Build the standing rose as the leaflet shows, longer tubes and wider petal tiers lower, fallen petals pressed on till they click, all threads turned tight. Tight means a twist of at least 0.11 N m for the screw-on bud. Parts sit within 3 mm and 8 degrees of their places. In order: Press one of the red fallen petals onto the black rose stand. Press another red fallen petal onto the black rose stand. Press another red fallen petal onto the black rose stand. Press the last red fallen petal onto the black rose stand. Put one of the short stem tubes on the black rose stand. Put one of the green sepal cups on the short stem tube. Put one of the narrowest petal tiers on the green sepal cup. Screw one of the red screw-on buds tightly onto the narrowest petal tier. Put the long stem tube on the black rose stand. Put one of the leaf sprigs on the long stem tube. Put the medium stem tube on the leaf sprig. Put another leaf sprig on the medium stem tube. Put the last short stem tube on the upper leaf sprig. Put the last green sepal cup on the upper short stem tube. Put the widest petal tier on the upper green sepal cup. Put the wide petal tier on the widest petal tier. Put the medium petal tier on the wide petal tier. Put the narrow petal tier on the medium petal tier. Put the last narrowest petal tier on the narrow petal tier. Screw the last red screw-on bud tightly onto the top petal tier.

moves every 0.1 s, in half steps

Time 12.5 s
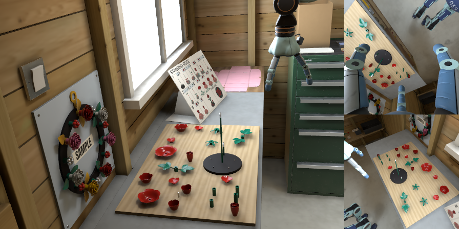C523 R588596530500600500518500402142t500418647i571541647m429541647e668506508

hold
B504500496
B514498486
B527496472
B539495459
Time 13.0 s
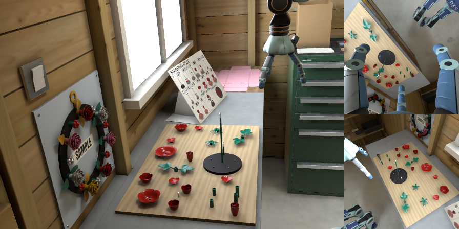C523 R582596536500600500512500401142t500418647i571541647m429541647e662506508

B549493450
B557492442
B561491437
B560490437
B558490439
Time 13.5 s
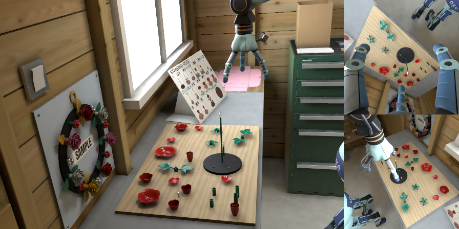C523 R559596560500600500489500401142t500418647i571541647m429541647e633506514

B553492444
B545493453
B534495465
B521497478
B508499490
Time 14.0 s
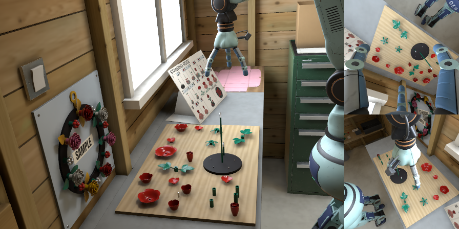C523 R548597578500600499476499403142t500418647i571541647m429541647e613506523

hold
hold
hold
hold
hold
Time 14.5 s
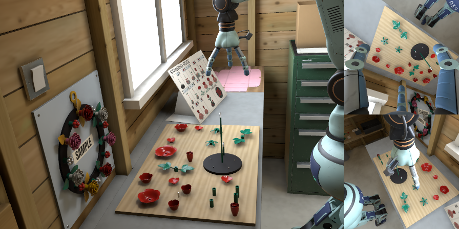C523 R549596577500600500476500403142t500418647i571541647m429541647e613506523

hold
hold
hold
hold
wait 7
Rt500512500i490494500m510494500
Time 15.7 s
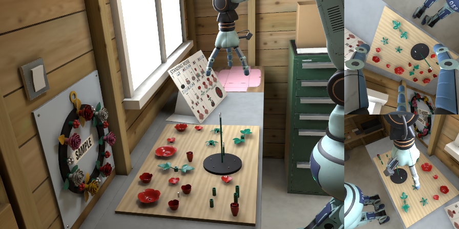C523 R549596577500600500476500403142t500418647i571541647m429541647e613506523

R498500502500502500500
R498500498t500511500i491495500m509495500
R498502494t500507499i491495499m509495499
R497504492t500506500i491495500m509495500
R497506490t500505500i491495500m509495500
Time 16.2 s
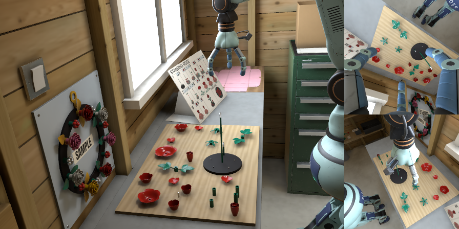C523 R549597576500600500475500403113t500434647i555532647m445532647e613506523

R494510478t500506500i490494500m510494500
R491516465500502500500t500507500i490494500m510494500
R488522451t500508500i490494500m510494500
R486526445t500508500i490494498m510494498
R488528443500504500500t500508500i490494494m510494494
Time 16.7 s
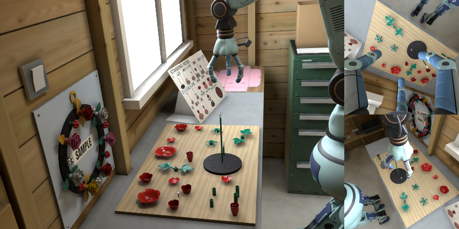C523 R546602566500600500474500403085t500444647i541524647m459524647e614506521

R489528441500510500500t500508499i490494490m510494490
R491526440498516500500t500508500i490494488m510494488
R491526440498520502500t500512494i496498494m504498494
R494526442500526502500t500512491i496498495m504498495
R498528442500532500500t500512489
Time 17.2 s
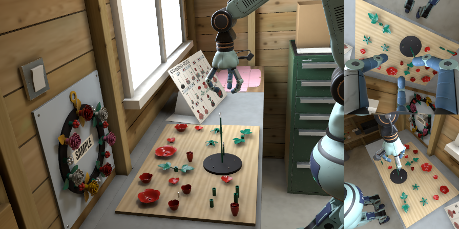C523 R543609550500600501458500409055t500461642i529517635m471517635e614505518

R500528444498534500500t500508493
R498528450498532500500t500504501i495497497m505497497
R498532452498530500500t500499501i500500499m500500499
R497538454498526500500t500501498i500500501m500500501
R495542458498520502500t500501498i498499500m502499500
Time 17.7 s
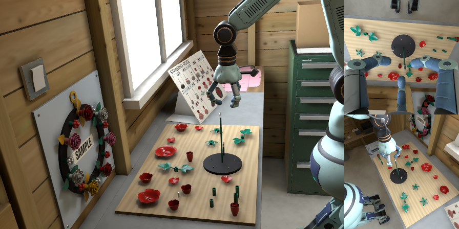C523 R543618536500600500434500425046t500467636i526515632m474515632e613506517

R495548460500518500500t500500498i501501501m499501501
R493550462500514500500t500500497
R493552462498510500500
R493554464498508500500t500501498
R491556467500508502500
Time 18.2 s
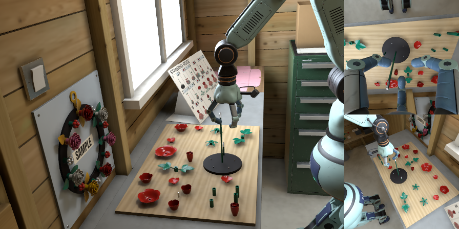C523 R541632525501600500425500434047t500468632i527516633m473516633e603509517

R492556469500506502500
R492556469500506500500
R492556469
R492556469498504502500
R492558469498504502500
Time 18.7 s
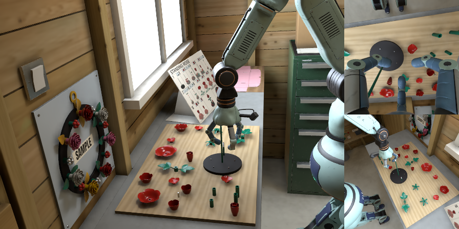C523 R538648516500600500422500438046t500469632i527516633m473516633e591514515

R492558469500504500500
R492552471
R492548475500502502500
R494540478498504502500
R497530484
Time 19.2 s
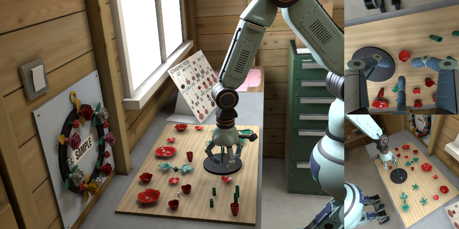C523 R536662509500600500420500441046t500469632i527516633m473516633e579522512

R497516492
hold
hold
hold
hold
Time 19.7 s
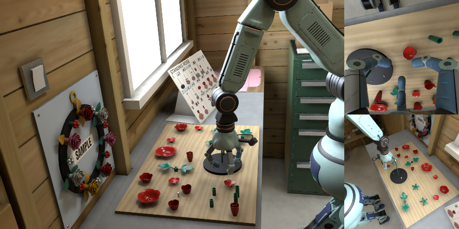C523 R536664508500600500419500441046t500469632i527516633m473516633e577523512

hold
R496500500
R472494502500502500500
R444488502500504500500
R418488504500506500500
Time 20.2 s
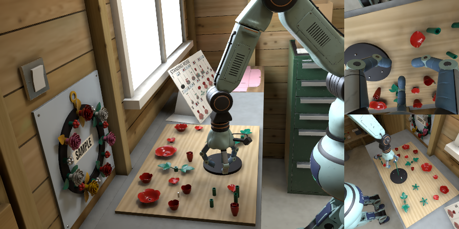C523 R530662508500600500418500442046t500469632i527516633m473516633e575525512

R402488507500506500500
R392492508500508500500
R392498508500508500500
R398506508502508502500
R408510505502506502500
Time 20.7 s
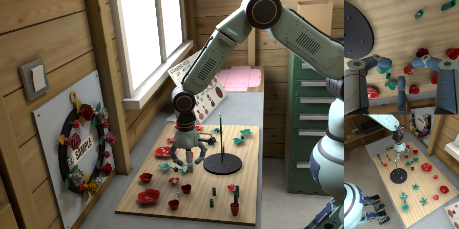C523 R502661511501600500415501448046t500469632i527516633m473516633e564536513

R426512504500506502500
R444512504
R468506502500502502500
hold
hold
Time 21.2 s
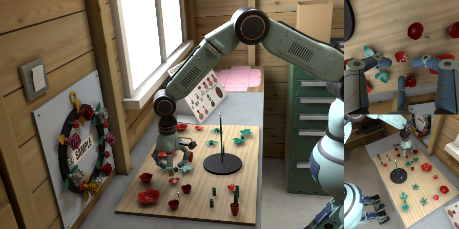C523 R489663511500600500413500451046t500469632i527516633m473516633e557545513

hold
R500502500500532500500
R500502500500564500500
R502502500500574500500
R502502500500574500500
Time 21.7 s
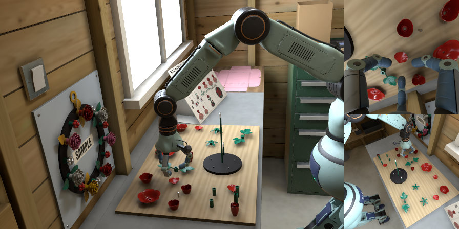C523 R490664511500600500401500486046t500469632i527516633m473516633e557545513

R502504502500568500500
R500506502500564500500
R500512500500558502500
R500518500500552502500
R502530500500534500500
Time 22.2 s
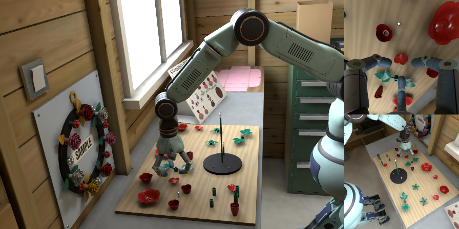C523 R490666512500600500410500544046t500469632i527516633m473516633e556546513

R500538500
R500542500500502500500
R500540500
R500530500
R500520500
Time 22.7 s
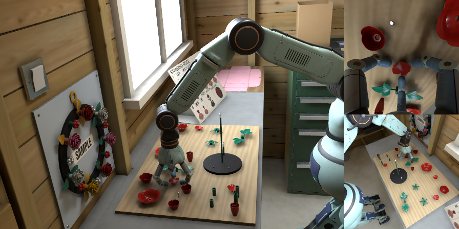C523 R490677512500600500413500549046t500469632i527516633m473516633e553553513

R498510500
R500504500
Ri501501501
hold
Rt500500501m499501501
R500494500
R502486500
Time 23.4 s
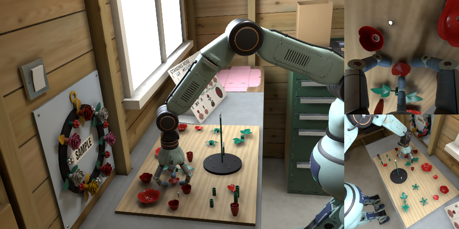C523 R490676512500600500413500549047t500469633i527516633m472516633e553553513

R502486500
hold
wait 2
Rt500504500i496498500m504498500
hold
Ri495497500
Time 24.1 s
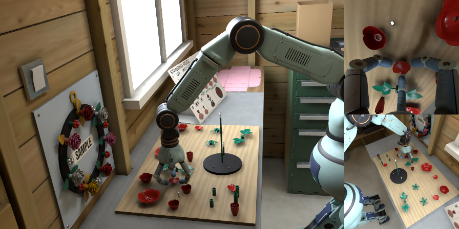C523 R490675512500600500413500549042t500471633i525515633m475515633e553552513

Rt500506500i495497500m505497500
Rt500506500i495497500m505497500
Ri495497500
Rt500498499i500500499m505497499
Rt500500498i497498498m503498498
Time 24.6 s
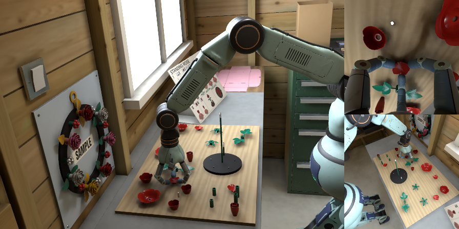C523 R490675512500600500413500549032t500476633i520512633m479512633e553552513

Rt500502498i495497497m505497497
Rm503498497
R500498500t500504499
R500492500
R500482500
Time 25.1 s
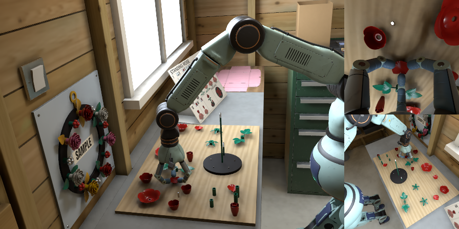C523 R490674512500600500413500549029t500477632i519511632m480511632e554551513

R500472500m504498499
R500464500t500502499
R500458500
R500462500
R500470500
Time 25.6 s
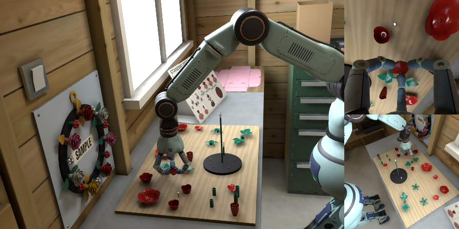C523 R490665512500600500413500549029t500477632i519511632m481511633e557545513

R500482500
R500492500
R500498500
hold
hold
R523498510
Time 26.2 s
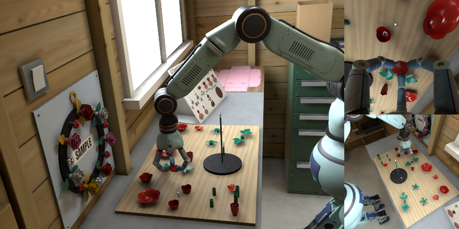C523 R490662512500600500413500549029t500477632i519511632m481511633e558544513

R548498520500498498500
R566498529500496496500i498497499m503497498
R579502536500494496500
R583508538502494496500
R583512538502496494500
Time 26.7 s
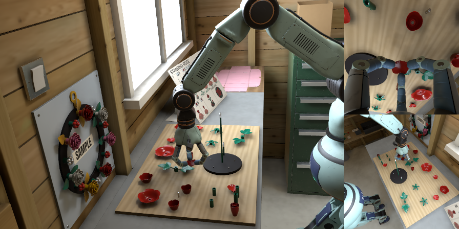C523 R508663519502600501411502545029t500476633i519510632m481511633e565535517

R579516536502496494500
R571520531502496494500
R556518524
R544516519500498496500
R525508512
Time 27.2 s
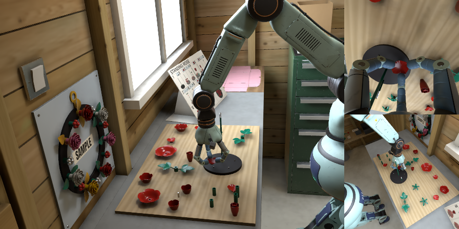C523 R526667527506600501410505543029t500476633i519510632m481510633e569531521

hold
R500500500
hold
hold
R496506500
R494514500500500502500
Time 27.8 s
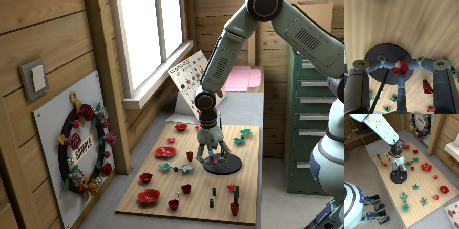C523 R526668528507600501410506542029t500476633i519510632m481510633e569531521

R496518500
R500518500
hold
R500502500
hold
hold
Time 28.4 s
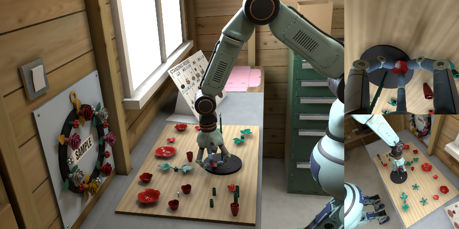C523 R526671528506600501410505542029t500476633i519510632m481510633e567533521

R500506500t500504498m502497498
R500510500
R500512500
R500516500i499498500
R500518500
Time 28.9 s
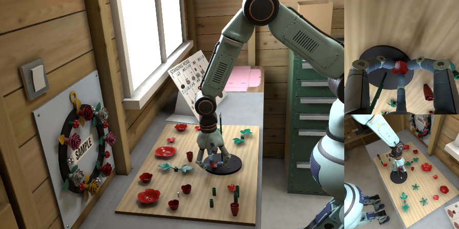C523 R526672528506600501410505542029t500476632i518510631m480510632e566534522

R500520500
R500520500500500500500t500503500i496499500m505499499
R500516500
R500512500
R500506500
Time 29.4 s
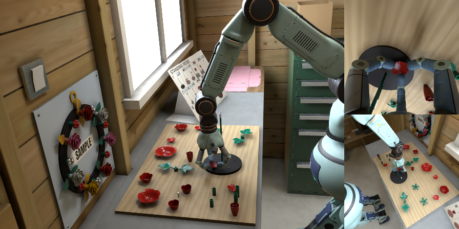C523 R526672528506600501409505542029t500476631i518510630m480510632e566534522

R500500500
R498496500
Rm505498497
Rt500503498
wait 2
Rt500502499i498499499m502499498
R500500500t500501500i499500500m500501500
Rt500498500i502501500m498501500
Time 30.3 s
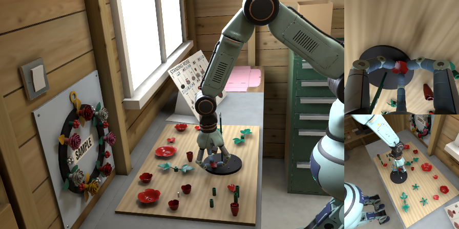C523 R526672528506600501409505542029t500476633i518510631m480510633e567534522

R498498500t500495500i504502500m496502500
R500492500t500490502i509505501m492505500
R500484500t500493500i508505501
R500474500t500497500m496503500
R500468500t500500499
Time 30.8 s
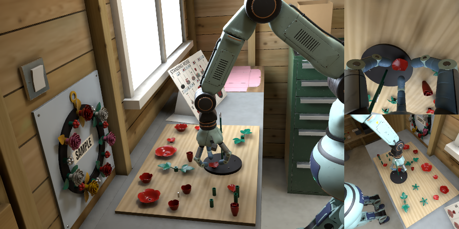C523 R526668528506600501409504542047t500468633i526515632m473515633e569532521

R498474504
R493480513500504500500
R480486530500512500500
R466490549500518502500
R451494570500526504500
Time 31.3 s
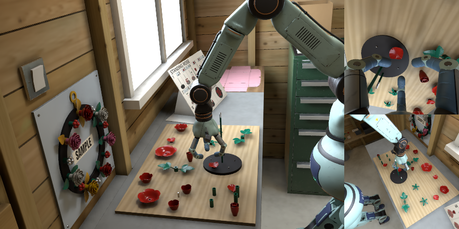C523 R522663534505600501413504549047t500468633i527515632m473515633e571530524

R440496585500532504500
R435498591500534504500
R435500593502536504500
R437502591502536506500
R439504591500534506500
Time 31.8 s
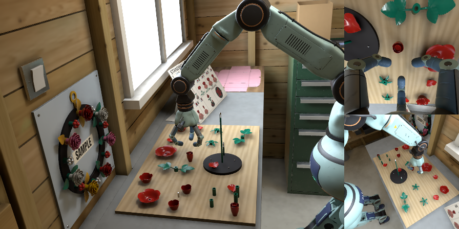C523 R505663558502600500433501574047t500468633i527516632m473515633e564541536

R443504597500530504500
R447504598502524502500
R451504592502514502500
R454502584502506502500
R461500569
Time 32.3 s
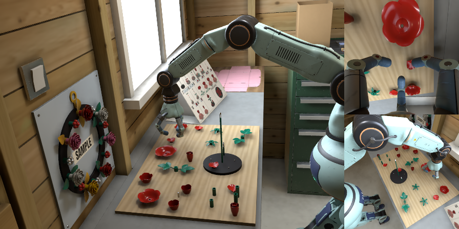C523 R491663584501600500448500585047t500468633i527516632m473515633e558558548

R472500552
R484500529500500502500
hold
hold
hold
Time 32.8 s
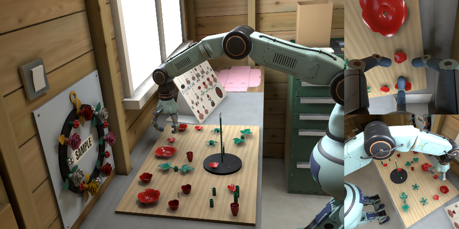C523 R487663591500600500448500586047t500468633i527516632m473515633e557566552

hold
R502502498500528500500
R504508498500554500500
R504518498500552500500
R504530498500538500500
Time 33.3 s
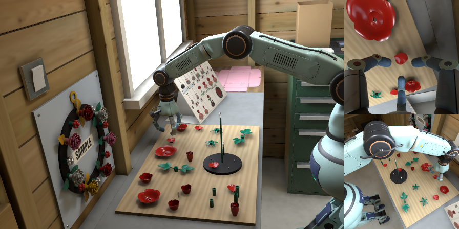C523 R488665590500600500475500597047t500468633i527516632m473515633e557566552

R502540500500520500500
R500544500
R500536500
R500522500
R500510500
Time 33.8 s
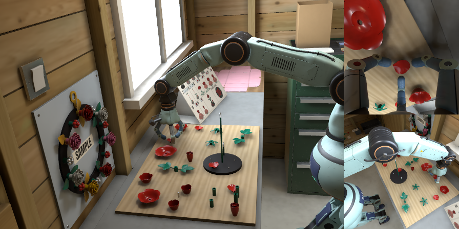C523 R488675590500600500484500599047t500468633i527516632m473515633e555571553

hold
hold
Rt500504500i496498501m505498500
hold
Rt500504500i496498500m505498500
Rt500506500i495497500m505497500
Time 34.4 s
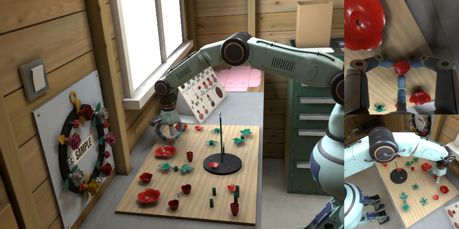C523 R488675590500600500484500599039t500472633i524514633m477513633e555571553

Rt500506500i495497500m505497500
Ri495497500m505497500
Rt500499499i498499498m502499498
Rt500501498i496498497m505497496
Rt500502498i495498497
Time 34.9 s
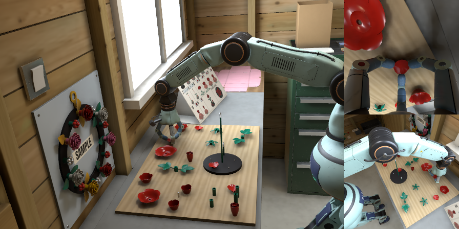C523 R488675590500600500484500599032t500475632i521512632m480511633e555571553

R500494500i496498498
R500486500
R500476500
R500468500m503498499
R500462500
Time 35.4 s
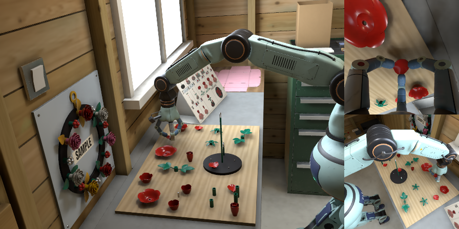C523 R488670590500600500484500599031t500475632i520511632m481511632e556568552

R500458500
R500464500
R500474500
R500488500
hold
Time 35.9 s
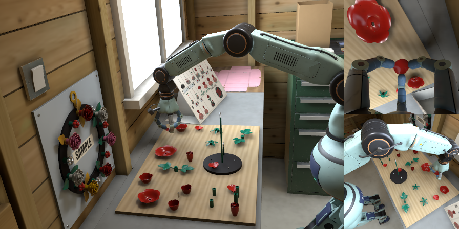C523 R488662590500600500484500599031t500475632i520511632m481511632e558563552

R500500500
hold
R506500498500496500500
R527506486498476500500
R554512474498452502500
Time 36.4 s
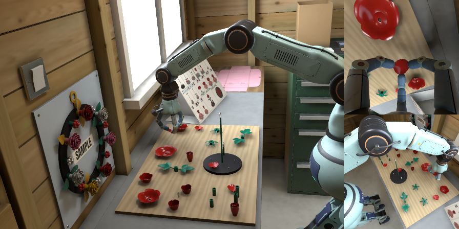C523 R492663588499600499471501596031t500475632i520511632m481511632e559561551

R583516462496432506500
R603516454496420506500
R613514455496424506500t500503498i498498498m502497498
R613508459496438506500
R618502463496452506500
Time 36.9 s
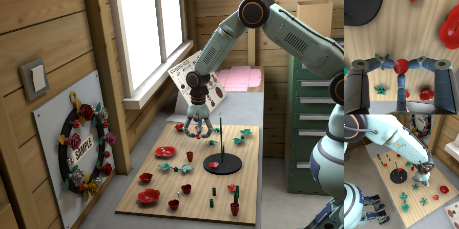C523 R520666577494600495420498559031t500475632i520511632m480511632e571540548

R618498467496464504500
R614496463496474504500
R605498454496480504500
R598502440496486502500
R585504431498490500500
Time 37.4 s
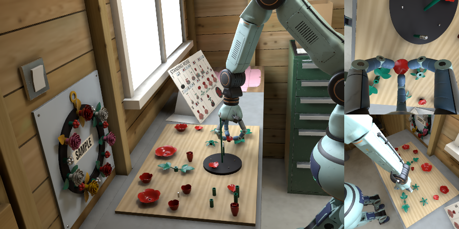C523 R549666563490599491409495542031t500475632i520511632m480511632e583526544

R570508420498494500500t500502499i499498500m501498500
R552510416i499499500
R529508428
R506504443
R482502453498496500500m501500500
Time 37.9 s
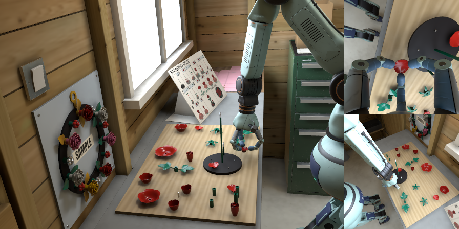C523 R557667544490599491409495540031t500475632i521511632m480509632e585522536

R463502459t500503499i497498499m503499500
R453500463500498500500
R454498469500498500500
R469498482i496497498
hold
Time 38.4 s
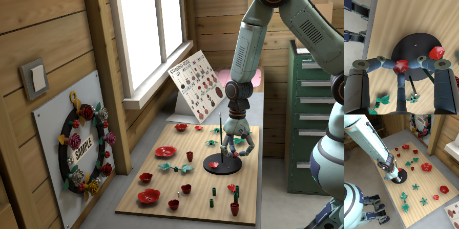C523 R547668537490599491408495538030t500476632i521511633m481510633e581523531

hold
hold
R500500498506500506500t500503499m503498498
R498502498513500509500i495496497
R498502498515502511500
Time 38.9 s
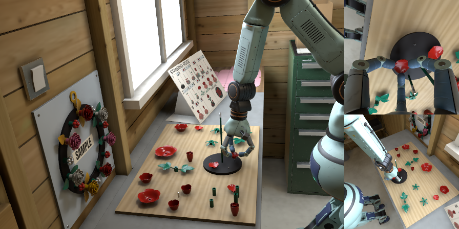C523 R547668537486599496408488538030t500476632i521511633m481510633e581522529

R502500500515502509500
R504500504510500505500
R502500502506500502500
hold
hold
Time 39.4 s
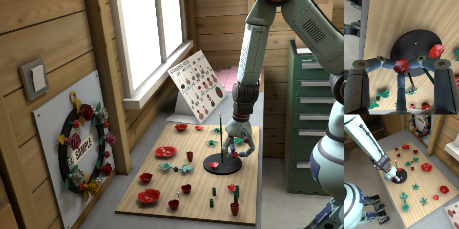C523 R547668537484599504409484537030t500476632i521511633m481510633e581522527

R502500500500500502500
R500502500
R500504500
R500508500
R500514500e486508503
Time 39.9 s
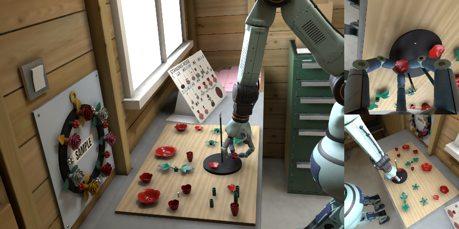C523 R547669537483599504409483537030t500476632i521511633m481510633e582523527

R504516500e478510506
R498514502502500500500
hold
hold
hold
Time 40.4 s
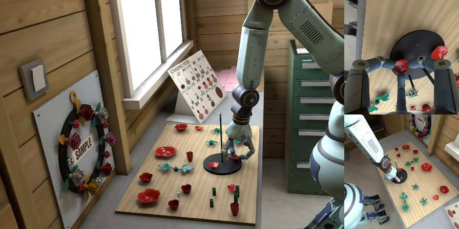C523 R547670537483599504409483537030t500476632i521511633m481510633e579524528

R502502500
hold
hold
R500504500i494497496m503499499
R500510500
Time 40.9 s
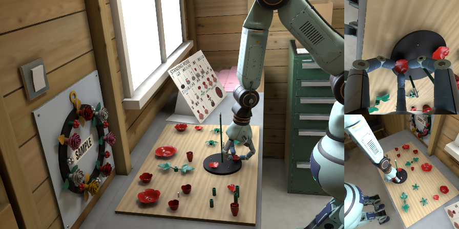C523 R548671537483599504409483537030t500476632i521511633m481510633e578524528

R500512500
R500514500i494496496
R498516500500500500500
R498516500i494497498m505497498
hold
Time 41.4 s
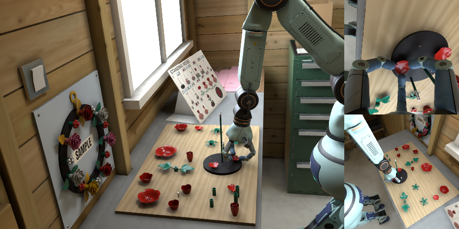C523 R548672537483598504409483537030t500477630i521512632m481512631e577525528

hold
R498508500
R498502500
R498496500
R498494500
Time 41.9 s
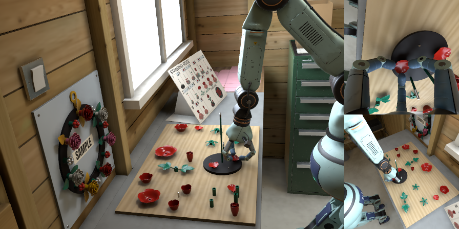C523 R548672537484599504409483537030t500477631i521512634m481511633e578525528

R498494500
Rt500503499i493497495m506497496
Ri493496495
Rt500504498i492496494m507497495
Ri493497495m506497496
Rt500501500i498499499m502499499
R500498500t500499500i501501500m499501500
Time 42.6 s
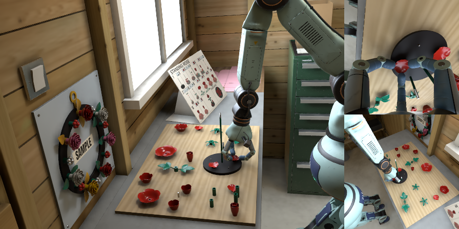C523 R547672537483599504409483537030t500477632i521511634m481511633e578525528

Rt500496500i503502500m497502500
R500496500t500494501i505503500m495503500
R502492500t500491502i507504499m491505500
R502486500t500495501i505503499m493504500
R502484500i502502499
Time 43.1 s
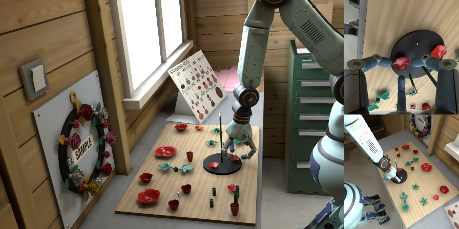C523 R547669537483598505409483537047t500468633i528515633m473515633e580523527

R500488500t500500499m499501499
hold
hold
R502496502500500502500
R504488504498500506500
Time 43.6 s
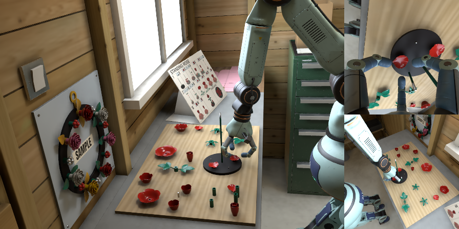C523 R548667538482598505409481537047t500468632i527516633m473516632e582522527

R507484508497498508500
R511484509494496504500
R515488513492494501500
R517490519492494499500
R520492525492494495500
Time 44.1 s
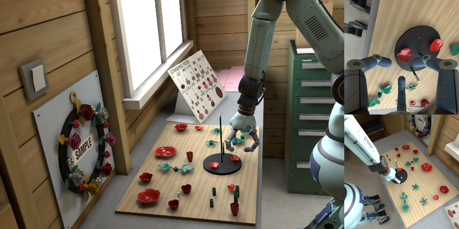C523 R551664541479598498408480535047t500468632i527516633m473516632e587519530

R522494528493496492500
R521496533495496492500
R512498531500494496500
R496494548504486500500
R477490572506474500500
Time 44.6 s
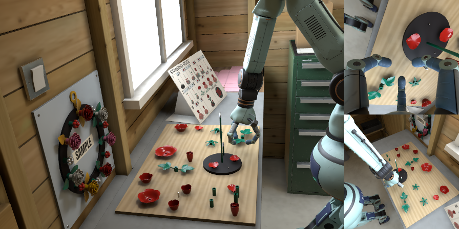C523 R553662552482598495405484526047t500468632i527516633m473516632e590518535

R467492593506470498500
R458496604506470500500
R450502604506476500500
R446508602504482500500
R447514596504484500500
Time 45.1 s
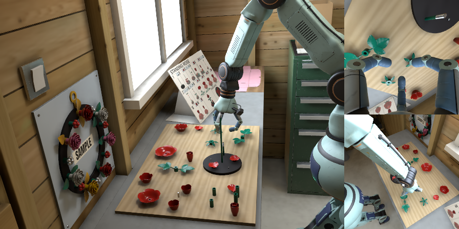C523 R541662580484599495401484503047t500468632i527516633m473516632e586526547

R449516588506482500500
R444510584508474495500
R440502587509466491500
R441500589509464487500
R442498587509464485500
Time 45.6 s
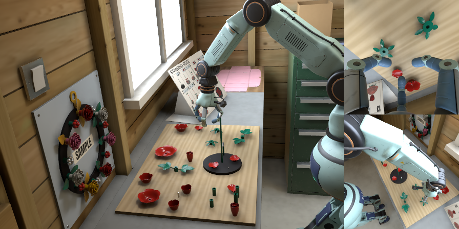C523 R526664604494600497404493474047t500468632i527516633m473516632e577541559

R450496576509468487500
R461496561507476491500
R477498536504486496500
R491500515502494498500
hold
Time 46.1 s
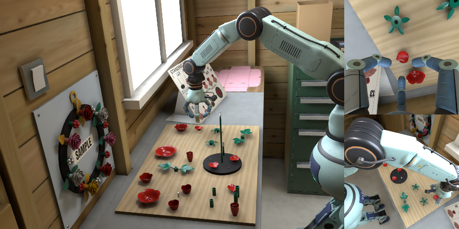C523 R519663616501600500409501459047t500468632i527516633m473516632e572553564

hold
R498502498500532502500
R498502496500564502500
R500504496500568500500
R500508498500556500500
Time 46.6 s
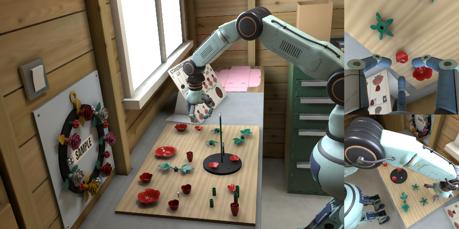C523 R519664615500600501400500498047t500468632i527516633m473516632e572553564

R500520498500542500500
R500530498500530500500
R500536500
R500538500500504502500
R500532500
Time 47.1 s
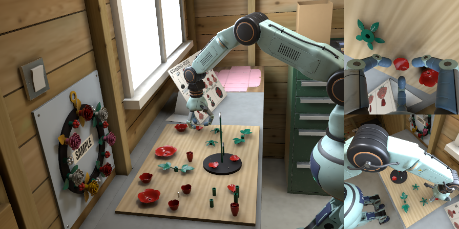C523 R519673615500600500401500517047t500468632i527516633m473516632e570557566

R500522500500500500500
hold
hold
R500500500
hold
Rt500504500i497498499m504498500
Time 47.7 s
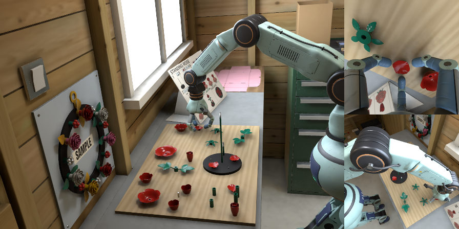C523 R519675615500600500401500517047t500468632i527516633m473516632e569559566

hold
Ri495497499m504498500
R500502500t500506500i496497500m504497500
Ri496498500m504497500
R500500500i496498500m504497500
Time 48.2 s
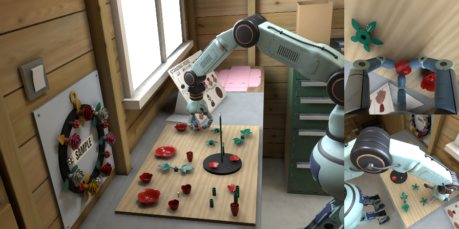C523 R519675615500600500401500517033t500476632i522513632m479512632e569559566

Rt500503500i496498500m504498500
Ri499499500m500501500
Rt500499499i499499499m502499499
Rt500501498i496497497m504497497
R500500500i495497497m505497497
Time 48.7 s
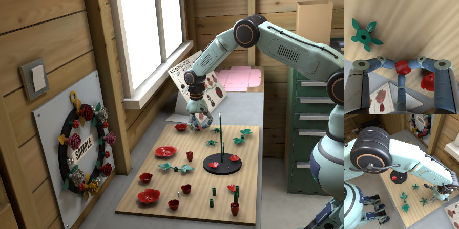C523 R519675615500600500401500517030t500477632i520511632m481510632e569559566

R500494500t500503499
R500486500m504499499
R500476500
R500468500
R500462500m504498498
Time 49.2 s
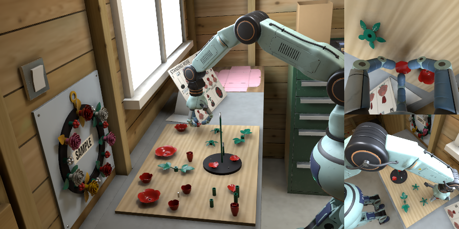C523 R519669615500600501401500517029t500477632i520512632m481510632e570556565

R500458500
R500464500
R500474500
R500488500
R500496500
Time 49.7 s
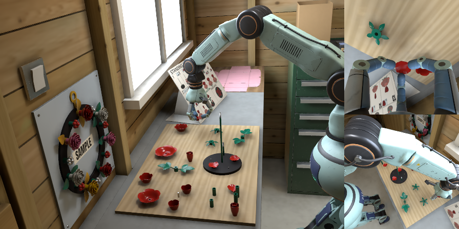C523 R519662615500600500401500517029t500477632i520512632m481510632e572552564

hold
hold
R490502475500520500500
R480504445500544498500
R472506420500564496500
R467508406500576496500
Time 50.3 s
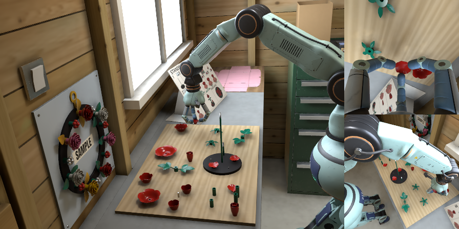C523 R515663604502600500411501545029t500477632i520512632m481510632e570550558

R470510402500578496500
R480510401500576496500
R497510406500570496500
R509512411502566494500
R521508408502568494500i496496498
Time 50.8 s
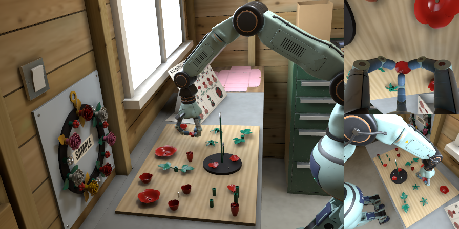C523 R512666578506600499459503591029t500477632i520512632m481510632e566545546

R531506401502570494500
R532500399504576494500
R533496401506580494500
R532498413504574494500
R532504423503566492500
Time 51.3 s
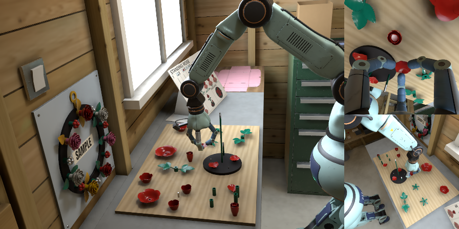C523 R520666552510599498528500596029t500477632i520511632m481510632e567537534

R530508440503554490500
R525510454501542492500
R514506477500522496500
R506502494500506498500
hold
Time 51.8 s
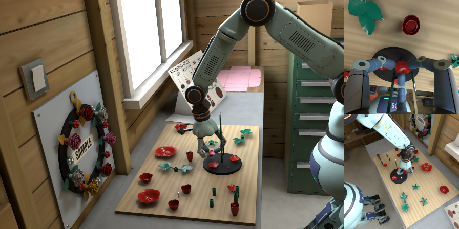C523 R526668542515599496556495583029t500477632i520511632m481510632e567535530

hold
R500506500500500502500
R500512498500500504500
R500516498
R500518500
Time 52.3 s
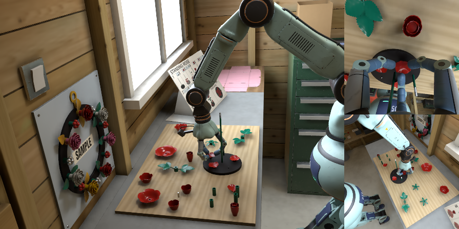C523 R526670542513599496556496583029t500477632i520511632m481510632e566536530

R500512500
hold
hold
R500504500
R500510500t500505498i491494495m509496495
R500512500t500509495i486491491m514493491
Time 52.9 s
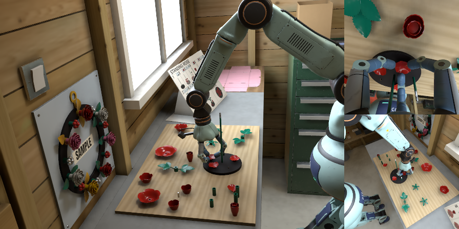C523 R526672541513599496556496583028t500477632i519511631m481510632e565538530

R498514500t500512494i484490490m517492489
R498518500i484490490m517492489
R498520500t500511494i483491490
R498518500500502500500t500511494m518491488
Rt500512494i483490489m519491488
R498510500i482489489
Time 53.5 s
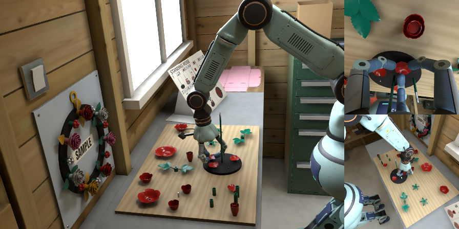C523 R526673541513599496556496583028t500479630i519511630m480510631e565538530

R498504500t500512494i481489488m520490487
R498500500
R498496500t500513493i480488486m521489485
R498496502
hold
hold
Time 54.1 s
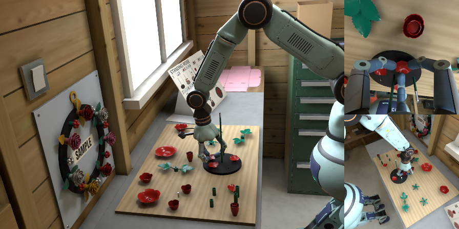C523 R526672541513599496556496583027t500479631i519511632m481510633e565538530

R498498500t500510495i484491489m516492488
R498500500t500503498i494497497m506497497
Rt500499500i501500500m499500500
R498496500t500496500i503501500m497502500
R498492500t500494501i505503500m495503500
R500484500t500490501i509505500m491506500
R500472500t500493501i507504500m493505500
R500466500500498500500i504502500
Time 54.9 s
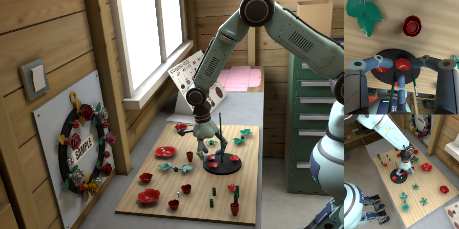C523 R525668541513599496557496582044t500470632i527515633m474514633e567535530

R498470496500488500500
R493482490498476502500i499500500
R485490483496456504500
R478496476494438506500
R473498468495422508500
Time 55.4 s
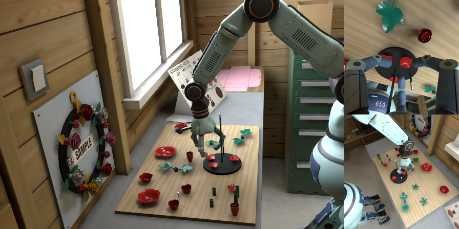C523 R522664538511599497528500596047t500469632i527516632m472516633e569533527

R473500462495416510500
R480500451495422508500
R491500440496434506500
R510500427498456504500
R530500419498474502500
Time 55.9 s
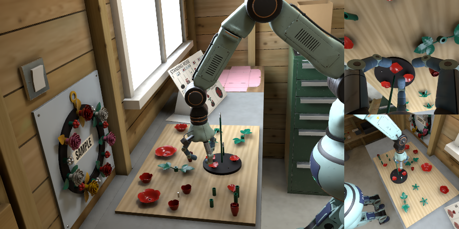C523 R519664523505600499464503593047t500469632i527516632m472516633e569531519

R550502424498484502500
R563504433500488504500
R567504431500486504500
R561500429500484504500
R549498434500484504500
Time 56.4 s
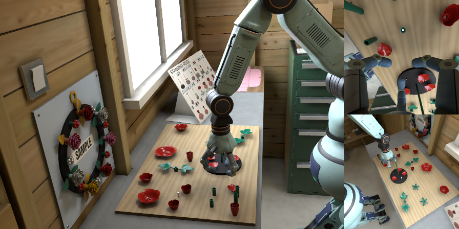C523 R534664503501600500450500587047t500469632i527516632m472516633e576525509

R536496449498486502500
R520498472498492500500
R507500491
hold
R500500500500500500500
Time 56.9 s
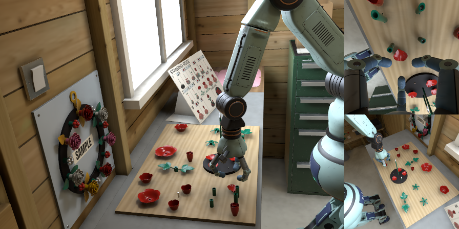C523 R539664496500600500444500583047t500469632i527516632m472516633e578523506

hold
hold
R500500498500464500500
R500502496500430500500
R500504494500418500500
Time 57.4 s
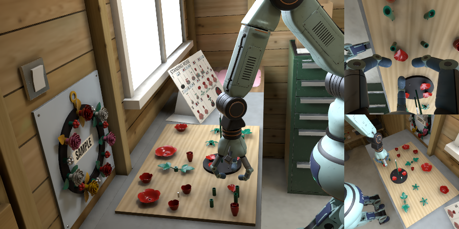C523 R539664495500600500425500566047t500469632i527516632m472516633e578523506

R500504494500420500500
R502504494500430500500
R502506496500442500500
R500516498500454500500
R500526498500466500500
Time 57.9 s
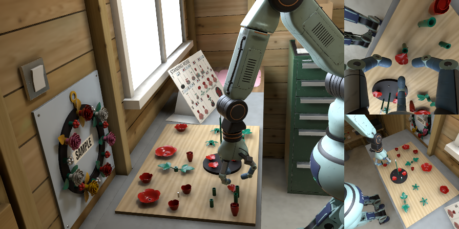C523 R539666494500600500401500511047t500469632i527516632m472516633e576524505

R500534498500482500500
R500538500
R500532500
R500520500
R502510500
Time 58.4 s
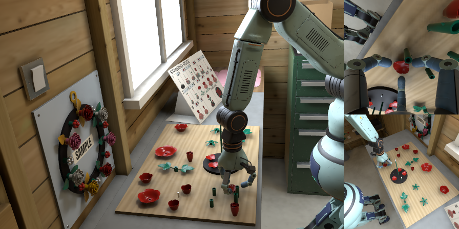C523 R539674494500600500400500503047t500469632i527516632m472516633e570530503

R500504500
hold
hold
Rt500504500i496497500m504498500
hold
R500500502i496497500m505498500
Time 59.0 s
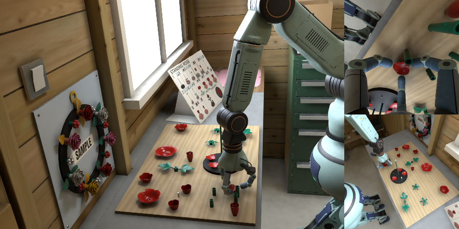C523 R539675494500600500400500503042t500472632i525514633m475515633e570530503

Rt500506500i496498500m505497500
Ri496498500m505497500
Ri496498500m504497500
Rt500498501i499500500m501500500
Rt500500499i497498498m503498498
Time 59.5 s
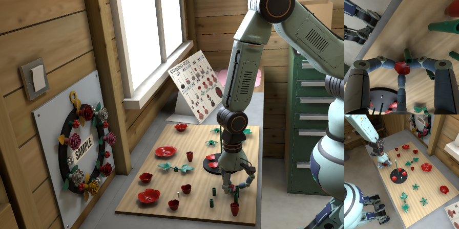C523 R539675494500600500400500503033t500476633i521512633m479512633e570530503

Rt500502498i495497497m505497497
R500494500
R500486500t500503499i495497498m505497498
R500478500m504498498
R500470500
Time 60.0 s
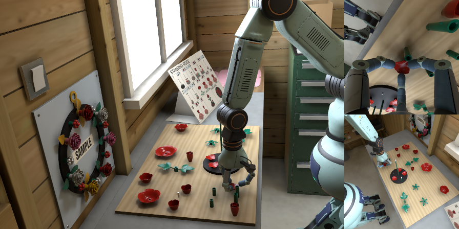C523 R539672494500600500400500503030t500476632i520511632m481511632e572528504

R500460500
R502458500
R500466500
R500476500
R500486500
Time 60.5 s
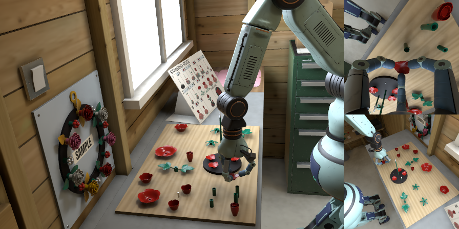C523 R539662494500600500400500503030t500476632i520511632m481511632e579522505

hold
hold
hold
R491510519502518500500
R485520539504538500500
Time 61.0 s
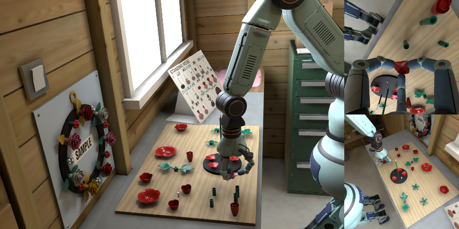C523 R538663497500600501401500512030t500476632i520511632m481511632e579522506

R488524553508548499500
R499522562512550499500
R510514573514548501500
R516508579514542501500
R517502571510530501500
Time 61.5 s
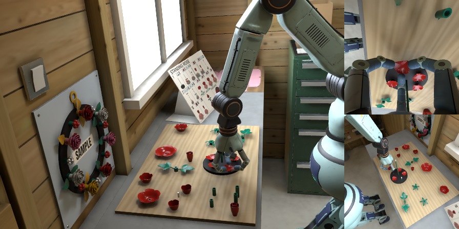C523 R540667516503599511415497552030t500476632i520511632m481511632e575525512

R510500557506518502500
R501498544504510502500
R494500533
R493500519502500500500
hold
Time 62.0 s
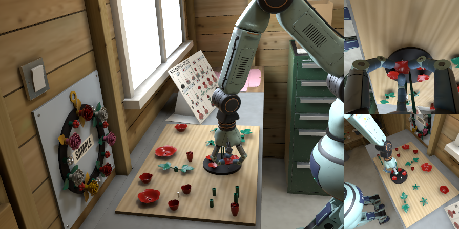C523 R540667525503599513418495557030t500476632i520511632m481511632e575525517

hold
hold
hold
R500506498500500504500
R500514496500500506500
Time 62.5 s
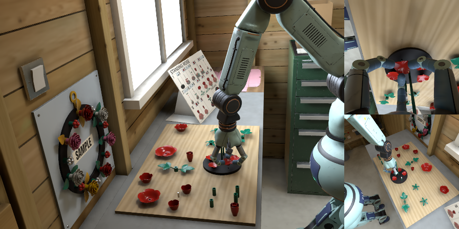C523 R540668525501599513418493557030t500476632i520511632m481511632e575526516

R500518496498500506500
R500516498
R502510500500500500500
hold
hold
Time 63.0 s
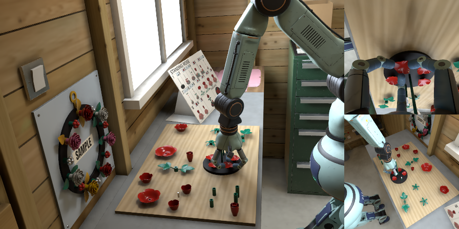C523 R540671524499599513418492557030t500476632i520511632m481511632e573527516

R498506500m504499499
R498510500
R500514500m504498498
R500516500i496496498
R498518500
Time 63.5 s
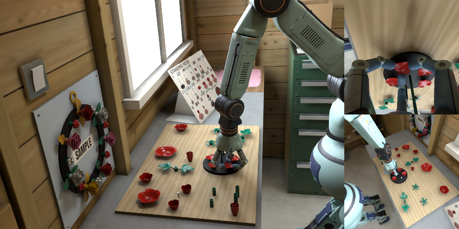C523 R540672525499599513418492557030t500477630i519513631m480512632e572528517

R498520500i496497499m505497498
hold
R498516500
R498510500
R498504500
R498500500
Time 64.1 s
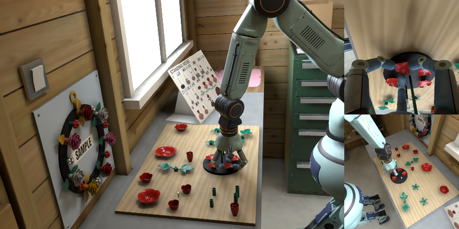C523 R540672524499599512418492557030t500477630i519513631m480512632e572528517

R498496500
Rm505497497
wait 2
Rt500501500i498498499m503499498
R498500500t500501500i499500500m499500500
Rt500498500i502501500m498501500
R498498500t500495500i504502500m496502500
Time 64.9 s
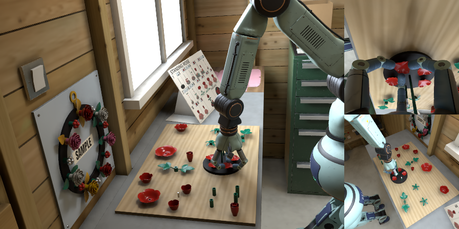C523 R540672525499599512418492557031t500476631i519512632m480511634e572528517

R500492500t500492501i508504500m492505499
R502484500t500494501
R502476500t500497501i504502500m496503499
R500472500m499501500
R500482500
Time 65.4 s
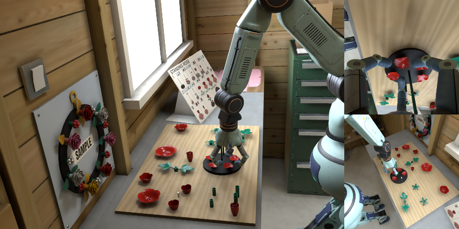C523 R540667525499599513418492557046t500469632i526516633m473516633e576524516

hold
hold
hold
Rt500500501i501500500
Rt500494505i506502505m495503505
Rt500479513i519510513m482510513
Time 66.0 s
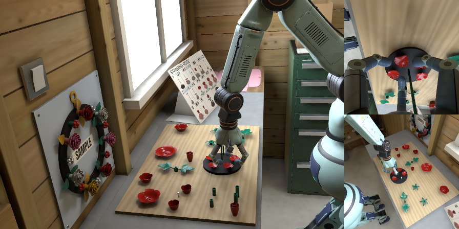C523 R540666524499599513418492557052t500466635i530517635m470517636e577524516

Rt500466515i530517515m471517515
Rt500458509i534520509m466520509
Rt500469502
Rt500482498i516509498m484509498
hold
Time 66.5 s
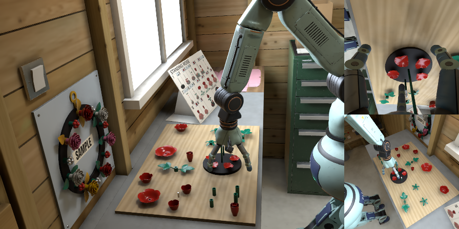C523 R540666524499599513418492557142t500419647i568539647m432539647e577524516

hold
Ri502501500
Rt500506500i494497500m505497500
R500498496t500513500i489494500m510494500
R501496490t500512500m510494500
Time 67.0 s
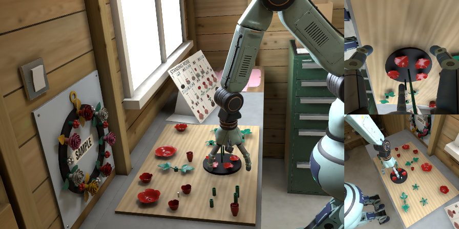C523 R540666524499599513418492557129t500427647i562536647m437536647e577524516

R501496484498498500500t500510500i490494500m509494500
R500496480t500506500i490494500m510494500
R500496478t500505500i490494500m510494500
R502496478498500498500t500505500i490494500m510495500
R500496480t500506500i490494500m510495500
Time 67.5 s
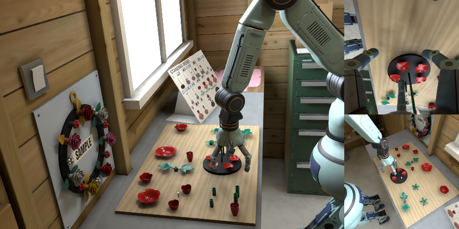C523 R540665518500599511418493557101t500437647i548528647m451528647e578523514

R498494480498500500500t500508500i490494500m510494500
R499496482t500508500i490494500m510494500
R501496484498498500500t500509500i490494500m510494500
R499496486496498500500t500509500i490494500m510494500
R497498488t500509500i489494500m511494500
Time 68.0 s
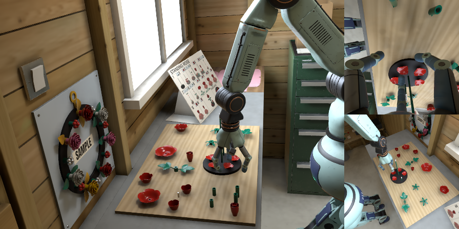C523 R540663514499600509417494556070t500450647i534519647m466520647e579522512

R497498488t500511500i489494500m511494500
R497498488498498498500t500512500i489494500m511494500
R495498490t500512500i490495500m510494500
R495498492498498500500t500513500i495497500m505497500
R495498490496500500500t500513500i496498500m504498500
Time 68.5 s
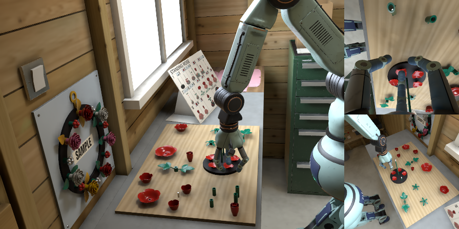C523 R539663511499600508417495555038t500469647i521512647m479512647e579522511

R493498488496498500500t500502499i497498499m503498499
R491498489t500504498i493496497m508495497
R489496487496498498500t500503499i498499499m503498499
R489496485t500509498i494497497m506497497
R489498485496498500500t500511497i491495496m508495496
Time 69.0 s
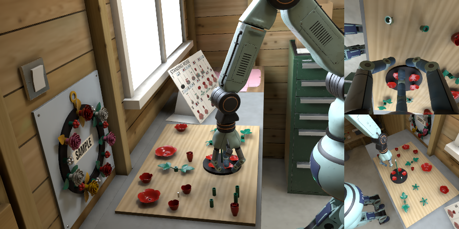C523 R536662507500600505416498554022t500478645i515509644m485509645e578523510

R489498483t500502501i503502502m496502502
R489498483498498500500t500499501i502501501m498501501
R489498483t500496502i508504503m493504503
R487498483498498500500t500498501
R487498483
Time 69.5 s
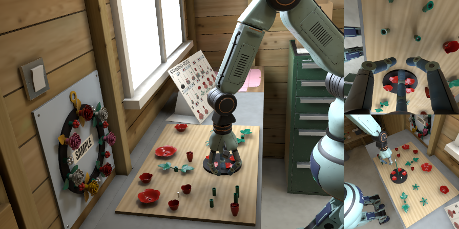C523 R532662502500600503415498552027t500478646i518511646m482510646e577523509

R487500483498498500500i502501501m498501501
R489500483
R487498483498498498500
R487496483
R487496483
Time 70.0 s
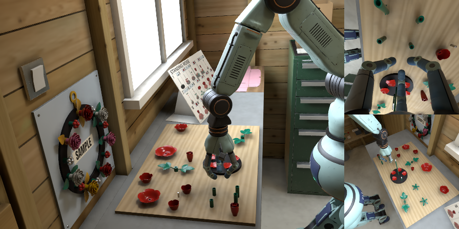C523 R529661498501600501414500551029t500477646i520511647m481511647e576525507

R487498483
R487498483498498500500
R485498483
R487498483
R487498483
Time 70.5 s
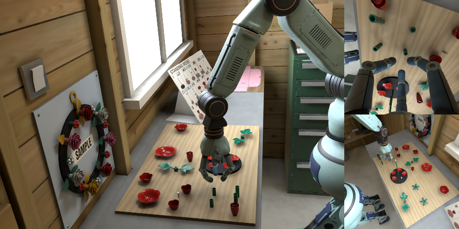C523 R525660493501600501414500550029t500477646i520511647m481511647e574526505

R487496485
R491498489
R493498492498498500500
R496498496
hold
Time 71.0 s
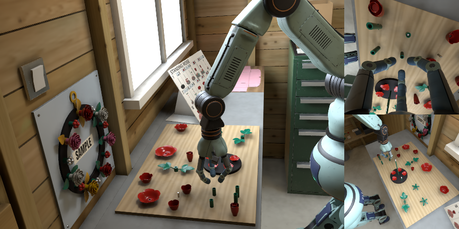C523 R523660491501600500413501550029t500477646i520511647m481511647e574527504

hold
R500520498
R498538496500498502500
R498542496
R500538498
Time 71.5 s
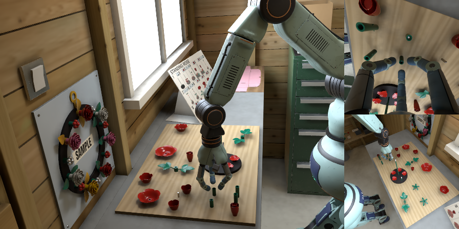C523 R523667490500600500413500549029t500477646i520511647m481511647e570530503

R500532498500500500500
R500522500
R500510500
hold
R500500500
hold
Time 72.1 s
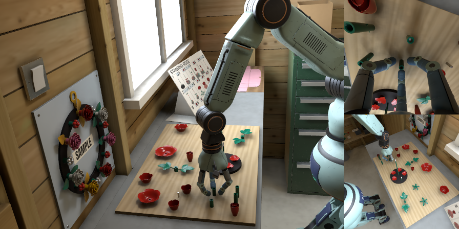C523 R523671490500600500413500549029t500477646i520511647m481511647e567534502

Rt500505500i496498500m505497500
hold
R500498500t500505500i496497500m505497500
Rt500505500i495497500m505497500
Rt500505500m505497500
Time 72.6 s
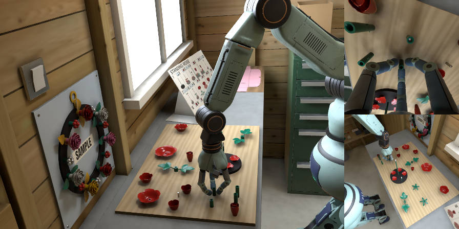C523 R523671490500600500413500549016t500484647i515508647m487507647e567533502

Rt500505500i495498500m505497500
Rt500505500i495497500m505497500
Rt500505500i495497500m506497500
Rt500501499i499499499m503499498
Rt500504497i495497496m507496495
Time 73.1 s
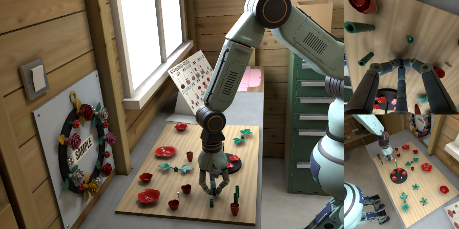C523 R523671490500600500413500549009t500487647i511506647m490506648e567533502

R500500500t500506496i492496495m509495494
R500494500m508495495
R500486500i493496497m507495496
R500476500
R500468500
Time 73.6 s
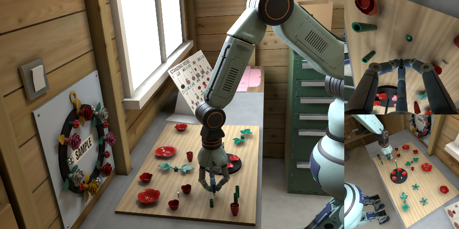C523 R523667490500600500413500549007t500488646i510506647m491505647e569531502

R500462500
R500458500
R502464500
R500474500
R500488500
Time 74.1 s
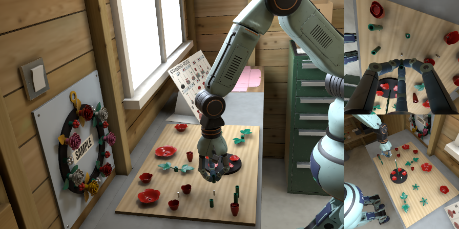C523 R523658490500600500413500549007t500488646i510506647m491505647e574526503

hold
hold
R523486516
R547472535500498500500
R568460553500494500500m506494496
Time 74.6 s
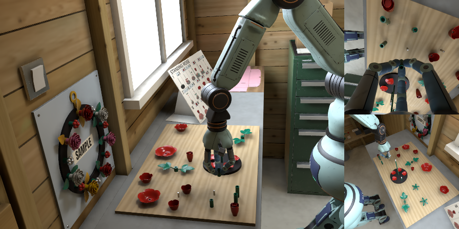C523 R530654495500600500412500548007t500488646i510506647m491505647e579522506

R579456564500486498500
R574458575500470498500
R565466583502452500500
R549474593502432500500
R540478605502416498500
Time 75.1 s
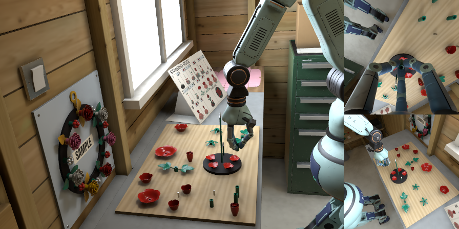C523 R547644517499600499400499506007t500488646i510506647m490505647e598511515

R533480612502418498500
R525482612500426498500
R514488603502436498500
R505494586502446500500
R491504561502452500500
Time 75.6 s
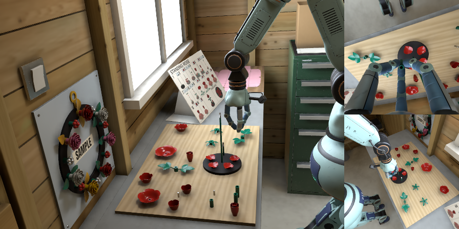C523 R552641544499600498415499447007t500488646i510506647m490505647e603509522

R481514542502456500500
R466526525500452500500
R453536514500446500500
R448540506500448502500
R454536501498456502500
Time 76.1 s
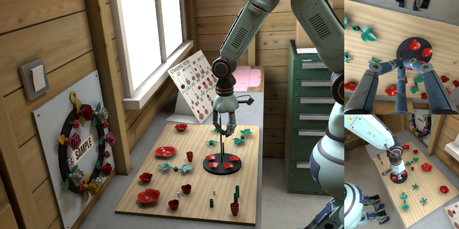C523 R541649549500600497448498414007t500488646i510506647m490505647e591516528

R472522502498472502500
hold
hold
hold
R498506498502500502500
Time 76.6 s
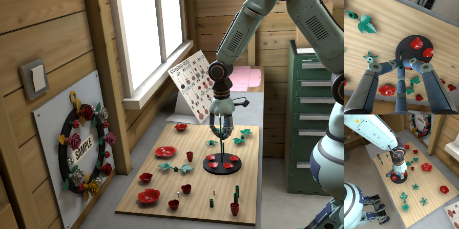C523 R539651549499600497456497410007t500488646i510506647m490505647e587518529

R498514498504500502500
R500516500
R500516500
R500516500i494495496
R500518500
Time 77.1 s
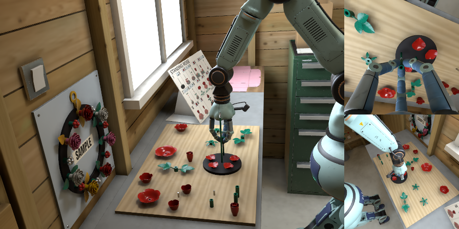C523 R538656549499600499456498410007t500488646i510506646m490505647e585520530

R500524500
R500532500
R500542500
R500546498
R500538498
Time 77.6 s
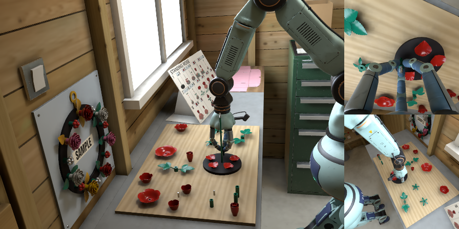C523 R539666549499600499456498410007t500488646i510505646m490505647e578526532

R500524500
R500510500
hold
R500500500
hold
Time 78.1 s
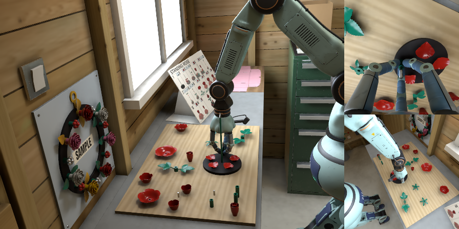C523 R539668549499600499456498410007t500488646i510505646m490505647e576528533

Rt500504498i496497497m504496497
Rt500501499i498499499m502499499
R500498500t500499500i501501500m499501500
R500492500t500497500i503502500m497502500
R500484500t500495500i505503500m496502500
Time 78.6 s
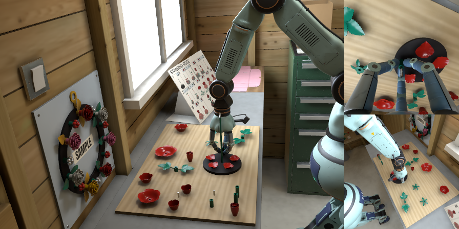C523 R538667549499600499456498410012t500485647i512507646m488506647e577527533

R502464500t500490500i509505500m490506500
R502446500t500493500i507504500m492505500
R500442500
R500450500
R498466504m500501500
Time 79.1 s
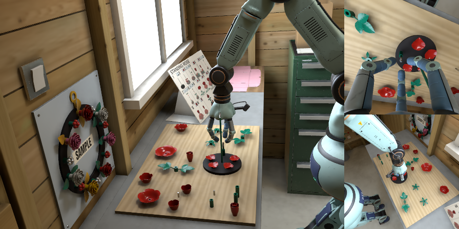C523 R539654549499600499456498410029t500477647i520511646m480511647e585520530

R497484510
R495498516
R492506529
R486516555
R480522582502500498500
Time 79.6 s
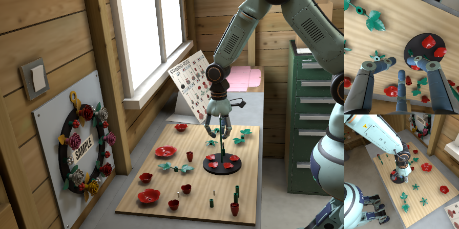C523 R536655558499600499455498410029t500477647i520511646m481512647e584521533

R479526590
R478526586502498500500
R483524569
R488520551
R494512529502500500500
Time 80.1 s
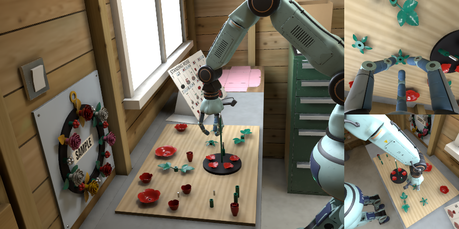C523 R532661578500600499456499410029t500477647i520511646m481512647e578531545

hold
hold
hold
hold
Rm497502499
hold
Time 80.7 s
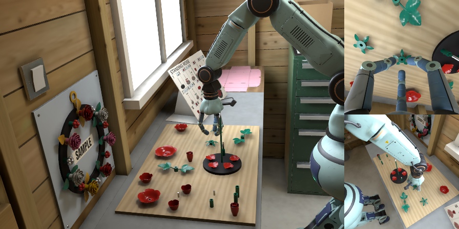C523 R532661578500600500456500410030t500477647i520511646m480512646e578531545

Rm496502500
Rm495502500
hold
Rm497501500
hold
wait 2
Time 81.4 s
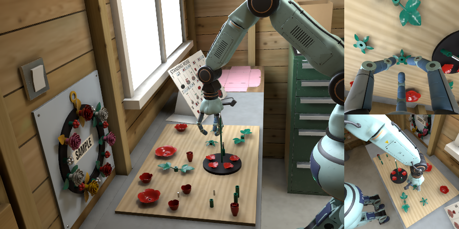C523 R532661578500600500456500410034t500477647i520511646m474515646e578531545

R498518500
R498538498
R498544498
R498538500
R498530500
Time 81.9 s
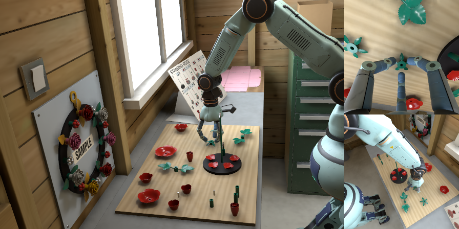C523 R531670578500600500456500410034t500477647i520511646m474515646e574536547

R500522500
R500510500
hold
hold
Rt500505500i496498500m504498500
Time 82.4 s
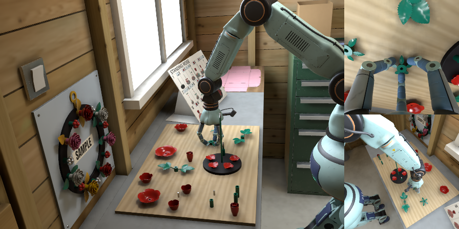C523 R532673578500600500456500410034t500477647i520511646m474515646e572538548

hold
Rt500505500
Rt500505500i496498500m504498500
Rt500505500i496498500
Rt500505500i496498500m505497500
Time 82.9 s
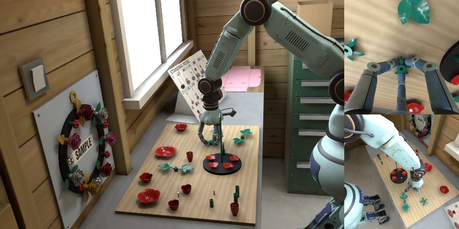C523 R532673578500600500456500410024t500485647i515508647m477514647e572538548

Rt500506500i495498500
Rt500506500i495498500m506497500
Rt500501499i495498500m502499499
Ri497499500
Rt500506497i495498497m507495496
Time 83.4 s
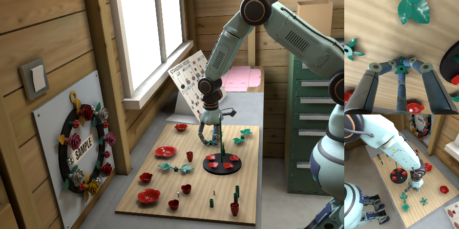C523 R532673578500600500456500410019t500487647i512506648m477514648e572538548

Rt500510496i492496495m512492495
Rt500511496i490495494m513492495
Rm513492495
R500496500m512492495
R500490500
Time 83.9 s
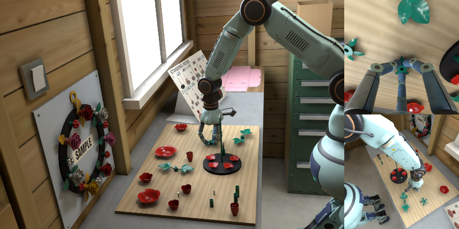C523 R532672578500600500456500410016t500489647i511506646m479513647e573538548

R500482500
R500472500
R500464500
R502458500
R500460500
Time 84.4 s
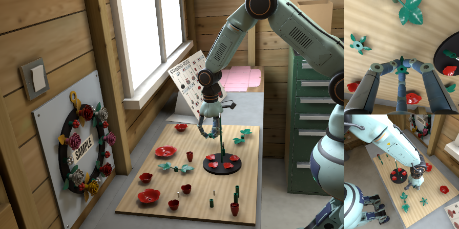C523 R532663578500600500456500410016t500490647i511506646m479513647e576533546

R500470500
R500482500
R500492500
hold
hold
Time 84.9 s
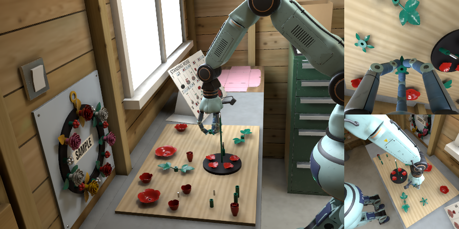C523 R532660578500600500456500410016t500490647i511506646m479513647e578530545

R506490477
R514480453
R523474432500502500500
R528476422500504498500
R526480420i491494494m511491495
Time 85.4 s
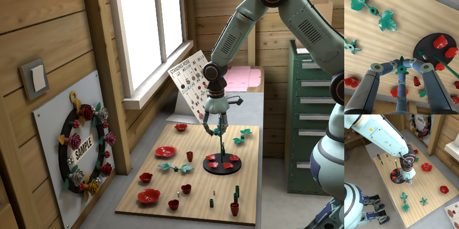C523 R537654562500600500455501411016t500490647i511506646m479513647e583523536

R524486424500502500500
R521494436500502500500
R516498453
R508498473i492494495
hold
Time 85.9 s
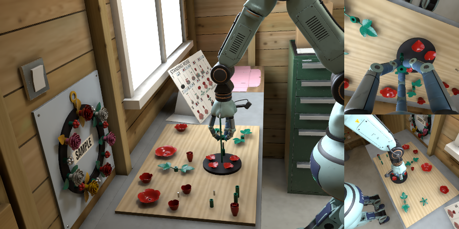C523 R541653549500600501454501411016t500489647i510506646m478513647e587518529

hold
hold
R500506500502500500500
R500514500504500500500
R500516498
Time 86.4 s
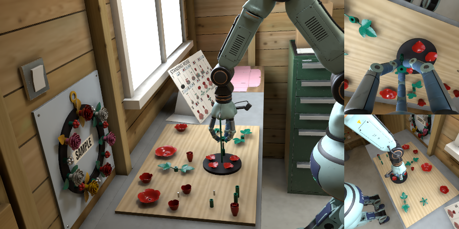C523 R541655549501600502454502411016t500489647i510506646m478513647e586519529

R500516500502500502500
R500516502
R500518500
R500524500
R500530500t499509496i493493496
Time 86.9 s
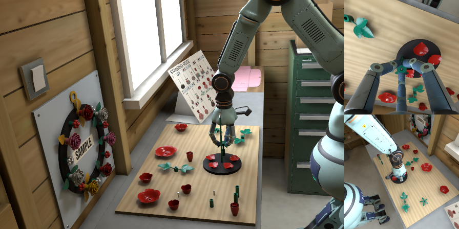C523 R541660549500600503454503411016t500489647i510506646m478513647e582522530

R500526500
R502516500
hold
R500502500
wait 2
R500498500t499507497i494496497m508494497
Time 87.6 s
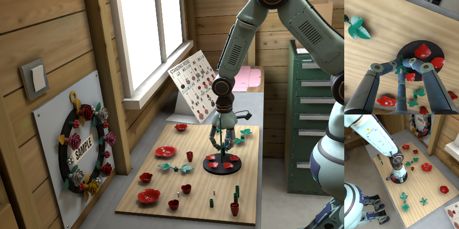C523 R541664549500600503454503411016t500489647i511505646m479513647e580524531

R500496500t500502499i498498499m503498499
R500492500t500499500i501500500m499501500
R500486500t500497500i503502500m497501500
R500468500t500495500i504503500m496502500
R500450500t500479499i517510500m486508499
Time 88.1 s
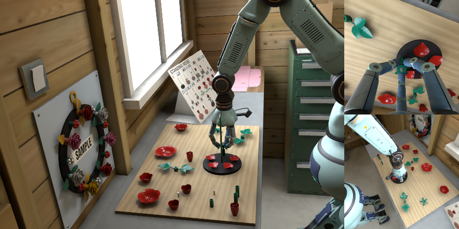C523 R541660549500600503454503411022t500486647i513506646m476514647e583522530

R498456502t500478499i517511500m486508499
R492472503500502498500t500486499i511507500m494503499
R477486510t500497500m503498500
R457494517500502500500t500502500m508495500
R434502523498504500500t500502500m507496500
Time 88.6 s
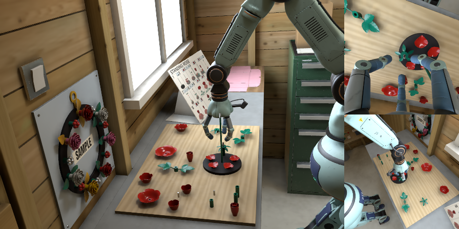C523 R536652551500600503453503412051t500468647i527516647m469518647e585520529

R414508525498504500500
R417510510500504500500
R423510488500504502500
R431510457
R435512433500502502500
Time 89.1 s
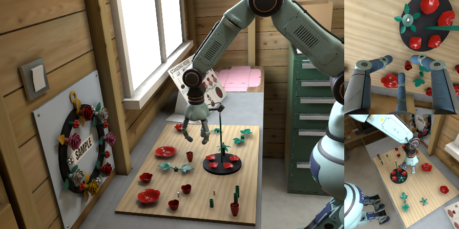C523 R514655550501600502450502413047t500469647i527516647m473516647e573530530

R441510416500506502500
R455510411498508500500
R478508415498508500500
R494504422498508502500
R497506410498508502500
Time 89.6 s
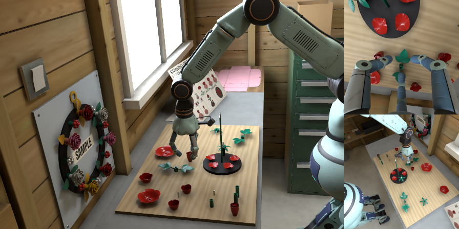C523 R505657528501600502444502417047t500469647i527516647m473516647e567533520

R492508394498508502500
R486508391498506500500
R484508397
R485508415498502500500
R489504439
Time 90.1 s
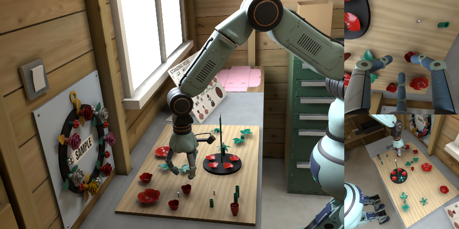C523 R501659500500600501440501420047t500469647i527516647m473516647e564536507

R495502466
hold
R498500500
hold
R500504500
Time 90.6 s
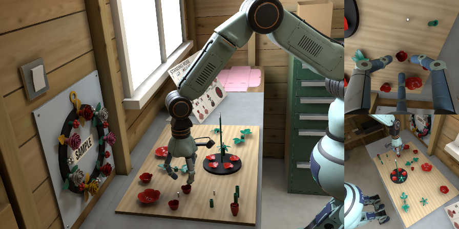C523 R500660496500600500440500420047t500469647i527516647m473516647e563537505

R502518500500498500500
R500534502500494500500
R500542502
R500540500
R500530500
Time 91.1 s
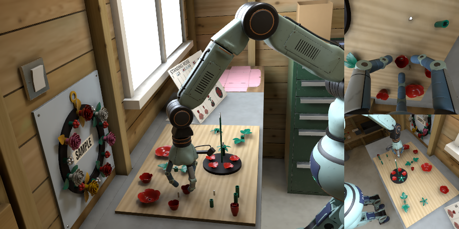C523 R500668496500600500442501418047t500469647i527516647m473516647e560542505

R500520500
R500512500
hold
hold
hold
R502498500t500505500i496498500m504497500
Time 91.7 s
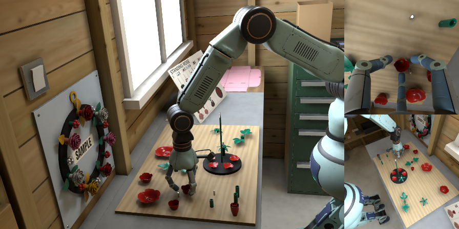C523 R500671496500600500442500418047t500469647i527516647m473516647e559543505

hold
Rt500505500i496498500m504497500
Rt500505500i496498500m504498500
R500500502t500504500i496498500m504498500
Rt500502499i497498499m503498499
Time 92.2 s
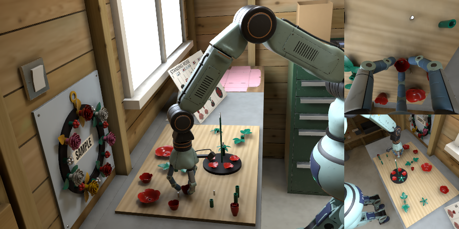C523 R501671496500600500442500418033t500476647i522513647m479512647e559543505

Rt500503499i496498499m504498499
R500498500t500503499
R500492500
R500486500
R500478500
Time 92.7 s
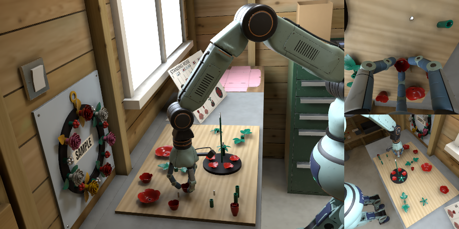C523 R501669496500600500442500418032t500477646i521512647m479512647e560542505

R500468500m504498499
R502460500
R502458500
R500464500
R500474500
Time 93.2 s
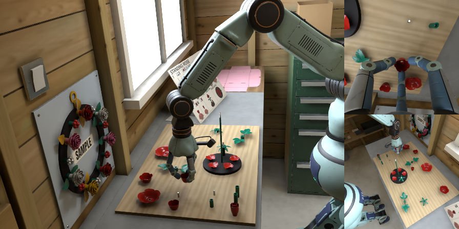C523 R501659496500600500442500418031t500477646i521512647m480512647e564536506

hold
R500496500
hold
hold
R506484524500498500500
R514466549
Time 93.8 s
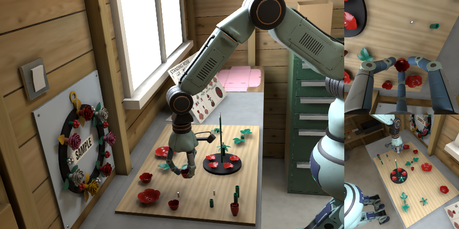C523 R501655500500600500443500418031t500477646i521512647m480512647e566535507

R520448575
R523440589498498500500
R527442596
R529452596500498498500
R529468596502496498500
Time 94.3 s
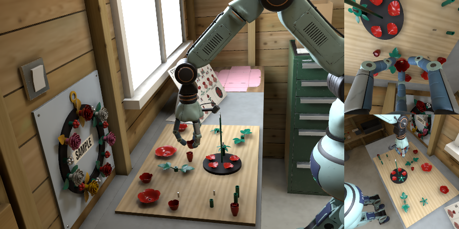C523 R509641524500600499444499417031t500477646i521512647m480512647e576524518

R533484596502496498500
R542496599500496498500
R548500599
R553504590500498500500
R554506572500496500500
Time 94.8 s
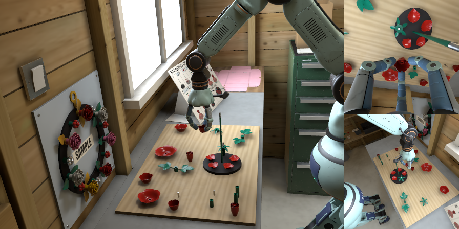C523 R521640550500600498447498415031t500477646i521512647m480512647e583521528

R548512547
R544518523
R544526499
R547534482
R544534475
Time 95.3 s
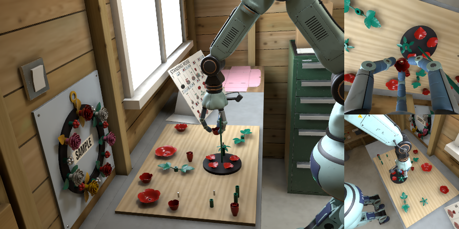C523 R534647552500600498448499415031t500477646i521512647m480512647e587519530

R540532475
R525518484
R508506493
Ri496497498m503497498
hold
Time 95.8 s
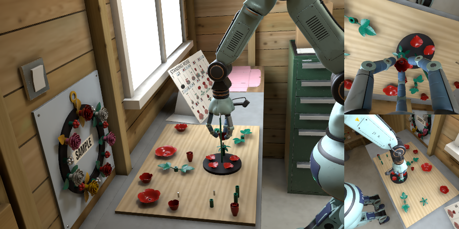C523 R538651549500600498448499415031t500477646i521512646m480511646e587518529

R500502500498498500500
R502506502494498502500
R502512502492500505500i497498499
R500516502
R500516502
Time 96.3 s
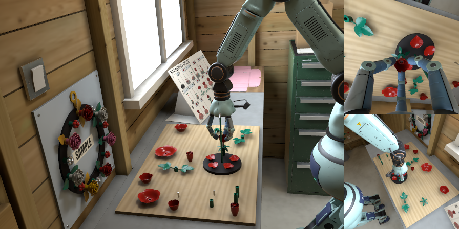C523 R539653549498600495448494415031t500477646i521512646m479511646e586519531

R500516500
R500516500
R500516500
R500516500
hold
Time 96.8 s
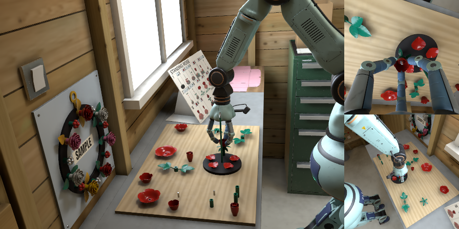C523 R539658549498600495448494415031t500477646i521512646m479511646e583522532

hold
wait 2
Rt500501500i499499500m502499500
R500498500t500501500i499500500m501500500
Rt500498500i502501500m498501500
R500496500t500496500i504502500m496502500
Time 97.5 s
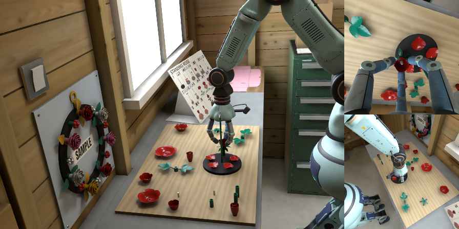C523 R539657549498600495448494415034t500475647i522512647m478512647e583522532

R500494500t500495500
R500488500i503502500
R500476500i501501500m498501500
R502464500m499501500
R512464499500492500500t500499500m499501500
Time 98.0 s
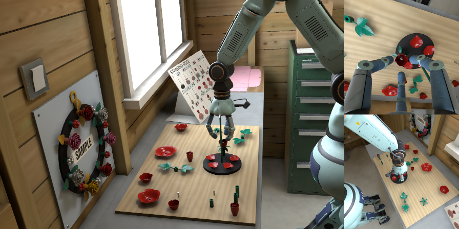C523 R539651549498600495449494414042t500471647i525514647m475514647e587519530

R526468498502480500500
R550466496504464500500
R568464495504450500500
R559470487504452500500
R542480475504458500500
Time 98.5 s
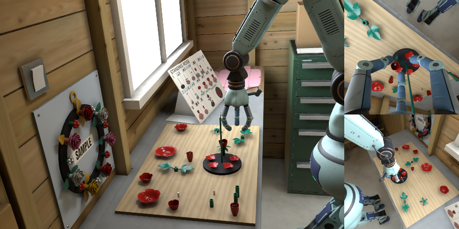C523 R553642547499600498484497401043t500470647i525514647m474514647e600511525

R525490456502460498500
R515496439502458498500
R504504417502456500500
R490510398502456500500
R482514389500458500500
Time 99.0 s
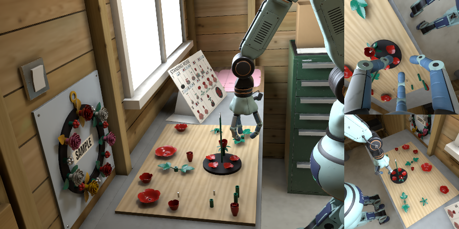C523 R554643525500600500525500403043t500470647i525514647m474514647e604508518

R477514387498462500500
R475514388498468500500
R473514386498474500500
R471512386498484500500
R469512386498490500500
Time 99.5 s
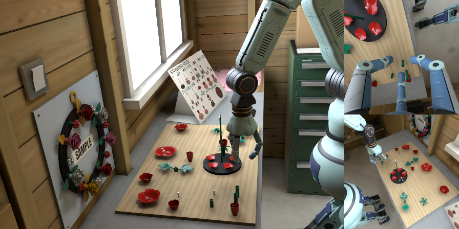C523 R547646495500600501547501412043t500470647i525514647m474514647e596511509

R470518392498490500500
R466524396498486500500
R465530404498482500500
R465536414498480500500
R471534432498480500500
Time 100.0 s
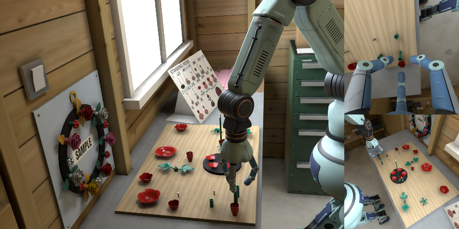C523 R538654469500600501561501421043t500470647i525514647m474514647e584520496

R476526448498484500500
R486514471498492500500
R495506490
hold
hold
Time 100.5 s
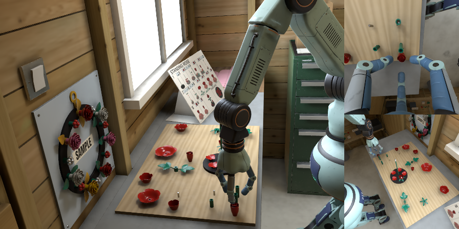C523 R535657464500600500566500424043t500470647i525514647m474514647e580524491

R498506498498516500500t500503499i497499499m503499499
R498512494498530500500t500505498i495497498m506497498
R500524496500524500500t500502499i498499499m502499499
R500532498500510500500t500503499i496498499m504498499
R500534500t500498501i502501501m498501501
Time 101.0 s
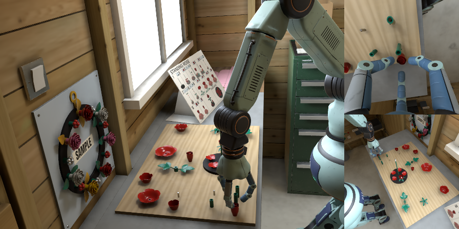C523 R535663463500600500553499415034t500474645i521512645m478512645e577527490

R500534500t500501500i498499500m502499500
R500526500t500502500i498499500m503499500
R500520500t500499501i502501501m499501501
Rt500499501i502501501
hold
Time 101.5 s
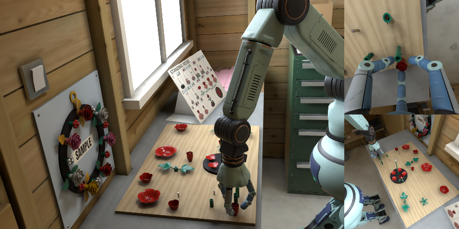C523 R535668463500600500553499415036t500473647i523513646m478513647e574530488

R500500500
hold
Rt500505500i496498500m504497500
hold
R500502500t500505500i496498500m504497500
Rt500505500i496498500m505497500
Rt500505500i496498500m505498500
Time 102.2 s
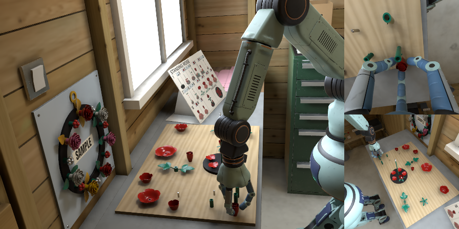C523 R535668463500600500553499415026t500479647i519511646m482510647e573531488

Rt500505500i496498500m505498500
Rt500501500i500499500m505497500
Rt500502499i498498499m503498499
Rt500505498i494496497m505497497
Rt500505498i494497498m503498498
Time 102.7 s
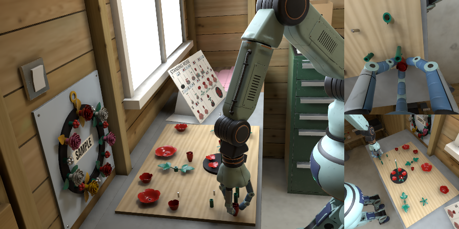C523 R535668463500600500553499415021t500481647i517510647m485509647e573530488

R500498500m503498498
R500492500
R500486500i496497498m504498498
R500478500
R500468500
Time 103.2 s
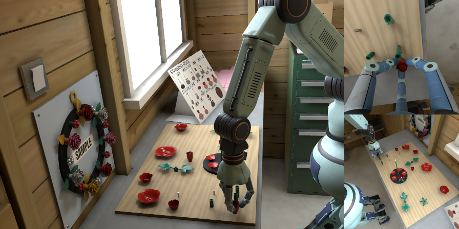C523 R535665463500600500553499415021t500482647i517510647m485509647e575529489

R500460500
R500458500
R500464500500502500500
R500474500
R500488500
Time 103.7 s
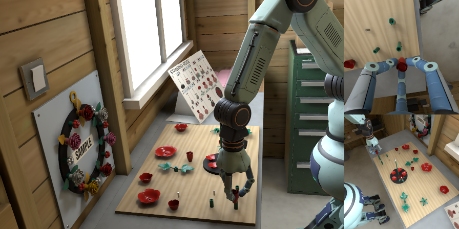C523 R535656463500600499552500415021t500482647i517510647m485509647e581523491

R500496500
hold
hold
R499478516500512500500
R498456532500526500500
R505452544500530500500
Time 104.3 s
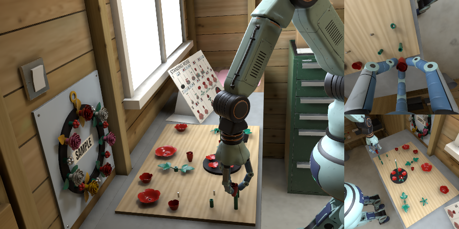C523 R535650466500600499544499410021t500482647i517510647m485509647e584520495

R510462553500530500500
R520476573500530500500
R529490590500528500500
R534500602498524502500
R536506606498520502500
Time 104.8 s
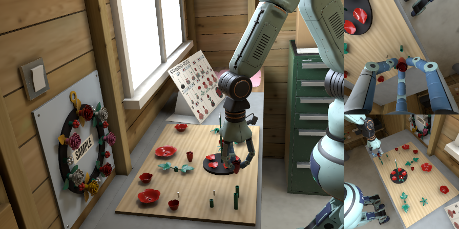C523 R541645487498600498519498402021t500482647i517510647m485509647e593513506

R538506609500520502500i495497497m504497498
R537504612500518502500
R533498612500516500500
R527490612500514500500
R522484611500512500500
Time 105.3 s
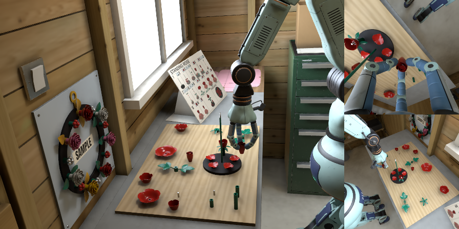C523 R550644518496600496502496400020t500482647i516510646m485508647e602509516

R518480609502510500500
R510484604502510498500
R497488592502508498500
R485498569502506498500
R476506548502504500500
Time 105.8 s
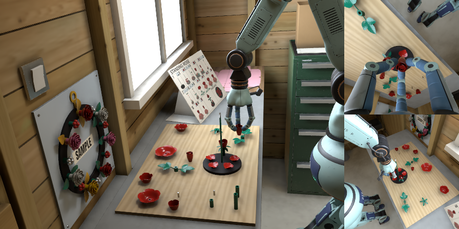C523 R552641543497600496493495400020t500482647i516510646m485508647e603509523

R462516529
R449524520502502500500i497497499m504498498
R445528512
R450528508502502500500
R470516502
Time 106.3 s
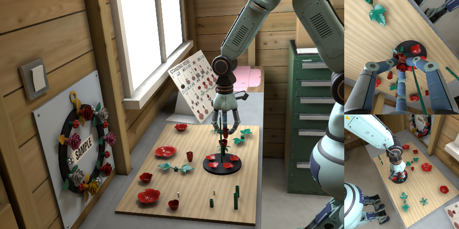C523 R540647549497600497492497400021t500482647i517510647m485509647e591516528

R490504501
R500500500500500502500
hold
hold
R500506500
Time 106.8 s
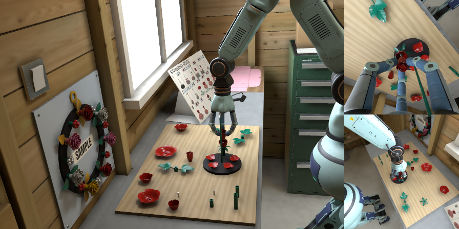C523 R538648549497600497491497400021t500482647i517510647m485509647e590516529

R498512500
R498514500
R500516500
R500516500
R500514500
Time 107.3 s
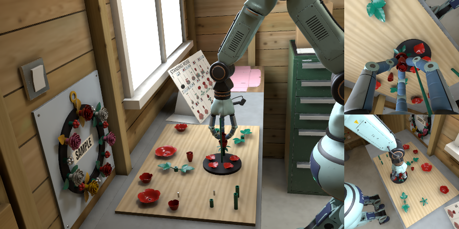C523 R538652549497600497491497400021t500482647i517510647m485509647e587518530

R500510500
hold
Ri495498498
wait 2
R500500500
R500502500
hold
R500502500
hold
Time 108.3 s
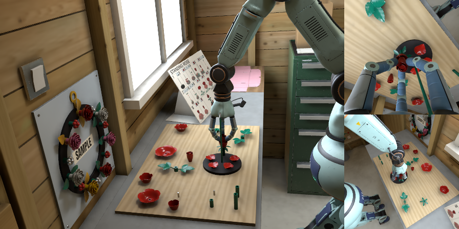C523 R538654549497600497491497400021t500482647i517510646m485509646e586519530

hold
R500502502486500501500
R502502504472500504500
R502502504466500507500
R500504504466500507500
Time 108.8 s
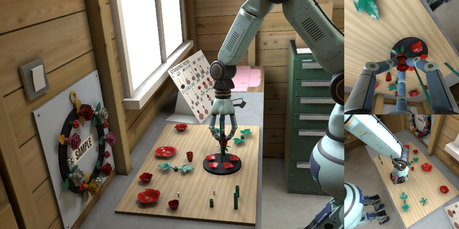C523 R539654549493597478492478403021t500482647i516510646m484509647e586521535

R500504504466500505500
R500502502466506503500
R500500500475540488500
R500500498486576471500
R500500498489592461500
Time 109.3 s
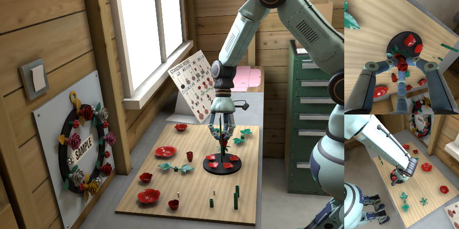C523 R538654550490591461453461421022t500481647i517510647m485509646e584525543

R500500498489596459500
R500502498491596459500
R500500496491598457500m502498499
R500500496489598457500
R500500498489596459500
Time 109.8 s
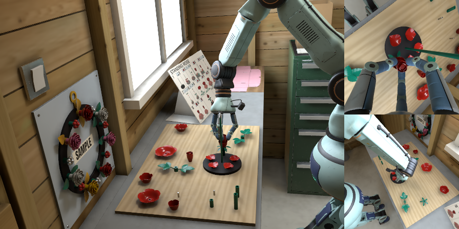C523 R538654549490591460401488496022t500481647i517509646m484509646e584525543

R498500498491596459500
R498500498491596459500
R500500498491594459500i497500499m504496499
R500500498489594459500
R498500498489596459500
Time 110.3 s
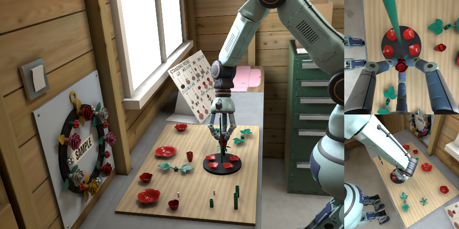C523 R538654549490591460438526574022t500481647i515510646m483511647e584525543

R498502498491596459500
R498502498491596459500m505493498
R498500500491596459500
R500500500491594459500
R500500500489596459500
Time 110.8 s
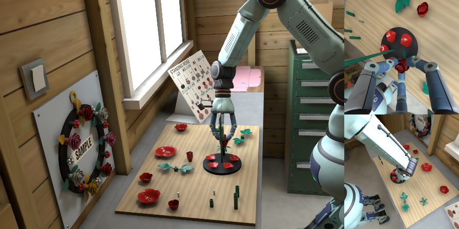C523 R538654549491591461532540586022t500482647i516510646m482510648e584525543

R500500500489596459500
R500500500491596459500
R500500498491596459500
R500502498491594459500i494502499m507495496
R502502498489594459500t500502499
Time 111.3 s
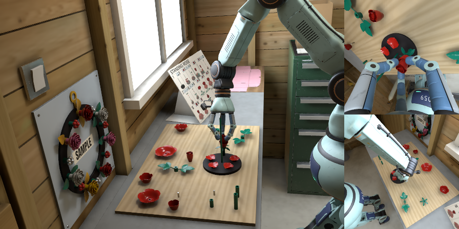C523 R538654550490592461596519520022t500484646i519507646m482509648e584525543

R502502498489596459500
R502502498489596459500m507496496
R500502498489596457500
R500502498489596459500
R500502498491590461500
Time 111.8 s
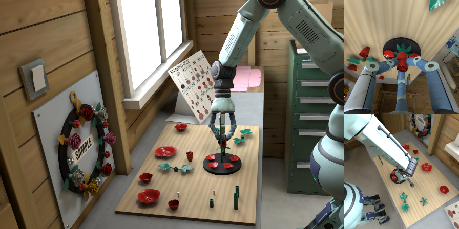C523 R538654550490591461574481436022t500483646i518511647m483510647e584525543

R500502498494556474500
R500502500
hold
R500500500500500500500
hold
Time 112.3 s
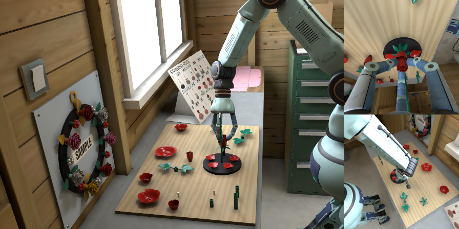C523 R538654550491591461561474425022t500482646i517512647m484509647e584525543

hold
R500498498t500502499i496498498m505498498
R500496498500492504500t500501500i499499500m502499500
R500496498503458518500t500499500i501501500m499501500
R500496500507420534500t500497500i502502500m497502500
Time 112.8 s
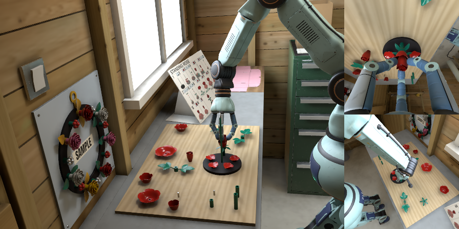C523 R538654549491591460578482440024t500481647i518513647m483509647e584525543

R500498500509402543500t500497500i503502500m496502500
R500500500511400545500
R500500500511398543500t500499500
R500500500509400543500
R500502500509400543500i500499499
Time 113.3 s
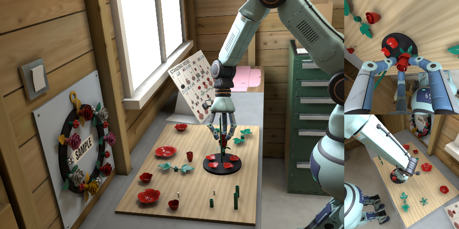C523 R538653549490591460593523530031t500478647i521514647m479511647e584525542

R500502500509398543500
R500500500509398543500t500499500i499498500
R500500500509400543500
R500500500511398545500t500499500m501500499
R500500500511398545500
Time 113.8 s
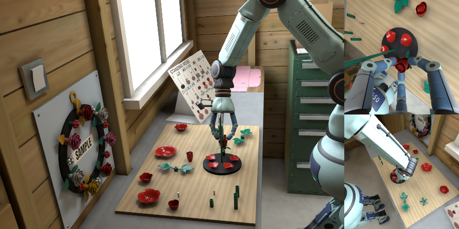C523 R538654549490591461515540590030t500477647i520512647m480511647e584525543

R500500500509398543500
R500500500509398543500m500501500
R498500500509400543500
R500500500509400543500
R500500500511398543500
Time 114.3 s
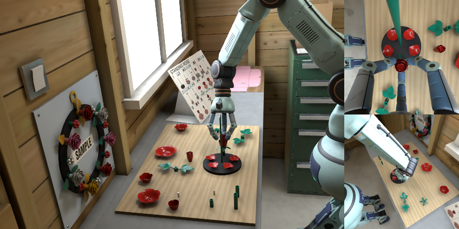C523 R538654549490591460422518560030t500477647i520512647m480511646e584525543

R500500500511398543500
R500500500509398543500
R500500500509400543500
R500500500509400543500i500499500
R500500500511398543500
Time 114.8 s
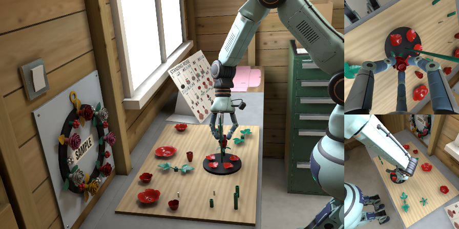C523 R538654549491591460407477470030t500477647i520512647m480511646e584525543

R500500500511398543500
R500500500509398543500
R500500500509398545500
R500500500509398545500
R500500500511398543500
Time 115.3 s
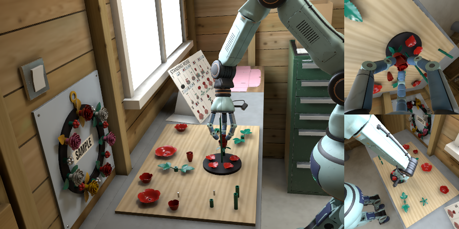C523 R538653549490591460486459410030t500477647i520511647m480511646e584525543

R500500500511406539500
R500500500506442526500
hold
hold
hold
Rt500505500i495497500m504498500
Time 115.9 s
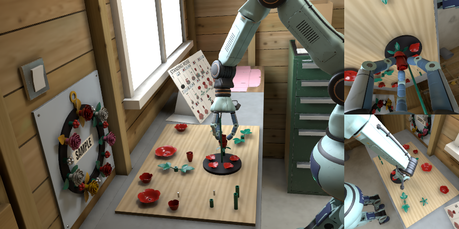C523 R538653549490591460524464410030t500477647i520511647m480511646e584525543

hold
Rt500505500i495497499m504498500
Rt500500499i499499499m504498500
Rm504498500
Rt500505498i494497497m503498498
Rt500507498i493496497m503498498
hold
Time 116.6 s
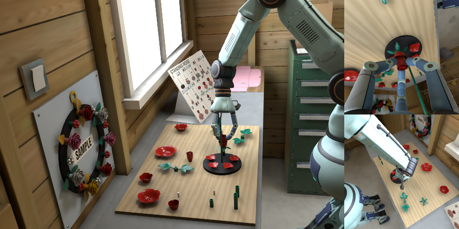C523 R538654549490591461524464410022t500481647i517510647m484509646e584525543

R500500498497522490500t500505499
R500500498494562472500i494496498
R500500498491592461500
R500500498489600457500
R500500498489602457500
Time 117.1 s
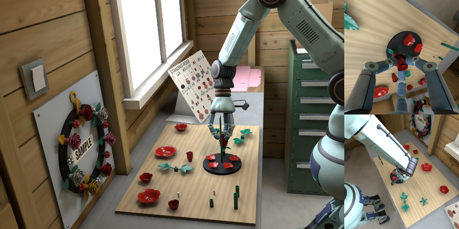C523 R538654550490591461451461422022t500480647i517509648m485509646e584525543

R500500498489602457500
R500500498489602457500
R500500498489600455500
R498498498489600455500
R498498500489602457500
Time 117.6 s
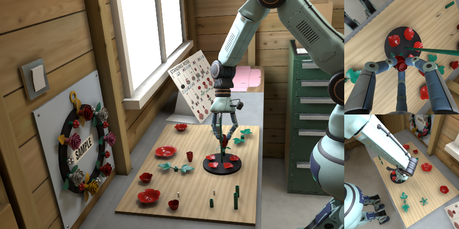C523 R538654549491591460400491503022t500480648i516508647m484509646e584525543

R500500500491602457500i495499498
R500500498491602457500
R500500498489602457500i495500498m502495499
R500502498489600457500
R500502498489600457500
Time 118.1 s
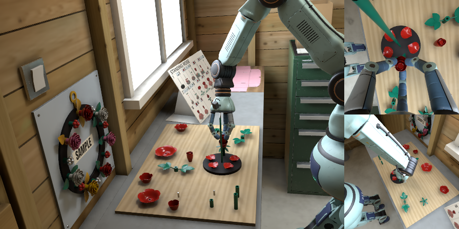C523 R538653550490592461449529581022t500480648i515508646m484513646e584524542

R500502498489602457500
R500502498489602457500
R500502498489602457500
R500502498489602457500t500506497i498500499
R500502498489602457500
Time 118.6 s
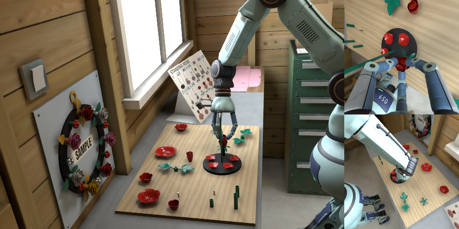C523 R538653550490592461549538578022t500482647i515509646m482511647e584525542

R500502498489600457500
R500502498489600457500
R500502498489602457500
R502500498489602457500t500503499i495498499m505495497
R502500498489602455500i494498499
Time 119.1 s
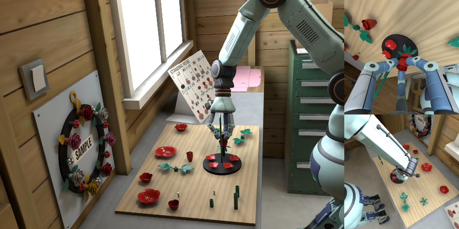C523 R538653550490591460599510497023t500483646i518509647m482510647e584525543

R500502498489600455500m506495497
R500502498491600455500t500502499i492499498m506496497
R500500498491602457500
R500500498491580467500
R500500498495538482500t500502500i491499497m506498497
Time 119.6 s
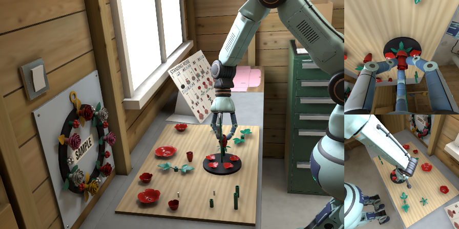C523 R538654550490591460562475426022t500483646i518509648m483508646e584525543

hold
R500500498500500500500
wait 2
Rt500501499i495500498m503499499
R500502498t500501500i500500501m500500501
Rt500498500i502501500m498501500
Rt500496500i504502500m496502500
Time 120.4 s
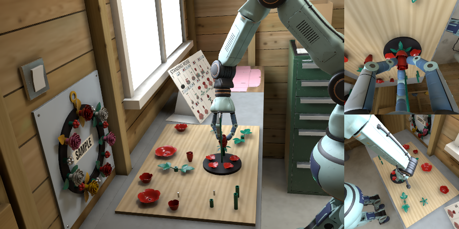C523 R538654549490591460561474425025t500481647i520510648m482509646e584525543

Rt500496500
Rm499501500
Rt500498500i500501499
Ri499500499m500501500
R500500500503478510500i498500499
R500500500506436528500
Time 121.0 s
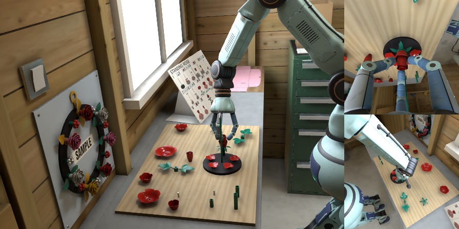C523 R538654549490591460567476429031t500477647i521511647m480511646e584525543

R500500500509408539500
R500500502509400543500
R500500500509400543500
R500500500511400543500i499499500
R498502498511400545500
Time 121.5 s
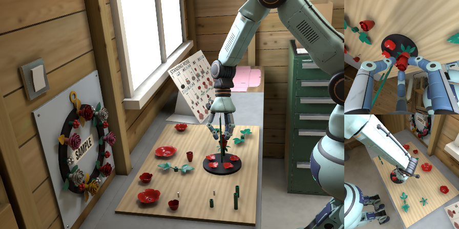C523 R539653550491592461598515511031t500477647i520513647m480511646e584525542

R498502498509398545500i500498500
R500502498509398543500i500497500
R500502498509398543500
R500500500509398543500i500499500
R500500502509400543500
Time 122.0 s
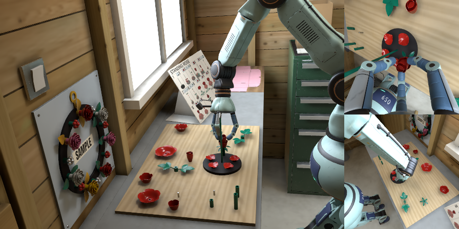C523 R538654549491591461535540585030t500477647i520511647m480511646e584525543

R500500500509398543500i500501500
R500500500509400543500
R500500500509400543500
R500500500511398545500
R500500500511400543500
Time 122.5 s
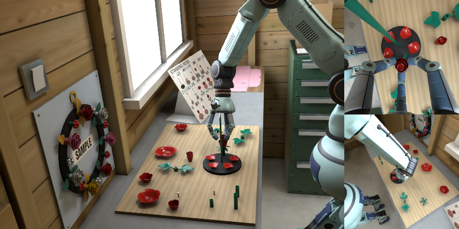C523 R538654549490591461437525573030t500477647i520512647m480511646e584525543

R500500500509398543500
R500500500509398543500
R500500500509400543500
R500500500511400543500
R500500500511400543500
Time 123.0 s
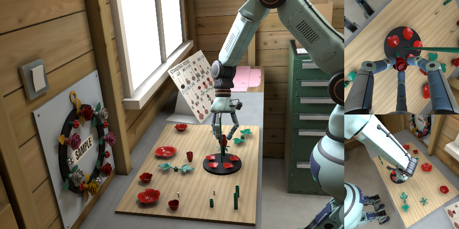C523 R538654549490591460402485489030t500477647i520512647m480511646e584525543

R500500500511398543500
R500500500509400543500
R500500500509398543500
R500500500511398543500
R498502498511400543500
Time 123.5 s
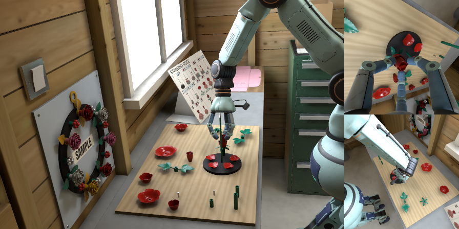C523 R539653550491591461466460415030t500477646i520512647m480511646e584525543

R498502498509400543500
R500502498507422534500
R500502500503462516500
hold
hold
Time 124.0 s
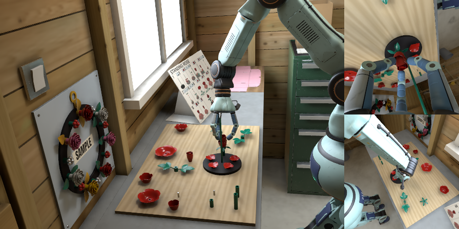C523 R538654549491591460525464410030t500477646i520512647m480511646e584525543

Rt500505500i496497500m504498500
hold
Rt500505500i495497500
Rt500499500i499500500m504498500
Rm504498500
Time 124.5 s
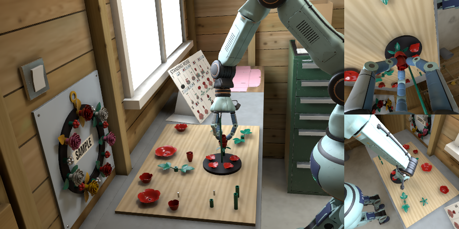C523 R538654550491591461524464410024t500480647i518510647m483509647e584525543

Rt500504499i495497498m503499499
R500502498500508498500t500506498i494496497m503499498
R500502500495542482500
R500502498491580465500m503498498
R500502498489598457500t500504499
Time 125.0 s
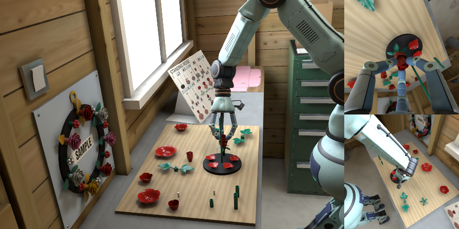C523 R538654550490592461491460409023t500481646i519509647m485510646e584525543

R502502496489602457500
R500502496489604455500i492499497m501498499
R500502496489602455500
R498502496489602457500
R498500498489604457500
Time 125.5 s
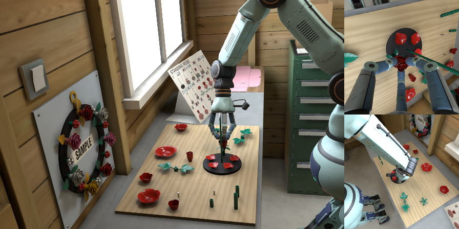C523 R538654549491592461410476464022t500480647i517510647m484508646e584525542

R498500500489604457500
R498500500489602457500i496498499
R500500500489600457500
R500500498489600457500
R500502498489602457500
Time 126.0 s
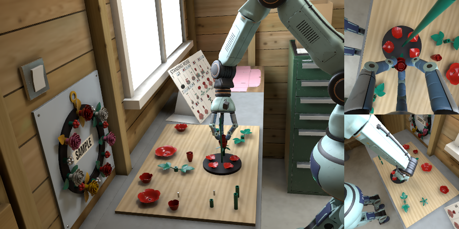C523 R538654549490591461419516556022t500480647i516509647m483510646e584525543

R500502498489602455500
R500500498489602455500t500505498i498499499m503496499
R500500498491600457500
R500500498491600457500
R500500500489602457500t500505498m503494498
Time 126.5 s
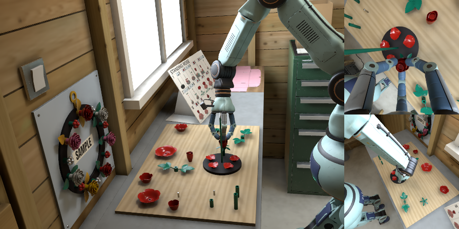C523 R538654549491592461510540591022t500481647i515509646m482511647e584525542

R500500500489602457500
R500500500491600457500t500504498m505494498
R500502498491600457500i496499499m505496498
R500502498489602457500
R500502498489602457500
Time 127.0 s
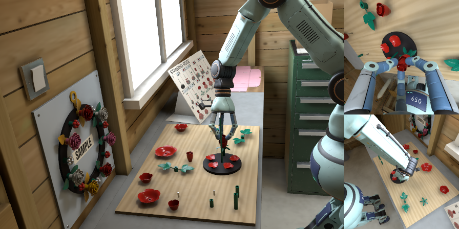C523 R538654549490591461590525535022t500482646i518508647m482509647e584525543

R500502498489602455500t500502500i494501499m505497498
R500500498489600455500
R500500498491600455500
R500500498491602457500i492501497m506497497
R500500498491594461500
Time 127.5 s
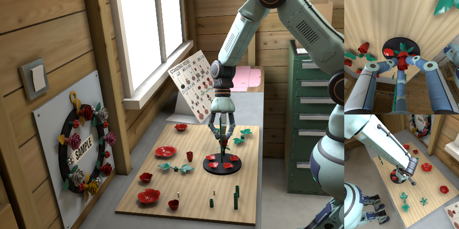C523 R538654550490592461581484444022t500483646i519508648m482508647e584525543

R500500498494558474500
R500500498497520490500
Rm505499498
hold
Rt500501499i494499498m504500499
R500502498i498500500m501500500
Rt500499500i501500500m499500500
Rt500497500i503502500m497501500
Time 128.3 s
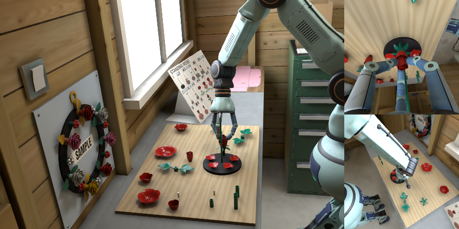C523 R538654550491591461561474425023t500482646i519510647m483508646e584525543

Rt500496501i503502500m497502500
Rt500497500
Rm500501500
hold
R500500500500492504500t500499500i499500500
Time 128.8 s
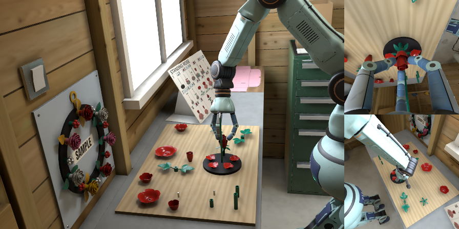C523 R538654549491591461561474425030t500478647i522512647m480510646e584525543

R500500500504458520500m500501500
R500500500509420535500i499500499
R500500500511402541500i499500499
R500500500509398543500
R500500500509400543500
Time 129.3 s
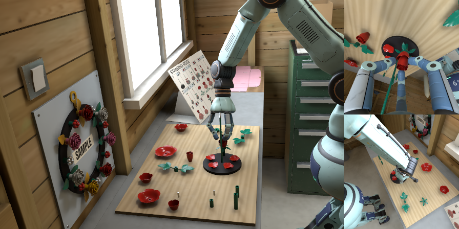C523 R538654549491591460599503483030t500477647i520514647m481511646e584525543

R500502500509400543500i499497500m500501500
R498502498509400543500
R498502498509400543500
R498502498509398545500i500497500
R500502498509398543500i500498500
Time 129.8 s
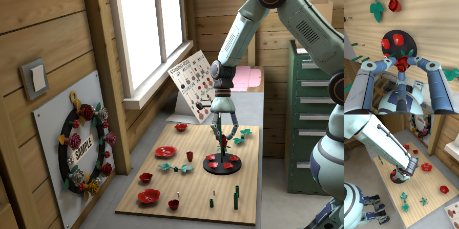C523 R538654549491591461562537570029t500477647i520511647m481511646e584525543

R502500500509400543500i500499500
R500500500509400543500i500501500
R500500500509400543500
R500500500509400543500
R500500500509398543500
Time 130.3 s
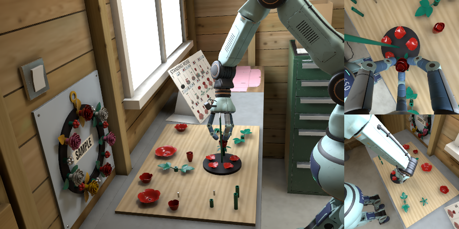C523 R538654549491591460464534587030t500477647i520511646m480511646e584525543

R500500500511398543500
R500500500509400543500
R500500500509400543500
R500500500509400543500
R500500500511398543500m500500501
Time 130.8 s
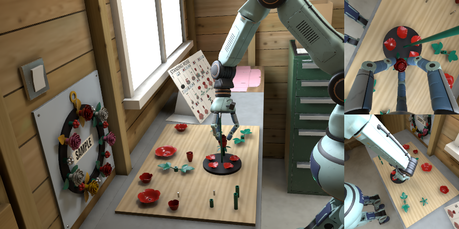C523 R538654549491591460402497517030t500477647i520511647m480511646e584525543

R500500500511398543500
R500500500509400543500
R498500500509398543500
R500500500509398545500
R500500500509398545500
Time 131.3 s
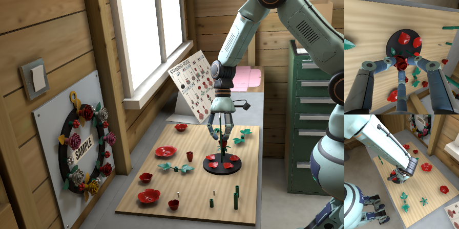C523 R538654549490591460439463430030t500477647i520511647m480511647e584525543

R500502500511400543500
R498502500511400543500
R498502498509406541500
R500502498506442524500t500499500
R502500500503478508500
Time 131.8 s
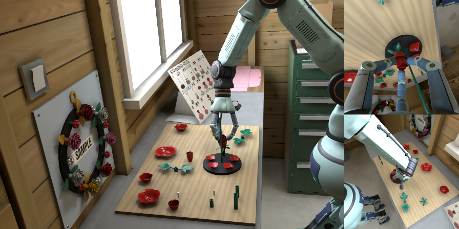C523 R538654549491591461523463410030t500477646i520511647m480511647e584525543

R500500500
hold
Rt500504500i496498500m505497499
hold
Rt500505500i496498500m505497499
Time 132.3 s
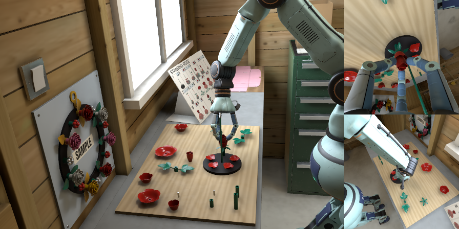C523 R538654549491591461524464410025t500479646i518510647m483510647e584525543

Rt500499500i500500499m504498500
Rt500502499i496498498m503498499
Rt500503499i495497498m504498498
R500500500500508498500
R500500500495542482500t500503499
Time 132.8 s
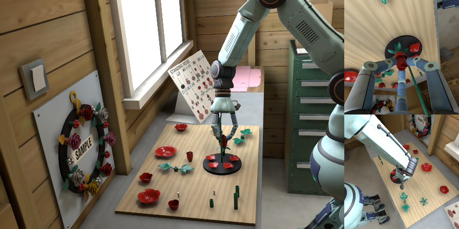C523 R538654549490592461522464409023t500480647i518510647m485509647e584525542

R500500500491580465500m503498498
R502502500489598457500
R502502498489602457500
R500502498489602457500
R500502496489602455500
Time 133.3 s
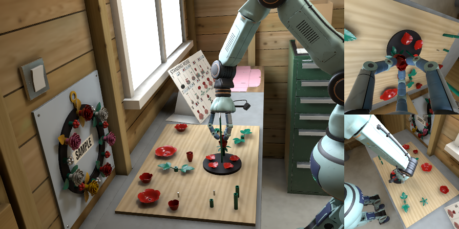C523 R538654550490591461434464434023t500480646i518509647m485509646e584525543

R500500498489602455500
R500500498489602457500
R500500498491600457500i496499498m501498500
R500500500491600457500
R500500500489600457500m502496499
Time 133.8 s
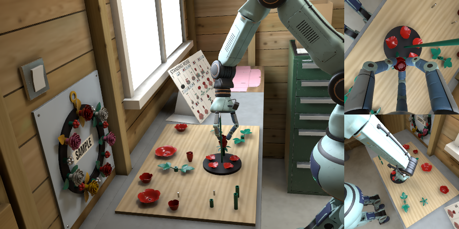C523 R538654549491592461402499522022t500479647i516508646m484510646e584525542

R500502500489602457500i497500499
R500502498489602457500t500504498
R500500498489602457500i498500500m501494499
R500500498489600457500
R500502496489600455500
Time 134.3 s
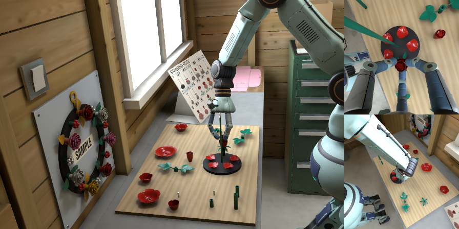C523 R538654550490591461468535588023t500479646i515509646m484512647e584525543

R500502496489602455500
R500500498491602457500
R500500498491602457500
R500500498489602457500
R500502498489602457500t500501500m506496497
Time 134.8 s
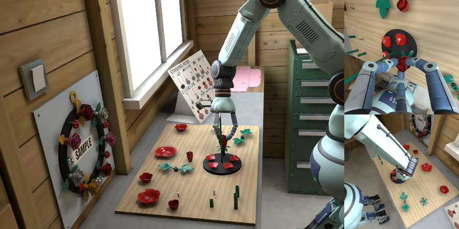C523 R538654549490591460566536566022t500482645i517509646m482508647e584525543

R500502498491602455500i496500499
R500500498491600457500m506497497
R500500498489600457500i495502499
R500500498489602457500t500501500i495499498m506498498
R500500498491600457500m505498498
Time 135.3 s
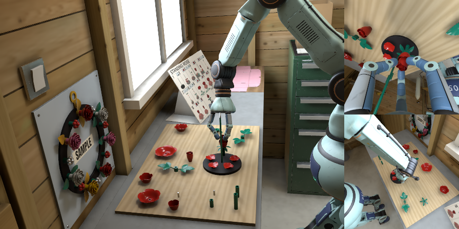C523 R538654549490591460598501478023t500482646i519509647m483509647e584525543

R500500498491602455500
R498500500489596459500
R498500500494558476500m503497499
R500500500497520490500m502497499
R500500500500504498500
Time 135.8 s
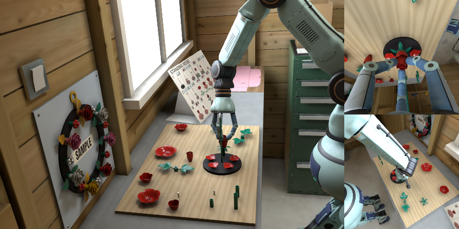C523 R538654549490591460561474425022t500481646i518509647m484509646e584525543

hold
hold
Ri496499499m501498499
Rt500501500i499500500m500499500
R500502500t500499500i501501500m499501500
Rt500497500i503501500m498501500
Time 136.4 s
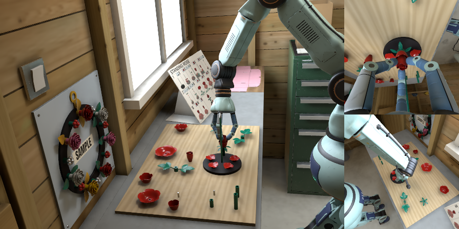C523 R538654549490591461561474425023t500481646i519509647m484510647e584525543

Rm498501500
Ri502501500
R500500500500494502500
R500500500503460516500
R500500500506426532500
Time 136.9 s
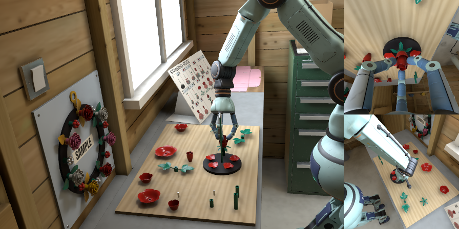C523 R538654549491591460571478433028t500478646i520511646m482511647e584525543

R500500500509410539500i502500500
R500502500509408541500
R500502500509408541500
R500500500509406539500i502501501
R500500500509406539500
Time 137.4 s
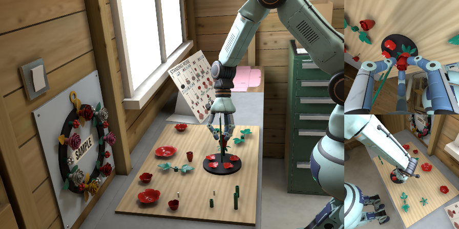C523 R538654549491591460598515513028t500478646i520511646m482511647e584525543

R498500500509408541500i503500501
R498500500509408541500
R500502500509406541500
R500502500509408539500i503500501
R500500500509408539500i499500500
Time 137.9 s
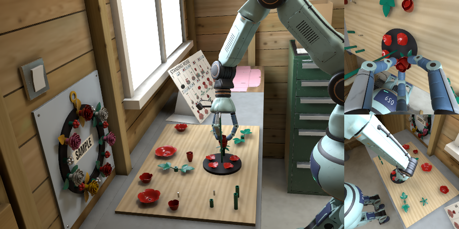C523 R538654549491591460542540582029t500478646i523510647m481511647e584525543

R500500500509408539500
R500500500509408541500
R498500500509408541500m501502500
R498502500509408539500
R498502500509406539500i499500500m502504500
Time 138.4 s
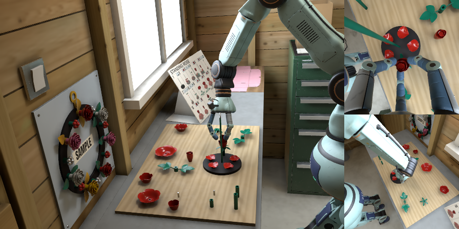C523 R539654549490591460450530581028t500478646i521511647m480507646e584525543

R498502500509408539500m502505500
R498502500509408539500m502506501
R498502498509408541500m502507501
R498502498509408541500
R500502500509408539500
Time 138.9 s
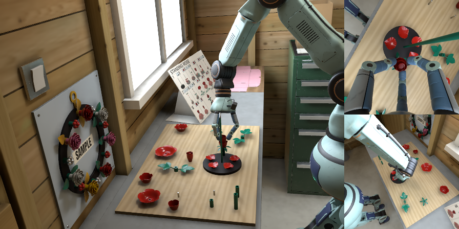C523 R538654549490591461401494512028t500478646i521511647m483513646e584525543

R500500500509408539500m499499500
R500500500509414537500m499498500
R500500500506446524500m499497500
R500500500503480508500
hold
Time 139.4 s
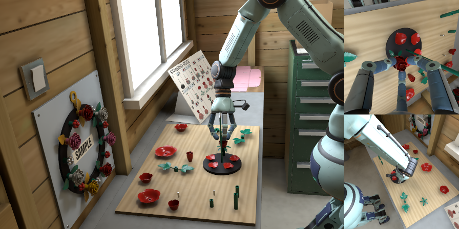C523 R538654549490591460416471454029t500478646i521511647m482511647e584525543

hold
Rt500504500i495498500m504497500
hold
Rt500499500i495498500m504497500
Ri495498500m501500500
Rt500504499i496498498m504498498
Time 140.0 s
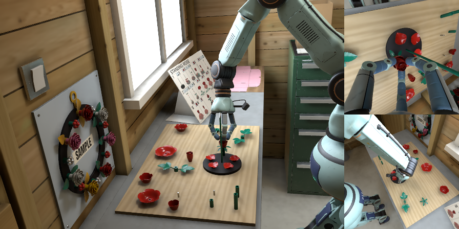C523 R538654549490591461416472454024t500478646i517509648m484509647e584525543

Rt500505499i495498498m505497498
R500502500497522490500i496498497
R500500500494558474500
R500500500491584465500
R500500500491592461500i495498498
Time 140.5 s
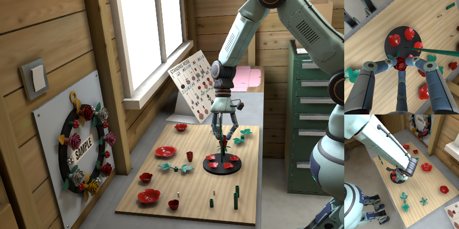C523 R538654549490591461401489499022t500479647i517508646m485510647e584525543

R500500498491592461500i495499498m503497498
R500502498491594459500
R500502498489594459500
R500502498489592461500i495501499m502495499
R500502498491592461500
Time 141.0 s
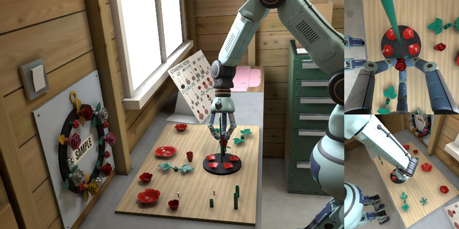C523 R538654550490591461438526575022t500479647i515509646m486512646e584525543

R500502496491592461500
R500502496489592461500t500505498i499499500m501493499
R500502496489594461500
R500502496489594459500
R500502496489592461500
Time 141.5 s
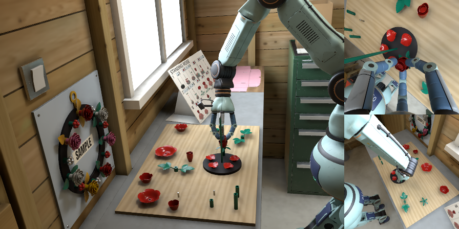C523 R538654550491591461529540587022t500480646i514510646m485512647e584525543

R500502496491592461500
R500502496491594459500
R500502496489592461500
R498502498489594461500
R500502498491592459500i495500498m505495497
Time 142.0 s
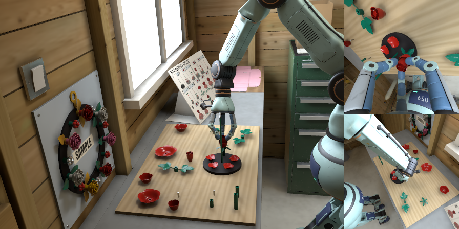C523 R538654550490591460595521525022t500482646i517508647m483510647e584525543

R500502498491592459500
R500500498491594461500t500501499
R500500498491594461500m506495497
R498502498489592461500m506496497
R498502498489592461500t500501500
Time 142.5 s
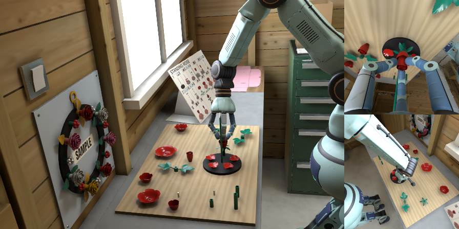C523 R538654550490591460580484442022t500482645i518508646m484510647e584525543

R498502498492572469500
R498500498497536484500
hold
Rm505496498
hold
Rt500501500i497500499m503498499
Rt500501500i500499500m499500500
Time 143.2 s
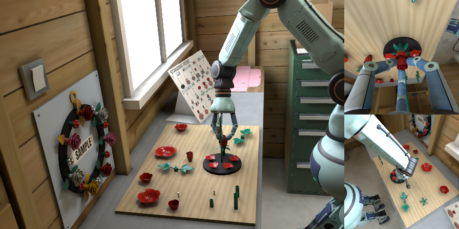C523 R538654549490591461561474425023t500481646i518511647m485509647e584525543

Rt500498500i503500500m498501500
Rt500497500m497501500
Rm498501500
Rt500499500
R500500500503478510500
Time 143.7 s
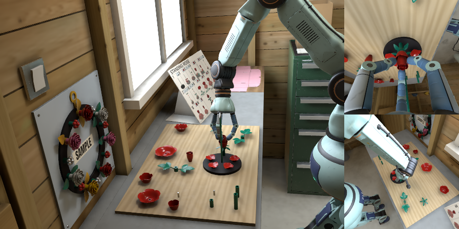C523 R538654549490591461563475427028t500478646i520511647m482511647e584525543

R500502500506440526500
R500502500509416535500m499501500
R500502500509406539500
R498502500509404541500
R498504502509406541500i504497501
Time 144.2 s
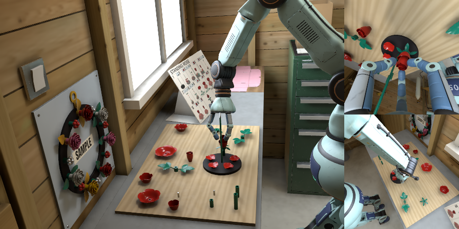C523 R538654549491591461600508496027t500478646i517513645m481512647e584525543

R498504502509406541500i505497502
R498504500509406541500i506497502
R498504498509410539500i507498502
R500502498507422534500
R500504496514442521500
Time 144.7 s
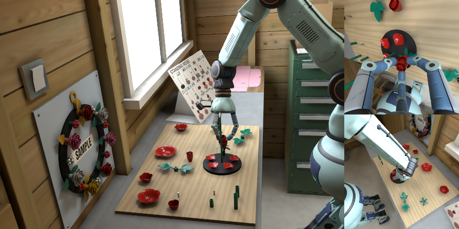C523 R539654550491592462564535568029t500478646i521509647m481512647e584525543

R500506494530468504500i505499502
R499502492544486495500t500499500i499502500
R499500492547494490500i497502499m499500500
R498500494537500491500i496502499
R496500498518502497500
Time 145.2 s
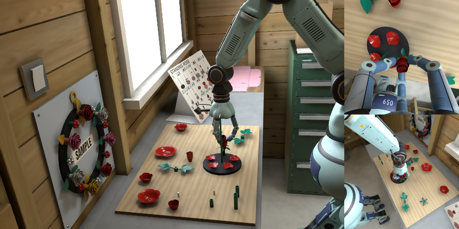C523 R538655549499600494557506582030t500478646i521511647m480512647e585521532

R498500500506500500500
hold
hold
Rt500504501i495498500m505497500
hold
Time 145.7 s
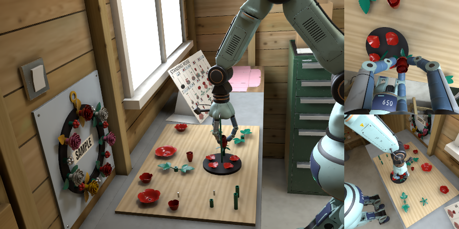C523 R538655549499600495557505582026t500479647i518511647m482511647e585520531

Rt500504500i495498500
Rt500506500i495497500m501500500
Rt500506500i499500500m500500499
Rt500501500i498499499m503498499
Rt500506496i490494494m512493494
Rt500512492i482489489m520488489
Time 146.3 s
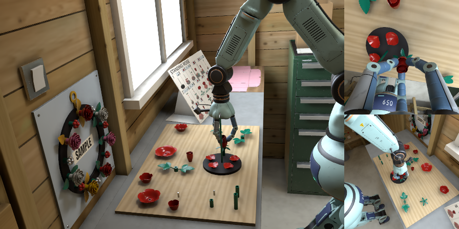C523 R538655549499600495557505582021t500483647i516510647m482510647e585520531

Rt500517490i477486485m525486485
R500500500
Rm524487486
Rt500516492
R500500500498512500500
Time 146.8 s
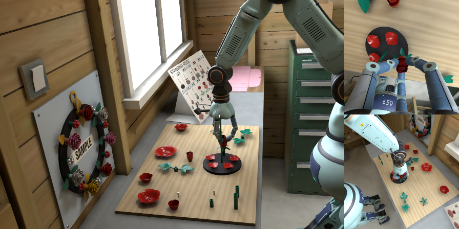C523 R538655549499600495558504581020t500484646i516508647m483509647e584521531

R500500500498534500500
R500500500500548498500
R498500500500552498500
R498500500498554498500i476491486m520486487
R498500502498554498500
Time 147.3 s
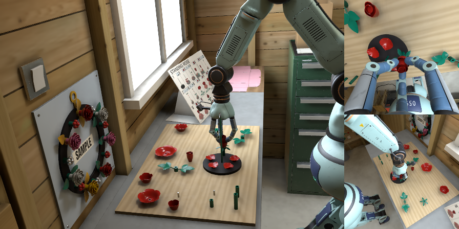C523 R538655549499600495588503547018t500484646i517506646m486511646e585520531

R498500502498554498500
R500498500500554498500t500516491m519484487
R500498500500554496500
R500500500498552496500
R500498500500540498500
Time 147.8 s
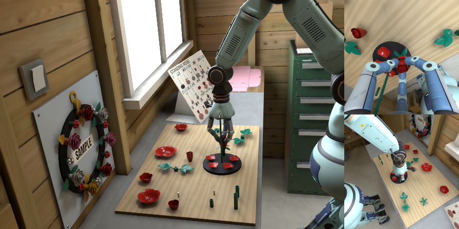C523 R538655549499600495600501500018t500484646i517506646m486511646e584521531

R500498500500520500500t500516492i475492487m518483487
hold
Rm517482487
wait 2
Ri474493486m517481487
R500498500
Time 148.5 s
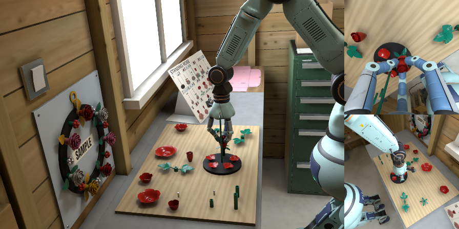C523 R538655549498600495600501496018t500484646i517506646m486510646e585520531

hold
hold
Rt500508496i487496494m509491494
Rt500500499i500499500m501500500
Rt500498500i502501500m498501500
R500498500t500496500i503502500m496502500
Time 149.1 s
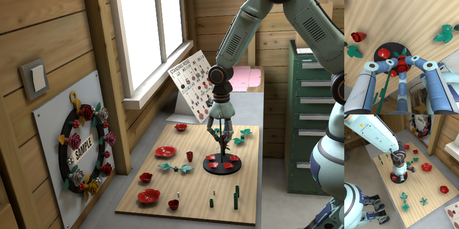C523 R538655549498600495600501496022t500482646i519506647m484512647e585520531

Ri503503500
hold
Rt500498500i501502500m498500500
Rt500498500i500502500
R500500500500480500500i499502500m499499500
R500500500500442502500i499502500m499499500
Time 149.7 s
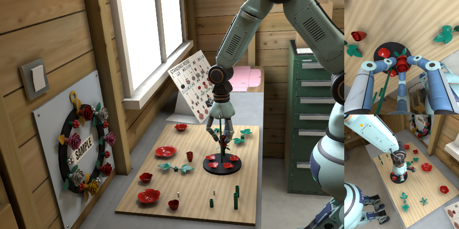C523 R538655549499600495600501502029t500478646i521510647m481512647e585520531

R500500500502414504500
R500500500502404506500
R500500500500408504500t500499501
R500500500500418504500
R500500500500440504500
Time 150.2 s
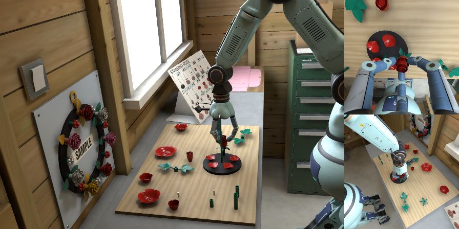C523 R538655549499600495567505574030t500477647i520511647m480512647e585520531

R500500500500472502500
hold
hold
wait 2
Rt500506500i495498500m504497500
hold
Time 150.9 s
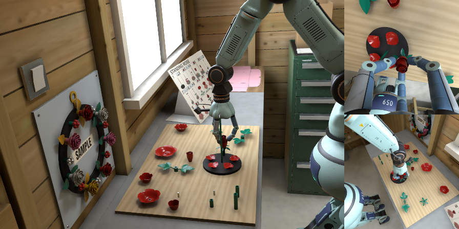C523 R538655549499600495557505582029t500478647i519511647m481511647e585520531

Rt500506500i495497500m505497500
Rt500506500i495497500m500500499
Rt500504498i496497498m505497498
Rt500510495i487493493m514492493
Rt500513493i484491490m518490491
hold
Rt500512494
hold
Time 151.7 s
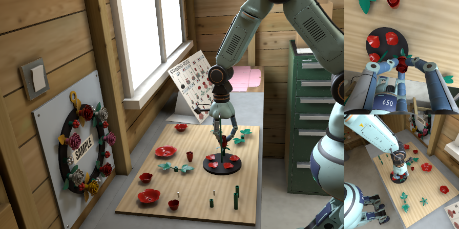C523 R538655549498600495557505582020t500484647i515509647m483509647e585520531

R500500500500508498500
R500500500500526498500
R500500500500538498500
R500500500498542498500
R500500500498532498500i483495491m515489491
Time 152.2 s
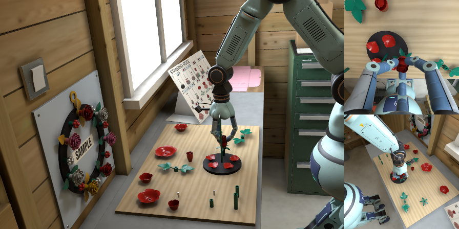C523 R538655549499600495576504565019t500484646i517506646m485512646e585520531

Rt500512494i481496491m514487491
R500500500500504500500t500514493i478496489m516485489
Rt500515492i476495488m518483488
Rt500516492i475495487m518482487
hold
hold
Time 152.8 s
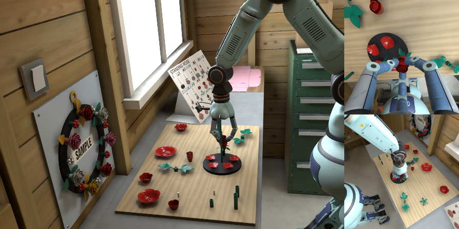C523 R538655549499600495579504561018t500485646i516506646m485511646e585520531

hold
Ri474496487m518481487
R500498500500512500500
R500498500500536498500
R500500500500550498500i474497487
R500500500500556496500
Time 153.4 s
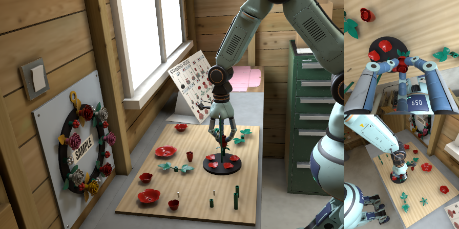C523 R538655549499600495593503537018t500485646i516506646m485512646e585520531

R502498500500556496500i473498487m517480487
R502498500500556498500
R500500500498556498500i473499486m516478487
R500500500498556498500
R500498500500544498500t501515492m515477486
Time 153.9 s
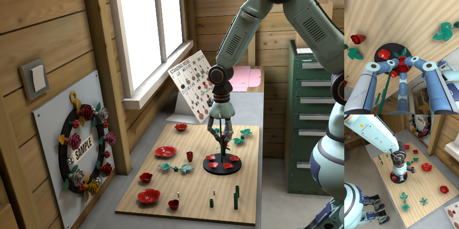C523 R539655549498600495599501487018t500485646i515507645m486513647e585520531

R500498498500522498500t501515492i473500487m515476486
hold
R498500500500502500500i477500488m517475485
hold
Ri480499490
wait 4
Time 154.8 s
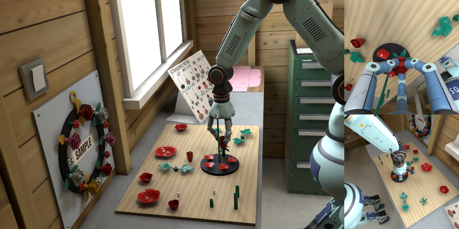C523 R538655549499600495598500482018t500484646i511509645m482511647e585520531

hold
Rt500516492i482498491m519475484
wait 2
R500498500t500508496i491498496m512489493
R500496500t500500499i499500500m501500500
R500492500t500498500i502501500m498501500
R500484500t500496500i503503500m496501500
R500470500i503502499m497501499
R500458500t500497500
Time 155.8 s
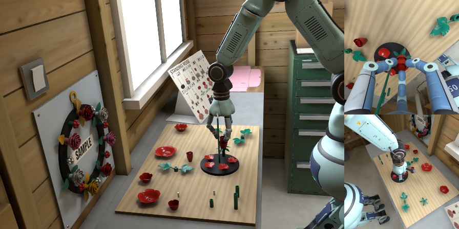C523 R538651549499600495598500482026t500480646i514511645m479513647e587518530

R506462500500498500500t500498500i503501501m500499500
R514474495500492500500t500498500i504500501m501498500
R533484487500478500500t500498500
R553488480500464500500i503500501
R554490474500458502500
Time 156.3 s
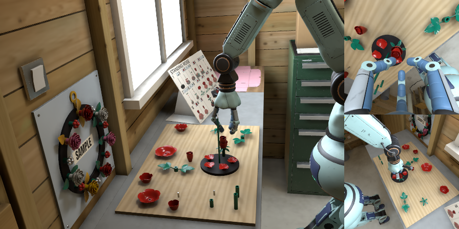C523 R545644546499600495600501497029t500477646i518511646m479512647e596513526

R547492464502458502500
R534492447502458500500
R519490428502456500500i501500500
R503490410502456500500
R492490394502454500500
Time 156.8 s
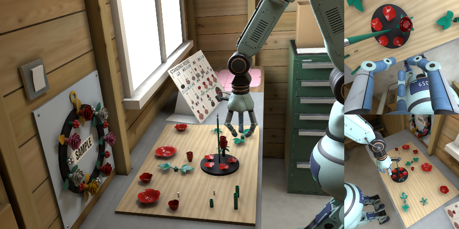C523 R553642529499600497593502538030t500477646i520511646m479512647e604509519

R486494389502450500500
R483500387500446500500
R479508385500438500500
R475514388500436502500
R474520390498440500500
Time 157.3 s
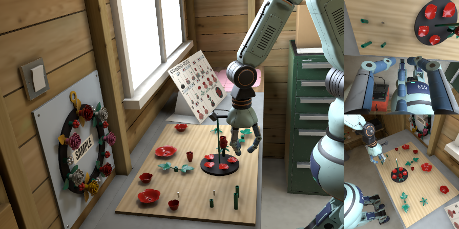C523 R548642499500600500560500580030t500477646i520511646m479512647e600510510

R470526392498448500500
R466532402498464500500
R465536412498480500500
R469532430500492500500
R476526448
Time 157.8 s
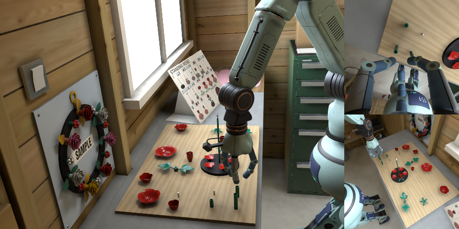C523 R539650474501600501533499594030t500477646i520511646m479512647e586518498

R486516471
R495506492498500502500
hold
hold
R500518500i499499500m502499499
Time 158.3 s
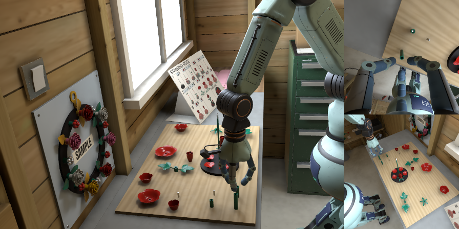C523 R537653470500600500533500594030t500477646i520511646m479512647e584520496

R500536500i499500500m501499499
R500542502
R500538502
R502530500
R500522500
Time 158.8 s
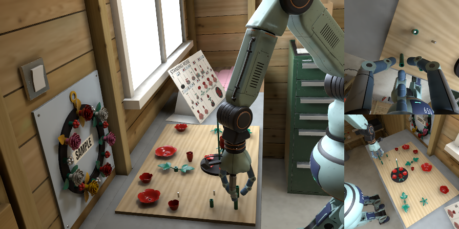C523 R538662471500600500533500594029t500477646i519511646m481511646e578525493

R500512500
hold
hold
Rt500504500i496497500m503498500
hold
Rt500504500i496497500m503498500
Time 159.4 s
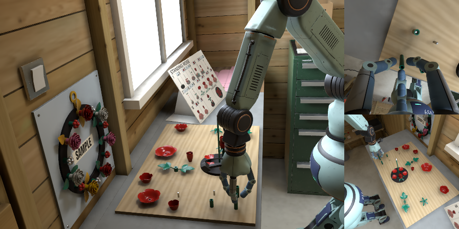C523 R538664471500600500533500594024t500480646i517510647m482510646e577526493

Rt500504500i496498500m504498500
Rt500504500i496498500
Rt500504500i496498500m504498500
Rt500504500i496497500m504498500
Rt500504500i496497500m504498500
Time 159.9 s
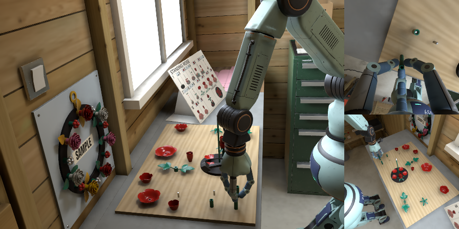C523 R538664471500600500533500594012t500486646i512507647m487507646e577526493

Rt500504500i495497500m504498500
Ri499500499m504498500
Rt500502498i496498497m503498498
Rt500505497i492496495m507496496
R500500500t500504497i493496496m505497496
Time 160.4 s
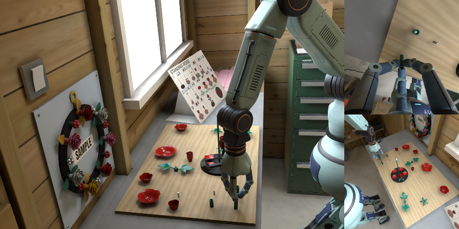C523 R538664471500600500533500594008t500488646i510505646m489506646e577526493

R500494500t500503499i495497498m504498498
R500486500
R500476500
R500468500i495498498
R500462500
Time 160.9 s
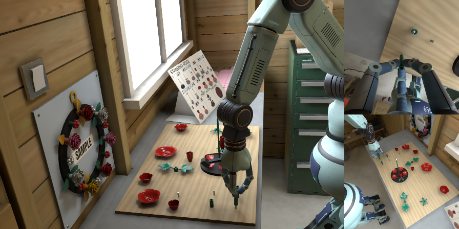C523 R538659471499600500533500594008t500488646i510505647m489506646e580523494

R502458500500500498500
R500464500
R500474500
R500486500
hold
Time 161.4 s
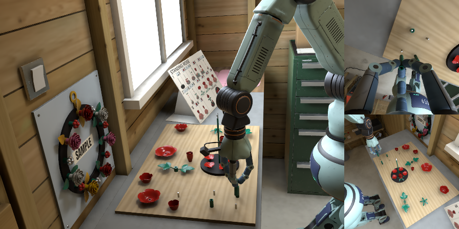C523 R538651471500600500533500594008t500488646i509505647m489506646e585519496

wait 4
R500502500
hold
hold
hold
R496480522500480500500
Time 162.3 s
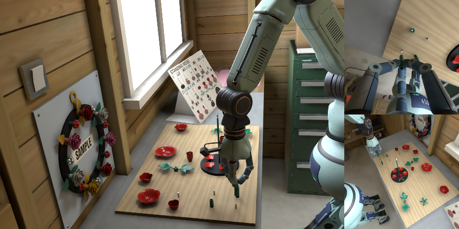C523 R538651471500600500533500594008t500488646i509505647m489506646e585519496

R492458547500458500500m505497497
R489440569500442500500
R488430581500430500500t500504498i494498497m506496496
R489432587502422500500i494497497
R489438591502418500500m507496497
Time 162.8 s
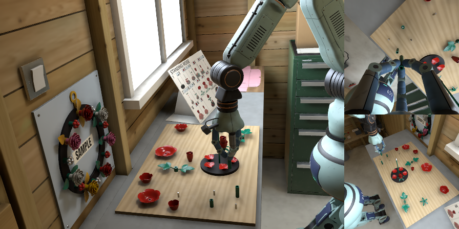C523 R535635489500600500478500597007t500488646i509505647m489506646e596512507

R491442591502414500500m507497497
R493444589502410500500i493497497
R494440585502406500500
R496432579504404500500
R498432574504406500500
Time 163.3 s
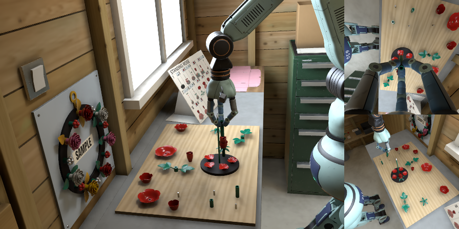C523 R533619512499600500412500547007t500488646i509505647m489506646e607507514

R498434574502410500500
R497452566502430498500
R497470560504448498500
R498486556504464500500
R500496550502476500500
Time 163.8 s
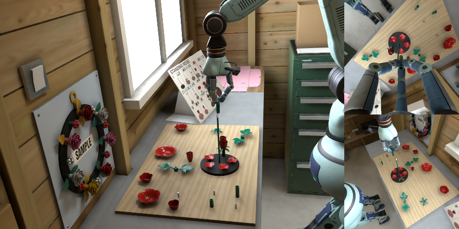C523 R533607530499600500401499488007t500488646i509505647m489506646e611506516

R500500530502488500500i495498497m505497497
R499502510t500503499
hold
Ri496499498
Rt500503499m504498498
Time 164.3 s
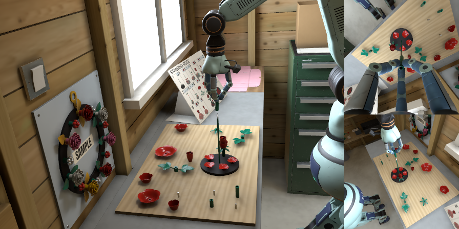C523 R533607534499600501401499483008t500488646i509505647m489506646e611506517

R498506500498500498500
R494514502496500496500
R496516502
R498516500
R500516500
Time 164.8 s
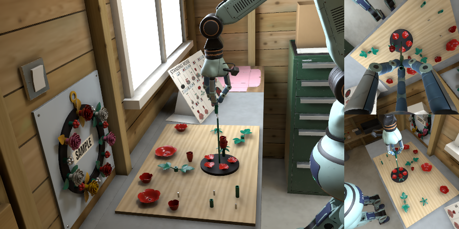C523 R532610535501600499401501483008t500488647i509505646m489506646e608507518

R500520500
R500528500
R500534498
R500542498508500497500
R500548498515500493500
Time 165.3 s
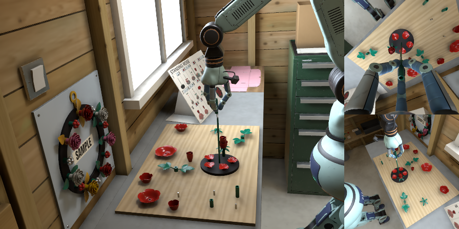C523 R532618535502600501401502483008t500489646i509505646m488506646e604509518

R500552496523500490500
R498552496529500492500
R498550496529500492500
R498550496529500490500i497500499m505498498
R496550496529498490500
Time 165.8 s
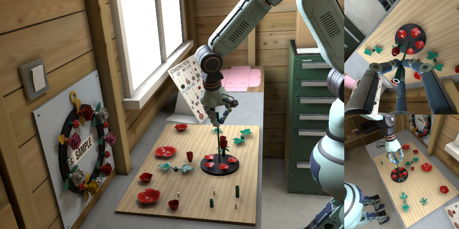C523 R533632534511596526402516486008t500488647i509505646m488506646e591514516

R496550496529498490500
R498552498531500490500
R498552498527500492500
R498558498518500495500
R498566500
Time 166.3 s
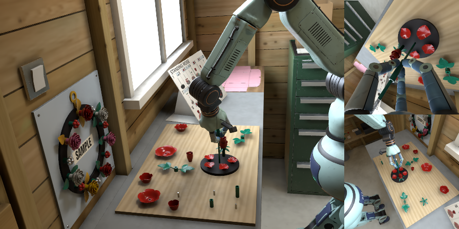C523 R532647534519585548404527490009t500487647i510505646m488506646e575525510

R498570502
R500566502
R500548502
R500528502
R500512502
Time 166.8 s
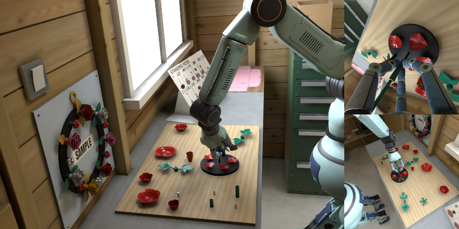C523 R532661534520585549404527491009t500487647i510505646m488506646e567533509

hold
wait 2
Rt500502499i498500500m502499499
R498498502t500501500i499500500m501500500
R498494500t500498500i502501500m498501500
R496486494t500496500i504502500m496502500
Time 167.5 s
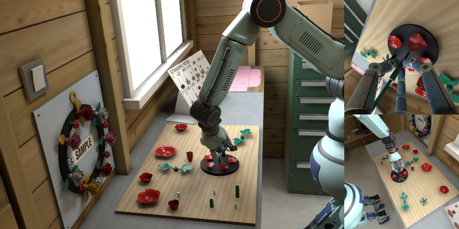C523 R532661534519585549404527491011t500485648i511505647m488507647e566533509

R492466481t500490499i509506500m491505500
R490448471t500491499i508506500m493504500
R490446469t500494499
R490456475498500500500t500499500m499501500
R487474487498504502500t500501500
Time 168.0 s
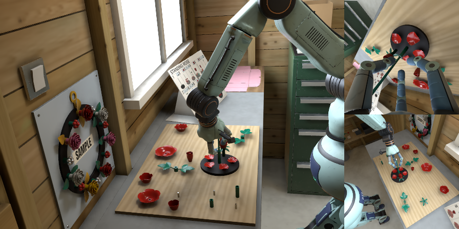C523 R530650527519586548404527490030t500476647i519511647m480511647e572528507

R480490496494510506500t500502500
R464506505489520515500
R445518512482534525500
R423526516474548532500
R407530513468556532500
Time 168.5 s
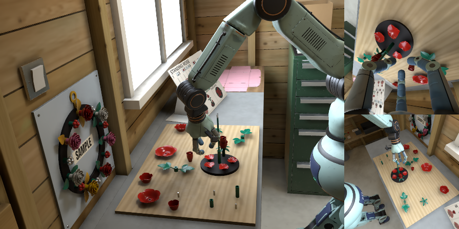C523 R517652528514594532401510513029t500478647i520511647m481511647e569530512

R403534511466560531500
R411536511466556527500
R427532510471546520500
R444528508477536514500
R468516502487520509500
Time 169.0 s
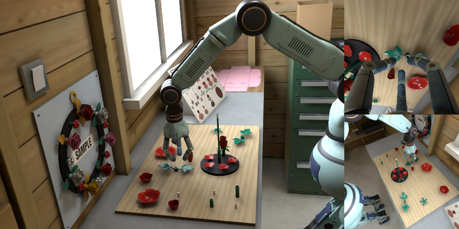C523 R495661530502600502418500557029t500478647i520511647m481511646e560542521

R490506501
hold
hold
Rt500495499
Rt500491501
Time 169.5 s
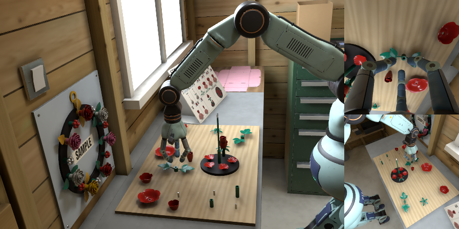C523 R494662530500600500419500559030t500477646i520511647m481511646e560542522

Rt500491502
Rt500489502
Rt500491501
Rt500492500
Rt500492500
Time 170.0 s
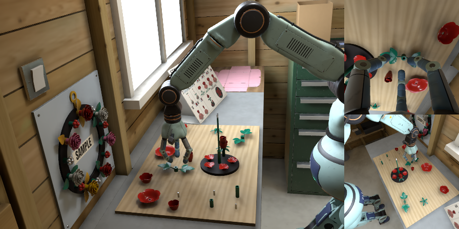C523 R494662530500600500419500559040t500462648i520511647m481511646e560542522

Rt500492500
Rt500492500
Rt500493499
Rt500493499
Rt500493499
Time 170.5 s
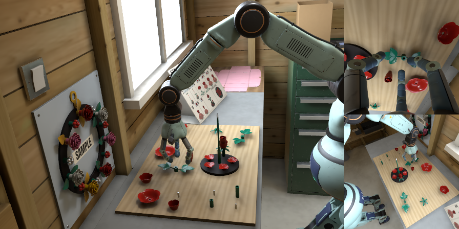C523 R494662530500600500419500559047t500450648i520511647m481511646e560542522

R500502500t500493499
R500518500
R500536500
R500542500
R500540500
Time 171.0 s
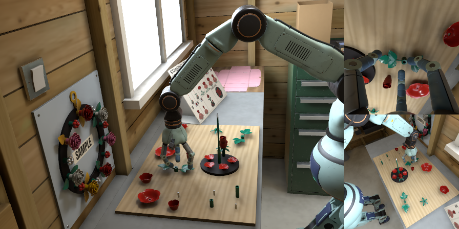C523 R494668530500600500419500559052t500444647i520511647m481511646e558546522

R500530500
R500522500
hold
R502504500
hold
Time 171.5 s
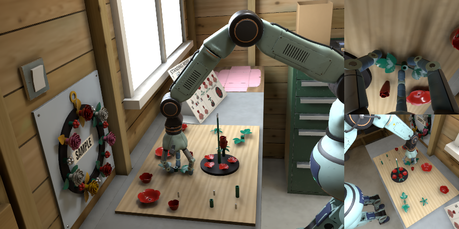C523 R494673530500600500419500559052t500444647i520511647m481511646e556549522

hold
Ri497498501m503499501
hold
Rm503498501
Ri497498500m503498500
Ri497498500m503498500
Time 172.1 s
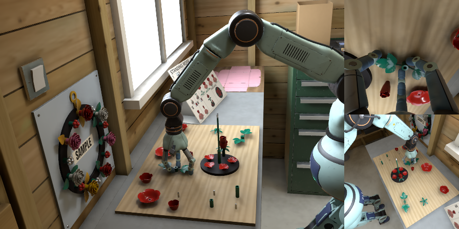C523 R494673530500600500419500559047t500444647i517510648m484509648e556549522

Ri497498500m503498500
Ri497498500m503498500
Ri496498500m504498500
hold
Ri496499500m504499500
Ri495499499m505499499
hold
R500500500
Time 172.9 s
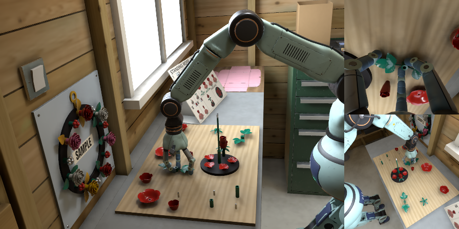C523 R494673530500600500419500559042t500444647i514507649m487507649e556548522

R500494500m505499498
R500486500
R500476500
R500468500
R500460500
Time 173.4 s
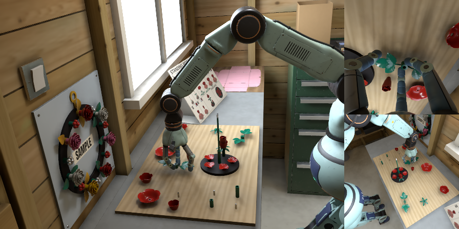C523 R494668530500600500419500559042t500444647i514507649m487507649e558546522

R500458500
R500464500
R500476500
R500486500
hold
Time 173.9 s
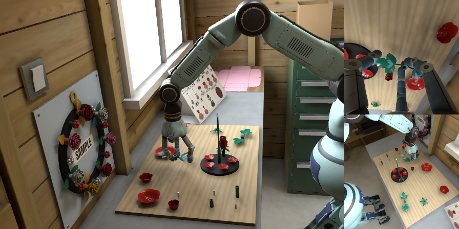C523 R494660530500600500419500559042t500444647i514507649m487507649e561541522

hold
hold
R520480494
R543454489498502500500
R565432483
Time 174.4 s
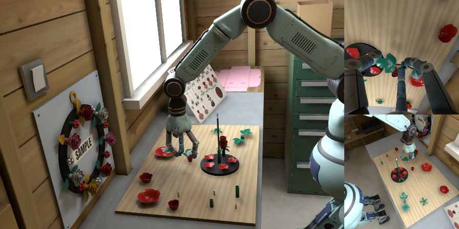C523 R500653529499600500419500559042t500444647i514507649m487507649e565536521

R575420482
R571420481498500498500
R563426481
R564420493
R569412505
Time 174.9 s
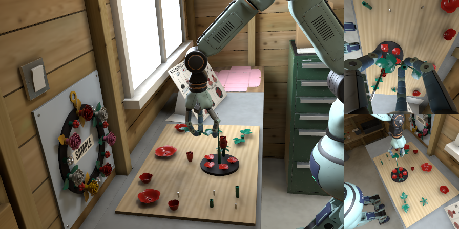C523 R518631525499600499419500559042t500444647i514507649m487507649e586517518

R571412515498500498500
R568424521
R552446524
R534470525
R524488530
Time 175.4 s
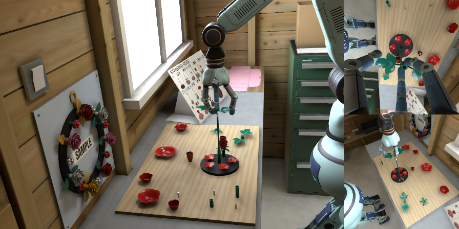C523 R532616531499600498419501559042t500444647i514507649m487507649e606508517

R520498531498500498500
R511500519
R504500506
hold
R500500500
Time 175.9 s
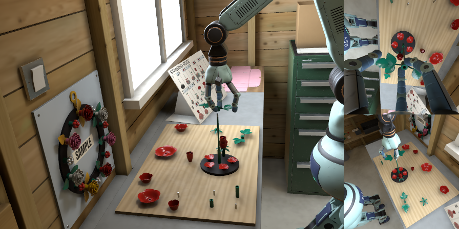C523 R535616534500600497419502559042t500444647i514507649m487507649e608507518

R500500500502500500500
R498506502
R498512500502500500500
R498514500
R500516500
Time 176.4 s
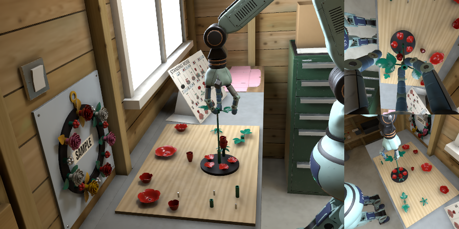C523 R534619534500600498419501559042t500444647i514507649m487507649e606508518

R500518500
R500518500502500502500
R500524500502500504500
R502532500504500506500
R502540500511500513500
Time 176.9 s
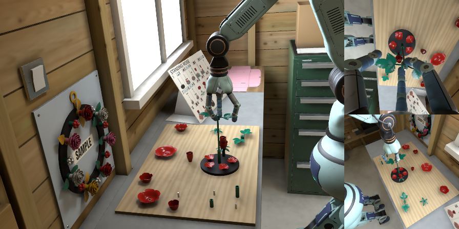C523 R534626534496600501419496559042t500443647i514507649m487507649e604509519

R502544498516500521500
R504546498518502525500
R504546500518502525500
R504540500516500523500
R502534500513500519500
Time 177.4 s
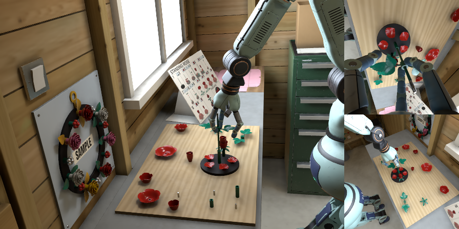C523 R535638534476596517423471557042t500443647i515507649m488506648e604509517

R502532500511500517500
R502528500509500513500
R502524498509500511500
R504524502509500511500
R502528500509500513500
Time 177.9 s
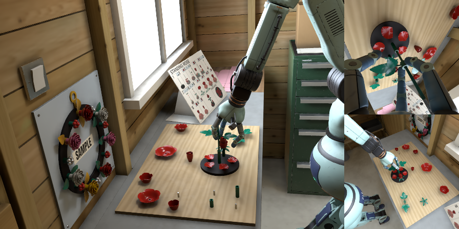C523 R535645534465590525427457554042t500443647i516507650m489507648e598511516

R498542498505500512500
R498560498
R496552498
R498530498
R500512500
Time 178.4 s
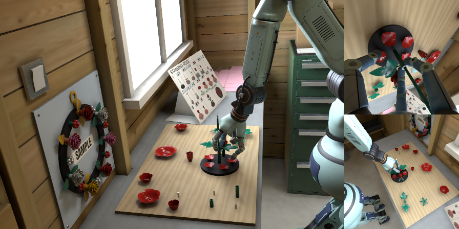C523 R535657534462589526429454553042t500443647i514507649m487506648e586517517

Ri496500499m505500498
hold
hold
R500500500i503502500m497502500
hold
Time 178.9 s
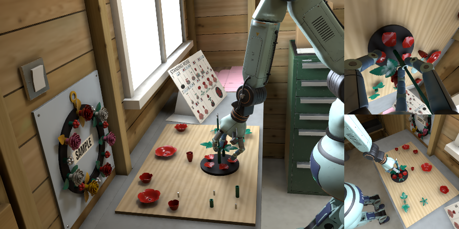C523 R535657534462588526429453553043t500443647i516508649m486507648e585518517

Rm497502500
Ri503502500m496502500
Ri503502500
Ri503502500m497502500
Ri503502499m497502499
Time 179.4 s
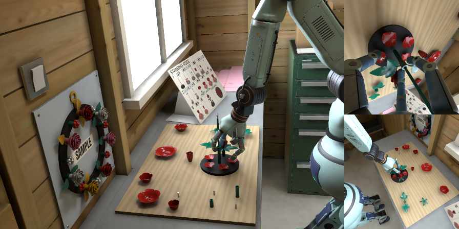C523 R535657534462588526429453553050t500443647i520510649m482509648e585518517

Ri503502499m497503499
Ri502502499m498502499
Ri500501499m500501499
Ri498500499
Ri498499499
Rt500507500
R502494498t500513500
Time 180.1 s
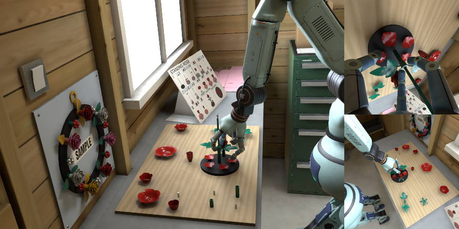C523 R535657534462588526429453553050t500447647i520511647m481511646e585518517

R506486496t500513500
R512476493t500512500
R517466491t500512500
R521454486t500512500
R523450484t500512500
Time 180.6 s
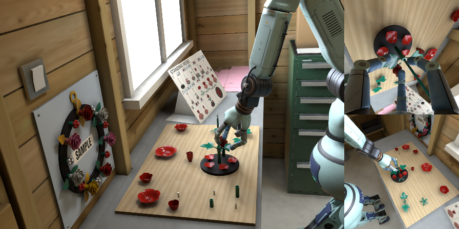C523 R539647531461588526429453553036t500466647i520511647m481511646e595512515

R517464489t500502499i496498498m503498499
R510480493t500504498i492495496m508495497
R503490492498500498500t500505500i501500500m499500501
R501496488498498496500t500504501i503502501m497502501
R501500484498498494500t500503501
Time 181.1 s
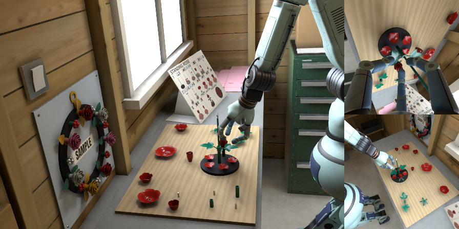C523 R541643528463589525428455553030t500473647i518510646m482510646e603509514

R498504476497498492500t500502500m498501500
R497510460495498488500t500504498i495497498m505497498
R496514444491496483500t500503500i501500500m499500500
R497516434489494481500t500503499i496497498m504498498
R499516430489494481500t500506498i492496497m508496497
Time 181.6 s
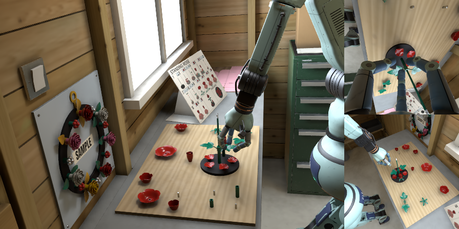C523 R540646514475595518421469553025t500478646i517509645m483510645e600510511

R501518430488494479500t500500501i502501501m498501501
R501520430486494479500i504503502
R501522430487494481500
R501524434487496483500
R501524438489496483500
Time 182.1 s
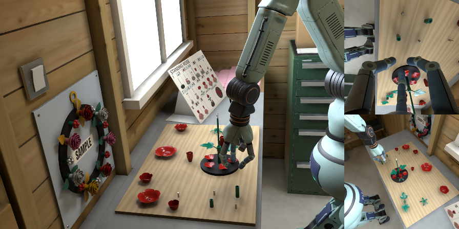C523 R541652495491599506415489551028t500477647i519511647m481511646e591514506

R500524442489494483500
R500522454489496487500
R501516466491498491500
R501508482
hold
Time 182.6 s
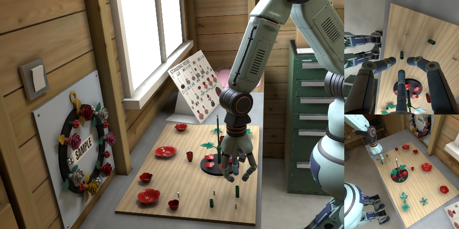C523 R541656485500600500413500549029t500477647i519511647m481511646e584519502

hold
hold
R500518502
R498536502
R498544502
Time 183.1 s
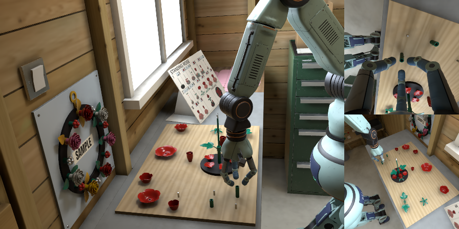C523 R541661485500600500413500549029t500477647i519511647m481511646e581521501

R498540500
R500530500
R500520500
R500510500
hold
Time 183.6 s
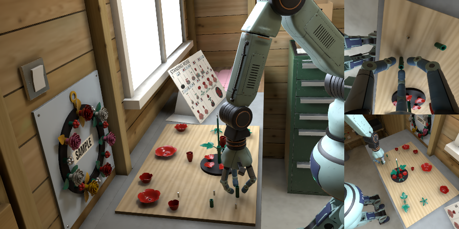C523 R541667485500600500413500549029t500477647i519511647m481511646e576525500

hold
Rt500506500i496497500m504498500
hold
Rt500506500i496497500m504498500
Rt500506500i495497500m504498500
Rt500506500i495498500m504498500
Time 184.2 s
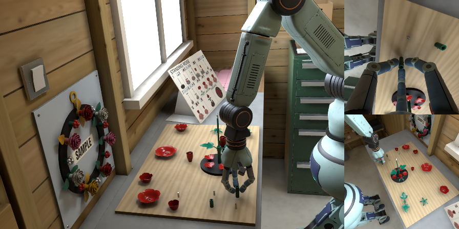C523 R541667485500600500413500549016t500485647i514508647m485508647e576525500

Rt500506500i495498500m504497500
Rt500506500i495497500m504497500
Rt500501499i495497500m504497500
Ri500499499m505498500
R500502502t500506497i495497497m504498498
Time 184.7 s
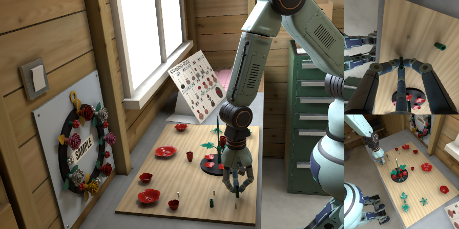C523 R541667485500600500413500549009t500487647i511506648m489506648e576525500

Rt500510496i492495495m507496495
Rt500509497i492496496m505497496
R500500500t500507497i493496496m504497497
R500494500m505496497
R500486500t500507497i492495496
R500476500m506495496
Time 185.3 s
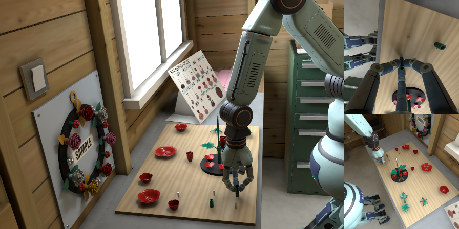C523 R541666485500600500413500549007t500489647i510506647m489506647e577524500

R500468500
R500460500i494495497m505496497
R500458502t500506497i495496497
R500466500
R500474500
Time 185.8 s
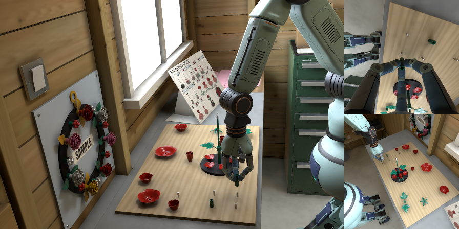C523 R541656486500600500413500549007t500490647i510507647m489506646e584519502

R500486500
hold
hold
R499478518500520500500
R499454536500544500500
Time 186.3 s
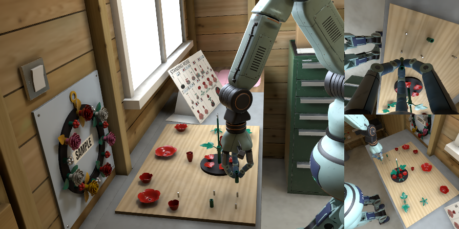C523 R541653487500600500416500554007t500490647i510507647m489506646e587517504

R500434552502562500500
R501422562502576500500
R497418566500582500500
R495420567500580500500i494495496
R489428571502568500500t500507497i493494496m507495496
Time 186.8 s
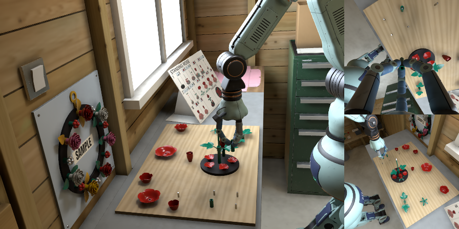C523 R540632503499600500469500595007t500490647i510507647m489506646e603509512

R484434577502558500500
R478438582502548500500
R474440584502542500500
R474444584502540500500
R476450578502536500500
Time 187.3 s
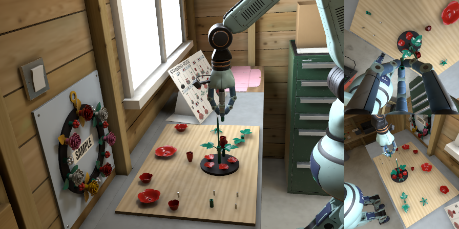C523 R535615526499600500515500599007t500490647i510506647m489506646e610507516

R482466556502526500500
R490484531502516500500
R497498514502510500500i494496497m506496497
R499504510502508500500t500505497i495496497m505496497
Rt500505498
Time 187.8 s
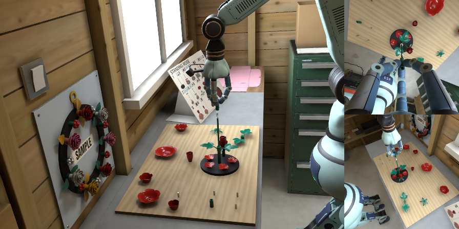C523 R533611535500600501531499595007t500490647i510506647m489506646e609507517

hold
Ri494497497
hold
hold
R500506500498500500500i495498498m505497498
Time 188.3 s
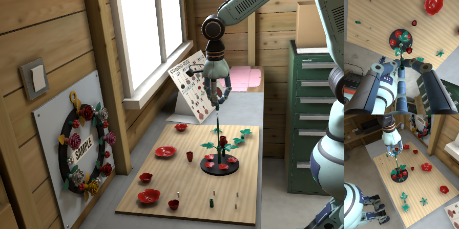C523 R533611535500600501531499595007t500490647i510506647m489506647e609507517

R500514500496500500500
R500516500496500500500
R500516500t500504498m505496497
R500518500
R500520500
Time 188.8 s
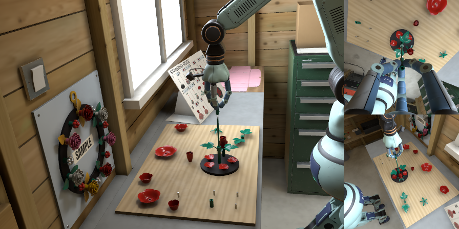C523 R533615535499600499531501595007t500490647i510506647m488506647e606508518

R500524500
R500532498502500500500
R500542498512500497500
R500552496521500492500
R500558494531500490500
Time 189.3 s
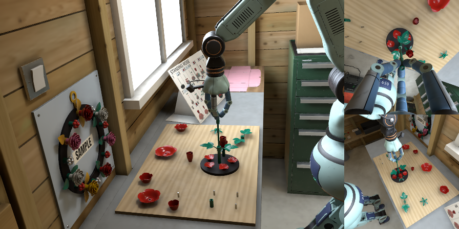C523 R533626535503600507531492595008t500490647i510506647m489506647e600510518

R498558496535500489500
R498558496537500489500
R498558494539500489500
R498560494539500489500
R498558496537500489500
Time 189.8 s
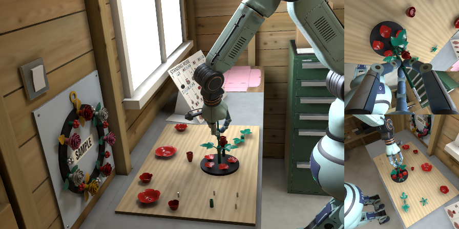C523 R532642534513590541529457586008t500490647i510506647m488506647e582520512

R500540498522500494500
R502522500508500497500i495498498m507497497
hold
R502504502
hold
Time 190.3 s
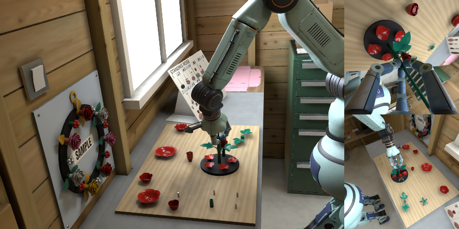C523 R532648534516585550527448581008t500490647i510506647m488507647e576525509

hold
R500498504t500503499i496499498m505497497
Rt500501500i498500499m502499499
R500494500t500499500i501501500m499501500
R500486494t500497500i503502500m497502500
R495466482t500495500i505503500m496503500
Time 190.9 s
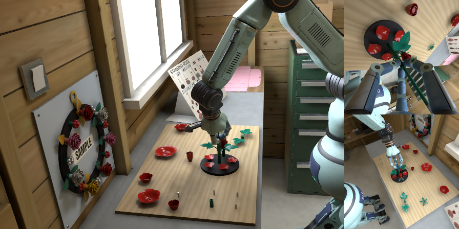C523 R532646533516585550527448581012t500489647i512507647m486508648e576524509

R492450471t500488499i509505499m491505499
R491446467i507504499m495503499
R496452472498500500500t500493500
R508468479496500500500t500498500i502501500
R525482488492500503500
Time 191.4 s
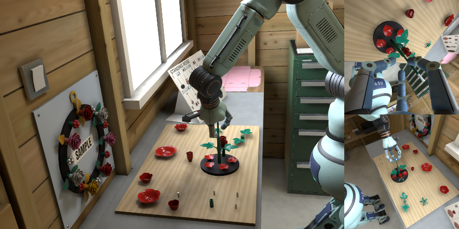C523 R531634526516586549527449582030t500477647i520512646m480511646e583519507

R551484488482500505500
R575484490474500506500
R572492503473500508500
R556504518472498506500
R545516541468496506500
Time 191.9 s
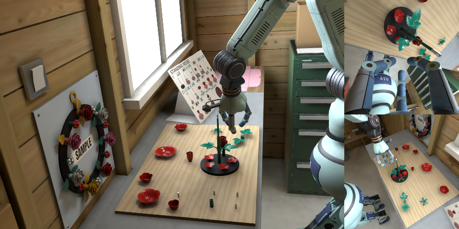C523 R547632525509595529529469591030t500477647i520512646m480511646e602509513

R541528563466494507500
R538536583471492508500
R533544596478492506500
R528550600486494503500m501500500
R522554601492496503500
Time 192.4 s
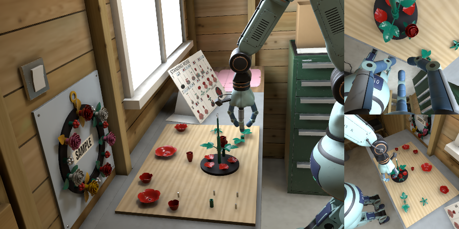C523 R557642547502600505525494597030t500477647i520512646m480511646e603509523

R518556603496496502500
R518556603498496500500
R515554595498498500500
R515550587498498500500
R511540571498498500500
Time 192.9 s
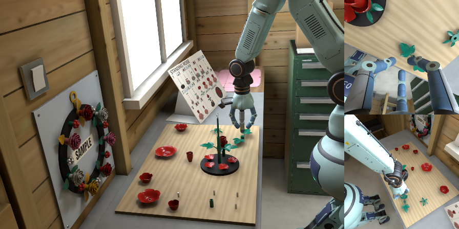C523 R562657574501600501523499597029t500477647i520512646m481511646e593519541

R508530554498498500500
R504516528
R501506510
R500500500
hold
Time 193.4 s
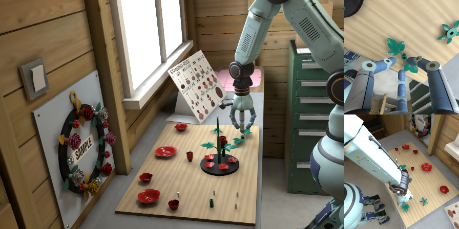C523 R563661581501600500522500597029t500477647i520512646m481511646e591522547

hold
hold
Rt500494500
Rt500491502
Rt500491502
Rt500491501
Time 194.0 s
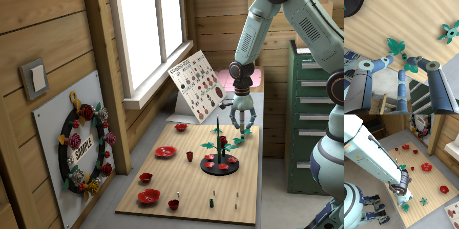C523 R563661581501600500522500598035t500469648i520512646m481511646e591522547

Rt500492500
Rt500493500
Rt500492500
Rt500492500
Rt500492500
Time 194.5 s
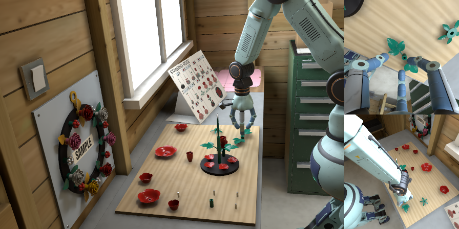C523 R563661581501600500522500598043t500458648i520512646m481511646e591522547

Rt500492499
Rt500493499
Rt500493499
R500504500t500494499
R498518500
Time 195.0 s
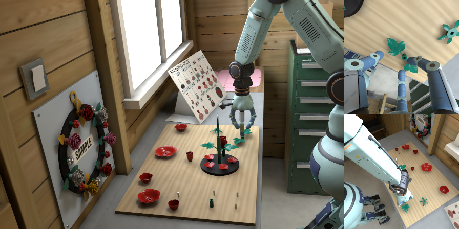C523 R563661581501600500522500598050t500447647i520512646m481511646e591523547

R498534500
R498542500t500499500
R498540500
R500530500
R500522500
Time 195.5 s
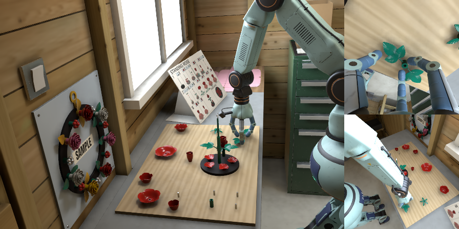C523 R563671581501600500522500598051t500444647i520512646m481511646e586529552

hold
R500502500
hold
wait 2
Ri497498501m503498501
hold
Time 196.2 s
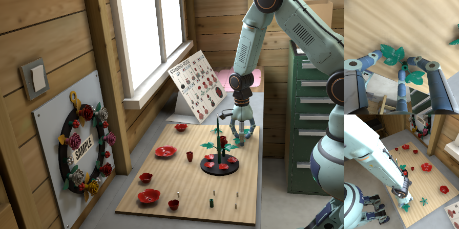C523 R563672581501600500522500598050t500444647i519511647m482511647e585530553

hold
Ri497498500m503498500
Ri497498500m503498500
Ri497498500m503498500
Ri497498500m503498500
Ri497498500m503498500
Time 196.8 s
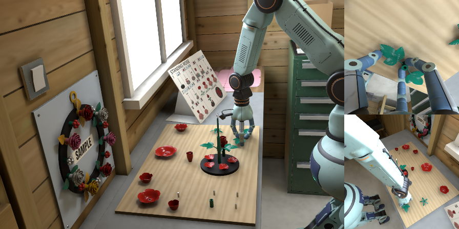C523 R563672581501600500522500598044t500444647i515508648m486508648e585530553

Ri497498500m503498500
Ri497499500
Ri496499500m504499500
Ri495499499m505499499
hold
R500494500
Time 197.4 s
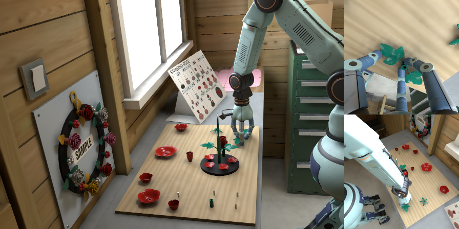C523 R563672581501600500522500598042t500444647i514507649m487507649e585529553

R500486500
R500478500
R500470500
R500460500
R502458500
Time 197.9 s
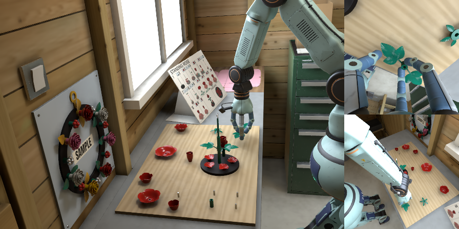C523 R563664581500600500522500598042t500444647i514507649m487507649e589525549

R502464500
R500474500
hold
R500496500
R500500500
hold
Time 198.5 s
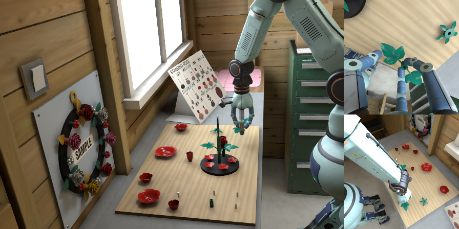C523 R563659581500600500522500598042t500444647i514507649m487507649e592521546

R498496498
R487476487500496500500
R474454474500494500500
R463432461500490500500
R454418453500488500500
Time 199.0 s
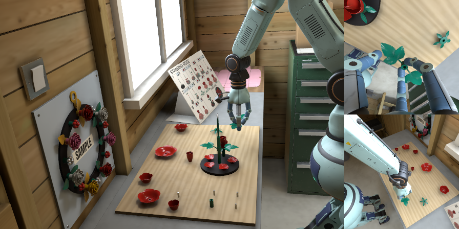C523 R558650576501600500518500598042t500444647i514507649m487507649e595517539

R452412449500488500500
R452412449498488500500
R452414446498488500500
R454418443498488500500
R459426439498488500500
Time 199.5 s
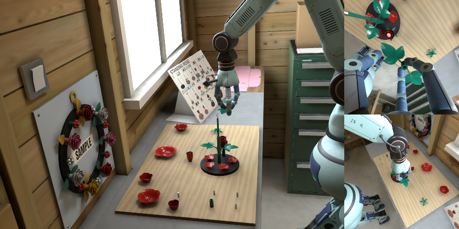C523 R545626561500600500506500600042t500444647i514507649m487507649e604510526

R465438432498488500500
R472454422498486500500
R478468417498484500500
R478482425498484500500
R477494440498484500500
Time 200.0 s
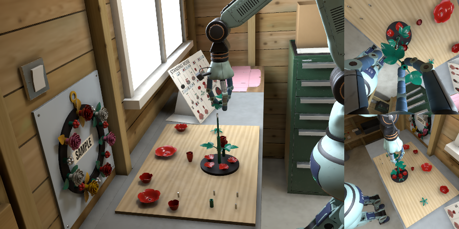C523 R537615541500600500492500600042t500444647i514507649m487507649e609507519

R479504455498482500500
R483508467498482500500
R491506483498488500500
hold
R500500500498500500500
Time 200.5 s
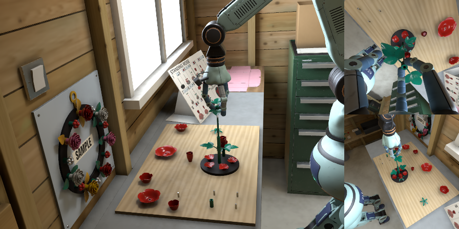C523 R533616533501600499480501598042t500444647i514507649m487507649e606508518

hold
hold
R500506500
R500512500
R500516500
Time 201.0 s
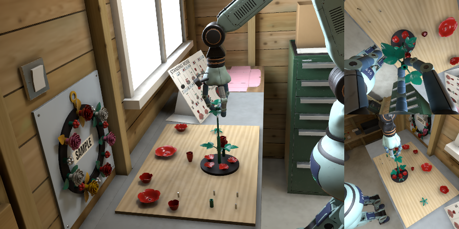C523 R533617533501600499481501598042t500444647i514507649m487507649e606508518

R500516500
R502518500
R500518500
R500524500
R500534498
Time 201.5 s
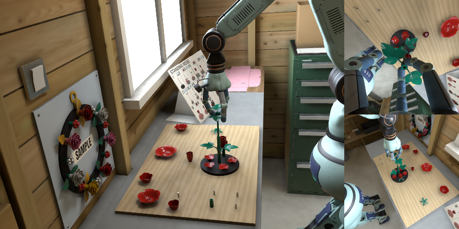C523 R533622533501600499481501598042t500444647i514507649m487507649e603509519

R500548500
R500560500
R500564500500500502500
R500562500
R502546500
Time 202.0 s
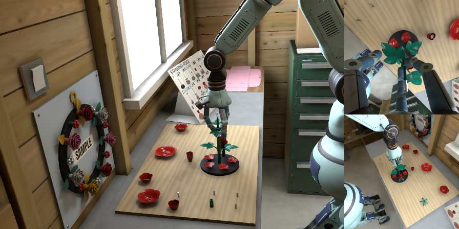C523 R533638533500600499481501598042t500444647i514507649m487507649e594513521

R500526500
R500510500
hold
hold
Ri504502500m497502500
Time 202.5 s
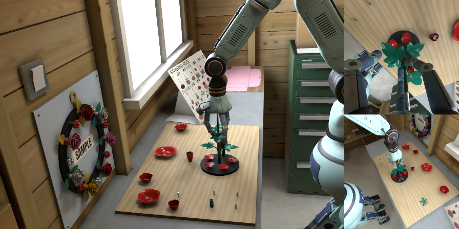C523 R533642533500600499481501598042t500444647i514507649m487507649e592514521

Ri503502500
Ri503502500m497502500
Ri503502500m497502500
Ri503502500m497502500
hold
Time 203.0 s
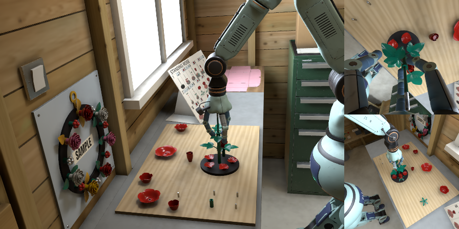C523 R533642533500600499481501598049t500444647i519510649m482510649e592514521

Ri503502499m497502499
Rm497502499
Ri501501499
Ri499500499m500501499
Ri499500499
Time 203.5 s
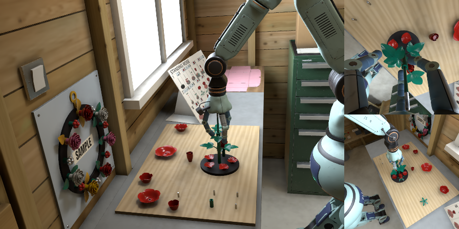C523 R533642533500600499481501598052t500444647i520512648m480511647e592514521

hold
hold
R500494500t500507500
R500484500t500513500
R500460500t500512500
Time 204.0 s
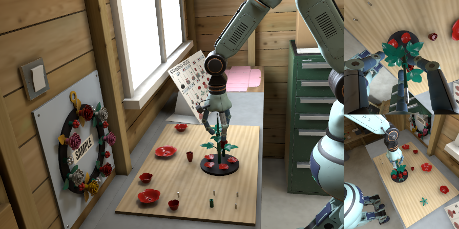C523 R533639533500600499481501598046t500453647i520511647m481511647e593514521

R500436500t500512500
R500410500t500512500
R502398500t500512500
R502424500t500512500
R500460498t500512500
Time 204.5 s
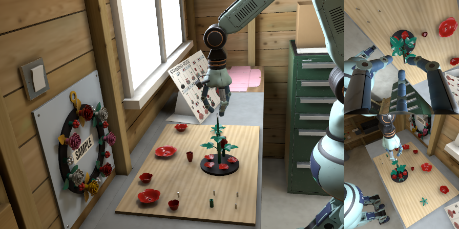C523 R534618533499600499481501598034t500471647i520511647m481511647e606508518

R500486494t500502499i495497498m504497498
R501498490t500504500i500500499m500500499
R503510484t500503500m499500500
R502522472i502501501
R496540446
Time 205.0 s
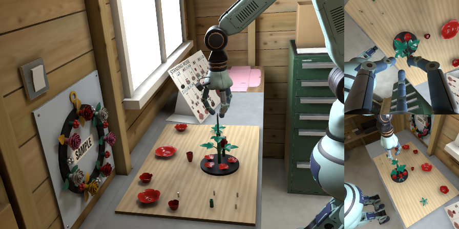C523 R534620528500600499481501598029t500477647i519511646m481511647e606508517

R488554423
R483562409502500500500
R477564405
R475566406
R473570406
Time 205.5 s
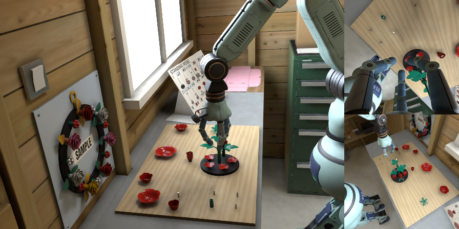C523 R528638503501600501481499598029t500478647i519511647m481511647e593513511

R473572408
R473570410
R473568414
R472562424498502502500
R475552438
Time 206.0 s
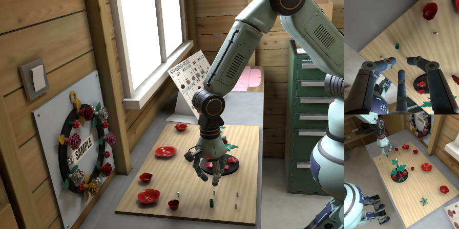C523 R521656480501600501481499598029t500478647i519511647m481511647e576525500

R482540453
R490522475
hold
hold
hold
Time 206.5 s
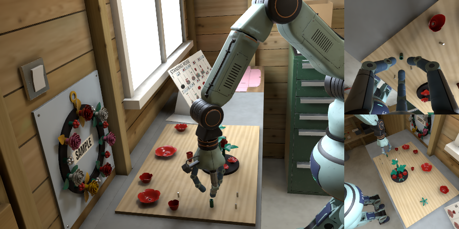C523 R519660475500600500481500598029t500478647i519511647m481511647e572530496

R500518500500514500500
R502536500500528500500
R502544502500526500500
R500540502500514500500
R500532500500506500500
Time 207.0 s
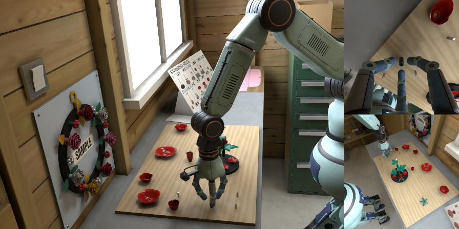C523 R519669475500600500498500600029t500478647i519511647m481511647e567535495

R500522500
hold
R500502500
hold
hold
Rt500505500i495497500m504498500
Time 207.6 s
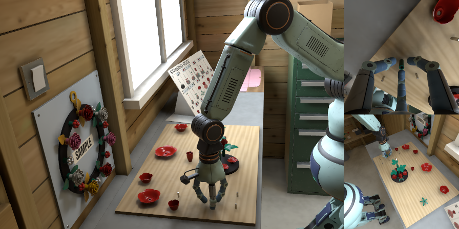C523 R519671475500600500499500600029t500478647i519511647m481511647e566536494

hold
Rt500505500i495497500m505498500
Rt500505500i495497500m505497500
Rt500505500i495497500m505497500
Rt500505500i495497500m505497500
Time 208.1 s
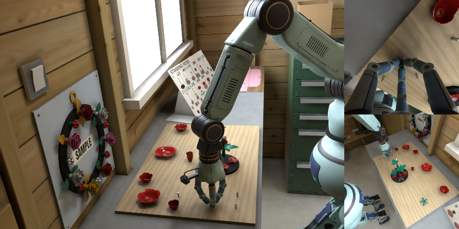C523 R519671475500600500499500600012t500486647i512507647m487507647e566536494

Rt500505500i494497500m505497500
Rt500503500i496498499m505497500
Rt500502499m502499499
Rt500505497i493495495m506496496
Ri492495495m506496495
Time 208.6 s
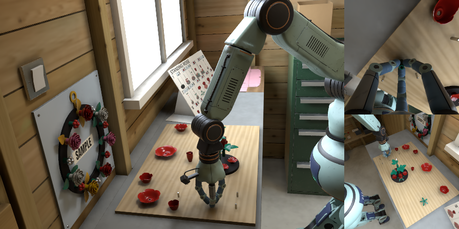C523 R519671475500600500499500600008t500488647i510506647m490506647e566536494

Ri494496496m505497497
R500496500
R500490500
R500482500t500504498
R500472500
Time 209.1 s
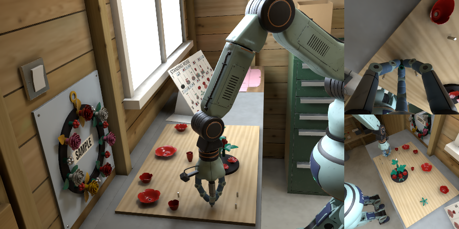C523 R519668475500600500499500600008t500488647i510506647m490506647e567535494

R500464500
R500458500
R500462500
R502470500
R500482500
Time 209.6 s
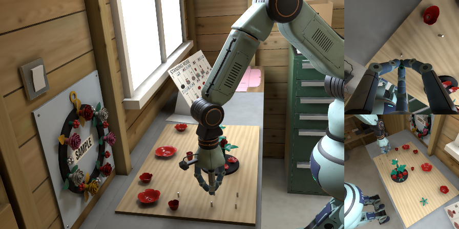C523 R519659475500600500499500600008t500488647i510506647m490506647e572529496

R500492500
R500498500
Ri495495497
hold
R503490512
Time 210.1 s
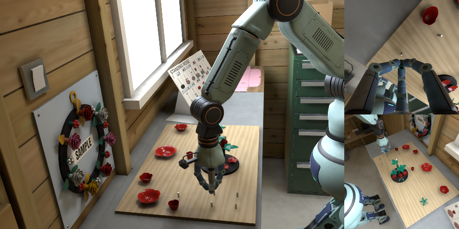C523 R520658476500600500498500600008t500488647i510505647m490506647e573529496

R510472529
R516454551
R521440569500502500500
R520434579500504500500
R514438581500508500500
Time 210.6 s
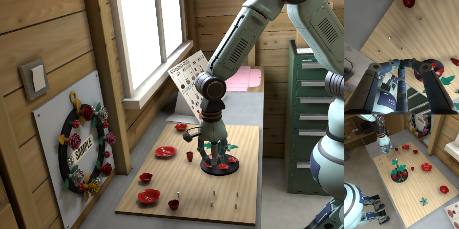C523 R524643492499600500501500600008t500488647i510505647m490506647e583519505

R510438581502512498500t500506497i494496497m506497497
R508436582502512498500i493495496
R508432582502512500500t500507497m507496496
R512430579502510500500t500506497
R514428577502508498500
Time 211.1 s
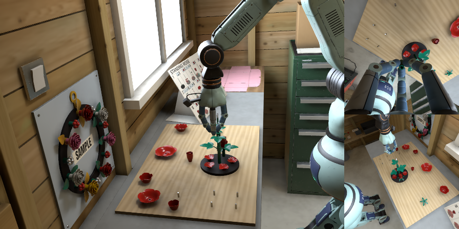C523 R527625514500600500511500599007t500488646i510505647m490506646e597511514

R514432577502508498500
R515446571502506500500
R517464561502506500500
R516482551
R514494547502504498500
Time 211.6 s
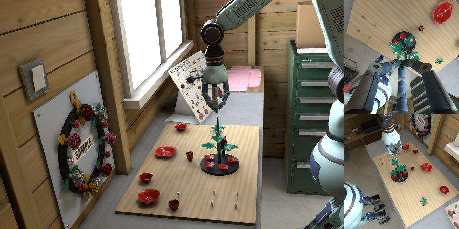C523 R532614531500600500516500599007t500488646i510505647m490506646e606508517

R511500535t500504498i495496497m504497498
hold
R502500504
Rt500505498
hold
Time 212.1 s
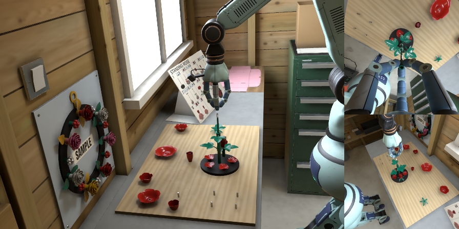C523 R533614535500600501517499599008t500488647i510505647m490506646e607508518

R500504500
R500510500500500502500
R502514500502500504500
R502516500
R500516498500500500500
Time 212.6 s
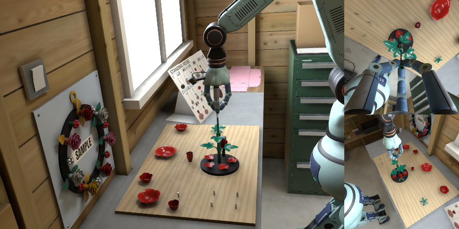C523 R533618535499600502517498598008t500488647i510505647m490506647e606508518

R498518500
R500522500
R500528500
R500536500
R500542500
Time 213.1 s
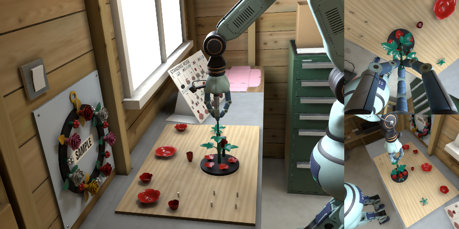C523 R533626535499600501517499598008t500488647i510505647m490506647e602509519

R500546500
R500548500
R500542500
R500530500
R500516500
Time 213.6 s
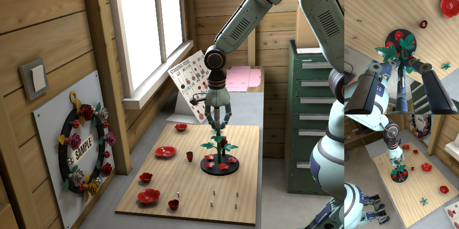C523 R533636535499600501517499598008t500488647i510505647m490506647e595512520

hold
R500502498
hold
R500500500
Rt500502499i497498499m502499499
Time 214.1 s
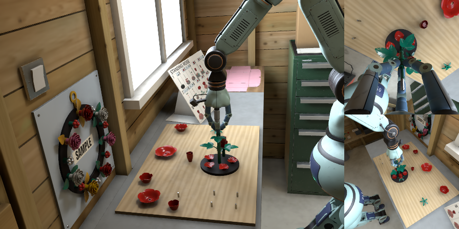C523 R533637535499600501517499598008t500488647i510506647m490506647e595513520

R500498500t500499500i499500500m500499500
R500494500t500498500i502501500m498501500
R500490500t500496500i504502500m496502500
R500474500t500490500i510506499m491506500
R500450500t500492500i509505499m492505500
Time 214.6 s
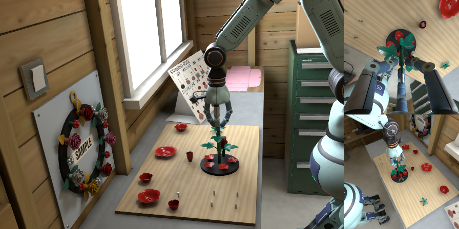C523 R533632535499600501517499598021t500481647i516509647m484509647e597512520

R500430500i506503500
R502420500i502501500
R500432502
R498460506500498500500
R497484518500492498500
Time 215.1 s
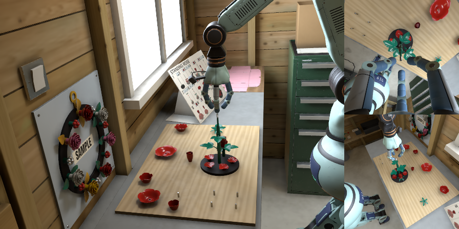C523 R533616536499600501516499599029t500478647i520511647m480511647e607508518

R495496537500484498500
R495506561500476500500
R494518585500466500500
R494530601500460498500
R498542602500460498500
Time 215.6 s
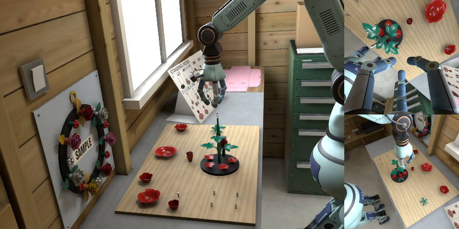C523 R532621557500600500487500599029t500478647i520511647m480511647e600511524

R505552598502458500500
R511558593502454500500
R515564587502456500500
R515572585502466500500
R512578581502476500500
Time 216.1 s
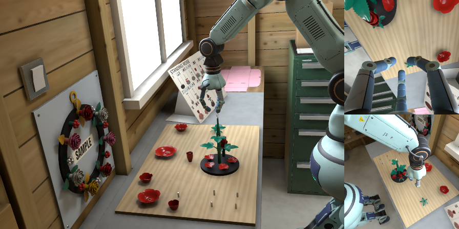C523 R535638581500600500452500588029t500478647i520511647m480511647e590519538

R510582579500482500500
R508582578500484500500
R508576574502488500500
R507566562502490500500
R506554550502492502500
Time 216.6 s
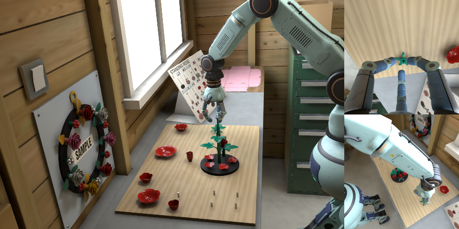C523 R538658600501600499441501581029t500478647i520511647m480511647e582533555

R502536532502496502500
R501516514
hold
hold
hold
hold
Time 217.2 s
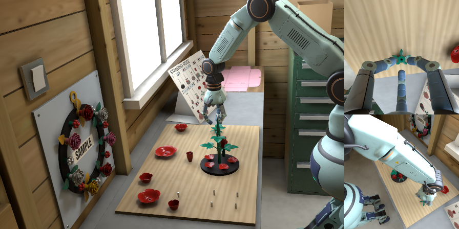C523 R538662604500600500441500580029t500478647i520511647m480511647e580537558

Rm497502500
hold
Rm497502500
Rm496502500
Rm496502500
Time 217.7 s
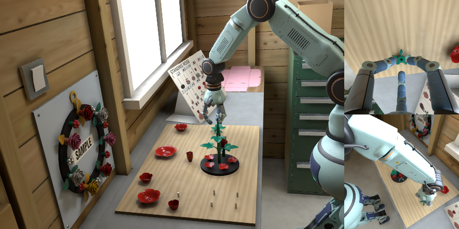C523 R538662603500600500441500580032t500478647i520511647m476514647e580537558

hold
hold
hold
hold
R500518500
R502536500500498500500
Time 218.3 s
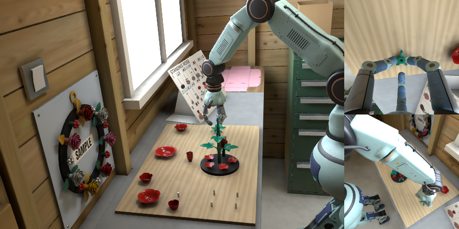C523 R538664603500600500441500580034t500478647i520511647m474515647e580538558

R500542500
R500538500
R500532500
R500522500
hold
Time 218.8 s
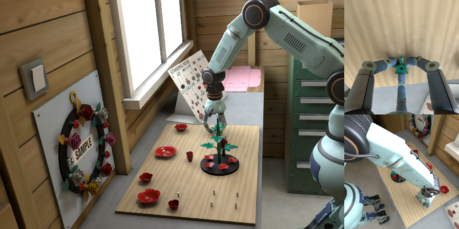C523 R538673603500600500440500580034t500478647i520511647m474515647e577543561

hold
R500500500
hold
Rt500505500i495498500m505497500
hold
Rt500505500i495498500
Rt500506500i495497500m506497500
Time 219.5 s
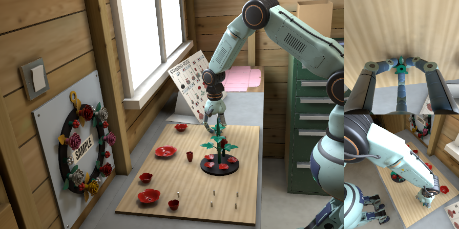C523 R538673603500600500440500580027t500482647i517509647m476514647e577543561

Ri495497499
Rt500506499i494497499m507496499
Rt500506499i494498499m508496498
Rt500501500i495498500
Rt500501499i498500499m505497498
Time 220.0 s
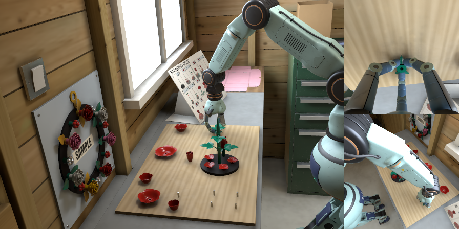C523 R538673603500600500440500580018t500487647i512506647m479513648e577543561

Rt500504497i494498496m508494496
Rt500509496i490496494m512492494
Rt500509496m513492494
R500498500
R500492500
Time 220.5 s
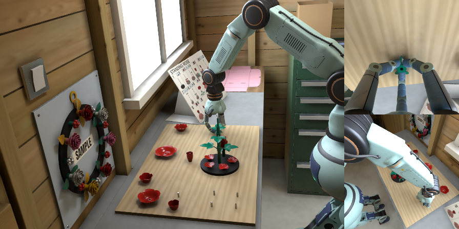C523 R538673603500600500440500580016t500488646i511505646m480512647e577543561

R500486500
R500476500
R502468500
R502462500
R500458500
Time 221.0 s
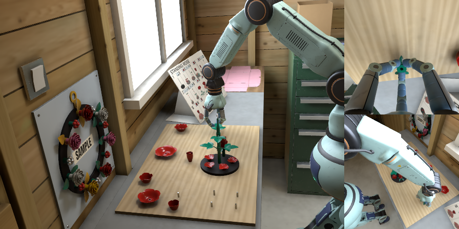C523 R538666603500600500440500580016t500488646i511505646m480512647e579539559

R500464500
R500474500
R500488500
hold
R500500500
hold
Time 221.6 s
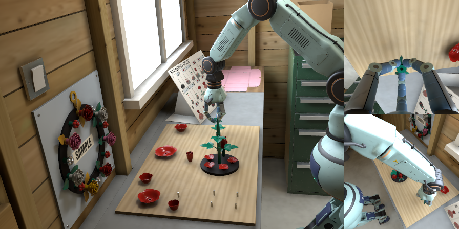C523 R538660603500600500440500580016t500488646i511505646m480512647e581536557

R500496496500496500500m512491495
R500480476500478500500
R500462452500460500500
R498444426500450498500
R497432410498452498500
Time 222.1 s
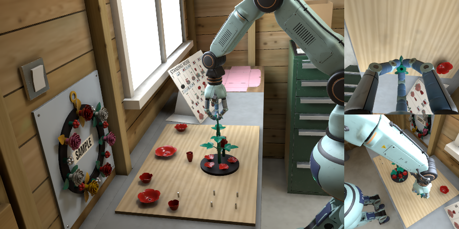C523 R538650591500600500419500558015t500488646i510505646m479512648e584529550

R491428404498466500500
R487430405498482500500
R489432403498490498500
R492430400498494498500
R498432400498494498500
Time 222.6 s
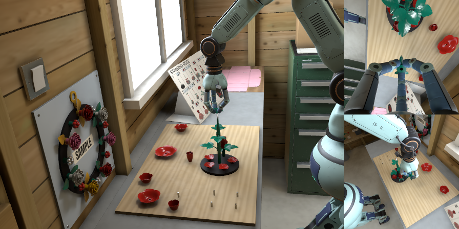C523 R535631564500600500411500545015t500488646i510505646m479512648e594515532

R507432401496492498500
R511436403496490500500
R509442405498490500500i493496496m512492494
R504460417498490498500
R493478438498492498500
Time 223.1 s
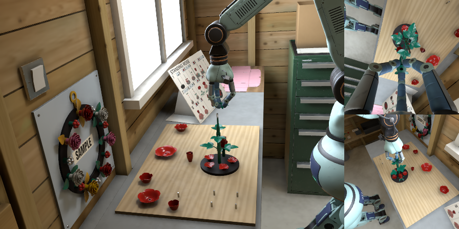C523 R537617540501600499407501536015t500488646i511505646m480512647e607508519

R484492451498494500500
R481498459498496500500
R488502477
hold
R498500500
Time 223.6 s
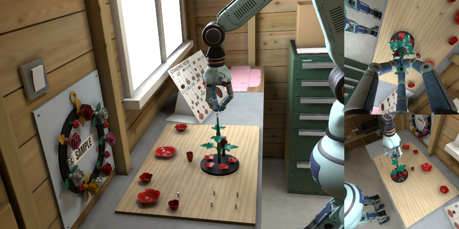C523 R533616533501600498406501534015t500488646i511505646m480512647e606508518

hold
hold
R498506500
R496514500
R496516500
R500516500
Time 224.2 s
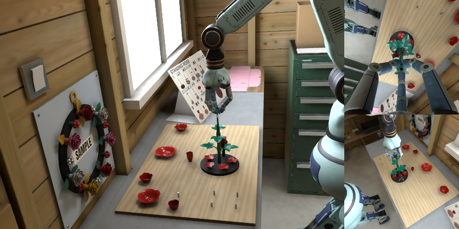C523 R533619533501600498406501534015t500488646i511505646m480512647e604508518

R502516500
R500518502
R500524500
R500532500
R500536500
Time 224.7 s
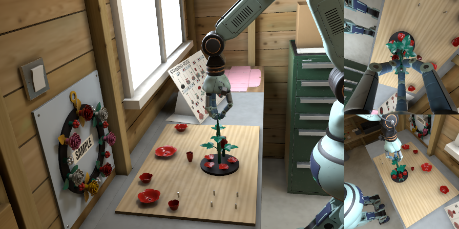C523 R533625533501600498406502534015t500488646i511505646m480512647e601510519

R500534500
R500530500
R500522500
R500512500
hold
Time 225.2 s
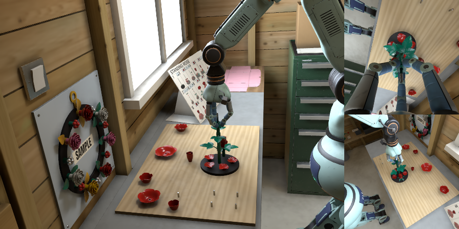C523 R533632533501600498406501534015t500488646i511504646m480512647e597512520

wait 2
Rt500504498i497498498m506495497
R500496500t500501500i499500500m501500500
R500492500t500498500i502501500m498501500
R500486500t500496500i504502500m497502500
R500474500t500487499i511507500m492504499
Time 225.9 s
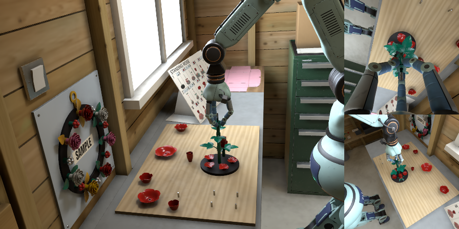C523 R533630533501600498406501534020t500486647i512505646m478513648e598511520

R500462500t500474499i524515500m480511498
R500450500t500465499i532520499m470517497
R500446500t500463500i533521500m469518499
R500458500t500474500i523515500m480512500
R500478500i513508500m494504500
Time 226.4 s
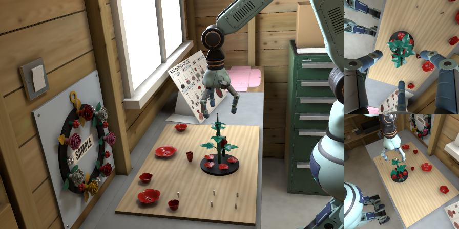C523 R533618533500600498406501534105t500441646i550529647m444532647e605508518

R496488500t500496500
R494492498
R492496499500498500500
R490500499
R482506497
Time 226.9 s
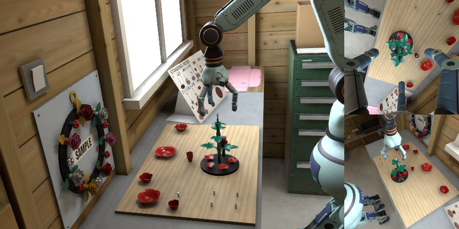C523 R531616533501600498406501533110t500437646i554531646m445532646e604508518

R472510496
R462518495500498500500
R452524496
R450528500502498500500
R454532505
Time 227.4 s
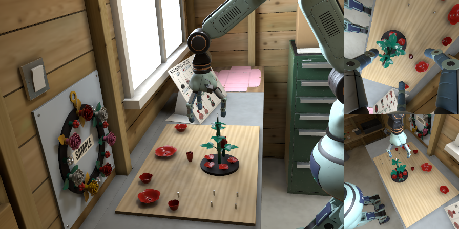C523 R520621532501600499405502532110t500437646i554531646m445532646e593513520

R461536513500498502500
R463538521
R464542529
R464546533
R467548539
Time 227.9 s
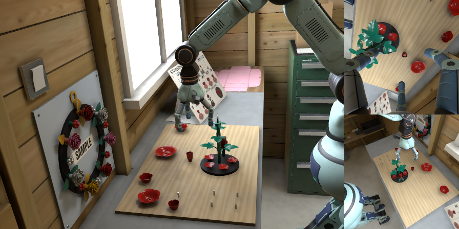C523 R510632538501600498405502531113t500433646i554531646m445532646e581521523

R469556540502498502500
R467572547502494506500t500511503
R467560545t500504501
R471546540502496506500
R469546540502496504500t500499500
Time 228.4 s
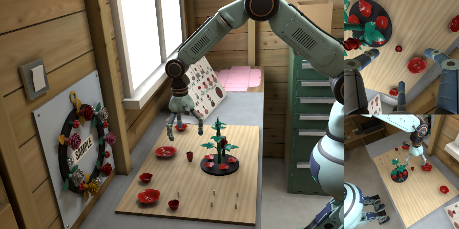C523 R502646550501600499404502529110t500438647i555531646m445532646e569533530

R463546541
R461546541502498502500
R465542537
R468540532
R472532526
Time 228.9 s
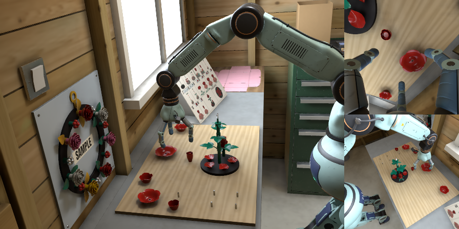C523 R492658560501600499404501527111t500437647i555531646m445532646e560547536

R477524520
R489512511
R498504504
hold
hold
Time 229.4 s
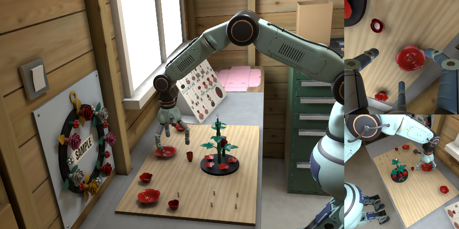C523 R489661563501600500404501527111t500437647i555531646m445532646e558551538

R500518498
R500536496
R500544498500502500500
R500540500
R500530500
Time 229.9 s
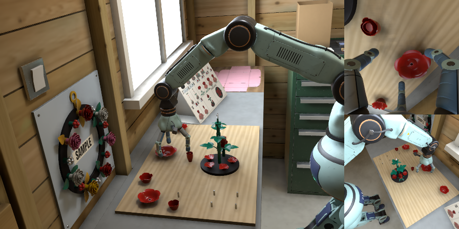C523 R489670563501600500404501528111t500437647i555531646m445532646e556556538

R500520500
R500512500
hold
hold
hold
Ri494497501m506496501
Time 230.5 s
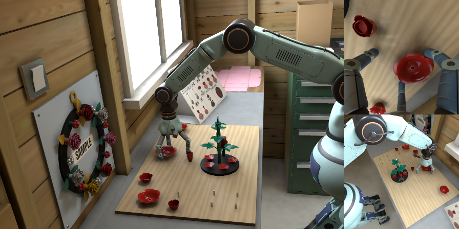C523 R489673563500600500404501528110t500437647i554531646m445532646e555558539

hold
Ri494496501m506496501
Ri495497500m505497500
hold
Ri497499500m503498500
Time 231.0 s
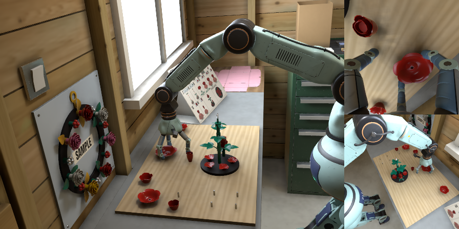C523 R489673563500600500404501528100t500437647i548527647m452527647e555558539

Ri496499500m504499500
Ri495499500m506499500
Ri494499500m507499500
Ri493499500m507499500
Rm507500500
Rm507500500
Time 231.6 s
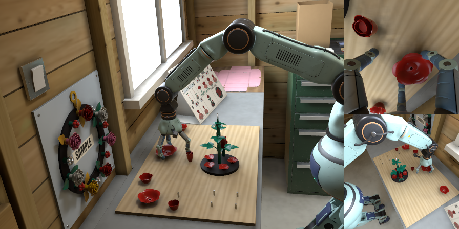C523 R489673563501600500404501528096t500437647i545527647m456527647e555558539

R500498500i500499499m499499499
R500492500i502499499m496498499
R500484500i503499499m495498499
R500476500m496499499
R502470500i501500500m500501500
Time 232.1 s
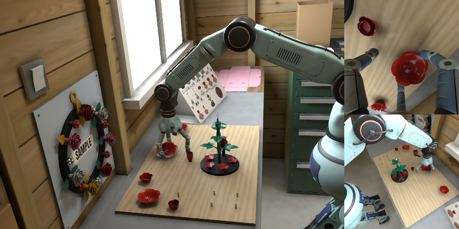C523 R489669563500600500404500528098t500437647i547525646m452525646e556556538

R502462500i499501500m502501500
R500458500m503501501
R500464500500500500500
R500476500
R500488500
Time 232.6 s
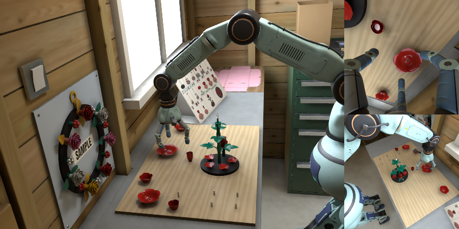C523 R489660563500600500404500528097t500437647i546527646m454526647e559550538

hold
hold
hold
R502502502500502500500i508505501m491506500
R502504504500504500500
R504506506500506500500i507504500
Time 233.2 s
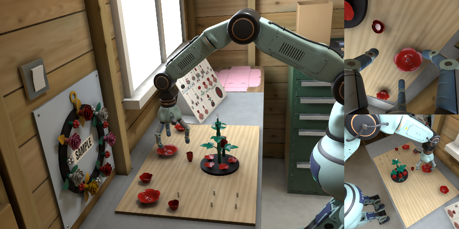C523 R490660563500600500405500530105t500437647i551530647m449530647e559550538

R505506508500508500500
R504506506500508500500
R502504504
R502502502
hold
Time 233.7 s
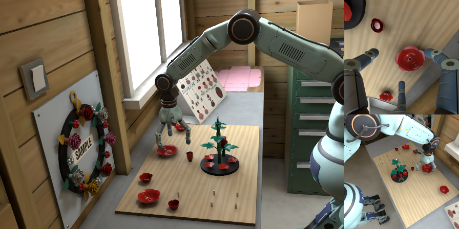C523 R491661564500600500406500534110t500437647i554531647m446532647e559550538

hold
hold
R498518500
R498536500
R500544500500502500500
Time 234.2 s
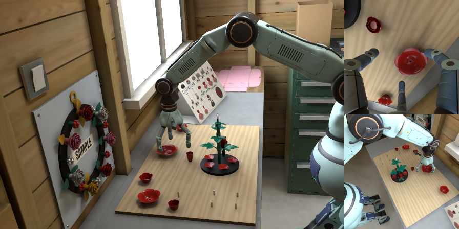C523 R490666564500600500406500534110t500437647i554531647m446532647e558553539

R500540500
R500532500
R500520500
R500510500
hold
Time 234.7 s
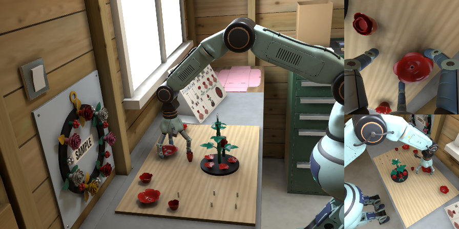C523 R490673564500600500406500535110t500437647i554531647m446532647e556557540

R500500500
hold
Ri494496501m506496501
hold
Ri494496501
Ri496498500m503498500
Rm502499500
Ri497499500m503499500
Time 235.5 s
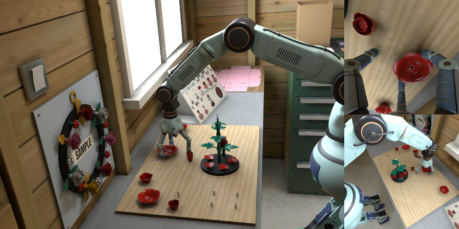C523 R490673564500600500406500535101t500437647i548527647m451528648e556557540

Ri496500500
Rm504499500
Ri495500500
hold
Rm505500500
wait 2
R500494500
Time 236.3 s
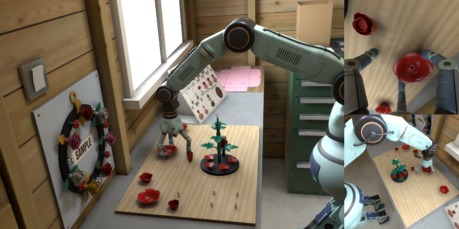C523 R490673564500600500406500535100t500437647i548528647m452528647e556557540

R500486500
R502476500
R502468500
R500460500
R500458500
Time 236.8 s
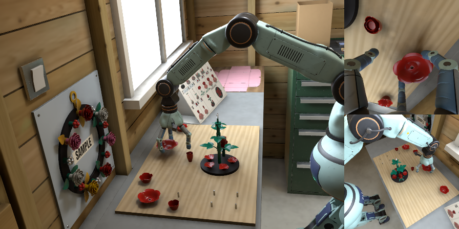C523 R491666564500600500406500535100t500437647i548528647m452528647e558552539

R500464500
R500474500
R500486500
hold
hold
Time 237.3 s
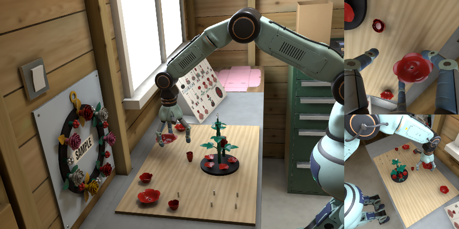C523 R491660564500600500406500535100t500437647i548528647m452528647e559549538

hold
R518478497
R536456495
R554436492
R563424487500502500500
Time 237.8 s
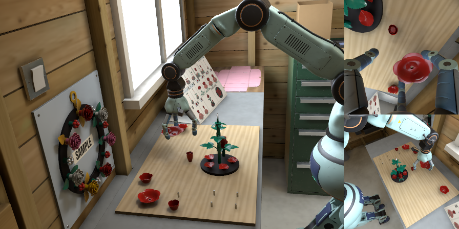C523 R499649563499600500406500535100t500437647i548528647m452528647e566540537

R567420481
R566422475500502498500
R564426467500502498500
R565430459500502498500
R566436451
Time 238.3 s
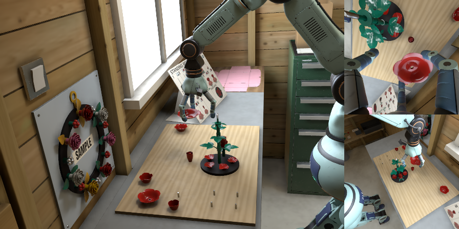C523 R517629554499600501407499537100t500437647i548528647m452528647e585520529

R568442447
R570448443
R570452441498502498500
R562464443
R551478452500502498500
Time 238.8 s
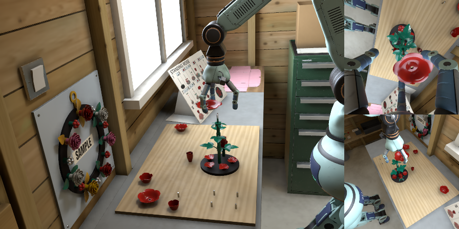C523 R535616539499600501407499538100t500437647i548528647m452528647e606508519

R537492459
R527500466
R515502481
hold
R500500500
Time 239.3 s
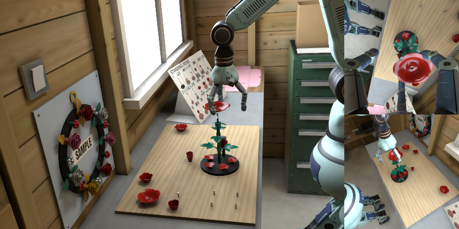C523 R539616533500600501408500538100t500437647i548528647m452528647e612506517

hold
R500500500498502500500
R500506500
R502512500
R502516500
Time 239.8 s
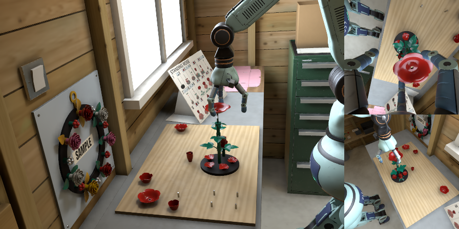C523 R540618533500600500408500539100t500437647i548528647m452528647e611506517

R500516500
R498516500
R500518500
R500524500
R500530500
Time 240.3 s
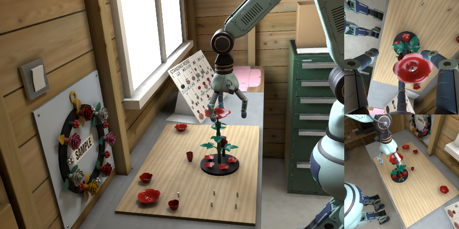C523 R540624533500600500408500539100t500437647i548528647m452528647e608507518

R500530500
R500524500
R500514500
hold
hold
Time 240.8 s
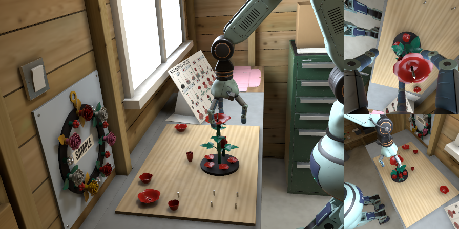C523 R539628533500600500408500539100t500437647i548528647m452528647e605508518

R502500500
hold
Ri506503500m494503500
hold
Ri506504499m494503499
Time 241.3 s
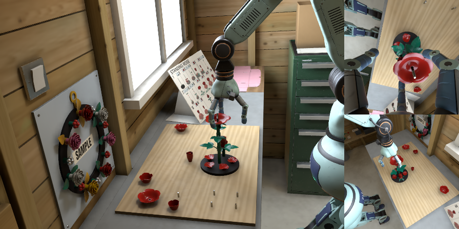C523 R540628533500600500408500539107t500437647i552530647m448530648e605508518

Ri505503499m495503499
Ri503501499m498501499
Ri501500500
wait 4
R500494500
R500486500
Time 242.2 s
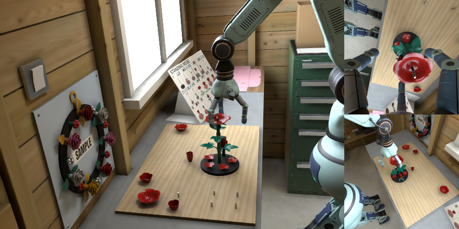C523 R540628533500600500408500539111t500437647i555532647m445532646e605508518

R500476500
R500468500
R500462500
R498462500
R498478500
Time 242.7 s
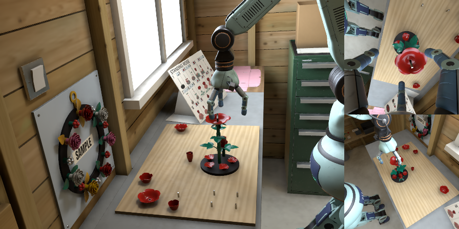C523 R540619533500600500408500539111t500437647i555532647m445532646e610506517

hold
R500500500
hold
R500500498t500506500i495497500m505497500
R490500495t500512500i490494500m511494500
R477500490i490494500m511494500
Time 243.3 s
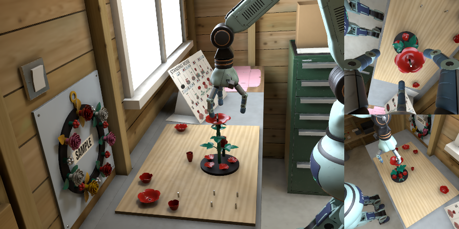C523 R539618532500600500408500539101t500442647i551529647m449529646e610507517

R465502483500502500500t500507500i490494500m511494500
R456502475t500504500i490494500m510494500
R452504470500504500500t500503500i490494500m510494500
R451506468500506500500t500505500i490494500m510494500
R454508469498510500500t500511500i489494500m510494500
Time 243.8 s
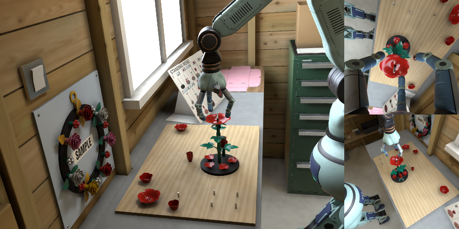C523 R527619526501600500409500542071t500451647i536521647m465521647e601510517

R456510471498514502500t500512500i489494500m510494500
R456516473500518502500t500512500i489494500m510494500
R458520473500524500500t500513500i489494500m510494500
R458524473500532500500t500513500i495497500m506497500
R458530473500536502500t500513500i495497500m504497500
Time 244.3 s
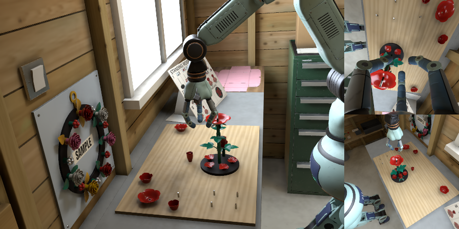C523 R515624518501600500420501560036t500471647i521512647m478513647e589515515

R458532475500538502500t500506500m503498500
R458534477498542502500t500502499i497498499m502499499
R458536477498542502500t500505498i492495497m508496497
R458536477500542500500t500502500i499499500m501499500
R458536477500542500500
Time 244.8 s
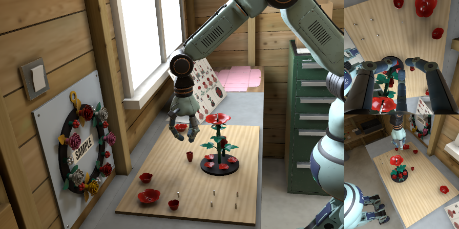C523 R503633511501600500449501586021t500480646i515509645m484509645e577523513

R458538477500542502500i503502501
R458538477500544502500
R458536477500544502500
R458536477500542502500
R458538477500542500500
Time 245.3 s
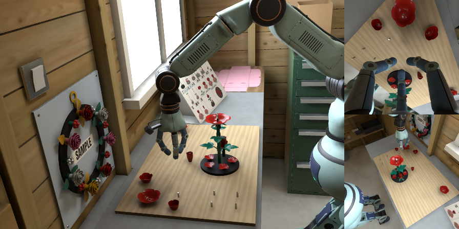C523 R492644505500600500487500599026t500479647i518510646m482510646e566534510

R456538477500544500500
R456538477500544502500
R458538479500542502500
R458536479500542502500
R460534479500540502500
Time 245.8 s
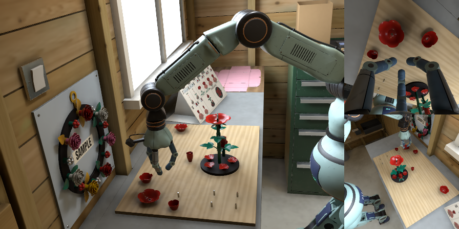C523 R480654499501600500528500596026t500479647i518510646m482510646e556548507

R464532481500536502500
R471528484500530502500
R477520488498524502500
R487510493
R496504498500504500500
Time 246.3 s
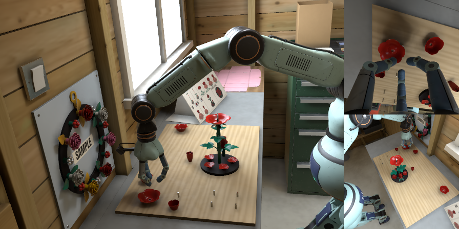C523 R473660496500600500551500586026t500479647i518510646m482510646e551558505

R500500500
hold
R500502500
R502518500
R504534500
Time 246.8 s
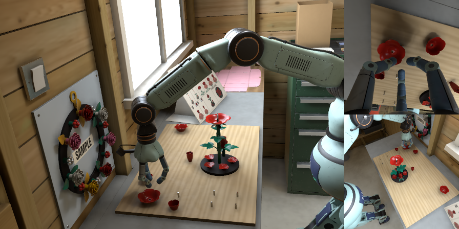C523 R474663496500600500551500586026t500479647i518510646m482510646e550559504

R504542500500502500500
R502540500
R500532500
R500520500
R500508500
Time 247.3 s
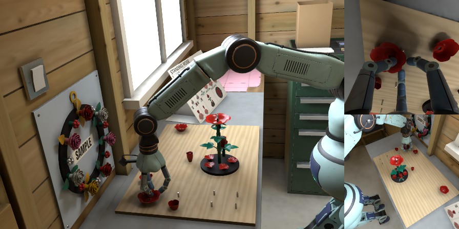C523 R474671496500600500552500585026t500479647i518510646m482510646e548563504

hold
hold
Rt500506500i496498500m504498500
hold
Rt500506500i496498500m504498500
Rt500506500i496497500m505498500
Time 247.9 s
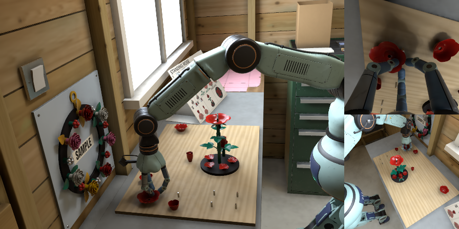C523 R474671496500600500552500585016t500485647i514509647m485508647e548563504

Rt500506500i496497500m504498500
Rt500501500i496497500m505497500
Ri495497500m500499499
R500502500i495497500
Ri495497499
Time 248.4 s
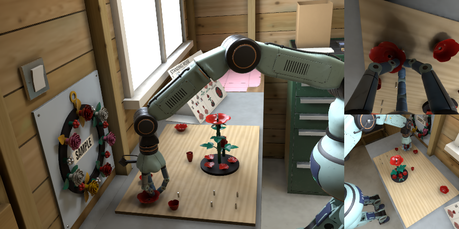C523 R474671496500600500552500585011t500486647i509506648m487508647e548563504

Ri494496499m499500500
Rt500505498i495496497m505497498
Rt500512494i488492492m514491493
Rt500518490i481488485m521487487
Rt500517490i482488485m518488487
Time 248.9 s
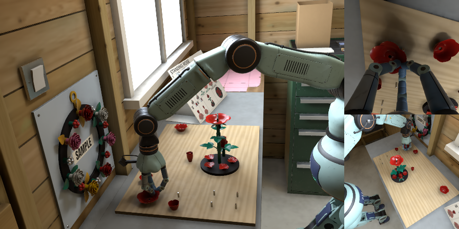C523 R474671495500600500552500585001t500489646i504504645m492506645e548563504

R500500500m516489488
R500494500i483488486m516489487
R502488502t500516491i482487485m517488487
R502478502t500514493i485489488m514490490
R500470500t500511495i488491492m510493493
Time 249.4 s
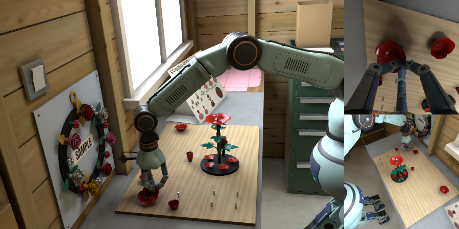C523 R474667496500600500552500585000t500490646i503503644m492504644e549561504

R500462500
R500458500t500511494m511494493
R500462500
R500474500
R498486500
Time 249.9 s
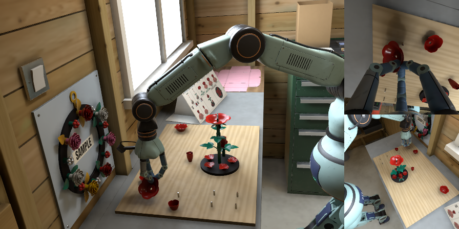C523 R474659495500600500552500585000t500489646i503502644m492504644e551556505

hold
hold
hold
R517484517492500495500
R535468537481500489500
R550454554473500486500t500513493i487492491m512494492
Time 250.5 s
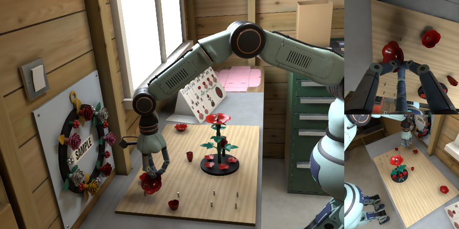C523 R478655499504600493552504585000t500489646i503502644m492504644e553552508

R563444565469498488500t500514492i485491489m514492491
R567438567470498500500t500516491i483490487m516491489
R571436569473500514500t500517490i483489486m517491488
R573436567476502528500i482489486
R571436565479504540500t500517490
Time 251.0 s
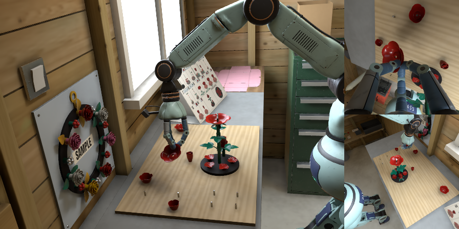C523 R495639516496595468550529581000t500490646i503502644m493504644e570531523

R573438563481506542500
R577438560483504537500
R576442554484500523500
R576444548485498507500
R578448544483494491500
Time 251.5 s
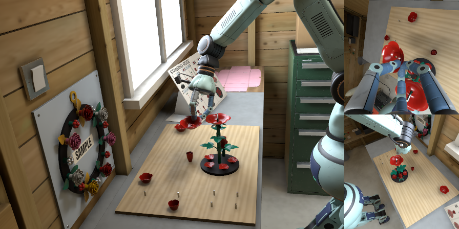C523 R515622531470584454541555573000t500490646i503503644m493504644e595514529

R579456540483490483500
R571474537483492489500
R559490534484496499500
R550502530487498509500
R542508527487500515500t500515492i485490489m515492491
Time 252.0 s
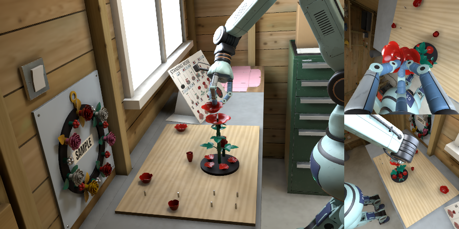C523 R534615541473577441539564566000t500490646i503503644m493504644e602512532

R525506518493500511500t500512494i488492492m511494493
hold
hold
hold
R500508502498500500500
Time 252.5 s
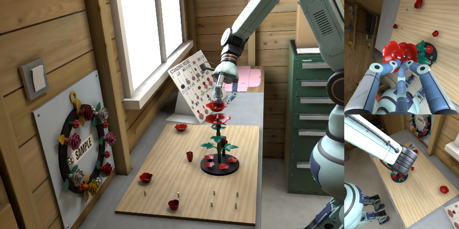C523 R537616543470573439536568564000t500490646i503503645m492504644e602512534

R502516504496500502500
R502518504
R500516502
R500516500
R500520500
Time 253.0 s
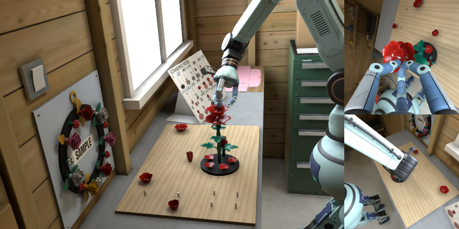C523 R537620543469572438535569563000t500490646i503503645m492504644e600514537

R500524500
R500524500
R500516500
hold
hold
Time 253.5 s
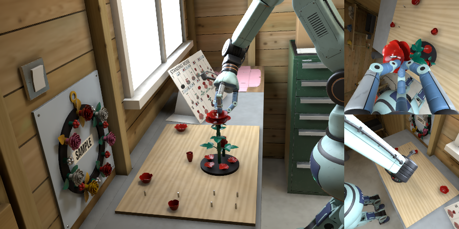C523 R537625543469572438535569563000t500490646i503503645m492504644e598516539

hold
R500498500t500506497i494496496m506497497
R500496502t500500501i499500500m501500500
R502492506t500498500i502501500m498501500
R507486514t500496500i503502500m497502500
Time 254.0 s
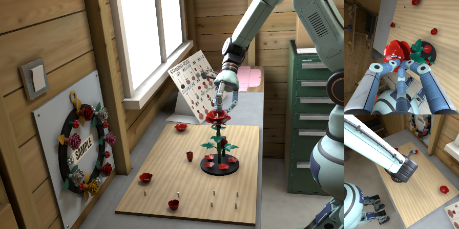C523 R537624544469572438535569563003t500488647i505503645m491505645e598515539

R514472525t500493499i509505500m494503500
R517462533i510506501m495503501
R512468531m495503502
R506480524502500500500i505503502
R496494524504498500500i503501501
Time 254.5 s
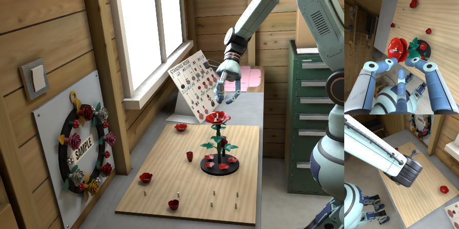C523 R540616552469573439535569564020t500481647i515509646m484509646e602513539

R486504529508498497500
R468522551516496497500m499501500
R451534572526492494500
R444542582528492494500
R444544584528492494500
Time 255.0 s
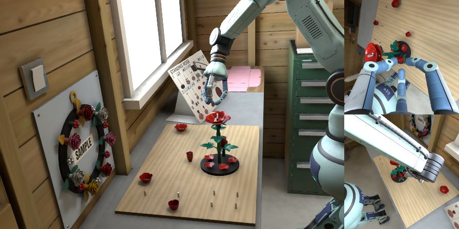C523 R530624569476584451534554577022t500481647i516509647m484509646e594520546

R446546586530492494500
R446546586530490494500
R448548586528490494500
R448552586527492492500
R450554584527492492500
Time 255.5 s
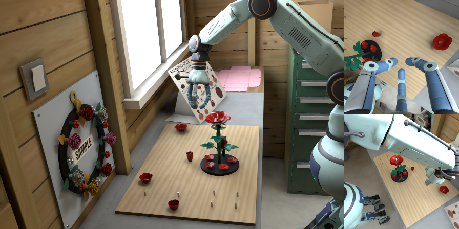C523 R516638593487595472529531591022t500481647i516509647m483510646e581535556

R450554580525490492500
R452558580525490492500
R452562580525492492500
R456560576523492492500
R459556567521492492500
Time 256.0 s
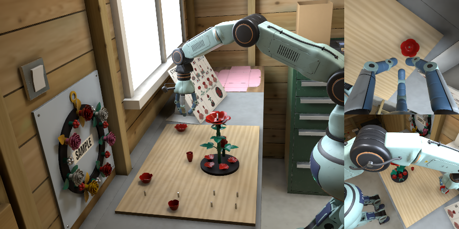C523 R505654615497600491522509597022t500481647i516509647m483510646e569559565

R466546555520494494500
R475536542516494497500
R486520523
hold
R498500502502500500500
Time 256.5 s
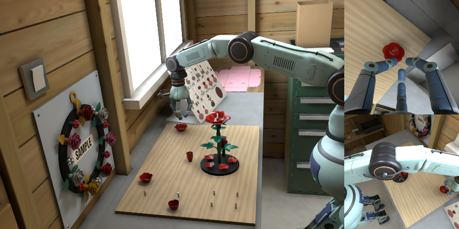C523 R500660623500600500519500598022t500481647i516509647m483510646e565574568

hold
hold
R500518498
R500536498
R500544500
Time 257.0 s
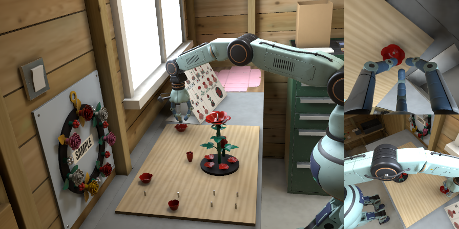C523 R500665622500600500519500598022t500481647i516509647m483510646e564576568

R498538500
R500530500
R500520500
R500512500
hold
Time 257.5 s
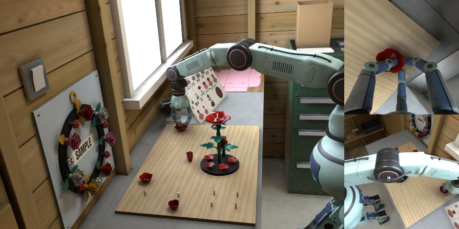C523 R500671622500600500519500598022t500481647i516509647m483510646e563581569

R500500500
hold
Rt500505500i496498500m504498500
hold
Rt500505500i495498500m504498500
R500498500t500505500i495497500m504497500
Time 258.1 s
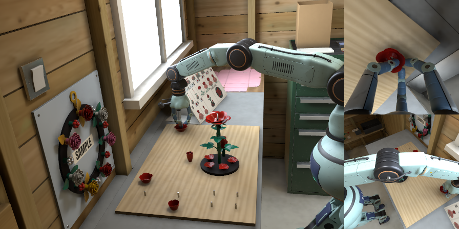C523 R500671622500600500519500598013t500486647i512507647m487508647e563581569

Rt500505500i495497500m504497500
R500500500t500505500i495497500m504497500
Rt500501500i495497500m505497500
Rt500505498i495496497m506497497
Rt500511493i487491490m513492490
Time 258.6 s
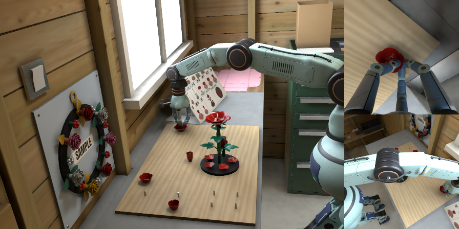C523 R500671622500600500519500598003t500489647i507505647m492505647e563581569

Rt500518489i481488484m519488485
R500500500t500518489i481487485m518488486
R500494500m517488487
R500486500i483487486
R500478500m516488487
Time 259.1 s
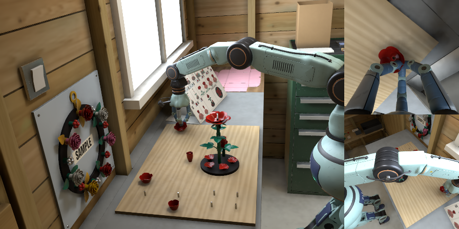C523 R500669622500600500519500598000t500491645i505504645m494504644e563579569

R500470500m518489486
R500460500
R500456500
R500462500
R502474500i484488488m517490487
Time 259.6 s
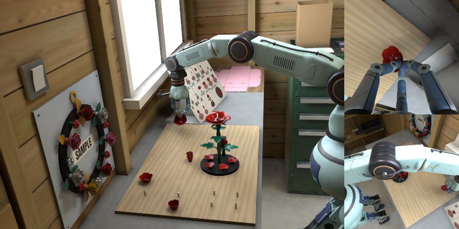C523 R500659622500600500519500598000t500491646i505504645m494504644e564574568

R500486500
hold
hold
hold
R508484477494496498500
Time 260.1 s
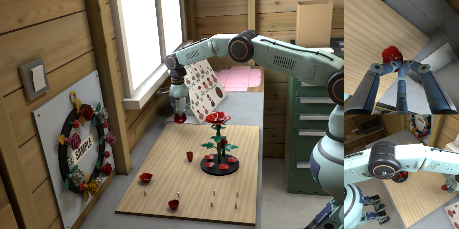C523 R500658622500600500519500598000t500491646i505503645m494504644e565573568

R516466451486494499500
R524450426480492498500
R530442414476490496500
R531438407472490496500
R533440407470490496500
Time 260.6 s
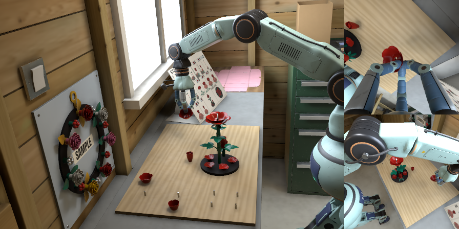C523 R507643600503598480511520597000t500491646i505503645m494504644e569554561

R537442409466492497500
R539446411462492497500i485487488
R544452416460492497500
R546456418462492497500
R544454414472494498500
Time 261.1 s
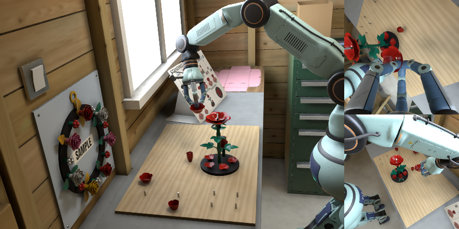C523 R518630576507586450505550587000t500491646i506503645m495504644e575541556

R541448407482492501500
R539444405490490503500
R539448405494490504500t499518489
R536460413494490506500
R530472425494488506500
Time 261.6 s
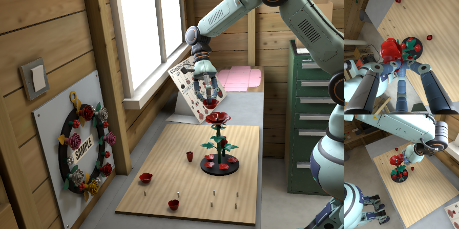C523 R528617551507583445494555583000t500491646i506503645m495504644e586523542

R526486440496486506500
R521498454498486506500t499518489i486487489
R512502475498492504500
hold
hold
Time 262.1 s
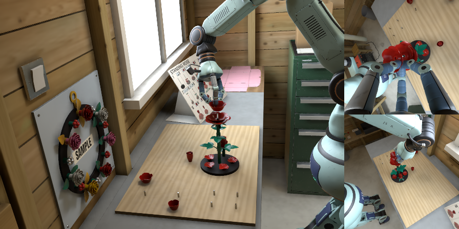C523 R532616542508583445486556582000t500491646i506503645m495504644e590519536

R500500502
hold
R500506498
R498512496502500500500
R498514498
R500514500
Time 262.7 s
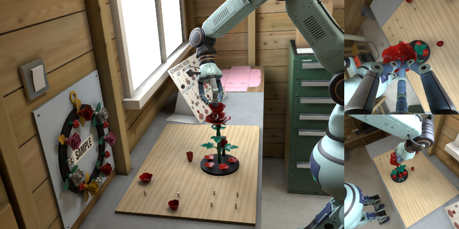C523 R531618542508583445486555582000t500491646i506503645m495504644e589519536

R500516500
R500518500
R500514500
R500510500
Rt499518488i487487489
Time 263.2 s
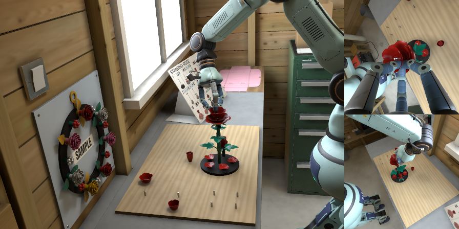C523 R531622542508583445486555582000t500491646i506503645m495504644e588520537

hold
hold
R500498502t499510495i493493495m509495494
R500496502t500500501i499500500m500499500
R498492506t500498500i502501500m498501500
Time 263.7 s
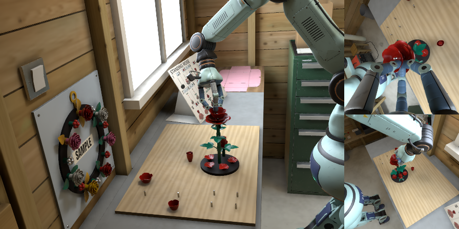C523 R531622542508583445486555582000t500490646i506504645m494504644e588520537

R499484510t500496500i503502500m496502500
R498468520t500490499i510506500m491505500
R496456528t500477500i520512501m480512502
R496462524t500478500i521512501m479512502
R495478514i516509501
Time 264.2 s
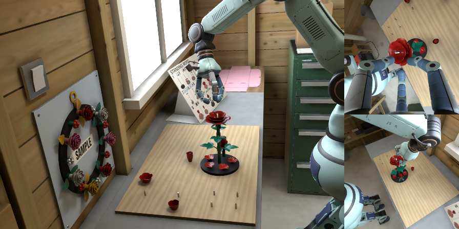C523 R531613548508583445486555582039t500469646i523513646m478513646e589519538

R492490505502498500500t500495500
R486498499504498502500
R475510490506496504500
R460522479508494505500m499500500
R439536465515492507500
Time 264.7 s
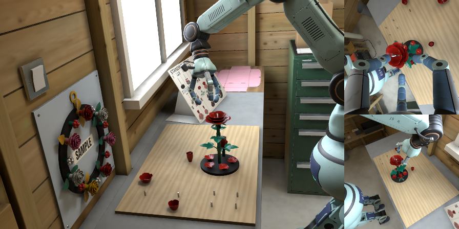C523 R525614546507586450482551584055t500464647i531518646m470518646e587521537

R420548454519490509500
R414554450521490508500
R412556453523490510500
R412556455523488510500
R410560455523488510500
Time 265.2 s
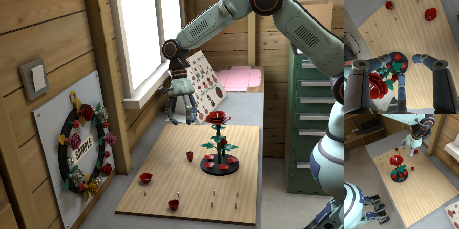C523 R502629534506595468470532590055t500464647i531518646m469518646e573530530

R412562457521488508500
R414564456521488508500
R414566456523488508500
R419566458521490508500
R423568462519490507500
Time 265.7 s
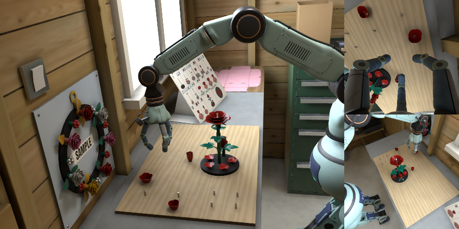C523 R479647523503599488459512590055t500464647i531518646m469518646e556548522

R429564465519490507500
R444552472516492505500
R458540479512494503500
R477522490
hold
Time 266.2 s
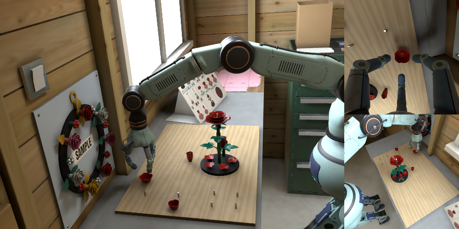C523 R465660517501600500452501588055t500464647i531518646m469518646e547566515

R500500500500500502500
hold
R500504500
R498518500
R500534500
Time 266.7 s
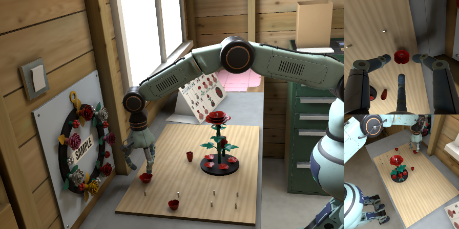C523 R465661517500600500452500588055t500464647i531518646m469518646e547567515

R500542500
R500540500
R500532500
R500522500
R500510500
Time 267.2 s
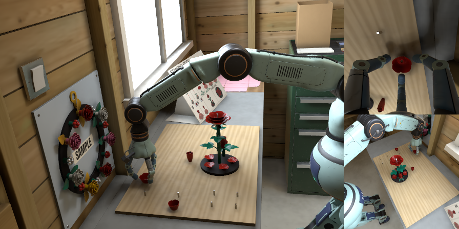C523 R465670517500600500452500588055t500464647i531518646m469518646e545572515

R500504500
hold
hold
Rt500505500i496498500m504498500
hold
Rt500505500
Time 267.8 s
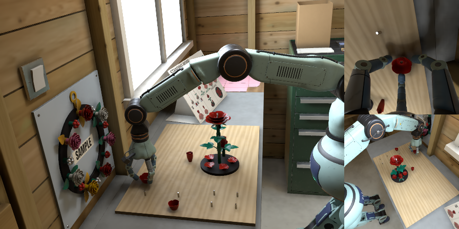C523 R465671517500600500452500588048t500468646i528516646m472516646e545573515

Rt500505500i496498500m503498500
Ri496498500m503498500
Rt500502500i498498500
Rt500501499i498498499m503498499
hold
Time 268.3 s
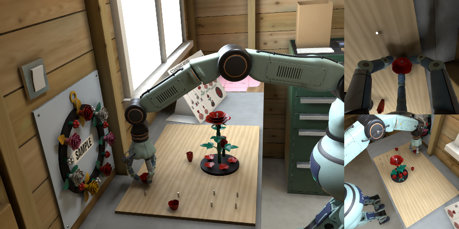C523 R465671517500600500452500588043t500471646i526515646m474515646e545573515

Ri498499499
R500494500m502499499
R500484500
R500474500
R500468500
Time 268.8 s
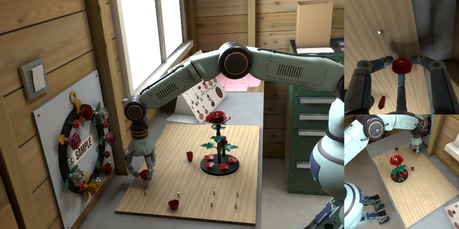C523 R465667517500600500452500588043t500471646i526514646m474515646e546571515

R500462500
R500458500
R500462500
R502474500
R500488500
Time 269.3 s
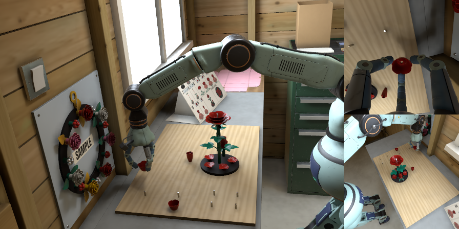C523 R465658517500600500452500588043t500471646i526514646m474515646e547565515

hold
hold
hold
R524480504
R551458508
R575438512
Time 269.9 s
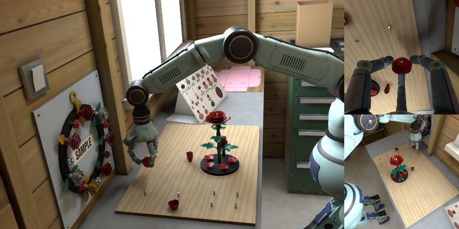C523 R470654518500600500452500588043t500471646i526514646m474515646e551556515

R589430513
R595422515i498500500
R596424517502502498500
R596424517
R593424515i497499499
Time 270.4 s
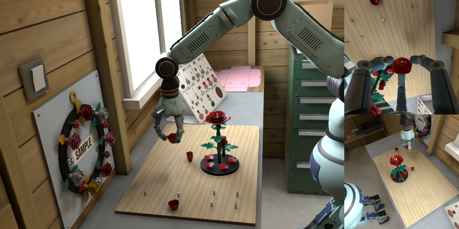C523 R496633522499600501453499588043t500471646i526515646m474515646e573527517

R591426513502502496500
R591432515502506496500i498499499
R588442523502514498500
R585454532504522498500
R575468536504524498500
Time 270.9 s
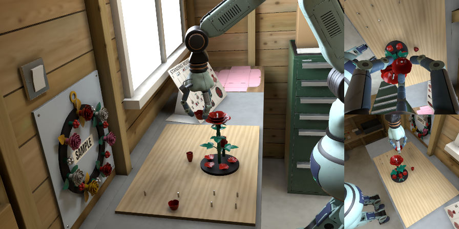C523 R520616527500600503462498592043t500471646i525515646m474515646e597511517

R565480537502520498500
R551492534502514498500
R538502531502508498500
R521504518
hold
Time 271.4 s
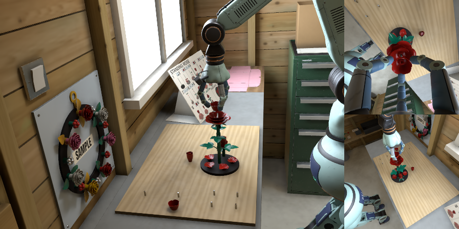C523 R533614535500600504473497596043t500471646i525515646m474515646e607508518

hold
hold
R500508500500500496500
R498514498500500494500
R498516498
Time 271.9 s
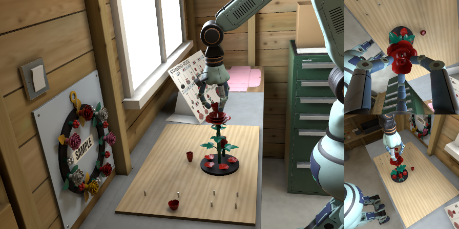C523 R533616535503600504473497596043t500471646i525515646m474515646e605508518

R500516500500500498500
R500516500
R500518500
R500512500
hold
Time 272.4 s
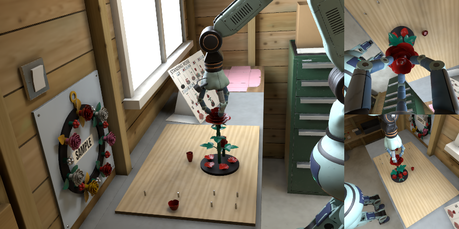C523 R533620535504600504473498596043t500471646i525515646m474515646e602509518

hold
Ri499499500
R500498500m501500500
Rt500499500i501501500m499501500
R500496500t500496500i503502500m497502500
R500494500t500496500m497502500
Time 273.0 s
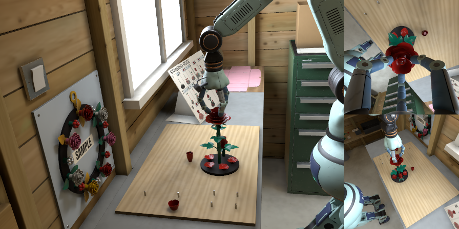C523 R533619535504600504473498596045t500470646i527515646m473515646e602509518

R500488500m497501500
R500478500t500498500i502501500
R500470498t500498500m499501500
R498472496
R495482490
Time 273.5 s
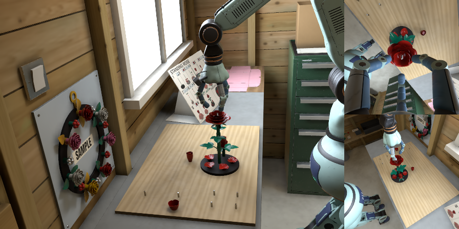C523 R533614534504600504473498596052t500466646i529517646m470517646e605508518

R486496477i501500500
R477506462
R463518439
R449530416
R445544410498500502500
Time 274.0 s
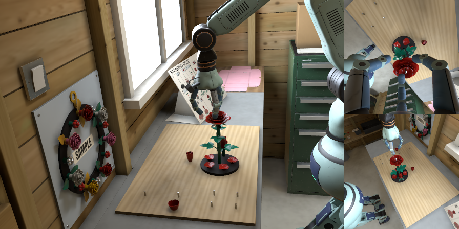C523 R524617521504600504473497596053t500465646i530517646m470517646e598511515

R449554416
R450564420496504502500
R448570422496506504500
R444570424498510504500
R440570424498516504500
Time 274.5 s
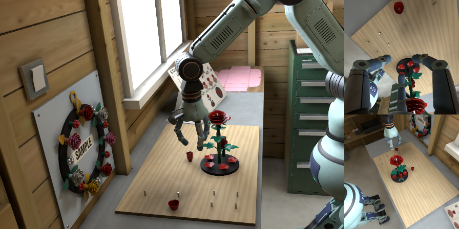C523 R510634499503600503477498597053t500465646i530517646m470517646e580521508

R436572427496526504500
R437574433496534504500
R443574438498540504500
R450570446498544504500
R457560457498540504500
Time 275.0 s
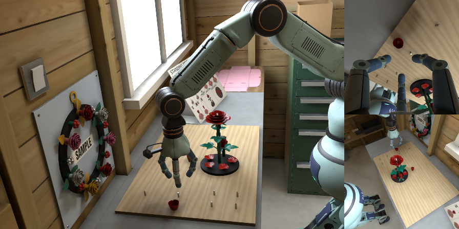C523 R494653481502600501510499600053t500465646i530517646m470517646e562540498

R468544468498530504500
R483524483498516504500
R494508494
hold
hold
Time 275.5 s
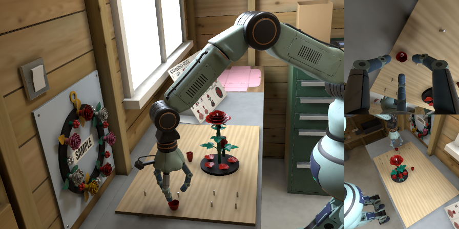C523 R490660476500600500523500597053t500465646i530517646m470517646e558546495

R500518502500506500500t500504500i497498500m503498500
R500536500500512500500t500502500i496498499
R500544500500510500500t500503500i497499500
R500542500t500502500i497498500m503498500
R500530500500502500500t500499501i501501501m499501501
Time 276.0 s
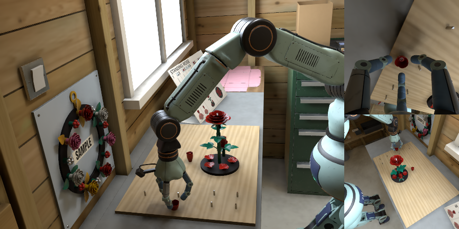C523 R490668476500600500529500596046t500469646i527515646m473515646e556551495

R500520500t500502500i497498500m503498500
R500510500t500500501i500501500m499500500
Rt500501500
Ri501501500m499501500
hold
Rt500505500i496497500m504498500
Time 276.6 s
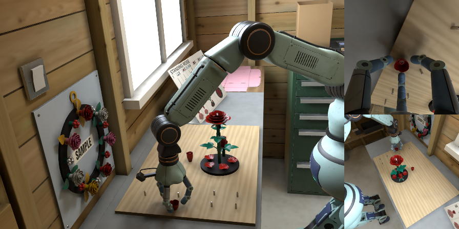C523 R490671476500600500530500595045t500469647i526516646m473515646e555552495

R502502500
Rt500505500
Rt500505500i496498500m504498500
Ri497498500m504498500
Rt500501500i499499500m501500500
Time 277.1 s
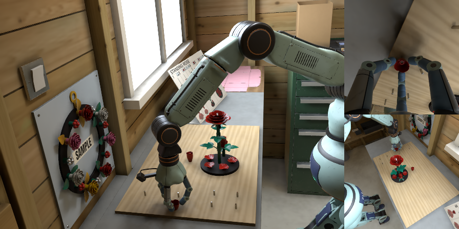C523 R490671476500600500530500595032t500477647i521512647m479512646e555552495

Rt500503499i497498499m503498499
hold
R500498502i496498499m503498499
R500492502
R500486500
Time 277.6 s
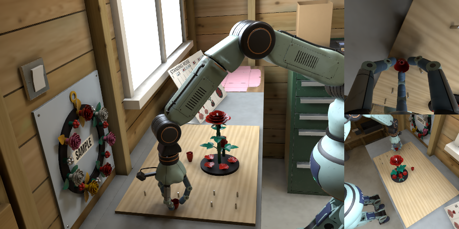C523 R490670477500600500530500595031t500478646i520512646m479512646e555552495

R500476500
R500468500
R500460500
R500458500
R500464500
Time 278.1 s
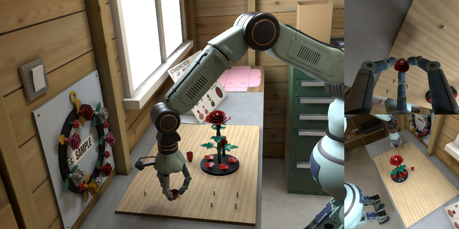C523 R490660477500600500530500595031t500478646i520512646m479512646e558546495

R500476500
R500486500
hold
hold
R509484519500496500500
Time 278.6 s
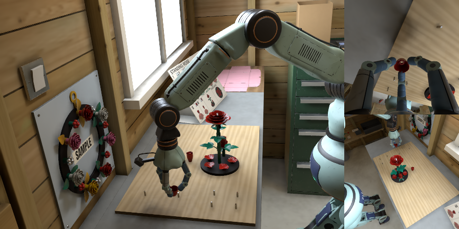C523 R490658477500600500529500596031t500478646i520512646m479512646e559545496

R519462541500490500500
R529444562498486500500
R536434574500482500500
R538432577500480500500
R540432575500478498500
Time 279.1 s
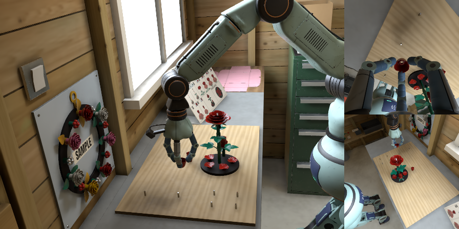C523 R499641495499600499514501599031t500478646i520512646m479512646e570530505

R544434575500474498500
R548436575500468500500
R554440572502462500500
R560440572502460500500
R563442569500460498500
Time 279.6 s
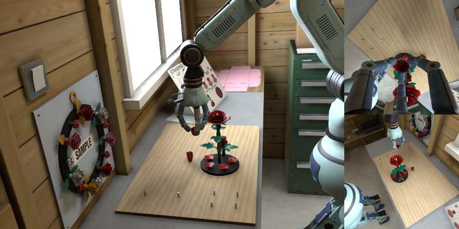C523 R514624515498600499481501598031t500478646i520512646m479512646e587516514

R565442567500460498500
R563448565500460500500
R561454564500464500500
R550472550500476500500
R535490537502486498500
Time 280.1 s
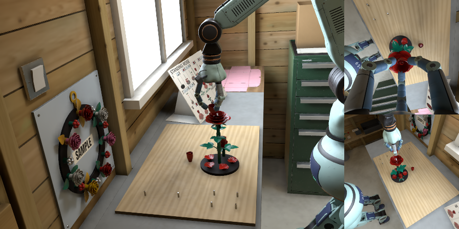C523 R529613531497600497453501588031t500478646i520512646m479512646e605508518

R524504530502494498500
R520510525500498500500
R513508515
hold
hold
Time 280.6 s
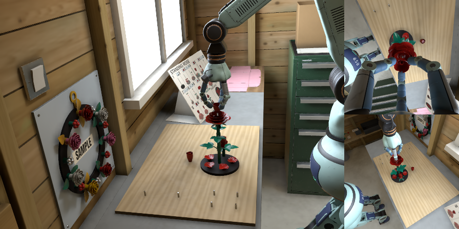C523 R533614535498600497451501587031t500478646i520512646m479512646e608507518

hold
hold
R500506500
R500512500498500502500i497497498m503500499
R500516500
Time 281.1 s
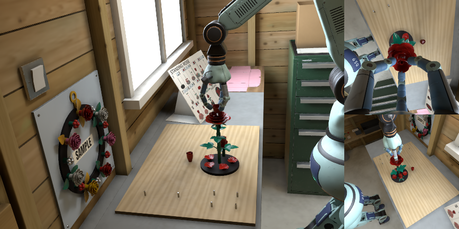C523 R533616535497600497451501587030t500478646i520511646m479512646e607507518

R500514502
R500512500
R500510500
R500506500i497499499m503498499
hold
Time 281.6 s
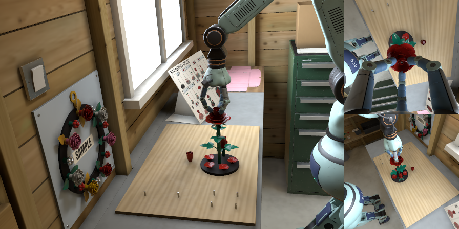C523 R533619535497600497451501587030t500478646i520511646m480513646e606508519

hold
Rm502499499
R500498500t500501500i499500500m501500500
Rt500499500i501500500m499501500
R500496500t500496500i503501500m497502500
R500492500t500495500i504502500m496503500
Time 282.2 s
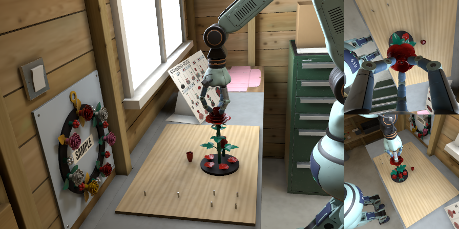C523 R533618535497600497451501587033t500476647i521511646m478513646e606508519

R500488500
R500478500t500496500m498501500
R500470500498498500500i501502500
R496474502500494500500
R492482507500488500500i501501500
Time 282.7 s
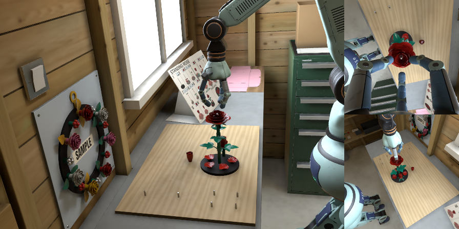C523 R532612535497600497449501586042t500471647i525514646m475515646e609507518

R485492511500476500500
R477498518502462500500m499500500
R464506529504438500500
R451510540504416502500
R447516544504408502500
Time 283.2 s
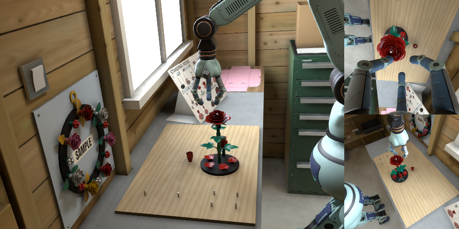C523 R525612542498600497415500553043t500470647i525514646m474515646e601510521

R449518544504406502500
R457520543504410500500
R465524541504414500500
R469528534504416500500
R470532530504416500500
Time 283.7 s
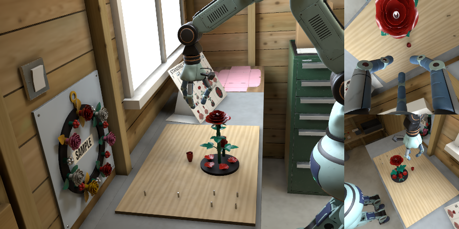C523 R514618553500600499404500473043t500470647i525514646m474515646e588517527

R470532524502420500500
R469530516502424500500
R475534508500428502500
R480540500500428502500
R487550491500424500500
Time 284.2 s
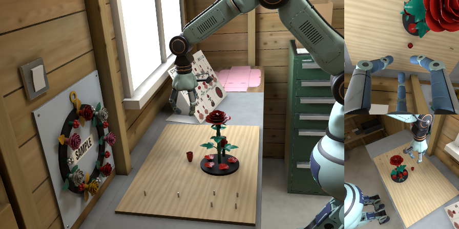C523 R506628557500600500446500416043t500470647i525514646m474515646e579524530

R493562483500416500500
R498572476500410502500
R500576472500408502500
R502574470500412500500
R504568472500418500500
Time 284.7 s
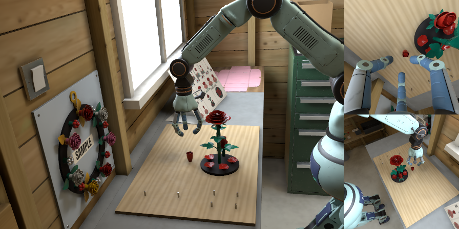C523 R506647550501600500525499403043t500470647i525514646m474515646e571531530

R504556478500432502500
R503542484500450502500
R503522492500472500500
R502508498
hold
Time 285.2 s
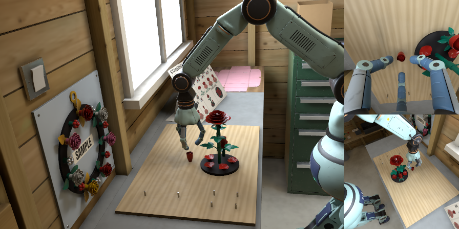C523 R506657547500600500561500421043t500470647i525514646m474515646e568534529

R500500500
R498502500500500500500t500503500i498499500m503498500
R498516500500494500500t500504499i496498499m504498499
R498534498500488500500t500503500i498499500m502498500
R498542498500488502500t500503499i497498499m503498499
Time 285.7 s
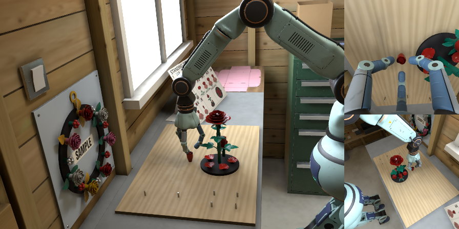C523 R506662547500600500565500424037t500474646i523513646m477513646e566536530

R498540500t500499501i501501501m499500501
R500530500500498500500t500503499i497498499m503498499
R500520500t500499501i501501501m499500501
R500510500
Ri501501501
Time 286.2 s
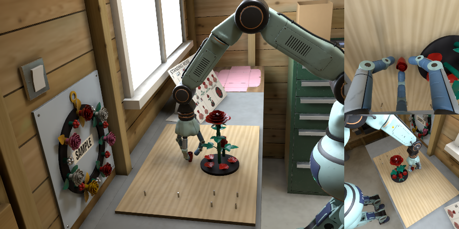C523 R506668547500600500567500425036t500474647i523513646m477513647e563541531

hold
hold
Rt500506500i496497500m505498500
hold
Rt500506500i495497500m505498500
Rt500506500i495497500m505497500
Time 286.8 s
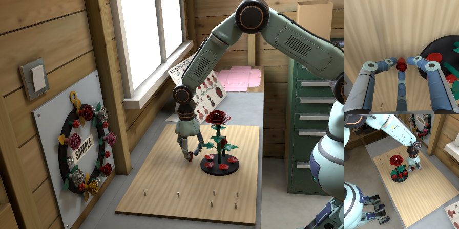C523 R506668547500600500567500425026t500480647i519511647m482511647e563541531

Rt500506500i495498500m504497500
Rt500506500i495497500m505497500
Rt500503499i497498499m503498499
Rt500504497i495496497m506496497
R500498500
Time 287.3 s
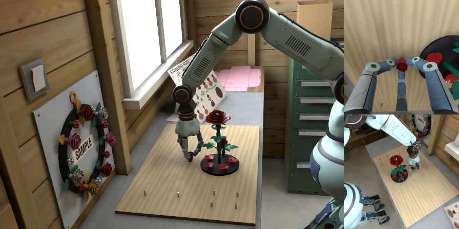C523 R506668547500600500567500425021t500483647i516509647m484509647e563541531

R500490500i495497497
R500480500m505498497
R500472500
R500464500
R500458500
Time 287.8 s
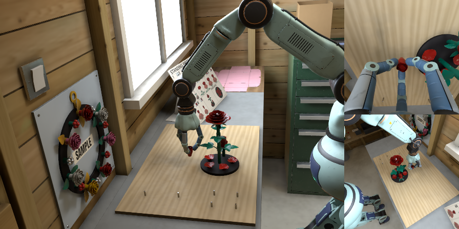C523 R506661547500600500567500425021t500483647i516509647m484510646e566537530

R500460500
R500470500
R500482500
R500492500
hold
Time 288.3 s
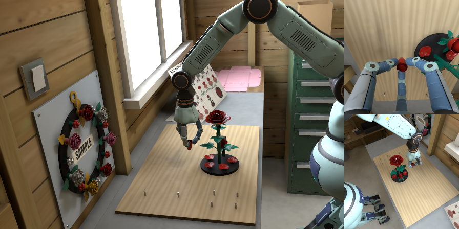C523 R506655547500600500567500425021t500483646i516509647m484510646e569533529

hold
hold
R504472500500498500500
R510440499500496500500
R516412499500494500500
R518398499500494500500
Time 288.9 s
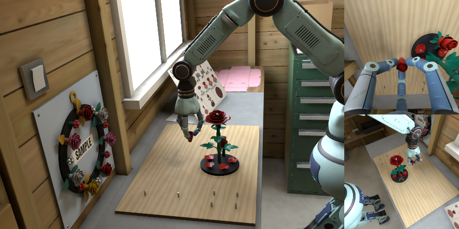C523 R508643546500600500569500427021t500483646i516509647m484510646e575527528

R522394496500494498500
R527400490500494498500
R533416481500494498500
R542428475500494496500
R553438464500492494500
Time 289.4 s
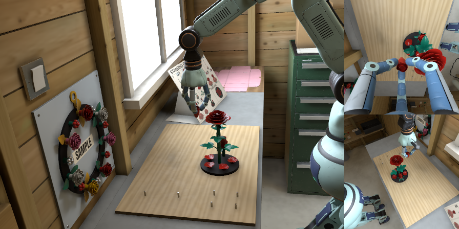C523 R516618543501600500573500431021t500483646i516509647m484510646e591515523

R563444455500490494500
R551458464500492496500
R535476479498494496500
R523492492
R520502498500496498500
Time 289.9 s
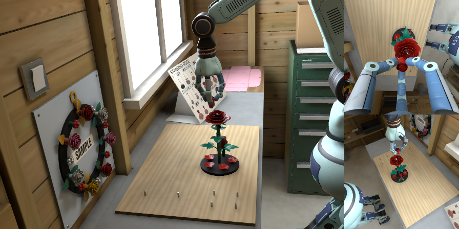C523 R528609535503600499577497436021t500483646i516509647m484510646e604509519

R524512500500496498500
R526516500
R516512501
hold
hold
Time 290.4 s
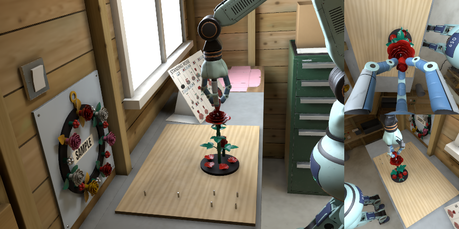C523 R533611535504600499578496437021t500483646i516509647m484510646e606508518

R500500500
R500502500
R500508500
R498514500
R498516500
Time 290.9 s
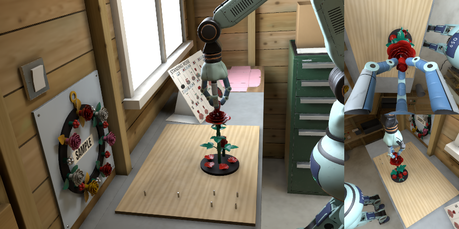C523 R532613535504600499578496437021t500483646i516509647m484510646e605508518

R498516500
R500516500
R500514500
R500508500
hold
hold
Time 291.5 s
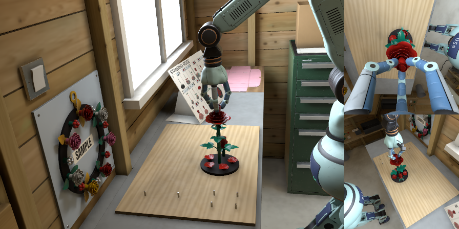C523 R532617535504600499578496437021t500483646i517510647m484510646e603509519

R500502500502544504500
R502502500503588508500
R502502500503604508500m503496499
R500502500500606504500t500503499
R500502500500606500500
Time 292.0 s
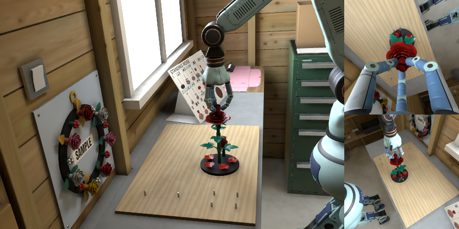C523 R533617535500600500517500401021t500483646i517509646m484509646e606508518

R500502500500606500500m504497498
R500502500500606500500
R500502500500606500500
R500502500500606500500
R500502498500608500500
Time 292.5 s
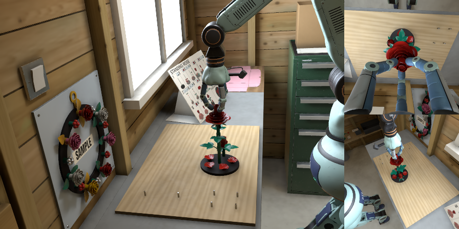C523 R533617535500600500426500432021t500482647i517509646m484509646e606508518

R500502498498608500500
R500502498498606500500
R500502498500606500500
R500502498500606500500
R500502498500604500500
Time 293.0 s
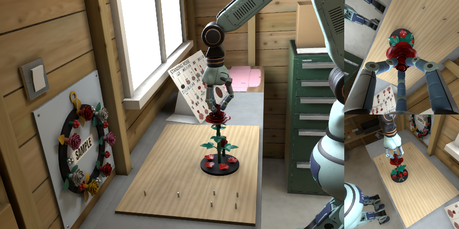C523 R533617535500600500404500527021t500482647i516509646m483509646e606508518

R500502498500604500500
R500502498500608500500
R500502498500608502500
R498502498500606502500
R498502498500604500500
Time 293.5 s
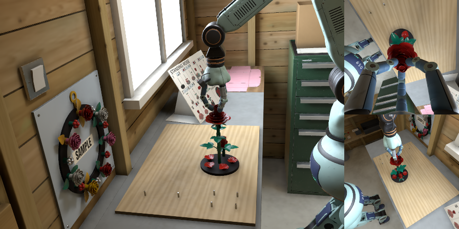C523 R533617535500600500470500595021t500483647i516509646m483509646e606508518

R498502500498606500500
R498502500500606500500
R500502498500606500500
R498502498500606502500
R498502500500606502500
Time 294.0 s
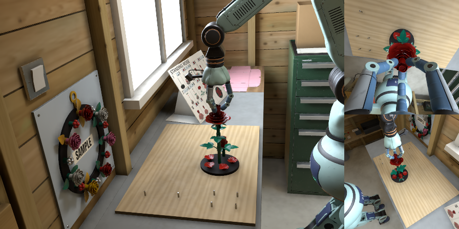C523 R532617535500600500565500576021t500483647i516509646m484510646e605508518

R498502500500606500500
R498502500500606500500
R500502500500598500500
R500502500500560500500
R498502500500522500500
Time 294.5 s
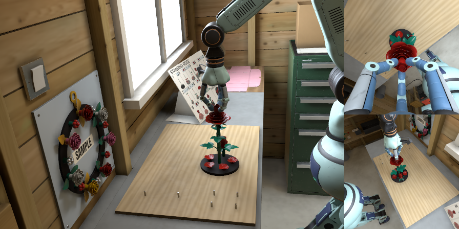C523 R532617535500600500600500501021t500483647i517509646m484510646e605508518

hold
hold
R500504500t500502499i497498499m503498499
R502504500500492500500t500501500i499499500m501499500
R500504500500452500500t500499500i501501500m499501500
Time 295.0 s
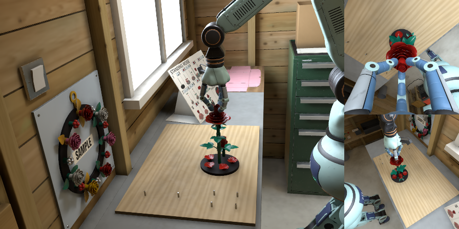C523 R533617535500600500600500505022t500482647i517509647m483510646e605508518

R500504500500410500500t500497500i503502500m497502500
R500502500500392500500t500496500i503502500m497502500
R500500500500390500500
R500498500500388500500t500497500i501500500
R500498500500390500500
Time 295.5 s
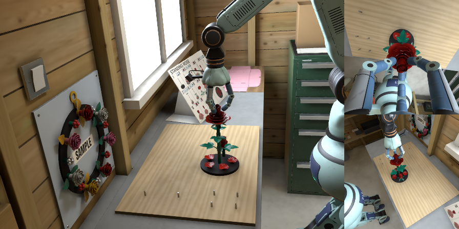C523 R533617535500600500548500588029t500478647i520511647m480512647e605508518

R500500500500392500500
R500500500500390498500
R500500500500390498500
R500500500500390500500
R500500500500390500500
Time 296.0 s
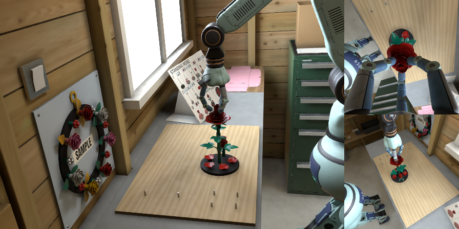C523 R533617535500600500449500586030t500477647i520511647m480512647e605508518

R500500500500390500500i500501500
R500502500500390500500
R500500500500390500500
R500500500500388500500
R500500500500390500500
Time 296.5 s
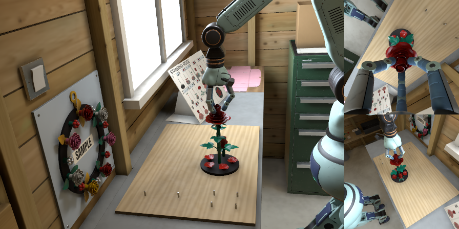C523 R533617535500600500400500498030t500477647i520512647m480512647e605508518

R500500500502390498500
R500500500502390498500
R500500500500390500500
R500500500500390500500
R500500500500392500500
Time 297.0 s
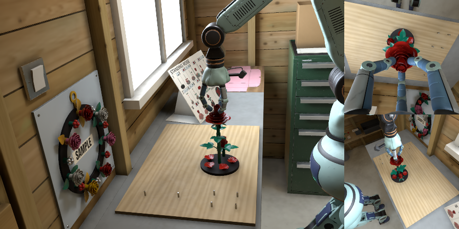C523 R533617535500600500451500413030t500477647i520512647m480512647e605508518

R500500500500388500500
R500500500500390500500
R500500500500388500500
R500500500502388500500
R500500500502390500500
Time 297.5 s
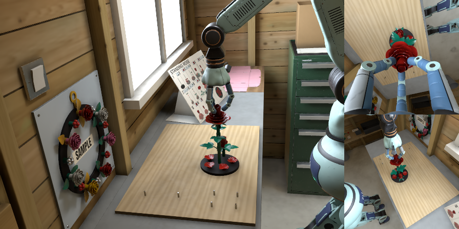C523 R533617535500600500551500414030t500477647i520512647m480512647e605508518

R500500500500390500500
R500500500500396500500
R500500500500436500500
R500500500500478500500
hold
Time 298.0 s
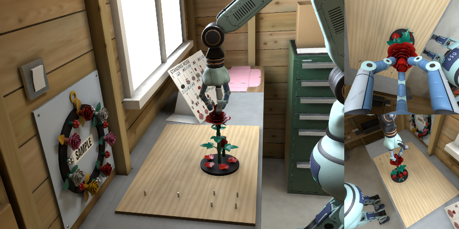C523 R533617535500600500591500459030t500477647i520512647m480512647e605508518

hold
Rt500505500i496497500m504497500
hold
Rt500505500i496497500m504497500
Rt500505500i495497500m505498500
Rt500501499i498499499m502499499
Rt500503498i495497497m505498497
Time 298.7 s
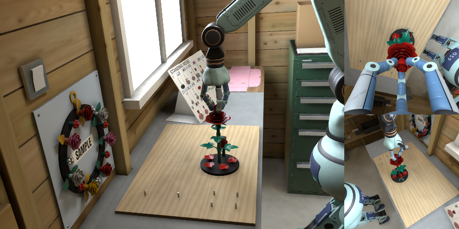C523 R533617535500600500591500458022t500482647i517510647m484509647e605508518

R500500500500508500500t500503498
R500500500500546500500m504498498
R500500500500588500500
R500500500500608500500i495498498
R500500500500610500500m503497499
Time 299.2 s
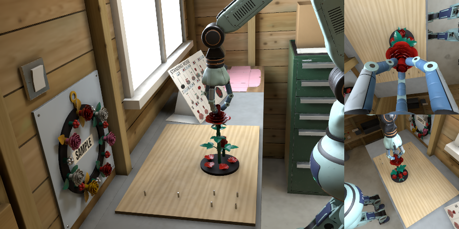C523 R533617535500600500547500412021t500482646i517509646m484509646e605508518

R500500500500612500500
R500500500500612500500
R500500498500610500500
R500500498500608500500
R500498500500610500500
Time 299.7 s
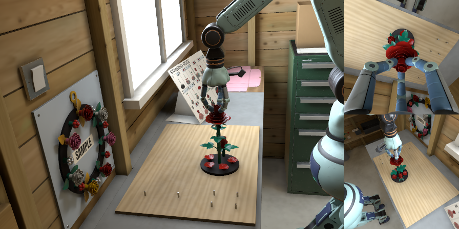C523 R533617535500600500447501415021t500481647i516509646m484508647e605508518

R500500500500612500500
R500500500500610502500
R500498500498610502500
R500500498498612500500
R498500498500612500500
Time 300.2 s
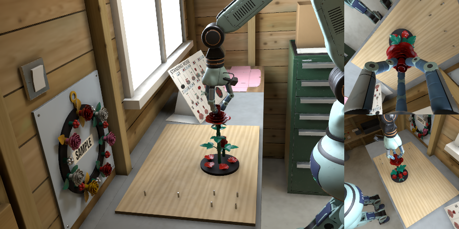C523 R533618535500600500400500504021t500481647i516509646m484508647e605508518

R498500500500610500500
R500498500500610500500i497499499
R500498498500610500500
R500500498500612502500
R500500500500612502500
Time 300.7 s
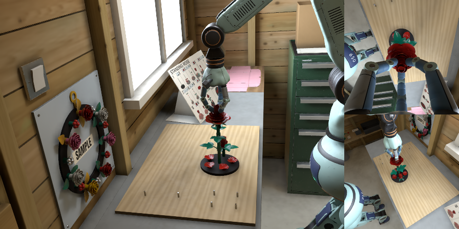C523 R533617535500600500453500588021t500482647i516509646m483509647e605508518

R500500500500610500500
R498500500500610500500
R498500500500610502500m505497498
R500500500500612502500
R500500500500610500500
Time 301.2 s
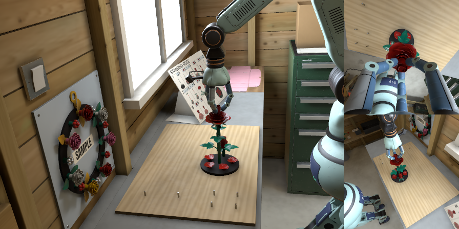C523 R533617535500600500554500584021t500482647i516509647m484509647e605508518

R500500500500610500500
R500498500500610500500
R500498500500610500500
R500500500500604500500
R500500500500566500500
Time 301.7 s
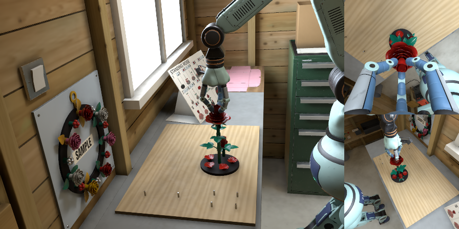C523 R533618535500600500600500503021t500482647i516509647m484509647e605508518

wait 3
Rt500502499i498499499m502498498
Rt500499500i499500500m501500500
Rt500498500i502501500m498501500
Rt500496500i504502500m496502500
hold
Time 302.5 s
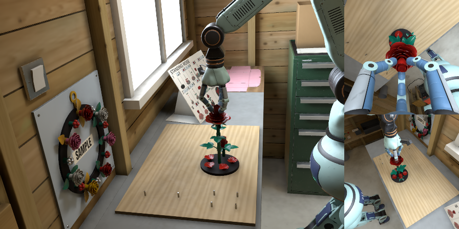C523 R533617535500600500600500499027t500479647i519511647m482511647e605508518

Ri502501500
Rt500499500
hold
R500500500500476500500
R500500500500432500500
R500500500500400500500
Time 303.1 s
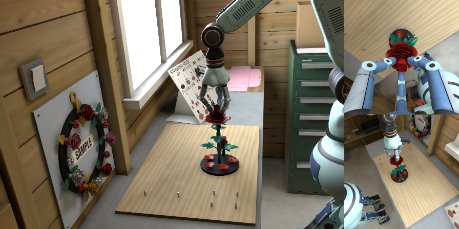C523 R533617535500600500597500523030t500477647i520511647m480511647e605508518

R500500500500390500500
R500500500500390500500
R500500500500388500500
R500500500500388500500
R500500500500390500500
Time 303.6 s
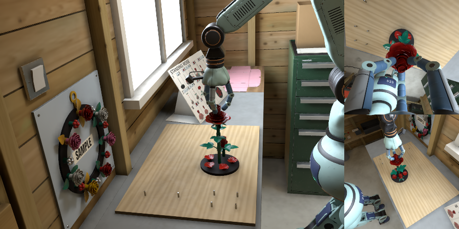C523 R533617535500600500529500596030t500477647i520511647m480511647e605508518

R500500500500390500500
R500500500500390500500
R500500500500388500500
R500500500500388498500
R498500500500390498500
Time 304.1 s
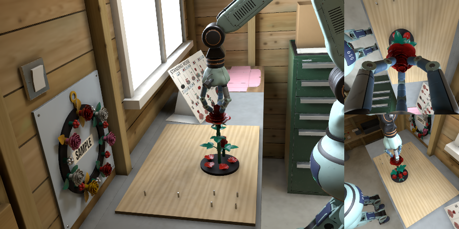C523 R533617535500600500432500573030t500477647i520511647m480511647e605508518

R498500500500390500500
R500500500500388500500
R502500500500390500500
R500500500500388500500
R500500500500390500500
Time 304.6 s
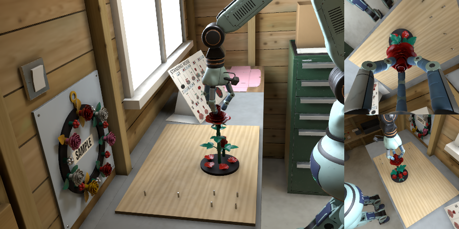C523 R533617535500600500403500478030t500477647i520511647m480511647e605508518

R500500500500390500500
R500500500502390500500
R500500500502390500500
R500500500500390498500
R500500500500390498500
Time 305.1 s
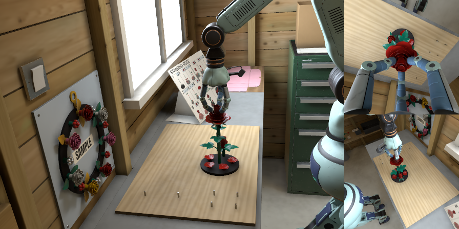C523 R533617535500600500470500404030t500477647i520511647m480511647e605508518

R500500500500388500500
R500500500500390500500
R500500500500390500500
R500500500500388500500
R500500500500390500500
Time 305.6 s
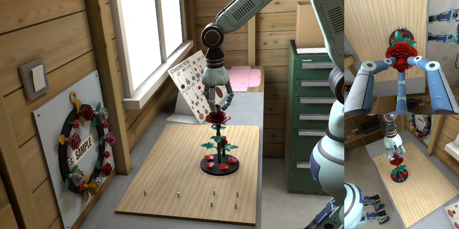C523 R533617535500600500569500427030t500477647i520511647m480511647e605508518

R500500500500416500500
R500500500500460500500
hold
hold
Rt500505500i495498500m505497500
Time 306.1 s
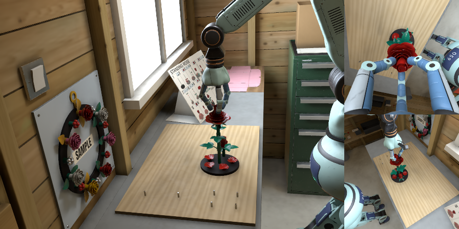C523 R533617535500600500591500458030t500477647i520511647m480511647e605508518

hold
Rt500505500i495497500
Rt500505500i499499500m505497500
Rt500502499i496498498m503498498
Rt500503498i494497497m505497497
R500502500500506500500
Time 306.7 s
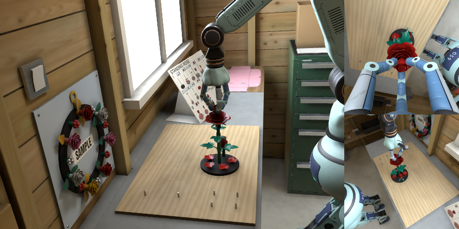C523 R533617535500600500590500457021t500482647i516510647m484509647e605508518

R500500500500546500500i495497498
R500500500500588500500
R500500500500606500500
R500500500500610500500
R500500500500612500500
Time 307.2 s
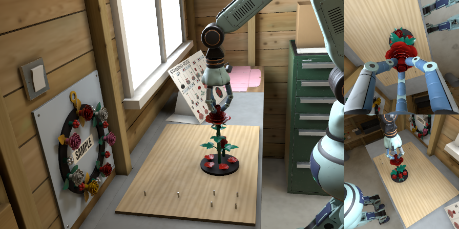C523 R533618535500600500528500404021t500482646i517509647m484509646e605508518

R500500500500610500500
R500500498500612500500
R500500498500610500500
R500500500500612500500
R500500500500612500500
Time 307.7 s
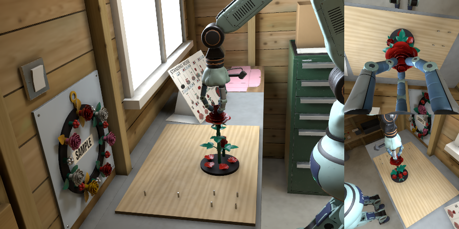C523 R533618535500600500430500428021t500481647i516508647m484509646e605508518

R500500500500610500500
R500500498500610500500
R500500498500610500500i495499498m504498499
R500500500500610502500
R500498500500610502500
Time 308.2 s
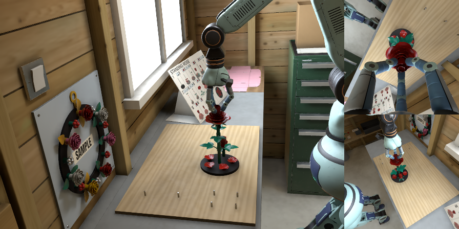C523 R533618535500600500403500524021t500481647i516509647m484509647e605508518

R500498500500612500500
R498500500500612500500
R498500500500610500500
R500500500500610502500
R500500500500610502500
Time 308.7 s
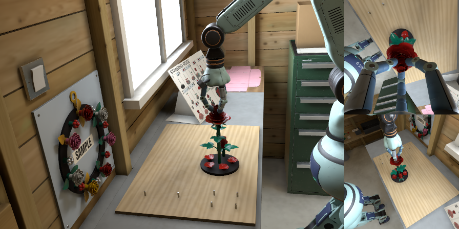C523 R533618535500600500472500596021t500482646i516509647m484509647e605508518

R500500500500612500500
R500500500500610500500
R500500500500612502500m505496498
R500500500500610502500
R500498500500610500500
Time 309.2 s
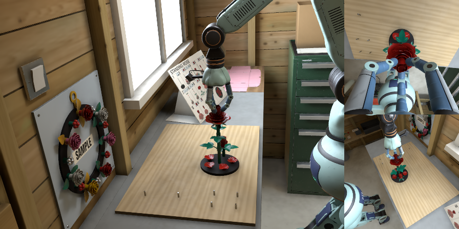C523 R533618535500600500569500572021t500482646i516509647m484509647e605508518

R498500500500612500500
R498500498500612500500
R500498498500604502500
R500500500500564502500
R500500500500524500500
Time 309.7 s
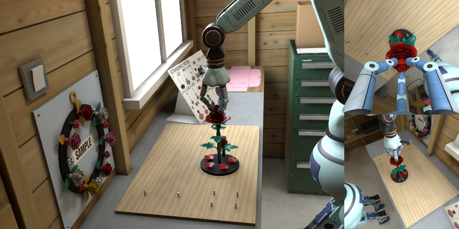C523 R533618535500600500600500499021t500482646i516509647m484509647e605508518

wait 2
Rt500502499i497499499m503497498
Rt500501500i499500500m501499500
Rt500499500i501501500m499501500
Rt500497500i503502500m497502500
Rt500496500i503502500m496502500
hold
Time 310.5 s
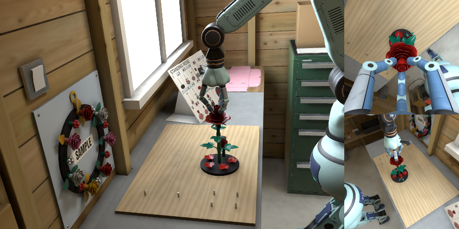C523 R533618535500600500600500499028t500478647i519511647m481511647e605508518

hold
Rm499501500
R500500500500492500500m500500499
R500500500500452500500
R500500500500412500500
R500500500500394500500
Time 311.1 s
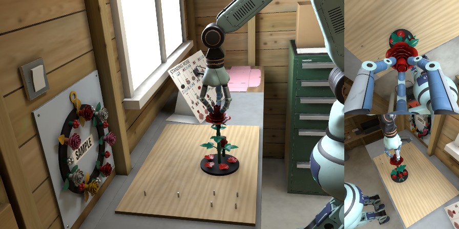C523 R533618535500600500595500532030t500477647i520512647m480511647e605508518

R500500500500390500500
R500500500500390500500
R500500500500390500500
R500500500500390500500
R500500500500390498500
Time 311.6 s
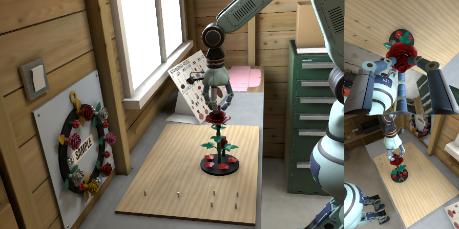C523 R533618535500600500520500598030t500477647i520512647m480511647e605508518

R500500500500388498500
R500500500500388500500
R500500500500390500500
R500500500500390500500
R500500500500390500500
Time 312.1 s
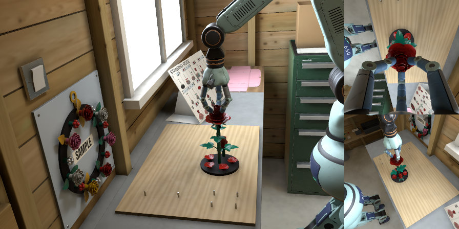C523 R533618535500600500425500566030t500477647i520512647m480511647e605508518

R500500500500390500500
R500500500500390500500
R500500500500390500500
R500500500502388500500
R500500500502390498500
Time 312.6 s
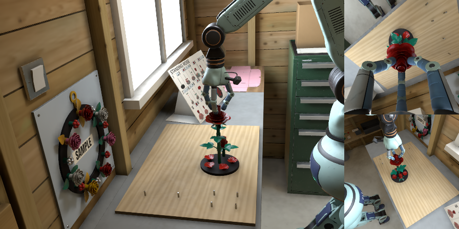C523 R533618535500600500405500468030t500477647i520512647m480511647e605508518

R500500500500390498500
R498500500500390500500
R500500500500390500500
R500500500500388500500
R500500500500388500500
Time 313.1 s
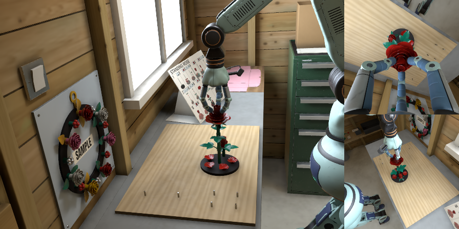C523 R533618535500600500481500402030t500477647i520512647m480511647e605508518

R500500500500390500500
R500500500502390500500
R500500500502390500500
R500500500500390500500
R500500500500396500500
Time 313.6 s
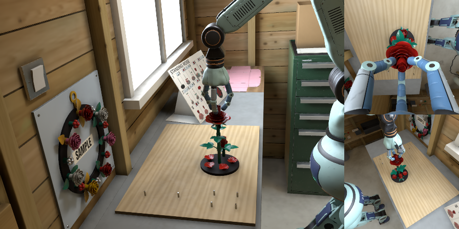C523 R532618535500600500576500435030t500477647i520512647m480511647e605508518

R500500500500436500500
hold
hold
hold
Rt500505500i495497499m504498500
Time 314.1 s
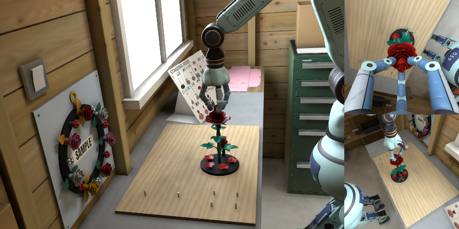C523 R532618535500600500591500458030t500478647i520512647m480511647e605508518

hold
Rt500505500i495497500m504498500
Rt500505500i500499500m505497500
Rt500500499
Rt500503499i495497498m503498499
Rt500504498i493496497m504498497
hold
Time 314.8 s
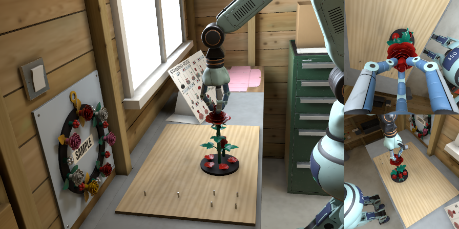C523 R533618535500600500591500458021t500482647i517510647m484509647e605508518

R500500500500524500500
R500500500500568500500i495497498
R500500500500600500500
R500500500500608500500
R500500500500610500500
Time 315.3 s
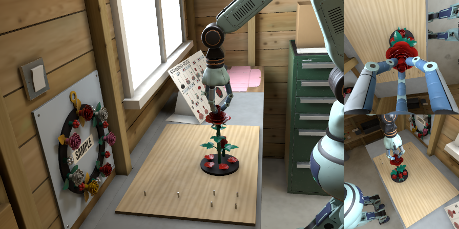C523 R532618535500600500547500412021t500482647i517509647m485509646e605508518

R500500500500612500500
R500500498500610500500
R500500498500610500500
R500500498500610500500
R500500498500610500500
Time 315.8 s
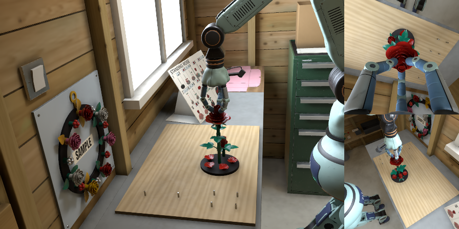C523 R533618535500600500447501415021t500482647i517509647m485509646e605508518

R500500500500610502500
R500500500500612502500
R500500498498612502500
R498500498498610500500
R498500500500610500500
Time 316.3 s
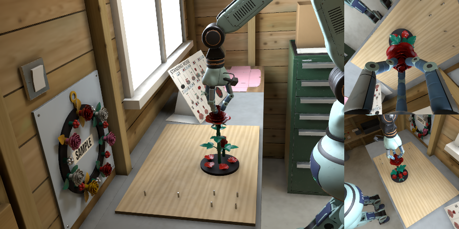C523 R533618535500600500400500504021t500482647i516509647m484509646e605508518

R500500500500612500500
R500500498500612502500i495499498m503497498
R498500500500610502500
R498498500500610500500
R500500500500612500500
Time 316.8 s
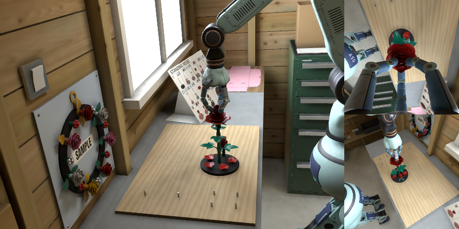C523 R533618535500600500453500588021t500482647i515509647m483509646e605508518

R500500500500610500500
R500498500500610502500
R500500500500610502500
R500500500500610500500
R500498500500612500500
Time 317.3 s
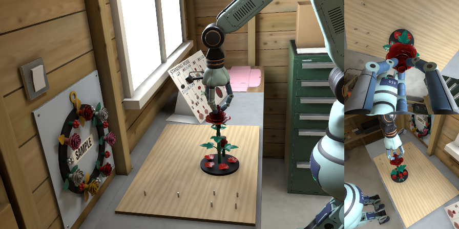C523 R533618535500600500553500585021t500482647i516510647m483509646e605508518

R500498500500610500500
R500500500500608500500
R500500500500610500500
R500498498500586500500
R500498498500542500500
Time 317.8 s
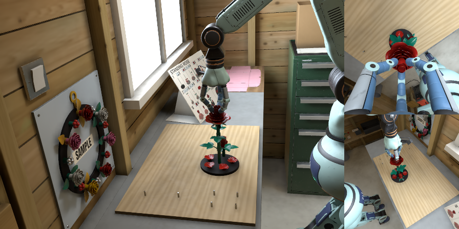C523 R533618535500600500600500504021t500482647i516510647m483509646e605508518

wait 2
R500500500500500500500t500503499i496498499m503498499
Rt500501500i499499500m501499500
Rt500499500i501501500m499501500
Rt500497500i503502500m497502500
Rt500496500i503502500m496502500
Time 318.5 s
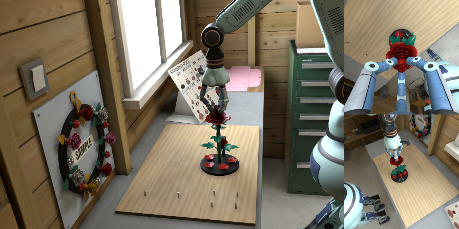C523 R532618535500600500600500499025t500480647i518511647m482510646e605508518

Ri503502500
Rt500497500m499500500
Ri501500499
R500500500500492500500m501500500
R500500500500456500500
R500500500500416500500
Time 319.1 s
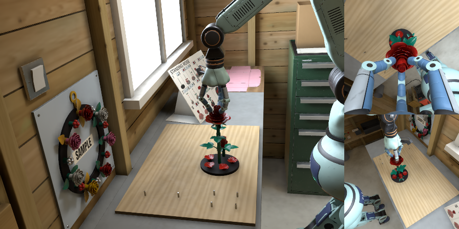C523 R532618535500600500599500513030t500477647i520512646m480511646e605508518

R500500500500398500500
R500500500500394500500
R500500500500394500500
R500500500500394500500
R500500500500394500500
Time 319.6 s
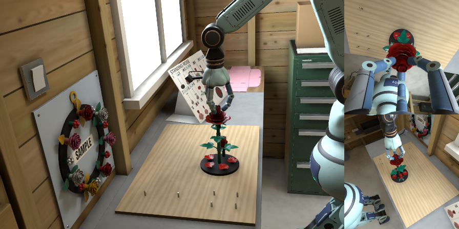C523 R532618535500600500543500590030t500477647i520511646m481511646e605508518

R500500500500394500500
R500500500500394500500
R500500500500394500500
R500500500500394500500
R500500500500394498500
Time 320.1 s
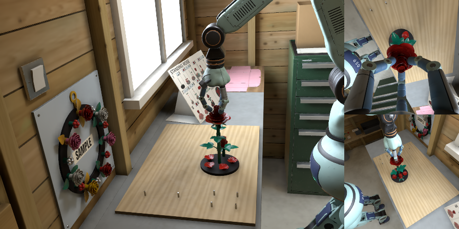C523 R533618535500600500447500585030t500477647i520511646m481511646e605508518

R500500500500394498500
R500500500500394500500
R500500500500394500500
R500500500500394500500
R500500500500392500500
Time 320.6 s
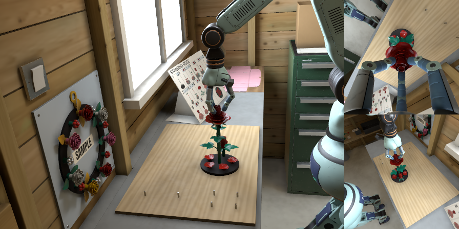C523 R533618535500600500400500499030t500477647i520511646m481511646e605508518

R500500500500394500500
R500500500500396500500
R500500500502394500500
R500500500502394500500
R500500500500394498500
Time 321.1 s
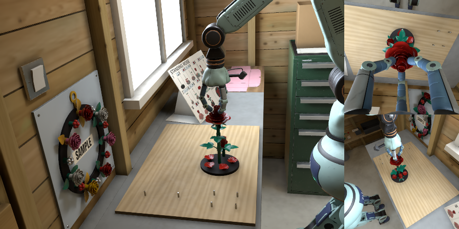C523 R533618535500600500447500415030t500477647i520511646m481511646e605508518

R500500500500394498500
R500500500500392500500
R500500500500392500500
R500500500500394500500
R500500500500394500500
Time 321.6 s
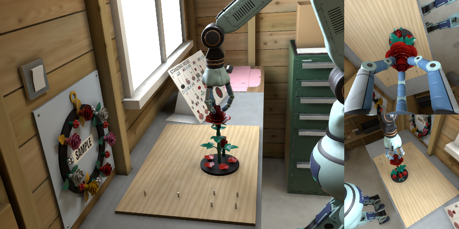C523 R533618535500600500543500410030t500477647i520511646m481511646e605508518

R500500500500400500500
R500500500500438500500
R500500500500478500500
hold
hold
Rt500506499i496498500m504498500
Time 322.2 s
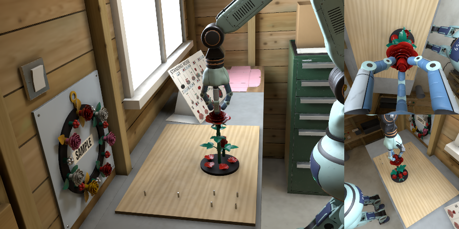C523 R533618535500600500580500440030t500477647i520512646m481511646e605508518

hold
Rt500506499m504498500
Rt500505500i496498500m504497500
Rt500501500i499500500m501499500
Rt500503498i495497497m505497497
Rt500506496i492495495m508495495
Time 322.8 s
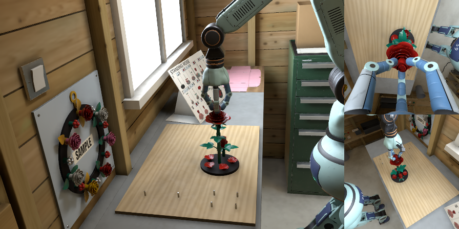C523 R533618535500600500580500440021t500482646i517510646m484509647e605508518

Ri492495496
R500500500500506500500i493496497
R500500500500544500500t500506498m507496497
R500498500500582500500
R500498500500600500500
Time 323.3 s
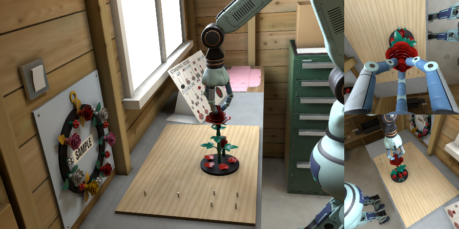C523 R532618535500600500549500413020t500482646i517509646m485509646e605508518

R500500500500604500500
R500500500500606500500
R500500498500604500500
R500500498500604500500
R500500498500604500500
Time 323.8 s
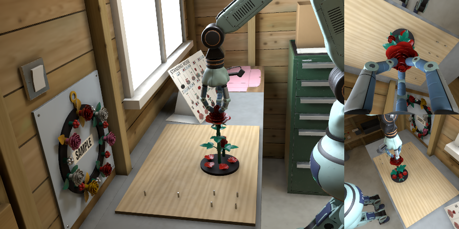C523 R533618535500600500454500411020t500482646i517509646m485509646e605508518

R500500498500604500500
R500498498500604500500
R500498498500604500500
R500500498500604502500
R500500498500604502500
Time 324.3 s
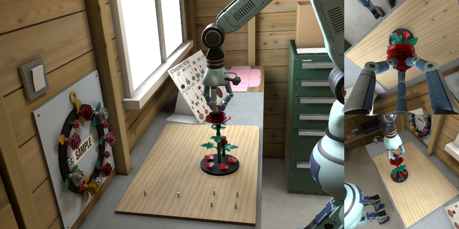C523 R533618535500600500401500489020t500482646i516509646m485509646e605508518

R500498498500604500500
R498500498500606500500
R498500498500604500500
R498498498498604502500i493498497m507494496
R498498498500604502500
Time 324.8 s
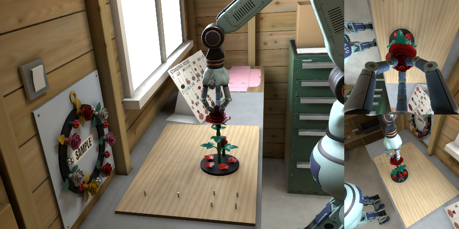C523 R533618535500600500436500577021t500482646i517508646m485511646e605508518

R498500500500604500500
R500500500500604500500i493499498m505491496
R500500500500604502500t500505498i495500499m504491497
R500500500500596502500i496502499m502492498
R500500500500562500500i495502499
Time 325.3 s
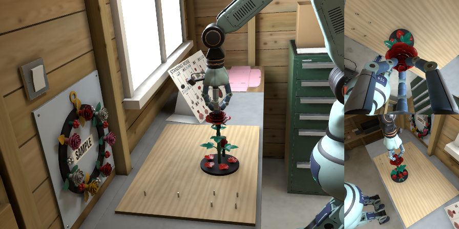C523 R533618535500600500523500597021t500482646i516509646m484509646e605508518

R498500500500522500500m503492497
R498500500i495499498
Ri495498498m506495497
Rt500507496i492496496m509494495
Rt500512494i486492492m515490491
Rt500516492i481489489m521487487
R500500500t500516492
R500500500500504500500
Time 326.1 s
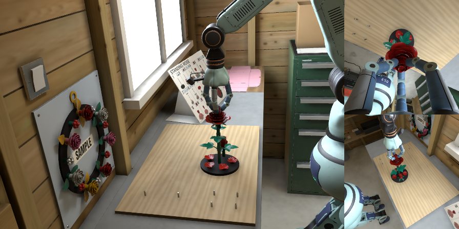C523 R533618535500600500527500596018t500483646i515509645m484508646e605508518

R498500500500520500500
R498500500500538500500
R498500500500548500500
R498500500500550500500
R498500500500550500500
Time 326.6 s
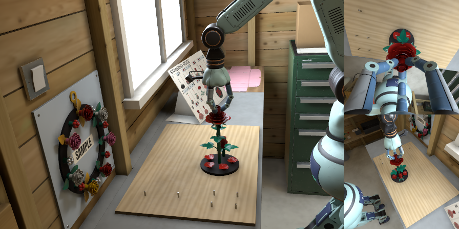C523 R533618535500600500560500580018t500483646i516507646m486509646e605508518

R498500500500550500500
R498500500500548500500i479493489m517485488
R498500502500546500500
R498500502500530500500
hold
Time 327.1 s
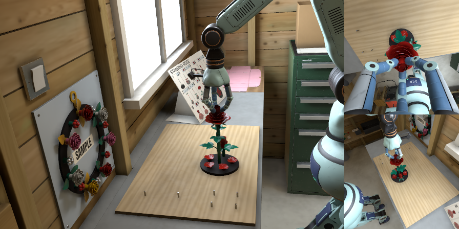C523 R533618535500600500584500554019t500483646i517507646m487510646e605508518

Ri477494488m516484488
hold
hold
Ri477495488m515483488
hold
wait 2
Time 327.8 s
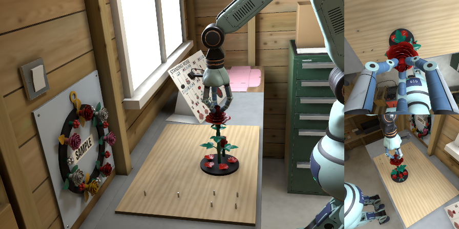C523 R533618535500600500584500555018t500483646i517507646m487510646e605508518

Ri476496488m515482488
hold
hold
Rt500508496i488497495m508491495
R500498500t500501500i500499500m501500500
R500492500t500498500i502501500m498501500
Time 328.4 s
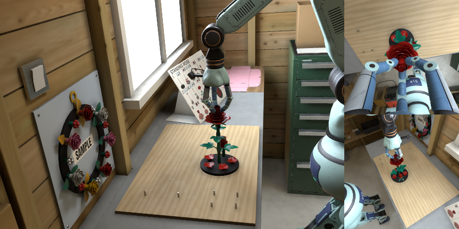C523 R533618535500600500584500554020t500482646i518507646m486510646e605508518

R500486502500502500500t500496500i503502500m497502500
R500474502t500489500i508506500m490504500
R500466500t500475499i518513500m477511499
R502468498t500479500m480510500
R502472498
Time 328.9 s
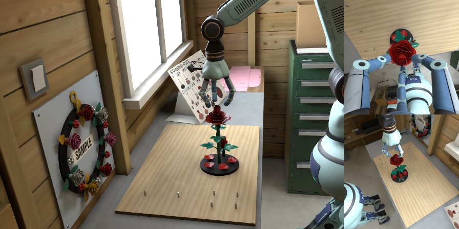C523 R533611535500600500584500554060t500461646i532517646m468519646e608507518

R506480500i505504500
R512486499
R520484494
R527480492
R535470491
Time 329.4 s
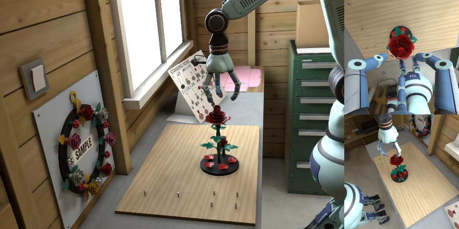C523 R537606534500600500584500554070t500457646i537521646m463522646e614505516

R541460491
R543458491
R541464491
R535470491
R526478494
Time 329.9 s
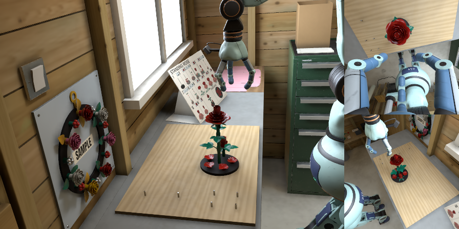C523 R548595531500600500584500554070t500457646i537521646m463522646e629503513

R514488497
hold
hold
hold
hold
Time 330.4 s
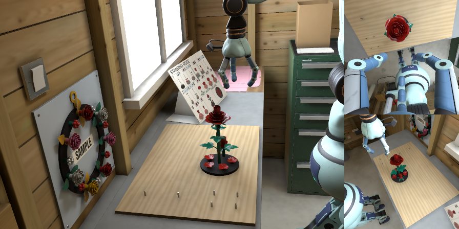C523 R550594531500600500584500554070t500457646i537521646m463522646e631503513

hold
hold
hold
hold
hold
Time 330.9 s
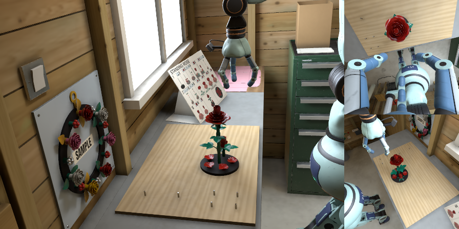C523 R549594531500600500584500554070t500457646i537521646m463522646e630503513

hold
hold
hold
hold
hold
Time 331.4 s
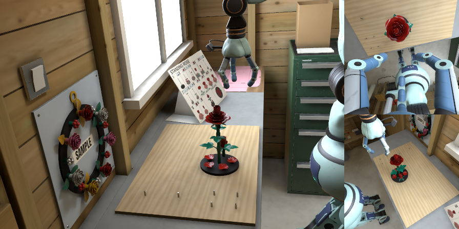C523 R550594531500600500584500554070t500457646i537521646m463522646e630503513

done
